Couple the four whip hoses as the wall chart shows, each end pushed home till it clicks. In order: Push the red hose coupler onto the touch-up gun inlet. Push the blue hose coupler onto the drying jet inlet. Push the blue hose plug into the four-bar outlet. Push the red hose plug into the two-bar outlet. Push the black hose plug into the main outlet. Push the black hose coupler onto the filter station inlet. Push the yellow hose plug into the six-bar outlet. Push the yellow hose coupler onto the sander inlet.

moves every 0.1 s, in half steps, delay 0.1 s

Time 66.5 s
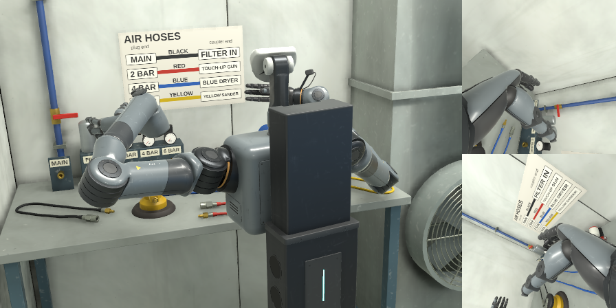C517 R520589720408486464463511592096t517487622i529606624m506607625r482607621e619657672 L404590653468490594589463527096t517513622i529394624m506393625r482393621e425602533

hold
R500496500 L500496500
R500486500e500486500 L500486500e500486500
R500472500e499472498 L500472500e500470500
R499460498e499460498 L500460500e500458500
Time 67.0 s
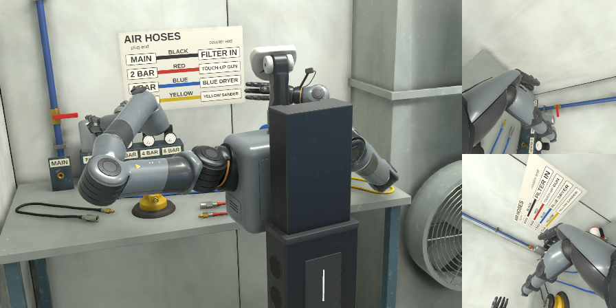C517 R520587721408486464463511592096t517487622i529606624m506607625r482607621e619656673 L404588653468490594589463527096t517513622i529394624m506393625r482393621e425601533

R501452497e501454502 L499452498e500456500
R500446500e502450506 L500446500e499458503
R501450502e501452504 L500452500e499458503
R500456500e501456502 L500456500e500458500
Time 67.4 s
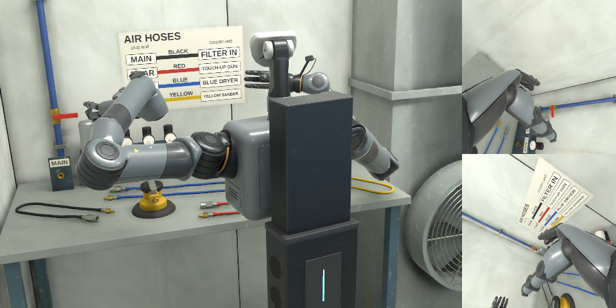C517 R520576720408487464463510592096t517487622i529606624m506607625r482607621e619646673 L404577653468490594589463527096t517513622i529394624m506393625r482393621e424591533

R500462500e499462498 L500460500e502460499
R500462500e499462498 L502462499e500460500
R500460500e500460500 L502460499e500458500
R500460500e500460500 L500460500e500460500
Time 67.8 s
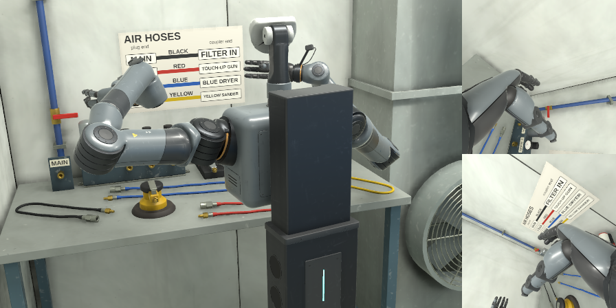C517 R520567720408487464463511592096t517487622i529606624m506607625r482607621e619637673 L404568653468490594589463527096t517513622i529394624m506393625r482393621e424582533

R500460500e500460500 L500460500e500460500
R500460500e499460498 L500460500e500460500
R500460500e499460498 L500460500e500458500
R500466500e501464496 L500466500e501458497
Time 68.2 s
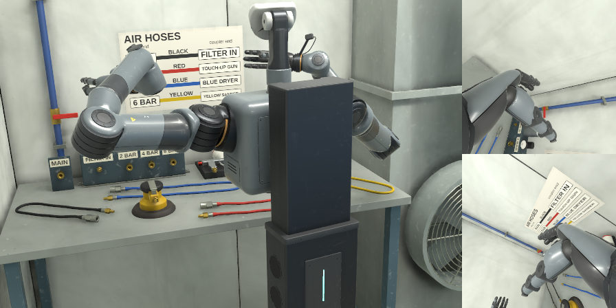C517 R520558720408487464463511592096t517487622i529606624m506607625r482607621e619628673 L404559653468490594589463527096t517513622i529394623m506393625r482393621e424574533

R500478500e500474494 L500478500e503466497
L500490500e501482497
hold
R500498500
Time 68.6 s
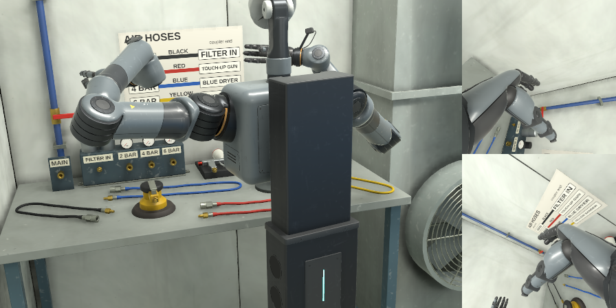C517 R520555720408486464463511592096t517487622i529606624m506607625r482607621e619622672 L404555653468490594589463527096t517513622i529394624m506393625r482393621e425566533

hold
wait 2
Rr500499500
Rr502480501
Rr504449488
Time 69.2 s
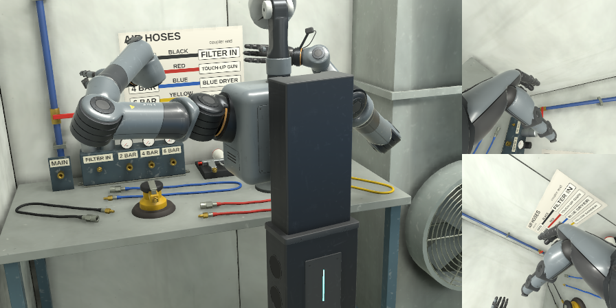C517 R520554720408486464463511592096t517487622i529606624m506607625r482607621e619622672 L404555653468490594589463527096t517513622i529394624m506393625r482393621e425567533

Rr505438458
Rr503459449
Rr500486462
hold
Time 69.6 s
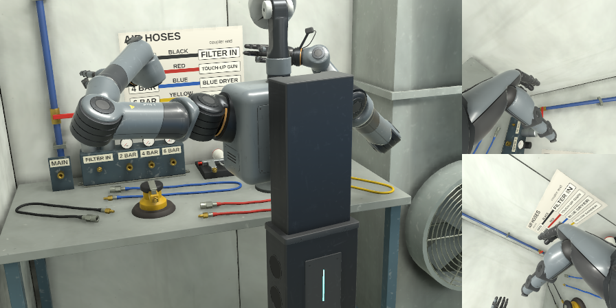C517 R520554720408486464463511592096t517487622i529606624m506607625r487541583e619622672 L404555653468490594589463527096t517513622i529394624m506393625r482393621e425567533

Rr500500495
R499502498499500498500t500503501i500498501m500497500
R490512489496500489500t500508502i499492501m500492500
R477522478492498477500t500512502i499489501m500488500
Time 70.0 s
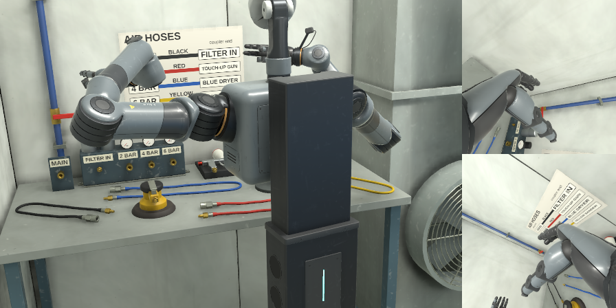C517 R520554720408487464463511592096t517488622i529606624m506606625r487540567e619622672 L404555653468490594589463527096t517513622i529394623m506393625r482393621e425567533

R465534466487496464500t500510501i499488500m500488500
R456546458481494454500t500511500i499489500m500488500
R451550458480492450500t500509500i499488500m500488500
R449552459481490452500t500510500i499488500m500488500
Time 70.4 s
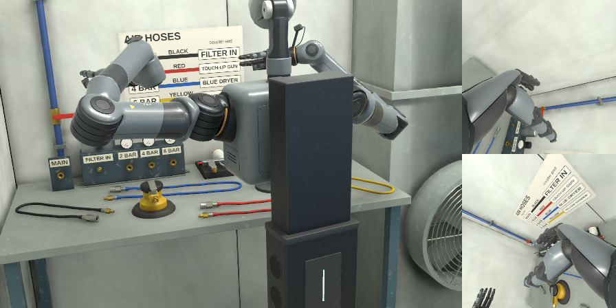C517 R511564712408510461466532588069t517503624i527588625m506589625r487540567e626604678 L404555653468490594589463527096t517513622i529394623m506393625r482393621e425567533

R447556457483488451500t500510500i499489500m500488500
R442558455485490452500t500509500i500495500m500495500
R437560454490494455500t500508500i500496500m500495500e438452558
R433560454496498459500t500507499i500494499m500494499r500500498e423464557
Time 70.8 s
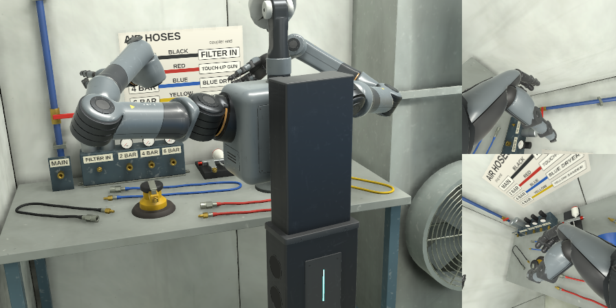C517 R501576704418532452473552581048t517513624i526577625m506578625r487540567e621593687 L404555653468490594589463527096t517513622i529394624m506393625r482393621e425567533

R426560454506506462500t500500499i500498500m500498500r500500499e418464555
R424558455513514466500t500502500i500499500m500499500e407462550
R426554458522520467500t499500500i500502500m500501500
R426554460528526467500t500501500i500501500
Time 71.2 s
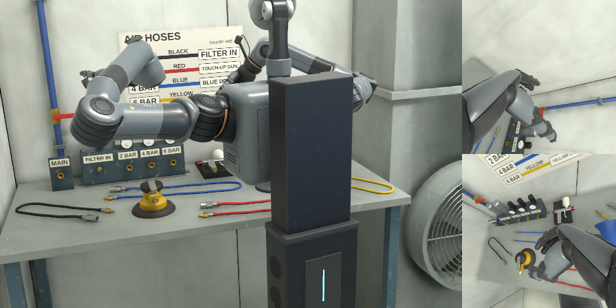C517 R486590694429555456493556582040t517518623i526574625m506574624r487540566e603586698 L404555653468490594589463527096t517513622i529394624m506393625r482393621e425567533

R433562462530526466500
R442572463530520466500
R458584466527508467500
R477594470523496469500
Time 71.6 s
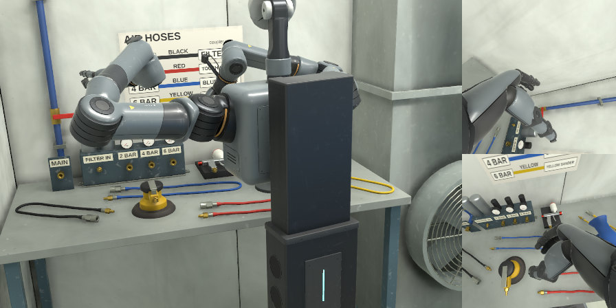C517 R472605687441579482520536591039t517519623i526575625m506574624r487540566e575576704 L404555653467490594589463527096t517513622i529394623m506393625r482393621e425567533

R498598475520486474500
R513598478518478479500
R523596481516470484500e501528497
R526598484514466486500e513532500
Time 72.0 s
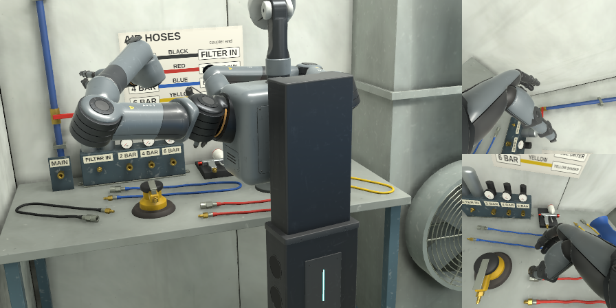C517 R470626682460591491517516597039t517519623i526575625m506574624r487540566e563577703 L404555653468490594589463527096t517513622i529394624m506393625r482393621e425567533

R529600486512468487500e515528501
R527596486511470490500e512530498
R521584488510476492500e508526499
R516568490509484495500
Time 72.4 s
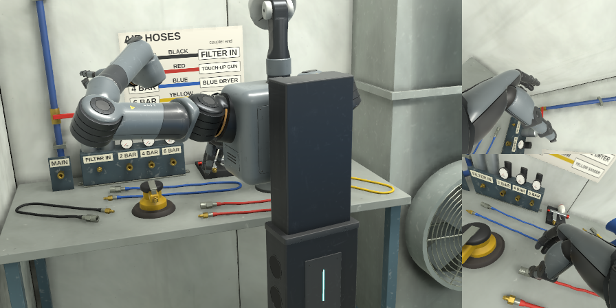C517 R477648679471595492493506600039t517519623i526575625m506574624r487540566e566584703 L404555653468490594589463527096t517513622i529394623m506393625r482393621e425567533

R508550493506490498500
R503532497502496499500
R502516499
hold
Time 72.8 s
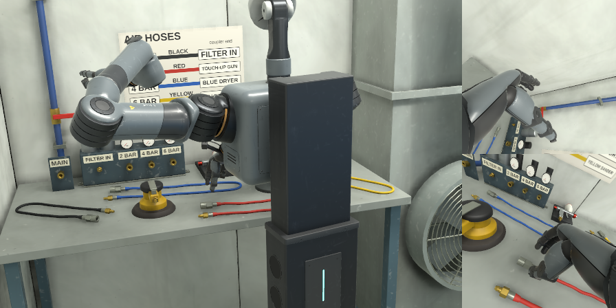C517 R479660677474596494485502599039t517519623i526575625m506574624r487540566e566588703 L404555653468490594589463527096t517513622i529394623m506393625r482393621e425567533

hold
hold
R494514502
R486530503
R482550502
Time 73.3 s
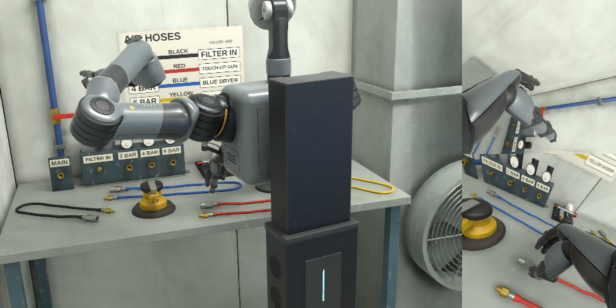C517 R478662677474596494485502599039t517519623i526575625m506574624r487540566e565589702 L404555653468490594589463527096t517513622i529394623m506393625r482393621e425567533

R482562504
R490556501
R496538501
R500524500
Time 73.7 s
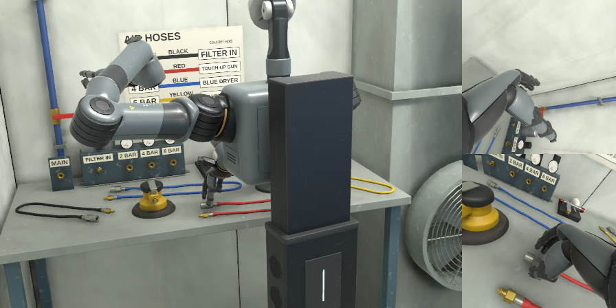C517 R475673678474596494485502599039t517519623i526575625m506574624r487540566e561595700 L404555653468490594589463527096t517513622i529394623m506393625r482393621e425567533

R502514499
hold
Rm500501501
hold
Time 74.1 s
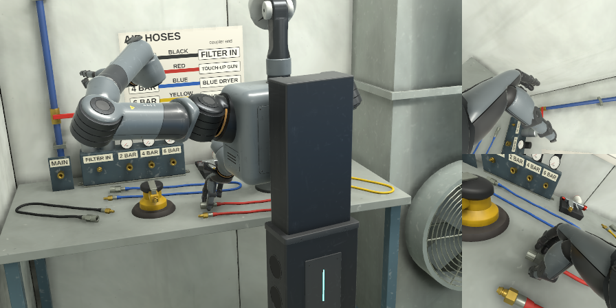C517 R475677678474596495485501599039t517519623i526575625m506574624r487540566e561596700 L404555653468490594589463527096t517513622i529394623m506393625r482393621e425567533

hold
Rt500505500i500495500m500496501
hold
Ri500495500m500496500
R501504497t500504500i500495500m500495500
Ri500495500m500495500
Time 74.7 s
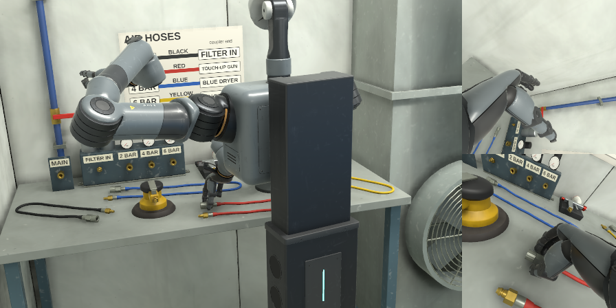C517 R475676678474596495485501599031t517523623i526570625m506571624r487540566e561596700 L404555653468490594589463527096t517513622i529394624m506393625r482393621e425567533

Rt500504500i500495500
Rt500504500i500495500m500496501
Rt500504500i500495500m500496501
Rt500499500i500500499m500496501
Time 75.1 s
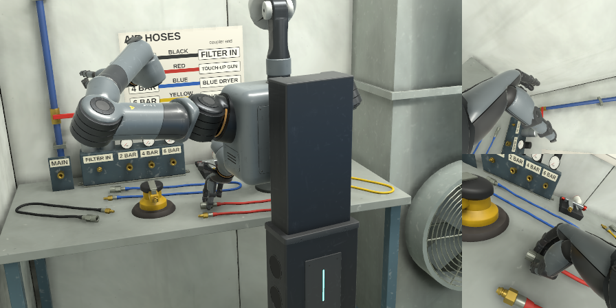C517 R475677678474596495485501599022t517527624i525565625m506566624r487540566e561596700 L404555653468490594589463527096t517513622i529394623m506393625r482393621e425567533

Rt500501500i500498500m500499500
Rt501517495i499491497m500494497r500501499
Rt503533488i499483495m500487494r500500497
Rt505542480i498478491m500482491
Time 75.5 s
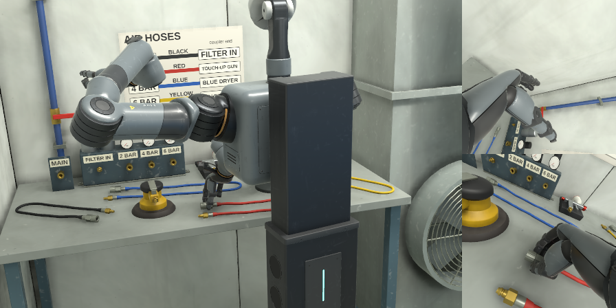C517 R475676678474596495485501599020t517527624i525563625m506564624r487540566e561596700 L404555653468490594589463527096t517513622i529394624m506393625r482393621e425567533

Rt506540481r500500497
Ri498478491m500482492r500500497
Rr500500497
Rr500500497
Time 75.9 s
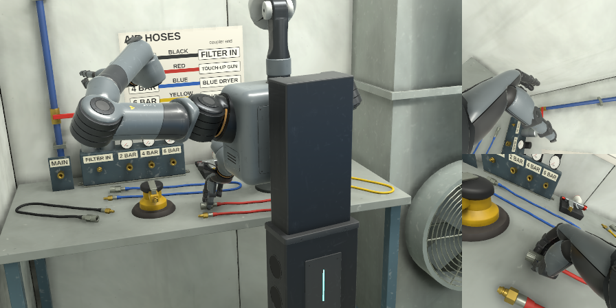C517 R475677678474596494485502599017t516530623i525562625m506563624r487540562e561597700 L404555653468490594589463527096t517513622i529394623m506393625r482393621e425567533

hold
Rr500501497
hold
Lr501508501
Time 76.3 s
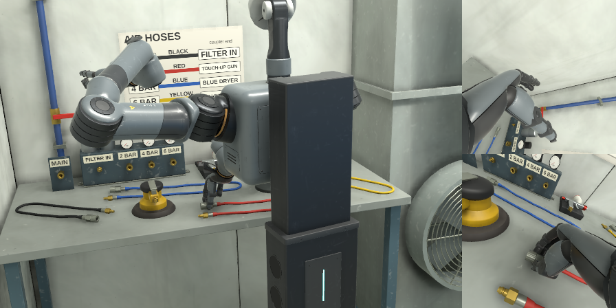C517 R475677678474596494485502599016t516529623i525562624m506562624r487541559e561597700 L404555653468490594589463527096t517513622i529394623m506393625r482393621e425567533

Rr500501499 Lr503537497
Lr505562472
Lr504554453
Lr501526453
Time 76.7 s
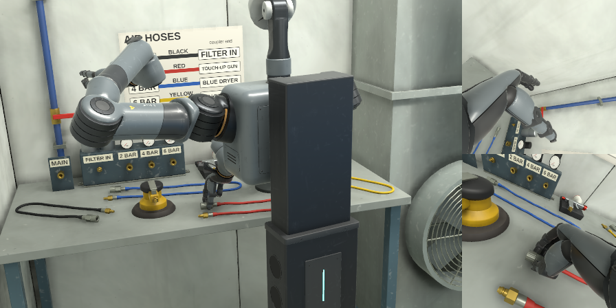C517 R475677678474596494485502599016t516529623i525562624m506562624r487542557e561597700 L404555653468490594589463527096t517513622i529394623m506393625r486434615e425567533

Rt508540480r500501500
hold
Lr500499497
R501500502
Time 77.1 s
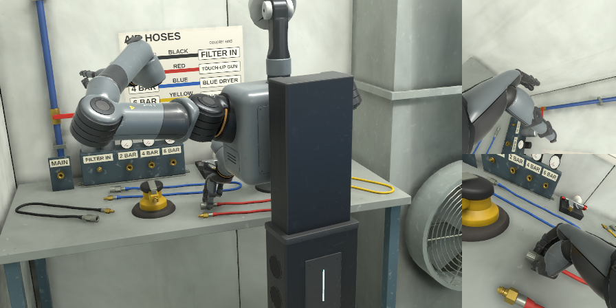C517 R475677678474596494485502599016t516529623i525562625m506562624r486543557e561597700 L404555653468490594589463527096t517513622i529394624m506393625r487460569e425567533

R501486502 Lr500500499
R500466500498500501500
R494436502491496505500t506533486i498482493m500486494r500500499
R489418506482492509500t506529489i499484495m500488495e543464514
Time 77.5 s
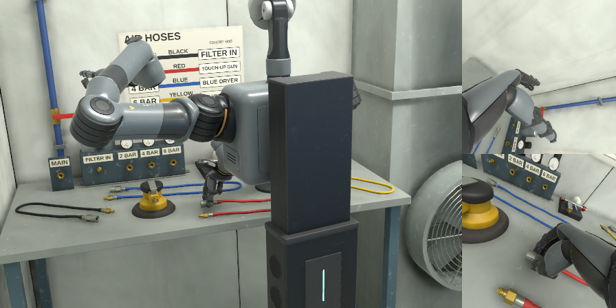C517 R475673678473596494485502599016t516530623i525562625m506562624r486543557e562595701 L404555653468490594589463527096t517513622i529394623m506393625r487460567e425567533

R484422510472488512500t506533486i499482493m500486493
R479436512465484515500t506536483i498480492m500484492
R477456512467486514500t506540480i498477490m500483491
R481472511472490512500i498478491
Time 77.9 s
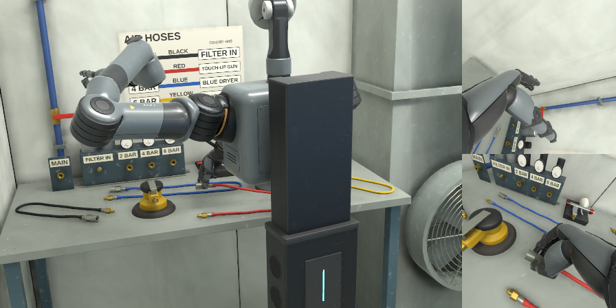C517 R471657679467591474476519595017t517529623i525563625m506562624r486543556e572588703 L404555653468490594589463527096t517513622i529394623m506393625r487460567e425567533

R486486507479494507500
R491492503485496505500
hold
hold
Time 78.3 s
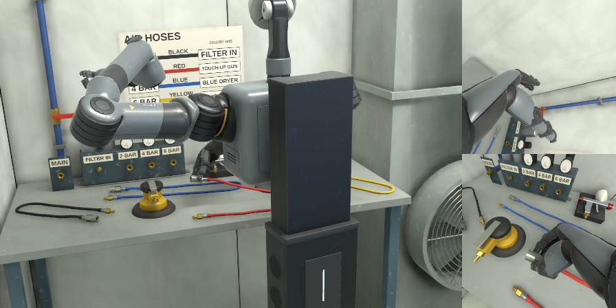C517 R468653680463582457469533589016t516530623i525562625m506562624r486543556e577589703 L404555653468490594589463527096t517513622i529394623m506393625r487460567e425567533

R500500500
hold
B501500498
B507500489
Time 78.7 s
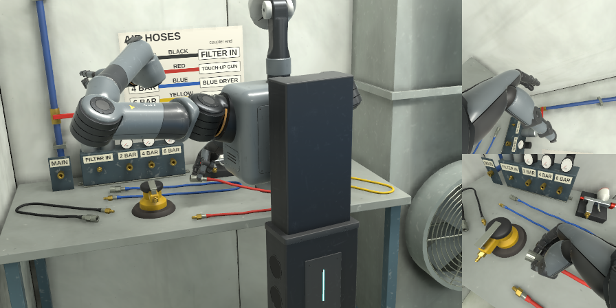C517 R468653680463582457469533589016t516530623i525562625m506562624r486543556e577589703 L404555653468490594589463527096t517513622i529394623m506393625r487460567e425567533

B517500472
B528499454
R501504510 L500502517 B535498441
L502502516 B539498435
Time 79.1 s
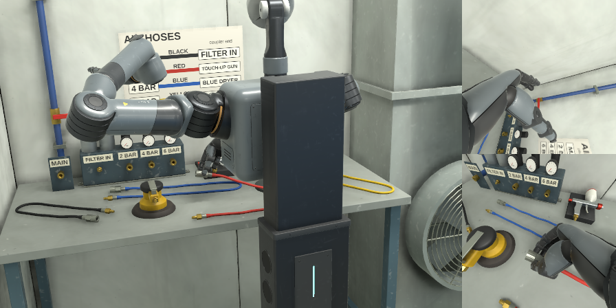C517 R474653694459582461478533592016t516530623i525562625m506562624r486543556e583589706 L407555672477490597591463518096t517513622i529394623m506393625r487460567e419567547

R504500505 B540498437
B536498444
B527499456
R500498494 B517499474
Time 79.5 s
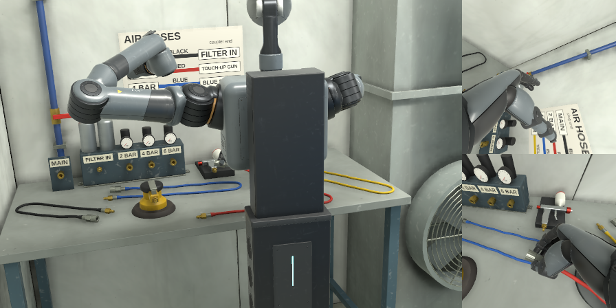C517 R489653720452582469495533594016t516530623i525562625m506562624r486543556e599589710 L420555712495490599593463501096t517513622i529394623m506393625r487460567e407566586

L498498488
R497496491
hold
hold
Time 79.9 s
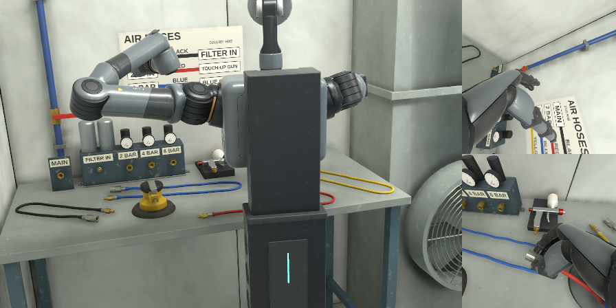C517 R492653723451582470498533594016t516530623i525562625m506562624r486543556e603589711 L423555716498490599593463498096t517513622i529394623m506393625r487460567e406567596

hold
L502500506
hold
hold
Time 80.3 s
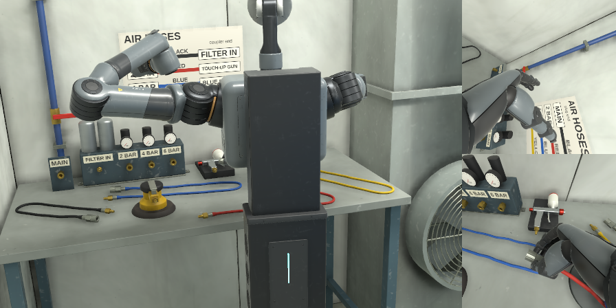C517 R492653723451582470498533594016t516530623i525562625m506562624r486543556e603589712 L423555716498490599593463499096t517513622i529394623m506393625r487460567e406567595

hold
hold
hold
hold
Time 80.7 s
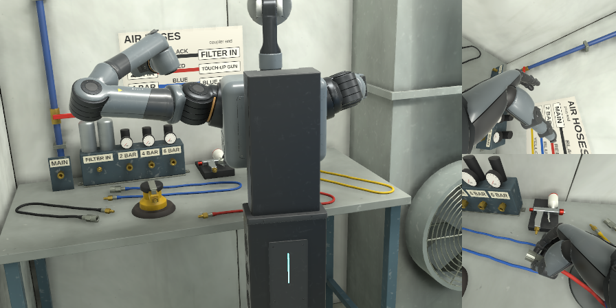C517 R492653723451582470498533594016t516530623i525562625m506562624r486543556e603589711 L422555716498490599593463498096t517513622i529394623m506393625r487460567e406567595

hold
hold
hold
hold
R500502500495506498500 L495498493500506489500t500496501i500503501m500504500
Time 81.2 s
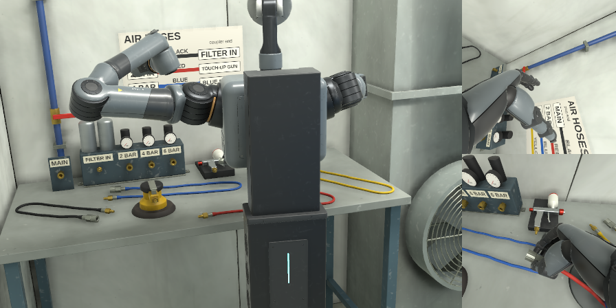C517 R492653723451582470498533594016t516530623i525562625m506562624r486543556e603589711 L422555716498490599593463498096t517513622i529394623m506393625r487460567e406567595

R498504501488514496500 L492498484503514478500t500491502i499509501m500509500
R494506500476526493500 L486498473503522467500t500490501i499511501m500512500e522564450
R494510500469536492500 L483498470503526461500t500488501i499512500m500512500e522588454
R494514500469542492500 L485502476500530460500t500488500i499511500m500512500e519594470
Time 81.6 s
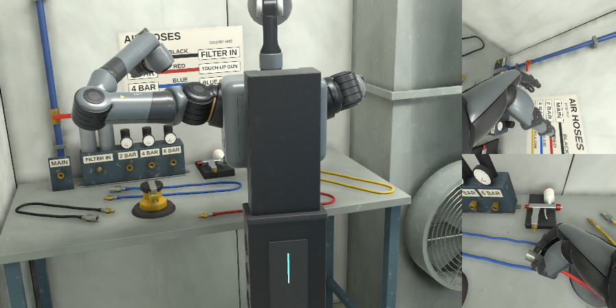C517 R491654723450580468509542590016t516530623i525562625m506562624r486543556e600590712 L421555713505489599586450490086t517505624i528403625m506402625r487460567e409574588

R494516500472546493500 L493510486495536463500t500489500i499511500m500512500e513592493
R496520499478548493500 L510524509494544477500t500497500i500499500m500502500e504578511
R496522499486550490500t508539481i498478491m500483492 L525540534495550491500t500489500i500505500m500505500r500500499e497550520
R495522498490550489500 L536552553498552505500t500499500i500502500m500502500r500500499
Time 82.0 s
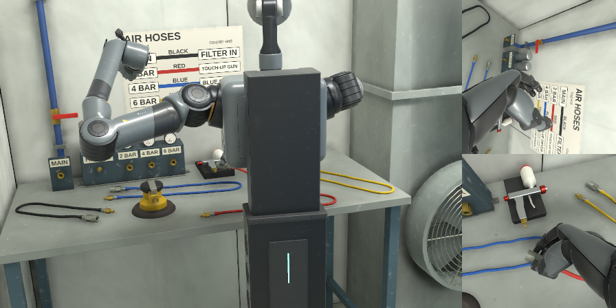C517 R490658723442577472543558569016t516530623i525562625m506562624r486543556e592594713 L422558712533487594563429468063t517493624i527413625m506414625r487460567e411595587

R494522496492552490500 L544560563503550516500t500497500i500504500m500505500r500499500
R494520496497552491500 L548562570507548521500t500494499i500503499m500504499r500499500
R494520496501552491500 L550562574509544525500t501477497i499511499m500511498r500500498
R493522498507552491500 L551560573512542528500t500498500i500502500m500502500r500501500
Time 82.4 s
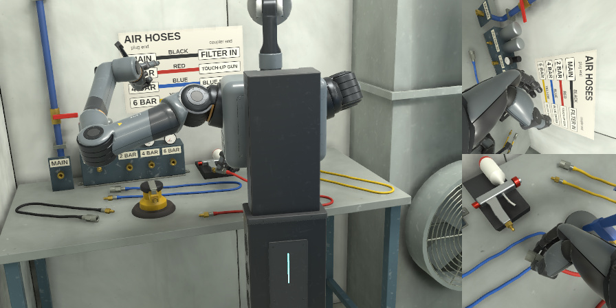C517 R488663723441580491570556544016t517530623i525562625m506562624r486543556e583596714 L433571725566490575554437444049t517485623i527419624m506420624r487459566e406598598

R491522505511550490500 L551560573514540527500t500507501i500498501m500497501
R488524526510538492500 L550562574514538527500
R484524544505524496500 L547564572512536528500i500498500
R488518543501514497500 L549566572508536529500
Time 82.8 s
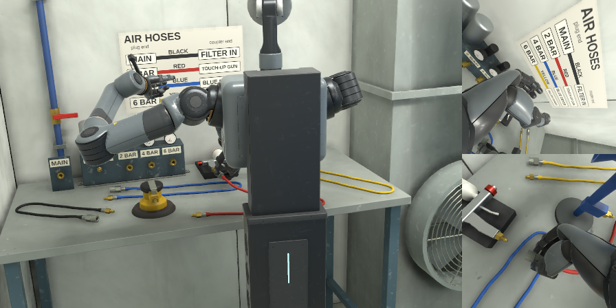C517 R487667726446583514583550524016t517530623i525562625m506562624r486543556e575598713 L444582738584497554546452425049t517485624i527420625m506420625r487460566e403603611

R494510530 L548568570504534530500
R499504515 L547570566501532532500
L545572562498532535500
L542574559491530539500
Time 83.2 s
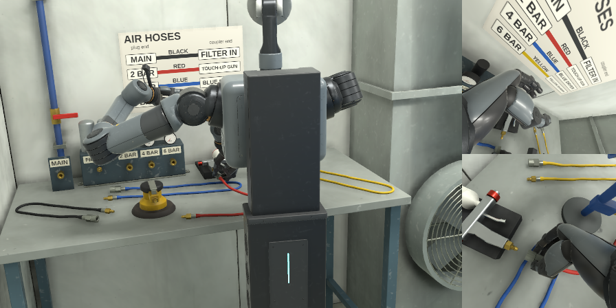C517 R485670733448584517585549520016t517530623i525562625m506562624r486543556e571599712 L455597753594514530533465413051t517487624i527419625m506419625r487460566e403608632

L539576556485528541500
L533574550481524543500
L529574545477522544500
L524570538475520543500
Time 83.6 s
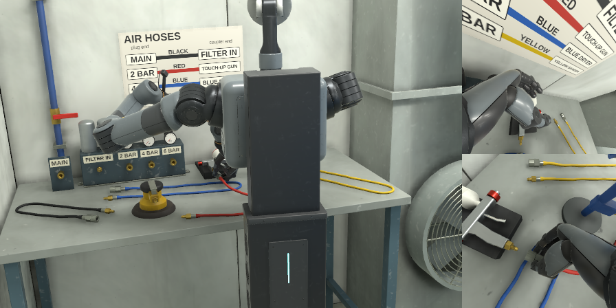C517 R485670733448584518585549520016t517530623i525562625m506562624r486543556e571599712 L464614764590543507523465409052t517487624i527419625m506419625r487460566e406606653

L522566532472518542500
L521566531472520542500
L519570529472520542500
L521574529472522540500
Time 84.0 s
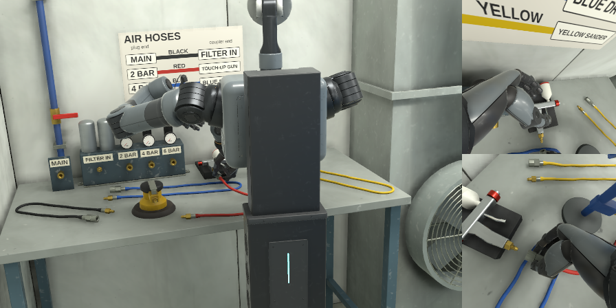C517 R485670733448584518585549520016t517530623i525562625m506562624r486543556e571599712 L468630771571568483522455414052t517487624i527419625m506419625r487460566e413600672

L522576526471522538500
L520574520475520532500
L517564513483516525500
L510548505491510516500
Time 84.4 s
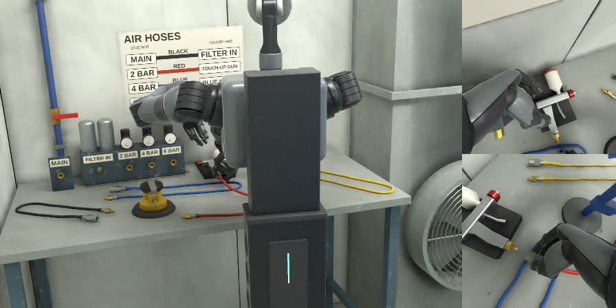C517 R485670733448584518585549520016t517530623i525562625m506562624r486543556e571599712 L472649776543578456522443421052t517487624i527419625m506419625r487460566e432596692

L504532499496506508500
L501516497499502503500
hold
L500500500
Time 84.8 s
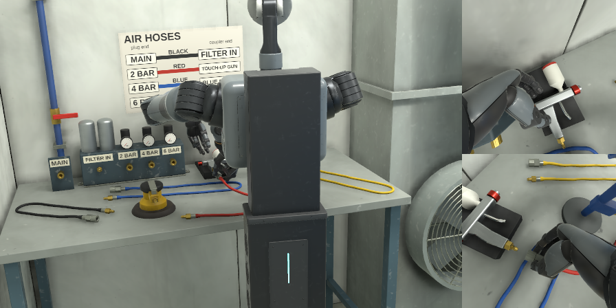C517 R485670733448584518585549520016t517530623i525562625m506562624r486543556e571599712 L473654776537579452523442422052t517487624i527419625m506419625r487460566e435597694

hold
hold
R498498507504504501500 L502518495
R496496512507508502500 L505536490
R495496510505506502500 L505544490
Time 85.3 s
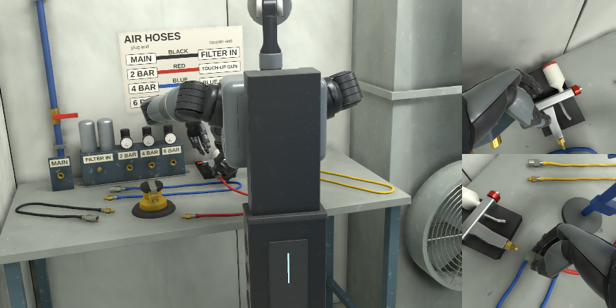C517 R485670733448583519585549519016t517530623i525562625m506562624r486543556e571599712 L473656776537579452523442422052t517487624i527419625m506419625r487460566e435598694

L503540490
L502530493
L502516495
L502506495
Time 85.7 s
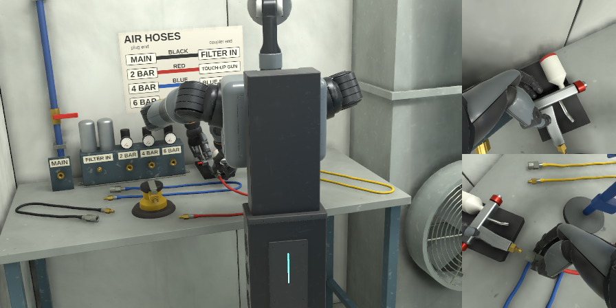C517 R484670735448582522585549519016t517530623i525562625m506562624r486543556e570599712 L474665774537579452523442422052t517487624i527419625m506419625r487460566e435602692

L502502495
L501500496
L500498494
hold
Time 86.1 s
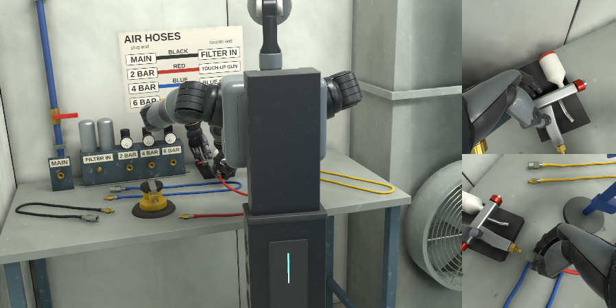C517 R484670735448582522585549519016t517530623i525562625m506562624r486543556e571599712 L474665773537579452523442422052t517487624i527419625m506418625r487460566e434602692

L501500496
Lm500503500
hold
R500500500
R499500509 Lm500504500
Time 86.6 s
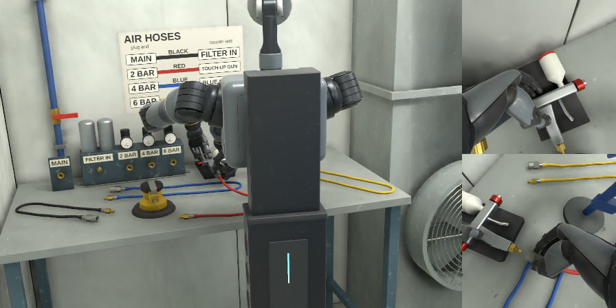C517 R484670735448582522585549519016t517530623i525562625m506562624r486543556e571599712 L474665773537579452523442422053t517487624i527419625m506417625r487460566e434602691

R497500516
R497498516
R496498514500502500500 Lm500505500
R495498517499506503500
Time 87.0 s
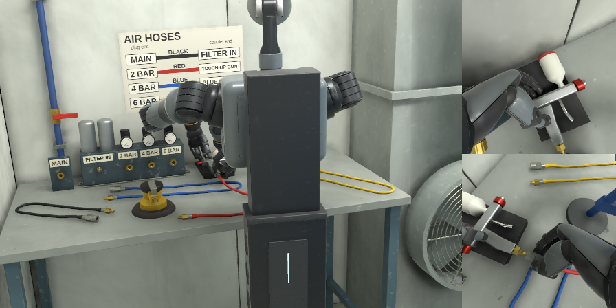C517 R484670739448582522585549518016t517530623i525562625m506562624r486543556e569598712 L474665773537580452523442422053t517487624i527419625m506417625r487460566e434602691

R497498520498508505500 L502502493m500505499
R497498522498510511500 L504504492496500499500
R499498526497512516500 L503504490m500506499
R499498528496510518500 L503504490496502499500
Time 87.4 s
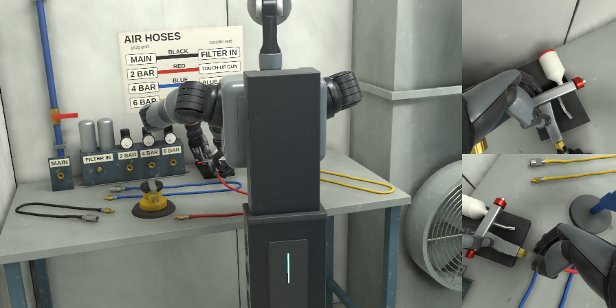C517 R483670742444580524583554512016t515530623i525562625m506562624r486543556e570599712 L474665773537579452523442422054t517487624i527419625m506416624r487460566e434602692

R499498528495510521500t510540481 L503506490m500509500
R497498529494514519500 L505506490i500503500m500511499
R498498524494514513500t512540480 L505506490i499508500m500511499
R500498511501504502500 L506504487i499510500m500511499
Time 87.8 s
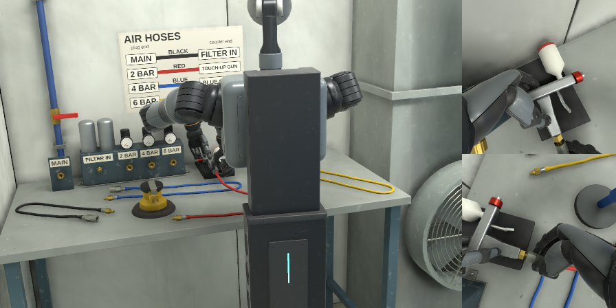C517 R482670746436573524576565503016t514530623i525561624m506563624r486543556e574602712 L474666773537579451522442422057t517487624i527411624m506417625r487460567e434602692

R500496506509494490500 L505502485496500499500i499512500m500510499
R498494505509496482500 Li499514500
R496494506505504479500 Li499516500
R496496506504506486500 Li498517499m500511498r500499500
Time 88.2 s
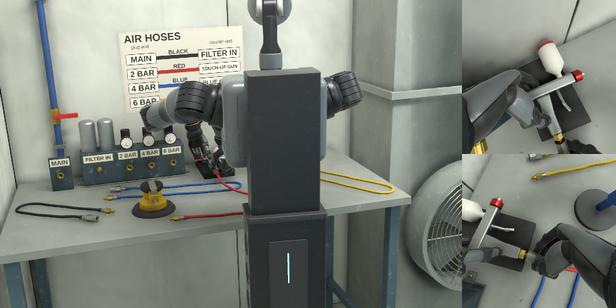C517 R482669747444579526582557506016t515530623i525561625m506563624r486543556e569600712 L474666773537579451522442422057t517487624i527411624m506417625r487460567e434602692

R499496504t512540480 Li498518499
R502496506 Li498519499m500511498
Li498520499r500500501
Li498521499
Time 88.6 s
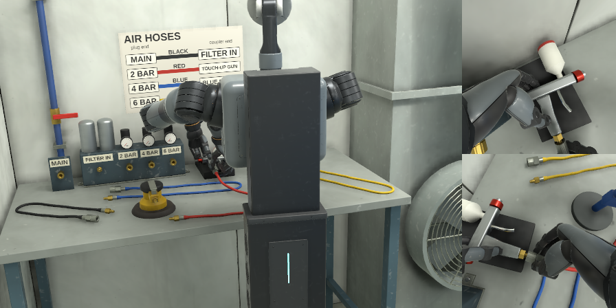C517 R482669747446580527583555505016t515530623i525561625m506563624r486543556e568599712 L474666773537579451522442422056t517487624i527413624m506418625r487459566e434602692

R501496508501500504500 Lm500511498
R502496512500498506500 Li498521498
R503498514501496508500 Li498521498m500512498
R501498515501496510500 Li498522498
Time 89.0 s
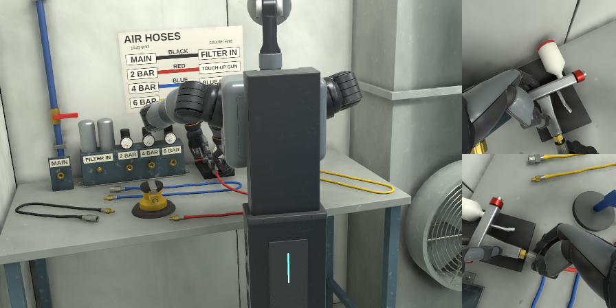C517 R482670747443579525582557506016t515530623i525561625m506563624r486543556e569599712 L474666773537579451522442422054t517487624i527415624m506418625r487460567e434602692

R499496515501496510500 L507500483i498523498
R501494515501498508500t507539481m500482491 Lr500500501
R501494515 Li498523497
R498496513503500503500 Li498523497
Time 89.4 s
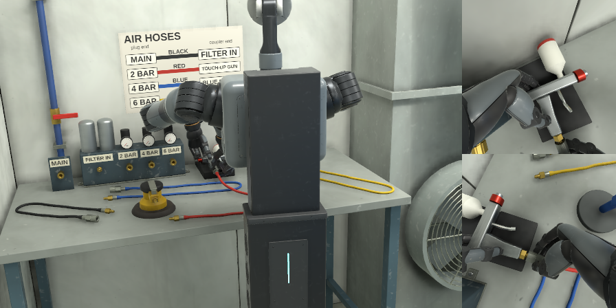C517 R482670748438575522578562508016t511530623i525561624m506564624r486543556e573601712 L473666773537579451522442422053t517487624i527418625m506419625r487460567e435602692

L509502482
Ri498480492m500480490
hold
R499494509503502497500 L509502478
R499494509506502492500 L510502475
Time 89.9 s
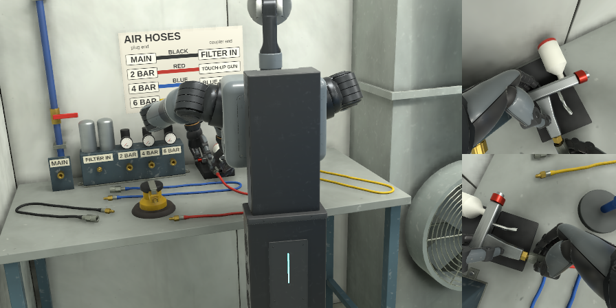C517 R482670748439576522579561508015t510531622i525560624m506564624r486543556e572600712 L473666773537579452523442422052t517487624i527420624m506418625r487460567e434602692

R497494510507502489500 L511502473i498519498r500500499
R497494510507502489500 L510502469i498518498
R497494510506502487500 L511502466
R496492512508500487500 L513504466m500515497
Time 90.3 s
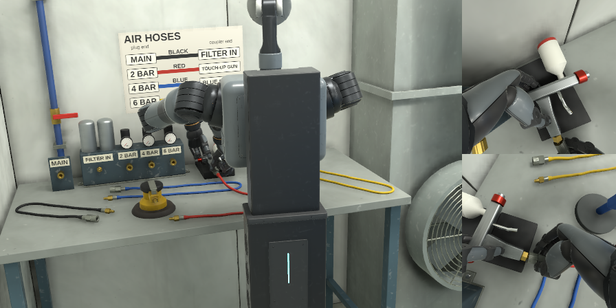C517 R482670747445580524583555509015t509531622i525560624m506565625r486543556e569599712 L474665772537580452522443421053t517487624i527420624m506415625r487459567e433602691

hold
Li498518498m500518497
L512508468491502499500m500519496
Lm500520496
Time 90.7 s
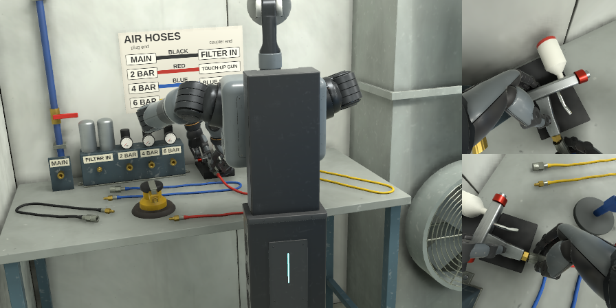C517 R482670747449582525586551510015t508531622i525560624m506565625r486543556e566598712 L474665772537580453523443421054t517487624i527419624m506414625r487460567e432602690

R500494511504502501500 Lm500521496
R498492511498512505500 Lm500522495
R496492512489522510500 Lm500523495
R496492514483528512500 Li498518498m500524495
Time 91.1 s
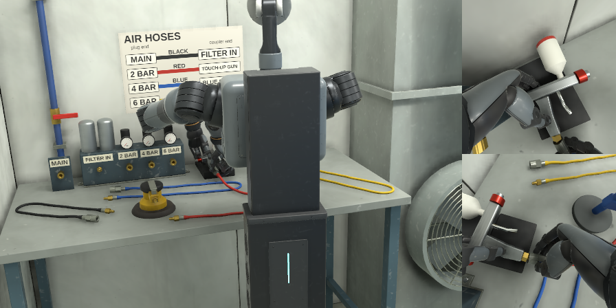C517 R482670747448582525585553503015t507531622i525560624m506565625r486543556e566598712 L474665772536580453522443421054t517487624i527419624m506414625r487460567e432602690

R496492514482530515500 Lm500525494
R496492512484532514500e497518492
R498492511486532514500 Lm500526493
R498492511491522510500 L512506468m500527493
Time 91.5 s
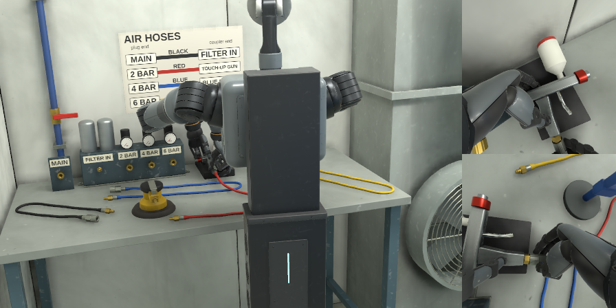C517 R481669748446581524578559477014t505532621i525559624m506566625r486543556e565602710 L474665772536580452522443421054t517487624i527419624m506414625r487460567e432602690

Rt516536483 Li498517498
Lm500528493
hold
Lm500529492
R500496506508504499500 Lm500530492
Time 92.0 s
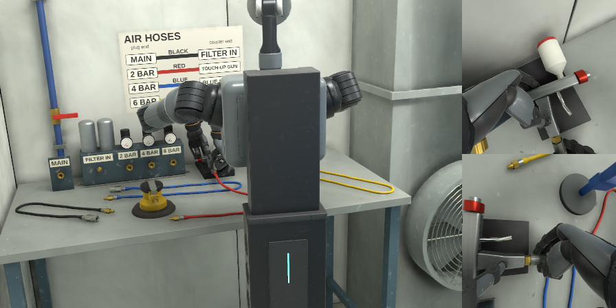C517 R481669748445580524575560471013t503533621i525558624m506567625r486543556e565603710 L474665772536580452522443421054t517487624i527419624m506415625r487460567e432602690

R498496507514506497500
R498494505515506495500 Lm500531491
R498494505515506495500
Lm500532491
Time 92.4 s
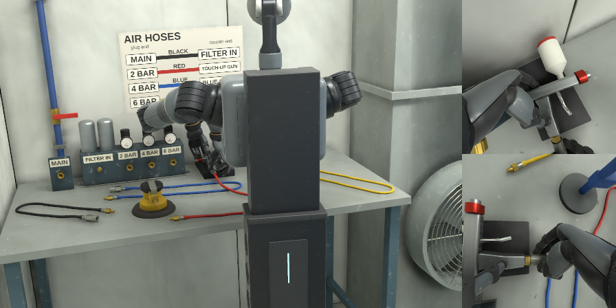C517 R480670748448580530576559473013t503533621i525558624m506567625r486543556e564602710 L474665772536580452522443421053t517487624i527419624m506416625r487460567e432602690

R500494506506504500500
R501492508 Lm500532490
R501492508504502501500 Li499516498
Li499516499
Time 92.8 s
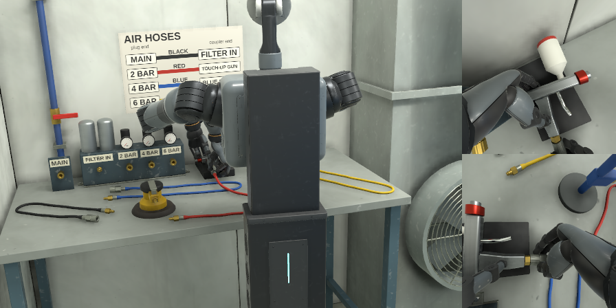C517 R480670748450580534576559473013t503533621i525558624m506567625r486543556e564602710 L474666772536580453522443421053t517487624i527420624m506416625r487460567e432602690

R501494504504500501500 L512504468
R503494497504498501500 L510502473m500532490
R505496490505498502500 L510500480493498498500
R505498485505498502500 L507498485i499514499
R506498481504496501500 L506496487496498499500
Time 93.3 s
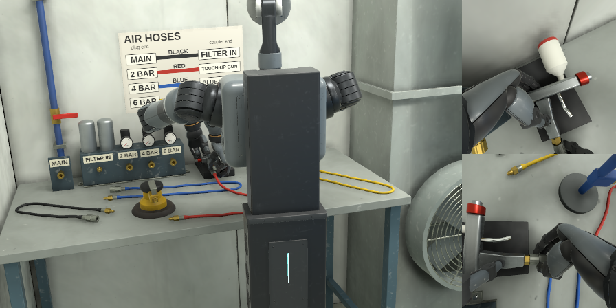C517 R480670747449579534576560476013t505533621i525558624m506567625r486543556e566602710 L473666773537580452522443421049t517487624i526425625m506419625r487460566e433602691

R505498477504494501500 L505492490i499507499
R505498479 L506490492497498499500i500504499
R505496485 Li500502499m500526490
L505488490i500500499m500524490
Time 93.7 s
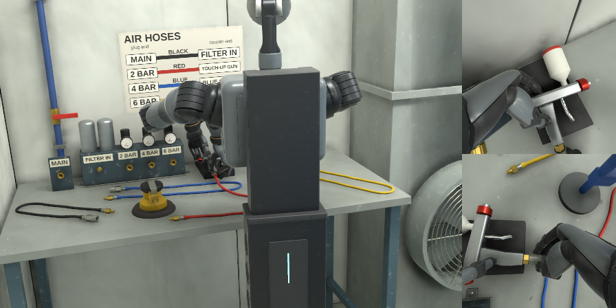C517 R481670745447577534576561480014t507532621i525559624m506566625r486543556e568603711 L473667774537580453523443421045t517487624i526428625m506423625r487460566e434602691

Rt513537483m500479490 Li500498499
Li500497500m500523491
Li500496500m500522492
Li500496500m500521492
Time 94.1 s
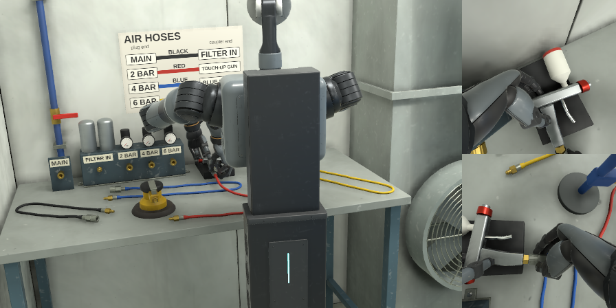C517 R481670745447578534576561479014t506532621i525559624m506566625r486543556e568603711 L473666774537580452523443421047t517487624i526425624m506423624r487460566e434602692

Rt510531488i499486494m500483493 Li500496500
Rt504512497i500495498m500493498 L505492496m500520492
Rt501500500i500501500m500501500 L504494505i500498501m500519493
R500498494t500499500i500502500m500501500 L503488508
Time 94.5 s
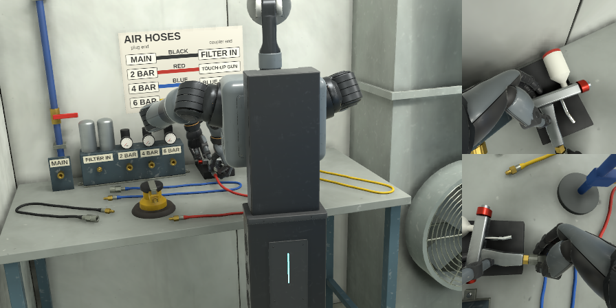C517 R481670744447578534577561479015t506531622i525558624m506566625r486543556e568603711 L473666774537580452523442421048t517487624i527420624m506424624r487460566e435602692

Rt500499500i500502500m500501500 L503478508i500499500m500512495
Rt501499500i500502500m500502500 L501462502m500507498
R500498500t502495500i501506500m500504499r500500501 L499446496500498500500m500499501
R507486491500498500500t507489501i501513500m500509498r500499505 L493424486499494503500m500496502
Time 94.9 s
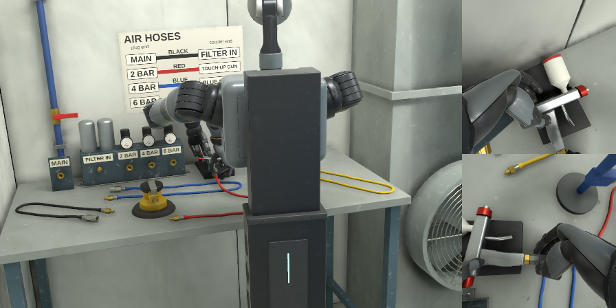C517 R481670744447578534577561479021t506529622i525562624m506570626r486543556e567603710 L473662776537579452523442422043t517487624i527419625m506436620r487460566e437600694

R518472479t508488501i501515500m500512498r500497507 L489408474498488505500m500490503
R527454467496494501500t507492501i501510500m500506500r500498507 L484404461496484508500m500486503
R533438463492488503500i500504500m500500501r500499505 L478408450497478510500m500488503
R531426468486482503500t502499500m500497500r500500504 L473416442495472510500
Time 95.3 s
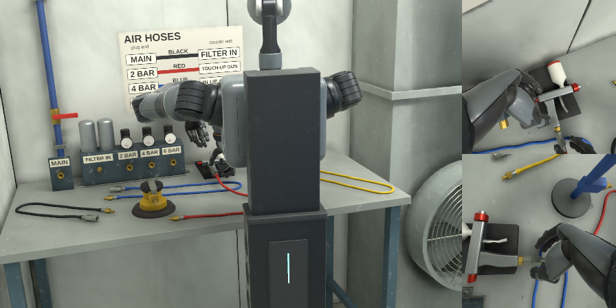C517 R485662738445578531577561481046t515517623i526577624m506580624r487540563e576600713 L470642769538581455533443425049t517487624i527419625m506424623r487460566e424590688

R523424475482476502500t502500500m500497500 L468424433493468509500m500497501
R514432485482476502500 L461436427492464507500e446472445
R508444493482476502500 L457448420493460505500e444476431
R503460497486482503500 L454462412496458501500e443476418
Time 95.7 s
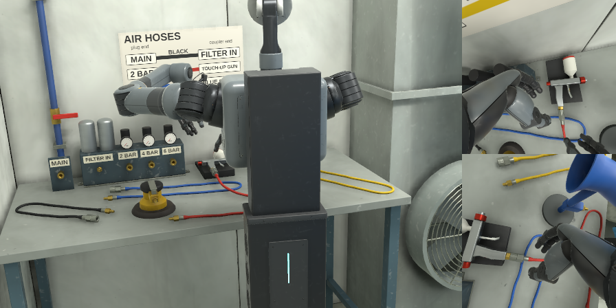C517 R490649733440579515578561485044t516516623i526577624m506577624r487540566e581596714 L464628757543582462552443436052t517487624i527419625m506419625r487460566e415585679

R502476499490488501500 L452472407500454500500
R499488498 L451476405499452498500
L451474405499454498500
L455468410496456499500
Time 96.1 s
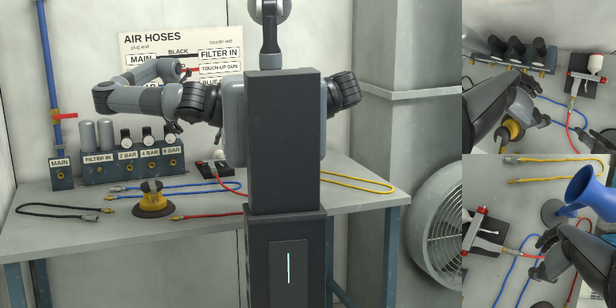C517 R490643732439579502578561488044t517516623i526577624m506577625r487540566e582594714 L452621735554582481573443461052t517487624i527419625m506419625r487460566e401574652

L457460414494458500500
L463458426492464501500
L470462440492470503500
L480472461494480500500
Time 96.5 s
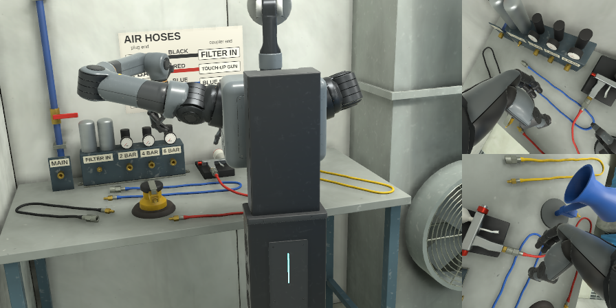C517 R490643732439579502578561488044t517516623i526577624m506577625r487540566e582594714 L444614720557582494580443484052t517487624i527419625m506419625r487460566e400561636

L485482476496488499500
L492492488
hold
L500500500500500500500
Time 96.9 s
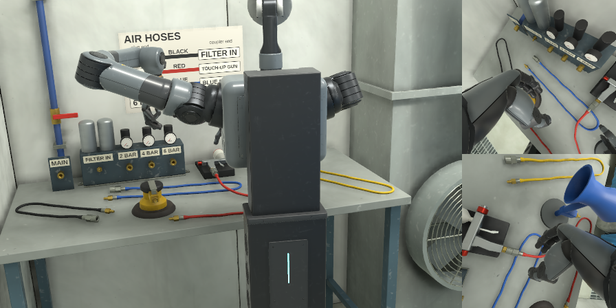C517 R490643732439579502578561488044t517516623i526577624m506577625r487540566e582594714 L441610713557582498582443494052t517487624i527419625m506419625r487460566e403553629

hold
R502500499 B500500501
B500500506
B501500517
B502500531
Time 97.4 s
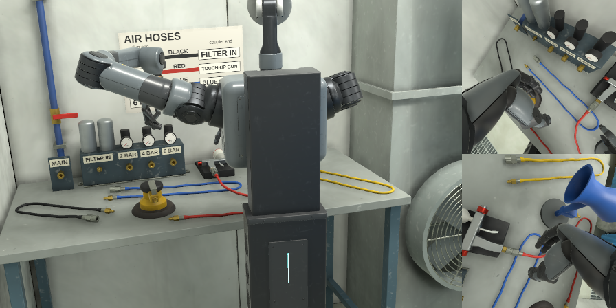C517 R490643732439579502578561489044t517516623i526577624m506577625r487540566e582594714 L441610713557582498582443495052t517487624i527419625m506419625r487460566e403553628

R496500499 L497500499 B503500545
L495500498 B504500556
B504500565
L499500496500498500500 B504500571
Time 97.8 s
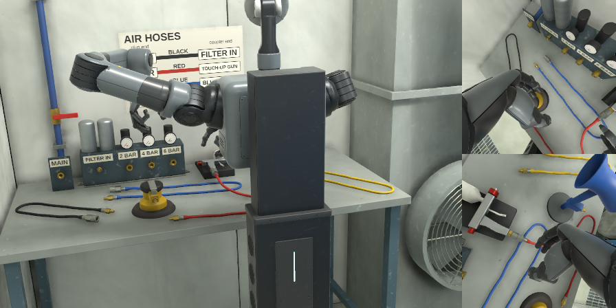C517 R473643727439579493579561500044t517516623i526577624m506577625r487540566e564594724 L427610701557582506582443506052t517487624i527419625m506419625r487460566e403552608

R499498498 B505500575
B506500577
R500500500500498500500 B506500578
B505500577
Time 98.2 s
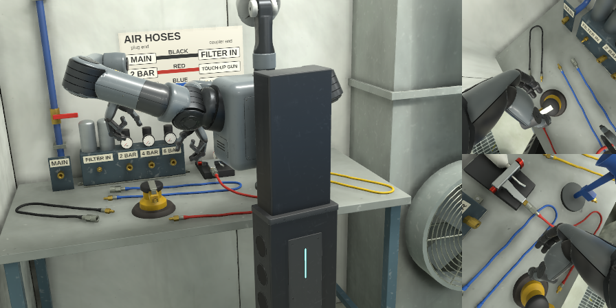C517 R452643716441579482578561515044t517516623i526577624m506577625r487540566e545594730 L412610681554582517579443523052t517487624i527419625m506419625r487460566e406552589

B505500572
B505500564
L503498501 B504500555
B503500544
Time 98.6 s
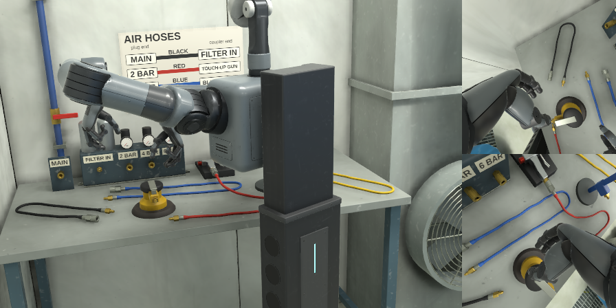C517 R431643698448579468572561533044t517516623i526577624m506577625r487540566e516594732 L400610655549582530571443540052t517487624i527419625m506419625r487460566e416552562

R503500501 B503500530
R503500503 B502500516
R504500505500502500500 L502500506500502500500
hold
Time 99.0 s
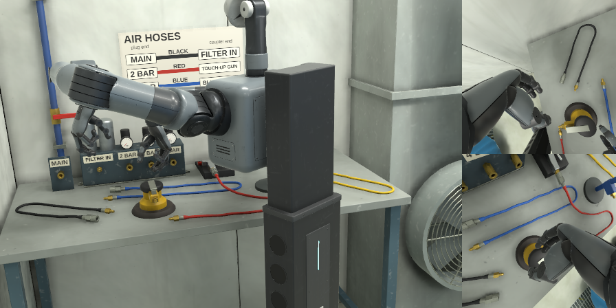C517 R424643690450579464569561539044t517516623i526577624m506577625r487540566e509594732 L397610645546582534568443546052t517487624i527419625m506419625r487460566e419552556

hold
hold
hold
hold
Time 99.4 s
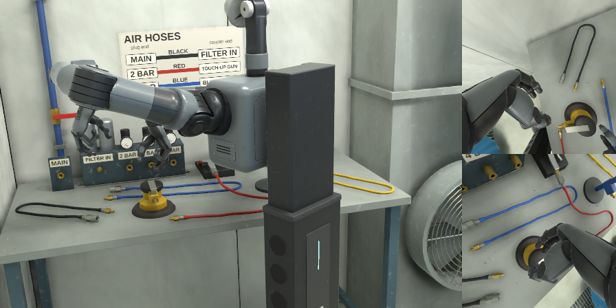C517 R425643691450579465569561538044t517516623i526577624m506577625r487540566e509594732 L397610646547582533568443545052t517487624i527419625m506419625r487460566e419553556

R502492512511494500500
R503482527521488499500t501509499i500496500m500496499r500500499
R501476538530482502500t500502500i500498500m500498500r500500501
R497476546537476504500t500509499i500496500m500495499r500500499
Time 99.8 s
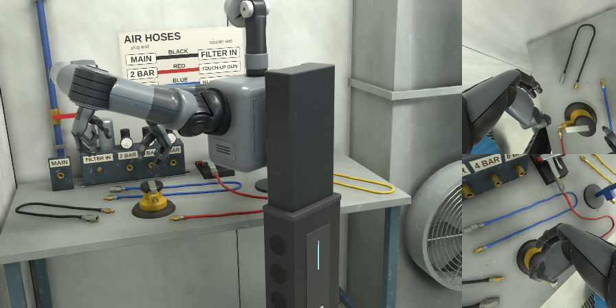C517 R425641694452582469568558546041t517518623i526576624m506576624r487540566e509591733 L397610646547582533568443545052t517487624i527419625m506419625r487460566e419553556

R483486548535468502500t499498501i500500501m500501500r500500501
R464498547526460501500t500497501
R445514543519456500500i500501500m500502501
R433524539514454497500
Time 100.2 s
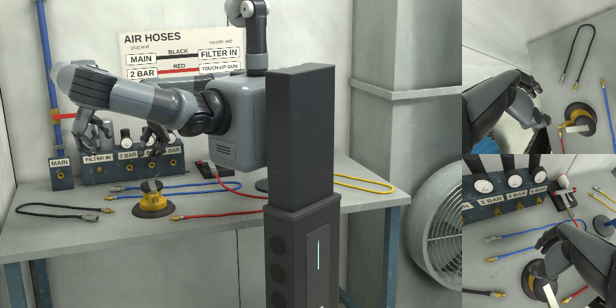C517 R421638704456587478552545573037t517521623i526575625m506574624r487540567e507583733 L397610646547582533568443545052t517487624i527419625m506419625r487460566e419553556

R426530537511452496500
R424536536513454495500
R427538539518456498500
R434536541526460501500
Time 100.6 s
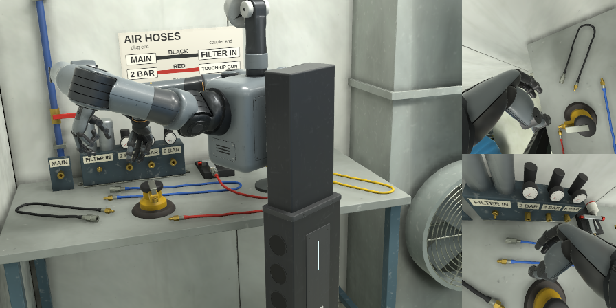C517 R406645713469591473524535591040t517519624i526575625m506575625r487540567e500583727 L397610646547582533568443545052t517487624i527419625m506419625r487460566e419553556

R448536540532466508500
R463536539537472514500
R475540532533480516500
R485542522526486512500
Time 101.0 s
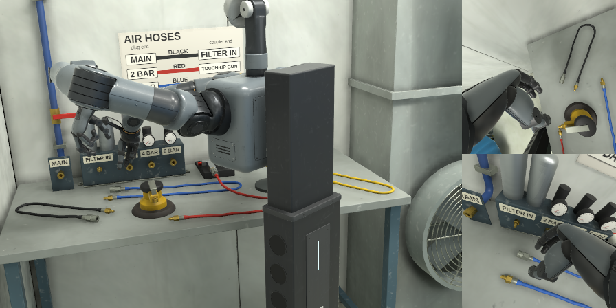C517 R394654724470595489496510599040t517519624i526575625m506575625r487540567e494584721 L397610646547582533568443545052t517487624i527419625m506419625r487460566e419553556

R492538513514492510500
R496528506
R498516501503500501500
hold
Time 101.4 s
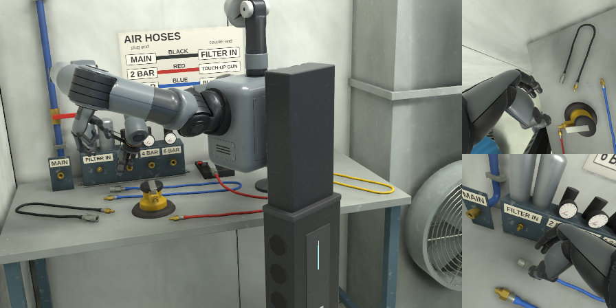C517 R393660727466594496490501599040t517519624i526575625m506575625r487540567e494587720 L397610646547582533568443545052t517487624i527419625m506419625r487460566e419553556

R501500497
hold
hold
hold
R494512500
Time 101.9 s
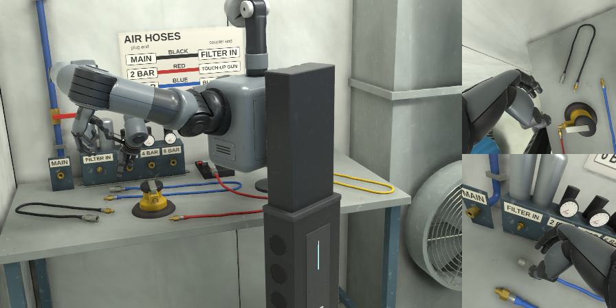C517 R393661727466594497490500600040t517519624i526575625m506575625r487540567e494587720 L397610646547582533568443545052t517487624i527419625m506419625r487460566e419553556

R485528501498502501500
R481546500
R481558500
R490552501
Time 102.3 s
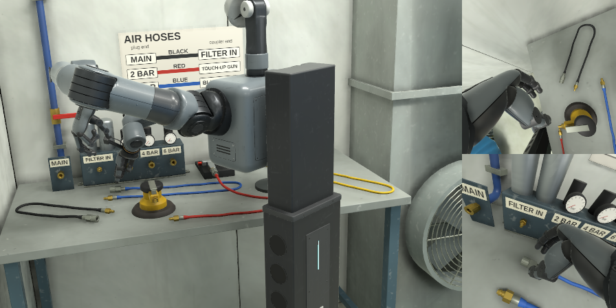C517 R390667727466594496491501600040t517519624i526575625m506575625r487540567e491591715 L397610646547582533568443545052t517487624i527419625m506419625r487460566e419553556

R498536501
R500522500
R500512500
hold
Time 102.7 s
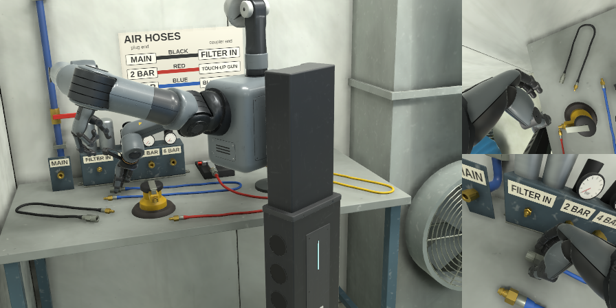C517 R388676727466594496491500600040t517519624i526575625m506575625r487540567e489596709 L397610646547582533568443545052t517487624i527419625m506419625r487460566e419553556

hold
Rt500504500i500497500m500497500
Rt500506500i500495500m500495500
Ri500495500m500495500
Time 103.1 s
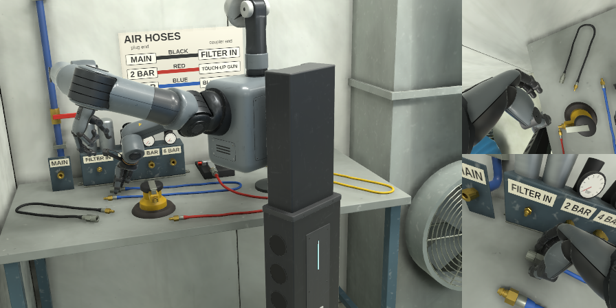C517 R388676727466594497491500600036t517521624i526573625m506574624r487540567e489596709 L397610646547582533568443545052t517487624i527419625m506419625r487460566e419553556

Rt500505500i500495500m500495500
Rt500504500i500495500m500495500
Rt500504500i500495500m500495500
Rt500504500i499495500m500496500
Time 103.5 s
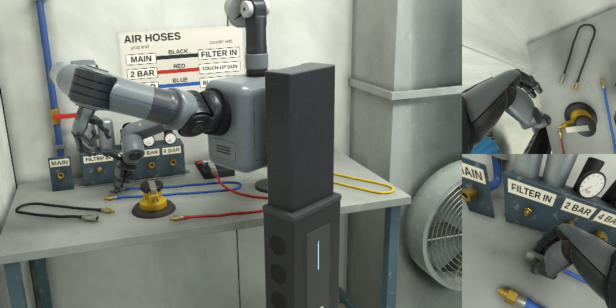C517 R388676727466594497491500600023t517527624i525566625m506567624r487540567e489596709 L397610646547582533568443545052t517487624i527419625m506419625r487460566e419553556

Rt500504500i499495500m500496500
Rt500507498i500496499m500498499r500500499
Rt502522492i499489496m500491496r500500497
Rt504536484i499482493m500484493
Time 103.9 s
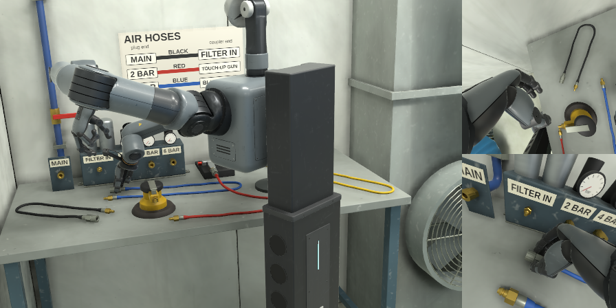C517 R388676727466594497491500600018t517530623i525564625m506565624r487540566e489596709 L397610646547582533568443545052t517487624i527419625m506419625r487460566e419553556

Rt505536483i498481492m500483492r500500497
Rt504528488i499485494m500487494r500500497
Rt504527489i499485495r500500497
Rt504526490i499486495m500488495r500500497
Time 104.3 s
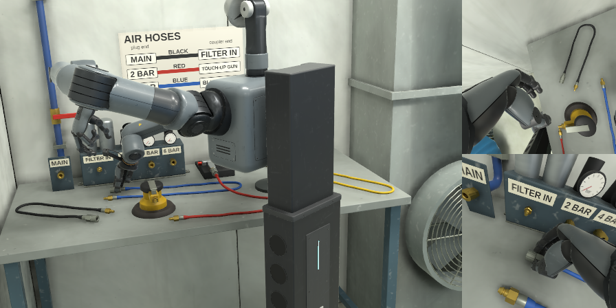C517 R388676727466594497491500600016t517531623i525563624m506564624r487540562e489596709 L397610646547582533568443545052t517487624i527419625m506419625r487460566e419553556

Rr500500497
hold
R501498502r500501497
R503484501500502500500
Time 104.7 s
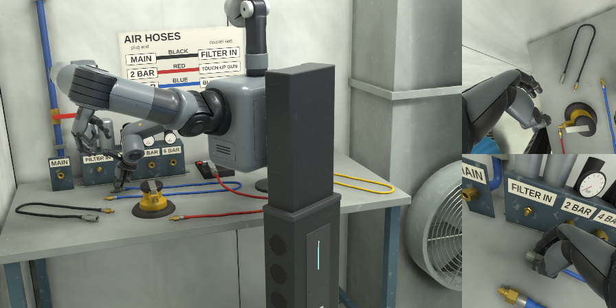C517 R388676727466594497491500600017t517531623i525563624m506564624r487540559e489596709 L397610646547582533568443545052t517487624i527419625m506419625r487460566e419553556

R506464498499502503500
R517434494498506507500r500501499e524466551
R530412489498510511500t504528488i499485494m500487494
R541406485495512517500t504530487i499485495m500484493r500501499
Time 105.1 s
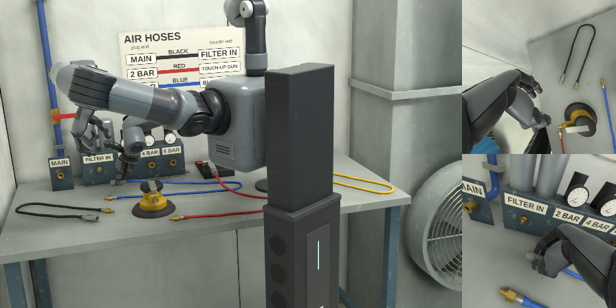C517 R391666726462593497495501600014t517532623i525562624m506564624r487542557e492592715 L397610646547582533568443545052t517487624i527419625m506419625r487460566e419553556

R548408481495516521500t505534484i499483494m500482492
R554412479495518523500t505535482i499483493m500481491
R557416475495520523500
R561418474496520525500
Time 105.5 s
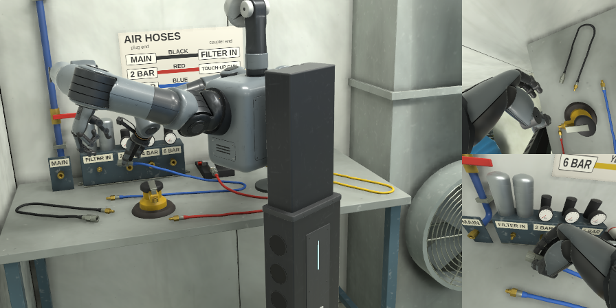C517 R402644721445584501508505600013t516533622i525561624m506564624r486543556e503578731 L397610646547582533568443545052t517487624i527419625m506419625r487460566e419553556

R562420472499522526500
R562422472499524528500
R562426472499524528500
R555436476500520523500
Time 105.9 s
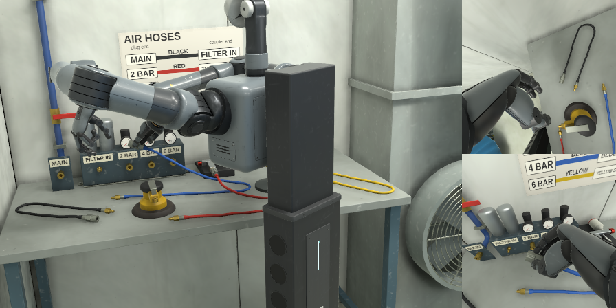C517 R415627715430570511523508597013t516533622i525561624m506564624r486543556e511571736 L397610646547582533568443545052t517487624i527419625m506419625r487460566e419553556

R546448480500518519500
R531464485501514515500
R520476491501508508500
R509490495501504504500
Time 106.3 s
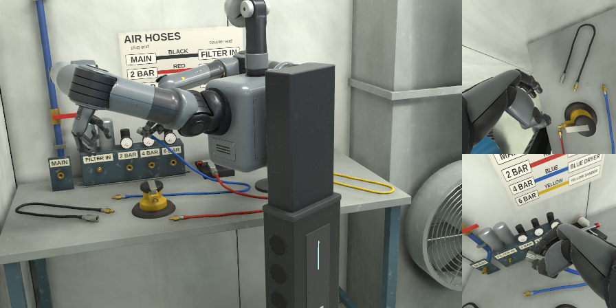C517 R422618712424562518531511595013t516533622i525561624m506565624r486543556e512568737 L397610646547582533568443545052t517487624i527419625m506419625r487460566e419553556

Rt507534483m500480489
R500500500
hold
hold
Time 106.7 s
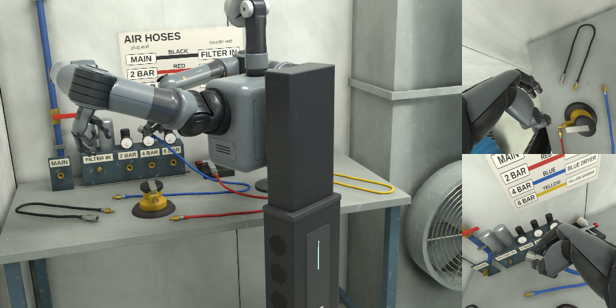C517 R423618712423561519531511594013t517533622i525561624m506564624r486543556e512568736 L397610646547582533568443545052t517487624i527419625m506419625r487460566e419553556

B495500495
B484500483
B471501466
R511494494500502500500 L509494497 B459502449
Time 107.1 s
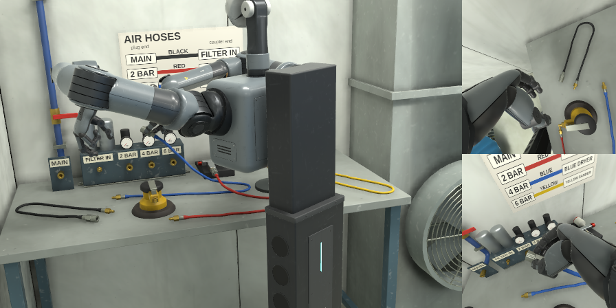C517 R430618712425562522536511593013t517533622i525561624m506564624r486543556e522568732 L401611647549582531570442542052t517487624i527419625m506419625r487460566e420553556

B450503439
R510496499t505533484i499483494m500481490 L508496499 B443504433
Rt504526489i499487496m500485493r500501500 B438504428
Rt503523491i499488496m500487494 B437505428
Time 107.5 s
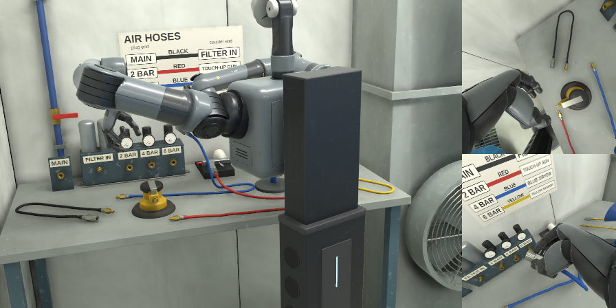C517 R466618709430562537554511583014t519533623i525562624m506563624r486543556e558568711 L425610652553582521577443528052t517487624i527419625m506419625r487460566e424553559

Rt502524490m500487493 B440504432
B444504437
Rt501523491 B452503446
Rt500523491 B461502457
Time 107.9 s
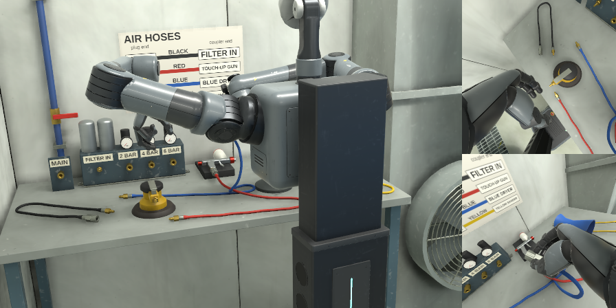C517 R496617700438561549568511573014t519533623i525562624m506563624r486543556e584568690 L446610651556582511581443513052t517487624i527419625m506419625r487460566e427553560

B473502473
R493502505 B486501487
R493502505499498498500 L494502502
Rt501526489i499487495m500486493
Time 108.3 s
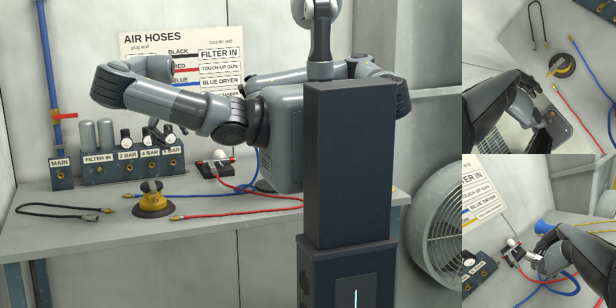C517 R508617694442561553573511568014t518532623i525562624m506563624r486543556e598568674 L455610649557582507582443507052t517487624i527419625m506419625r487460566e430553560

Rt501524491i499488496m500487494
R502500499 L502500499
hold
hold
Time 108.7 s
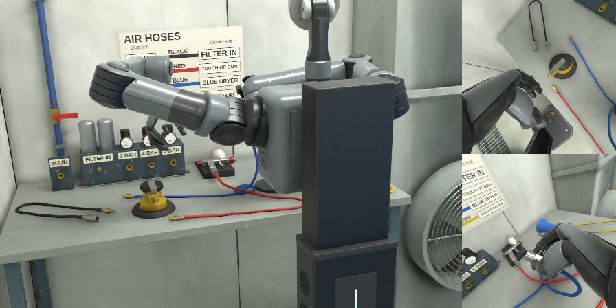C517 R507618695441562552572511568014t518532623i525562624m506563624r486543556e598568675 L454610649557582507582443508052t517487624i527419625m506419625r487460566e430553559

hold
hold
hold
B500500500
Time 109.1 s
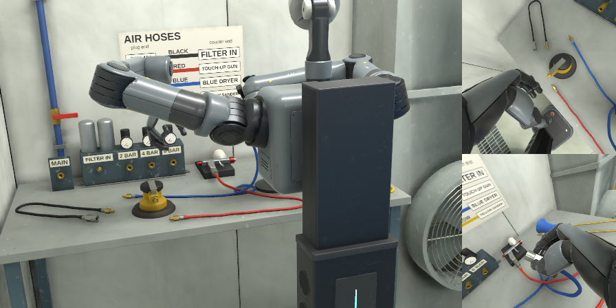C517 R507618695441562552572511568014t518532623i525562624m506563624r486543556e598568674 L454610649557582507582443508052t517487624i527419625m506419625r487460566e430553559

hold
hold
Rt501527488i499487495m500485492
Rt501531486i499485494m500483491
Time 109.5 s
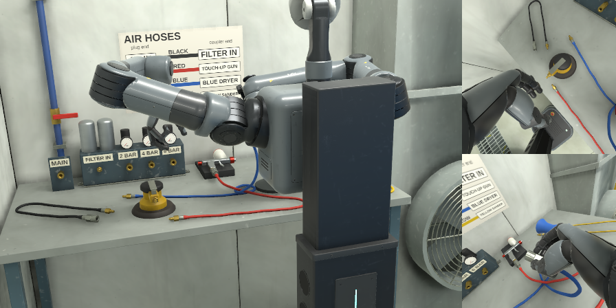C517 R507618695441562552572511568014t518532623i525562624m506563624r486543556e598568674 L454610649557582507582443507052t517487624i527419625m506419625r487460566e430553560

Rt502534483i499483493m500481490
hold
hold
L501500504
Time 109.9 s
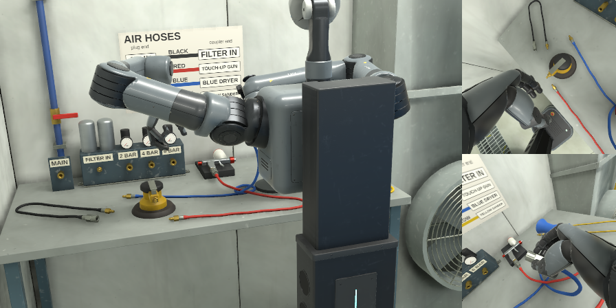C517 R507618695441562552572511568013t517533623i525561624m506564624r486543556e598568674 L454610649557582507582443508052t517487624i527419625m506419625r487460566e430553560

R508494499495504504500 L508504523501498496500t500506500i501495500m500494500
R516494497491512510500 L519506546499496492500t500512500i501489500m500488500
R528514494483522519500 L528512573500494487500t500515499i501486500m500485499
R540538494476530528500 L536516589501494485500m500490500
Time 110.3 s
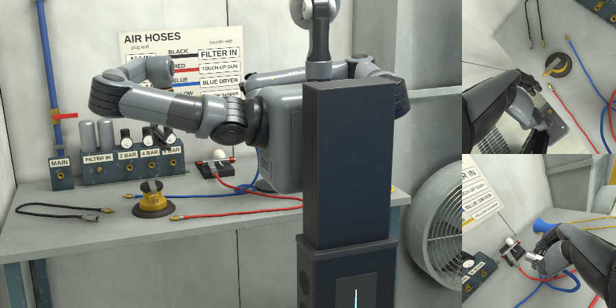C517 R509617694441561553575518563013t516533622i525561624m506564624r486543556e599568675 L457611656560580508579439509068t517496624i527411625m506411625r487460566e427560565

R550556493473534533500 L548518593502496489500
R557566488476532534500 L556518591502498493500
R567572485480526528500 L561516587502498495500
R572576483482518521500 L564518584505500496500
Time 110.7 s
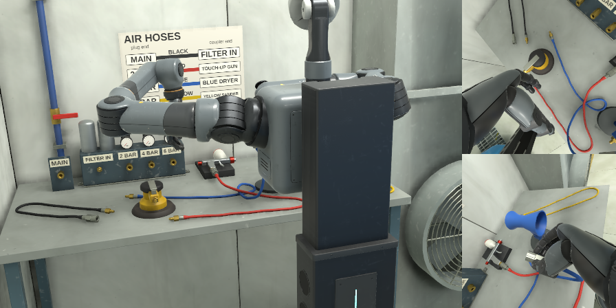C517 R521630692440556557580547538013t516533622i525561624m506564624r486543556e608579675 L467614676566574510574433510083t517503623i528404625m506403625r487460566e425577588

R574574482484506510500t504531486i499485495 L563520582506500498500
R575576484487498500500t505532485i499485494 L565522581506500498500
R573576491485488493500t503526489i499488496m500483491 L568520578504502501500
R568574499481482488500t503523491i499489496m500485492 L569518575
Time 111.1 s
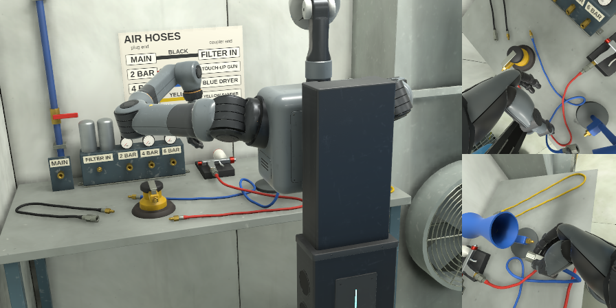C517 R537647688438558553578555530013t517533623i525561624m506564624r486543556e625586671 L482619694567573511573432508083t517503623i528404625m506403625r487460566e432584608

R551562512478480487500t503527489i499487495m500483491 L572516576503500501500
R528546524476480487500t502523491i499489496m500485492 L575512573503500501500
R511528524481484488500t502527488i499487495m500484491 L579506567501500502500
R500514519487490492500t503531486i499485494m500482490 L584502564496500501500
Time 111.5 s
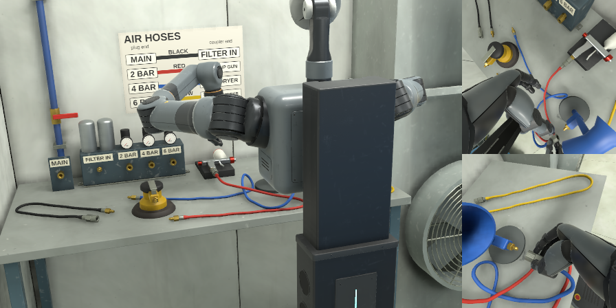C517 R546659691438571534578554532014t517532623i525561624m506563624r486543556e637586666 L498621710567574510574433507083t517503623i528404625m506403625r487460566e444586625

Rt503534483i499483493m500481489 L590496555494500502500
R499500503497498499500 L593494546493498505500
L582500534492498503500
L564512524494498502500
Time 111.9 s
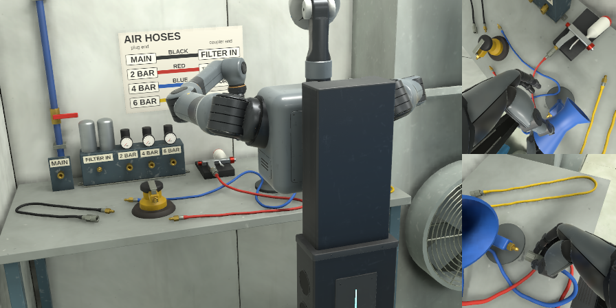C517 R546661692438574528578553532013t517533622i525561624m506563624r486543556e636585666 L520621721565576505575435511083t517503623i528404625m506403625r487460566e468581642

R499498498 L541516515
L524516507
L509508501
L502502499
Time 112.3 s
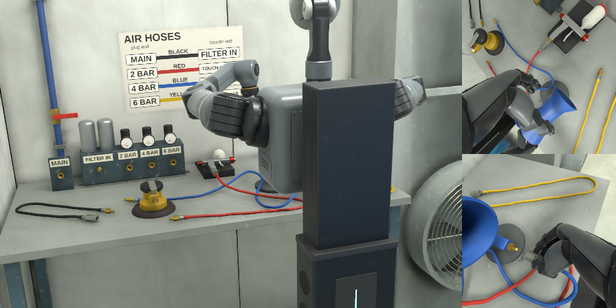C517 R546661692438574528578553532013t517533622i525561624m506563624r486543556e637585666 L526624723564577505576436512083t517503623i528404625m506403625r487460566e475582645

L500500500
hold
R499500503 L503504501t500495500i500503500m500502499
R496502512497502499500 L514520504t500490500i499509500m500508499
R494506519497504499500 L525536506t500486500i499512500m500512500
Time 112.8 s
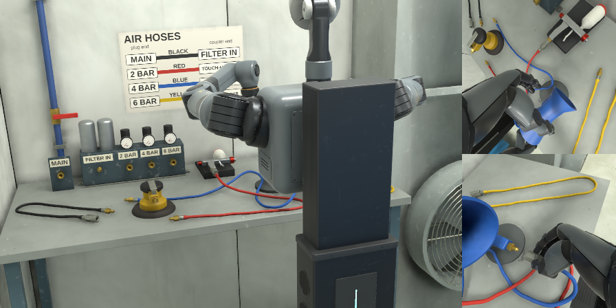C517 R546661692438574528578553532013t517533622i525561624m506563624r486543556e636585666 L527625723564577505576436512082t517502623i528405625m506404625r487460566e475582645

R495504517 L532542506t500486500i499512500m500512500
L529538504t500487500i499512500m500512500
L522524501t500494500i499512500m500512500
L510518499t500502500i499512500m500512500
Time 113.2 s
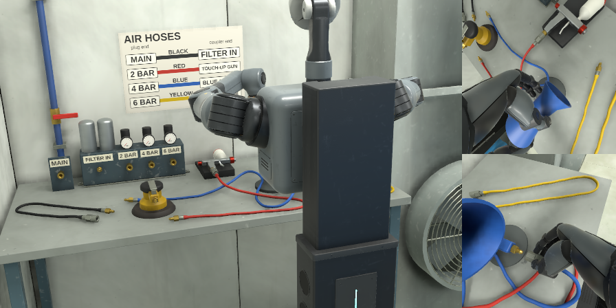C517 R545661695439574529579553530013t517533622i525561624m506563624r486543556e635586667 L533632725564576505576436512053t517489623i527420625m506418624r487460566e480585646

R499500498 L502512499t500499500i500501500m500499500
L501510497t501485499i500503499m500502499r500500498
L501508497t502467493i499510497m500509496r500500497
L501510497t504457487i499517495m500517494r500500497
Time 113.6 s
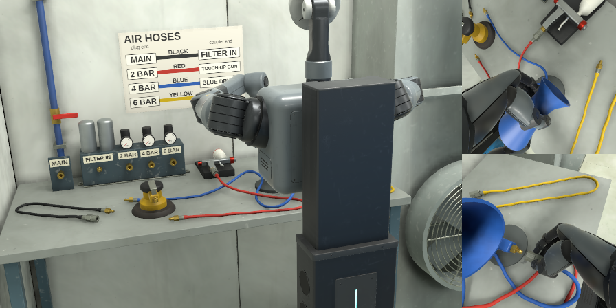C517 R545661695439574529579553530013t517533622i525561624m506563624r486543556e635586667 L534635724564576505576436512045t517488624i526428624m506425624r487460565e481586646

Li499512496r500500497
Lt504457485i499511497m500521493r500500497
Lm500522493
Lt503458486r500500497
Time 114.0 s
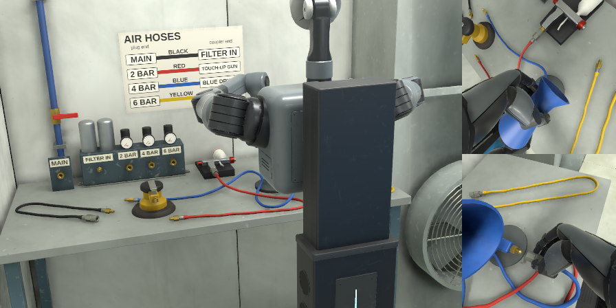C517 R545661695439574529579553530013t517533622i525561624m506563624r486543556e635586667 L535635724564577505576436511036t518483623i525437622m506425623r487459561e481586646

hold
hold
Lr500499498
R496500501
hold
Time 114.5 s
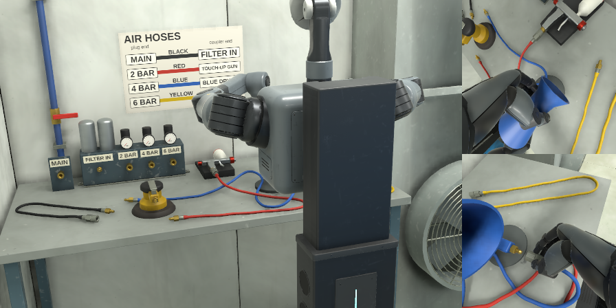C517 R545661695439574529579553530013t517533622i525561624m506563624r486543556e635586667 L535635724563577505576437511036t517483623i525437623m506425624r487459558e481585646

hold
hold
R495502510500502500500
R492502520502504499500
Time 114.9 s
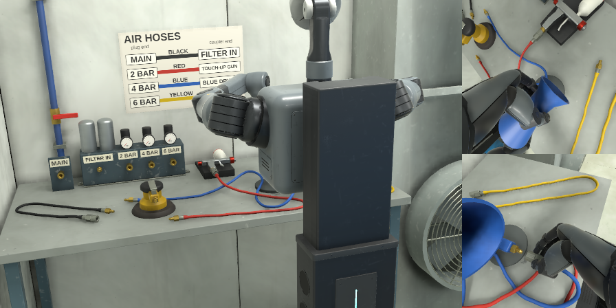C517 R545661695439574529579553530013t517533622i525561624m506563624r486543556e635586667 L535635724563577506576437512036t517483623i525437623m506425624r487458557e481585646

R492502520
R493500517 L497514497
R493500515501502497500
R491498518501506496500 Lr500499499
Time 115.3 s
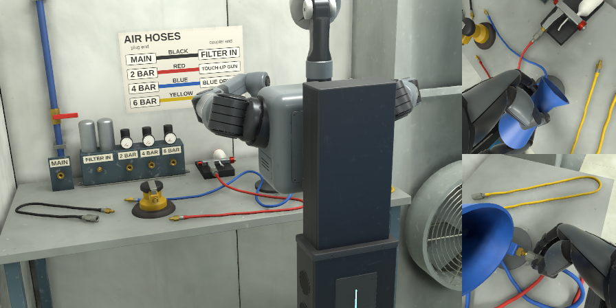C517 R544661699440574531580553529013t517533622i525561624m506564623r486543556e633587668 L535635724563577506576437511036t517483623i525437623m506425624r487458557e481585646

R490496519503510490500 L499514496
R487496522505512485500 L499514496497500497500
R485496524505510483500
R485496524507510483500t506533484i499485494m500479489 L501514496
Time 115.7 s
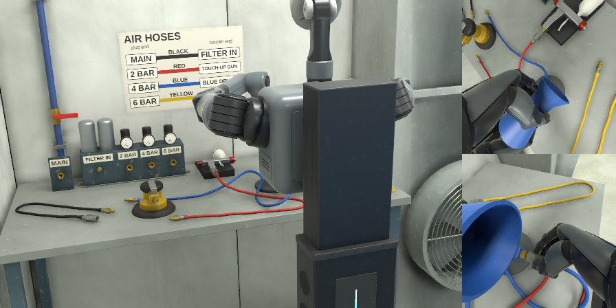C517 R543661702449578536586545524013t515533622i525561623m506564623r486543556e627587670 L535635724563577505577437512035t518483623i525437623m506425624r486457556e482585646

R483496525505512485500t507535482i499483493m500482492
R483498525504514488500 L504516492
R490498525506502500500
R494502519507492513500 Lt502458485m500521493
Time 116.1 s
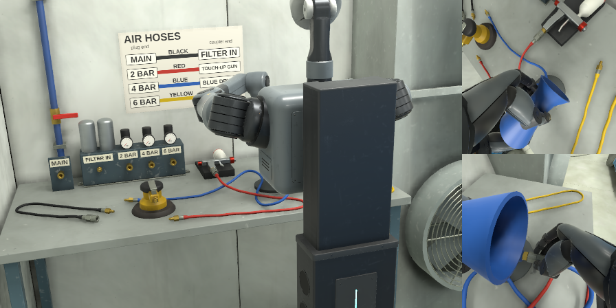C517 R542661703460582540592536517012t513534621i525561623m506566623r486543556e618588672 L534635724563578506577437512035t519483623i525437623m506425624r486457556e482585646

R496500518500494519500
R496500518496502518500
R493498517496504514500
hold
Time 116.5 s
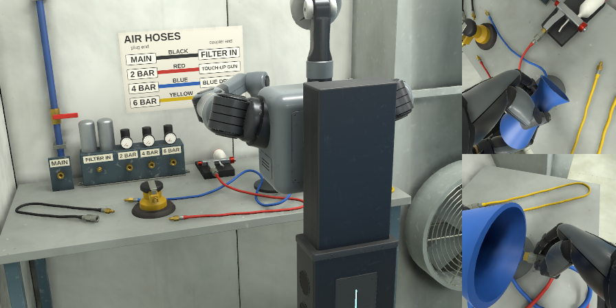C517 R542661704451578538587546518012t511534621i525560623m506566624r486543556e624588671 L534635725563578506577437512035t519483623i525437623m506425624r486457556e481585646

hold
R494498508505496502500 L506516494
R497500503505492502500 L504516494
R499500498504492501500 L504514494
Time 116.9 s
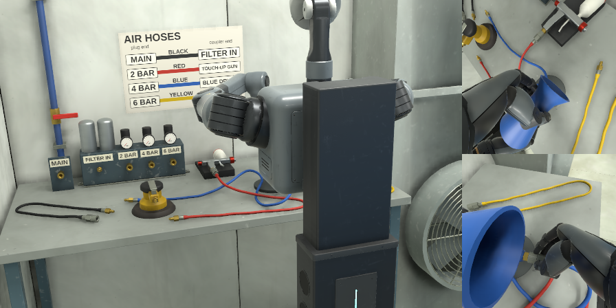C517 R542661704449577538586547520012t512534622i525560623m506566624r486543556e626588670 L534635725563578505577437512035t519483623i525437623m506425624r486457556e482585646

R501500496503492501500 L502514495
R501500496 L502514495501500496500
Rt507531486i499486495m500483494
Rt507534483i499484494m500482492
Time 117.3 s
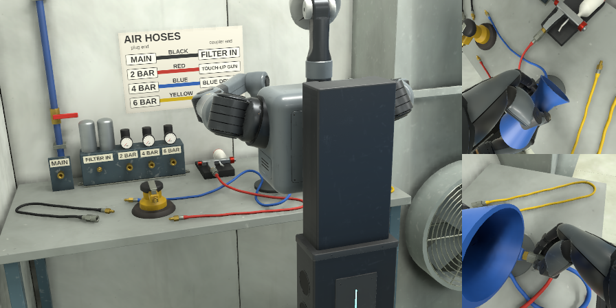C517 R542661703447576537585547524013t513534622i525560623m506565624r486543556e627587670 L534635724563578505577437512035t519483623i525437623m506425623r486457556e481585646

hold
Rt504524490i499489496m500487495 Lt501467491i499509497m500516496
Rt501509498i500496499m500495499 L499514498t500489498i500503499m500506499
Rt500499500i500501500m500501500 Lt500501500i500499500m500499500
Rt500499500i500501500m500501500 Li500498500m500498500
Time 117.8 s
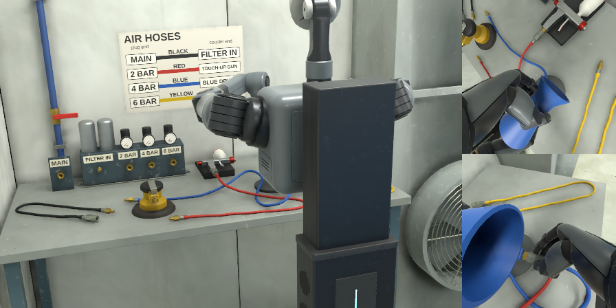C517 R543661703447576537585547524015t513532623i525561624m506566625r486543556e627587670 L534635724563577505577437512038t519486623i525437623m506426623r486457556e481586646

Rt500499500i500502500m500502500 Lt500499500i500497501m500497501
Rt500499500i500502500m500502500 Lt500499500i500497501m500497501
Rt501493500i501506500m500505500r500499502 Lt500502500i501491501m500494501r500501502
Rt502487501i501515501m500510500r500498505 Lt499506500i502480501m500488501r500501505
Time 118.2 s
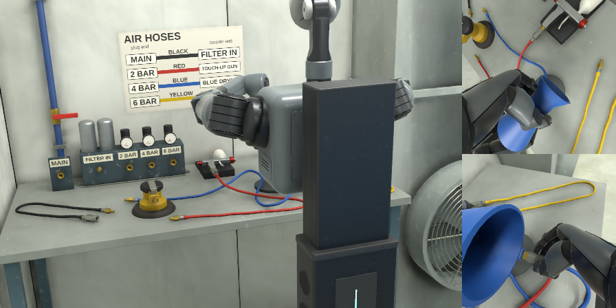C517 R542661703447576537585547524019t513530622i525563624m506569625r486543556e627587670 L535636724564577505576436512044t519488623i525434624m506423624r486457556e481586646

Rt503488501m500509500r500497506 Lt498511500i502477501m500484500r500503506
Rt502492501i501507501m500504500r500498507 Lt498517499i502479500m500482500r500502506
Rr500499505 Lt498512500m500489500r500502504
Rt501498500r500500504 Lt499504500i501494500m500496500r500500503
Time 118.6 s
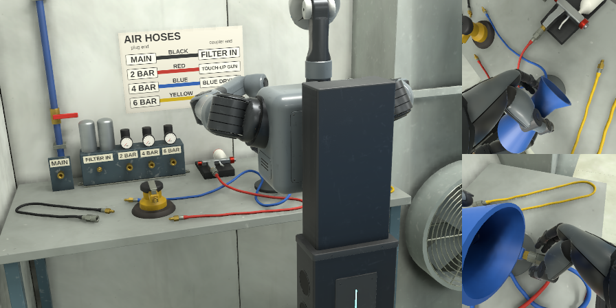C517 R542661703447576537585547524044t516517624i526577625m506578625r487540565e627587670 L534636724564576505575436512085t517505623i528406625m506402625r487460563e480586646

Lm500501500r500500504
Lm500502500r500500505
L502498499t500499500r500500505
L488484496r500499505
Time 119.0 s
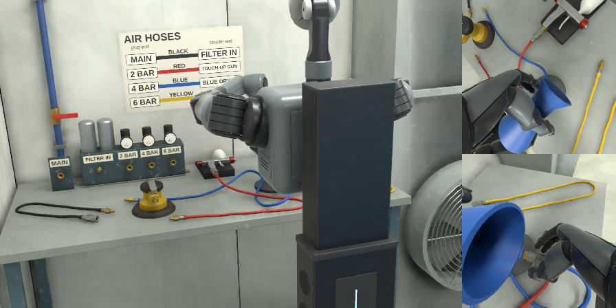C517 R542661703447576537585547524044t517516624i526576625m506577625r487540567e627587670 L534636724564576505575435512084t517504623i528404625m506403625r487461565e480586646

R504498499 L471468491500498500500r500498505
R511486488502500499500 L447454476501496496500r500499501
R518472474 L430448459502496493500r500500498
R525454463501498496500 L424460440500496489500
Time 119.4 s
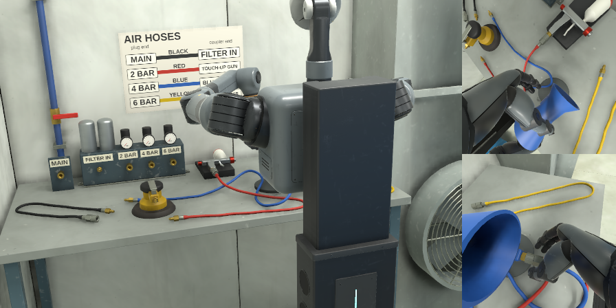C517 R544659702447576537585547524044t517516624i526576625m506577625r487540567e628587669 L526629721566575506574434513084t517503623i528404625m506403625r487459570e473585644

R530440458498496494500 L430476427499494485500
R528432458497494492500 L433490420500494487500r500500499e404532426
R523428462499492490500 L436496416502494489500
R513434470498492488500 L435498417502496493500
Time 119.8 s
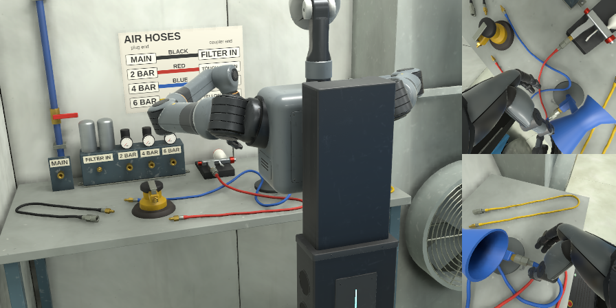C517 R551644692450579534586543528044t517516624i526576625m506577625r487540567e636577667 L509624703573568512566427516084t517503623i528404625m506403625r487459567e446590626

R505444479498494488500 L431496420502498499500
R502460487499496492500 L428494424502500506500
R501474491500496494500 L429492425503500509500
R501488496 L427488426503502514500
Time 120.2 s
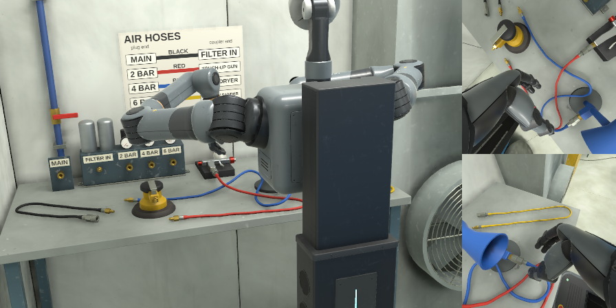C517 R551635688453582532587538530044t517516624i526576625m506577625r487540567e636573667 L496623688571569514567427515084t517503623i528404625m506403625r487459567e435590613

L427486426503502514500
R500500500 L428484428500500513500
L428480428497498510500
L432476427496496506500
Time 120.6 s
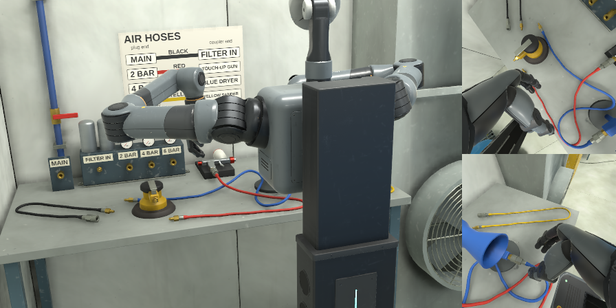C517 R551634688454583531588537531044t517516624i526576625m506577625r487540567e635572667 L479620673565575516573434514084t517503623i528404625m506403625r487459567e426583593

L433474426494494502500
L433470424491492499500
L436468427488490496500
L446470437490490495500
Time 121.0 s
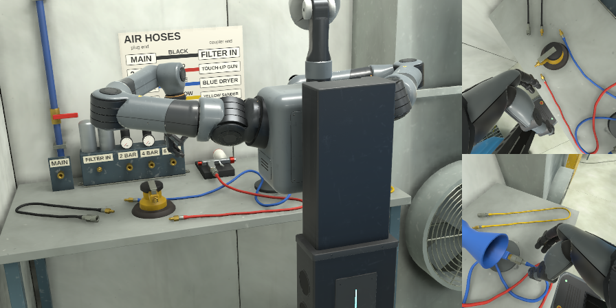C517 R551634688454583531588537531044t517516624i526576625m506577625r487540567e635572667 L464615657563576516573435521083t517503623i528404625m506403625r487459567e424569572

L459474451492492494500
L470482464494494496500
L479490478
L490496489497498499500
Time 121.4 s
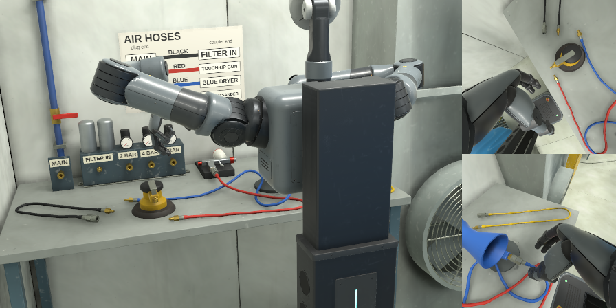C517 R551634688454583531588537531044t517516624i526576625m506577625r487540567e635572667 L456610647565574516569434529083t517503623i528404625m506403625r487459567e431550558

hold
L498500501
hold
hold
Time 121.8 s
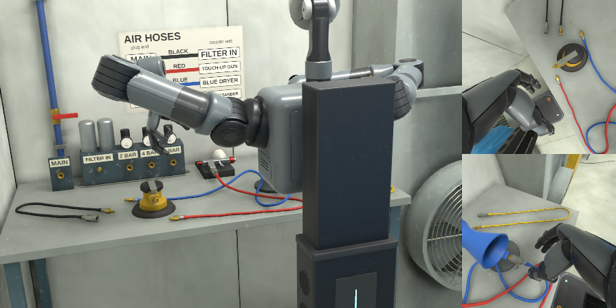C517 R551634688454583531588537531044t517516624i526576625m506577625r487540567e635572667 L455610646565574516568433530083t517503623i528404625m506403625r487459567e433548557

hold
R502500499
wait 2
R502498499
R502490499e500484500 L500490500e500488500
R500474500e500468500 L500474500e500472500
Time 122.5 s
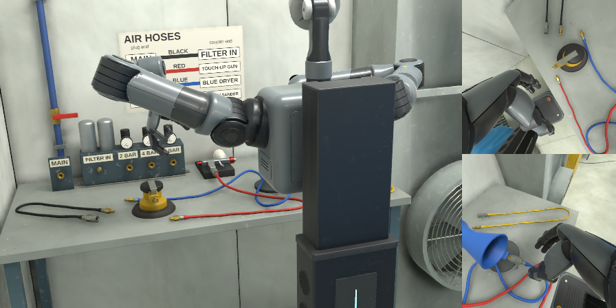C517 R552634688454583531588537531044t517516624i526576625m506577625r487540567e635572667 L455610646565574516568434530083t517503623i528404625m506403625r487459567e433548557

R500458500e500458500 L500458500e500460500
R500450500e502454499 L501450497e502456499
R500448500e502454499 L501448497e501456497
R500452500e500456500 L500454500e500458500
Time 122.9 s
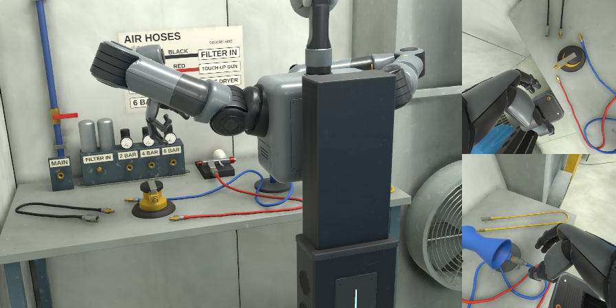C517 R551624688454583531588537531044t517516624i526576625m506577625r487540567e635564667 L455600646565574516568434530083t517503623i528404625m506403625r487459567e433540557

R500460500e500458500 L501460502e500460500
R500468500e500464500 L500468500e500462500
R500482500e500476500 L500482500e498472501
hold
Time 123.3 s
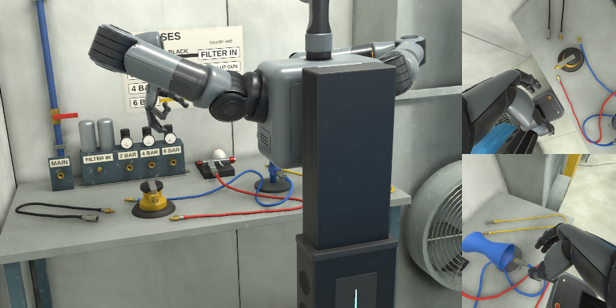C517 R551616688454583531588537531044t517516624i526576625m506577625r487540567e635555667 L455592646565574516568434530084t517503623i528404625m506403625r487459567e433531557

hold
hold
hold
hold
B502500504
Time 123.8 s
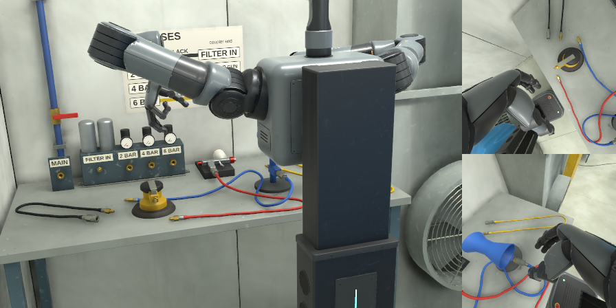C517 R551616688454583531588537531044t517516624i526576625m506577625r487540567e635553667 L455592646565574516568434530083t517503623i528404625m506403625r487459567e433530557

B508500513
B515500527
L495502504 B522501540
R493502505 B528501551
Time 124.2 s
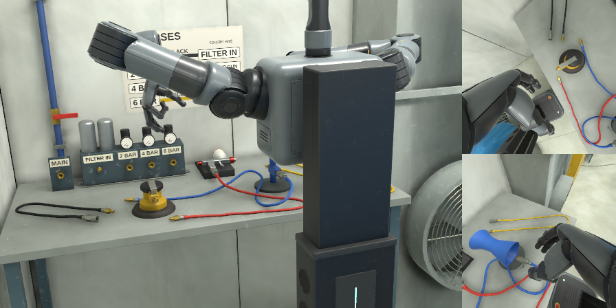C517 R547615690453583530586537534044t517516624i526576625m506577625r487540567e631553673 L452591645564574518567434533083t517503623i528404625m506403625r487459567e433530556

B533502558
B537502564
L499500498 B540503570
B542503574
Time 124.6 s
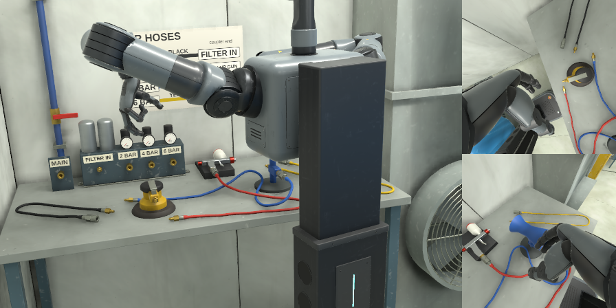C517 R520616701448583521579537548044t517516624i526576625m506577625r487540567e606553698 L435592639560574529560434544083t517503623i528404625m506403625r487459567e432530548

R497500499 B544503576
B544503574
L497500499 B542503573
B539503570
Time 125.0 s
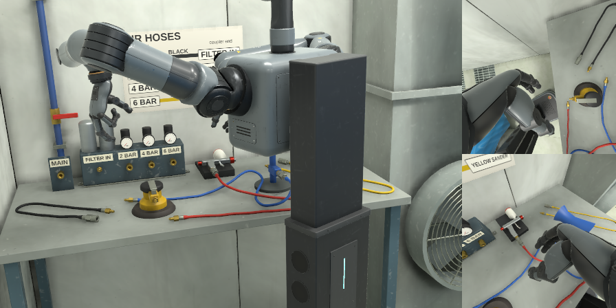C517 R479616707445583507564537567044t517516624i526576625m506577625r487540567e558554729 L412592626551574544547434558083t517503623i528404625m506403625r487459567e434529536

B535502561
B531502552
R504498501 B526501543
L503498501 B519501533
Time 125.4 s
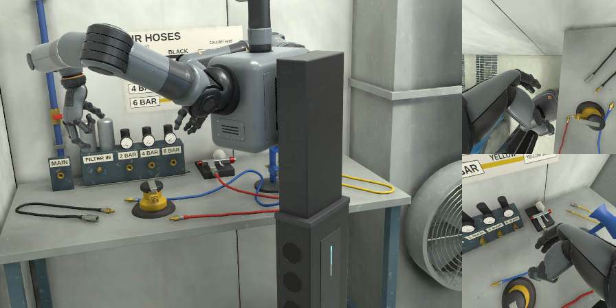C517 R452616705445583498552537577044t517516624i526576625m506577625r487540567e533554738 L400592614543574551537433565083t517503623i528404625m506403625r487459567e436529530

R504500501 B512501521
L504498501 B505501510
R508498499 L506498500
hold
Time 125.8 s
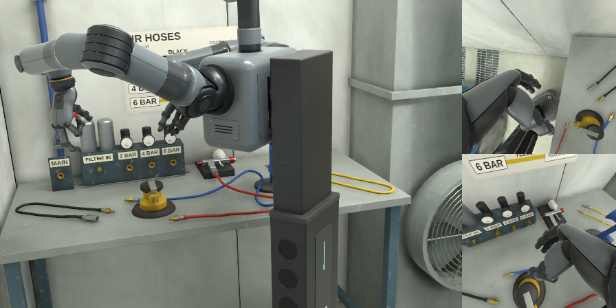C517 R441616704445583494547537580044t517516624i526576625m506577625r487540567e519554742 L395592609539574554532433567084t517503623i528404625m506403625r487459567e437530527

R503498501
hold
hold
hold
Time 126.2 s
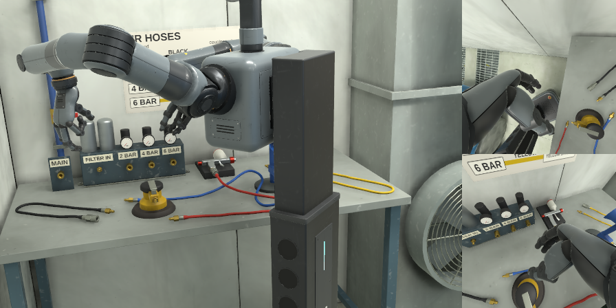C517 R442616704445583494547537580044t517516624i526576625m506577625r487540567e520553742 L396592609539574554532434567083t517503623i528404625m506403625r487459567e436530527

hold
hold
hold
R488520502499494498500t500502500i500497500m500498500
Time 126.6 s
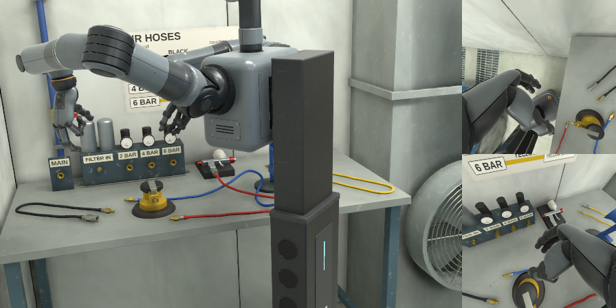C517 R442616704445583494547537580044t517516624i526576625m506577625r487540567e520553742 L396592609539574554532434567083t517503623i528404625m506403625r487459567e437530527

R476542504500486494500t500505500i499494500m500495500
R463562505502476493500t500505500m500495500
R453576504500470494500t500505500m500496500
R446580502501464497500t501509499i500495499m500496499r500500499
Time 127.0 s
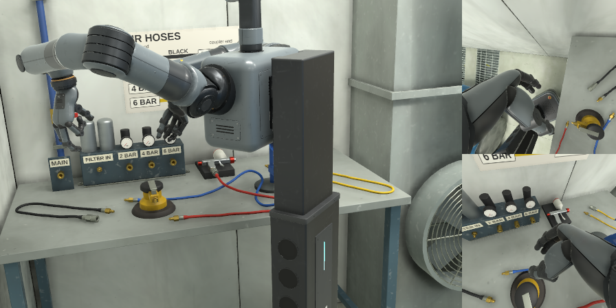C517 R437624704448585489540535585036t517520624i526571625m506573625r487540567e517557741 L396592609539574554532434567083t517503623i528404625m506403625r487459567e437530527

R441578502504458499500t500501500i500500499m500499500r500500501
R439574501505458496500t500499500i500501500r500500501
R436572499503458490500
R434572498502462480500
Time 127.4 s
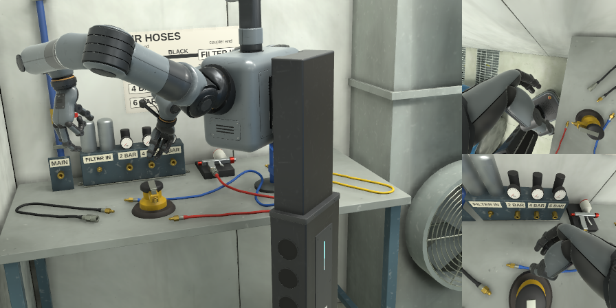C517 R425641704457587477515532593030t517524623i526570624m506571624r487540567e510565739 L396592609539574554532434567083t517503623i528404625m506403625r487459567e437530527

R438568499503470471500r500500499
R451562498505478473500
R465556498503486480500
R482542498502492489500
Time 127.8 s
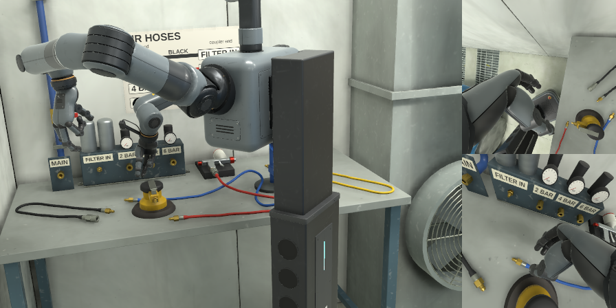C517 R413657704480593470498530595032t517523623i526571625m506571625r487540567e497572731 L396592609539574554532434567083t517503623i528404625m506403625r487459567e437530527

R496528499
R500514500
hold
hold
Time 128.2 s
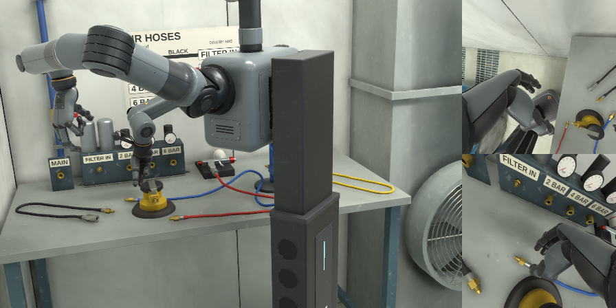C517 R411664704486595471496529596032t517523623i526571625m506571625r487540566e493576727 L396592609539574554532434567083t517503623i528404625m506403625r487459567e437530527

hold
Rt500483500i499492500m500491501r500498493
Ri499485496m500485495
Ri499484496m500485494r500498495
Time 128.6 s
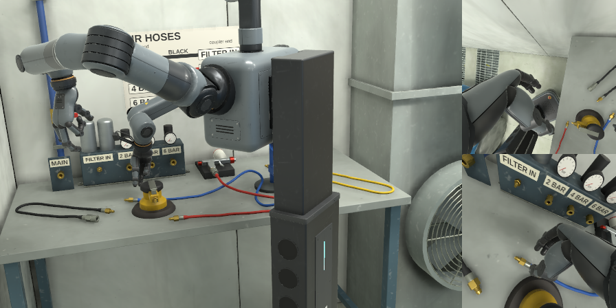C517 R411664704486595471497529596033t517519624i525569625m506569625r487540565e493576727 L396592609539574554532434567083t517503623i528404625m506403625r487459567e437530527

Ri499485495m500485493
Ri499487495m500488495
hold
hold
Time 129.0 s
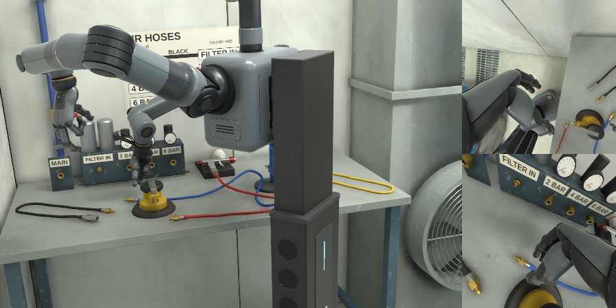C517 R411664704486595471497529596026t517506623i524548619m506549617r487538560e493576727 L396592609539574554532434567083t517503623i528404625m506403625r487459567e437530527

hold
hold
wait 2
R499514503
R497532503
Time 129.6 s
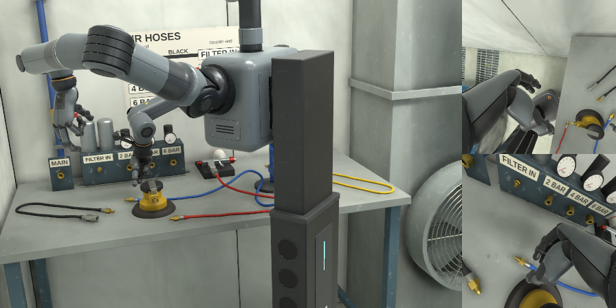C517 R411664704485595471497529596022t517506623i523544617m506545616r487538560e493576727 L396592609539574554532434567083t517503623i528404625m506403625r487459567e437530527

R495550504
R494558502
R496552501
R500536500
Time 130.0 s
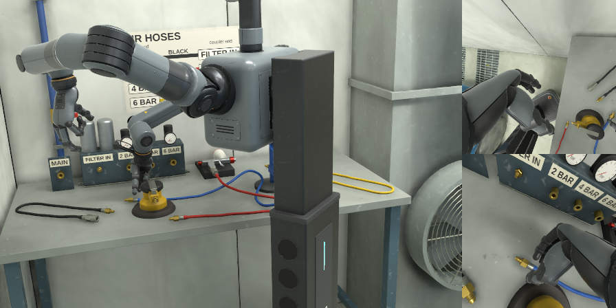C517 R410673705486595471497529596022t517506623i523544617m506545616r487538560e491581724 L396592609539574554532434567083t517503623i528404625m506403625r487459567e437530527

R500520500
R501512502
hold
R501502497498500501500m500501500
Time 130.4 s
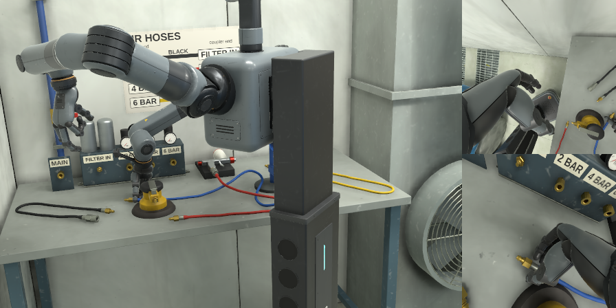C517 R410679705486595471497529596022t517506623i523544617m506545615r487538560e490584722 L396592609539574554532434567083t517503623i528404625m506403625r487459567e437530527

Rm500502501
Rm500503501
Rt500522500m500503502
Rt499527500m500504503
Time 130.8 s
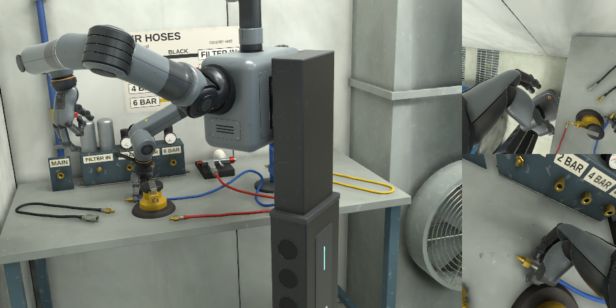C517 R410679705485594470497529595022t517506623i523544617m506545615r487538560e491584723 L396592609539574554532434567083t517503623i528404625m506403625r487459567e437530527

Rt500526499
Rt500527496m500503503
Rt500529494i500497499m500500501
Rt499527494i499494498m500497499
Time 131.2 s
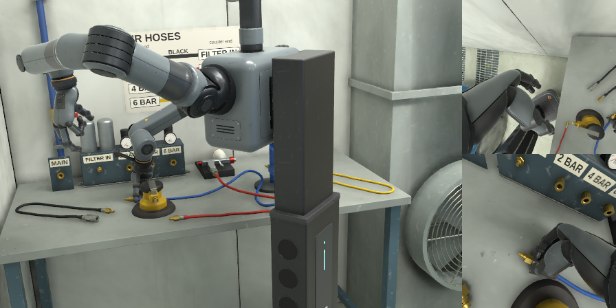C517 R410678704485594470496530595008t516523625i524547618m506548618r487538560e491584723 L396592609539574554532434567083t517503623i528404625m506403625r487459567e437530527

Rt499526493i499490495m500493495
Ri499487493m500489492
Ri499486491m500487490
hold
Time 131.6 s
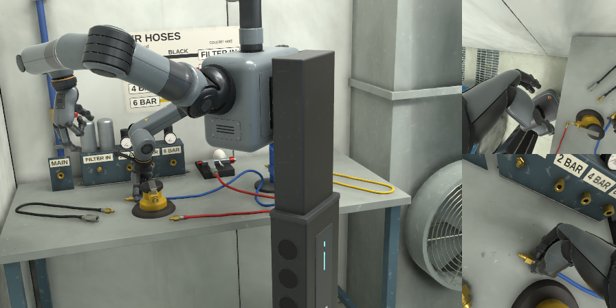C517 R410678704485594470497530595007t513524625i524546619m506549618r487538560e491584723 L396592609539574554532434567083t517503623i528404625m506403625r487459567e437530527

hold
hold
hold
hold
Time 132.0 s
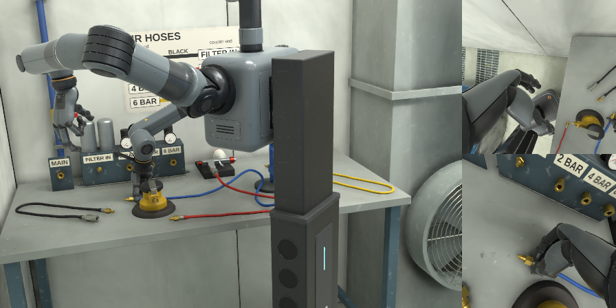C517 R410679705485594470497529595007t513523625i523545618m506548617r487538560e491584723 L396592609539574554532434567083t517503623i528404625m506403625r487459567e437530527

R503488501
R503466503498504501500
R507436513492514503500
R517420519486526503500
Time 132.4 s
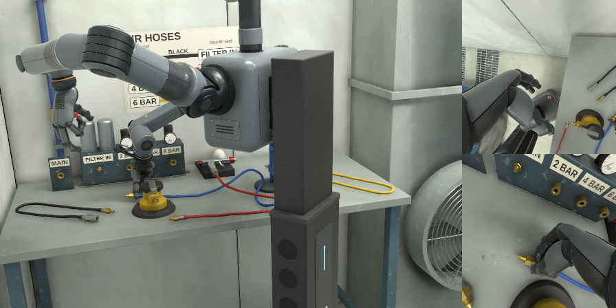C517 R410672706483594469501532595007t512523625i523545618m506548617r487538560e493580726 L396592609539574554532434567083t517503623i528404625m506403625r487459567e437530527

R525438529480536505500
R527472533477542508500
R527498535476546511500
R527508533476546511500
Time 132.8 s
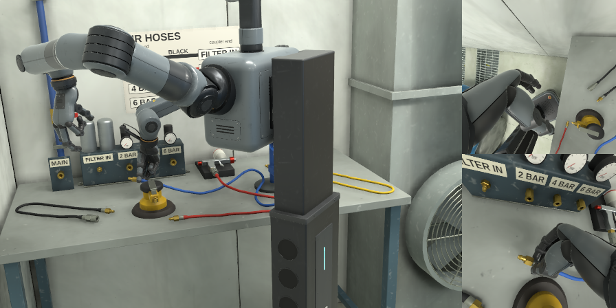C517 R415663712466586463526547585007t512523625i523545618m506548617r487538560e503578733 L396592609539574554532434567083t517503623i528404625m506403625r487459567e437530527

R529510534476548511500
R528506532477548508500
R528500532479546501500
R526494531477546495500
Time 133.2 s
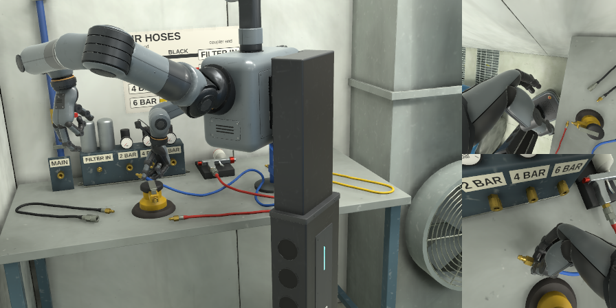C517 R420664718450579464547560565007t512523625i523544617m506548617r487538560e511580736 L396592609539574554532434567083t517503623i528404625m506403625r487459567e437530527

R521488524480548490500
R521488516483548489500
R517488507488548489500
R516490503490550489500
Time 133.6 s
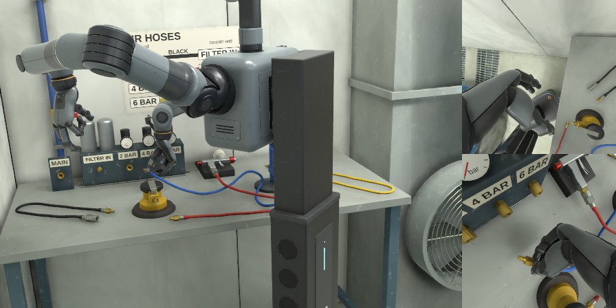C517 R425662723443577473569563534007t511523625i523544617m506549617r487538560e515580738 L396592609539574554532434567083t517503623i528404625m506403625r487459567e437530527

R511492507492552488500
R507500514492550490500
R501506532494538494500
R495512546494526496500
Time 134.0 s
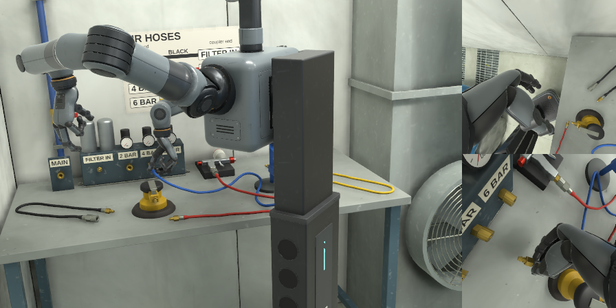C517 R427661726442581490581559502007t511523625i523544617m506549618r487538560e515581738 L396592609539574554532434567083t517503623i528404625m506403625r487459567e437530527

R491512541497516497500
R495510527
R496504514
R499500504
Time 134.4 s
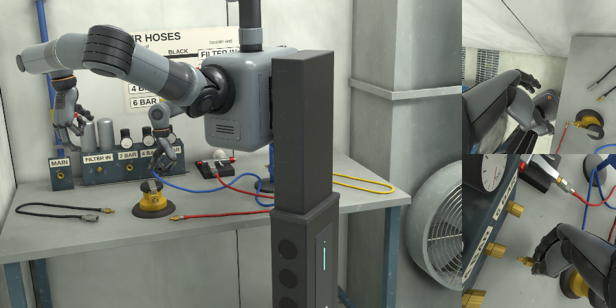C517 R426664735442582494582557493007t511523625i523544617m506549618r487538560e513582736 L396592609539574554532434567083t517503623i528404625m506403625r487459567e437530527

hold
hold
R498500511498500501500
R498502524494500500500
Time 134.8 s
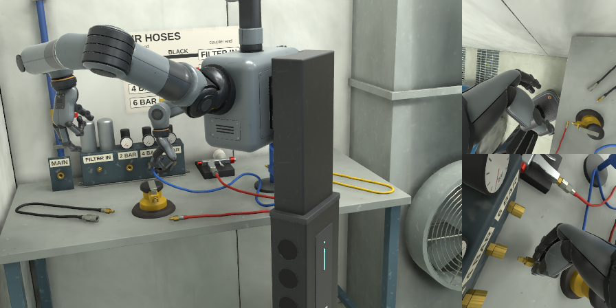C517 R426664735442581494582557494007t511523625i523544617m506549618r487538560e513582737 L396592609539574554532434567083t517503623i528404625m506403625r487459567e437530527

R497502529493498498500
R497502527496498499500
R497500520
R497500516498500501500
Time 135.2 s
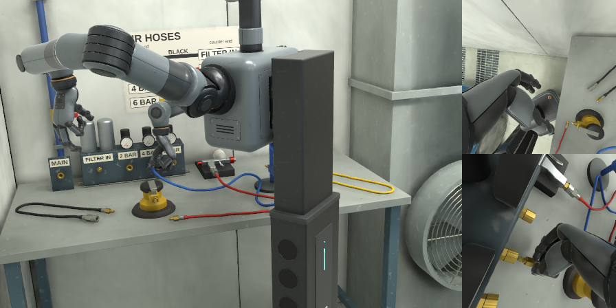C517 R425664741443581490582557492007t511523625i523544617m506549618r487538560e512583736 L396592609539574554532434567083t517503623i528404625m506403625r487459567e437530527

R496498518499502503500
R495498521499504504500
R494498525499506509500
R493500528499508515500
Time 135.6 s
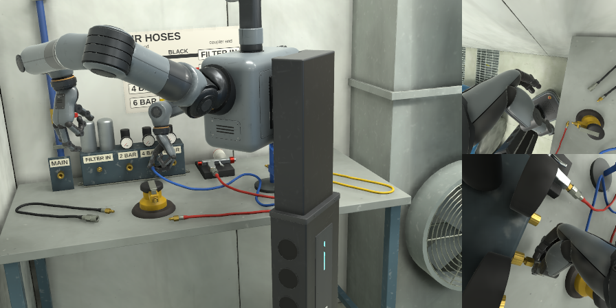C517 R424664743441580490581558491007t510523625i523544617m506550618r487538560e512584736 L396592609539574554532434567083t517503623i528404625m506403625r487459567e437530527

R494500530500508517500
R493498534498508520500
R491498535498508518500t512526495i500500499m500494497 L498500507
R491498535499508515500t519525495m500490495
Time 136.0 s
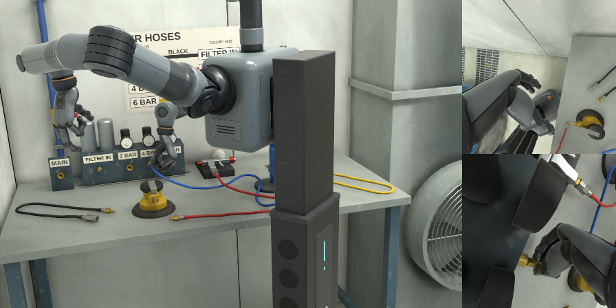C517 R424664745432572490573567487007t506524624i523545618m506550618r487538560e516585737 L396592608539574555532433567083t517503623i528404625m506403625r487459567e437530527

R492498531501506504500i500498498m500488492 L496502508
R496500525503504490500t519522495i499492497
R497500522505504483500t519522495i499489495m500486490
R495500523505506483500t519522495
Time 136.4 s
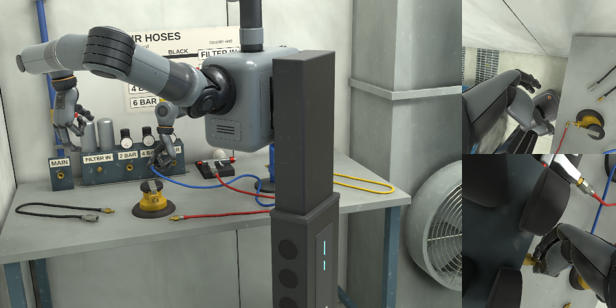C517 R423664747433574492574566487007t509527625i524548619m506553620r487538560e515585736 L396592608539574555532433567083t517503623i528404625m506403625r487459567e437530527

R495500523504506488500
hold
hold
hold
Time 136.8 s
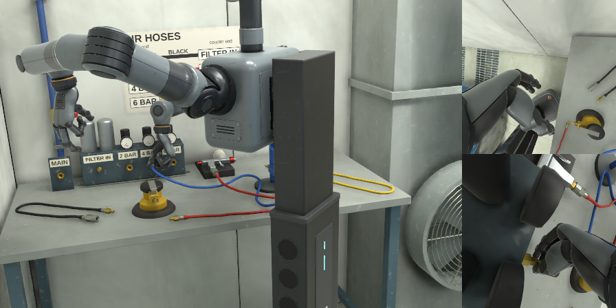C517 R423663747437577494577562488007t510527625i524548619m506553620r487538560e513584736 L396592608539574555532433567083t517503623i528404625m506403625r487459567e436530527

R499502515502500499500
R499502504504496501500 L498500505
R502500495505496502500
R504500488505496502500
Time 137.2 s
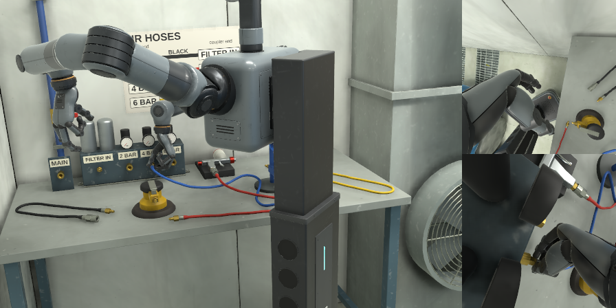C517 R423663746436577494577563492008t514525625i524548619m506552619r487538560e514583737 L396592609539574554532434567083t517503623i528404625m506403625r487459567e437530527

R504500492
hold
R500500500
L500500500
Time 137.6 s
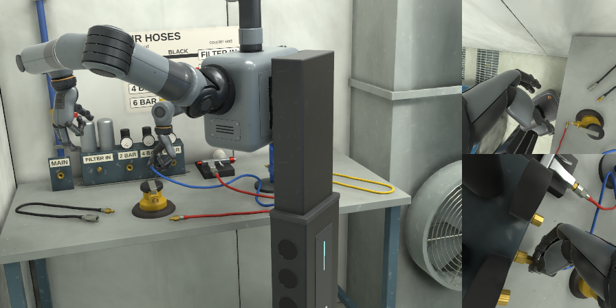C517 R423663745436577494577564494008t518524626i524547619m506551618r487538560e515583737 L396592609539574554532434567083t517503623i528404625m506403625r487459567e437530527

hold
hold
R500500500498500501500t500513497i500499499m500497498 L507516519506500492500t500493500i500505500m500505500
Rt499500500i500499500m500499500 L516534539511498483500t500488500i499511500m500511500
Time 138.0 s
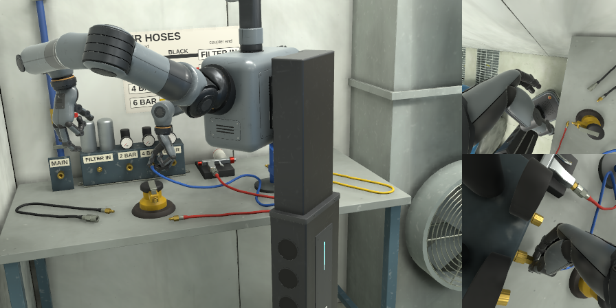C517 R423663745436577494577564494008t518524626i524547619m506551618r487538560e515583737 L396592609540574555532433567083t517503623i528404625m506403625r487459567e437530527

R500500500t500499500i500501500m500501500 L523552558516496479500t500487500i499511500m500512500
Rt501498500i500502500m500501500 L531562570517494477500t500488500i499511500m500512500
Rt502498500i500502500m500502500 L545562573510488481500t500488500i499511500m500512500
R502498499t501497500i500503501m500503500 L555558572500482487500t500490500i499511500m500512500
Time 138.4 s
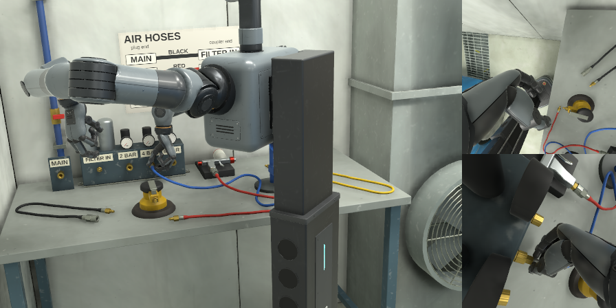C517 R424663745436576494577564494012t517522626i524549619m506553619r487538560e515583737 L403603623548560563518422560053t517488623i527418625m506418625r487459567e427545528

R517484494t500495499i501514504m500513503r500501503 L563552569491476493500t500491500i500505500m500505500
R535468490t499494498i502527505m500523504r500501504 L569550569483470495500t500498500i499506500m500505500
R555450487499496498500t499495498m500521504r500501504 L572548566475468496500t500498500i500504500
R569442486497492497500i501512501m500511502r500501504 L573548563473466495500t500498499i500503499m500503499
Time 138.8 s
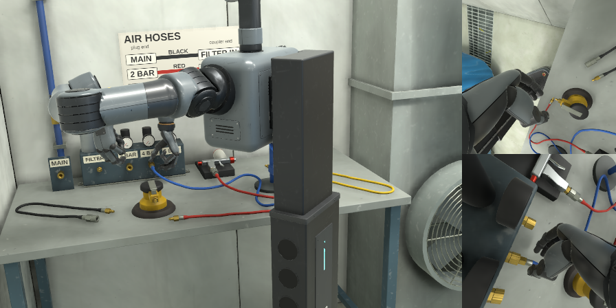C517 R430657742436577493577564495041t518516624i526573624m506574623r487539563e523579740 L418616640538566565500429571034t517479624i526429625m506428625r487459567e414566540

R580442493492488496500t499500499i500503500r500501503 L576552560471466496500t501485497i499508498m500508497r500500498
R585446502490486497500m500500501r500501502 L576556554470468498500t500499500i500501500m500501500r500501500
R585444502493488498500i500501501 L575564543469472502500t501493499i500504500m500504500r500500499
R584440498498492501500i500501500 L575572533469476507500t500506502i500496501m500496502r500500501
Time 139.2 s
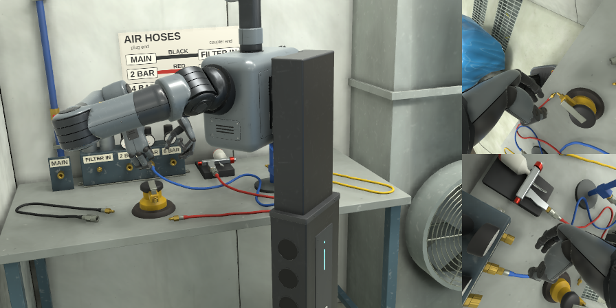C517 R446646741438577485578562498044t517516623i526576624m506577624r487540566e536572743 L432627650525577558483445581023t517472622i525433624m506432624r487460566e407576555

R579438489501500504500 L572576519469484515500t500505501
R577434483502506506500 L570580507471490521500m500497500
R574432482504510505500 L565584498473496526500
R575430484505510502500 L559586494474500528500
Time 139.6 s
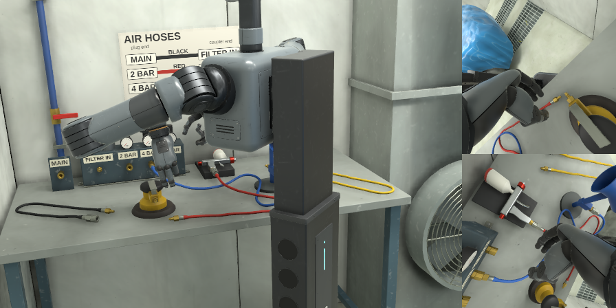C517 R463632739435575487576565498044t517516623i526577624m506577625r487540566e555559742 L447645653508591542480461590031t517477624i526430625m506430625r487460567e406587576

R575432490503506497500 L547578494480502522500
R571434498500504489500 L532566495486502515500
R563442503498500484500 L518548496493502509500
R549452508498498482500 L508530497498502505500
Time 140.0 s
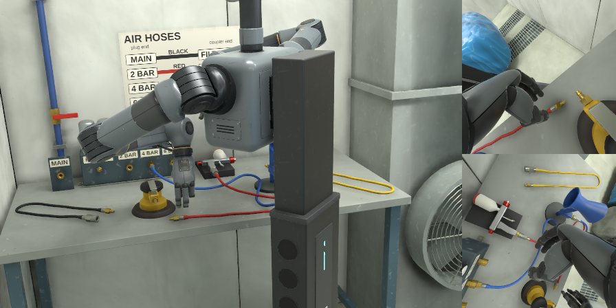C517 R479617737438578492578562495044t517516623i526577624m506577625r487540566e570544734 L456661651494595529487470595031t517477623i526430625m506430624r487460567e410595591

R535468509497498484500 L501516497
R522480507496498489500
R510490503
R503496501
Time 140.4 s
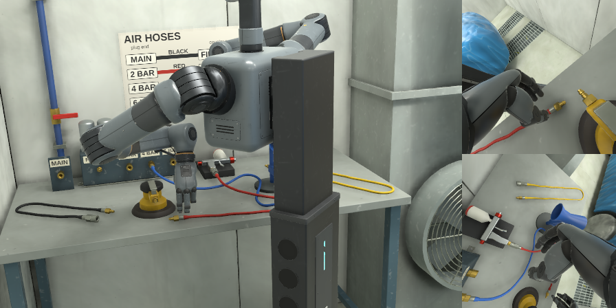C517 R486611738446583490584554495044t517516623i526577624m506577625r487540566e573539730 L456664651492595529488470595031t517477623i526430625m506430624r487460567e411597593

hold
hold
Lt500509500i499507500m500507500r500502493
Lt500523500i499515496m500514495
Li499516496m500514495r500502494
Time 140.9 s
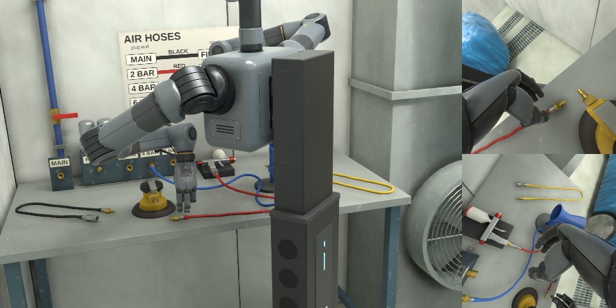C517 R486611738446583490584554495044t517516623i526577624m506577625r487540566e573539730 L456664651493595529488470595033t517486624i525437624m506437623r487461561e411597593

Li499515495m500514494
Li499513496m500512496
Lt500502500m500509497
Li500504498m500505498
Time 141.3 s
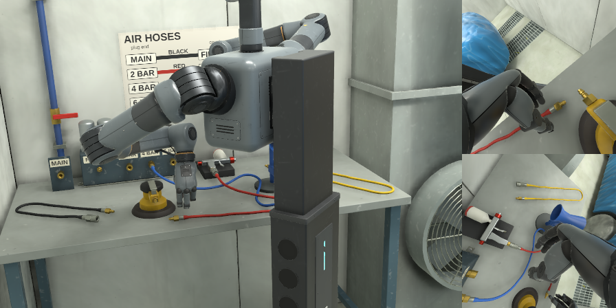C517 R486611738446583490584554495044t517516623i526577624m506577625r487540566e573539730 L456664651493595529488470595031t517500624i524453619m506452617r487462559e411597593

Li500501499
hold
hold
L499514498
L497530499498500501500
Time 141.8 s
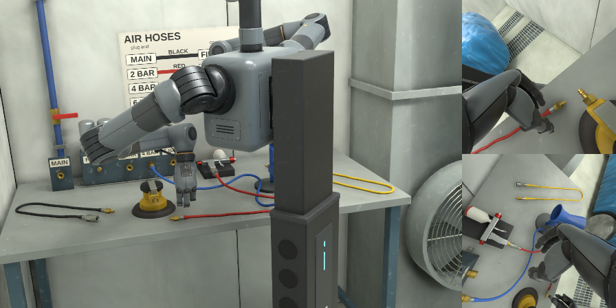C517 R486611738446583490584554495044t517516623i526577624m506577625r487540566e573539730 L456664651493595529488470595029t517501624i523456617m506455616r487462559e411597593

L495548498498502501500
L495556498
L497550499
L499534498
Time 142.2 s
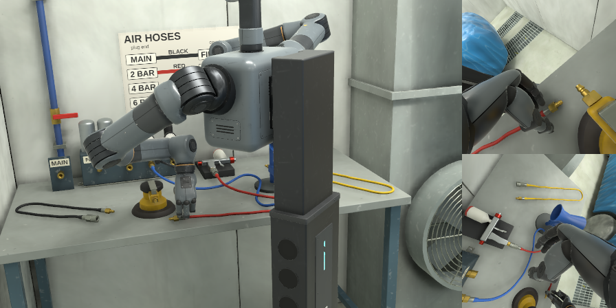C517 R486611738446583490584554495044t517516623i526577624m506577625r487540566e573539730 L455675651493596528489471595029t517501624i523456617m506455616r487462559e413600593

L501522497
L500512500
Lm500498501
L499506503m500495503
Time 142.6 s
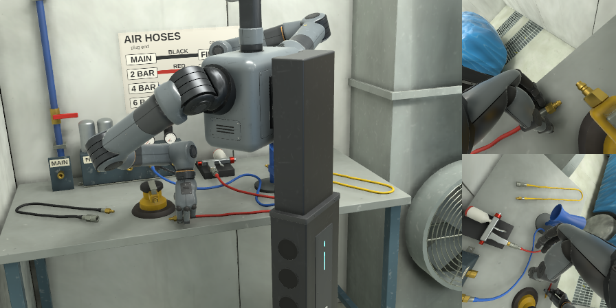C517 R486611738446583490584554495044t517516623i526577624m506577625r487540566e573539730 L455678650493596528489471595028t517501624i523456617m506457614r487462559e414601593

Lm500493504
L499506503500500500500m500491506
Li500499501m500490507
Lm500489507
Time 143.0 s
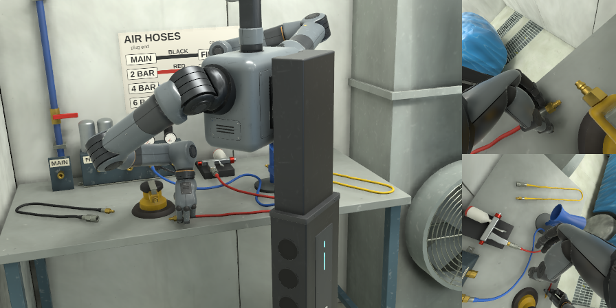C517 R486611738446583490584554495044t517516623i526577624m506577625r487540566e573539730 L455678651493596528489472595028t517501624i523456617m506456615r487462559e414601593

L500506500m500489507
L500504500i500500499
hold
Lm500491505
Lm500493503
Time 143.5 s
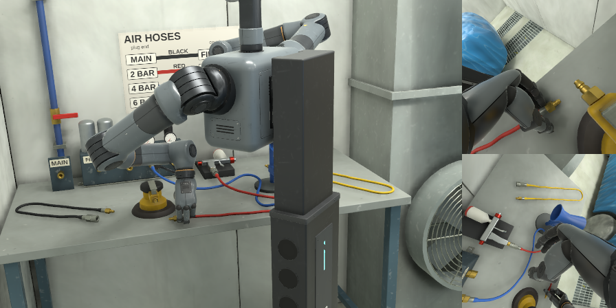C517 R486611738446583490584554495044t517516623i526577624m506577625r487540566e573539730 L455678651493596528489472595029t517501624i523456617m506454617r487462559e414601593

Lm500494502
Lt500486500i500500501m500496502
Lt500470500m500498502
Lt499468499m500498502
Lt501473498m500500499
Lt501471495i500502499
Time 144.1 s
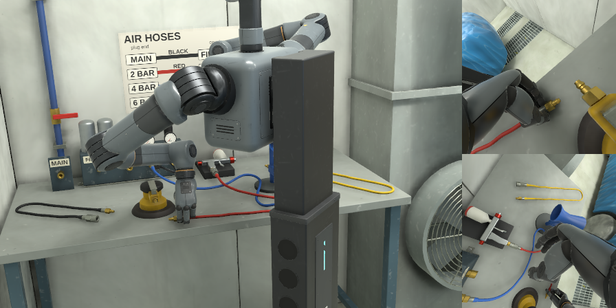C517 R486611738446583490584554495044t517516623i526577624m506577625r487540566e573539730 L455678651493596528489472595009t516480625i523455618m506455616r487462559e414601593

Lt500469493i500503498m500501499
Lt498470492i500506496m500503498
Lt498471492i499508495m500506497
Lt498471492i499511493m500509496
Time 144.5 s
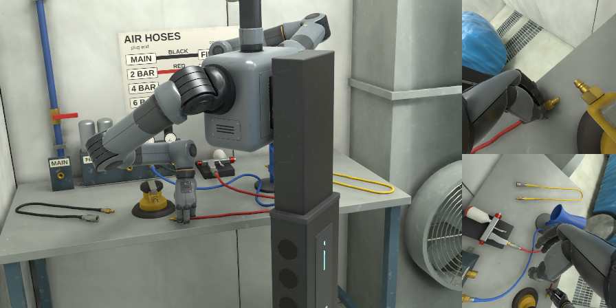C517 R486611739446583490584554495044t517516623i526577624m506577625r487540566e573539730 L455677651493596528489471595007t515476625i524453618m506452616r487462559e414601593

Li499513493m500510496
hold
hold
hold
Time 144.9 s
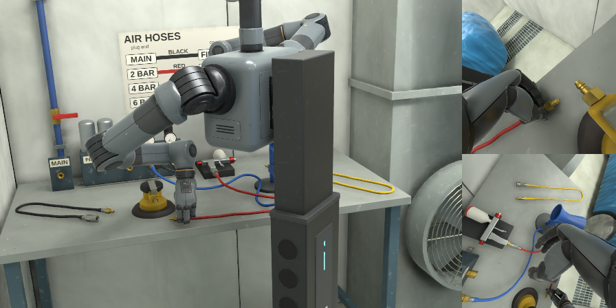C517 R486611738446583490584554495044t517516623i526577624m506577625r487540566e573539730 L455678651493596528488471595007t514478626i523455618m506454617r487462559e414601593

L500492500
L501472502502502499500
L500442506508508499500
L500420511513514500500
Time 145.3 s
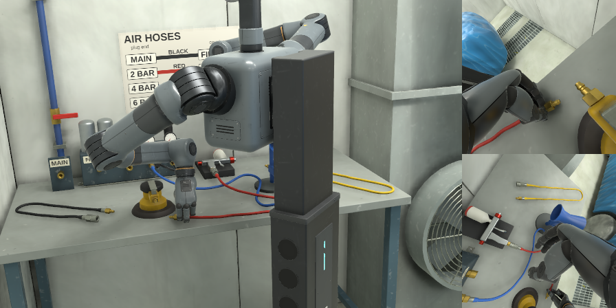C517 R486611739446583490584554495044t517516623i526577624m506577625r487540566e573539730 L455675651494596529489471595007t513478625i523456618m506453618r487462559e413600593

L500412517519522500500
L500414523523526498500
L499418526527530497500
L497426529530534494500t510472493i500500499m500504494
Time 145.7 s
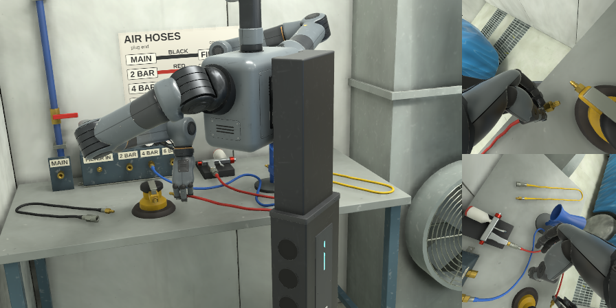C517 R486611738446583490584554495044t517516623i526577624m506577625r487540566e573539730 L456654656501590544505456590007t511477625i523456617m506452619r487462559e407589589

L497432529529534492500t512472493m500505494
L497438527528532490500t513473493m500507493
L498450524525530491500i499507496m500512491
L498462520521524493500t506475493i499513493m500513489
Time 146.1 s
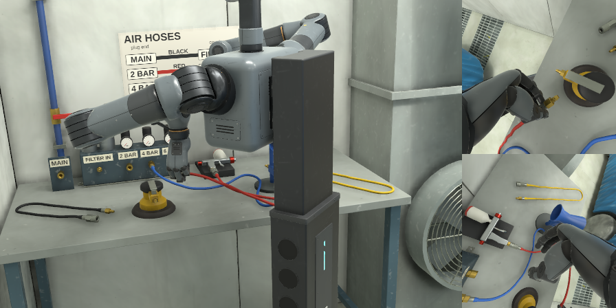C517 R486611738446583490584554495044t517516623i526577624m506577625r487540566e573539730 L456641661518580558521439577008t518474625i524450619m506450618r487462559e404583584

L496474514514516493500t500474493i499513494m500513490
L499484509509510495500
hold
L500498500502502499500t500472492i500504498m500503499
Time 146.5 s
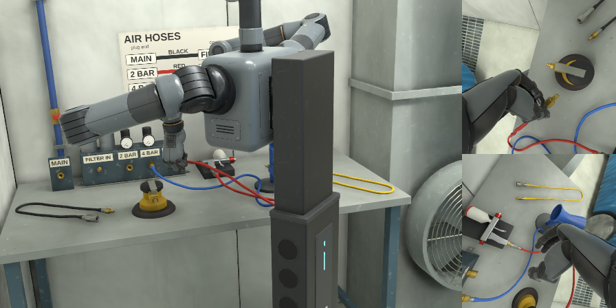C517 R486611738446583490584554495044t517516623i526577624m506577625r487540566e573539730 L456635665530572563527430566007t518476626i524453618m506452616r487462559e403580579

Lt498471492i500506498m500505499
Lt497471492i499509497m500508498
L500500500t498472492i499512494m500512494
Li499514491m500514490 B502500493
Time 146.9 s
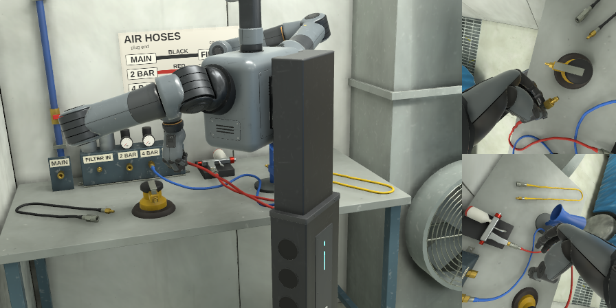C517 R486611738446583490584554495044t517516623i526577624m506577625r487540566e573539730 L456635665530571563528430566007t513474625i524451620m506449620r487462559e403580579

Lt502473493i499515491m500514490 B505500480
R501500502 B509500461
R501502504 L501500504 B512499444
B514499432
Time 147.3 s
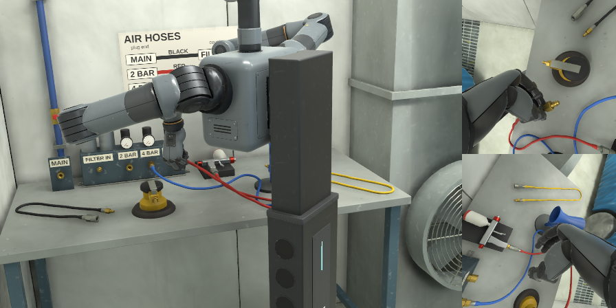C517 R490610741446583492584554492044t517516623i526577624m506577625r487540566e577539729 L457634669533571562531430564007t511476625i523455618m506450619r487462559e400580585

R505502502 B515499425
B516499424
B516499426
R499498498 B514499434
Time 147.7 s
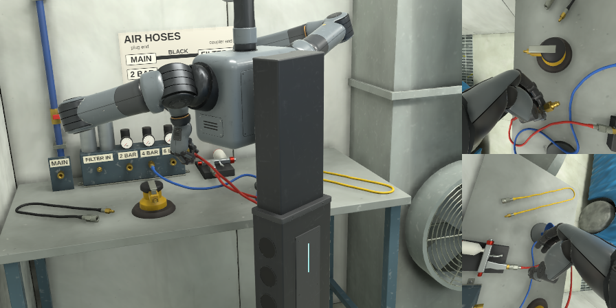C517 R511611749445583502581554476044t517516623i526577624m506577625r487540566e593538720 L464635685544571554542430557007t510476625i523455618m506450619r487462559e392580614

B511499446
B508499463
R499498498 B504499482
R497498497
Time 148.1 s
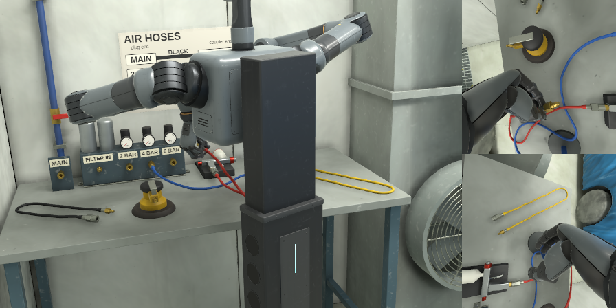C517 R528611752446583511576554463044t517516623i526577624m506577625r487540566e605538711 L472635696552571547551430550007t510476625i523456618m506450619r487462559e390580637

L496500495
hold
R498500501 L498500501
hold
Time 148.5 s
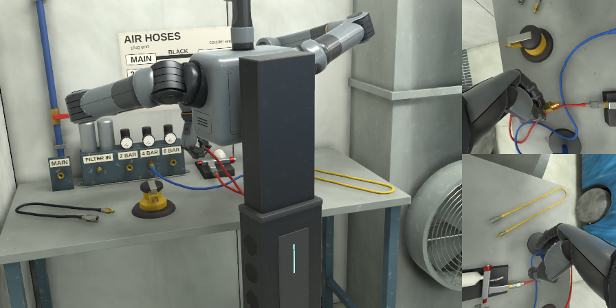C517 R529611752446583512576554463044t517516623i526577624m506577625r487540566e606539710 L472635696553571546551430549007t510476625i523456618m506450619r487462559e390580638

hold
hold
hold
L482502504 B500500500
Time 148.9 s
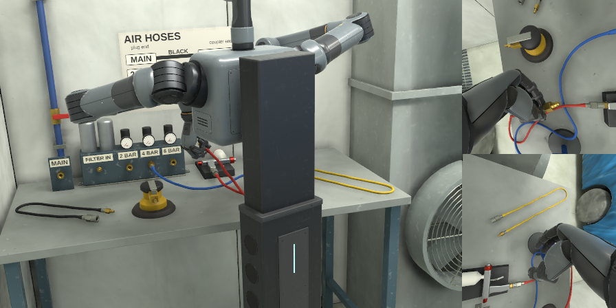C517 R528611752446583511576554463044t517516623i526577624m506577625r487540566e606539711 L472635696553571547551430550007t510476625i523456618m506450619r487462559e390580637

L464504511501504497500
L436508518502506495500
L414510522502508495500
L402512524502508495500
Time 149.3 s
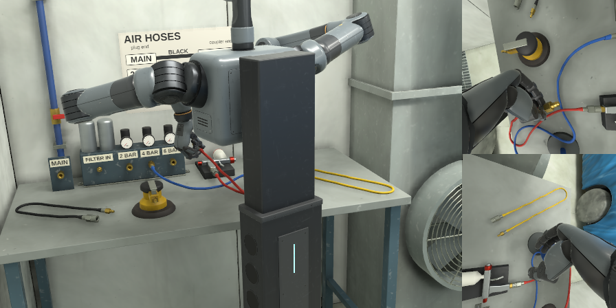C517 R529611752446583511576554463044t517516623i526577624m506577625r487540566e606539711 L465636699555570546551429548007t510476625i523456618m506450619r487462559e388578631

L401512527504508492500
L404512528504508492500
L404514528502508495500
L408518526499510498500
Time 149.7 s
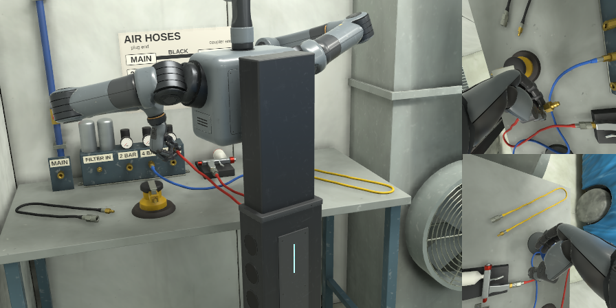C517 R528611752446583511576554463044t517516623i526577624m506577625r487540566e606539711 L444638705561566543550425544007t510476625i523456618m506450619r487462559e385575620

L406520527498510501500
L408526526494512502500
L411534525491514505500
L419546522485516512500
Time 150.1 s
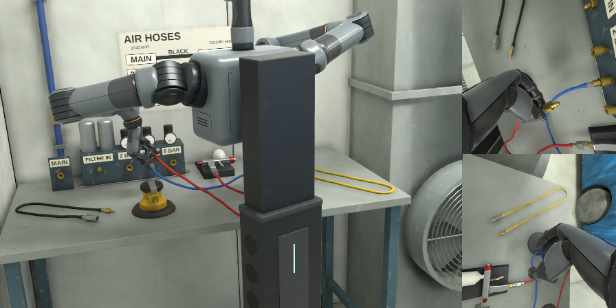C517 R528611752446583511576554463044t517516623i526577624m506577625r487540566e606539711 L424643711565567537553426541007t510476625i523456618m506450619r487462559e385575619

L426556524481516517500
L435560534478516521500
L444560541480514520500
L457548545486510514500
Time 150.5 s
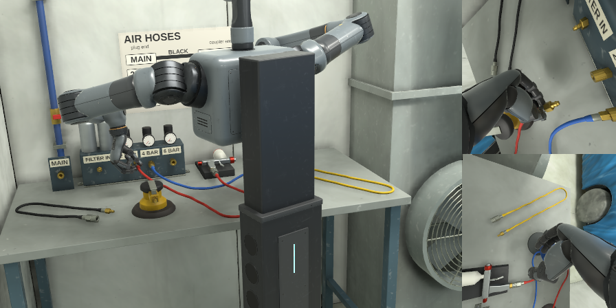C517 R528611752446583512576554463044t517516623i526577624m506577625r487540566e606539711 L406656718560579517567440543007t510476625i523455618m506451619r487462559e390580637

L469534545493504509500
L483520536496502506500
L492512524
L496506512
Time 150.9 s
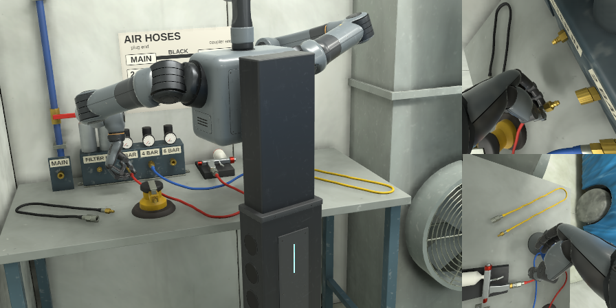C517 R528611752446583511576554463044t517516623i526577624m506577625r487540566e606539711 L401663726556582510572446544007t510476625i523455618m506451619r487462559e395582647

L497502503
hold
hold
hold
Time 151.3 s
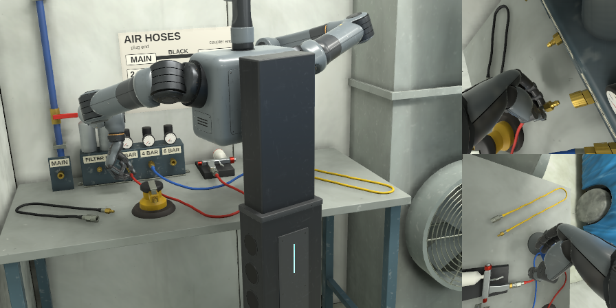C517 R528611752446583511576554463044t517516623i526577624m506577625r487540566e606539711 L400664728555583510572447544007t510476625i523455618m506451619r487462559e396583649

hold
hold
hold
hold
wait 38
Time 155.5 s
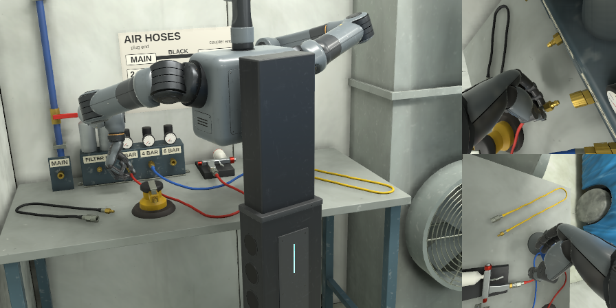C517 R528611752446583511576554463044t517516623i526577624m506577625r487540566e606539711 L400664728555583510572447544007t510476625i523455618m506451619r487462559e396583649

hold
hold
hold
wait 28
L499498503500502500500
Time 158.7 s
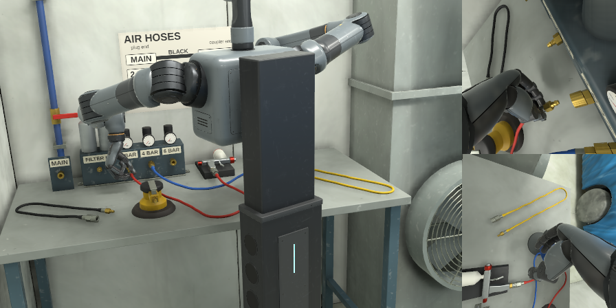C517 R528611752446583511576554463044t517516623i526577624m506577625r487540566e606539711 L400664728555583510572447544007t510477625i523455618m506451619r487462559e396583649

L498496511496506499500
L495494521493512498500
L495494527490514497500
L494494525490512497500
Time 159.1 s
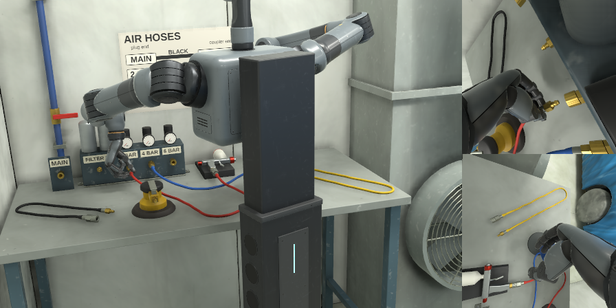C517 R528611752446583512576554463044t517516623i526577624m506577625r487540566e606539711 L399663731556583504574448542007t510477625i523455618m506451619r487462559e399582653

L497496520496508499500
L496498514
L495496517501500504500
L497496520501496508500
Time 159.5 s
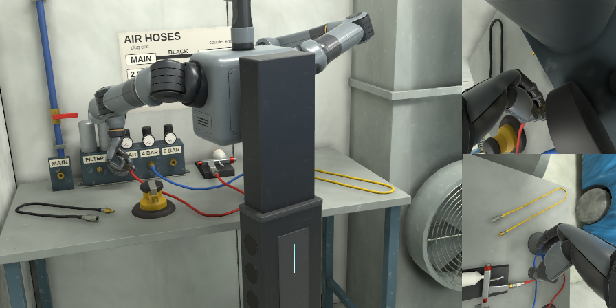C517 R529611752446583511576554463044t517516623i526577624m506577625r487540566e606539711 L398662735557582498576449541007t510477625i523455618m506451619r487462559e406582661

L499494522498496513500t510472494i500501499m500504496
L501492527498496520500t513472494i500501498m500506494
L499492526498494524500t515473494i500501497m500508492
L497492527499494526500t517475494i500505496m500514490
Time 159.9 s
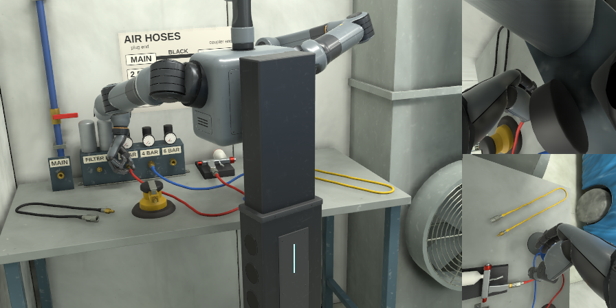C517 R529610752446583512576554463044t517516623i526577624m506577625r487540566e605539711 L398661738547588499580458544007t512473625i524451619m506448620r487462559e410581665

R498502505 L496492529498494524500t518476494i499511493m500514490
L497496527498494518500i499512494
L493498524503496503500
L491502522508498487500
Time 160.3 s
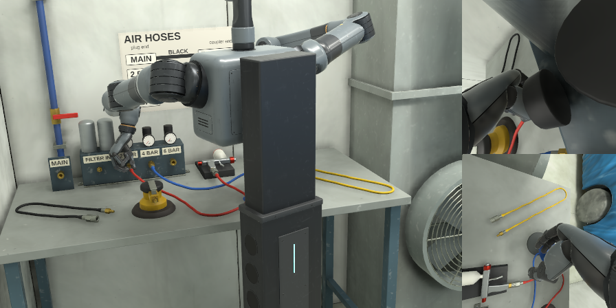C517 R529610751446583512576554463044t517516623i526577624m506577625r487540566e605539711 L398660739534594498584471546008t515474626i524451619m506448619r487462559e413579669

R497504510 L491504522509498478500t505474493i499508497m500511493
L492504524510498475500i499510496m500513492
L493502524507496485500
L498500518504496494500t510474494i499512495m500513491
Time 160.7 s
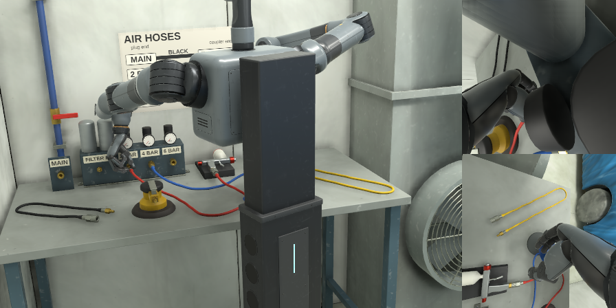C517 R529610752446583512576554463044t517516623i526577624m506577625r487540566e606539710 L397661740549587502578456544007t509474625i524452619m506449619r487462559e413581668

Lt515475494i499513492m500514490
Lt519475495i499514491
R496502506 L500500513
L498502513501504504500t513475495i499507495m500495505
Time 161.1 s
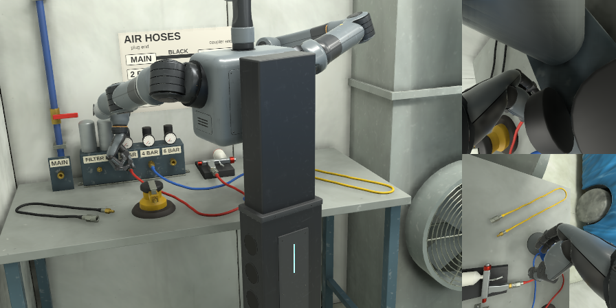C517 R529610751446583512576554463044t517516623i526577624m506577625r487540566e606539711 L398660741549587502578455544000t511472625i524451620m506460611r487462559e412581668

L497502516503512508500t515476495i499509494
R498504507 L495502517504516511500t518477495i499512493
L491502518505516513500t519478495i499515491
L491504518505516513500
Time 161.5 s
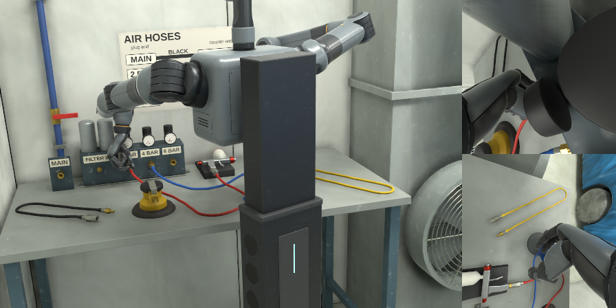C517 R529610751446583512575554463044t517516623i526577624m506577625r487540566e606539711 L398660741543590498585460534003t512471626i524449620m506455616r487462559e410580667

L490504519506516511500t519477494
L490504519505510507500
hold
hold
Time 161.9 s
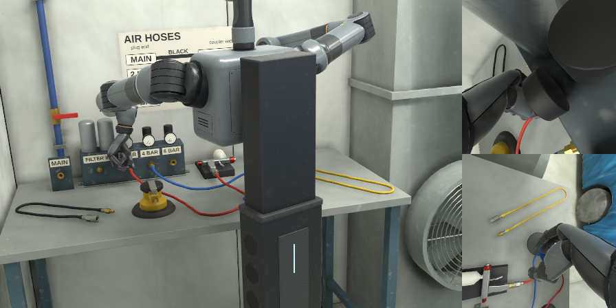C517 R529610751446583512575554463044t517516623i526577624m506577625r487540566e606539711 L397660741539592496590464525004t514474626i524450619m506455616r487462559e409579665

L493502511503502503500
L496500501505506502500
L501500496504508501500
L503498490503508501500
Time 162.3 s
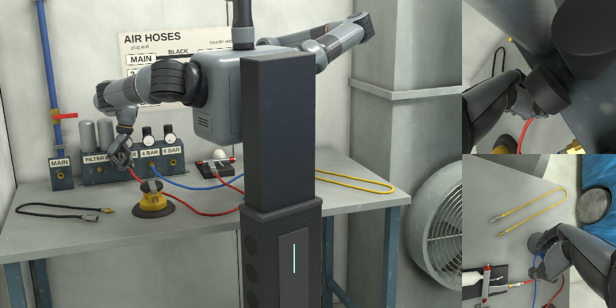C517 R529611752446583512576554463044t517516623i526577624m506577625r487540566e606539711 L397660740538593496591464521005t517474627i524450620m506455616r487462559e406578663

L502500493
L501500497
hold
hold
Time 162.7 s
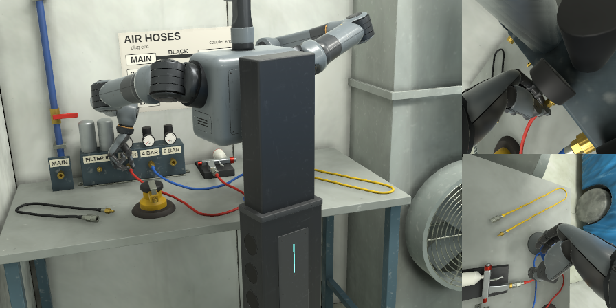C517 R529611752446583512576554463044t517516623i526577624m506577625r487540566e606539711 L398660739537593496592464518004t523472627i524449620m506455616r487462559e403577660

R498500501 L498502501t498481495i500506497
Lt499493499i500502499
Lt501501500i500499500
Lt502502500m500498500
Lt502502499i500498500m500497500
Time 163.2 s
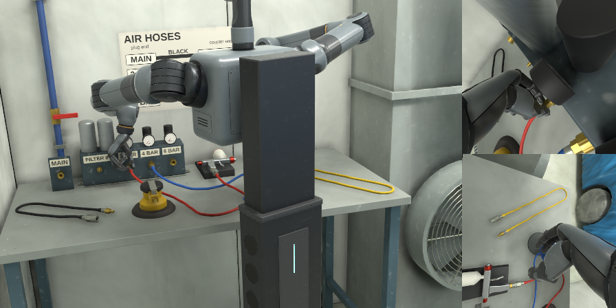C517 R529611752446583511576554463044t517516623i526577624m506577625r487540566e606539711 L398660739537593496592464518006t521474627i524448620m506455616r487462559e403577660

Lt501502500i500497501m500497501
Lt500504499i501492502m500492503r500500501
Lt498508498i501484503m500483506r500499504
Lt496509497i502478503m500476507r500499505
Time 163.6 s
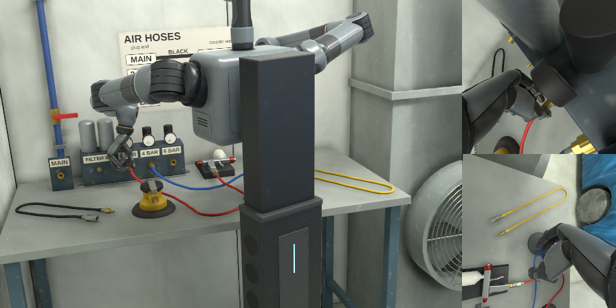C517 R528611752446583511576554463044t517516623i526577624m506577625r487540566e606539711 L398660739537593496592464518013t522477626i524444621m506450617r487462559e403577660

Lt496507498i502481502m500479505r500499504
Lt497502499i501490501r500498504
Li500497500m500495501
Lt499499500i500501500
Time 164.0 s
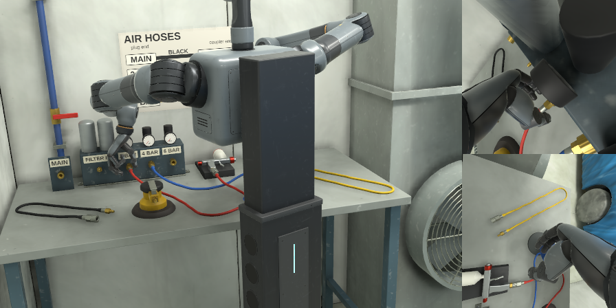C517 R528611752446583511576554463044t517516623i526577624m506577625r487540566e606539711 L398660739537593496592464518045t518485624i526421625m506425624r487461565e403577660

Li500502500
Lm500499500
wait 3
L499496498501500497500
L492478490501496496500
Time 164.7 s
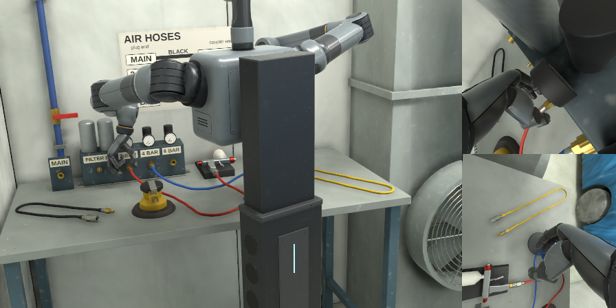C517 R528611752446583511576554463044t517516623i526577624m506577625r487540566e606539711 L398660739537593496592464518045t517484624i526423625m506423624r487460567e403577660

L484460480500490494500
L476454468503478484500
L473458461504464475500
L475472458506458470500
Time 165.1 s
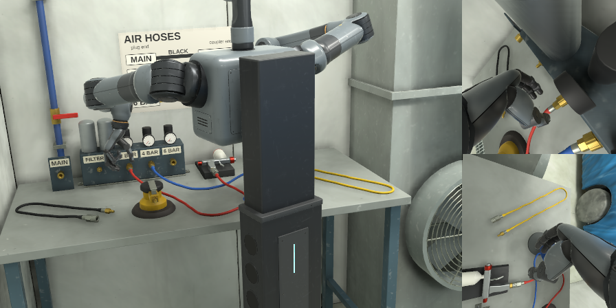C517 R528611753446583511576554463044t517516623i526577624m506577625r487540566e606539711 L395653735543590501587458526045t517484624i526423625m506423624r487460567e398574655

L478486463510458469500
L482498468512458468500
L485502469513458472500
L489506468517458475500
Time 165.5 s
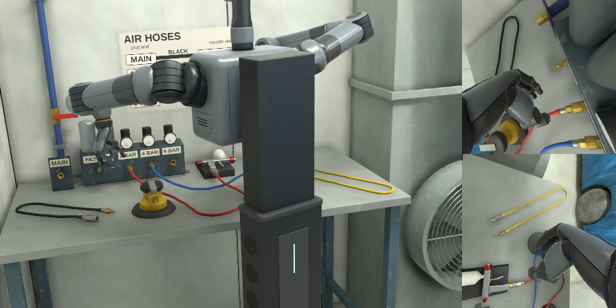C517 R528611752446583511576554463044t517516623i526577624m506577625r487540566e606539711 L391649728559577523563438546045t517484624i526423625m506423624r487460567e391576642

L491508467517456477500
L492506467517454481500
L494504466514452486500
L498502465510450492500
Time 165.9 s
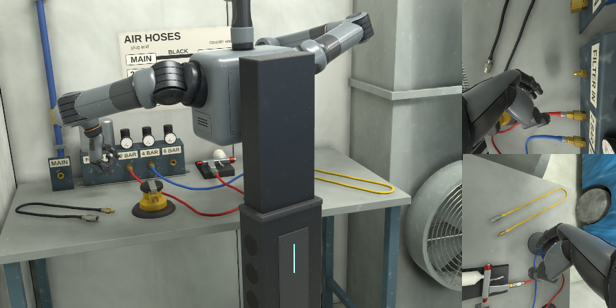C517 R528611752446583511576554463044t517516623i526577624m506577625r487540566e606539711 L389650722559563551534423554045t517484624i526423625m506423624r487460567e387580626

L502502465505448496500
L505500466497448497500
L506498468492450496500
L506496470487450498500
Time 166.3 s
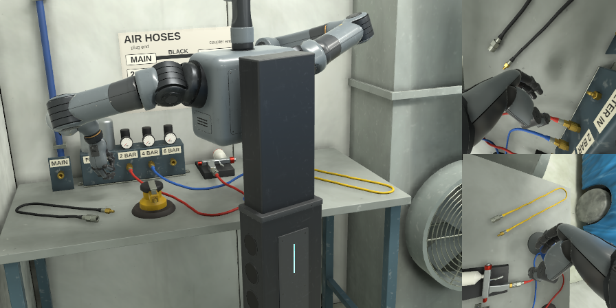C517 R528611752446583511576554463044t517516623i526577624m506577625r487540566e606539711 L389650715533559574505421561045t517484624i526423625m506423624r487460567e385577610

L506494470482450498500
L507492472479452495500
L508494474478454491500
L508492476474456488500
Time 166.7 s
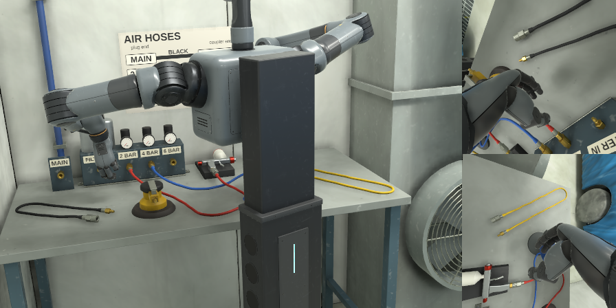C517 R528611752446583511576554463044t517516623i526577624m506577625r487540566e606539711 L389649709509567574483428567045t517484624i526423625m506423624r487460567e384573608

L507492476474456486500
L507490478473456484500
L507492478474458482500
L505492479476458479500
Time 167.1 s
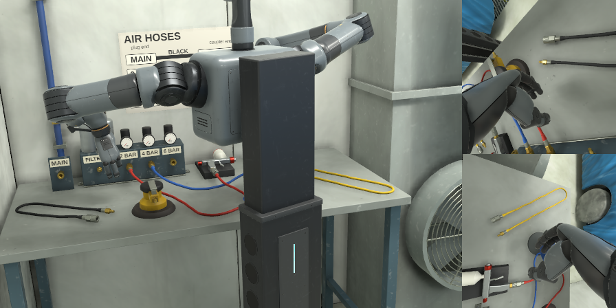C517 R528611752446583511576554463044t517516623i526577624m506577625r487540566e606539711 L390648703494580560453445569045t517484624i526423625m506423624r487460567e384572610

L505492479477458478500
L505494479479458478500
L503496480482456479500
L502496480484456478500
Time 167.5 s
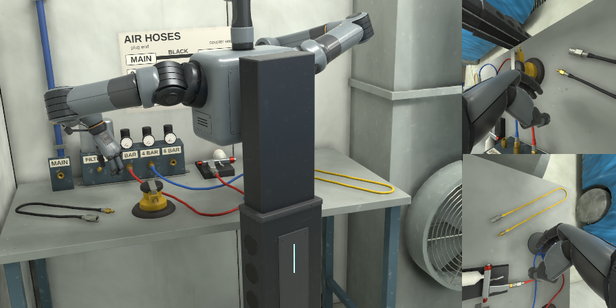C517 R528611752446583511576554463044t517516623i526577624m506577625r487540566e606539711 L391647698491590542425466557045t517484624i526423625m506423624r487460567e384573611

L501496478486454479500
L501500478487452481500
L500500481490452482500
L500502481490452484500
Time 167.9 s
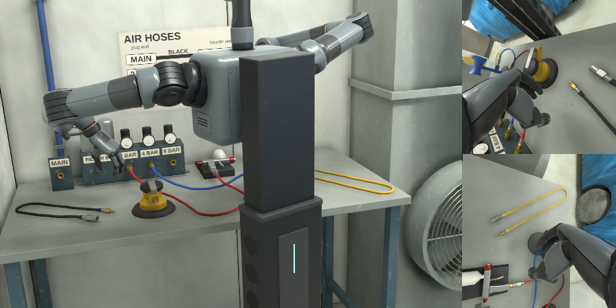C517 R528611752446583511576554463044t517516623i526577624m506577625r487540566e606539711 L391646692493596526404486526045t517484624i526423625m506423624r487460567e384574606

L500504483492452488500
L497504484492450490500
L497506486491450493500
L498508488488450496500
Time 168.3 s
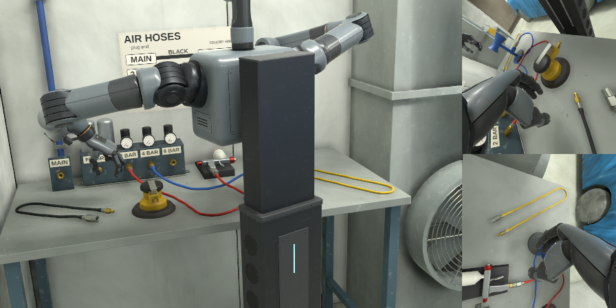C517 R528611752446583511576554463044t517516623i526577624m506577625r487540566e606539711 L391647689494598518400495493045t517484624i526423625m506423624r487460567e385573601

L497510491487450498500
L495512493485450499500
L494514494484450502500
L493516498482452502500
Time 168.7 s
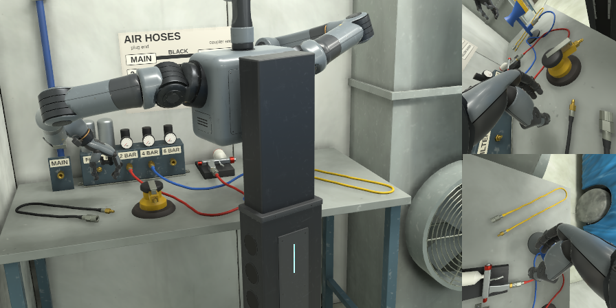C517 R528611752446583511576554463044t517516623i526577624m506577625r487540566e606539711 L390649686491600504410494457045t517484624i526423625m506423624r487460567e385571597

L491516499479452501500
L493518498478452499500
L491518499480454498500
L490524497480452497500
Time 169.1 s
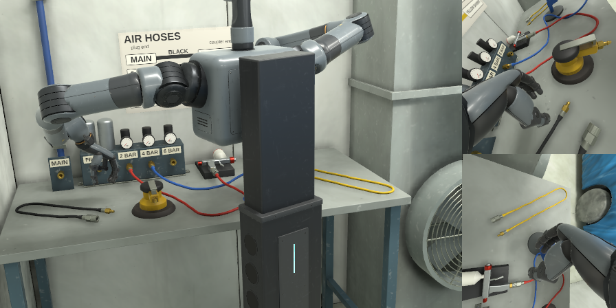C517 R528611752446583511576554463044t517516623i526577624m506577625r487540566e606539711 L388653685492599486431484429045t517484624i526423625m506423624r487460567e385569597

L490526497482452496500
L493526498485460495500
L493528498487468494500
L496526499492478496500
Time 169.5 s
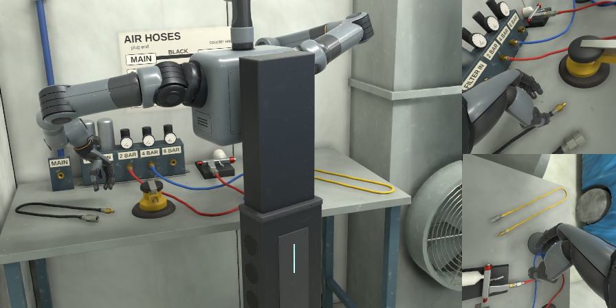C517 R528611752446583511576554463044t517516623i526577624m506577625r487540566e606539711 L387659684503596471458474413045t517484624i526423625m506423624r487460567e385570600

L497524499496488499500
L499514498498494501500
L500504500500498500500
hold
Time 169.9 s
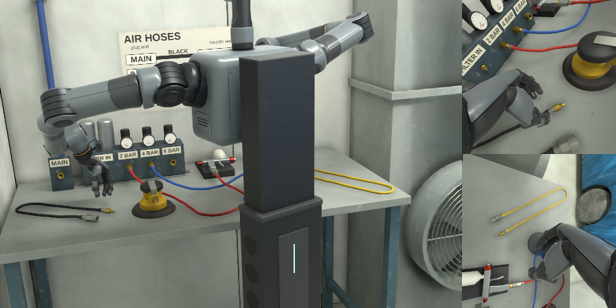C517 R528611752446583511576554463044t517516623i526577624m506577625r487540566e606539711 L386663684508594467468471410045t517484624i526423625m506423624r487460567e385573601

hold
Lt500517500i499509501m500510501r500502494
Li499515498m500514497
Li499516497m500515496r500502494
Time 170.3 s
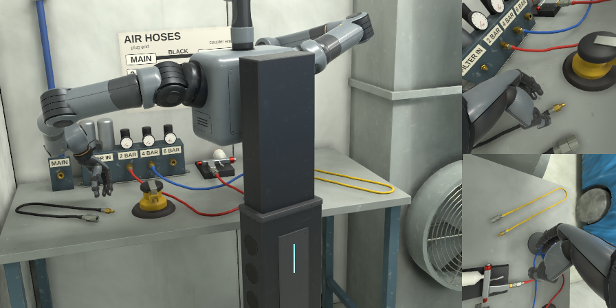C517 R528611752446583511576554463044t517516623i526577624m506577625r487540566e606539711 L386663684508594467468471410048t517496624i526431625m506431624r487461562e385573601

Li499516496m500515495
Li499513496m500513496
Li499512496m500512496
Li499510496m500509496
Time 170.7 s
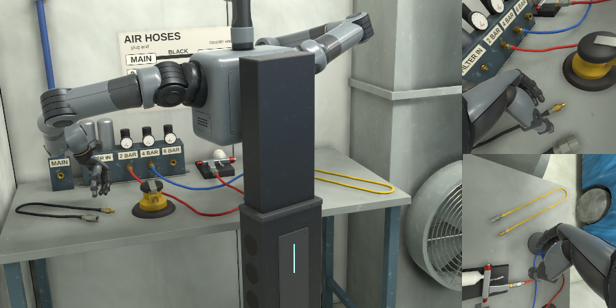C517 R528611752446583511576554463044t517516623i526577624m506577625r487540566e606539711 L386663684508594467468471410037t517501624i524448620m506447619r487462559e385573601

Lm500506497
hold
hold
L504512499
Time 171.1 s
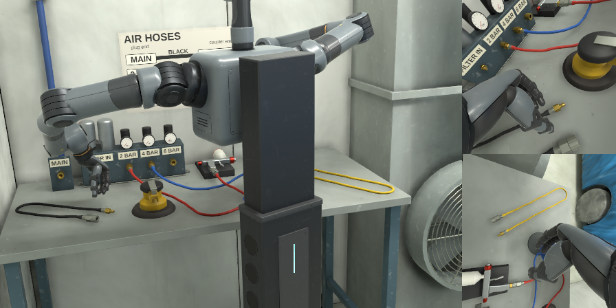C517 R528611752446583511576554463044t517516623i526577624m506577625r487540566e606539711 L386663684508594467468471410029t517501624i523456617m506454616r487462559e385573601

L508528497500502500500
L511548494498504501500
L509558495
L505552496
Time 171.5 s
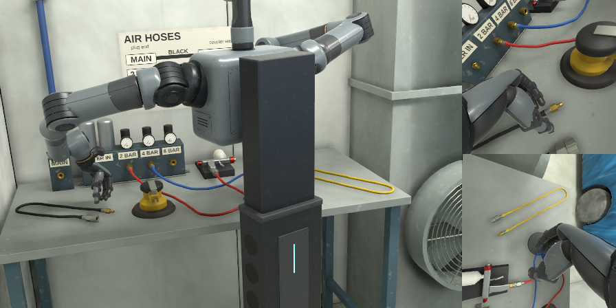C517 R528611752446583511576554463044t517516623i526577624m506577625r487540566e606539711 L388671683507594466466470411029t517501624i523456617m506455615r487462559e385576603

L502536499
L502520499
R502500499 L500512500
hold
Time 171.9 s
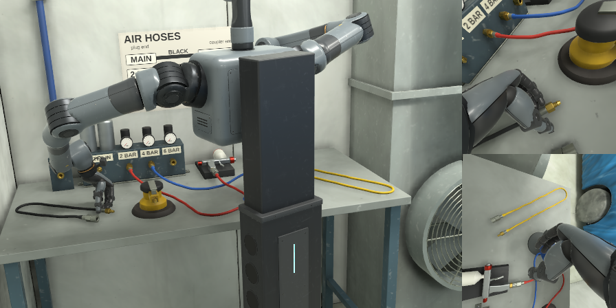C517 R528611752446583511576554463044t517516623i526577624m506577625r487540566e606539711 L388678683507594466466471411029t517501624i523456617m506455615r487462559e386581605

L499504498m500498501
Lm500497503
L499502498499500498500m500495504
Lm500494505
L499504498m500493504
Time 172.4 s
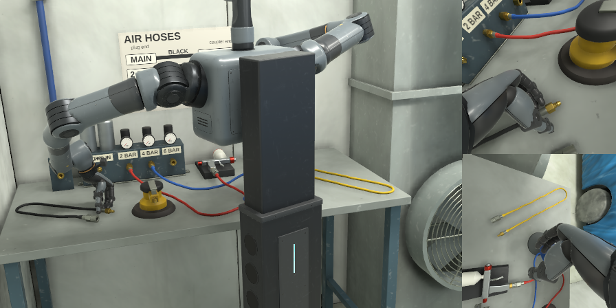C517 R529611752446583511576554463044t517516623i526577624m506577625r487540566e606539711 L388678683508594467466471411029t517501624i523456617m506456616r487462559e386581605

Lt500486500m500493504
Lt500470500m500493503
Lt499468499
Lt500473498m500494502
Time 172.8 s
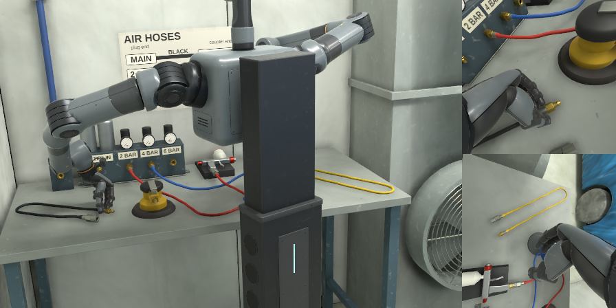C517 R529611752446583511576554463044t517516623i526577624m506577625r487540566e606539711 L388678683508594467466471410010t517482624i523456617m506455616r487462559e386581605

Lt501472495
Lt500470493i500503499m500498501
Lt499472493i500505498m500502500
Lt499473493i499509496m500507498
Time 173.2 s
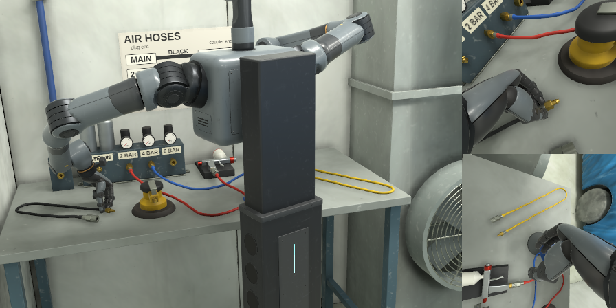C517 R529611752446583512576554463044t517516623i526577624m506577625r487540566e606539711 L388677683508594467466471410007t515475625i524452619m506450617r487462559e386581604

Li499512495m500510497
Li499512493m500510496
hold
hold
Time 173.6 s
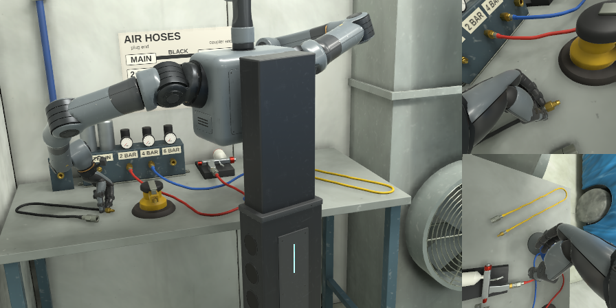C517 R529611752446583511576554463044t517516623i526577624m506577625r487540566e606539711 L388677684508594467466471410007t514477626i523455618m506452618r487462559e386581605

L499490498
L499468498501498497500
L492438503507484495500
L486422503514472491500
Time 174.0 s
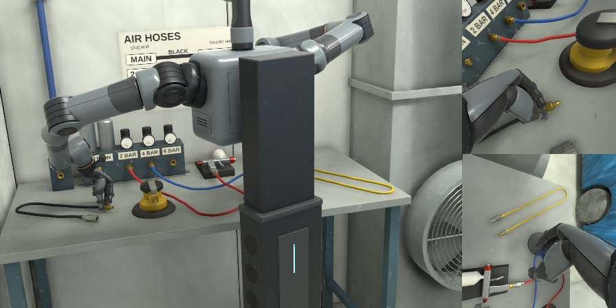C517 R528611753446583511576554463044t517516623i526577624m506577625r487540566e606539711 L388671684511594469470473408007t513477625i523455618m506451619r487462559e385576601

L484436502520462491500
L482464502522456490500
L480486503525454491500
L480498505527456493500
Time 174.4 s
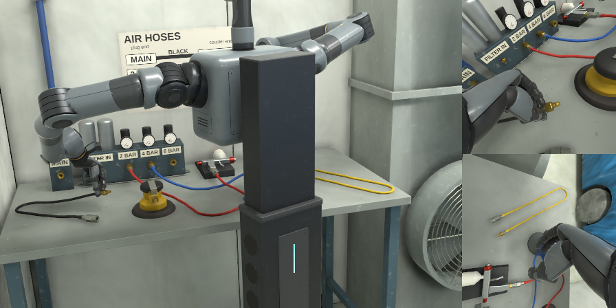C517 R529611752446583511576554463044t517516623i526577624m506577625r487540566e606539711 L385661685523596487495487401007t512477625i523456618m506451619r487462559e386571593

L480504505526454495500
L482506502524454496500
L482506504520452497500
L482508504518450496500
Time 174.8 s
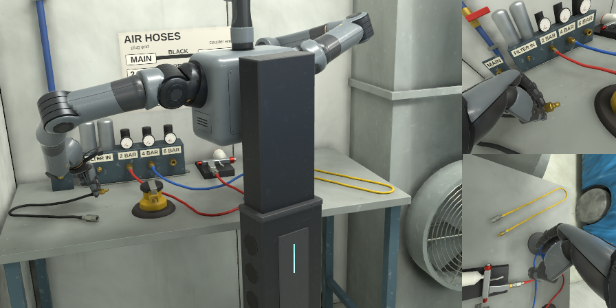C517 R528611752446583511576554463044t517516623i526577624m506577625r487540566e606539711 L381662687528595516534506406007t511476625i523456618m506450620r487462559e390572583

L479508507513450495500
L479508512509450490500
L478504516505450485500
L478504514500452481500
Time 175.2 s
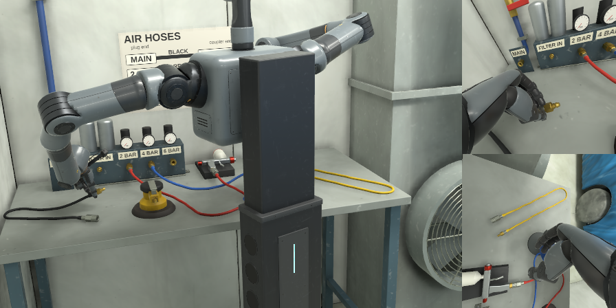C517 R528611752446583511576554463044t517516623i526577624m506577625r487540566e606539711 L377663690526591531563509423007t511476625i523456618m506450620r487462559e390573582

L473502514497452480500
L471500513495452480500
L466498512490452484500
L462496513486450486500
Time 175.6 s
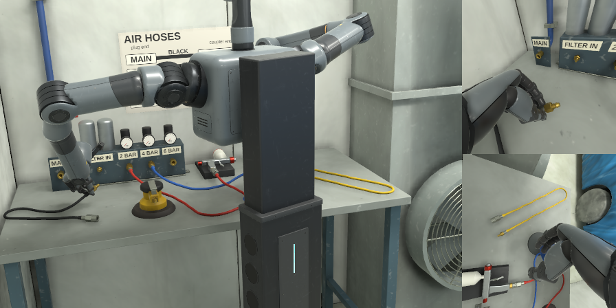C517 R529611752446583511576554463044t517516623i526577624m506577625r487540566e606539711 L371663693527588538587495450007t511476625i523456618m506450620r487462559e387567590

L459496515483450489500
L457496515481452490500
L453492517480454490500
L450492516475454490500
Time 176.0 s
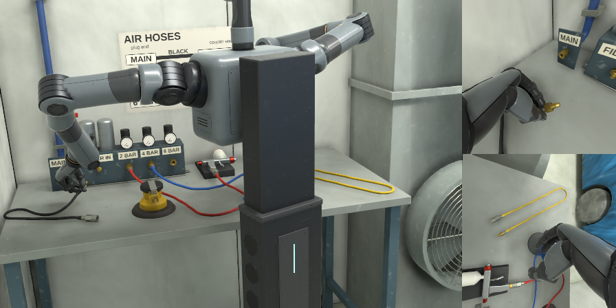C517 R529611752446583511576554463044t517516623i526577624m506577625r487540566e606539711 L361662696522591536597482486007t511476625i523456618m506450620r487462559e384564599

L447490519474454488500
L445492524474456486500
L441494532475456483500
L440498540477458483500
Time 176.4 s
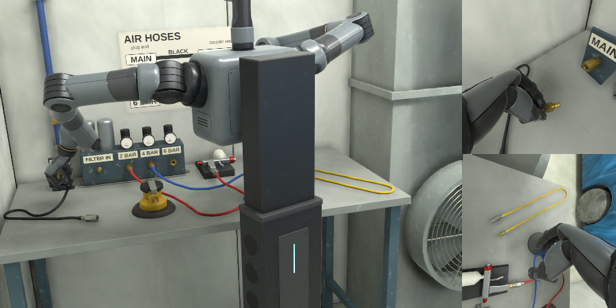C517 R529611752446583512576554463044t517516623i526577624m506577625r487540566e606539711 L349661700521595524594474523006t511476625i523456618m506450620r487462559e383565613

L449506548482468485500e524532608
L460512550490476489500t510474494i500500499m500507494e532534608
L474510541494486496500t513474494i500500498m500509493e531530582
L488506526497496499500t513475494m500511491e522526545
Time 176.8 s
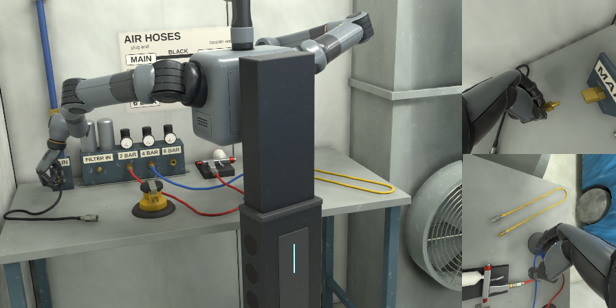C517 R528611753446583512576554463044t517516623i526577624m506577625r487540566e606539711 L339662711526595519583468546007t515474625i524452619m506450620r487462559e388572636

L495504510i499508495m500514490e511514519
Lt503477494i499514492m500514490
Lt496476493m500513489
hold
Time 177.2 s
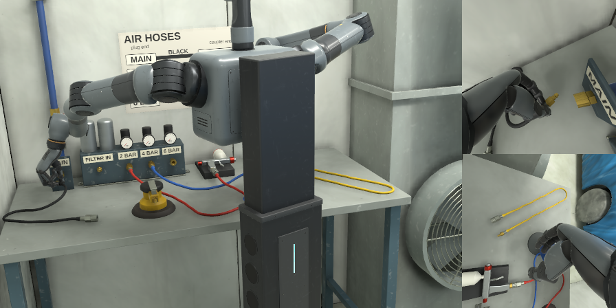C517 R528611752446583511576554463044t517516623i526577624m506577625r487540566e606539711 L338663713526595518583468547006t523474626i524450619m506453618r487462559e391575643

hold
Lt495473492i499507498m500504497
Lt493472492i499509498m500506496
Lt491472491m500509493
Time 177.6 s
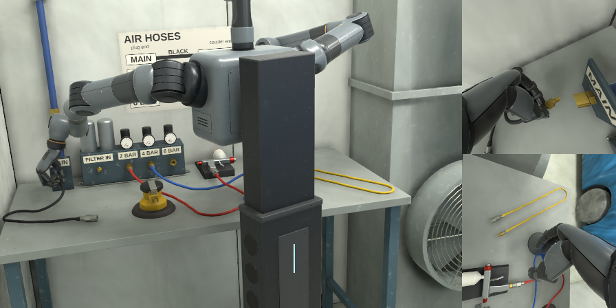C517 R529611752446583511576554463044t517516623i526577624m506577625r487540566e606539711 L338663713526595518583468547007t517475626i524453619m506450618r487462559e391575643

Lt492472491i499512494m500513491
Li499512492m500513490
Lt502475493i499510494
Lt514485497i500494502m500502500
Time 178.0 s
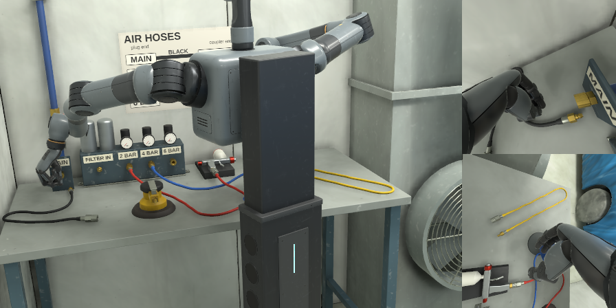C517 R528611752446583511576554463044t517516623i526577624m506577625r487540566e606539711 L338663713526595518583469547000t505464622i523464614m506453616r487462559e391575642

hold
Lt511486496
hold
hold
L498494501501508508500t505507501i502480509m500488506r500499506
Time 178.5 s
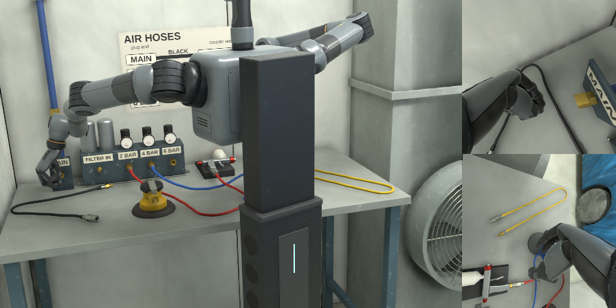C517 R528611752446583511576554463044t517516623i526577624m506577625r487540566e606539711 L338663713526595518583469547000t512461623i523458616m506450618r487462559e391575642

L494488502501520515500t505513501i502479508m500482506
L492484501499530522500t504518501i502478506m500479505
L492484501500538525500i501484502r500498503
L492486501500542525500
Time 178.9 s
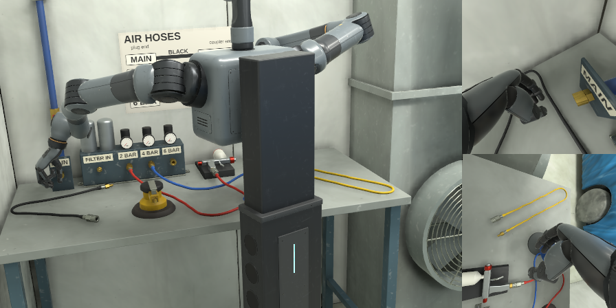C517 R528611752446583511576554463044t517516623i526577624m506577625r487540566e606539711 L337661713519597515591477535020t517472624i525438624m506433624r487461565e389572638

L491490499502542525500
L493494498502544525500
L493494498504544522500
L491494499505544520500e491492463
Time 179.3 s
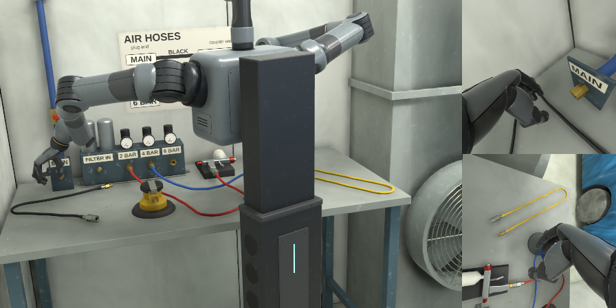C517 R528611752446583511576554463044t517516623i526577624m506577625r487540566e606539711 L335659713504599513600496503035t517479624i526427625m506428625r487460567e386569630

L489496500505544520500e493492469
L489496498504546518500
L489496498503548516500
L486498496502548512500
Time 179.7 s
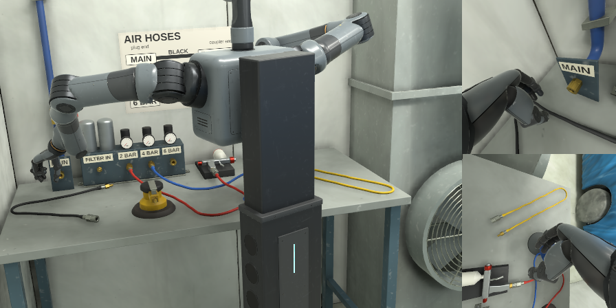C517 R528611752446583511576554463044t517516623i526577624m506577625r487540566e606539711 L332657713494598516593512465035t517479624i526427625m506428625r487460567e384568621

L485498499500548506500
L485498499497548503500
L485498499494548502500
L485502501491548503500
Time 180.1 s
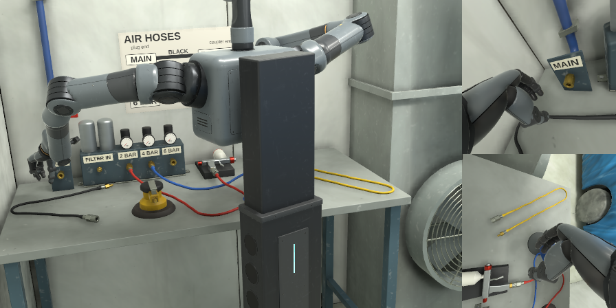C517 R528611752446583511576554463044t517516623i526577624m506577625r487540566e606539711 L330658713494598517577515437035t517479624i526427625m506428625r487460567e384568618

L489504504488546502500
L491508503488540502500
L492510503490530501500
L498514501489520500500e508510533
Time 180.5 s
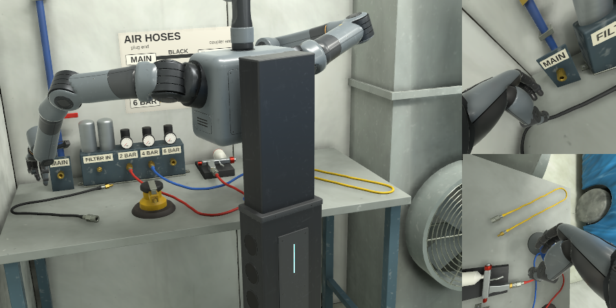C517 R528611752446583511576554463044t517516623i526577624m506577625r487540566e606539711 L327659713497599510550511414035t517479624i526427625m506428625r487460567e384565626

L499510503492512501500e504514524
L500508500496506499500e505506513
hold
hold
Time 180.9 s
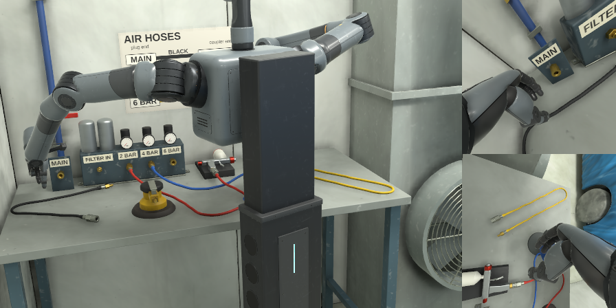C517 R528611752446583511576554463044t517516623i526577624m506577625r487540566e606539711 L327661713498600505541505409035t517479624i526427625m506428625r487460567e386567631

hold
L503514497t500499500i500501500
L504532494t500494499i500503499m500502499r500500499
L506550494t500498500i500502500m500502500r500501500
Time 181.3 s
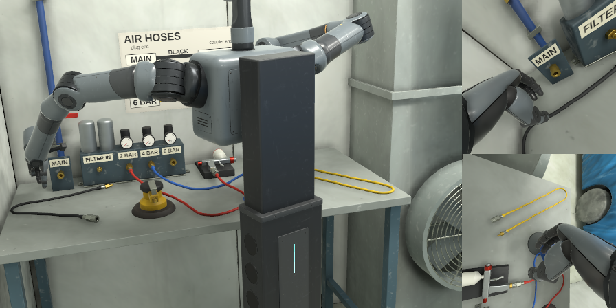C517 R529611752446583511576554463044t517516623i526577624m506577625r487540566e606539711 L327662713498600505541505409035t517479624i526427625m506428625r487460567e386568631

L506560494500502500500t500493499i500503499m500503499r500500499
L505554496t501488498i500506499m500506499r500500497
L502538499t500502500i500499500m500500501r500500501
L500522500t500506501i500498501m500498501r500500501
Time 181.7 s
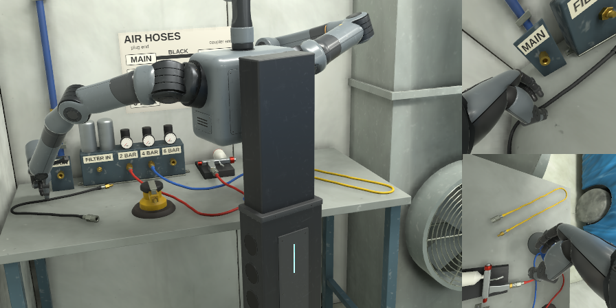C517 R528611752446583511576554463044t517516623i526577624m506577625r487540566e606539711 L329674712498600505540505408023t517471622i525432624m506431624r487460565e388578632

L500512500r500500502
Lt500505501
Lt500506501
hold
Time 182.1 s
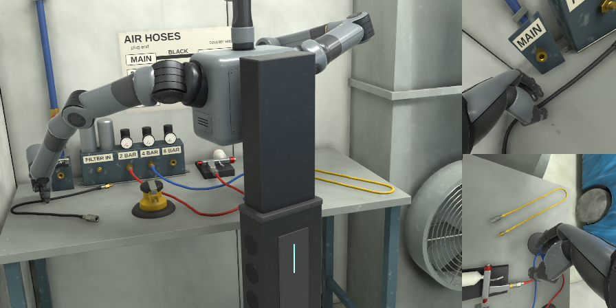C517 R529611752446583511576554463044t517516623i526577624m506577625r487540566e606539711 L328676712498600505540506408027t517473623i526430625m506430625r487460567e389581634

Lt500507501
Lt500502501i500503500m500503500
Lt500499501i499505500m500505500
Lt500498501i499505500m500505500
Lt500498501i499506500m500505500
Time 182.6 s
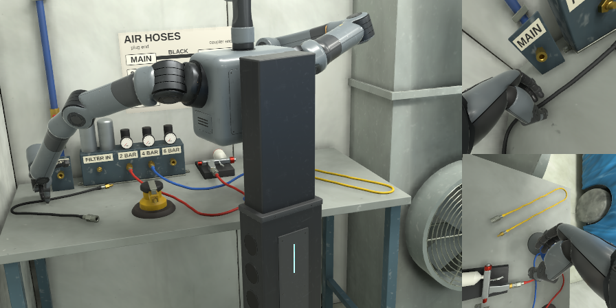C517 R529611752446583511576554463044t517516623i526577624m506577625r487540566e606539711 L329676712498600505540505408023t517472623i525433625m506433625r487460567e389581634

Lt500497500i499506500m500505500
L500510500t500496500i499506500m500505500
Lt500496500i499506500m500505500
Lt500495500i499506500m500505500
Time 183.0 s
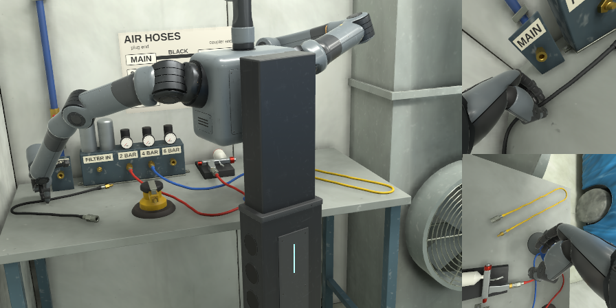C517 R529611752446583511576554463044t517516623i526577624m506577625r487540566e606539711 L329676711498600505540505408014t517471624i525440625m506439625r487460567e389581633

Lt500494500i499507500m500505500
Lt500494500i499507500m500505500
Lt500494500i499507499m500505500
Lt500493499i500500499m500506499
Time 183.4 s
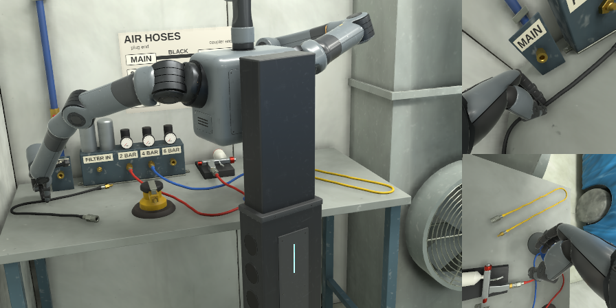C517 R529611752446583511576554463044t517516623i526577624m506577625r487540566e606539711 L328675712498600505540506408003t517467625i524449625m506446625r487460567e389581634

Lt500495499m500506500
Lt500494498i500501499m500502499
Lt501482495i499509497m500507496r500500498
Lt503470489i499514494m500512493r500500497
Lt505462482i498519491m500516490r500500497
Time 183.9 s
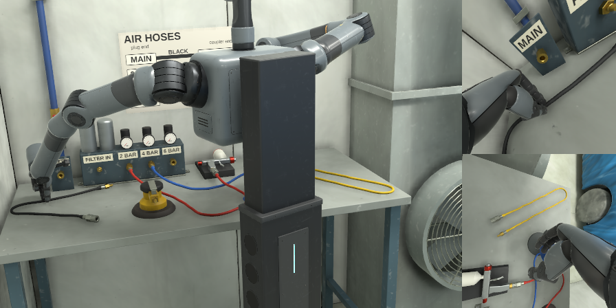C517 R529611752446583511575554463044t517516623i526577624m506577625r487540566e606539711 L328675713498600506540506408001t517467625i524450625m506448625r487460566e389581634

Lm500515491r500500497
Lr500500497
Lt504464483r500500497
Lr500500497
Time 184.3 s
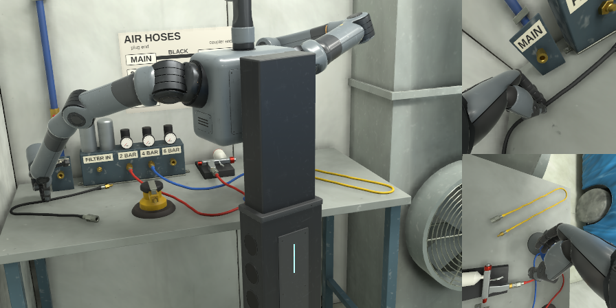C517 R529611752446583511575554463044t517516623i526577624m506577625r487540566e606539711 L328675712498600506540506408000t517465624i524449625m506450625r487460562e389581633

L501512496m500515491r500500497
L502502493t504464483
L505490483497496499500r500499498
L515478452500490500500
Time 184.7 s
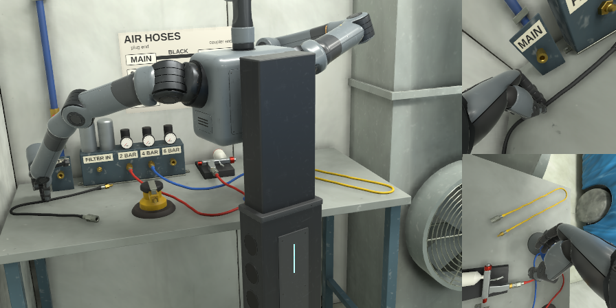C517 R529611752446583511576554463044t517516623i526577624m506577625r487540566e606539711 L329675712498600505540506408000t517465624i524449625m506450624r487460559e388580633

L526468423500484500500r500499499
L534472405500482500500r500499499
L537488402500482500500r500499499
L535502403500482500500r500499499
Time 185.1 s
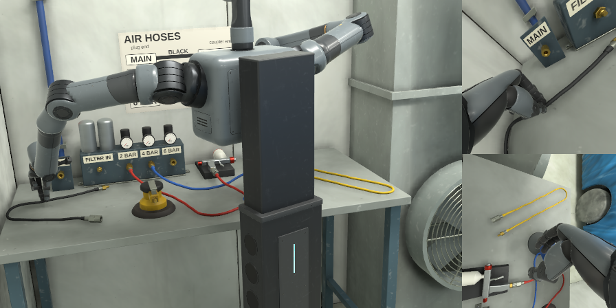C517 R528611752446583511576554463044t517516623i526577624m506577625r487540566e606539711 L333670697497600505549505413000t517464624i524449625m506450624r487458557e384570613

L533510408500482500500
L525516427499486498500
L518522449499490498500
L511526471500494500500
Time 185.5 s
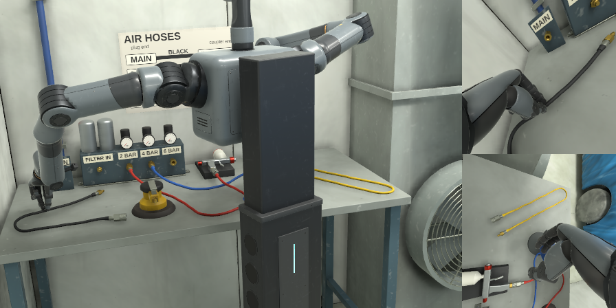C517 R528611752446583511576554463044t517516623i526577624m506577625r487540566e606539711 L340672678497600505560506420000t517464624i524449625m506451624r486457556e386570592

L505526485
L502516495
L501506497499500498500t505464483
hold
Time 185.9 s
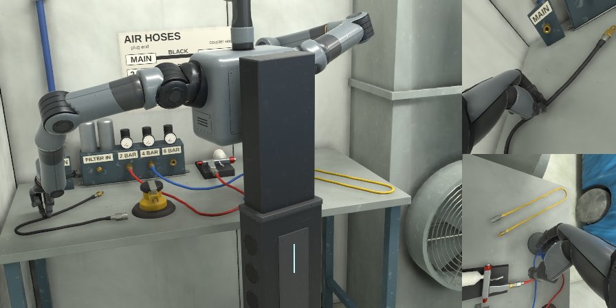C517 R529611752446583511576554463044t517516623i526577624m506577625r487540566e606539711 L342675674496600505562506422000t517464624i524449625m506451624r486457556e388573589

hold
Lt505465483i498519491
Lt503475489i499510495m500505495r500501502
Lt501497497i501491501m500489499r500501505
Lt500513499i502482500m500481500r500500507
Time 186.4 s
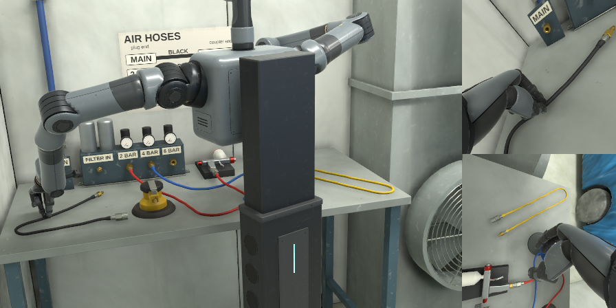C517 R529611752446583511576554463044t517516623i526577624m506577625r487540566e606539711 L342675674497600505562506422000t517464624i524448625m506451624r487458557e388573589

Lt500517500i502482500m500479501r500500507
Lt500516501i502484499r500501505
Lt500507500i501494499m500495500r500501503
Li500499499m500499500r500501502
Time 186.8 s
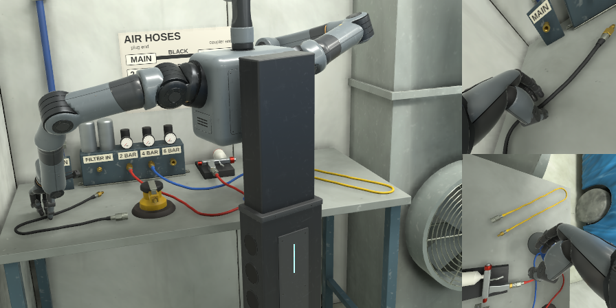C517 R528611752446583511576554463044t517516623i526577624m506577625r487540566e606539711 L342676674497600504562505422031t517476623i526429625m506429624r487459565e388573589

Lt500502500i500501500
hold
L500496500
L499476498500496500500
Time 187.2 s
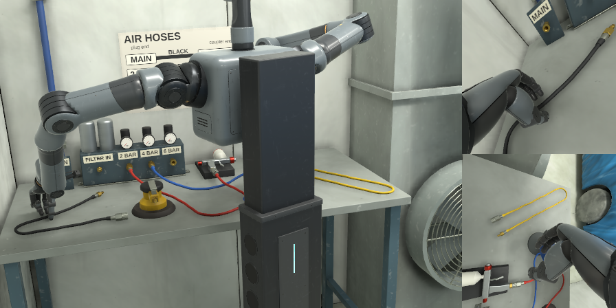C517 R528611752446583511576554463044t517516623i526577624m506577625r487540566e606539711 L342676674497600504562505422035t517479623i526428625m506428624r487460567e388573589

L500452494499490498500t500499500
L500440483499476490500
L501446468496462482500
L502464457495454479500
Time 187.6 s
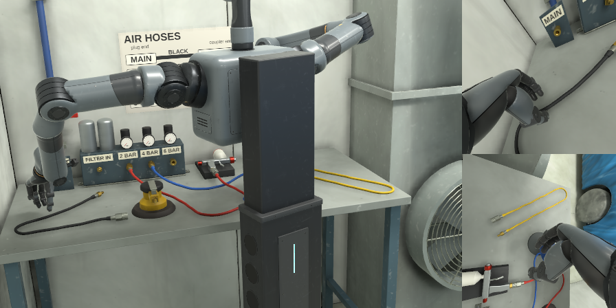C517 R529611752446583511576554463044t517516623i526577624m506577625r487540566e606539711 L342665670503600503575499434034t517479623i526428625m506428624r487460567e387561587

L501482455495450479500
L500494453494450477500
L500500453491452475500
L500502458492460477500
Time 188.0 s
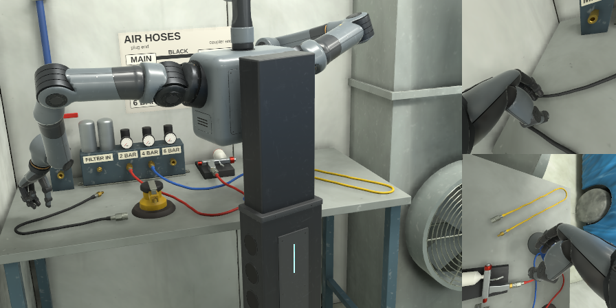C517 R528611752446583511576554463044t517516623i526577624m506577625r487540566e606539711 L342663660520598502592482466034t517479623i526428625m506428624r487460567e388555586

L501502466493468481500e499488504
L501502474495478487500e499490504
L501502485497486492500
hold
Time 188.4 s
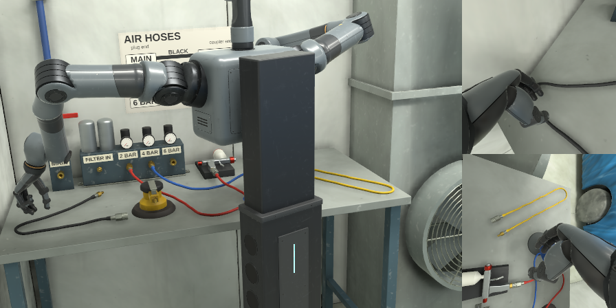C517 R528611752446583511576554463044t517516623i526577624m506577625r487540566e606539711 L343663654530595503594471483034t517479623i526428625m506428624r487460567e388553586

L499500498499498498500
hold
hold
B500500499
B500500491
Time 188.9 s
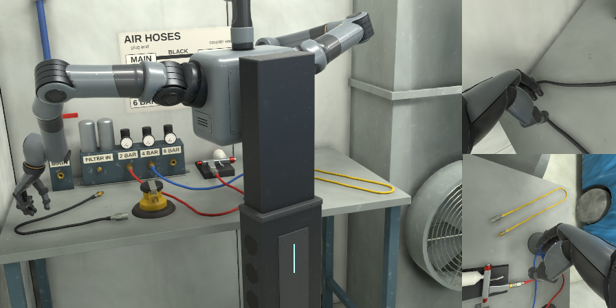C517 R528611752446583511576554463044t517516623i526577624m506577625r487540566e606539711 L343663654531595503594470484034t517479623i526428625m506428624r487460567e388553586

B500500476
L501498502 B500500458
R504500501 B500500444
L504498505 B500500436
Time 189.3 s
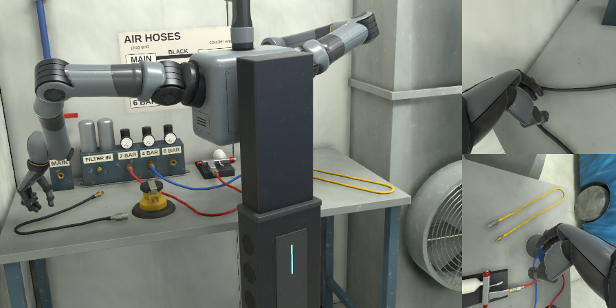C517 R536611751447584515573554458044t517516623i526577624m506577625r487540566e611539705 L345663664531595502593470478034t517479623i526428625m506428624r487460567e386553594

B500500433
R502500499 B500500433
B500500438
B500500448
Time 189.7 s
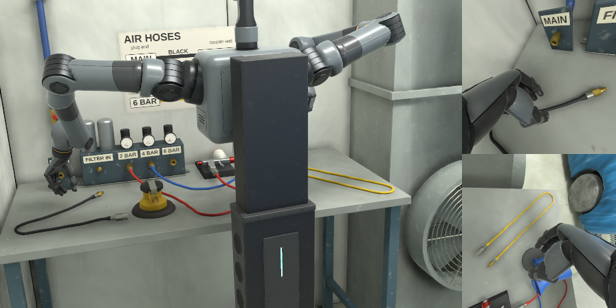C517 R562611744451583525563554445044t517516623i526577624m506577625r487540566e625538684 L357663698530595495587470460034t517479623i526428625m506428624r487460567e383553620

B500500462
R498500501 L497500499 B500500477
L497500497
R494498500
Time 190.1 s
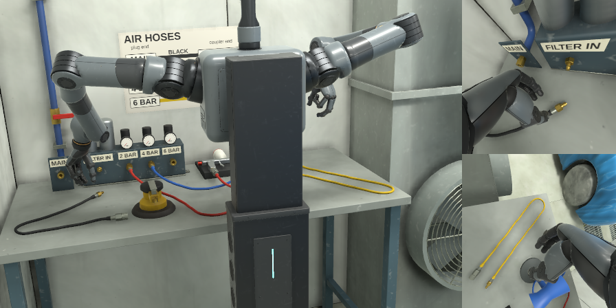C517 R577611737454583531556554437044t517516623i526577624m506577625r487540566e632538669 L367663717529595491581470450034t517479623i526428625m506428624r487460567e384553637

hold
hold
hold
hold
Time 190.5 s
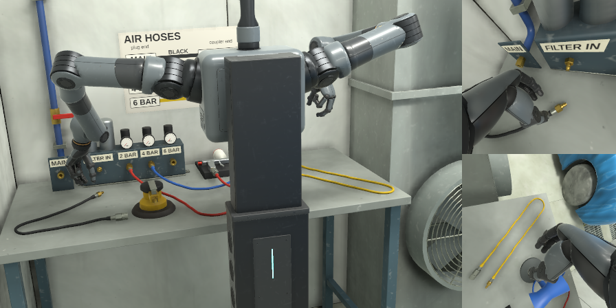C517 R576611737454583531556554437044t517516623i526577624m506577625r487540566e632539670 L367663716530595491581470450034t517479623i526428625m506428624r487460567e384553636

hold
R500500500
hold
L499500498
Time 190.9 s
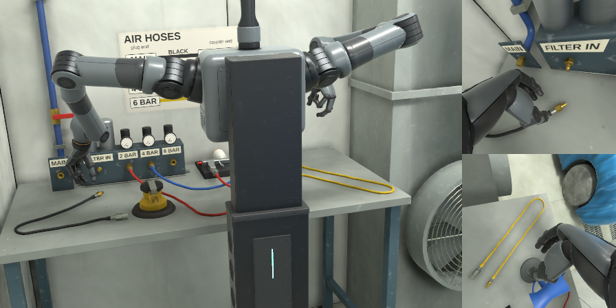C517 R576611737454583531556554437044t517516623i526577624m506577625r487540566e632539670 L367663716530595492581470450034t517479623i526428625m506428624r487460567e384553636

L500500500t500514500i499508501m500509501r500502493
Lt500522500i499515497m500514496
Li499516496m500515495r500502494
Li499516494m500515494
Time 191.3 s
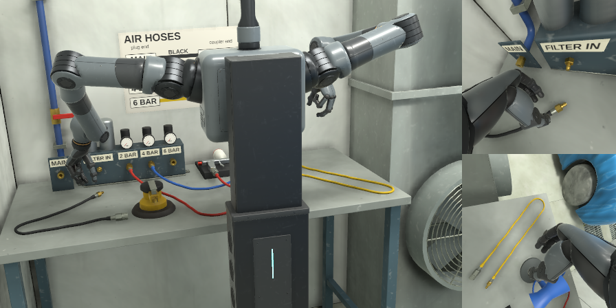C517 R576611737454583531556554437044t517516623i526577624m506577625r487540566e632539670 L367663716530595491581470450038t517490624i525436625m506436624r487461562e384553636

Li499513495m500512495
Li499510496m500509496
hold
hold
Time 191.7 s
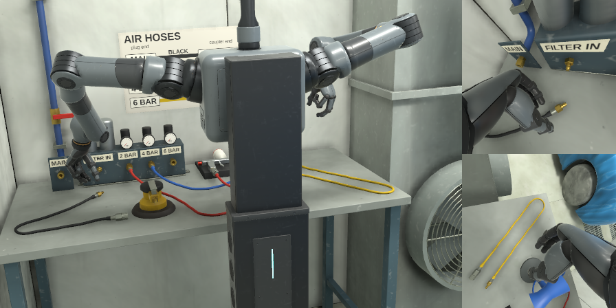C517 R576611737454583531556554437044t517516623i526577624m506577625r487540566e632539670 L367663716530595491581470450031t517500623i524454618m506452617r487462559e384553636

hold
Lm500501500
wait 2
L504514501
L507530502
L507550502
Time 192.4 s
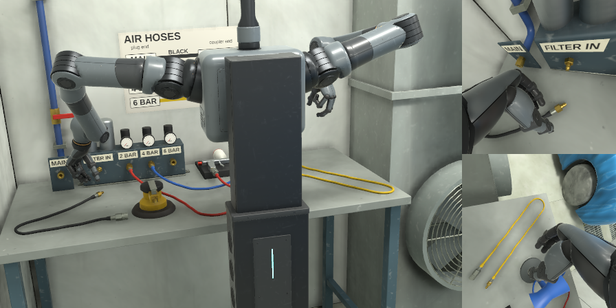C517 R576611737454583531556554437044t517516623i526577624m506577625r487540566e632539670 L367664716530595492581470450029t517500623i523456617m506455616r487462559e384554637

L507560502
L504552501503500501500
L502536499
L502522499
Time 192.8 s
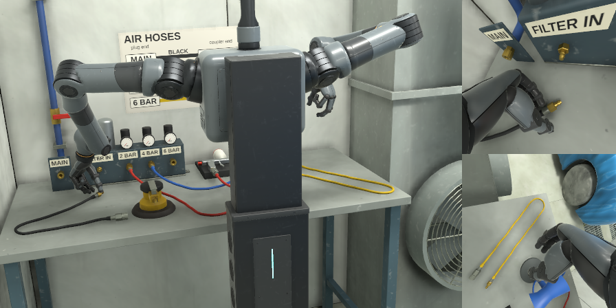C517 R576611737454583531556554437044t517516623i526577624m506577625r487540566e632539670 L368675717530595492581470450029t517500623i523456617m506455616r487462559e383561641

L500512500
hold
hold
Lm500499500
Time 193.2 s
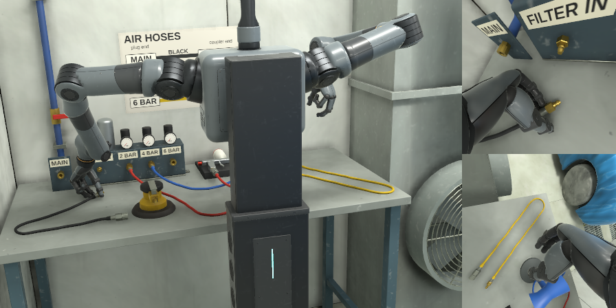C517 R576611737454583531556554437044t517516623i526577624m506577625r487540566e632539670 L369679717529595492581471450028t517500623i523456617m506455616r487462559e384563641

hold
Lt500487500m500498500
Lt500472500
Lt499470500
Lt500474498m500499501
Lt500474496
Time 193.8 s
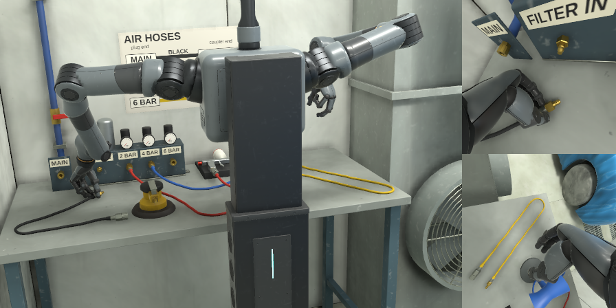C517 R576611737454583531556554437044t517516623i526577624m506577625r487540566e632539670 L369678717529595492581471450009t516480624i523455617m506454615r487462559e384563641

Lt501470493i500503499m500503500
Lt500471493i500505498m500506499
Lt500472493i499509496m500510497
Lt500473493i499512493m500511495
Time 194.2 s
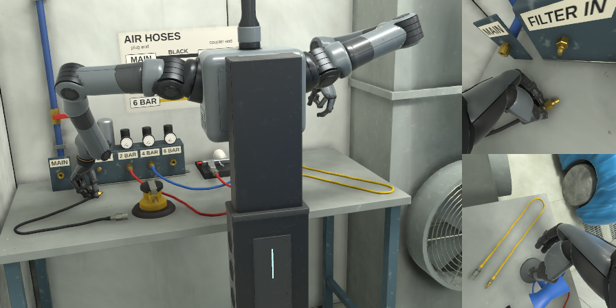C517 R576611737454583531556554437044t517516623i526577624m506577625r487540566e632539670 L369678717529595493581471450008t515475625i524452619m506450618r487462559e384563641

Li499514491m500512492
hold
hold
hold
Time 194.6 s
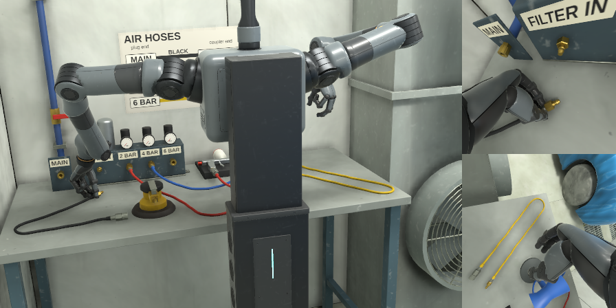C517 R576611737454583531556554437044t517516623i526577624m506577625r487540566e632539670 L369678717529595492581471450007t514477625i523455618m506453618r487462559e384563641

L499488498500496500500
L496468495497492499500
L487442494496480495500
L477424489495468493500
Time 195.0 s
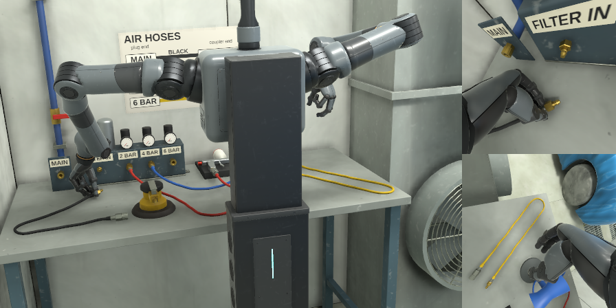C517 R576611737454583531556554437044t517516623i526577624m506577625r487540566e632539670 L368675716530595493583470453007t514477625i523455618m506452618r487462559e383561640

L469436484492460490500
L465458480489454487500
L462474482491452486500
L459484481491452486500
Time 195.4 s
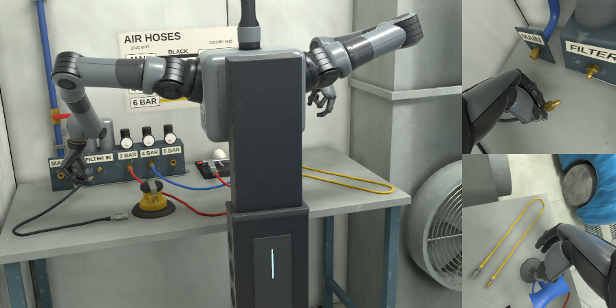C517 R576611737454583531556554437044t517516623i526577624m506577625r487540566e632539670 L362662713538593497590462480007t513477625i523456617m506452618r487462559e384554637

L455490480490452489500
L452494479490452491500
L446498481491452493500
L443502488489454493500e501524538
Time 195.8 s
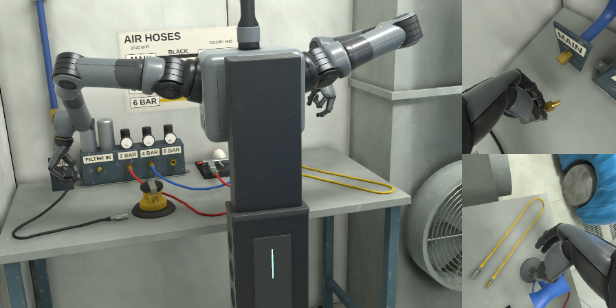C517 R576611737454583531556554437044t517516623i526577624m506577625r487540566e632539670 L352660709545589506588454515007t513477625i523456617m506452618r487462559e384554639

L448508508490462495500e504534552
L457510528492472496500e509540562
L475510530495486498500e509538554
L488504526496496499500
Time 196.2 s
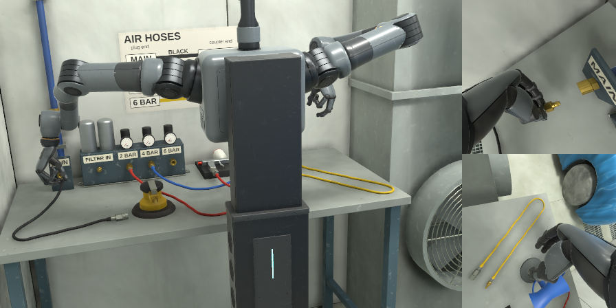C517 R576611737454583531556554437044t517516623i526577624m506577625r487540566e632539670 L341661711547587514577452543007t512477625i523456617m506451619r487462559e385561649

L496502512498498501500
hold
hold
hold
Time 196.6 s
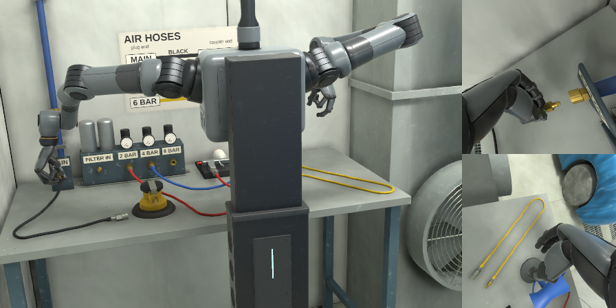C517 R576611737454583531556554437044t517516623i526577624m506577625r487540566e632539670 L339662715547587513576453545007t512477625i523456617m506451619r487462559e386565654

L494502508498502501500
L491504518497504499500
L491506522499504498500
L490506520500504500500
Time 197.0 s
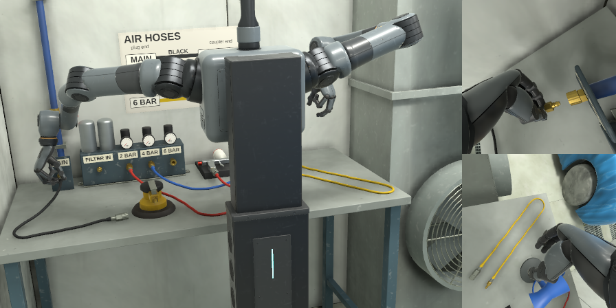C517 R576611737454583531556554437044t517516623i526577624m506577625r487540566e632539670 L338662716547587512576453544007t512477625i523456617m506451619r487462559e387567657

L493502515
L496500514
L498498518501498502500
L497496522500496506500
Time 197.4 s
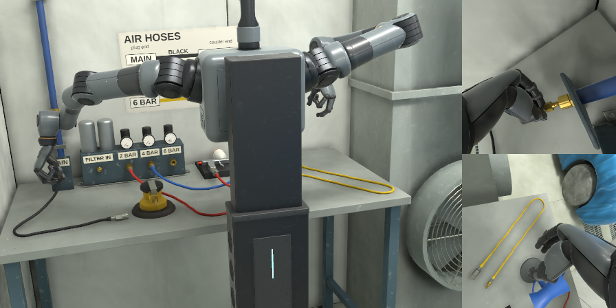C517 R576611737454583531556554437044t517516623i526577624m506577625r487540566e632539670 L337663721547587511577453543007t512477625i523456617m506451619r487462559e390572663

L498496524500496511500
L500496530501496515500
L502496529500496517500
L502492531500496517500
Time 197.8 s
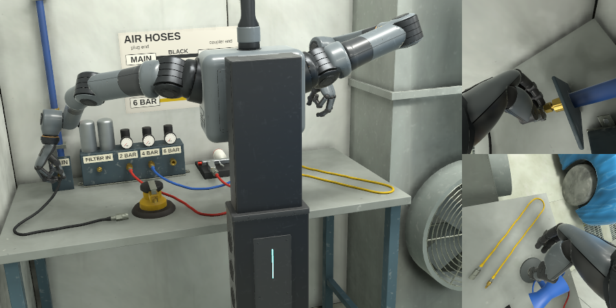C517 R576611737454583531556554437044t517516623i526577624m506577625r487540566e632539670 L336663723541591511579459545007t510476625i523456617m506450619r487462559e390572664

R501502504 L506494534502496516500t514474494i500499500m500509493
R501502504 L506496536502496512500t520475495m500511491
L505498532504498501500i500501499m500514490
R500502506 L500500525507500491500t520477495i500505497m500514490
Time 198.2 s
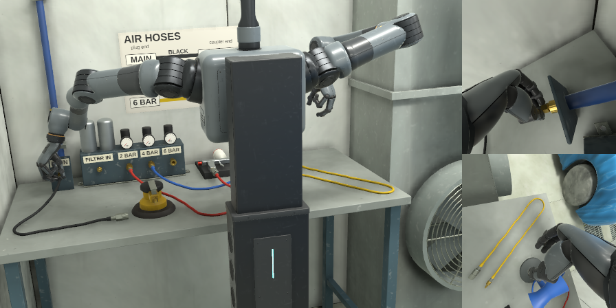C517 R576610736454583531556554438044t517516623i526577624m506577625r487540566e632539670 L336662726530595512582468548007t509473625i524452619m506447620r487462559e390570664

L497506520507500485500t519477494i499509495
L497506520507498483500i499512494
R496502508 L497504520506498487500
L499502522
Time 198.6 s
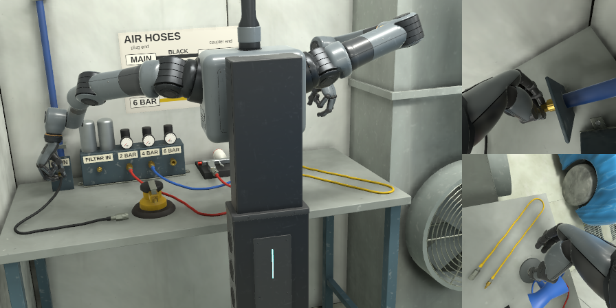C517 R576610736454583531556554437044t517516623i526577624m506577625r487540566e632539669 L336662726540591514579459546007t511475625i524453618m506448619r487462559e392573666

Lt511474494i500504498m500511493
Lt513475494i500506497m500513491
L501500521t516475494i499508496m500514490
L502500512503502501500t519476494i499510494m500514490
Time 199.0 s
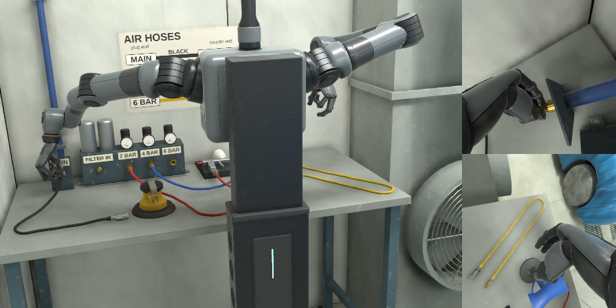C517 R576610736454583531556554437044t517516623i526577624m506577625r487540566e632539670 L336662726541590515578457545007t510475625i524453618m506448619r487462559e392573667

L501500504504506501500i499512493
R498502505 L502500493504506501500t519476494i499514491
L502498487503506501500
L503498490
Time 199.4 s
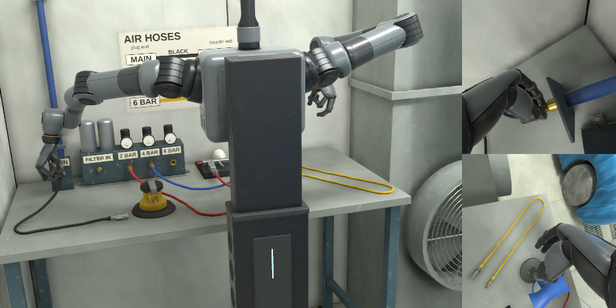C517 R576611737454583531556554437044t517516623i526577624m506577625r487540566e632539669 L336662725541590515581457541008t514476625i524454618m506450619r487462559e389570662

R499500503 L501498496
L499498498
hold
R498502501
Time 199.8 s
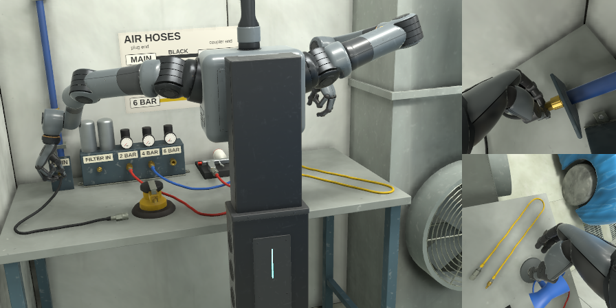C517 R576611737454583531556554437044t517516623i526577624m506577625r487540566e632539670 L336662724541590514582457538008t520477626i524454618m506451618r487462559e388569660

L499500498t499479495i500501499m500503498
Lt499493499i500501500m500501500
Lt501501500i500499500m500499500
L499500498t502502500
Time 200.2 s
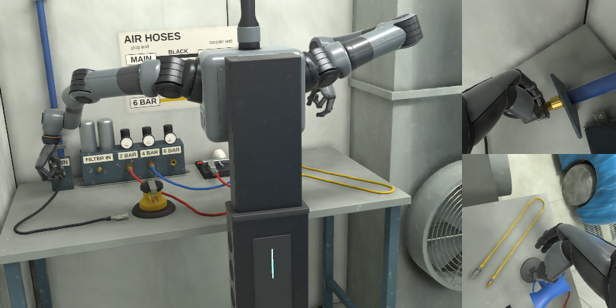C517 R576611738454583531556554437044t517516623i526577624m506577625r487540566e632539670 L336662724541590515582457539009t518477626i524453618m506450618r487462559e388569660

R501498497 Lt502502500i500498500m500499499
Lt501502500i500497501m500498500
R502500499 L501500502t500504499i501492502m500493502r500500501
R502500499 L501500504t499505498i502482505m500484505r500499504
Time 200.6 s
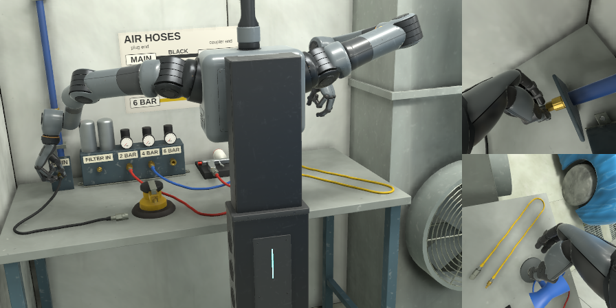C517 R576611737454583531556554437044t517516623i526577624m506577625r487540566e632539670 L336662723540590515581457540014t520480626i524452619m506449618r487462559e388569659

L501500504500502500500t498506498i502476505m500478505r500499505
Lt498502499i502481504m500483504r500499504
Lm500490502r500498503
Lt499498500i500496500r500499502
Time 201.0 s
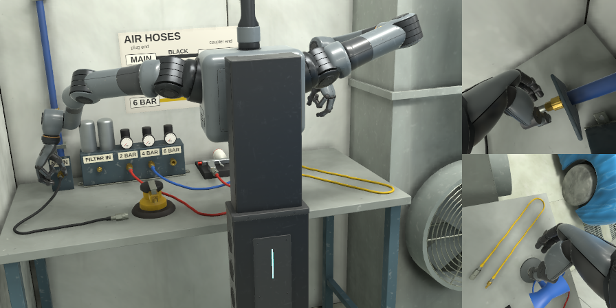C517 R576611737454583531556554437044t517516623i526577624m506577625r487540566e632539670 L336662724541590514582457539043t518485624i526426625m506426624r487461564e388569660

Li500498500r500499502
Lm500499500
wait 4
L499496498
L495480487
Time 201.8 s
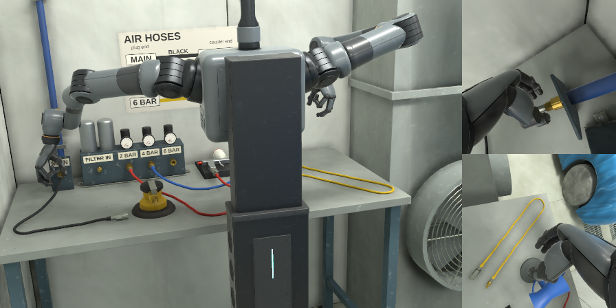C517 R576611737454583531556554437044t517516623i526577624m506577625r487540566e632539670 L336662724541590514582457539044t517484624i526424625m506423624r487460567e388569660

L494460472500504500500e486458467
L502446451501518504500
L516444433502530506500
L535460426503540508500
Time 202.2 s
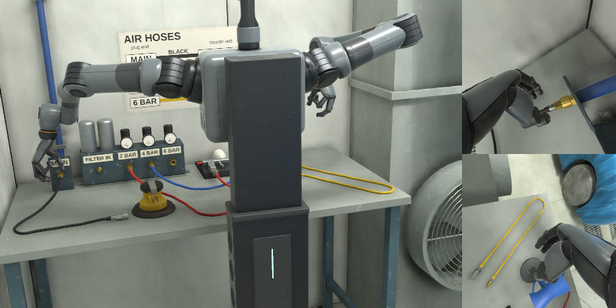C517 R576611738454583531556554437044t517516623i526577624m506577625r487540566e632539670 L335655718540591512584458534044t517484624i526424625m506423624r487460567e385561652

L552482433503548509500
L561496440505550509500
L562504446508550506500
L561510451515548499500
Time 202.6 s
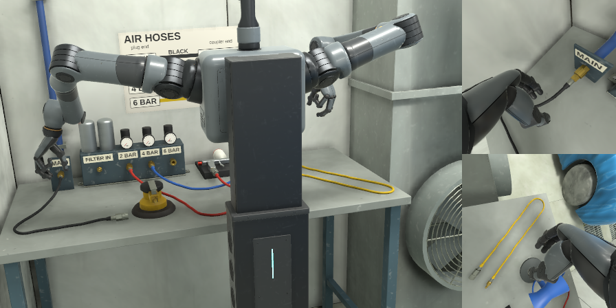C517 R576611737454583531556554437044t517516623i526577624m506577625r487540566e632539670 L345650702536593502593464502044t517484624i526424625m506423624r487460567e385547631

R500500500 L558512454521546495500
L553514458525542487500
L549516466526538482500
L555514464525540487500
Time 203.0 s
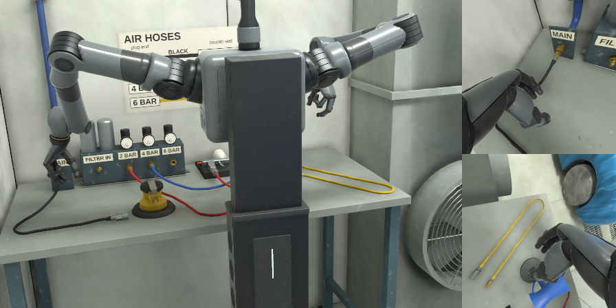C517 R576611737454583531556554437044t517516623i526577624m506577625r487540566e632539670 L358652692540592503587464466044t517484624i526424625m506423624r487460567e389538620

L564512458523544492500
L570508452521546499500
L574506446520546508500
L573502442517544513500e524488449
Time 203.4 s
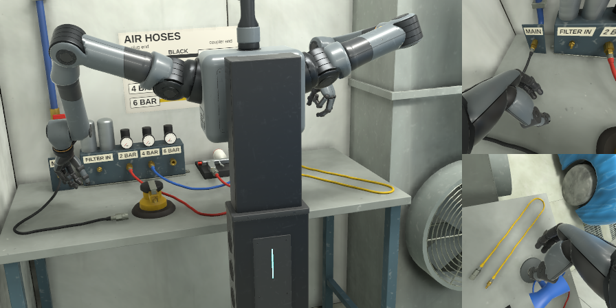C517 R576611737454583531556554437044t517516623i526577624m506577625r487540566e632539670 L372654683546588505568468434044t517484624i526424625m506423624r487460567e392533614

L572502440515542514500e534510416
L574504444517542513500e544534397
L575510444519540510500e558550388
L570514452518536509500e561556402
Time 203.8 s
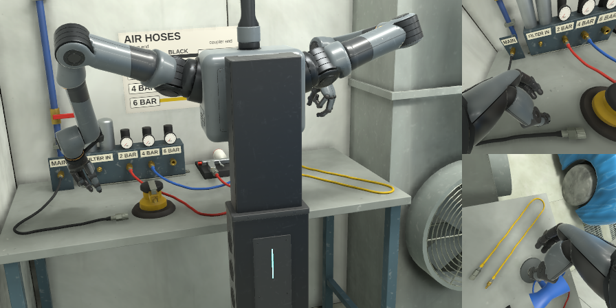C517 R576611737454583531556554437044t517516623i526577624m506577625r487540566e632539670 L386654670537593504546486412044t517484624i526424625m506423624r487460567e400534598

L558520460515532507500e544542438
L541522471512524504500e515522478
L520522484507514502500e502516493
L506518492e497512499
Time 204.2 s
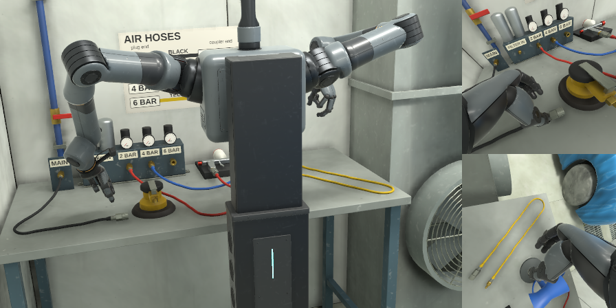C517 R576611737454583531556554437044t517516623i526577624m506577625r487540566e632539670 L399659661532594509525501403044t517484624i526424625m506423624r487460567e409544584

Le498506501
L499502498500502500500
hold
hold
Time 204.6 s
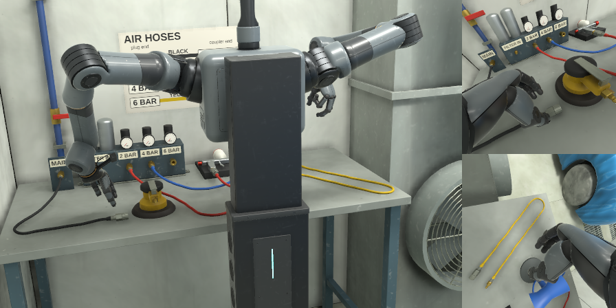C517 R576611737454583531556554437044t517516623i526577624m506577625r487540566e632539670 L400660660532594509523501403044t517484624i526424625m506423624r487460567e409545583

L507512502496502506500
L517526505490502514500
L522546507488504519500
L524558508487506522500
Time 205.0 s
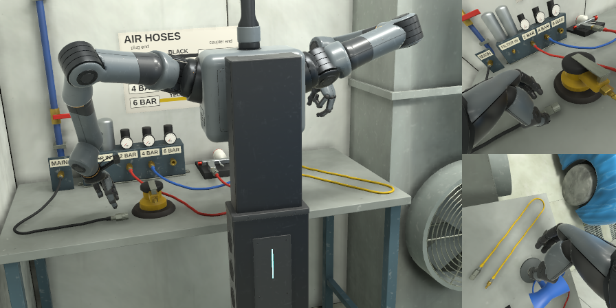C517 R576611737454583531556554437044t517516623i526577624m506577625r487540566e632539670 L401663660528596505522499402044t517484624i526424625m506423624r487460567e404542589

L515554505491504516500e429496623
L507542502e452508598
L504526501e474510558
L501512497502500499500e488508532
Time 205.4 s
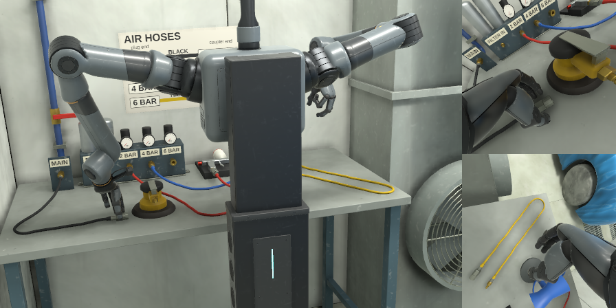C517 R576611738454583531556554437044t517516623i526577624m506577625r487540566e632539670 L404674661518598498520495402044t517484624i526424625m506423624r487460567e390541612

L499504498
hold
Lm500500501
hold
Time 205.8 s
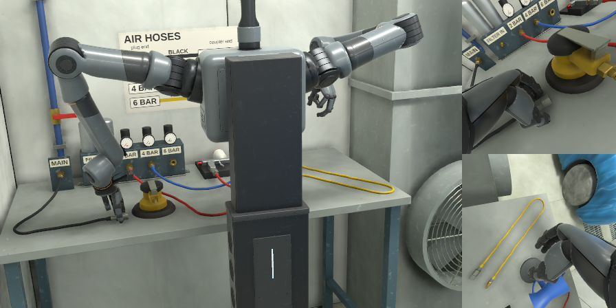C517 R576611737454583531556554437044t517516623i526577624m506577625r487540566e632539670 L405676661518598500520496402044t517484624i526424625m506423624r487460567e389542616

Lt500496500i500503500m500501501
Lt500494500i499505500m500504501
Li499505500
Lt500495500i499505500m500504501
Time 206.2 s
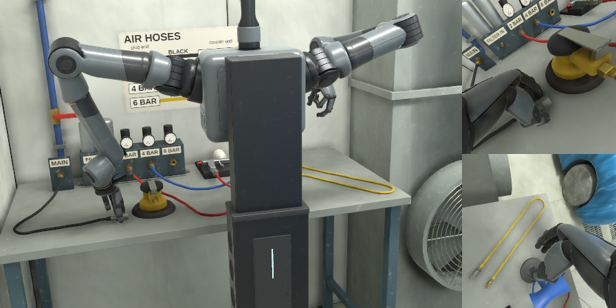C517 R576611737454583531556554437044t517516623i526577624m506577625r487540566e632539670 L404676662518598500520496402039t517481624i526426625m506425624r487460567e389542616

Lt500495500i499506500m500505500
Lt500495500i499506500m500505500
Lt500495500i499506500m500505500
Lt500495500i499506500m500504501
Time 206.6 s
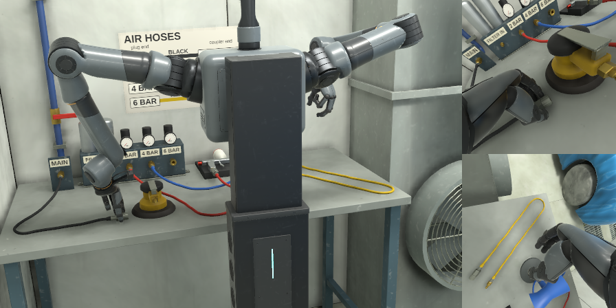C517 R576611737454583531556554437044t517516623i526577624m506577625r487540566e632539670 L404676662518598500520496402026t517475624i525433625m506430624r487460567e389542616

Lt500499500i500501500m500504501
Lm500504500
Lm500505500
Lm500505500
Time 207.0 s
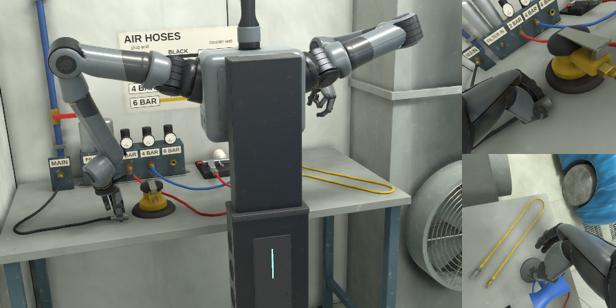C517 R576611737454583531556554437044t517516623i526577624m506577625r487540566e632539670 L404676662518598500520496402022t517473624i525435625m506435624r487460567e389542616

Lt501482495i499509497m500505498r500500499
Lt503467487i499517494m500511494r500500497
Lt505457479i498522491m500517491
Lt506459480r500500497
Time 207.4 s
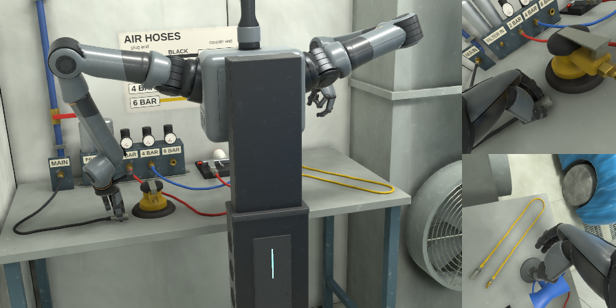C517 R576611737454583531556554437044t517516623i526577624m506577625r487540566e632539670 L405676661518598500520496402017t517471624i525437624m506437624r487460565e389542616

Lr500500497
Lt506463482i498520492m500516492r500500497
Lt506462482m500517492r500500497
L500498500t505468487i499517494m500514494r500500497
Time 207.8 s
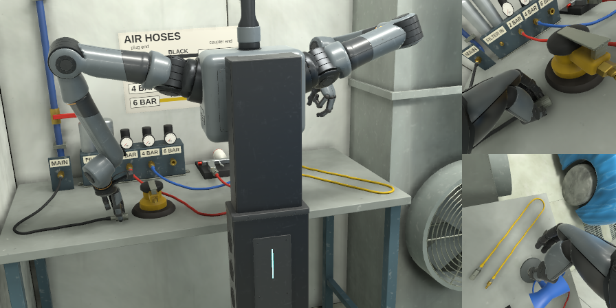C517 R576611737454583531556554437044t517516623i526577624m506577625r487540566e632539670 L405676661518598499520496402016t516470623i525437624m506437624r487460561e389542616

L498484501t505470487m500513494
L496466501497500499500t505471489i499516495m500512495r500499498
L493448509496498495500r500499498
L487434517493498492500t505469487i499517494m500513494
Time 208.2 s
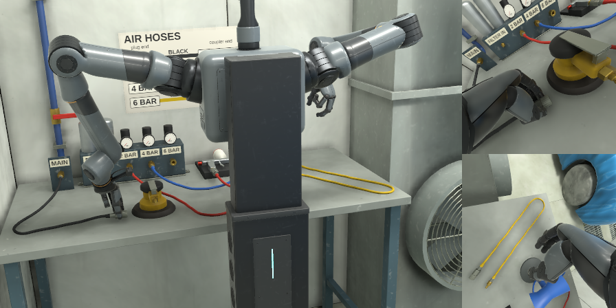C517 R576611737454583531556554437044t517516623i526577624m506577625r487540566e632539670 L404672661518598499520495402016t516470623i525437625m506437624r487459558e391540611

L483432525492498488500t505465484i498519492m500515493r500499499
L479454535488496485500t506462482i498521492m500517492r500498499
L473474544486494479500t506460480i498521491m500518491
L474484547486494478500t507460480
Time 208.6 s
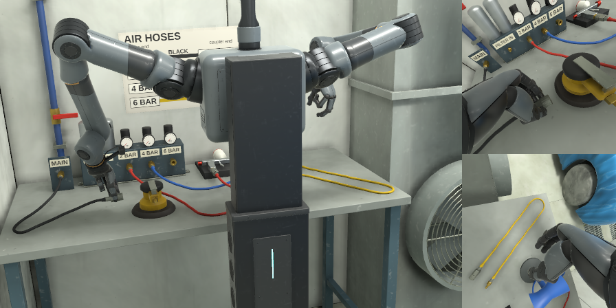C517 R576611737454583531556554437044t517516623i526577624m506577625r487540566e632539670 L400659667528596491522485404016t516470623i525438625m506438624r486457556e395529614

L468486554484490478500
L460492565478478474500e480524539
L455498577476468475500
L456500579479458484500
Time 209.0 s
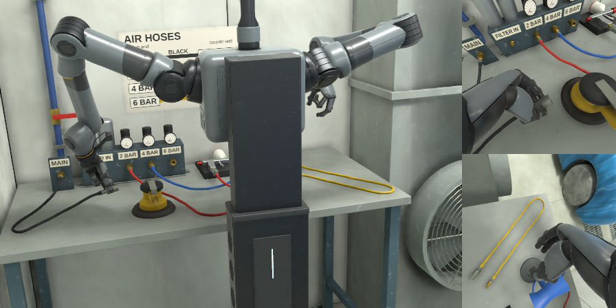C517 R576611737454583531556554437044t517516623i526577624m506577625r487540566e632539670 L394657677545588483527469409016t516470623i525438625m506438624r486457556e392531621

L463502568480452492500
L470500559485450499500
L475500556487448505500
L479498550490446508500
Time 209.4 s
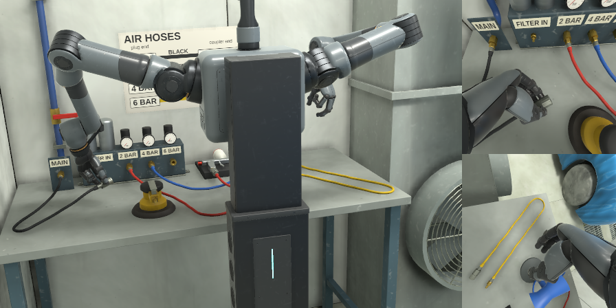C517 R576611737454583531556554437044t517516623i526577624m506577625r487540566e632539670 L386657694558581489554452431016t516470623i525438624m506438624r486457556e387540624

L482500545496446512500
L485500541499448515500
L489500536500450517500
L491498533501450521500
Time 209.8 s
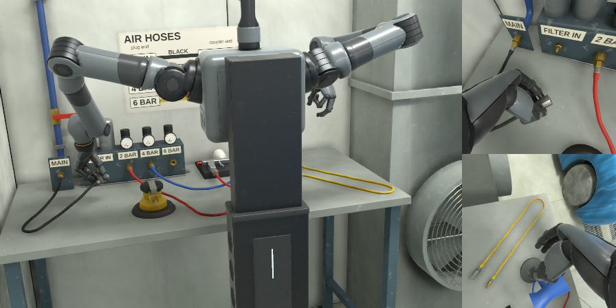C517 R576611737454583531556554437044t517516623i526577624m506577625r487540566e632539670 L382658703553585504577454457016t516470623i525438624m506437624r486457556e387543624

L491500529500452525500
L491500529499454528500
L490502531497454529500
L488504538492454526500
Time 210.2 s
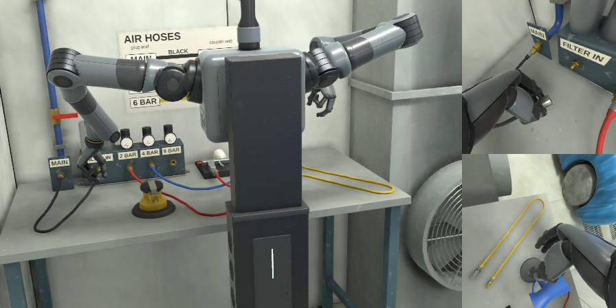C517 R576611737454583531556554437044t517516623i526577624m506577625r487540566e632539670 L379658711529593520596472492016t516470623i525438624m506437624r486457556e384556625

L487510547492456524500
L488516555491466518500
L490516555493478511500
L493512541496488506500
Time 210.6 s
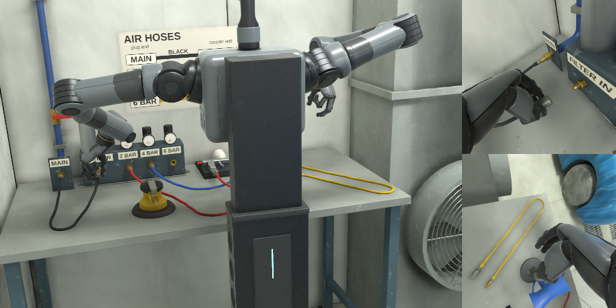C517 R576611737454583531556554437044t517516623i526577624m506577625r487540566e632539670 L375660722508597521597487521016t516470623i525438624m506437624r486457556e385578635

L496508525
L500504511
hold
hold
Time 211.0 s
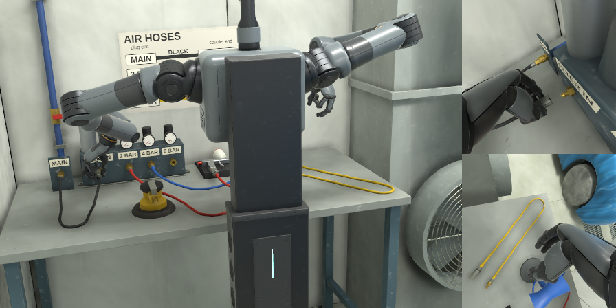C517 R576611737454583531556554437044t517516623i526577624m506577625r487540566e632539670 L374662727506598520596489525016t516470623i525438624m506437624r486457556e386581638

Lt509460480i498521491
L499500504
L500500513498498501500
L502498523497498499500e505508526
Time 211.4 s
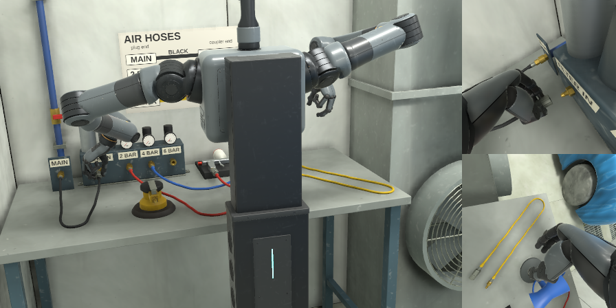C517 R576611737454583531556554437044t517516623i526577624m506577625r487540566e632539670 L374662728506598520596489524016t517470623i525438624m506438624r486457556e386581638

L501498527497498499500
L500498525497498499500
L500500517
L499498515501498502500
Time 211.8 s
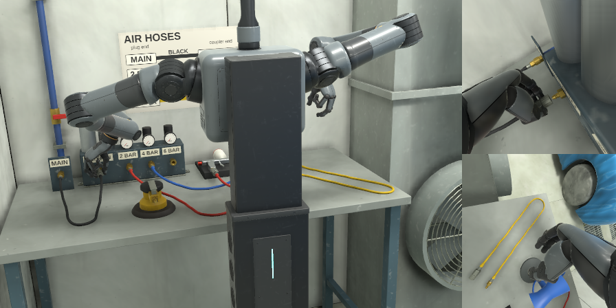C517 R576611737454583531556554437044t517516623i526577624m506577625r487540566e632539670 L374662733506598518596489526016t518470624i525438624m506438624r486457556e387584644

L497496516501494504500
L498496520502492506500
L499496522502492512500
L500496525502490516500
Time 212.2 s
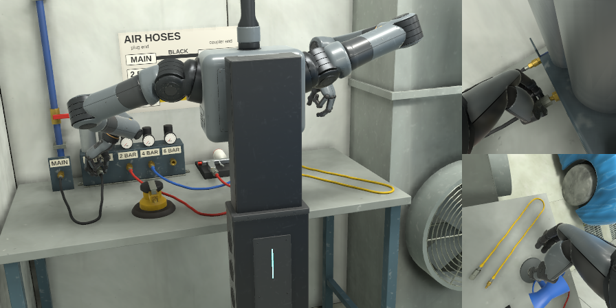C517 R576611737454583531556554437044t517516623i526577624m506577625r487540566e632539670 L373661736502598518595492530016t516470623i525438624m506438624r486457556e389587648

L499494526500490519500
L499494528501490521500
R499502504 L502494529502488518500t508460480i498520492
L500492530504492511500
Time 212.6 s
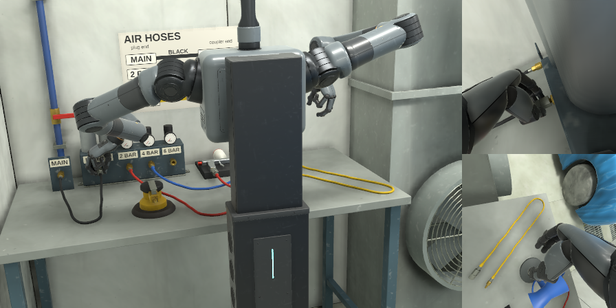C517 R576610737454583531556554437044t517516623i526577624m506577625r487540566e632539670 L373661737489598517593504537016t513470623i525439624m506437624r486457556e391590652

R500502506 L497492529506504500500
L498494524509512488500
R501502504 L498492520510506481500
L498492520509498482500
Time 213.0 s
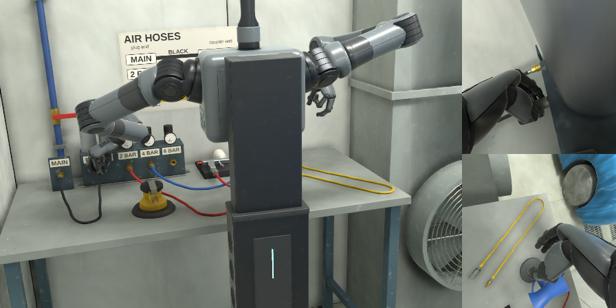C517 R576610737454583531556554437044t517516623i526577624m506577625r487540566e632539670 L373661739490598519593502537015t510469623i525438624m506436624r486457556e391590652

L501494521507498489500
hold
L503492520
hold
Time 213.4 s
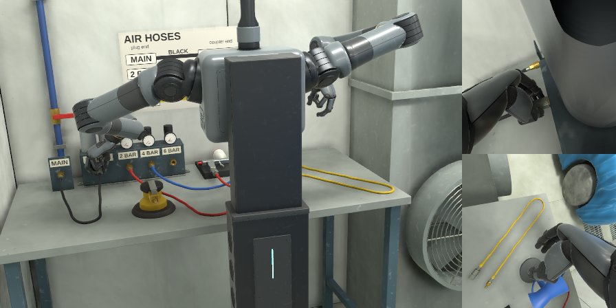C517 R576610737454583531556554437044t517516623i526577624m506577625r487540566e632539670 L373661739496598521592496539015t510468622i525439624m506436624r486457556e391590651

L502494516
R500502506 L501494510502506499500
L501496504502508499500
L503498497502508499500e491484486
R501502502 L502500495500508500500
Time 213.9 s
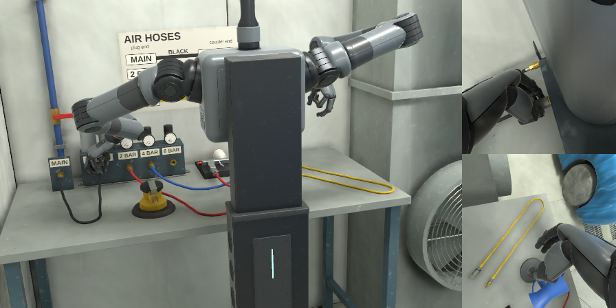C517 R576610737454583531556554437044t517516623i526577624m506577625r487540566e632539670 L373661739496598521593496536015t511469623i525439624m506436624r486457556e390589650

R500502500 L502500495t509461481m500519492
R500500500 L502498495
R498500501 L502500495
L502500495
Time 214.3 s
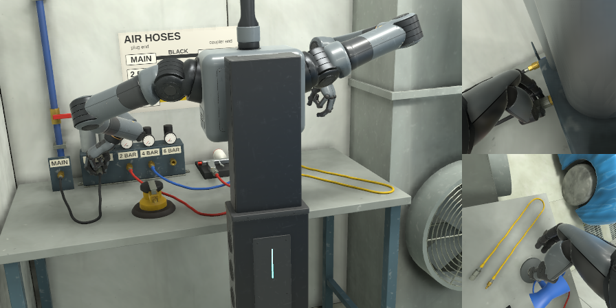C517 R576611737455583531556554437044t517516623i526577624m506577625r487540566e632539669 L373661738497598521594496533015t512469623i525438624m506436624r486457556e389587649

hold
R502504499500494500500t500505501i500496501m500495500 Lt504475491i499512496m500511496
R503518503502484499500 Lt501495499i500502499m500502499
R507534508504472499500t500505500i500495500m500495500 Lt500501500i500499500m500499500
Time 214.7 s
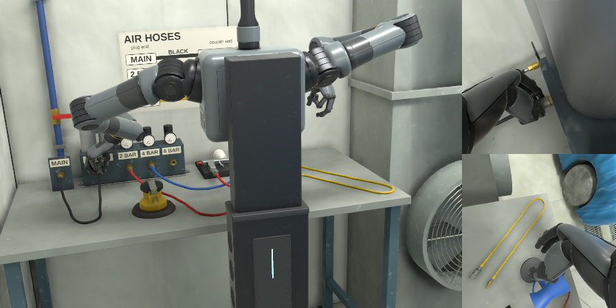C517 R576611738454584530557554438042t517517623i526576625m506576625r487540566e632539670 L373661738497598521594496533016t512470623i525438624m506436624r486457556e389587649

R509548514506460498500t500504499m500498499 Lt500501500i500498500m500499500
R509558520505454496500t501511497i499493498m500494498r500501498 L501500496t500501499i500498500m500498500
R507562531504452492500t500501500i500499500m500499500r500501500 Lt500501499i500498500m500498500
R506566540502452489500m500501501r500500501 L501492497t501507500i501493500m500493500r500501503
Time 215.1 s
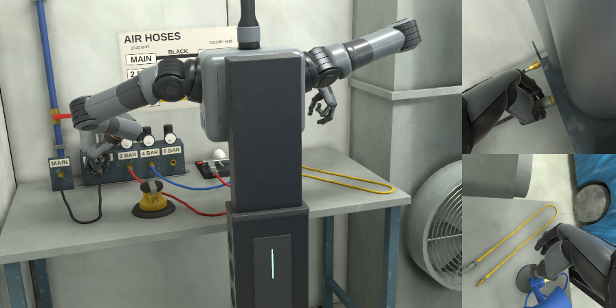C517 R577623741448584517575554461025t517527622i525568624m506569623r487541565e632546677 L373661737497598521594496533022t513473623i525436624m506434624r486457556e389587648

R504566547503452484500 L504472488t503513500i501488500m500488500r500502506
R503562550507452483500 L510446473501500496500t503510500r500503506
R502558546509454482500t500499500 L514422461500498489500t502505500m500496500r500502506
R501556540510454481500 L520408461501496478500t501500500r500501505
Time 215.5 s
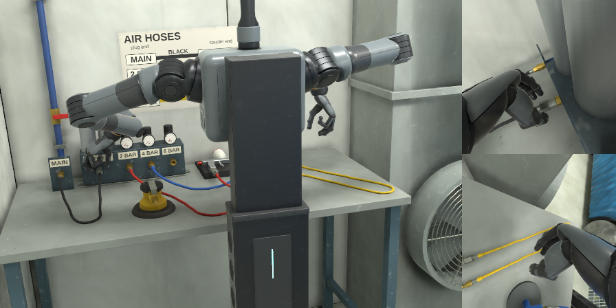C517 R578636750453588502588547489030t517524624i526570625m506571625r487540567e630555685 L374655734498598521594495533042t515483623i526425625m506424624r487459561e387583644

R503552533514454485500 L529408468501494461500e483418464
R505550526513452489500 L542412475500496451500
R507550519514452491500 L555416474498504452500
R507550514512454492500 L562420472496510453500
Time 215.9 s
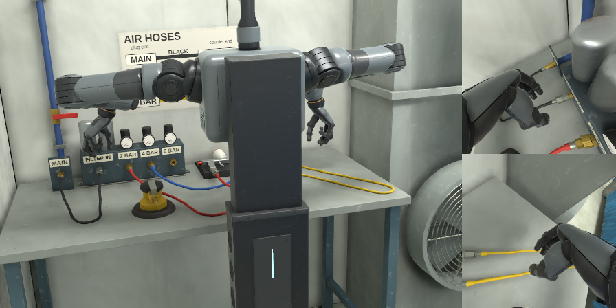C517 R580649757465594493589535529031t517523623i526570625m506571625r487540567e627563690 L382634726525594522588468536043t516483623i526423625m506423624r487460566e383562633

R505552509511462494500 L562420465494512453500
R504548505509474497500 L553424464493514456500
R503536503506486500500 L539432467491516463500
R501524502 L526444472491514469500
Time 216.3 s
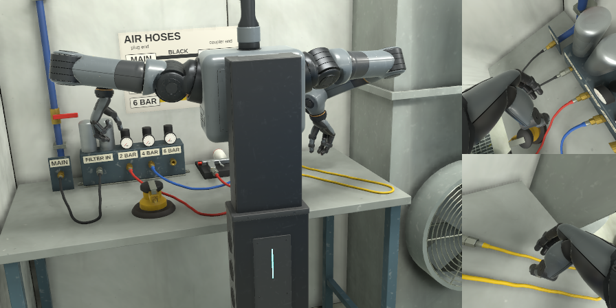C517 R581659759471595490580530552031t517523623i526570625m506571625r487540567e627566691 L394619719552584515578446531043t516483623i526423625m506424624r487460566e385548629

R500512500 L517462481494510477500
R500504500500500500500 L509476488497506484500
L502488495
hold
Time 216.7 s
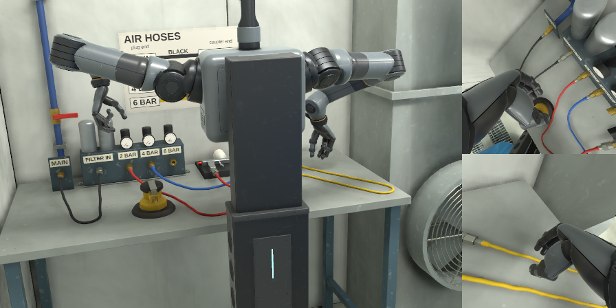C517 R581663759471595491579529554031t517523623i526570625m506571625r487540567e627567691 L398610714566575507570435528043t516483623i526423625m506424624r487460566e388539627

hold
hold
hold
B500500504
B500500516
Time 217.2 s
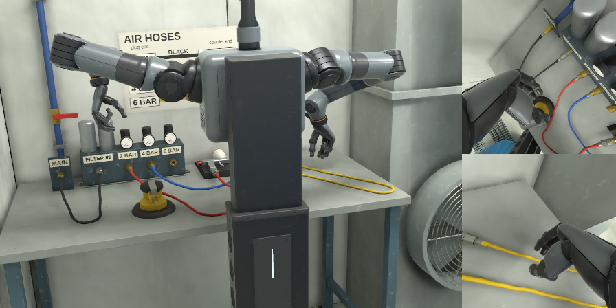C517 R581662759471595491579529554031t517523623i526570625m506571625r487540567e627567691 L398610714567574507570434528043t516483623i526423625m506424624r487460566e388539627

B500500534
R496498499 L497500497 B500500551
B500500559
R494498500 B500500557
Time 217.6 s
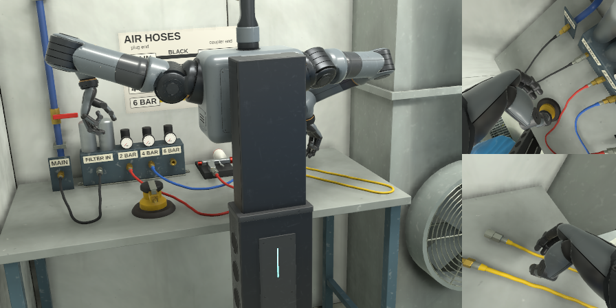C517 R566662766472595488573530562031t517523623i526570625m506571625r487540567e621567700 L389609700566574514566434536043t516483623i526423625m506424624r487460566e388539616

B500500546
B500500529
R506502500 L505498502
R508502499 L506498504
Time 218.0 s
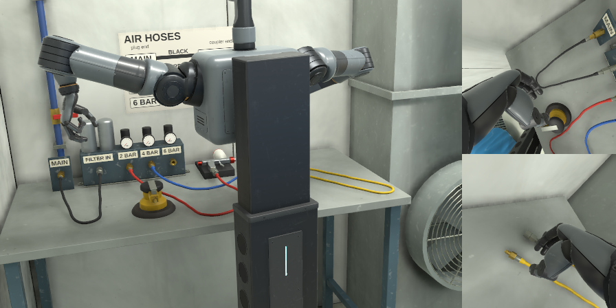C517 R547662771474595484565529571031t517523623i526570625m506571625r487540567e608568715 L380610684564574522561434544043t516483623i526423625m506424624r487460566e390538598

hold
hold
R497498499
hold
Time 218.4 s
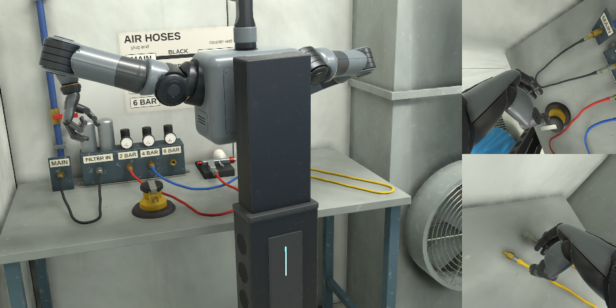C517 R549662771474595484565529570031t517523623i526570625m506571625r487540567e609567714 L381610685564574522562434543043t516483623i526423625m506424624r487460566e390539599

hold
hold
Rt500488500i499491500m500490500r500498493
Rt500476500i499485496m500485495
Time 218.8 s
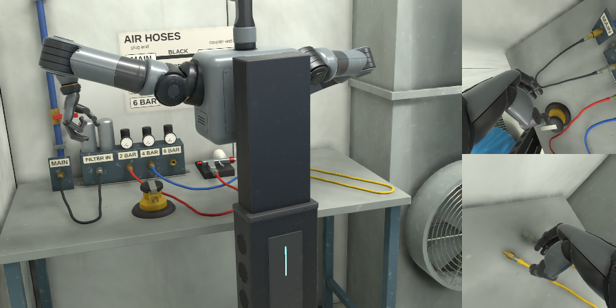C517 R549662771474595484565529570031t517523624i526570625m506570625r487540567e609567714 L381610685564574522562434543043t516483623i526423625m506424624r487460566e390539598

Rt500479500i499484495m500485494r500498494
Ri499485494m500485493
Ri499488496m500489495
hold
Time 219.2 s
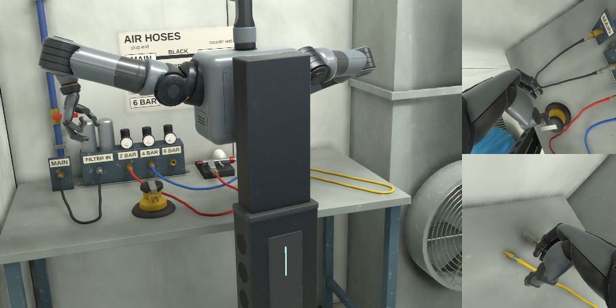C517 R549662771474595484565529570033t517500624i524550619m506550618r487538559e609567714 L381610685564574522562434543043t516483623i526423625m506424624r487460566e390539598

hold
hold
Rm500499500
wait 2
R501514497
R503532497
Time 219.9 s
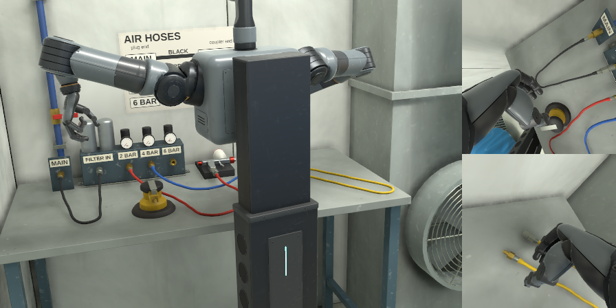C517 R549662771474595484565529570029t517500624i523544617m506545616r487538559e609567715 L381610685564574522562434543043t516483623i526423625m506424624r487460566e390539598

R504552494
R505564496
R501554497
R501538497
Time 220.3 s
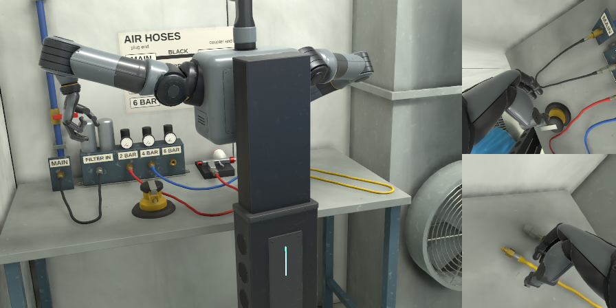C517 R549673770474595484565530570029t517500624i523544617m506545616r487538559e607573715 L381610685564574522562434543043t516483623i526423625m506424624r487460566e390539598

R500522500
R498514501
R492506507
R484502516
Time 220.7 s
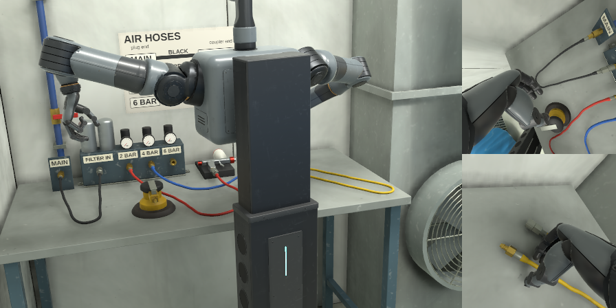C517 R549679770474595484565529570029t517500624i523544617m506545616r487538559e605576716 L381610685564574522562434543043t516483623i526423625m506424624r487460566e390539598

R478498523m500501500
R475500526
R476500523
R480500520
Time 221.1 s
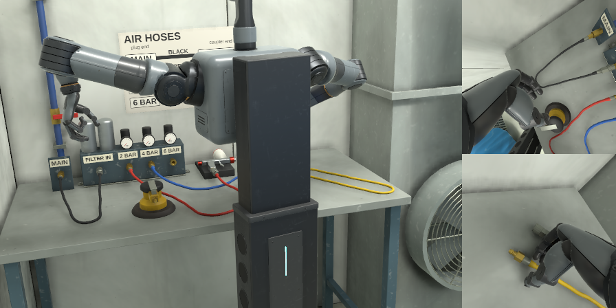C517 R545679775474595484565529570029t517500624i523544617m506545615r487538559e601579719 L381610685564574522562434543043t516483623i526423625m506424624r487460566e390539598

R489502512
R497504503m500500501
hold
Rm500502502
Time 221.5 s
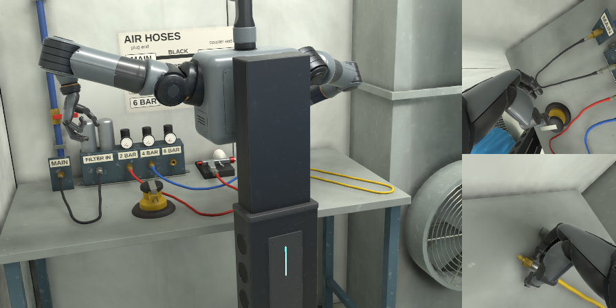C517 R543679777474595484565529570028t517500624i523544617m506544615r487538559e599580720 L381610685564574522562434543043t516483623i526423625m506424624r487460566e390539598

hold
Rm500504502
Rt500509500
Rt500526500m500505502
Rt499529501
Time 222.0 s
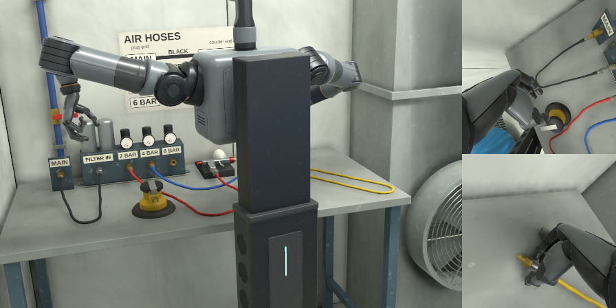C517 R542679777474595485565529570024t517505624i523544617m506545616r487538559e599580720 L381610685564574522562434543043t516483623i526423625m506424624r487460566e390539598

Rt500528499
Rt501529495i500499499m500504501
Rt502532492i500497498m500501500
Rt501531492i500494496m500497499
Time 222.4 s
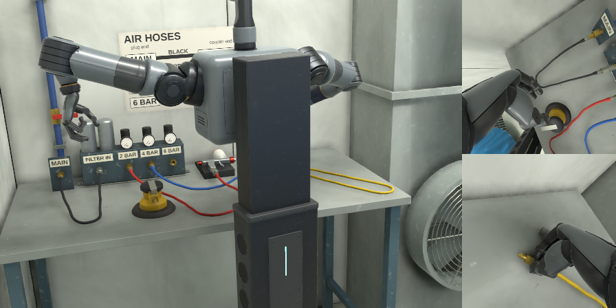C517 R542678777474595485565529570008t515525625i524548619m506550617r487538559e599580720 L381610685564574522562434543043t516483623i526423625m506424624r487460566e390539598

Rt501529492i499490494m500491498
R507508502i499487493
Ri499487493m500490497 L501500504
hold
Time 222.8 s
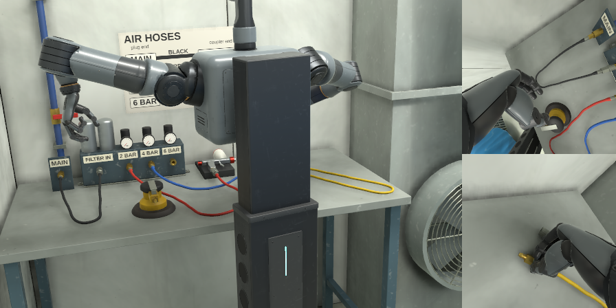C517 R542678777474595485565529570007t514524626i524546618m506548618r487538559e599580720 L381610685564574522562434543043t516483623i526423625m506424624r487460566e390539598

hold
R504490499
R501468497
R499432498499498504500
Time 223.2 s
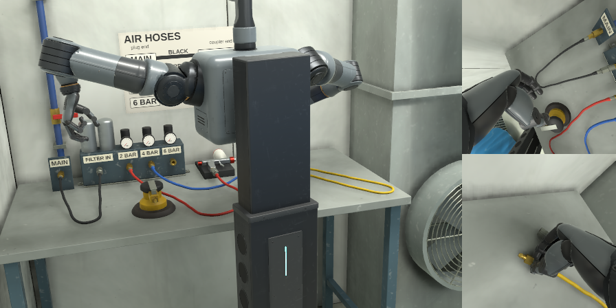C517 R543677777474595484565529570007t514524626i524546618m506549619r487538559e600579720 L381610685564574522562434543043t516483623i526423625m506424624r487460566e390539598

R502404493498498507500
R502392489498496507500
R502392487497494510500
R502392487496494512500
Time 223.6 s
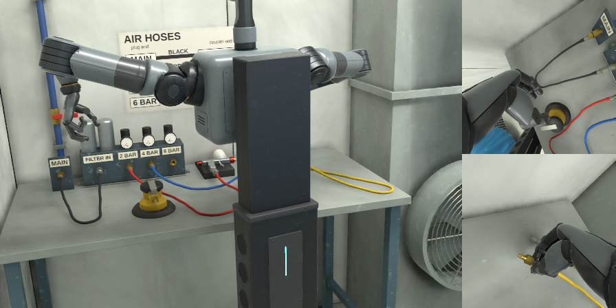C517 R543654775469593483561534571007t513524625i523546618m506549620r487538559e608566715 L381610685564574522562434543043t516483623i526423625m506424624r487460566e390539598

R501394485495494515500 L500500500
R503394484493494515500
R502394482493494515500
R501394478493494515500
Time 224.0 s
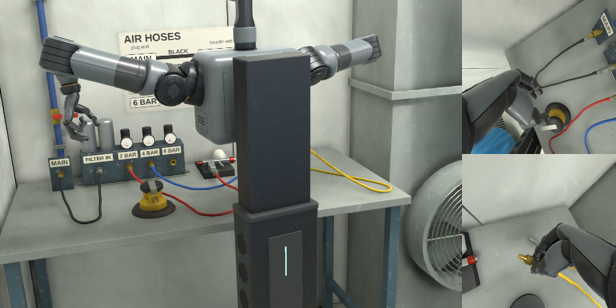C517 R543633772461590479555541572007t513524625i523545618m506549620r487538559e613556710 L381610685564574522562434543043t516483623i526423625m506424624r487460566e390539598

R500394477493494515500
R498396471493494515500
R496400465493496515500
R493402456493500515500
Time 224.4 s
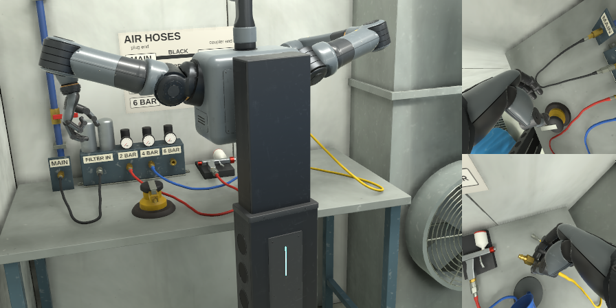C517 R542611766452584474548550572007t512524625i523545618m506549620r487538559e617545701 L381610685564574522562434543043t516483623i526423625m506424624r487460566e390539598

R490406448492502513500
R485412440491504512500
R480420431493506509500
R474432420494508508500e502462440
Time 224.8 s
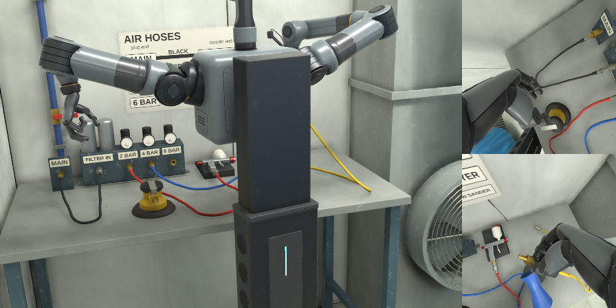C517 R538589752443577472545558568007t512524625i523545618m506550620r487538559e619531686 L381610685564574522562434543043t516483623i526423625m506424624r487460566e390539598

R469444413496512506500e502470440
R462458410495512504500
R453468409494508502500
R440482415
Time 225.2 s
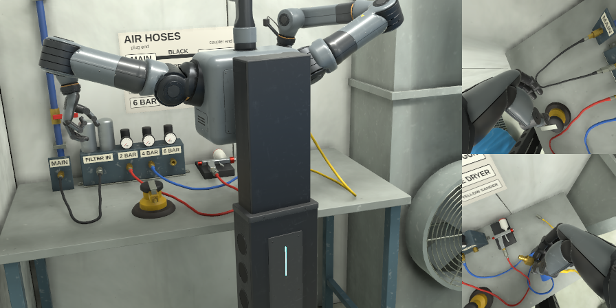C517 R531580735439575475548561563007t512524625i523545618m506550620r487538559e619526677 L381610685564574522562434543043t516483623i526423625m506424624r487460566e390539598

R431496425494498500500
R422510436493492498500
R421520450492488496500e473592662
R416530460494486496500e438598673
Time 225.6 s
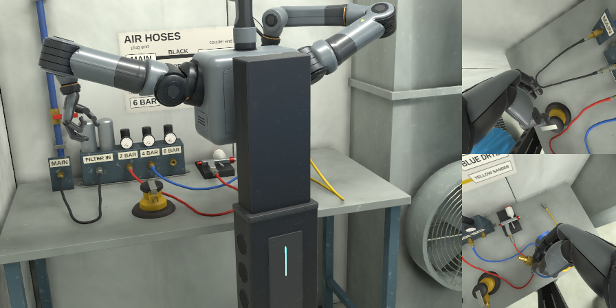C517 R515580719440574470547563562007t512525625i523545618m506550620r487538559e618531688 L381609685564574522562434543043t516483623i526423625m506424624r487460566e390539598

R411538464494482494500e406582654
R407548465494484494500e388568627
R407552471495488493500e384546597
R412560480497494492500e388530572
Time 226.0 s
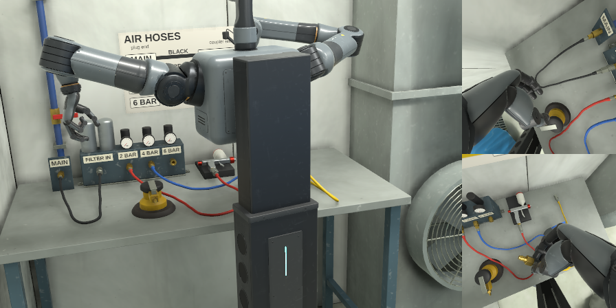C517 R496590712448575460543564564007t511525625i523545618m506550621r487538559e600550721 L381610685564574522562434543043t516483623i526423625m506424624r487460566e390539598

R420568490497502491500e394534555
R427574498497510491500e400540540
R432578507497518491500e412534527
R439582513497524491500e423538517
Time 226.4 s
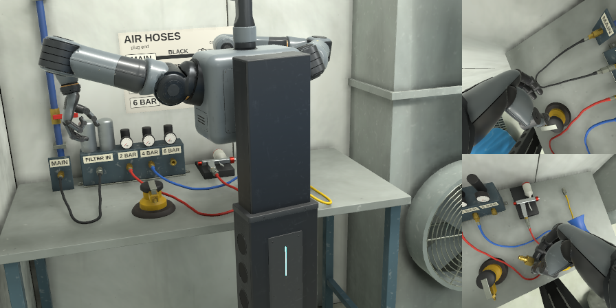C517 R478608711452579461551561560007t511525625i523545618m506550621r487538559e571559736 L381610685564574522562434543043t516483623i526423625m506424624r487460566e390539598

R443586518497530491500e422540508
R447588523497536491500
R450588526497538491500
R454588531494540489500
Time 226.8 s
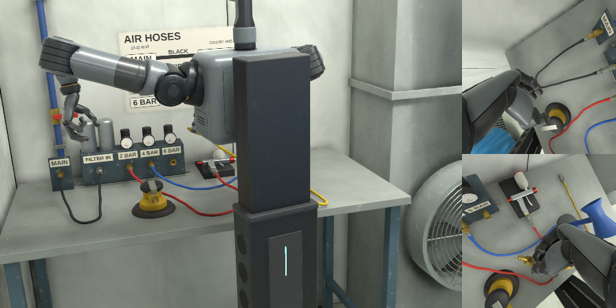C517 R467624715451581469567558546007t511525625i523545618m506550621r487538559e559566737 L381610685564574522562434543043t516483623i526423625m506424624r487460566e390539598

R457590534494542489500
R458590538495542491500
R457586541493540492500
R458584544491540493500
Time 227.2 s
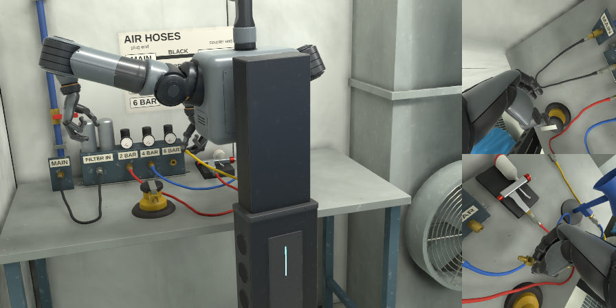C517 R456647725450585482583553517007t511525625i523545618m506550621r487538559e543578734 L381610685564574522562434543043t516483623i526423625m506424624r487460566e390539598

R459580551492536494500
R465570551495528498500
R473552550497520499500
R482532540498512501500
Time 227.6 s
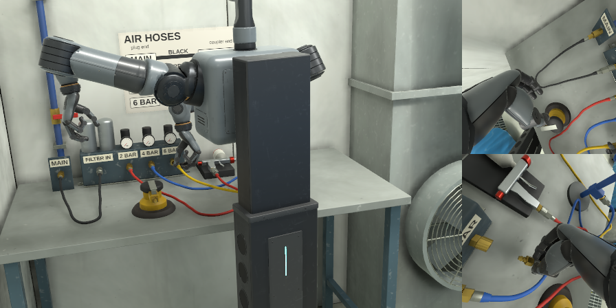C517 R449662736451586489587549497007t511525625i523545618m506550621r487538559e532585729 L381610685564574522562434543043t516483623i526423625m506424624r487460566e390539598

R491518529498506501500
R495506517
R498500507
hold
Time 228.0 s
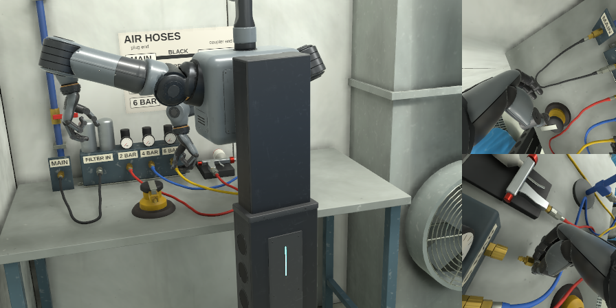C517 R447664740450586489587549494007t511525625i523545618m506550621r487538559e529586727 L381610685564574522562434543043t516483623i526423625m506424624r487460566e390539598

hold
R498498511498502501500
R493494524496504499500
R493492528
R493494528496502499500
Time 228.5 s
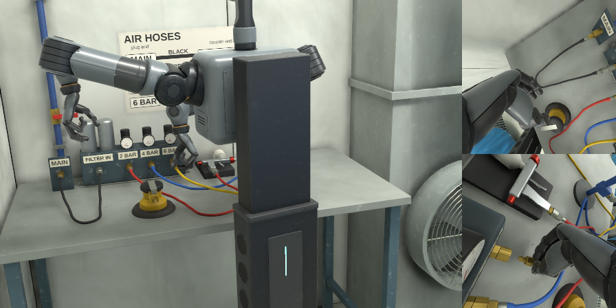C517 R447664742450586488587549493007t511525625i523545618m506550621r487538559e528586727 L381610685564574522562434543043t516483623i526423625m506424624r487460566e390539598

R495496523
R495498515
R495498517501502502500
R495498521500504506500
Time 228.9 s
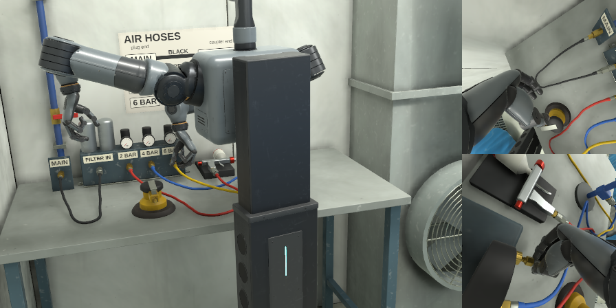C517 R445663747450586487587549491007t511525625i523545618m506551621r487538559e524585725 L381610685564574522562434543043t516483623i526423625m506424624r487460566e390539598

R494500525500506511500t510528493i500499499m500494494
R495502527499508515500t513527493i500498498m500491493
R496502531498508520500t515525493i500495496m500487491
R498502537499508522500t517524493i499490494m500486490 L500502506
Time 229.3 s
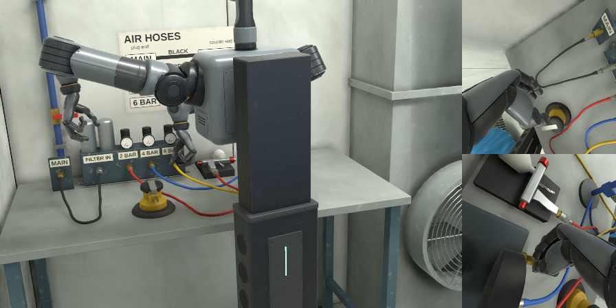C517 R444663749443581487582556488007t512528625i524549619m506554621r487538559e528587726 L381609684564574522562434543043t516483623i526423625m506424624r487460566e390539598

R499504539498508520500t518523493i499486492
R500504536498508513500t517523493
R498502537501508502500
R496500536505506490500
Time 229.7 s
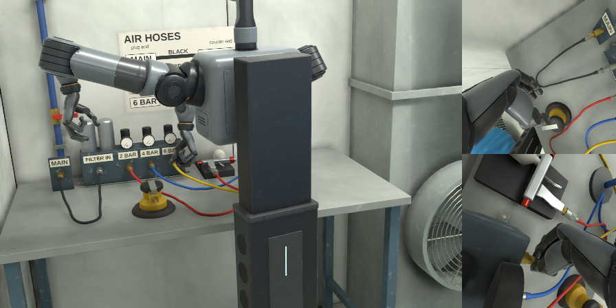C517 R444663750434574487575564485008t515528625i524549619m506554620r487538559e532588727 L382609684564574522562434543043t516483623i526423625m506424624r487460566e390539598

R496498536507506483500
R496498537506506481500 L496504512
R498500537506506487500
R498500537
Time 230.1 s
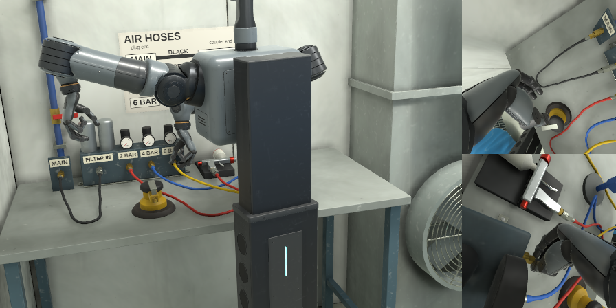C517 R444663750442581489582556487008t515528625i524549619m506555621r487538559e526586726 L381609684564574522562434543043t516483623i526423625m506424624r487460566e390540598

hold
hold
R500502525504502501500 L497504510
R502500512506498500500
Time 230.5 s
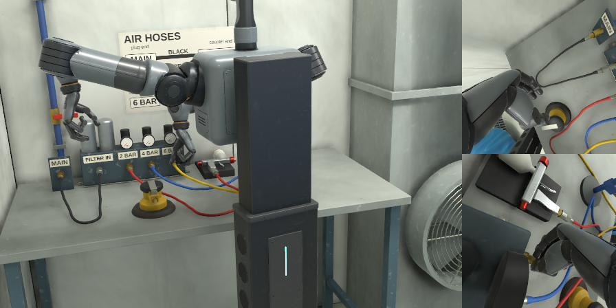C517 R444662750444582490583555487008t515528625i524550620m506555621r487538559e525586725 L382609684564574522562434543043t516483623i526423625m506424624r487460566e390540598

R504500499504496501500
R505500490504496501500 L499502504
R505498490503498501500 L500500500
R502498493500500500500
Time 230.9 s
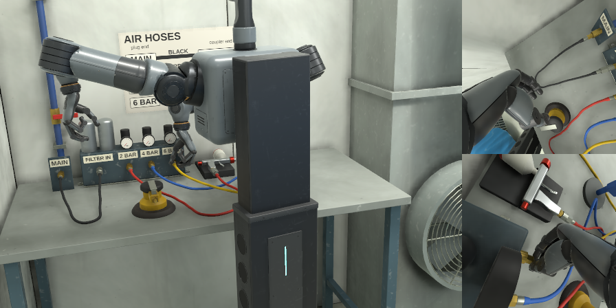C517 R444663749443582491582557494008t520526626i524548619m506552619r487538559e529585728 L381610686564574522562434543043t516483623i526423625m506424624r487460566e390539599

hold
hold
R502500499t498521495i500497499m500495497
Rt499507499i500499500m500498499
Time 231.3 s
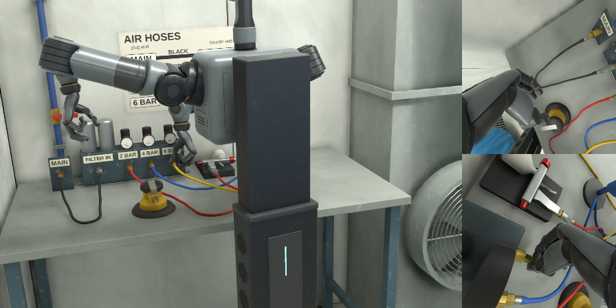C517 R444663748443582491582556494008t523525626i524547619m506552619r487538559e529585728 L381610685564574522562434543043t516483623i526423625m506424624r487460566e390539599

Rt501499500i500501500m500501500
Rt502498500i500501500m500501500
Rt502498500i500502500m500502500
Rt501498500i500503501m500502500
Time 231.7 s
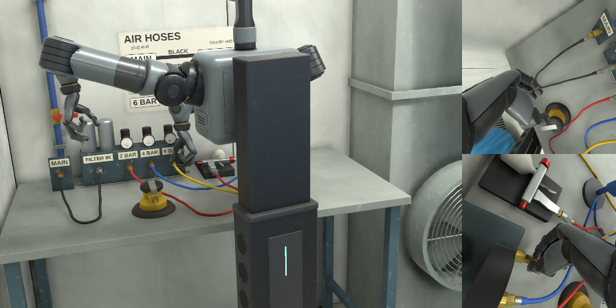C517 R444663748443582491582556493012t522523626i524549619m506554620r487538559e529585728 L381610685564574522562434543043t516483623i526423625m506424624r487460566e390539598

Rt500495499i501508502m500507501r500500501
Rt497494498i502521504m500515503r500501504
Rt496493498i503528504m500519504r500501505
Rt496496499i502518503r500501504
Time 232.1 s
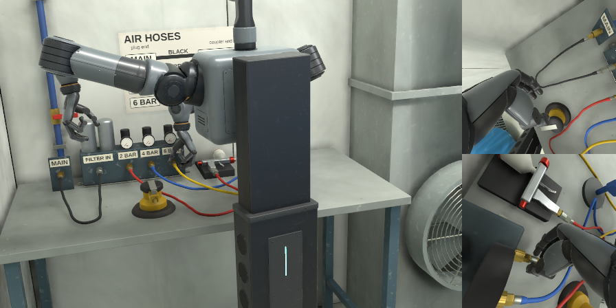C517 R444663748443582491582556493025t522519625i525559622m506562621r487538561e529585728 L381610685564574522562434543043t516483623i526423625m506424624r487460566e390539598

Rt497499499i501506501r500502504
Rm500503501
Ri500499500
hold
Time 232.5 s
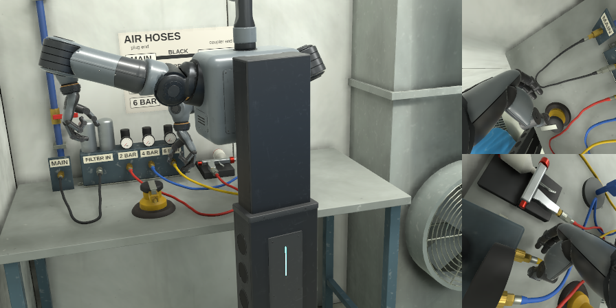C517 R444663748443582491582556493043t518516623i526576624m506576624r487540566e529585728 L381610685564574522562434543043t516483623i526423625m506424624r487460566e390539598

Ri500501500
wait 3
R504496501
R518482496
R536466494
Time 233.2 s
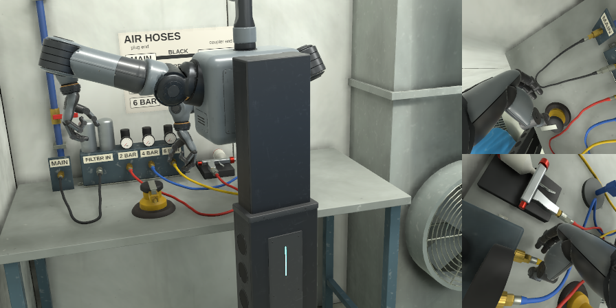C517 R445662748443582491582556493044t517516623i526577624m506576625r487540567e530585728 L381610685564574522562434543043t516483623i526423625m506424624r487460566e390539598

R562458501501498497500
R585456512501498496500
R594466526500500494500
R594480539501500491500e574486512
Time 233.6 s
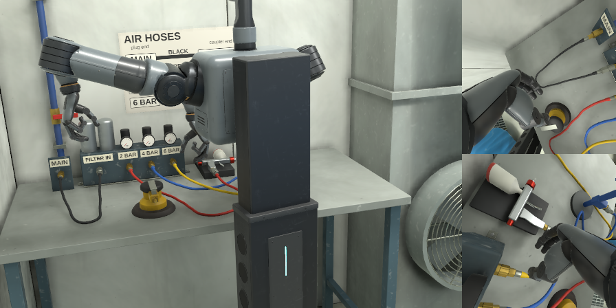C517 R459653749445583491583555494044t517516623i526577624m506576625r487540567e544581733 L381610685564574522561434543043t516483623i526423625m506424624r487460566e390539598

R593492548501498491500
R590500551501498491500
R592502550506500492500
R591504548509502490500
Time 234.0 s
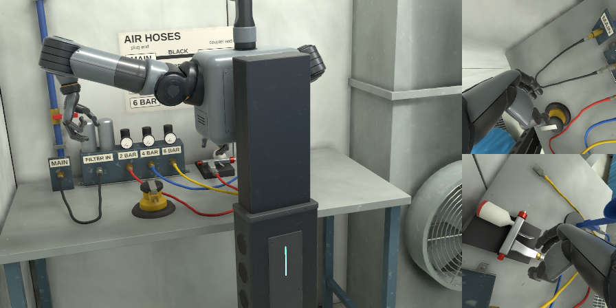C517 R483652761451587493587549496044t517516623i526577624m506576625r487540567e563577735 L381610685564574522561434543043t516483623i526423625m506424624r487460566e390539598

R593504546514504491500
R593504541520506491500
R594504537526508489500
R595506534529508487500
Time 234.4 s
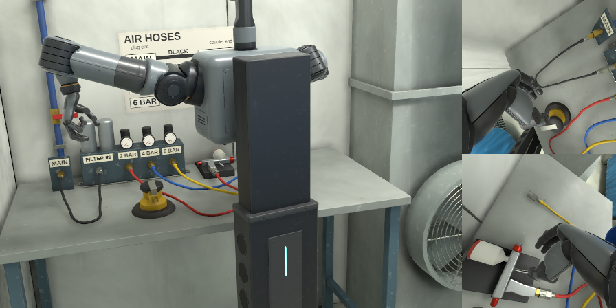C517 R501652769456590505590544498044t517516623i526577624m506576625r487540567e573573734 L381610685564574522562434543043t516483623i526423625m506424624r487460566e390539598

R596506536524506485500
R594504539519502481500
R593504541511496477500
R594504543503494473500
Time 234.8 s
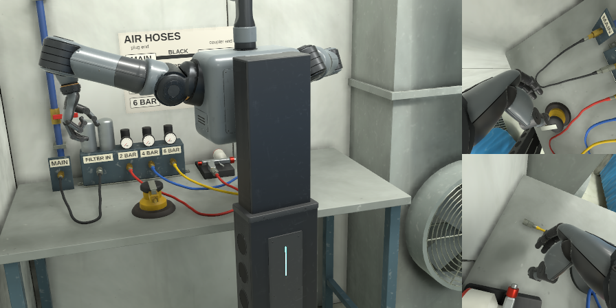C517 R522653778468592521595532503044t517516623i526577624m506576625r487540567e584569731 L381609685564574522562434543043t516483623i526423625m506424624r487460566e390539598

R593506546496494470500
R586508544493492469500
R573516538493494473500
R557526529495496479500
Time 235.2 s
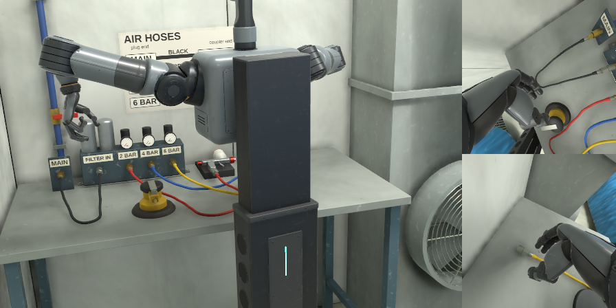C517 R543655787487598517599512508044t517516623i526577624m506576625r487540567e587567730 L381609685564574522562434543043t516483623i526423625m506424624r487460566e390539598

R536528517497498486500
R515524505500498494500
R504512501
R500504500500500500500
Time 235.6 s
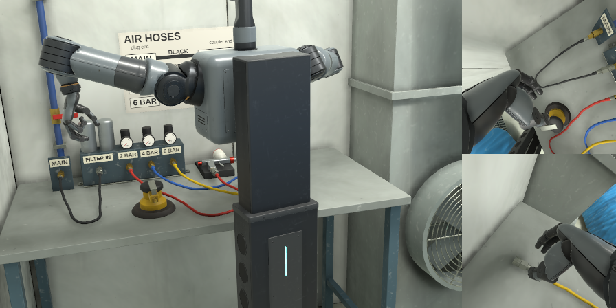C517 R550661790495599514599503509044t517516623i526577624m506576625r487540567e584569731 L381610685564574522562434543043t516483623i526423625m506424624r487460566e390539598

hold
hold
R496512508
R493528517
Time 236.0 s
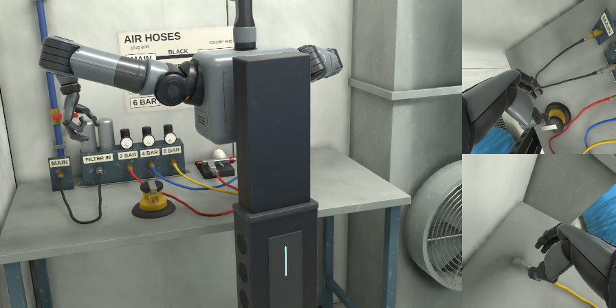C517 R550661790495599514600503509044t517516623i526577624m506576625r487540567e584569731 L381609685564574522562434543043t516483623i526423625m506424624r487460566e390539598

R493548522
R493558522
R496552514500500500500
R499538504
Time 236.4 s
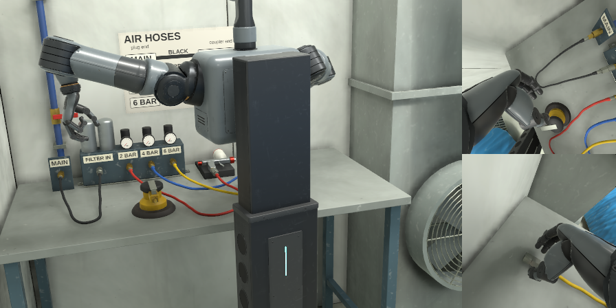C517 R548673795495599514600503509044t517516623i526577624m506576625r487540567e576577732 L381610685564574522562434543043t516483623i526423625m506424624r487460566e390539598

R501524497
R499512498
R500504500
Rm500501500
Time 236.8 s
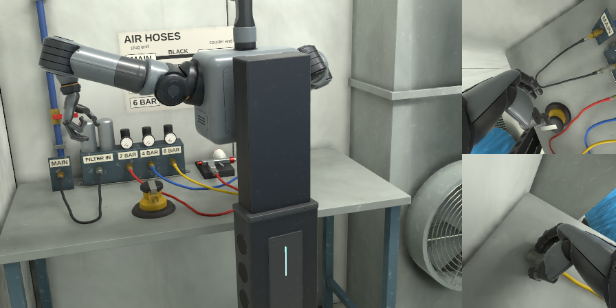C517 R548676795496599514600503509044t517516623i526577624m506576624r487540567e575579732 L381609685564574522562434543043t516483623i526423625m506424624r487460566e390539598

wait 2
Rt500505500i500496500m500496500
hold
Ri500496500m500496500
Rt500504500i500496500m500496500
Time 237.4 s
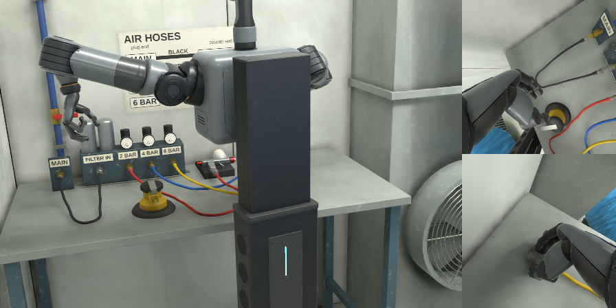C517 R548676795496599514600503509038t517520623i526574624m506574624r487540567e575579732 L381610685564574522562434543043t516483623i526423625m506424624r487460566e390539598

Ri500496500m500496500
Rt499503500i500496500m500496500
Rt499503500i500496500m500496500
Rt500503500i500496500m500496500
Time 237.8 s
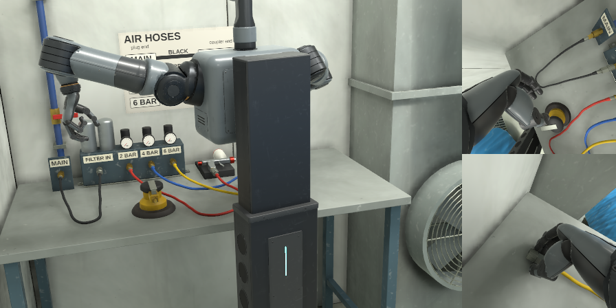C517 R548676795496599514600503509030t517523623i526569624m506569624r487540567e575579732 L381610685564574522562434543043t516483623i526423625m506424624r487460566e390539598

Rt500504500i500496500m500496500
Rt500504500i500496500m500496500
Rt500499500i500496500m500501500
Rt500501500i500501500m500501500
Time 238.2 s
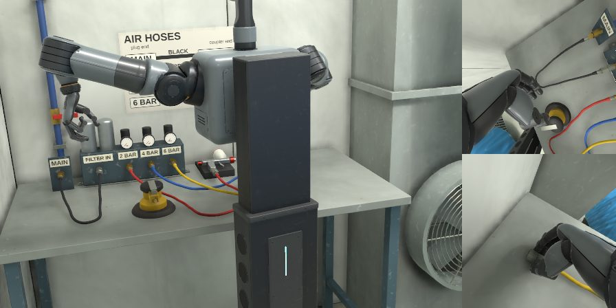C517 R548676795496599514600503509022t517526624i525565625m506565624r487540567e575579732 L381609685564574522562434543043t516483623i526423625m506424624r487460566e390539598

Rt502516496i500494498m500493498r500500499
Rt504532488i499487495m500486494r500500497
Rt505539481i498480492m500481491
Rt505536483m500481491r500500497
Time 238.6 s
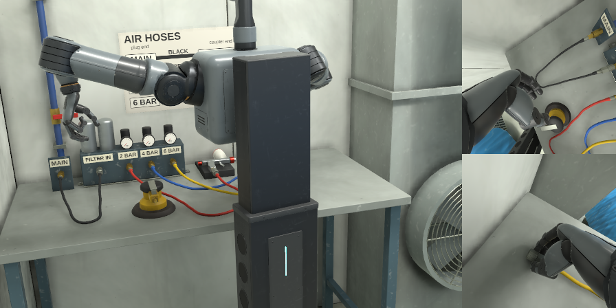C517 R548676795495599514600503509019t517530623i525564624m506565624r487540565e575579732 L381610685564574522562434543043t516483623i526423625m506424624r487460566e390539598

Ri498479492m500479491r500500497
Rr500500497
Rm500479490r500500497
hold
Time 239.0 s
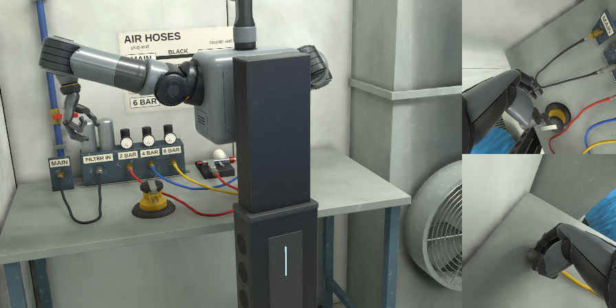C517 R548676795496599514600503509017t517532622i525564624m506565625r487540561e575579732 L381609685564574522562434543043t516483623i526423625m506424624r487460566e390539598

Rr500501497
R502492499
R501474497
R507448491503504503500r500501499
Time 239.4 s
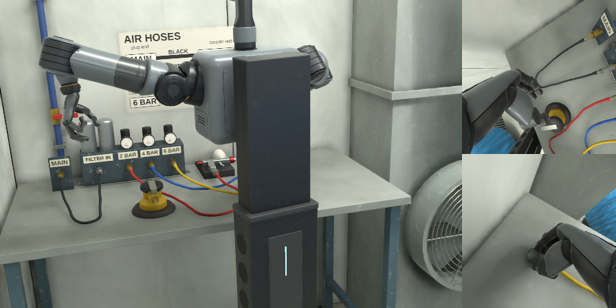C517 R548675794496599514600503509017t517532622i525564624m506565625r487541558e575579732 L381610685564574522562434543043t516483623i526423625m506424624r487460566e390539598

R516420479506508504500
R524404466509512507500
R530404458510516509500
R535410449512520511500
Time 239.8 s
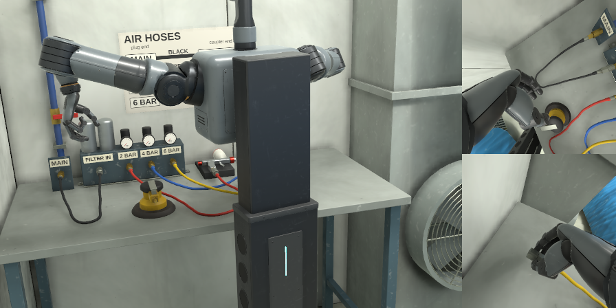C517 R552658789492598520600507503017t517532622i525564624m506565625r487542557e586569730 L381610685564574522561434543043t516483623i526423625m506424624r487460566e390539598

R536416447514522510500
R538418444514524510500
R539420442514526510500
R537426442514524510500
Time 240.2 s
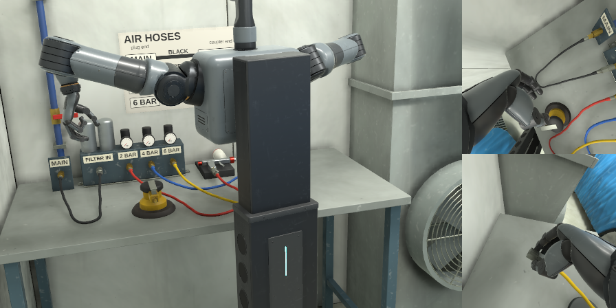C517 R559639778489594533598516488017t517532622i525564624m506565625r487542557e602556721 L381610685564574522561434543043t516483623i526423625m506424624r487460566e390539598

R533440450513520508500
R525456462510516505500
R517472475508512504500
R509484488503508501500
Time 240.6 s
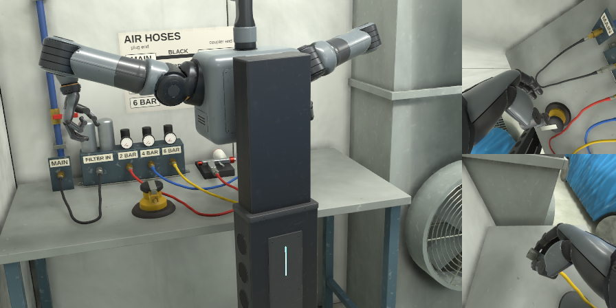C517 R566627768490589544594523476017t517532622i525564624m506565625r487542557e611547710 L381609685564574522562434543043t516483623i526423625m506424624r487460566e390539598

R505494496500504500500
hold
Rt504534484i498478491m500478489r500501499
hold
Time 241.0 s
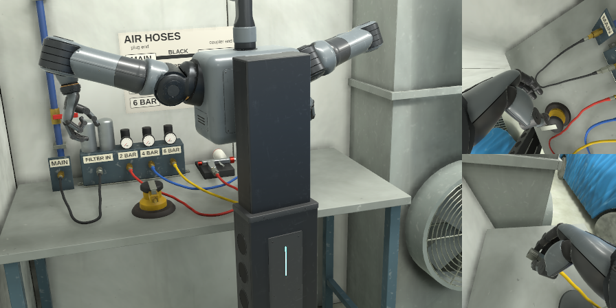C517 R566626768491589545594523474017t517532622i525564624m506565625r487542557e613546708 L381610685564574522562434543043t516483623i526423625m506424624r487460566e390539598

B497500500
B488500501
B476500503
B464500506
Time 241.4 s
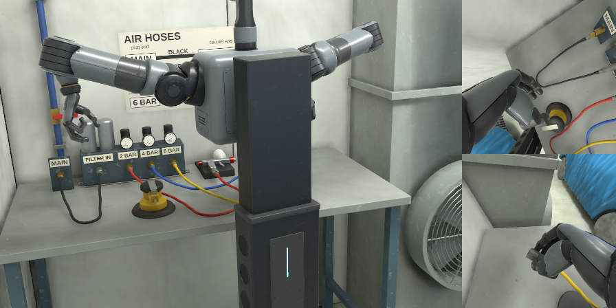C517 R568627764491589544594523474017t517532622i525564624m506565625r486543556e614546704 L382610681564574521561434544043t516483623i526423625m506424624r487460566e392539593

B453500508
B446499509
B440499510
B437499509
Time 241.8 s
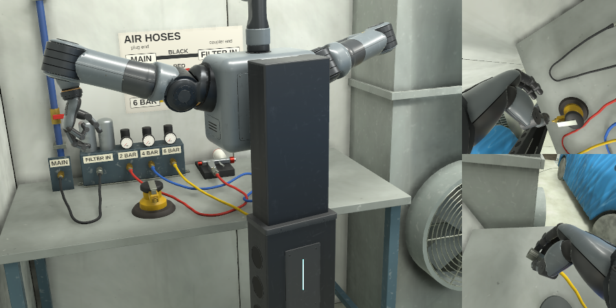C517 R572626746489589545594523476017t517532622i525564624m506565625r486543556e619546691 L389609659563574523560434545043t516483623i526423625m506424624r487460566e399539576

B437500508
B440500509
B444500509
B452499509
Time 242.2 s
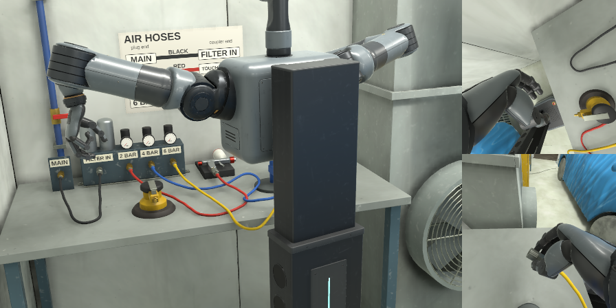C517 R581626720488589544595523479017t517532622i525564624m506565625r486543556e630546664 L400609628562574525559434547043t516483623i526423625m506424624r487460566e414539542

B462500506
B474500503
B487500500
hold
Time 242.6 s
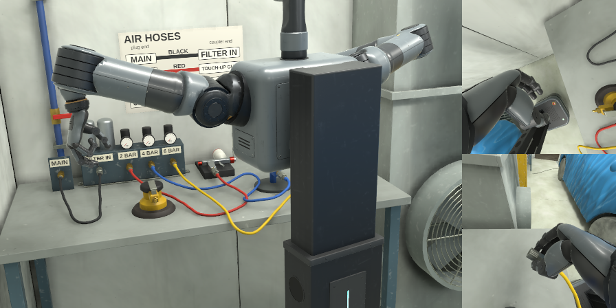C517 R584625710487589545595523481017t517532622i525564624m506565625r486543556e634546655 L405609615562574527558434547043t516483623i526423625m506424624r487460566e419539530

hold
Rt505533485m500478488
hold
hold
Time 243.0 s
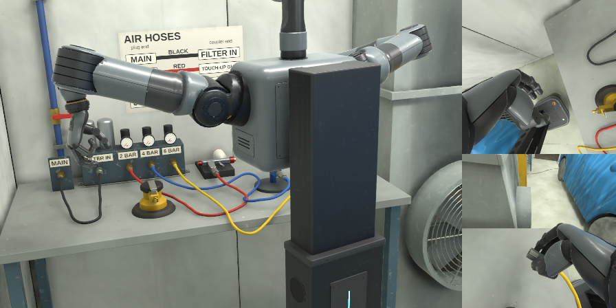C517 R584626711488589544595523480017t517532622i525564624m506565624r486543556e634546654 L405610616562574526558434548043t516483623i526423625m506424624r487460566e420539529

hold
R500500500
hold
hold
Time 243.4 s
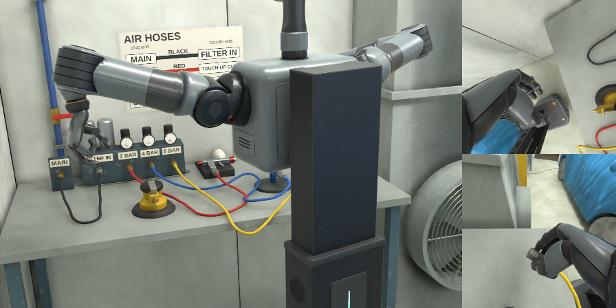C517 R584626710487589544595523480017t517532622i525564624m506565624r486543556e634546654 L405609615562574526558434547043t516483623i526423625m506424624r487460566e420539529

R499498496 L499500503501502502500t501501500i500499500m500499500
R489492487501498502500 L499506522508510504500t501506500i501493500m500493500
R474482475499496504500 L498514547515518507500t501512500i501488500m500488500
R452472460500492506500 L492524573523528511500t500516500i501485500m500484500
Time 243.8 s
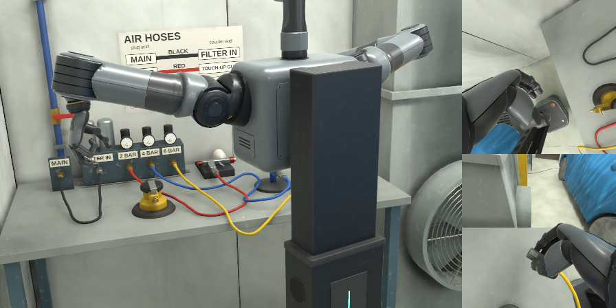C517 R582625709486589544595524481017t517532622i525564624m506565624r486543556e634546654 L405610619562574526562434542051t517487623i527419625m506419624r487460566e418542530

R433464443498490507500 L490532593530536513500t500518500i502484500m500483500
R425462438498488507500 L493534600534536511500t500517499i502484499m500483500
R422466436499488509500 L496534603536532511500t500513499i501488499m500487500
R421478439497486510500 L500534602539526514500
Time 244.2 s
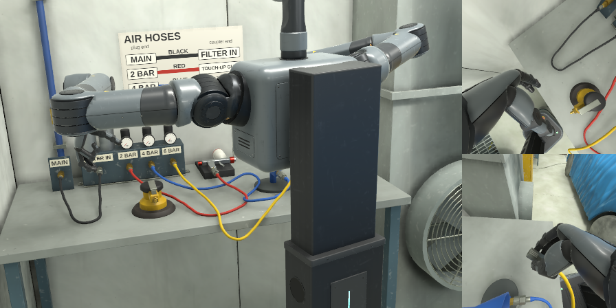C517 R567617697478588543595529489017t517532622i525564624m506565624r486543556e633545656 L404616639563574526574434509094t517509623i529398624m506398625r487460566e413563537

R417488440497484510500 L504534601543520514500
R413496442497484510500e447516547 L507538597548512515500
R410500445495484510500 L508540595550508514500
R408504445495484510500t503533485 L509540586548514515500
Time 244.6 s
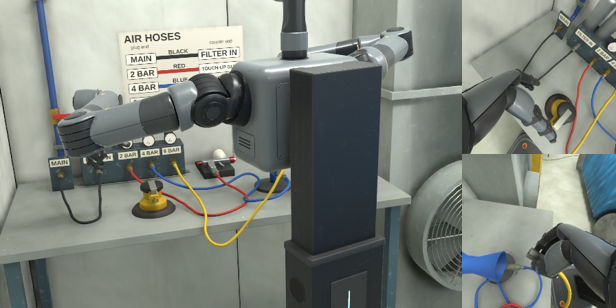C517 R548615684467586538593536499017t517532622i525564624m506565624r486543556e624548664 L405623662560569540580444478096t517513621i529394623m506393625r487460566e413577545

R409510447496484508500 L512538576544524516500
R410514449496482508500 L513532561537534514500
R408516450494482508500 L513528548529542515500
R409518452494484508500 L512522534521546516500
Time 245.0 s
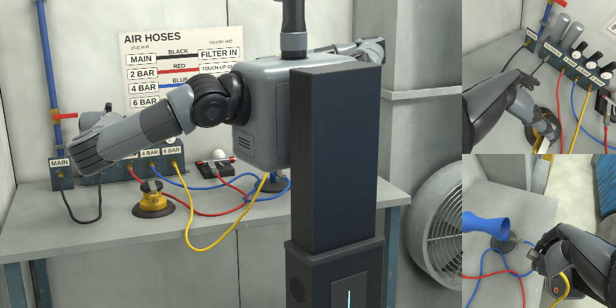C517 R528617672458585531591541509017t516532622i525564624m506565624r486543556e607555675 L409630678564562546576462446096t517513621i529394623m506393625r487460566e416589550

R410522451494484508500 L512520523514548516500
R410524451494484508500 L510516516512550515500
R409526452494484506500 L512514511510550516500
R410528456494486506500 L513510508509550518500
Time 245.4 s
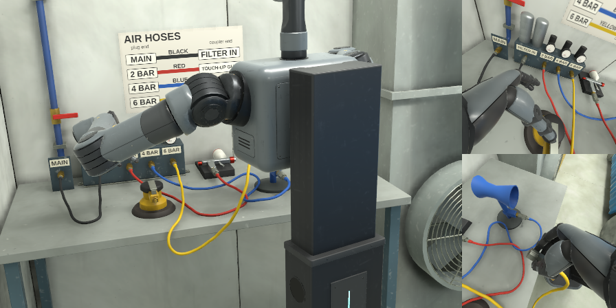C517 R507623662451584523587546518017t516531622i525564624m506565624r486543556e587562680 L411635682570566528554478419096t517513621i529394623m506393625r487460566e417593559

R412532455491488505500 L515510505509550520500
R412534455491490505500 L515510501511550519500
R412538457493490505500 L515510501511550519500
R412542457492490503500 L517512500513550519500
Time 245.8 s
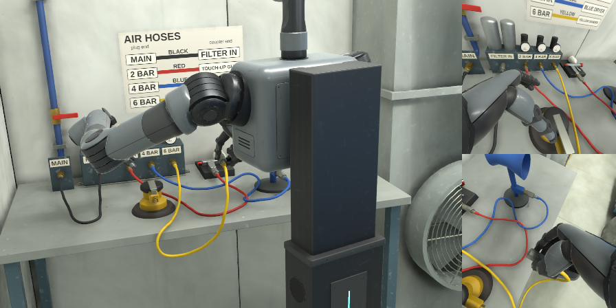C517 R487630652447583514584550522017t516531622i525564624m506565624r486543556e567569678 L415637682566574508522491403096t517513621i529394623m506393625r487460566e419594569

R413544459491492503500 L517514500515550518500
R416546460491496503500 L520518497516548516500
R416550462491496503500t506533485m500477487 L522520496517548513500
R415552464490496501500 L522524496517542511500
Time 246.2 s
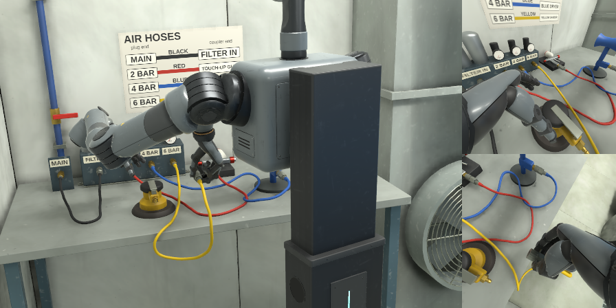C517 R465642642445583506582552523017t515531622i525563624m506565624r486543556e546577669 L419642682555583493481504402096t517513621i529394623m506393625r487460566e423595581

R415554469492496501500 L520526497514532510500
R414558478492498501500 L518524498508522506500
R417558487492498503500 L516520497503512503500e503500509
R432552505492498503500e454510448 L508512497501504502500
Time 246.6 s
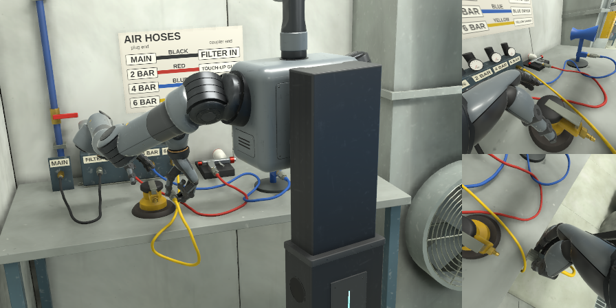C517 R449653637446584500582553522017t516531622i525563624m506564624r486543556e534581659 L422647681550586490464510407096t517513621i529394623m506393625r487460566e425596585

R447542519494498502500e464500458
R467526527 L500500500500500500500
R484514527
hold
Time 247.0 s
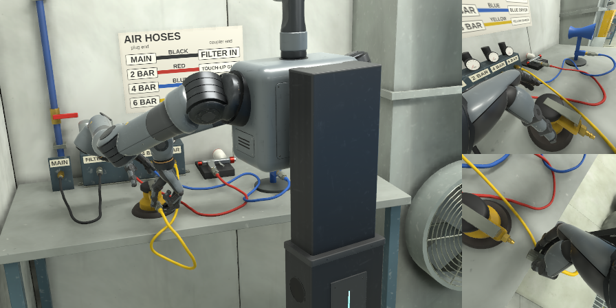C517 R439661641445584497581554522017t516530623i525563624m506564624r486543556e525583649 L423648681549586490463510408096t517513621i529394623m506393625r487460566e425595585

hold
hold
hold
hold
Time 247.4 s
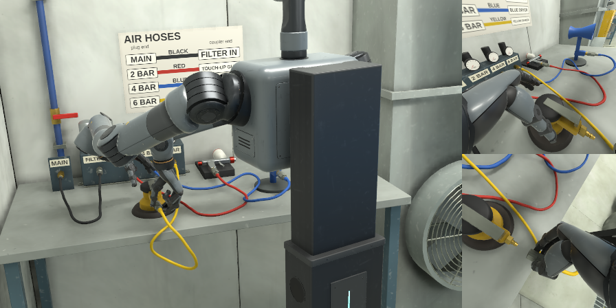C517 R439661641445583497581555522017t516530623i525563624m506564624r486543556e526583649 L423648681549586490463510408096t517513621i529394623m506393625r487460566e425595585

R501500502
hold
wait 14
Rt507534485m500478488
hold
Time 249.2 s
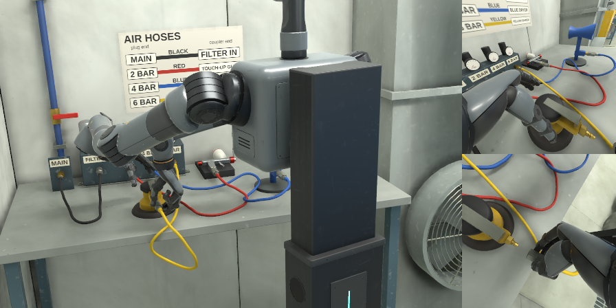C517 R439661642445583497581555522017t516530623i525563624m506564624r486543556e526583649 L423648681549586490463510408096t517513621i529394623m506393625r487460566e425595585

hold
hold
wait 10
Rt504534485m500479489
hold
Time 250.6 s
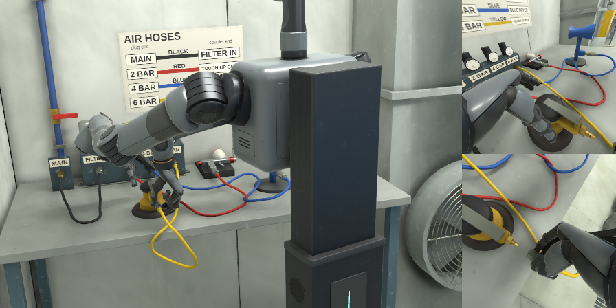C517 R439661642445583497581555522017t517530623i525563624m506564623r486543556e526583649 L423648681549586490463510408096t517513621i529394623m506393625r487460566e425595585

hold
hold
hold
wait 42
R494506513503510501500 L511522500t500492502i499508501m500504500
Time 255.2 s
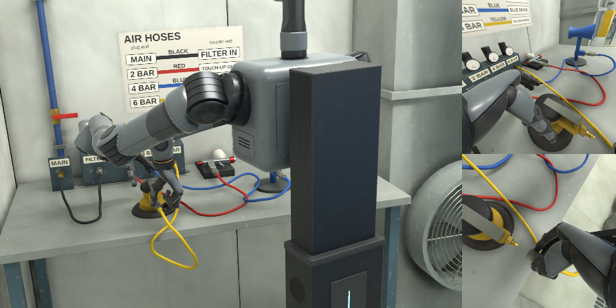C517 R439661642445583497581555522017t516530623i525563624m506564623r486543556e526583649 L423648681549586490463510408096t517513621i529394623m506393625r487460566e425595585

R492510524505516502500 L520546502t500486502i499514501m500510500
R493506517 L523552500t500486502i499514501m500512500
L522542496i499512500m500512500
R500500500 L518528496i500501500m500512500
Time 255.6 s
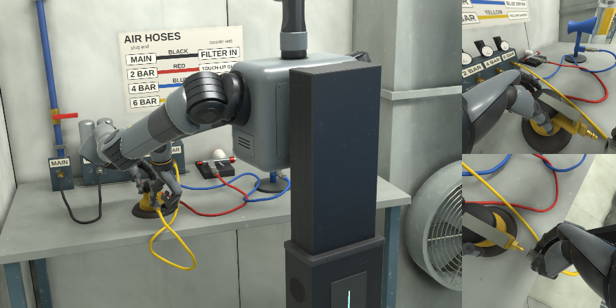C517 R437662645444583503582555518017t516530623i525563624m506564623r486543556e524583647 L426656681550586490463510408078t517500624i528407625m506404625r487460566e427598586

L513522493t500508498i500499500m500512500
R500500500500502500500 L506518494t500503500i499507501m500503500
L501512496t501483503i499516501m500509499r500499498
L500510494t502462501i498524499m500515497r500500497
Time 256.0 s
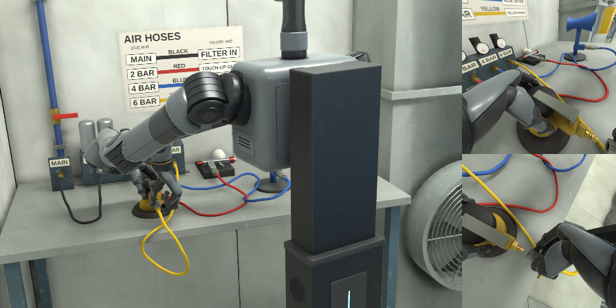C517 R437662646444583503582555517017t516530623i525563624m506564623r486543556e524583647 L429659681550586490463511408075t517502625i528408625m506413625r487460566e428600585

L499512492t502460498i498525499m500517497r500500497
R499500498 Lt502462496i498529497m500517496r500500497
Lt502466496i498530497m500518496r500500497
Lr500500497
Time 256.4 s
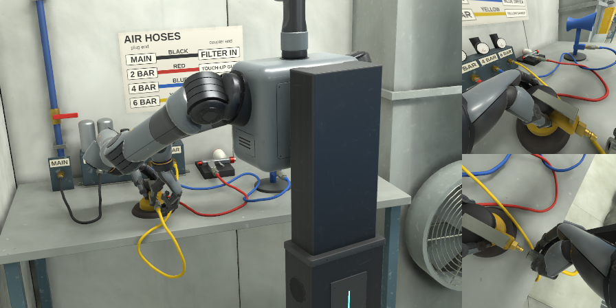C517 R438662645444583503582555517017t516530623i525563624m506564623r486543556e524583647 L429660681550586491463511408063t517492626i528408624m506416624r487460562e429601585

Lr500500497
L500510494
Lr500499498
R498500501
R496500501
Lr500499499
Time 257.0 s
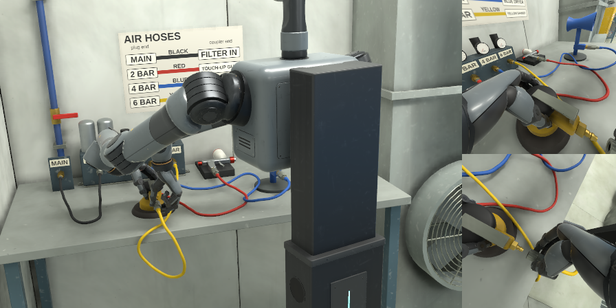C517 R437662645444583503582555517017t516530623i525563624m506564623r486543556e524583647 L429660681550586491463511408063t516492626i528409624m506416624r487459558e428601585

R497500499
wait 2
R499500509503500501500
R498500518505500502500
R496500518
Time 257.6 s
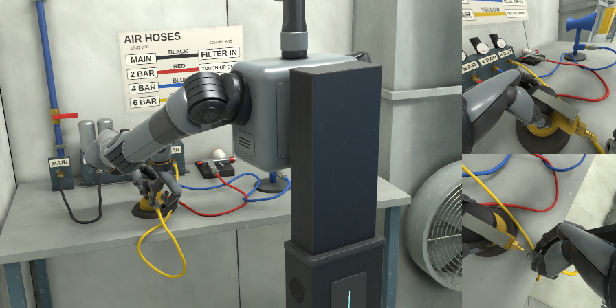C517 R437662646444583504582555518017t516530623i525563624m506564623r486543556e524583647 L429660681550586491463511408063t516492626i528408624m506416624r487458557e428601585

R495500517
R493500517501504502500
R495500521498508505500 L499512492
R496500525495512510500
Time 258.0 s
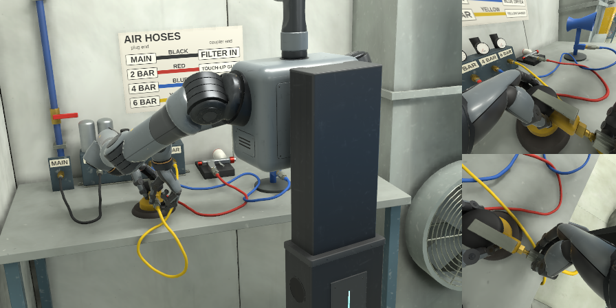C517 R436662650443582506581555518017t516530623i525563624m506564623r486543556e524583647 L429660681550586491463511408063t516492626i528409624m506416624r487458557e428601585

R496498529495512517500 L501514491
R496500531496512518500t508534486i498479491m500479490 L500514489496502499500
R496500536494512519500t507537482i498481493m500481492
R497498539494514519500 L502516489
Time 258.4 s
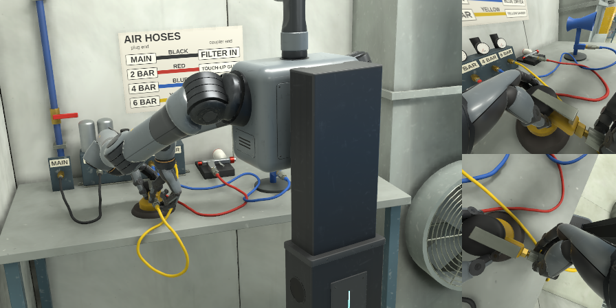C517 R436663652436576506576564510017t513530623i525562624m506565623r486543556e528584651 L428660680550586491463511408063t515491626i528408624m506416624r487458557e429601585

R498498537495516515500 L502516487t504466496i498527498m500517497r500499499
R497498529503506503500
R497496529512494492500 L502516489
R495496527511498483500
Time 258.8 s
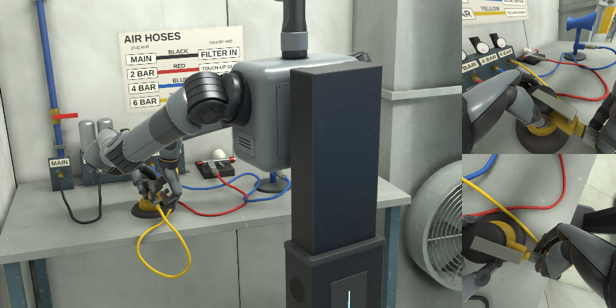C517 R435663654430571507571570503016t508532621i525562624m506567625r486543556e531586654 L428660681549586490463511408063t515490626i528407624m506415624r486457557e429601585

R492496526505506479500 L502516487
R494498525504506486500
L504516486
hold
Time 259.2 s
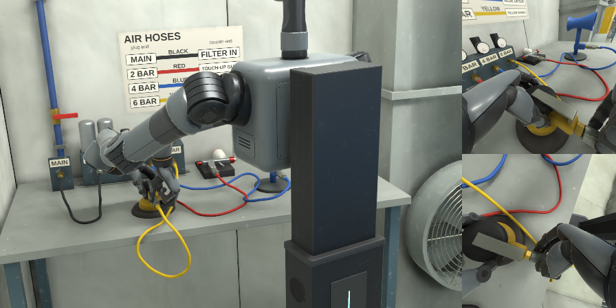C517 R435662654440579509580560505015t508533621i525563625m506568625r486543556e525583648 L428660681550586491463511408062t515489626i528407624m506414624r486457556e429601586

R499500526
hold
R500500525503506508500
R500500525501510515500
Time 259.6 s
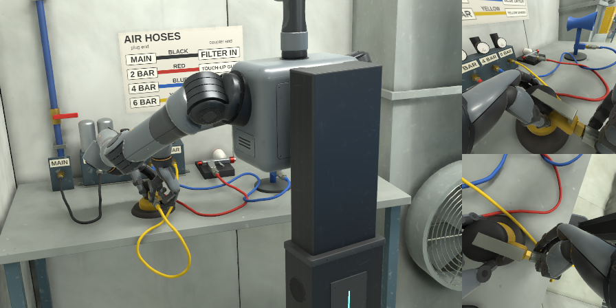C517 R435662654439579509579561505015t508533621i525563625m506568625r486543556e525583647 L428660681549586491463511408062t515489626i528407624m506414624r486457556e429601585

R500500525500512519500e525496534
R500500525500512519500
hold
hold
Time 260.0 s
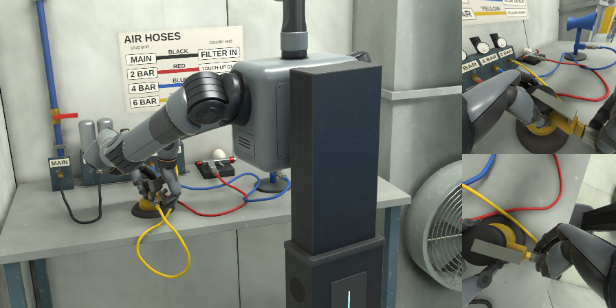C517 R435662655431571512572570498016t507533621i525563624m506568625r486543556e530584653 L428660681549586491463511408062t515489626i528407624m506414624r486457556e429601585

hold
R498498524502506495500
R495498523504510486500
R493498524505512483500
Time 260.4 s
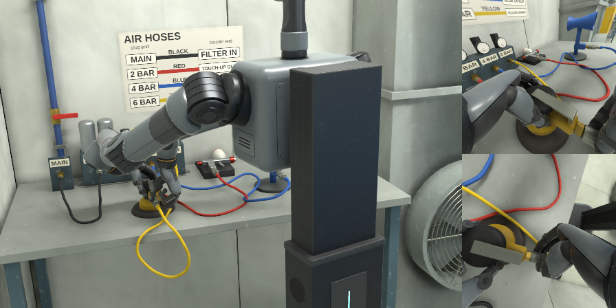C517 R435662655435575514575566496015t507534621i525562624m506568625r486543556e527583651 L428660681549586491464511407062t515489626i528407624m506414624r486457557e429600585

R493498524505512483500
hold
R498500524503504497500
R498500524t514532485m500476489
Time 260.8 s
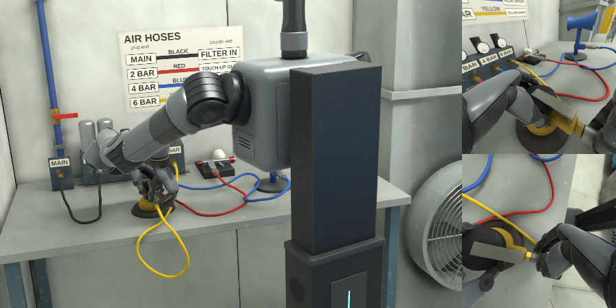C517 R435662655442580517580560493015t507535620i525563625m506569626r486543556e523582645 L428660681550586491464511408062t515489626i528406624m506414624r486457557e429600586

hold
hold
R499500515504500501500 L504514488
R500500506505496502500
R502502499505494502500 L503512490498502501500
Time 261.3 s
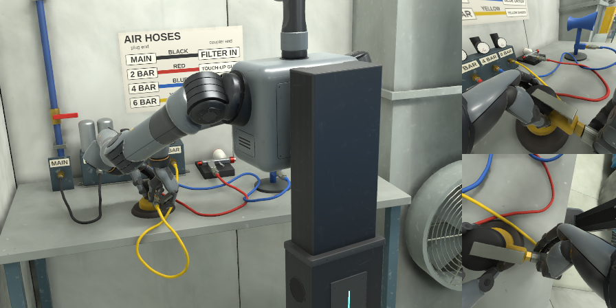C517 R435662655442580517580560493015t507534620i525563625m506569626r486543556e522582645 L428660681549586490464511407062t515489626i528407624m506414624r486457556e429600586

R502502493505494502500 L504510492
R502502493
hold
L502510493
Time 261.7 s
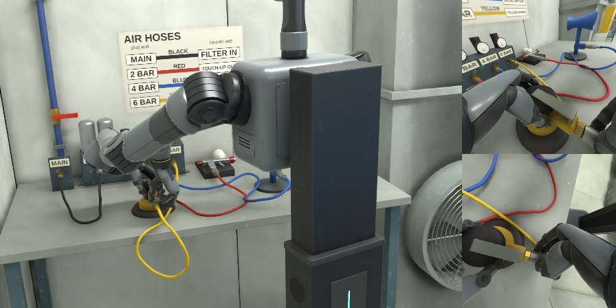C517 R435662654440578517579561498015t509533621i525563625m506568625r486543556e524582647 L428660681549587490463511408062t515490626i528407624m506415624r486457556e429601585

hold
Rt510534484m500478490
Rt508526490i499486495m500483493 Lt502475498i498521500m500513498
Rt503509497i500495498m500494498 Lt501492500i499507501m500505500
Rt500499500i500501500m500501500 Lt500501500i500499500m500499500
Rt500499500i500501500m500501500 Lt500501500i500499500m500499500
Rt500499500i500502500m500502500 Lt500501501i500499500m500499500
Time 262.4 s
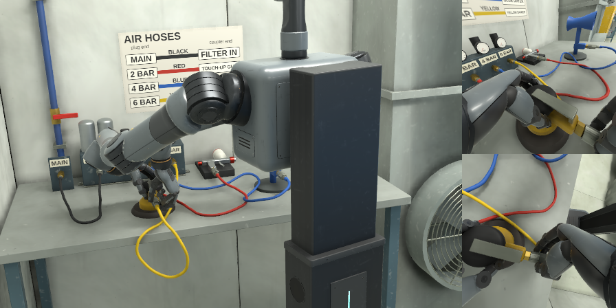C517 R435662654440578517579561498019t509531621i525564625m506569626r486543556e524582647 L428660681549587490463511408066t515491626i528404624m506413624r486457556e429601585

Rt500499500i500502500m500502500 Lt500502501i500499500m500499500
Rt502494500i501506500m500505499r500499502 Lt500507499i500495500m500494500r500501501
Rt505487502i501511500m500509499r500499505 Lt501514497i501491500m500481500r500502506
Rt506488502m500506499r500499505 Lt502518496i501491499m500479500
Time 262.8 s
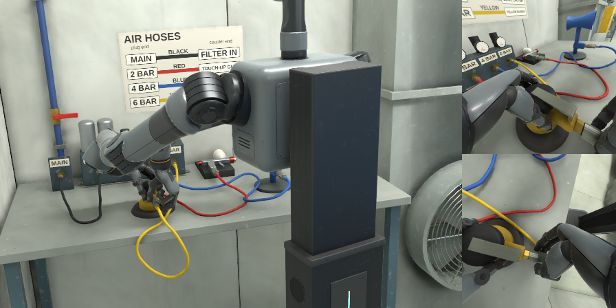C517 R435662653440578517579561498027t510527621i526569625m506573625r486543557e524582647 L428661680549587490463510408078t515497626i529398623m506407624r486457557e429601585

Rt505492502m500502500r500499505 Lt502512497m500488500r500502509
Rr500499505 L506502498500500500500m500498500r500501509
Rt502499500m500499500r500499504 Lt500502499i500502500m500502500r500500509
R503498501r500499503 Lr500499507
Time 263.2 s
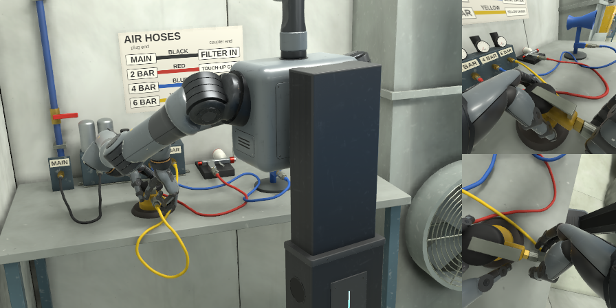C517 R435662653440578517579561498044t516517624i526577625m506577625r487541564e524582647 L427661680549587491464511407096t517512622i529390622m506392624r487461566e428601585

L509504501t500501500i500504501
hold
Li500504501
Li500504501
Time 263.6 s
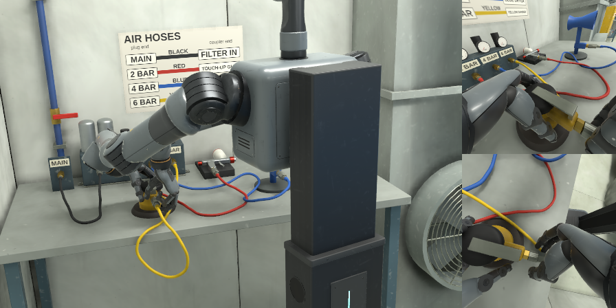C517 R435662654440578517579561498043t517517623i526577625m506577625r487540566e524582647 L428661680550586491464511407096t517513622i529392623m506393624r487461568e429601585

Li499505501
L508504497
Li499505502r500498503
R500500500
Li499505502
R504496499 L506500498r500498502
R518482490 L497484499
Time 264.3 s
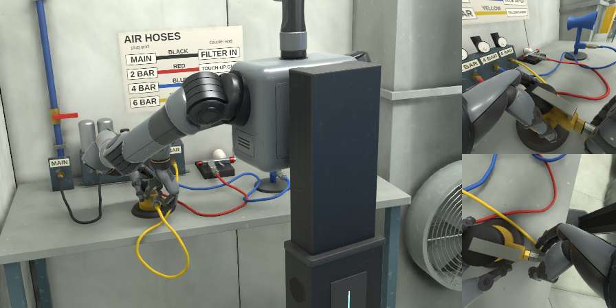C517 R435662654440578517579561498043t517517623i526577625m506577625r487540566e524582647 L427661680550586491464511407096t517513622i529393623m506393624r487461569e428601585

R534466484498498501500 L485462499500502500500i499506502r500498501
R557450480496494501500 L466436493507500502500r500499499
R574440480492490503500 L455424480515498501500i500499499r500500497
R584438491487484505500 L454430455526494501500i500496499r500501497e465494413
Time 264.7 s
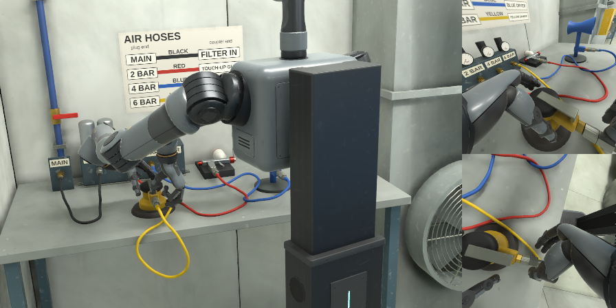C517 R442656651439578515579562499043t517517623i526577625m506577625r487540566e531579656 L424653680549587492463512408096t517513622i529399625m506393624r487459569e426599583

R589442506485478505500 L457440433535488502500i500496499e468504375
R590448519483474506500 L460440429538482506500i500497499
R592452525484474508500 L463432437539476507500
R592452527487476507500 L467426448535470509500
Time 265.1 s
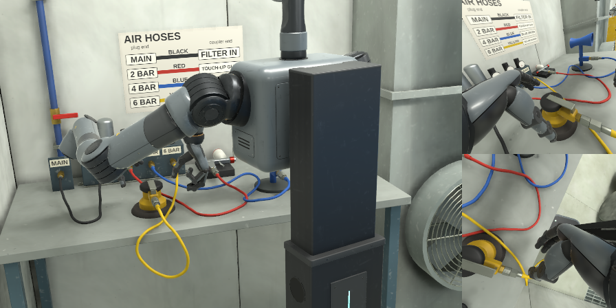C517 R460643650434575498575566504043t517517623i526577625m506577625r487540566e552574673 L414639668547587517471533410096t517513622i529394624m506393624r487460567e420598559

R590448525494480506500 L466422457531468510500
R586442520505486509500 L464422460527466511500
R582438515512490509500 L464424458525466510500e517476409
R582438515504488505500 L466436459522470509500e516478426
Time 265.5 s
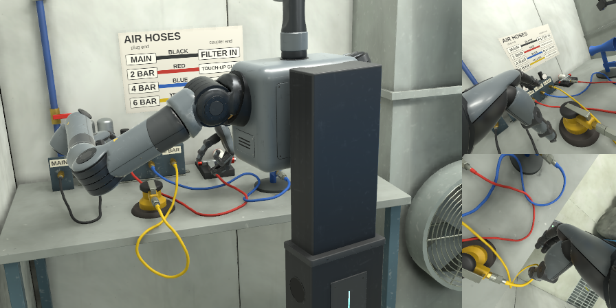C517 R480631655431571486570570513043t517517623i526577625m506577625r487540566e576568679 L405622659532582547488553416096t517513622i529397624m506393624r487460567e422596535

R583440519494482500500 L470450464517478507500
R585442525485476495500 L479468478510484505500
R583446530480472492500 L487480488506490504500
R571454526479474495500 L494492494503496501500
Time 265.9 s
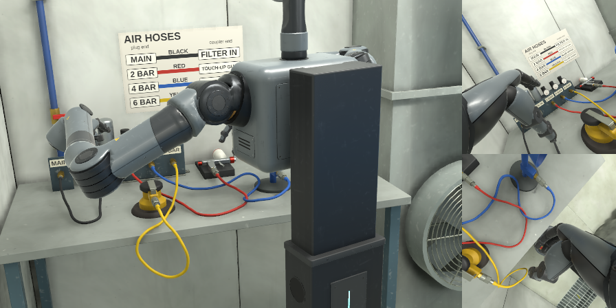C517 R498618658433570476567572519043t517517623i526577625m506577625r487540566e598561678 L399611652518576562500563422096t517513622i529397624m506393624r487460567e425592523

R557462518482478496500 L497498497502498499500
R538474512488484496500 L497502499
R524482508492490496500
R512492504495494498500
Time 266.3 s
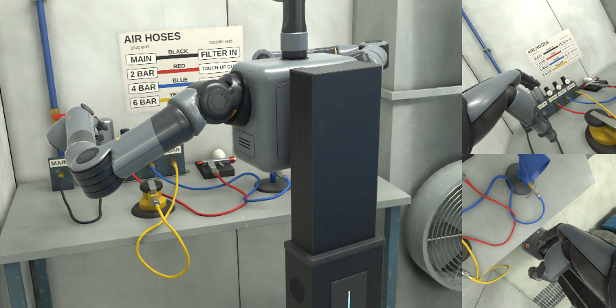C517 R512609662441567456566572521043t517517623i526577625m506577625r487540566e611557673 L398610651516576564501564423096t517513622i529397624m506393624r487460567e425592521

hold
hold
hold
hold
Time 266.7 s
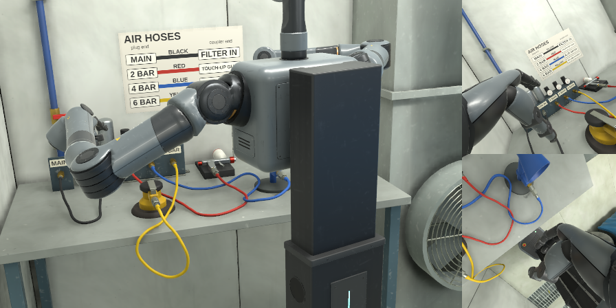C517 R513609662442567454566572521043t517517623i526577625m506577625r487540566e611557673 L398610651516576563501564423096t517513622i529397624m506393624r487460567e425592521

hold
R501500502
hold
hold
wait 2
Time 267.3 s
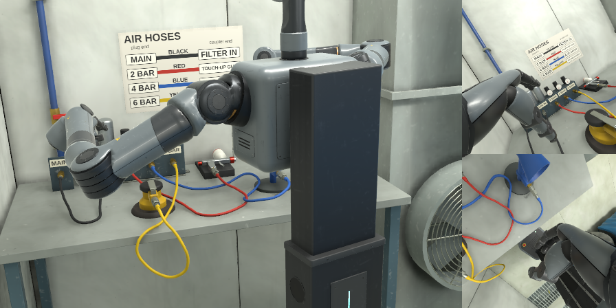C517 R513609662442567454566572521043t517517623i526577625m506577625r487540566e611557673 L398610651516576563501564423096t517513622i529397624m506393624r487460567e425592521

hold
hold
hold
hold
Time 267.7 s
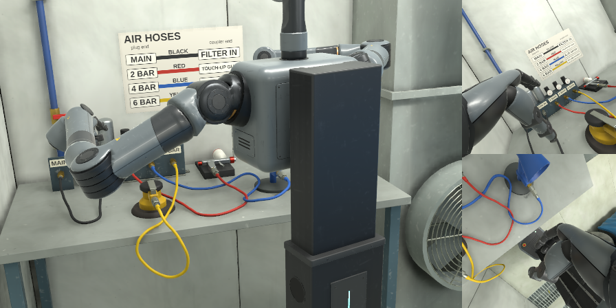C517 R513609662442567454566572521043t517517623i526577625m506577625r487540566e611557673 L397610651516576563501564423096t517513622i529397624m506393624r487460567e425592521

hold
hold
hold
hold
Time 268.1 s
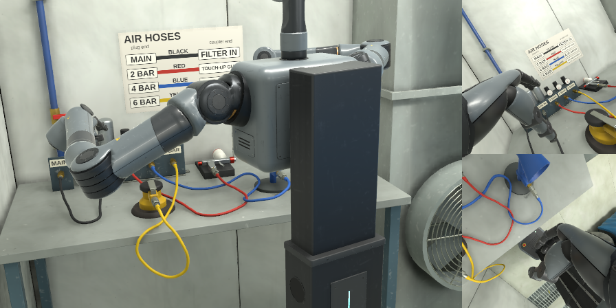C517 R513609662442567454566572521043t517517623i526577625m506577625r487540566e611557673 L397610651516576563501564423096t517513622i529397624m506393624r487460567e425592521

done
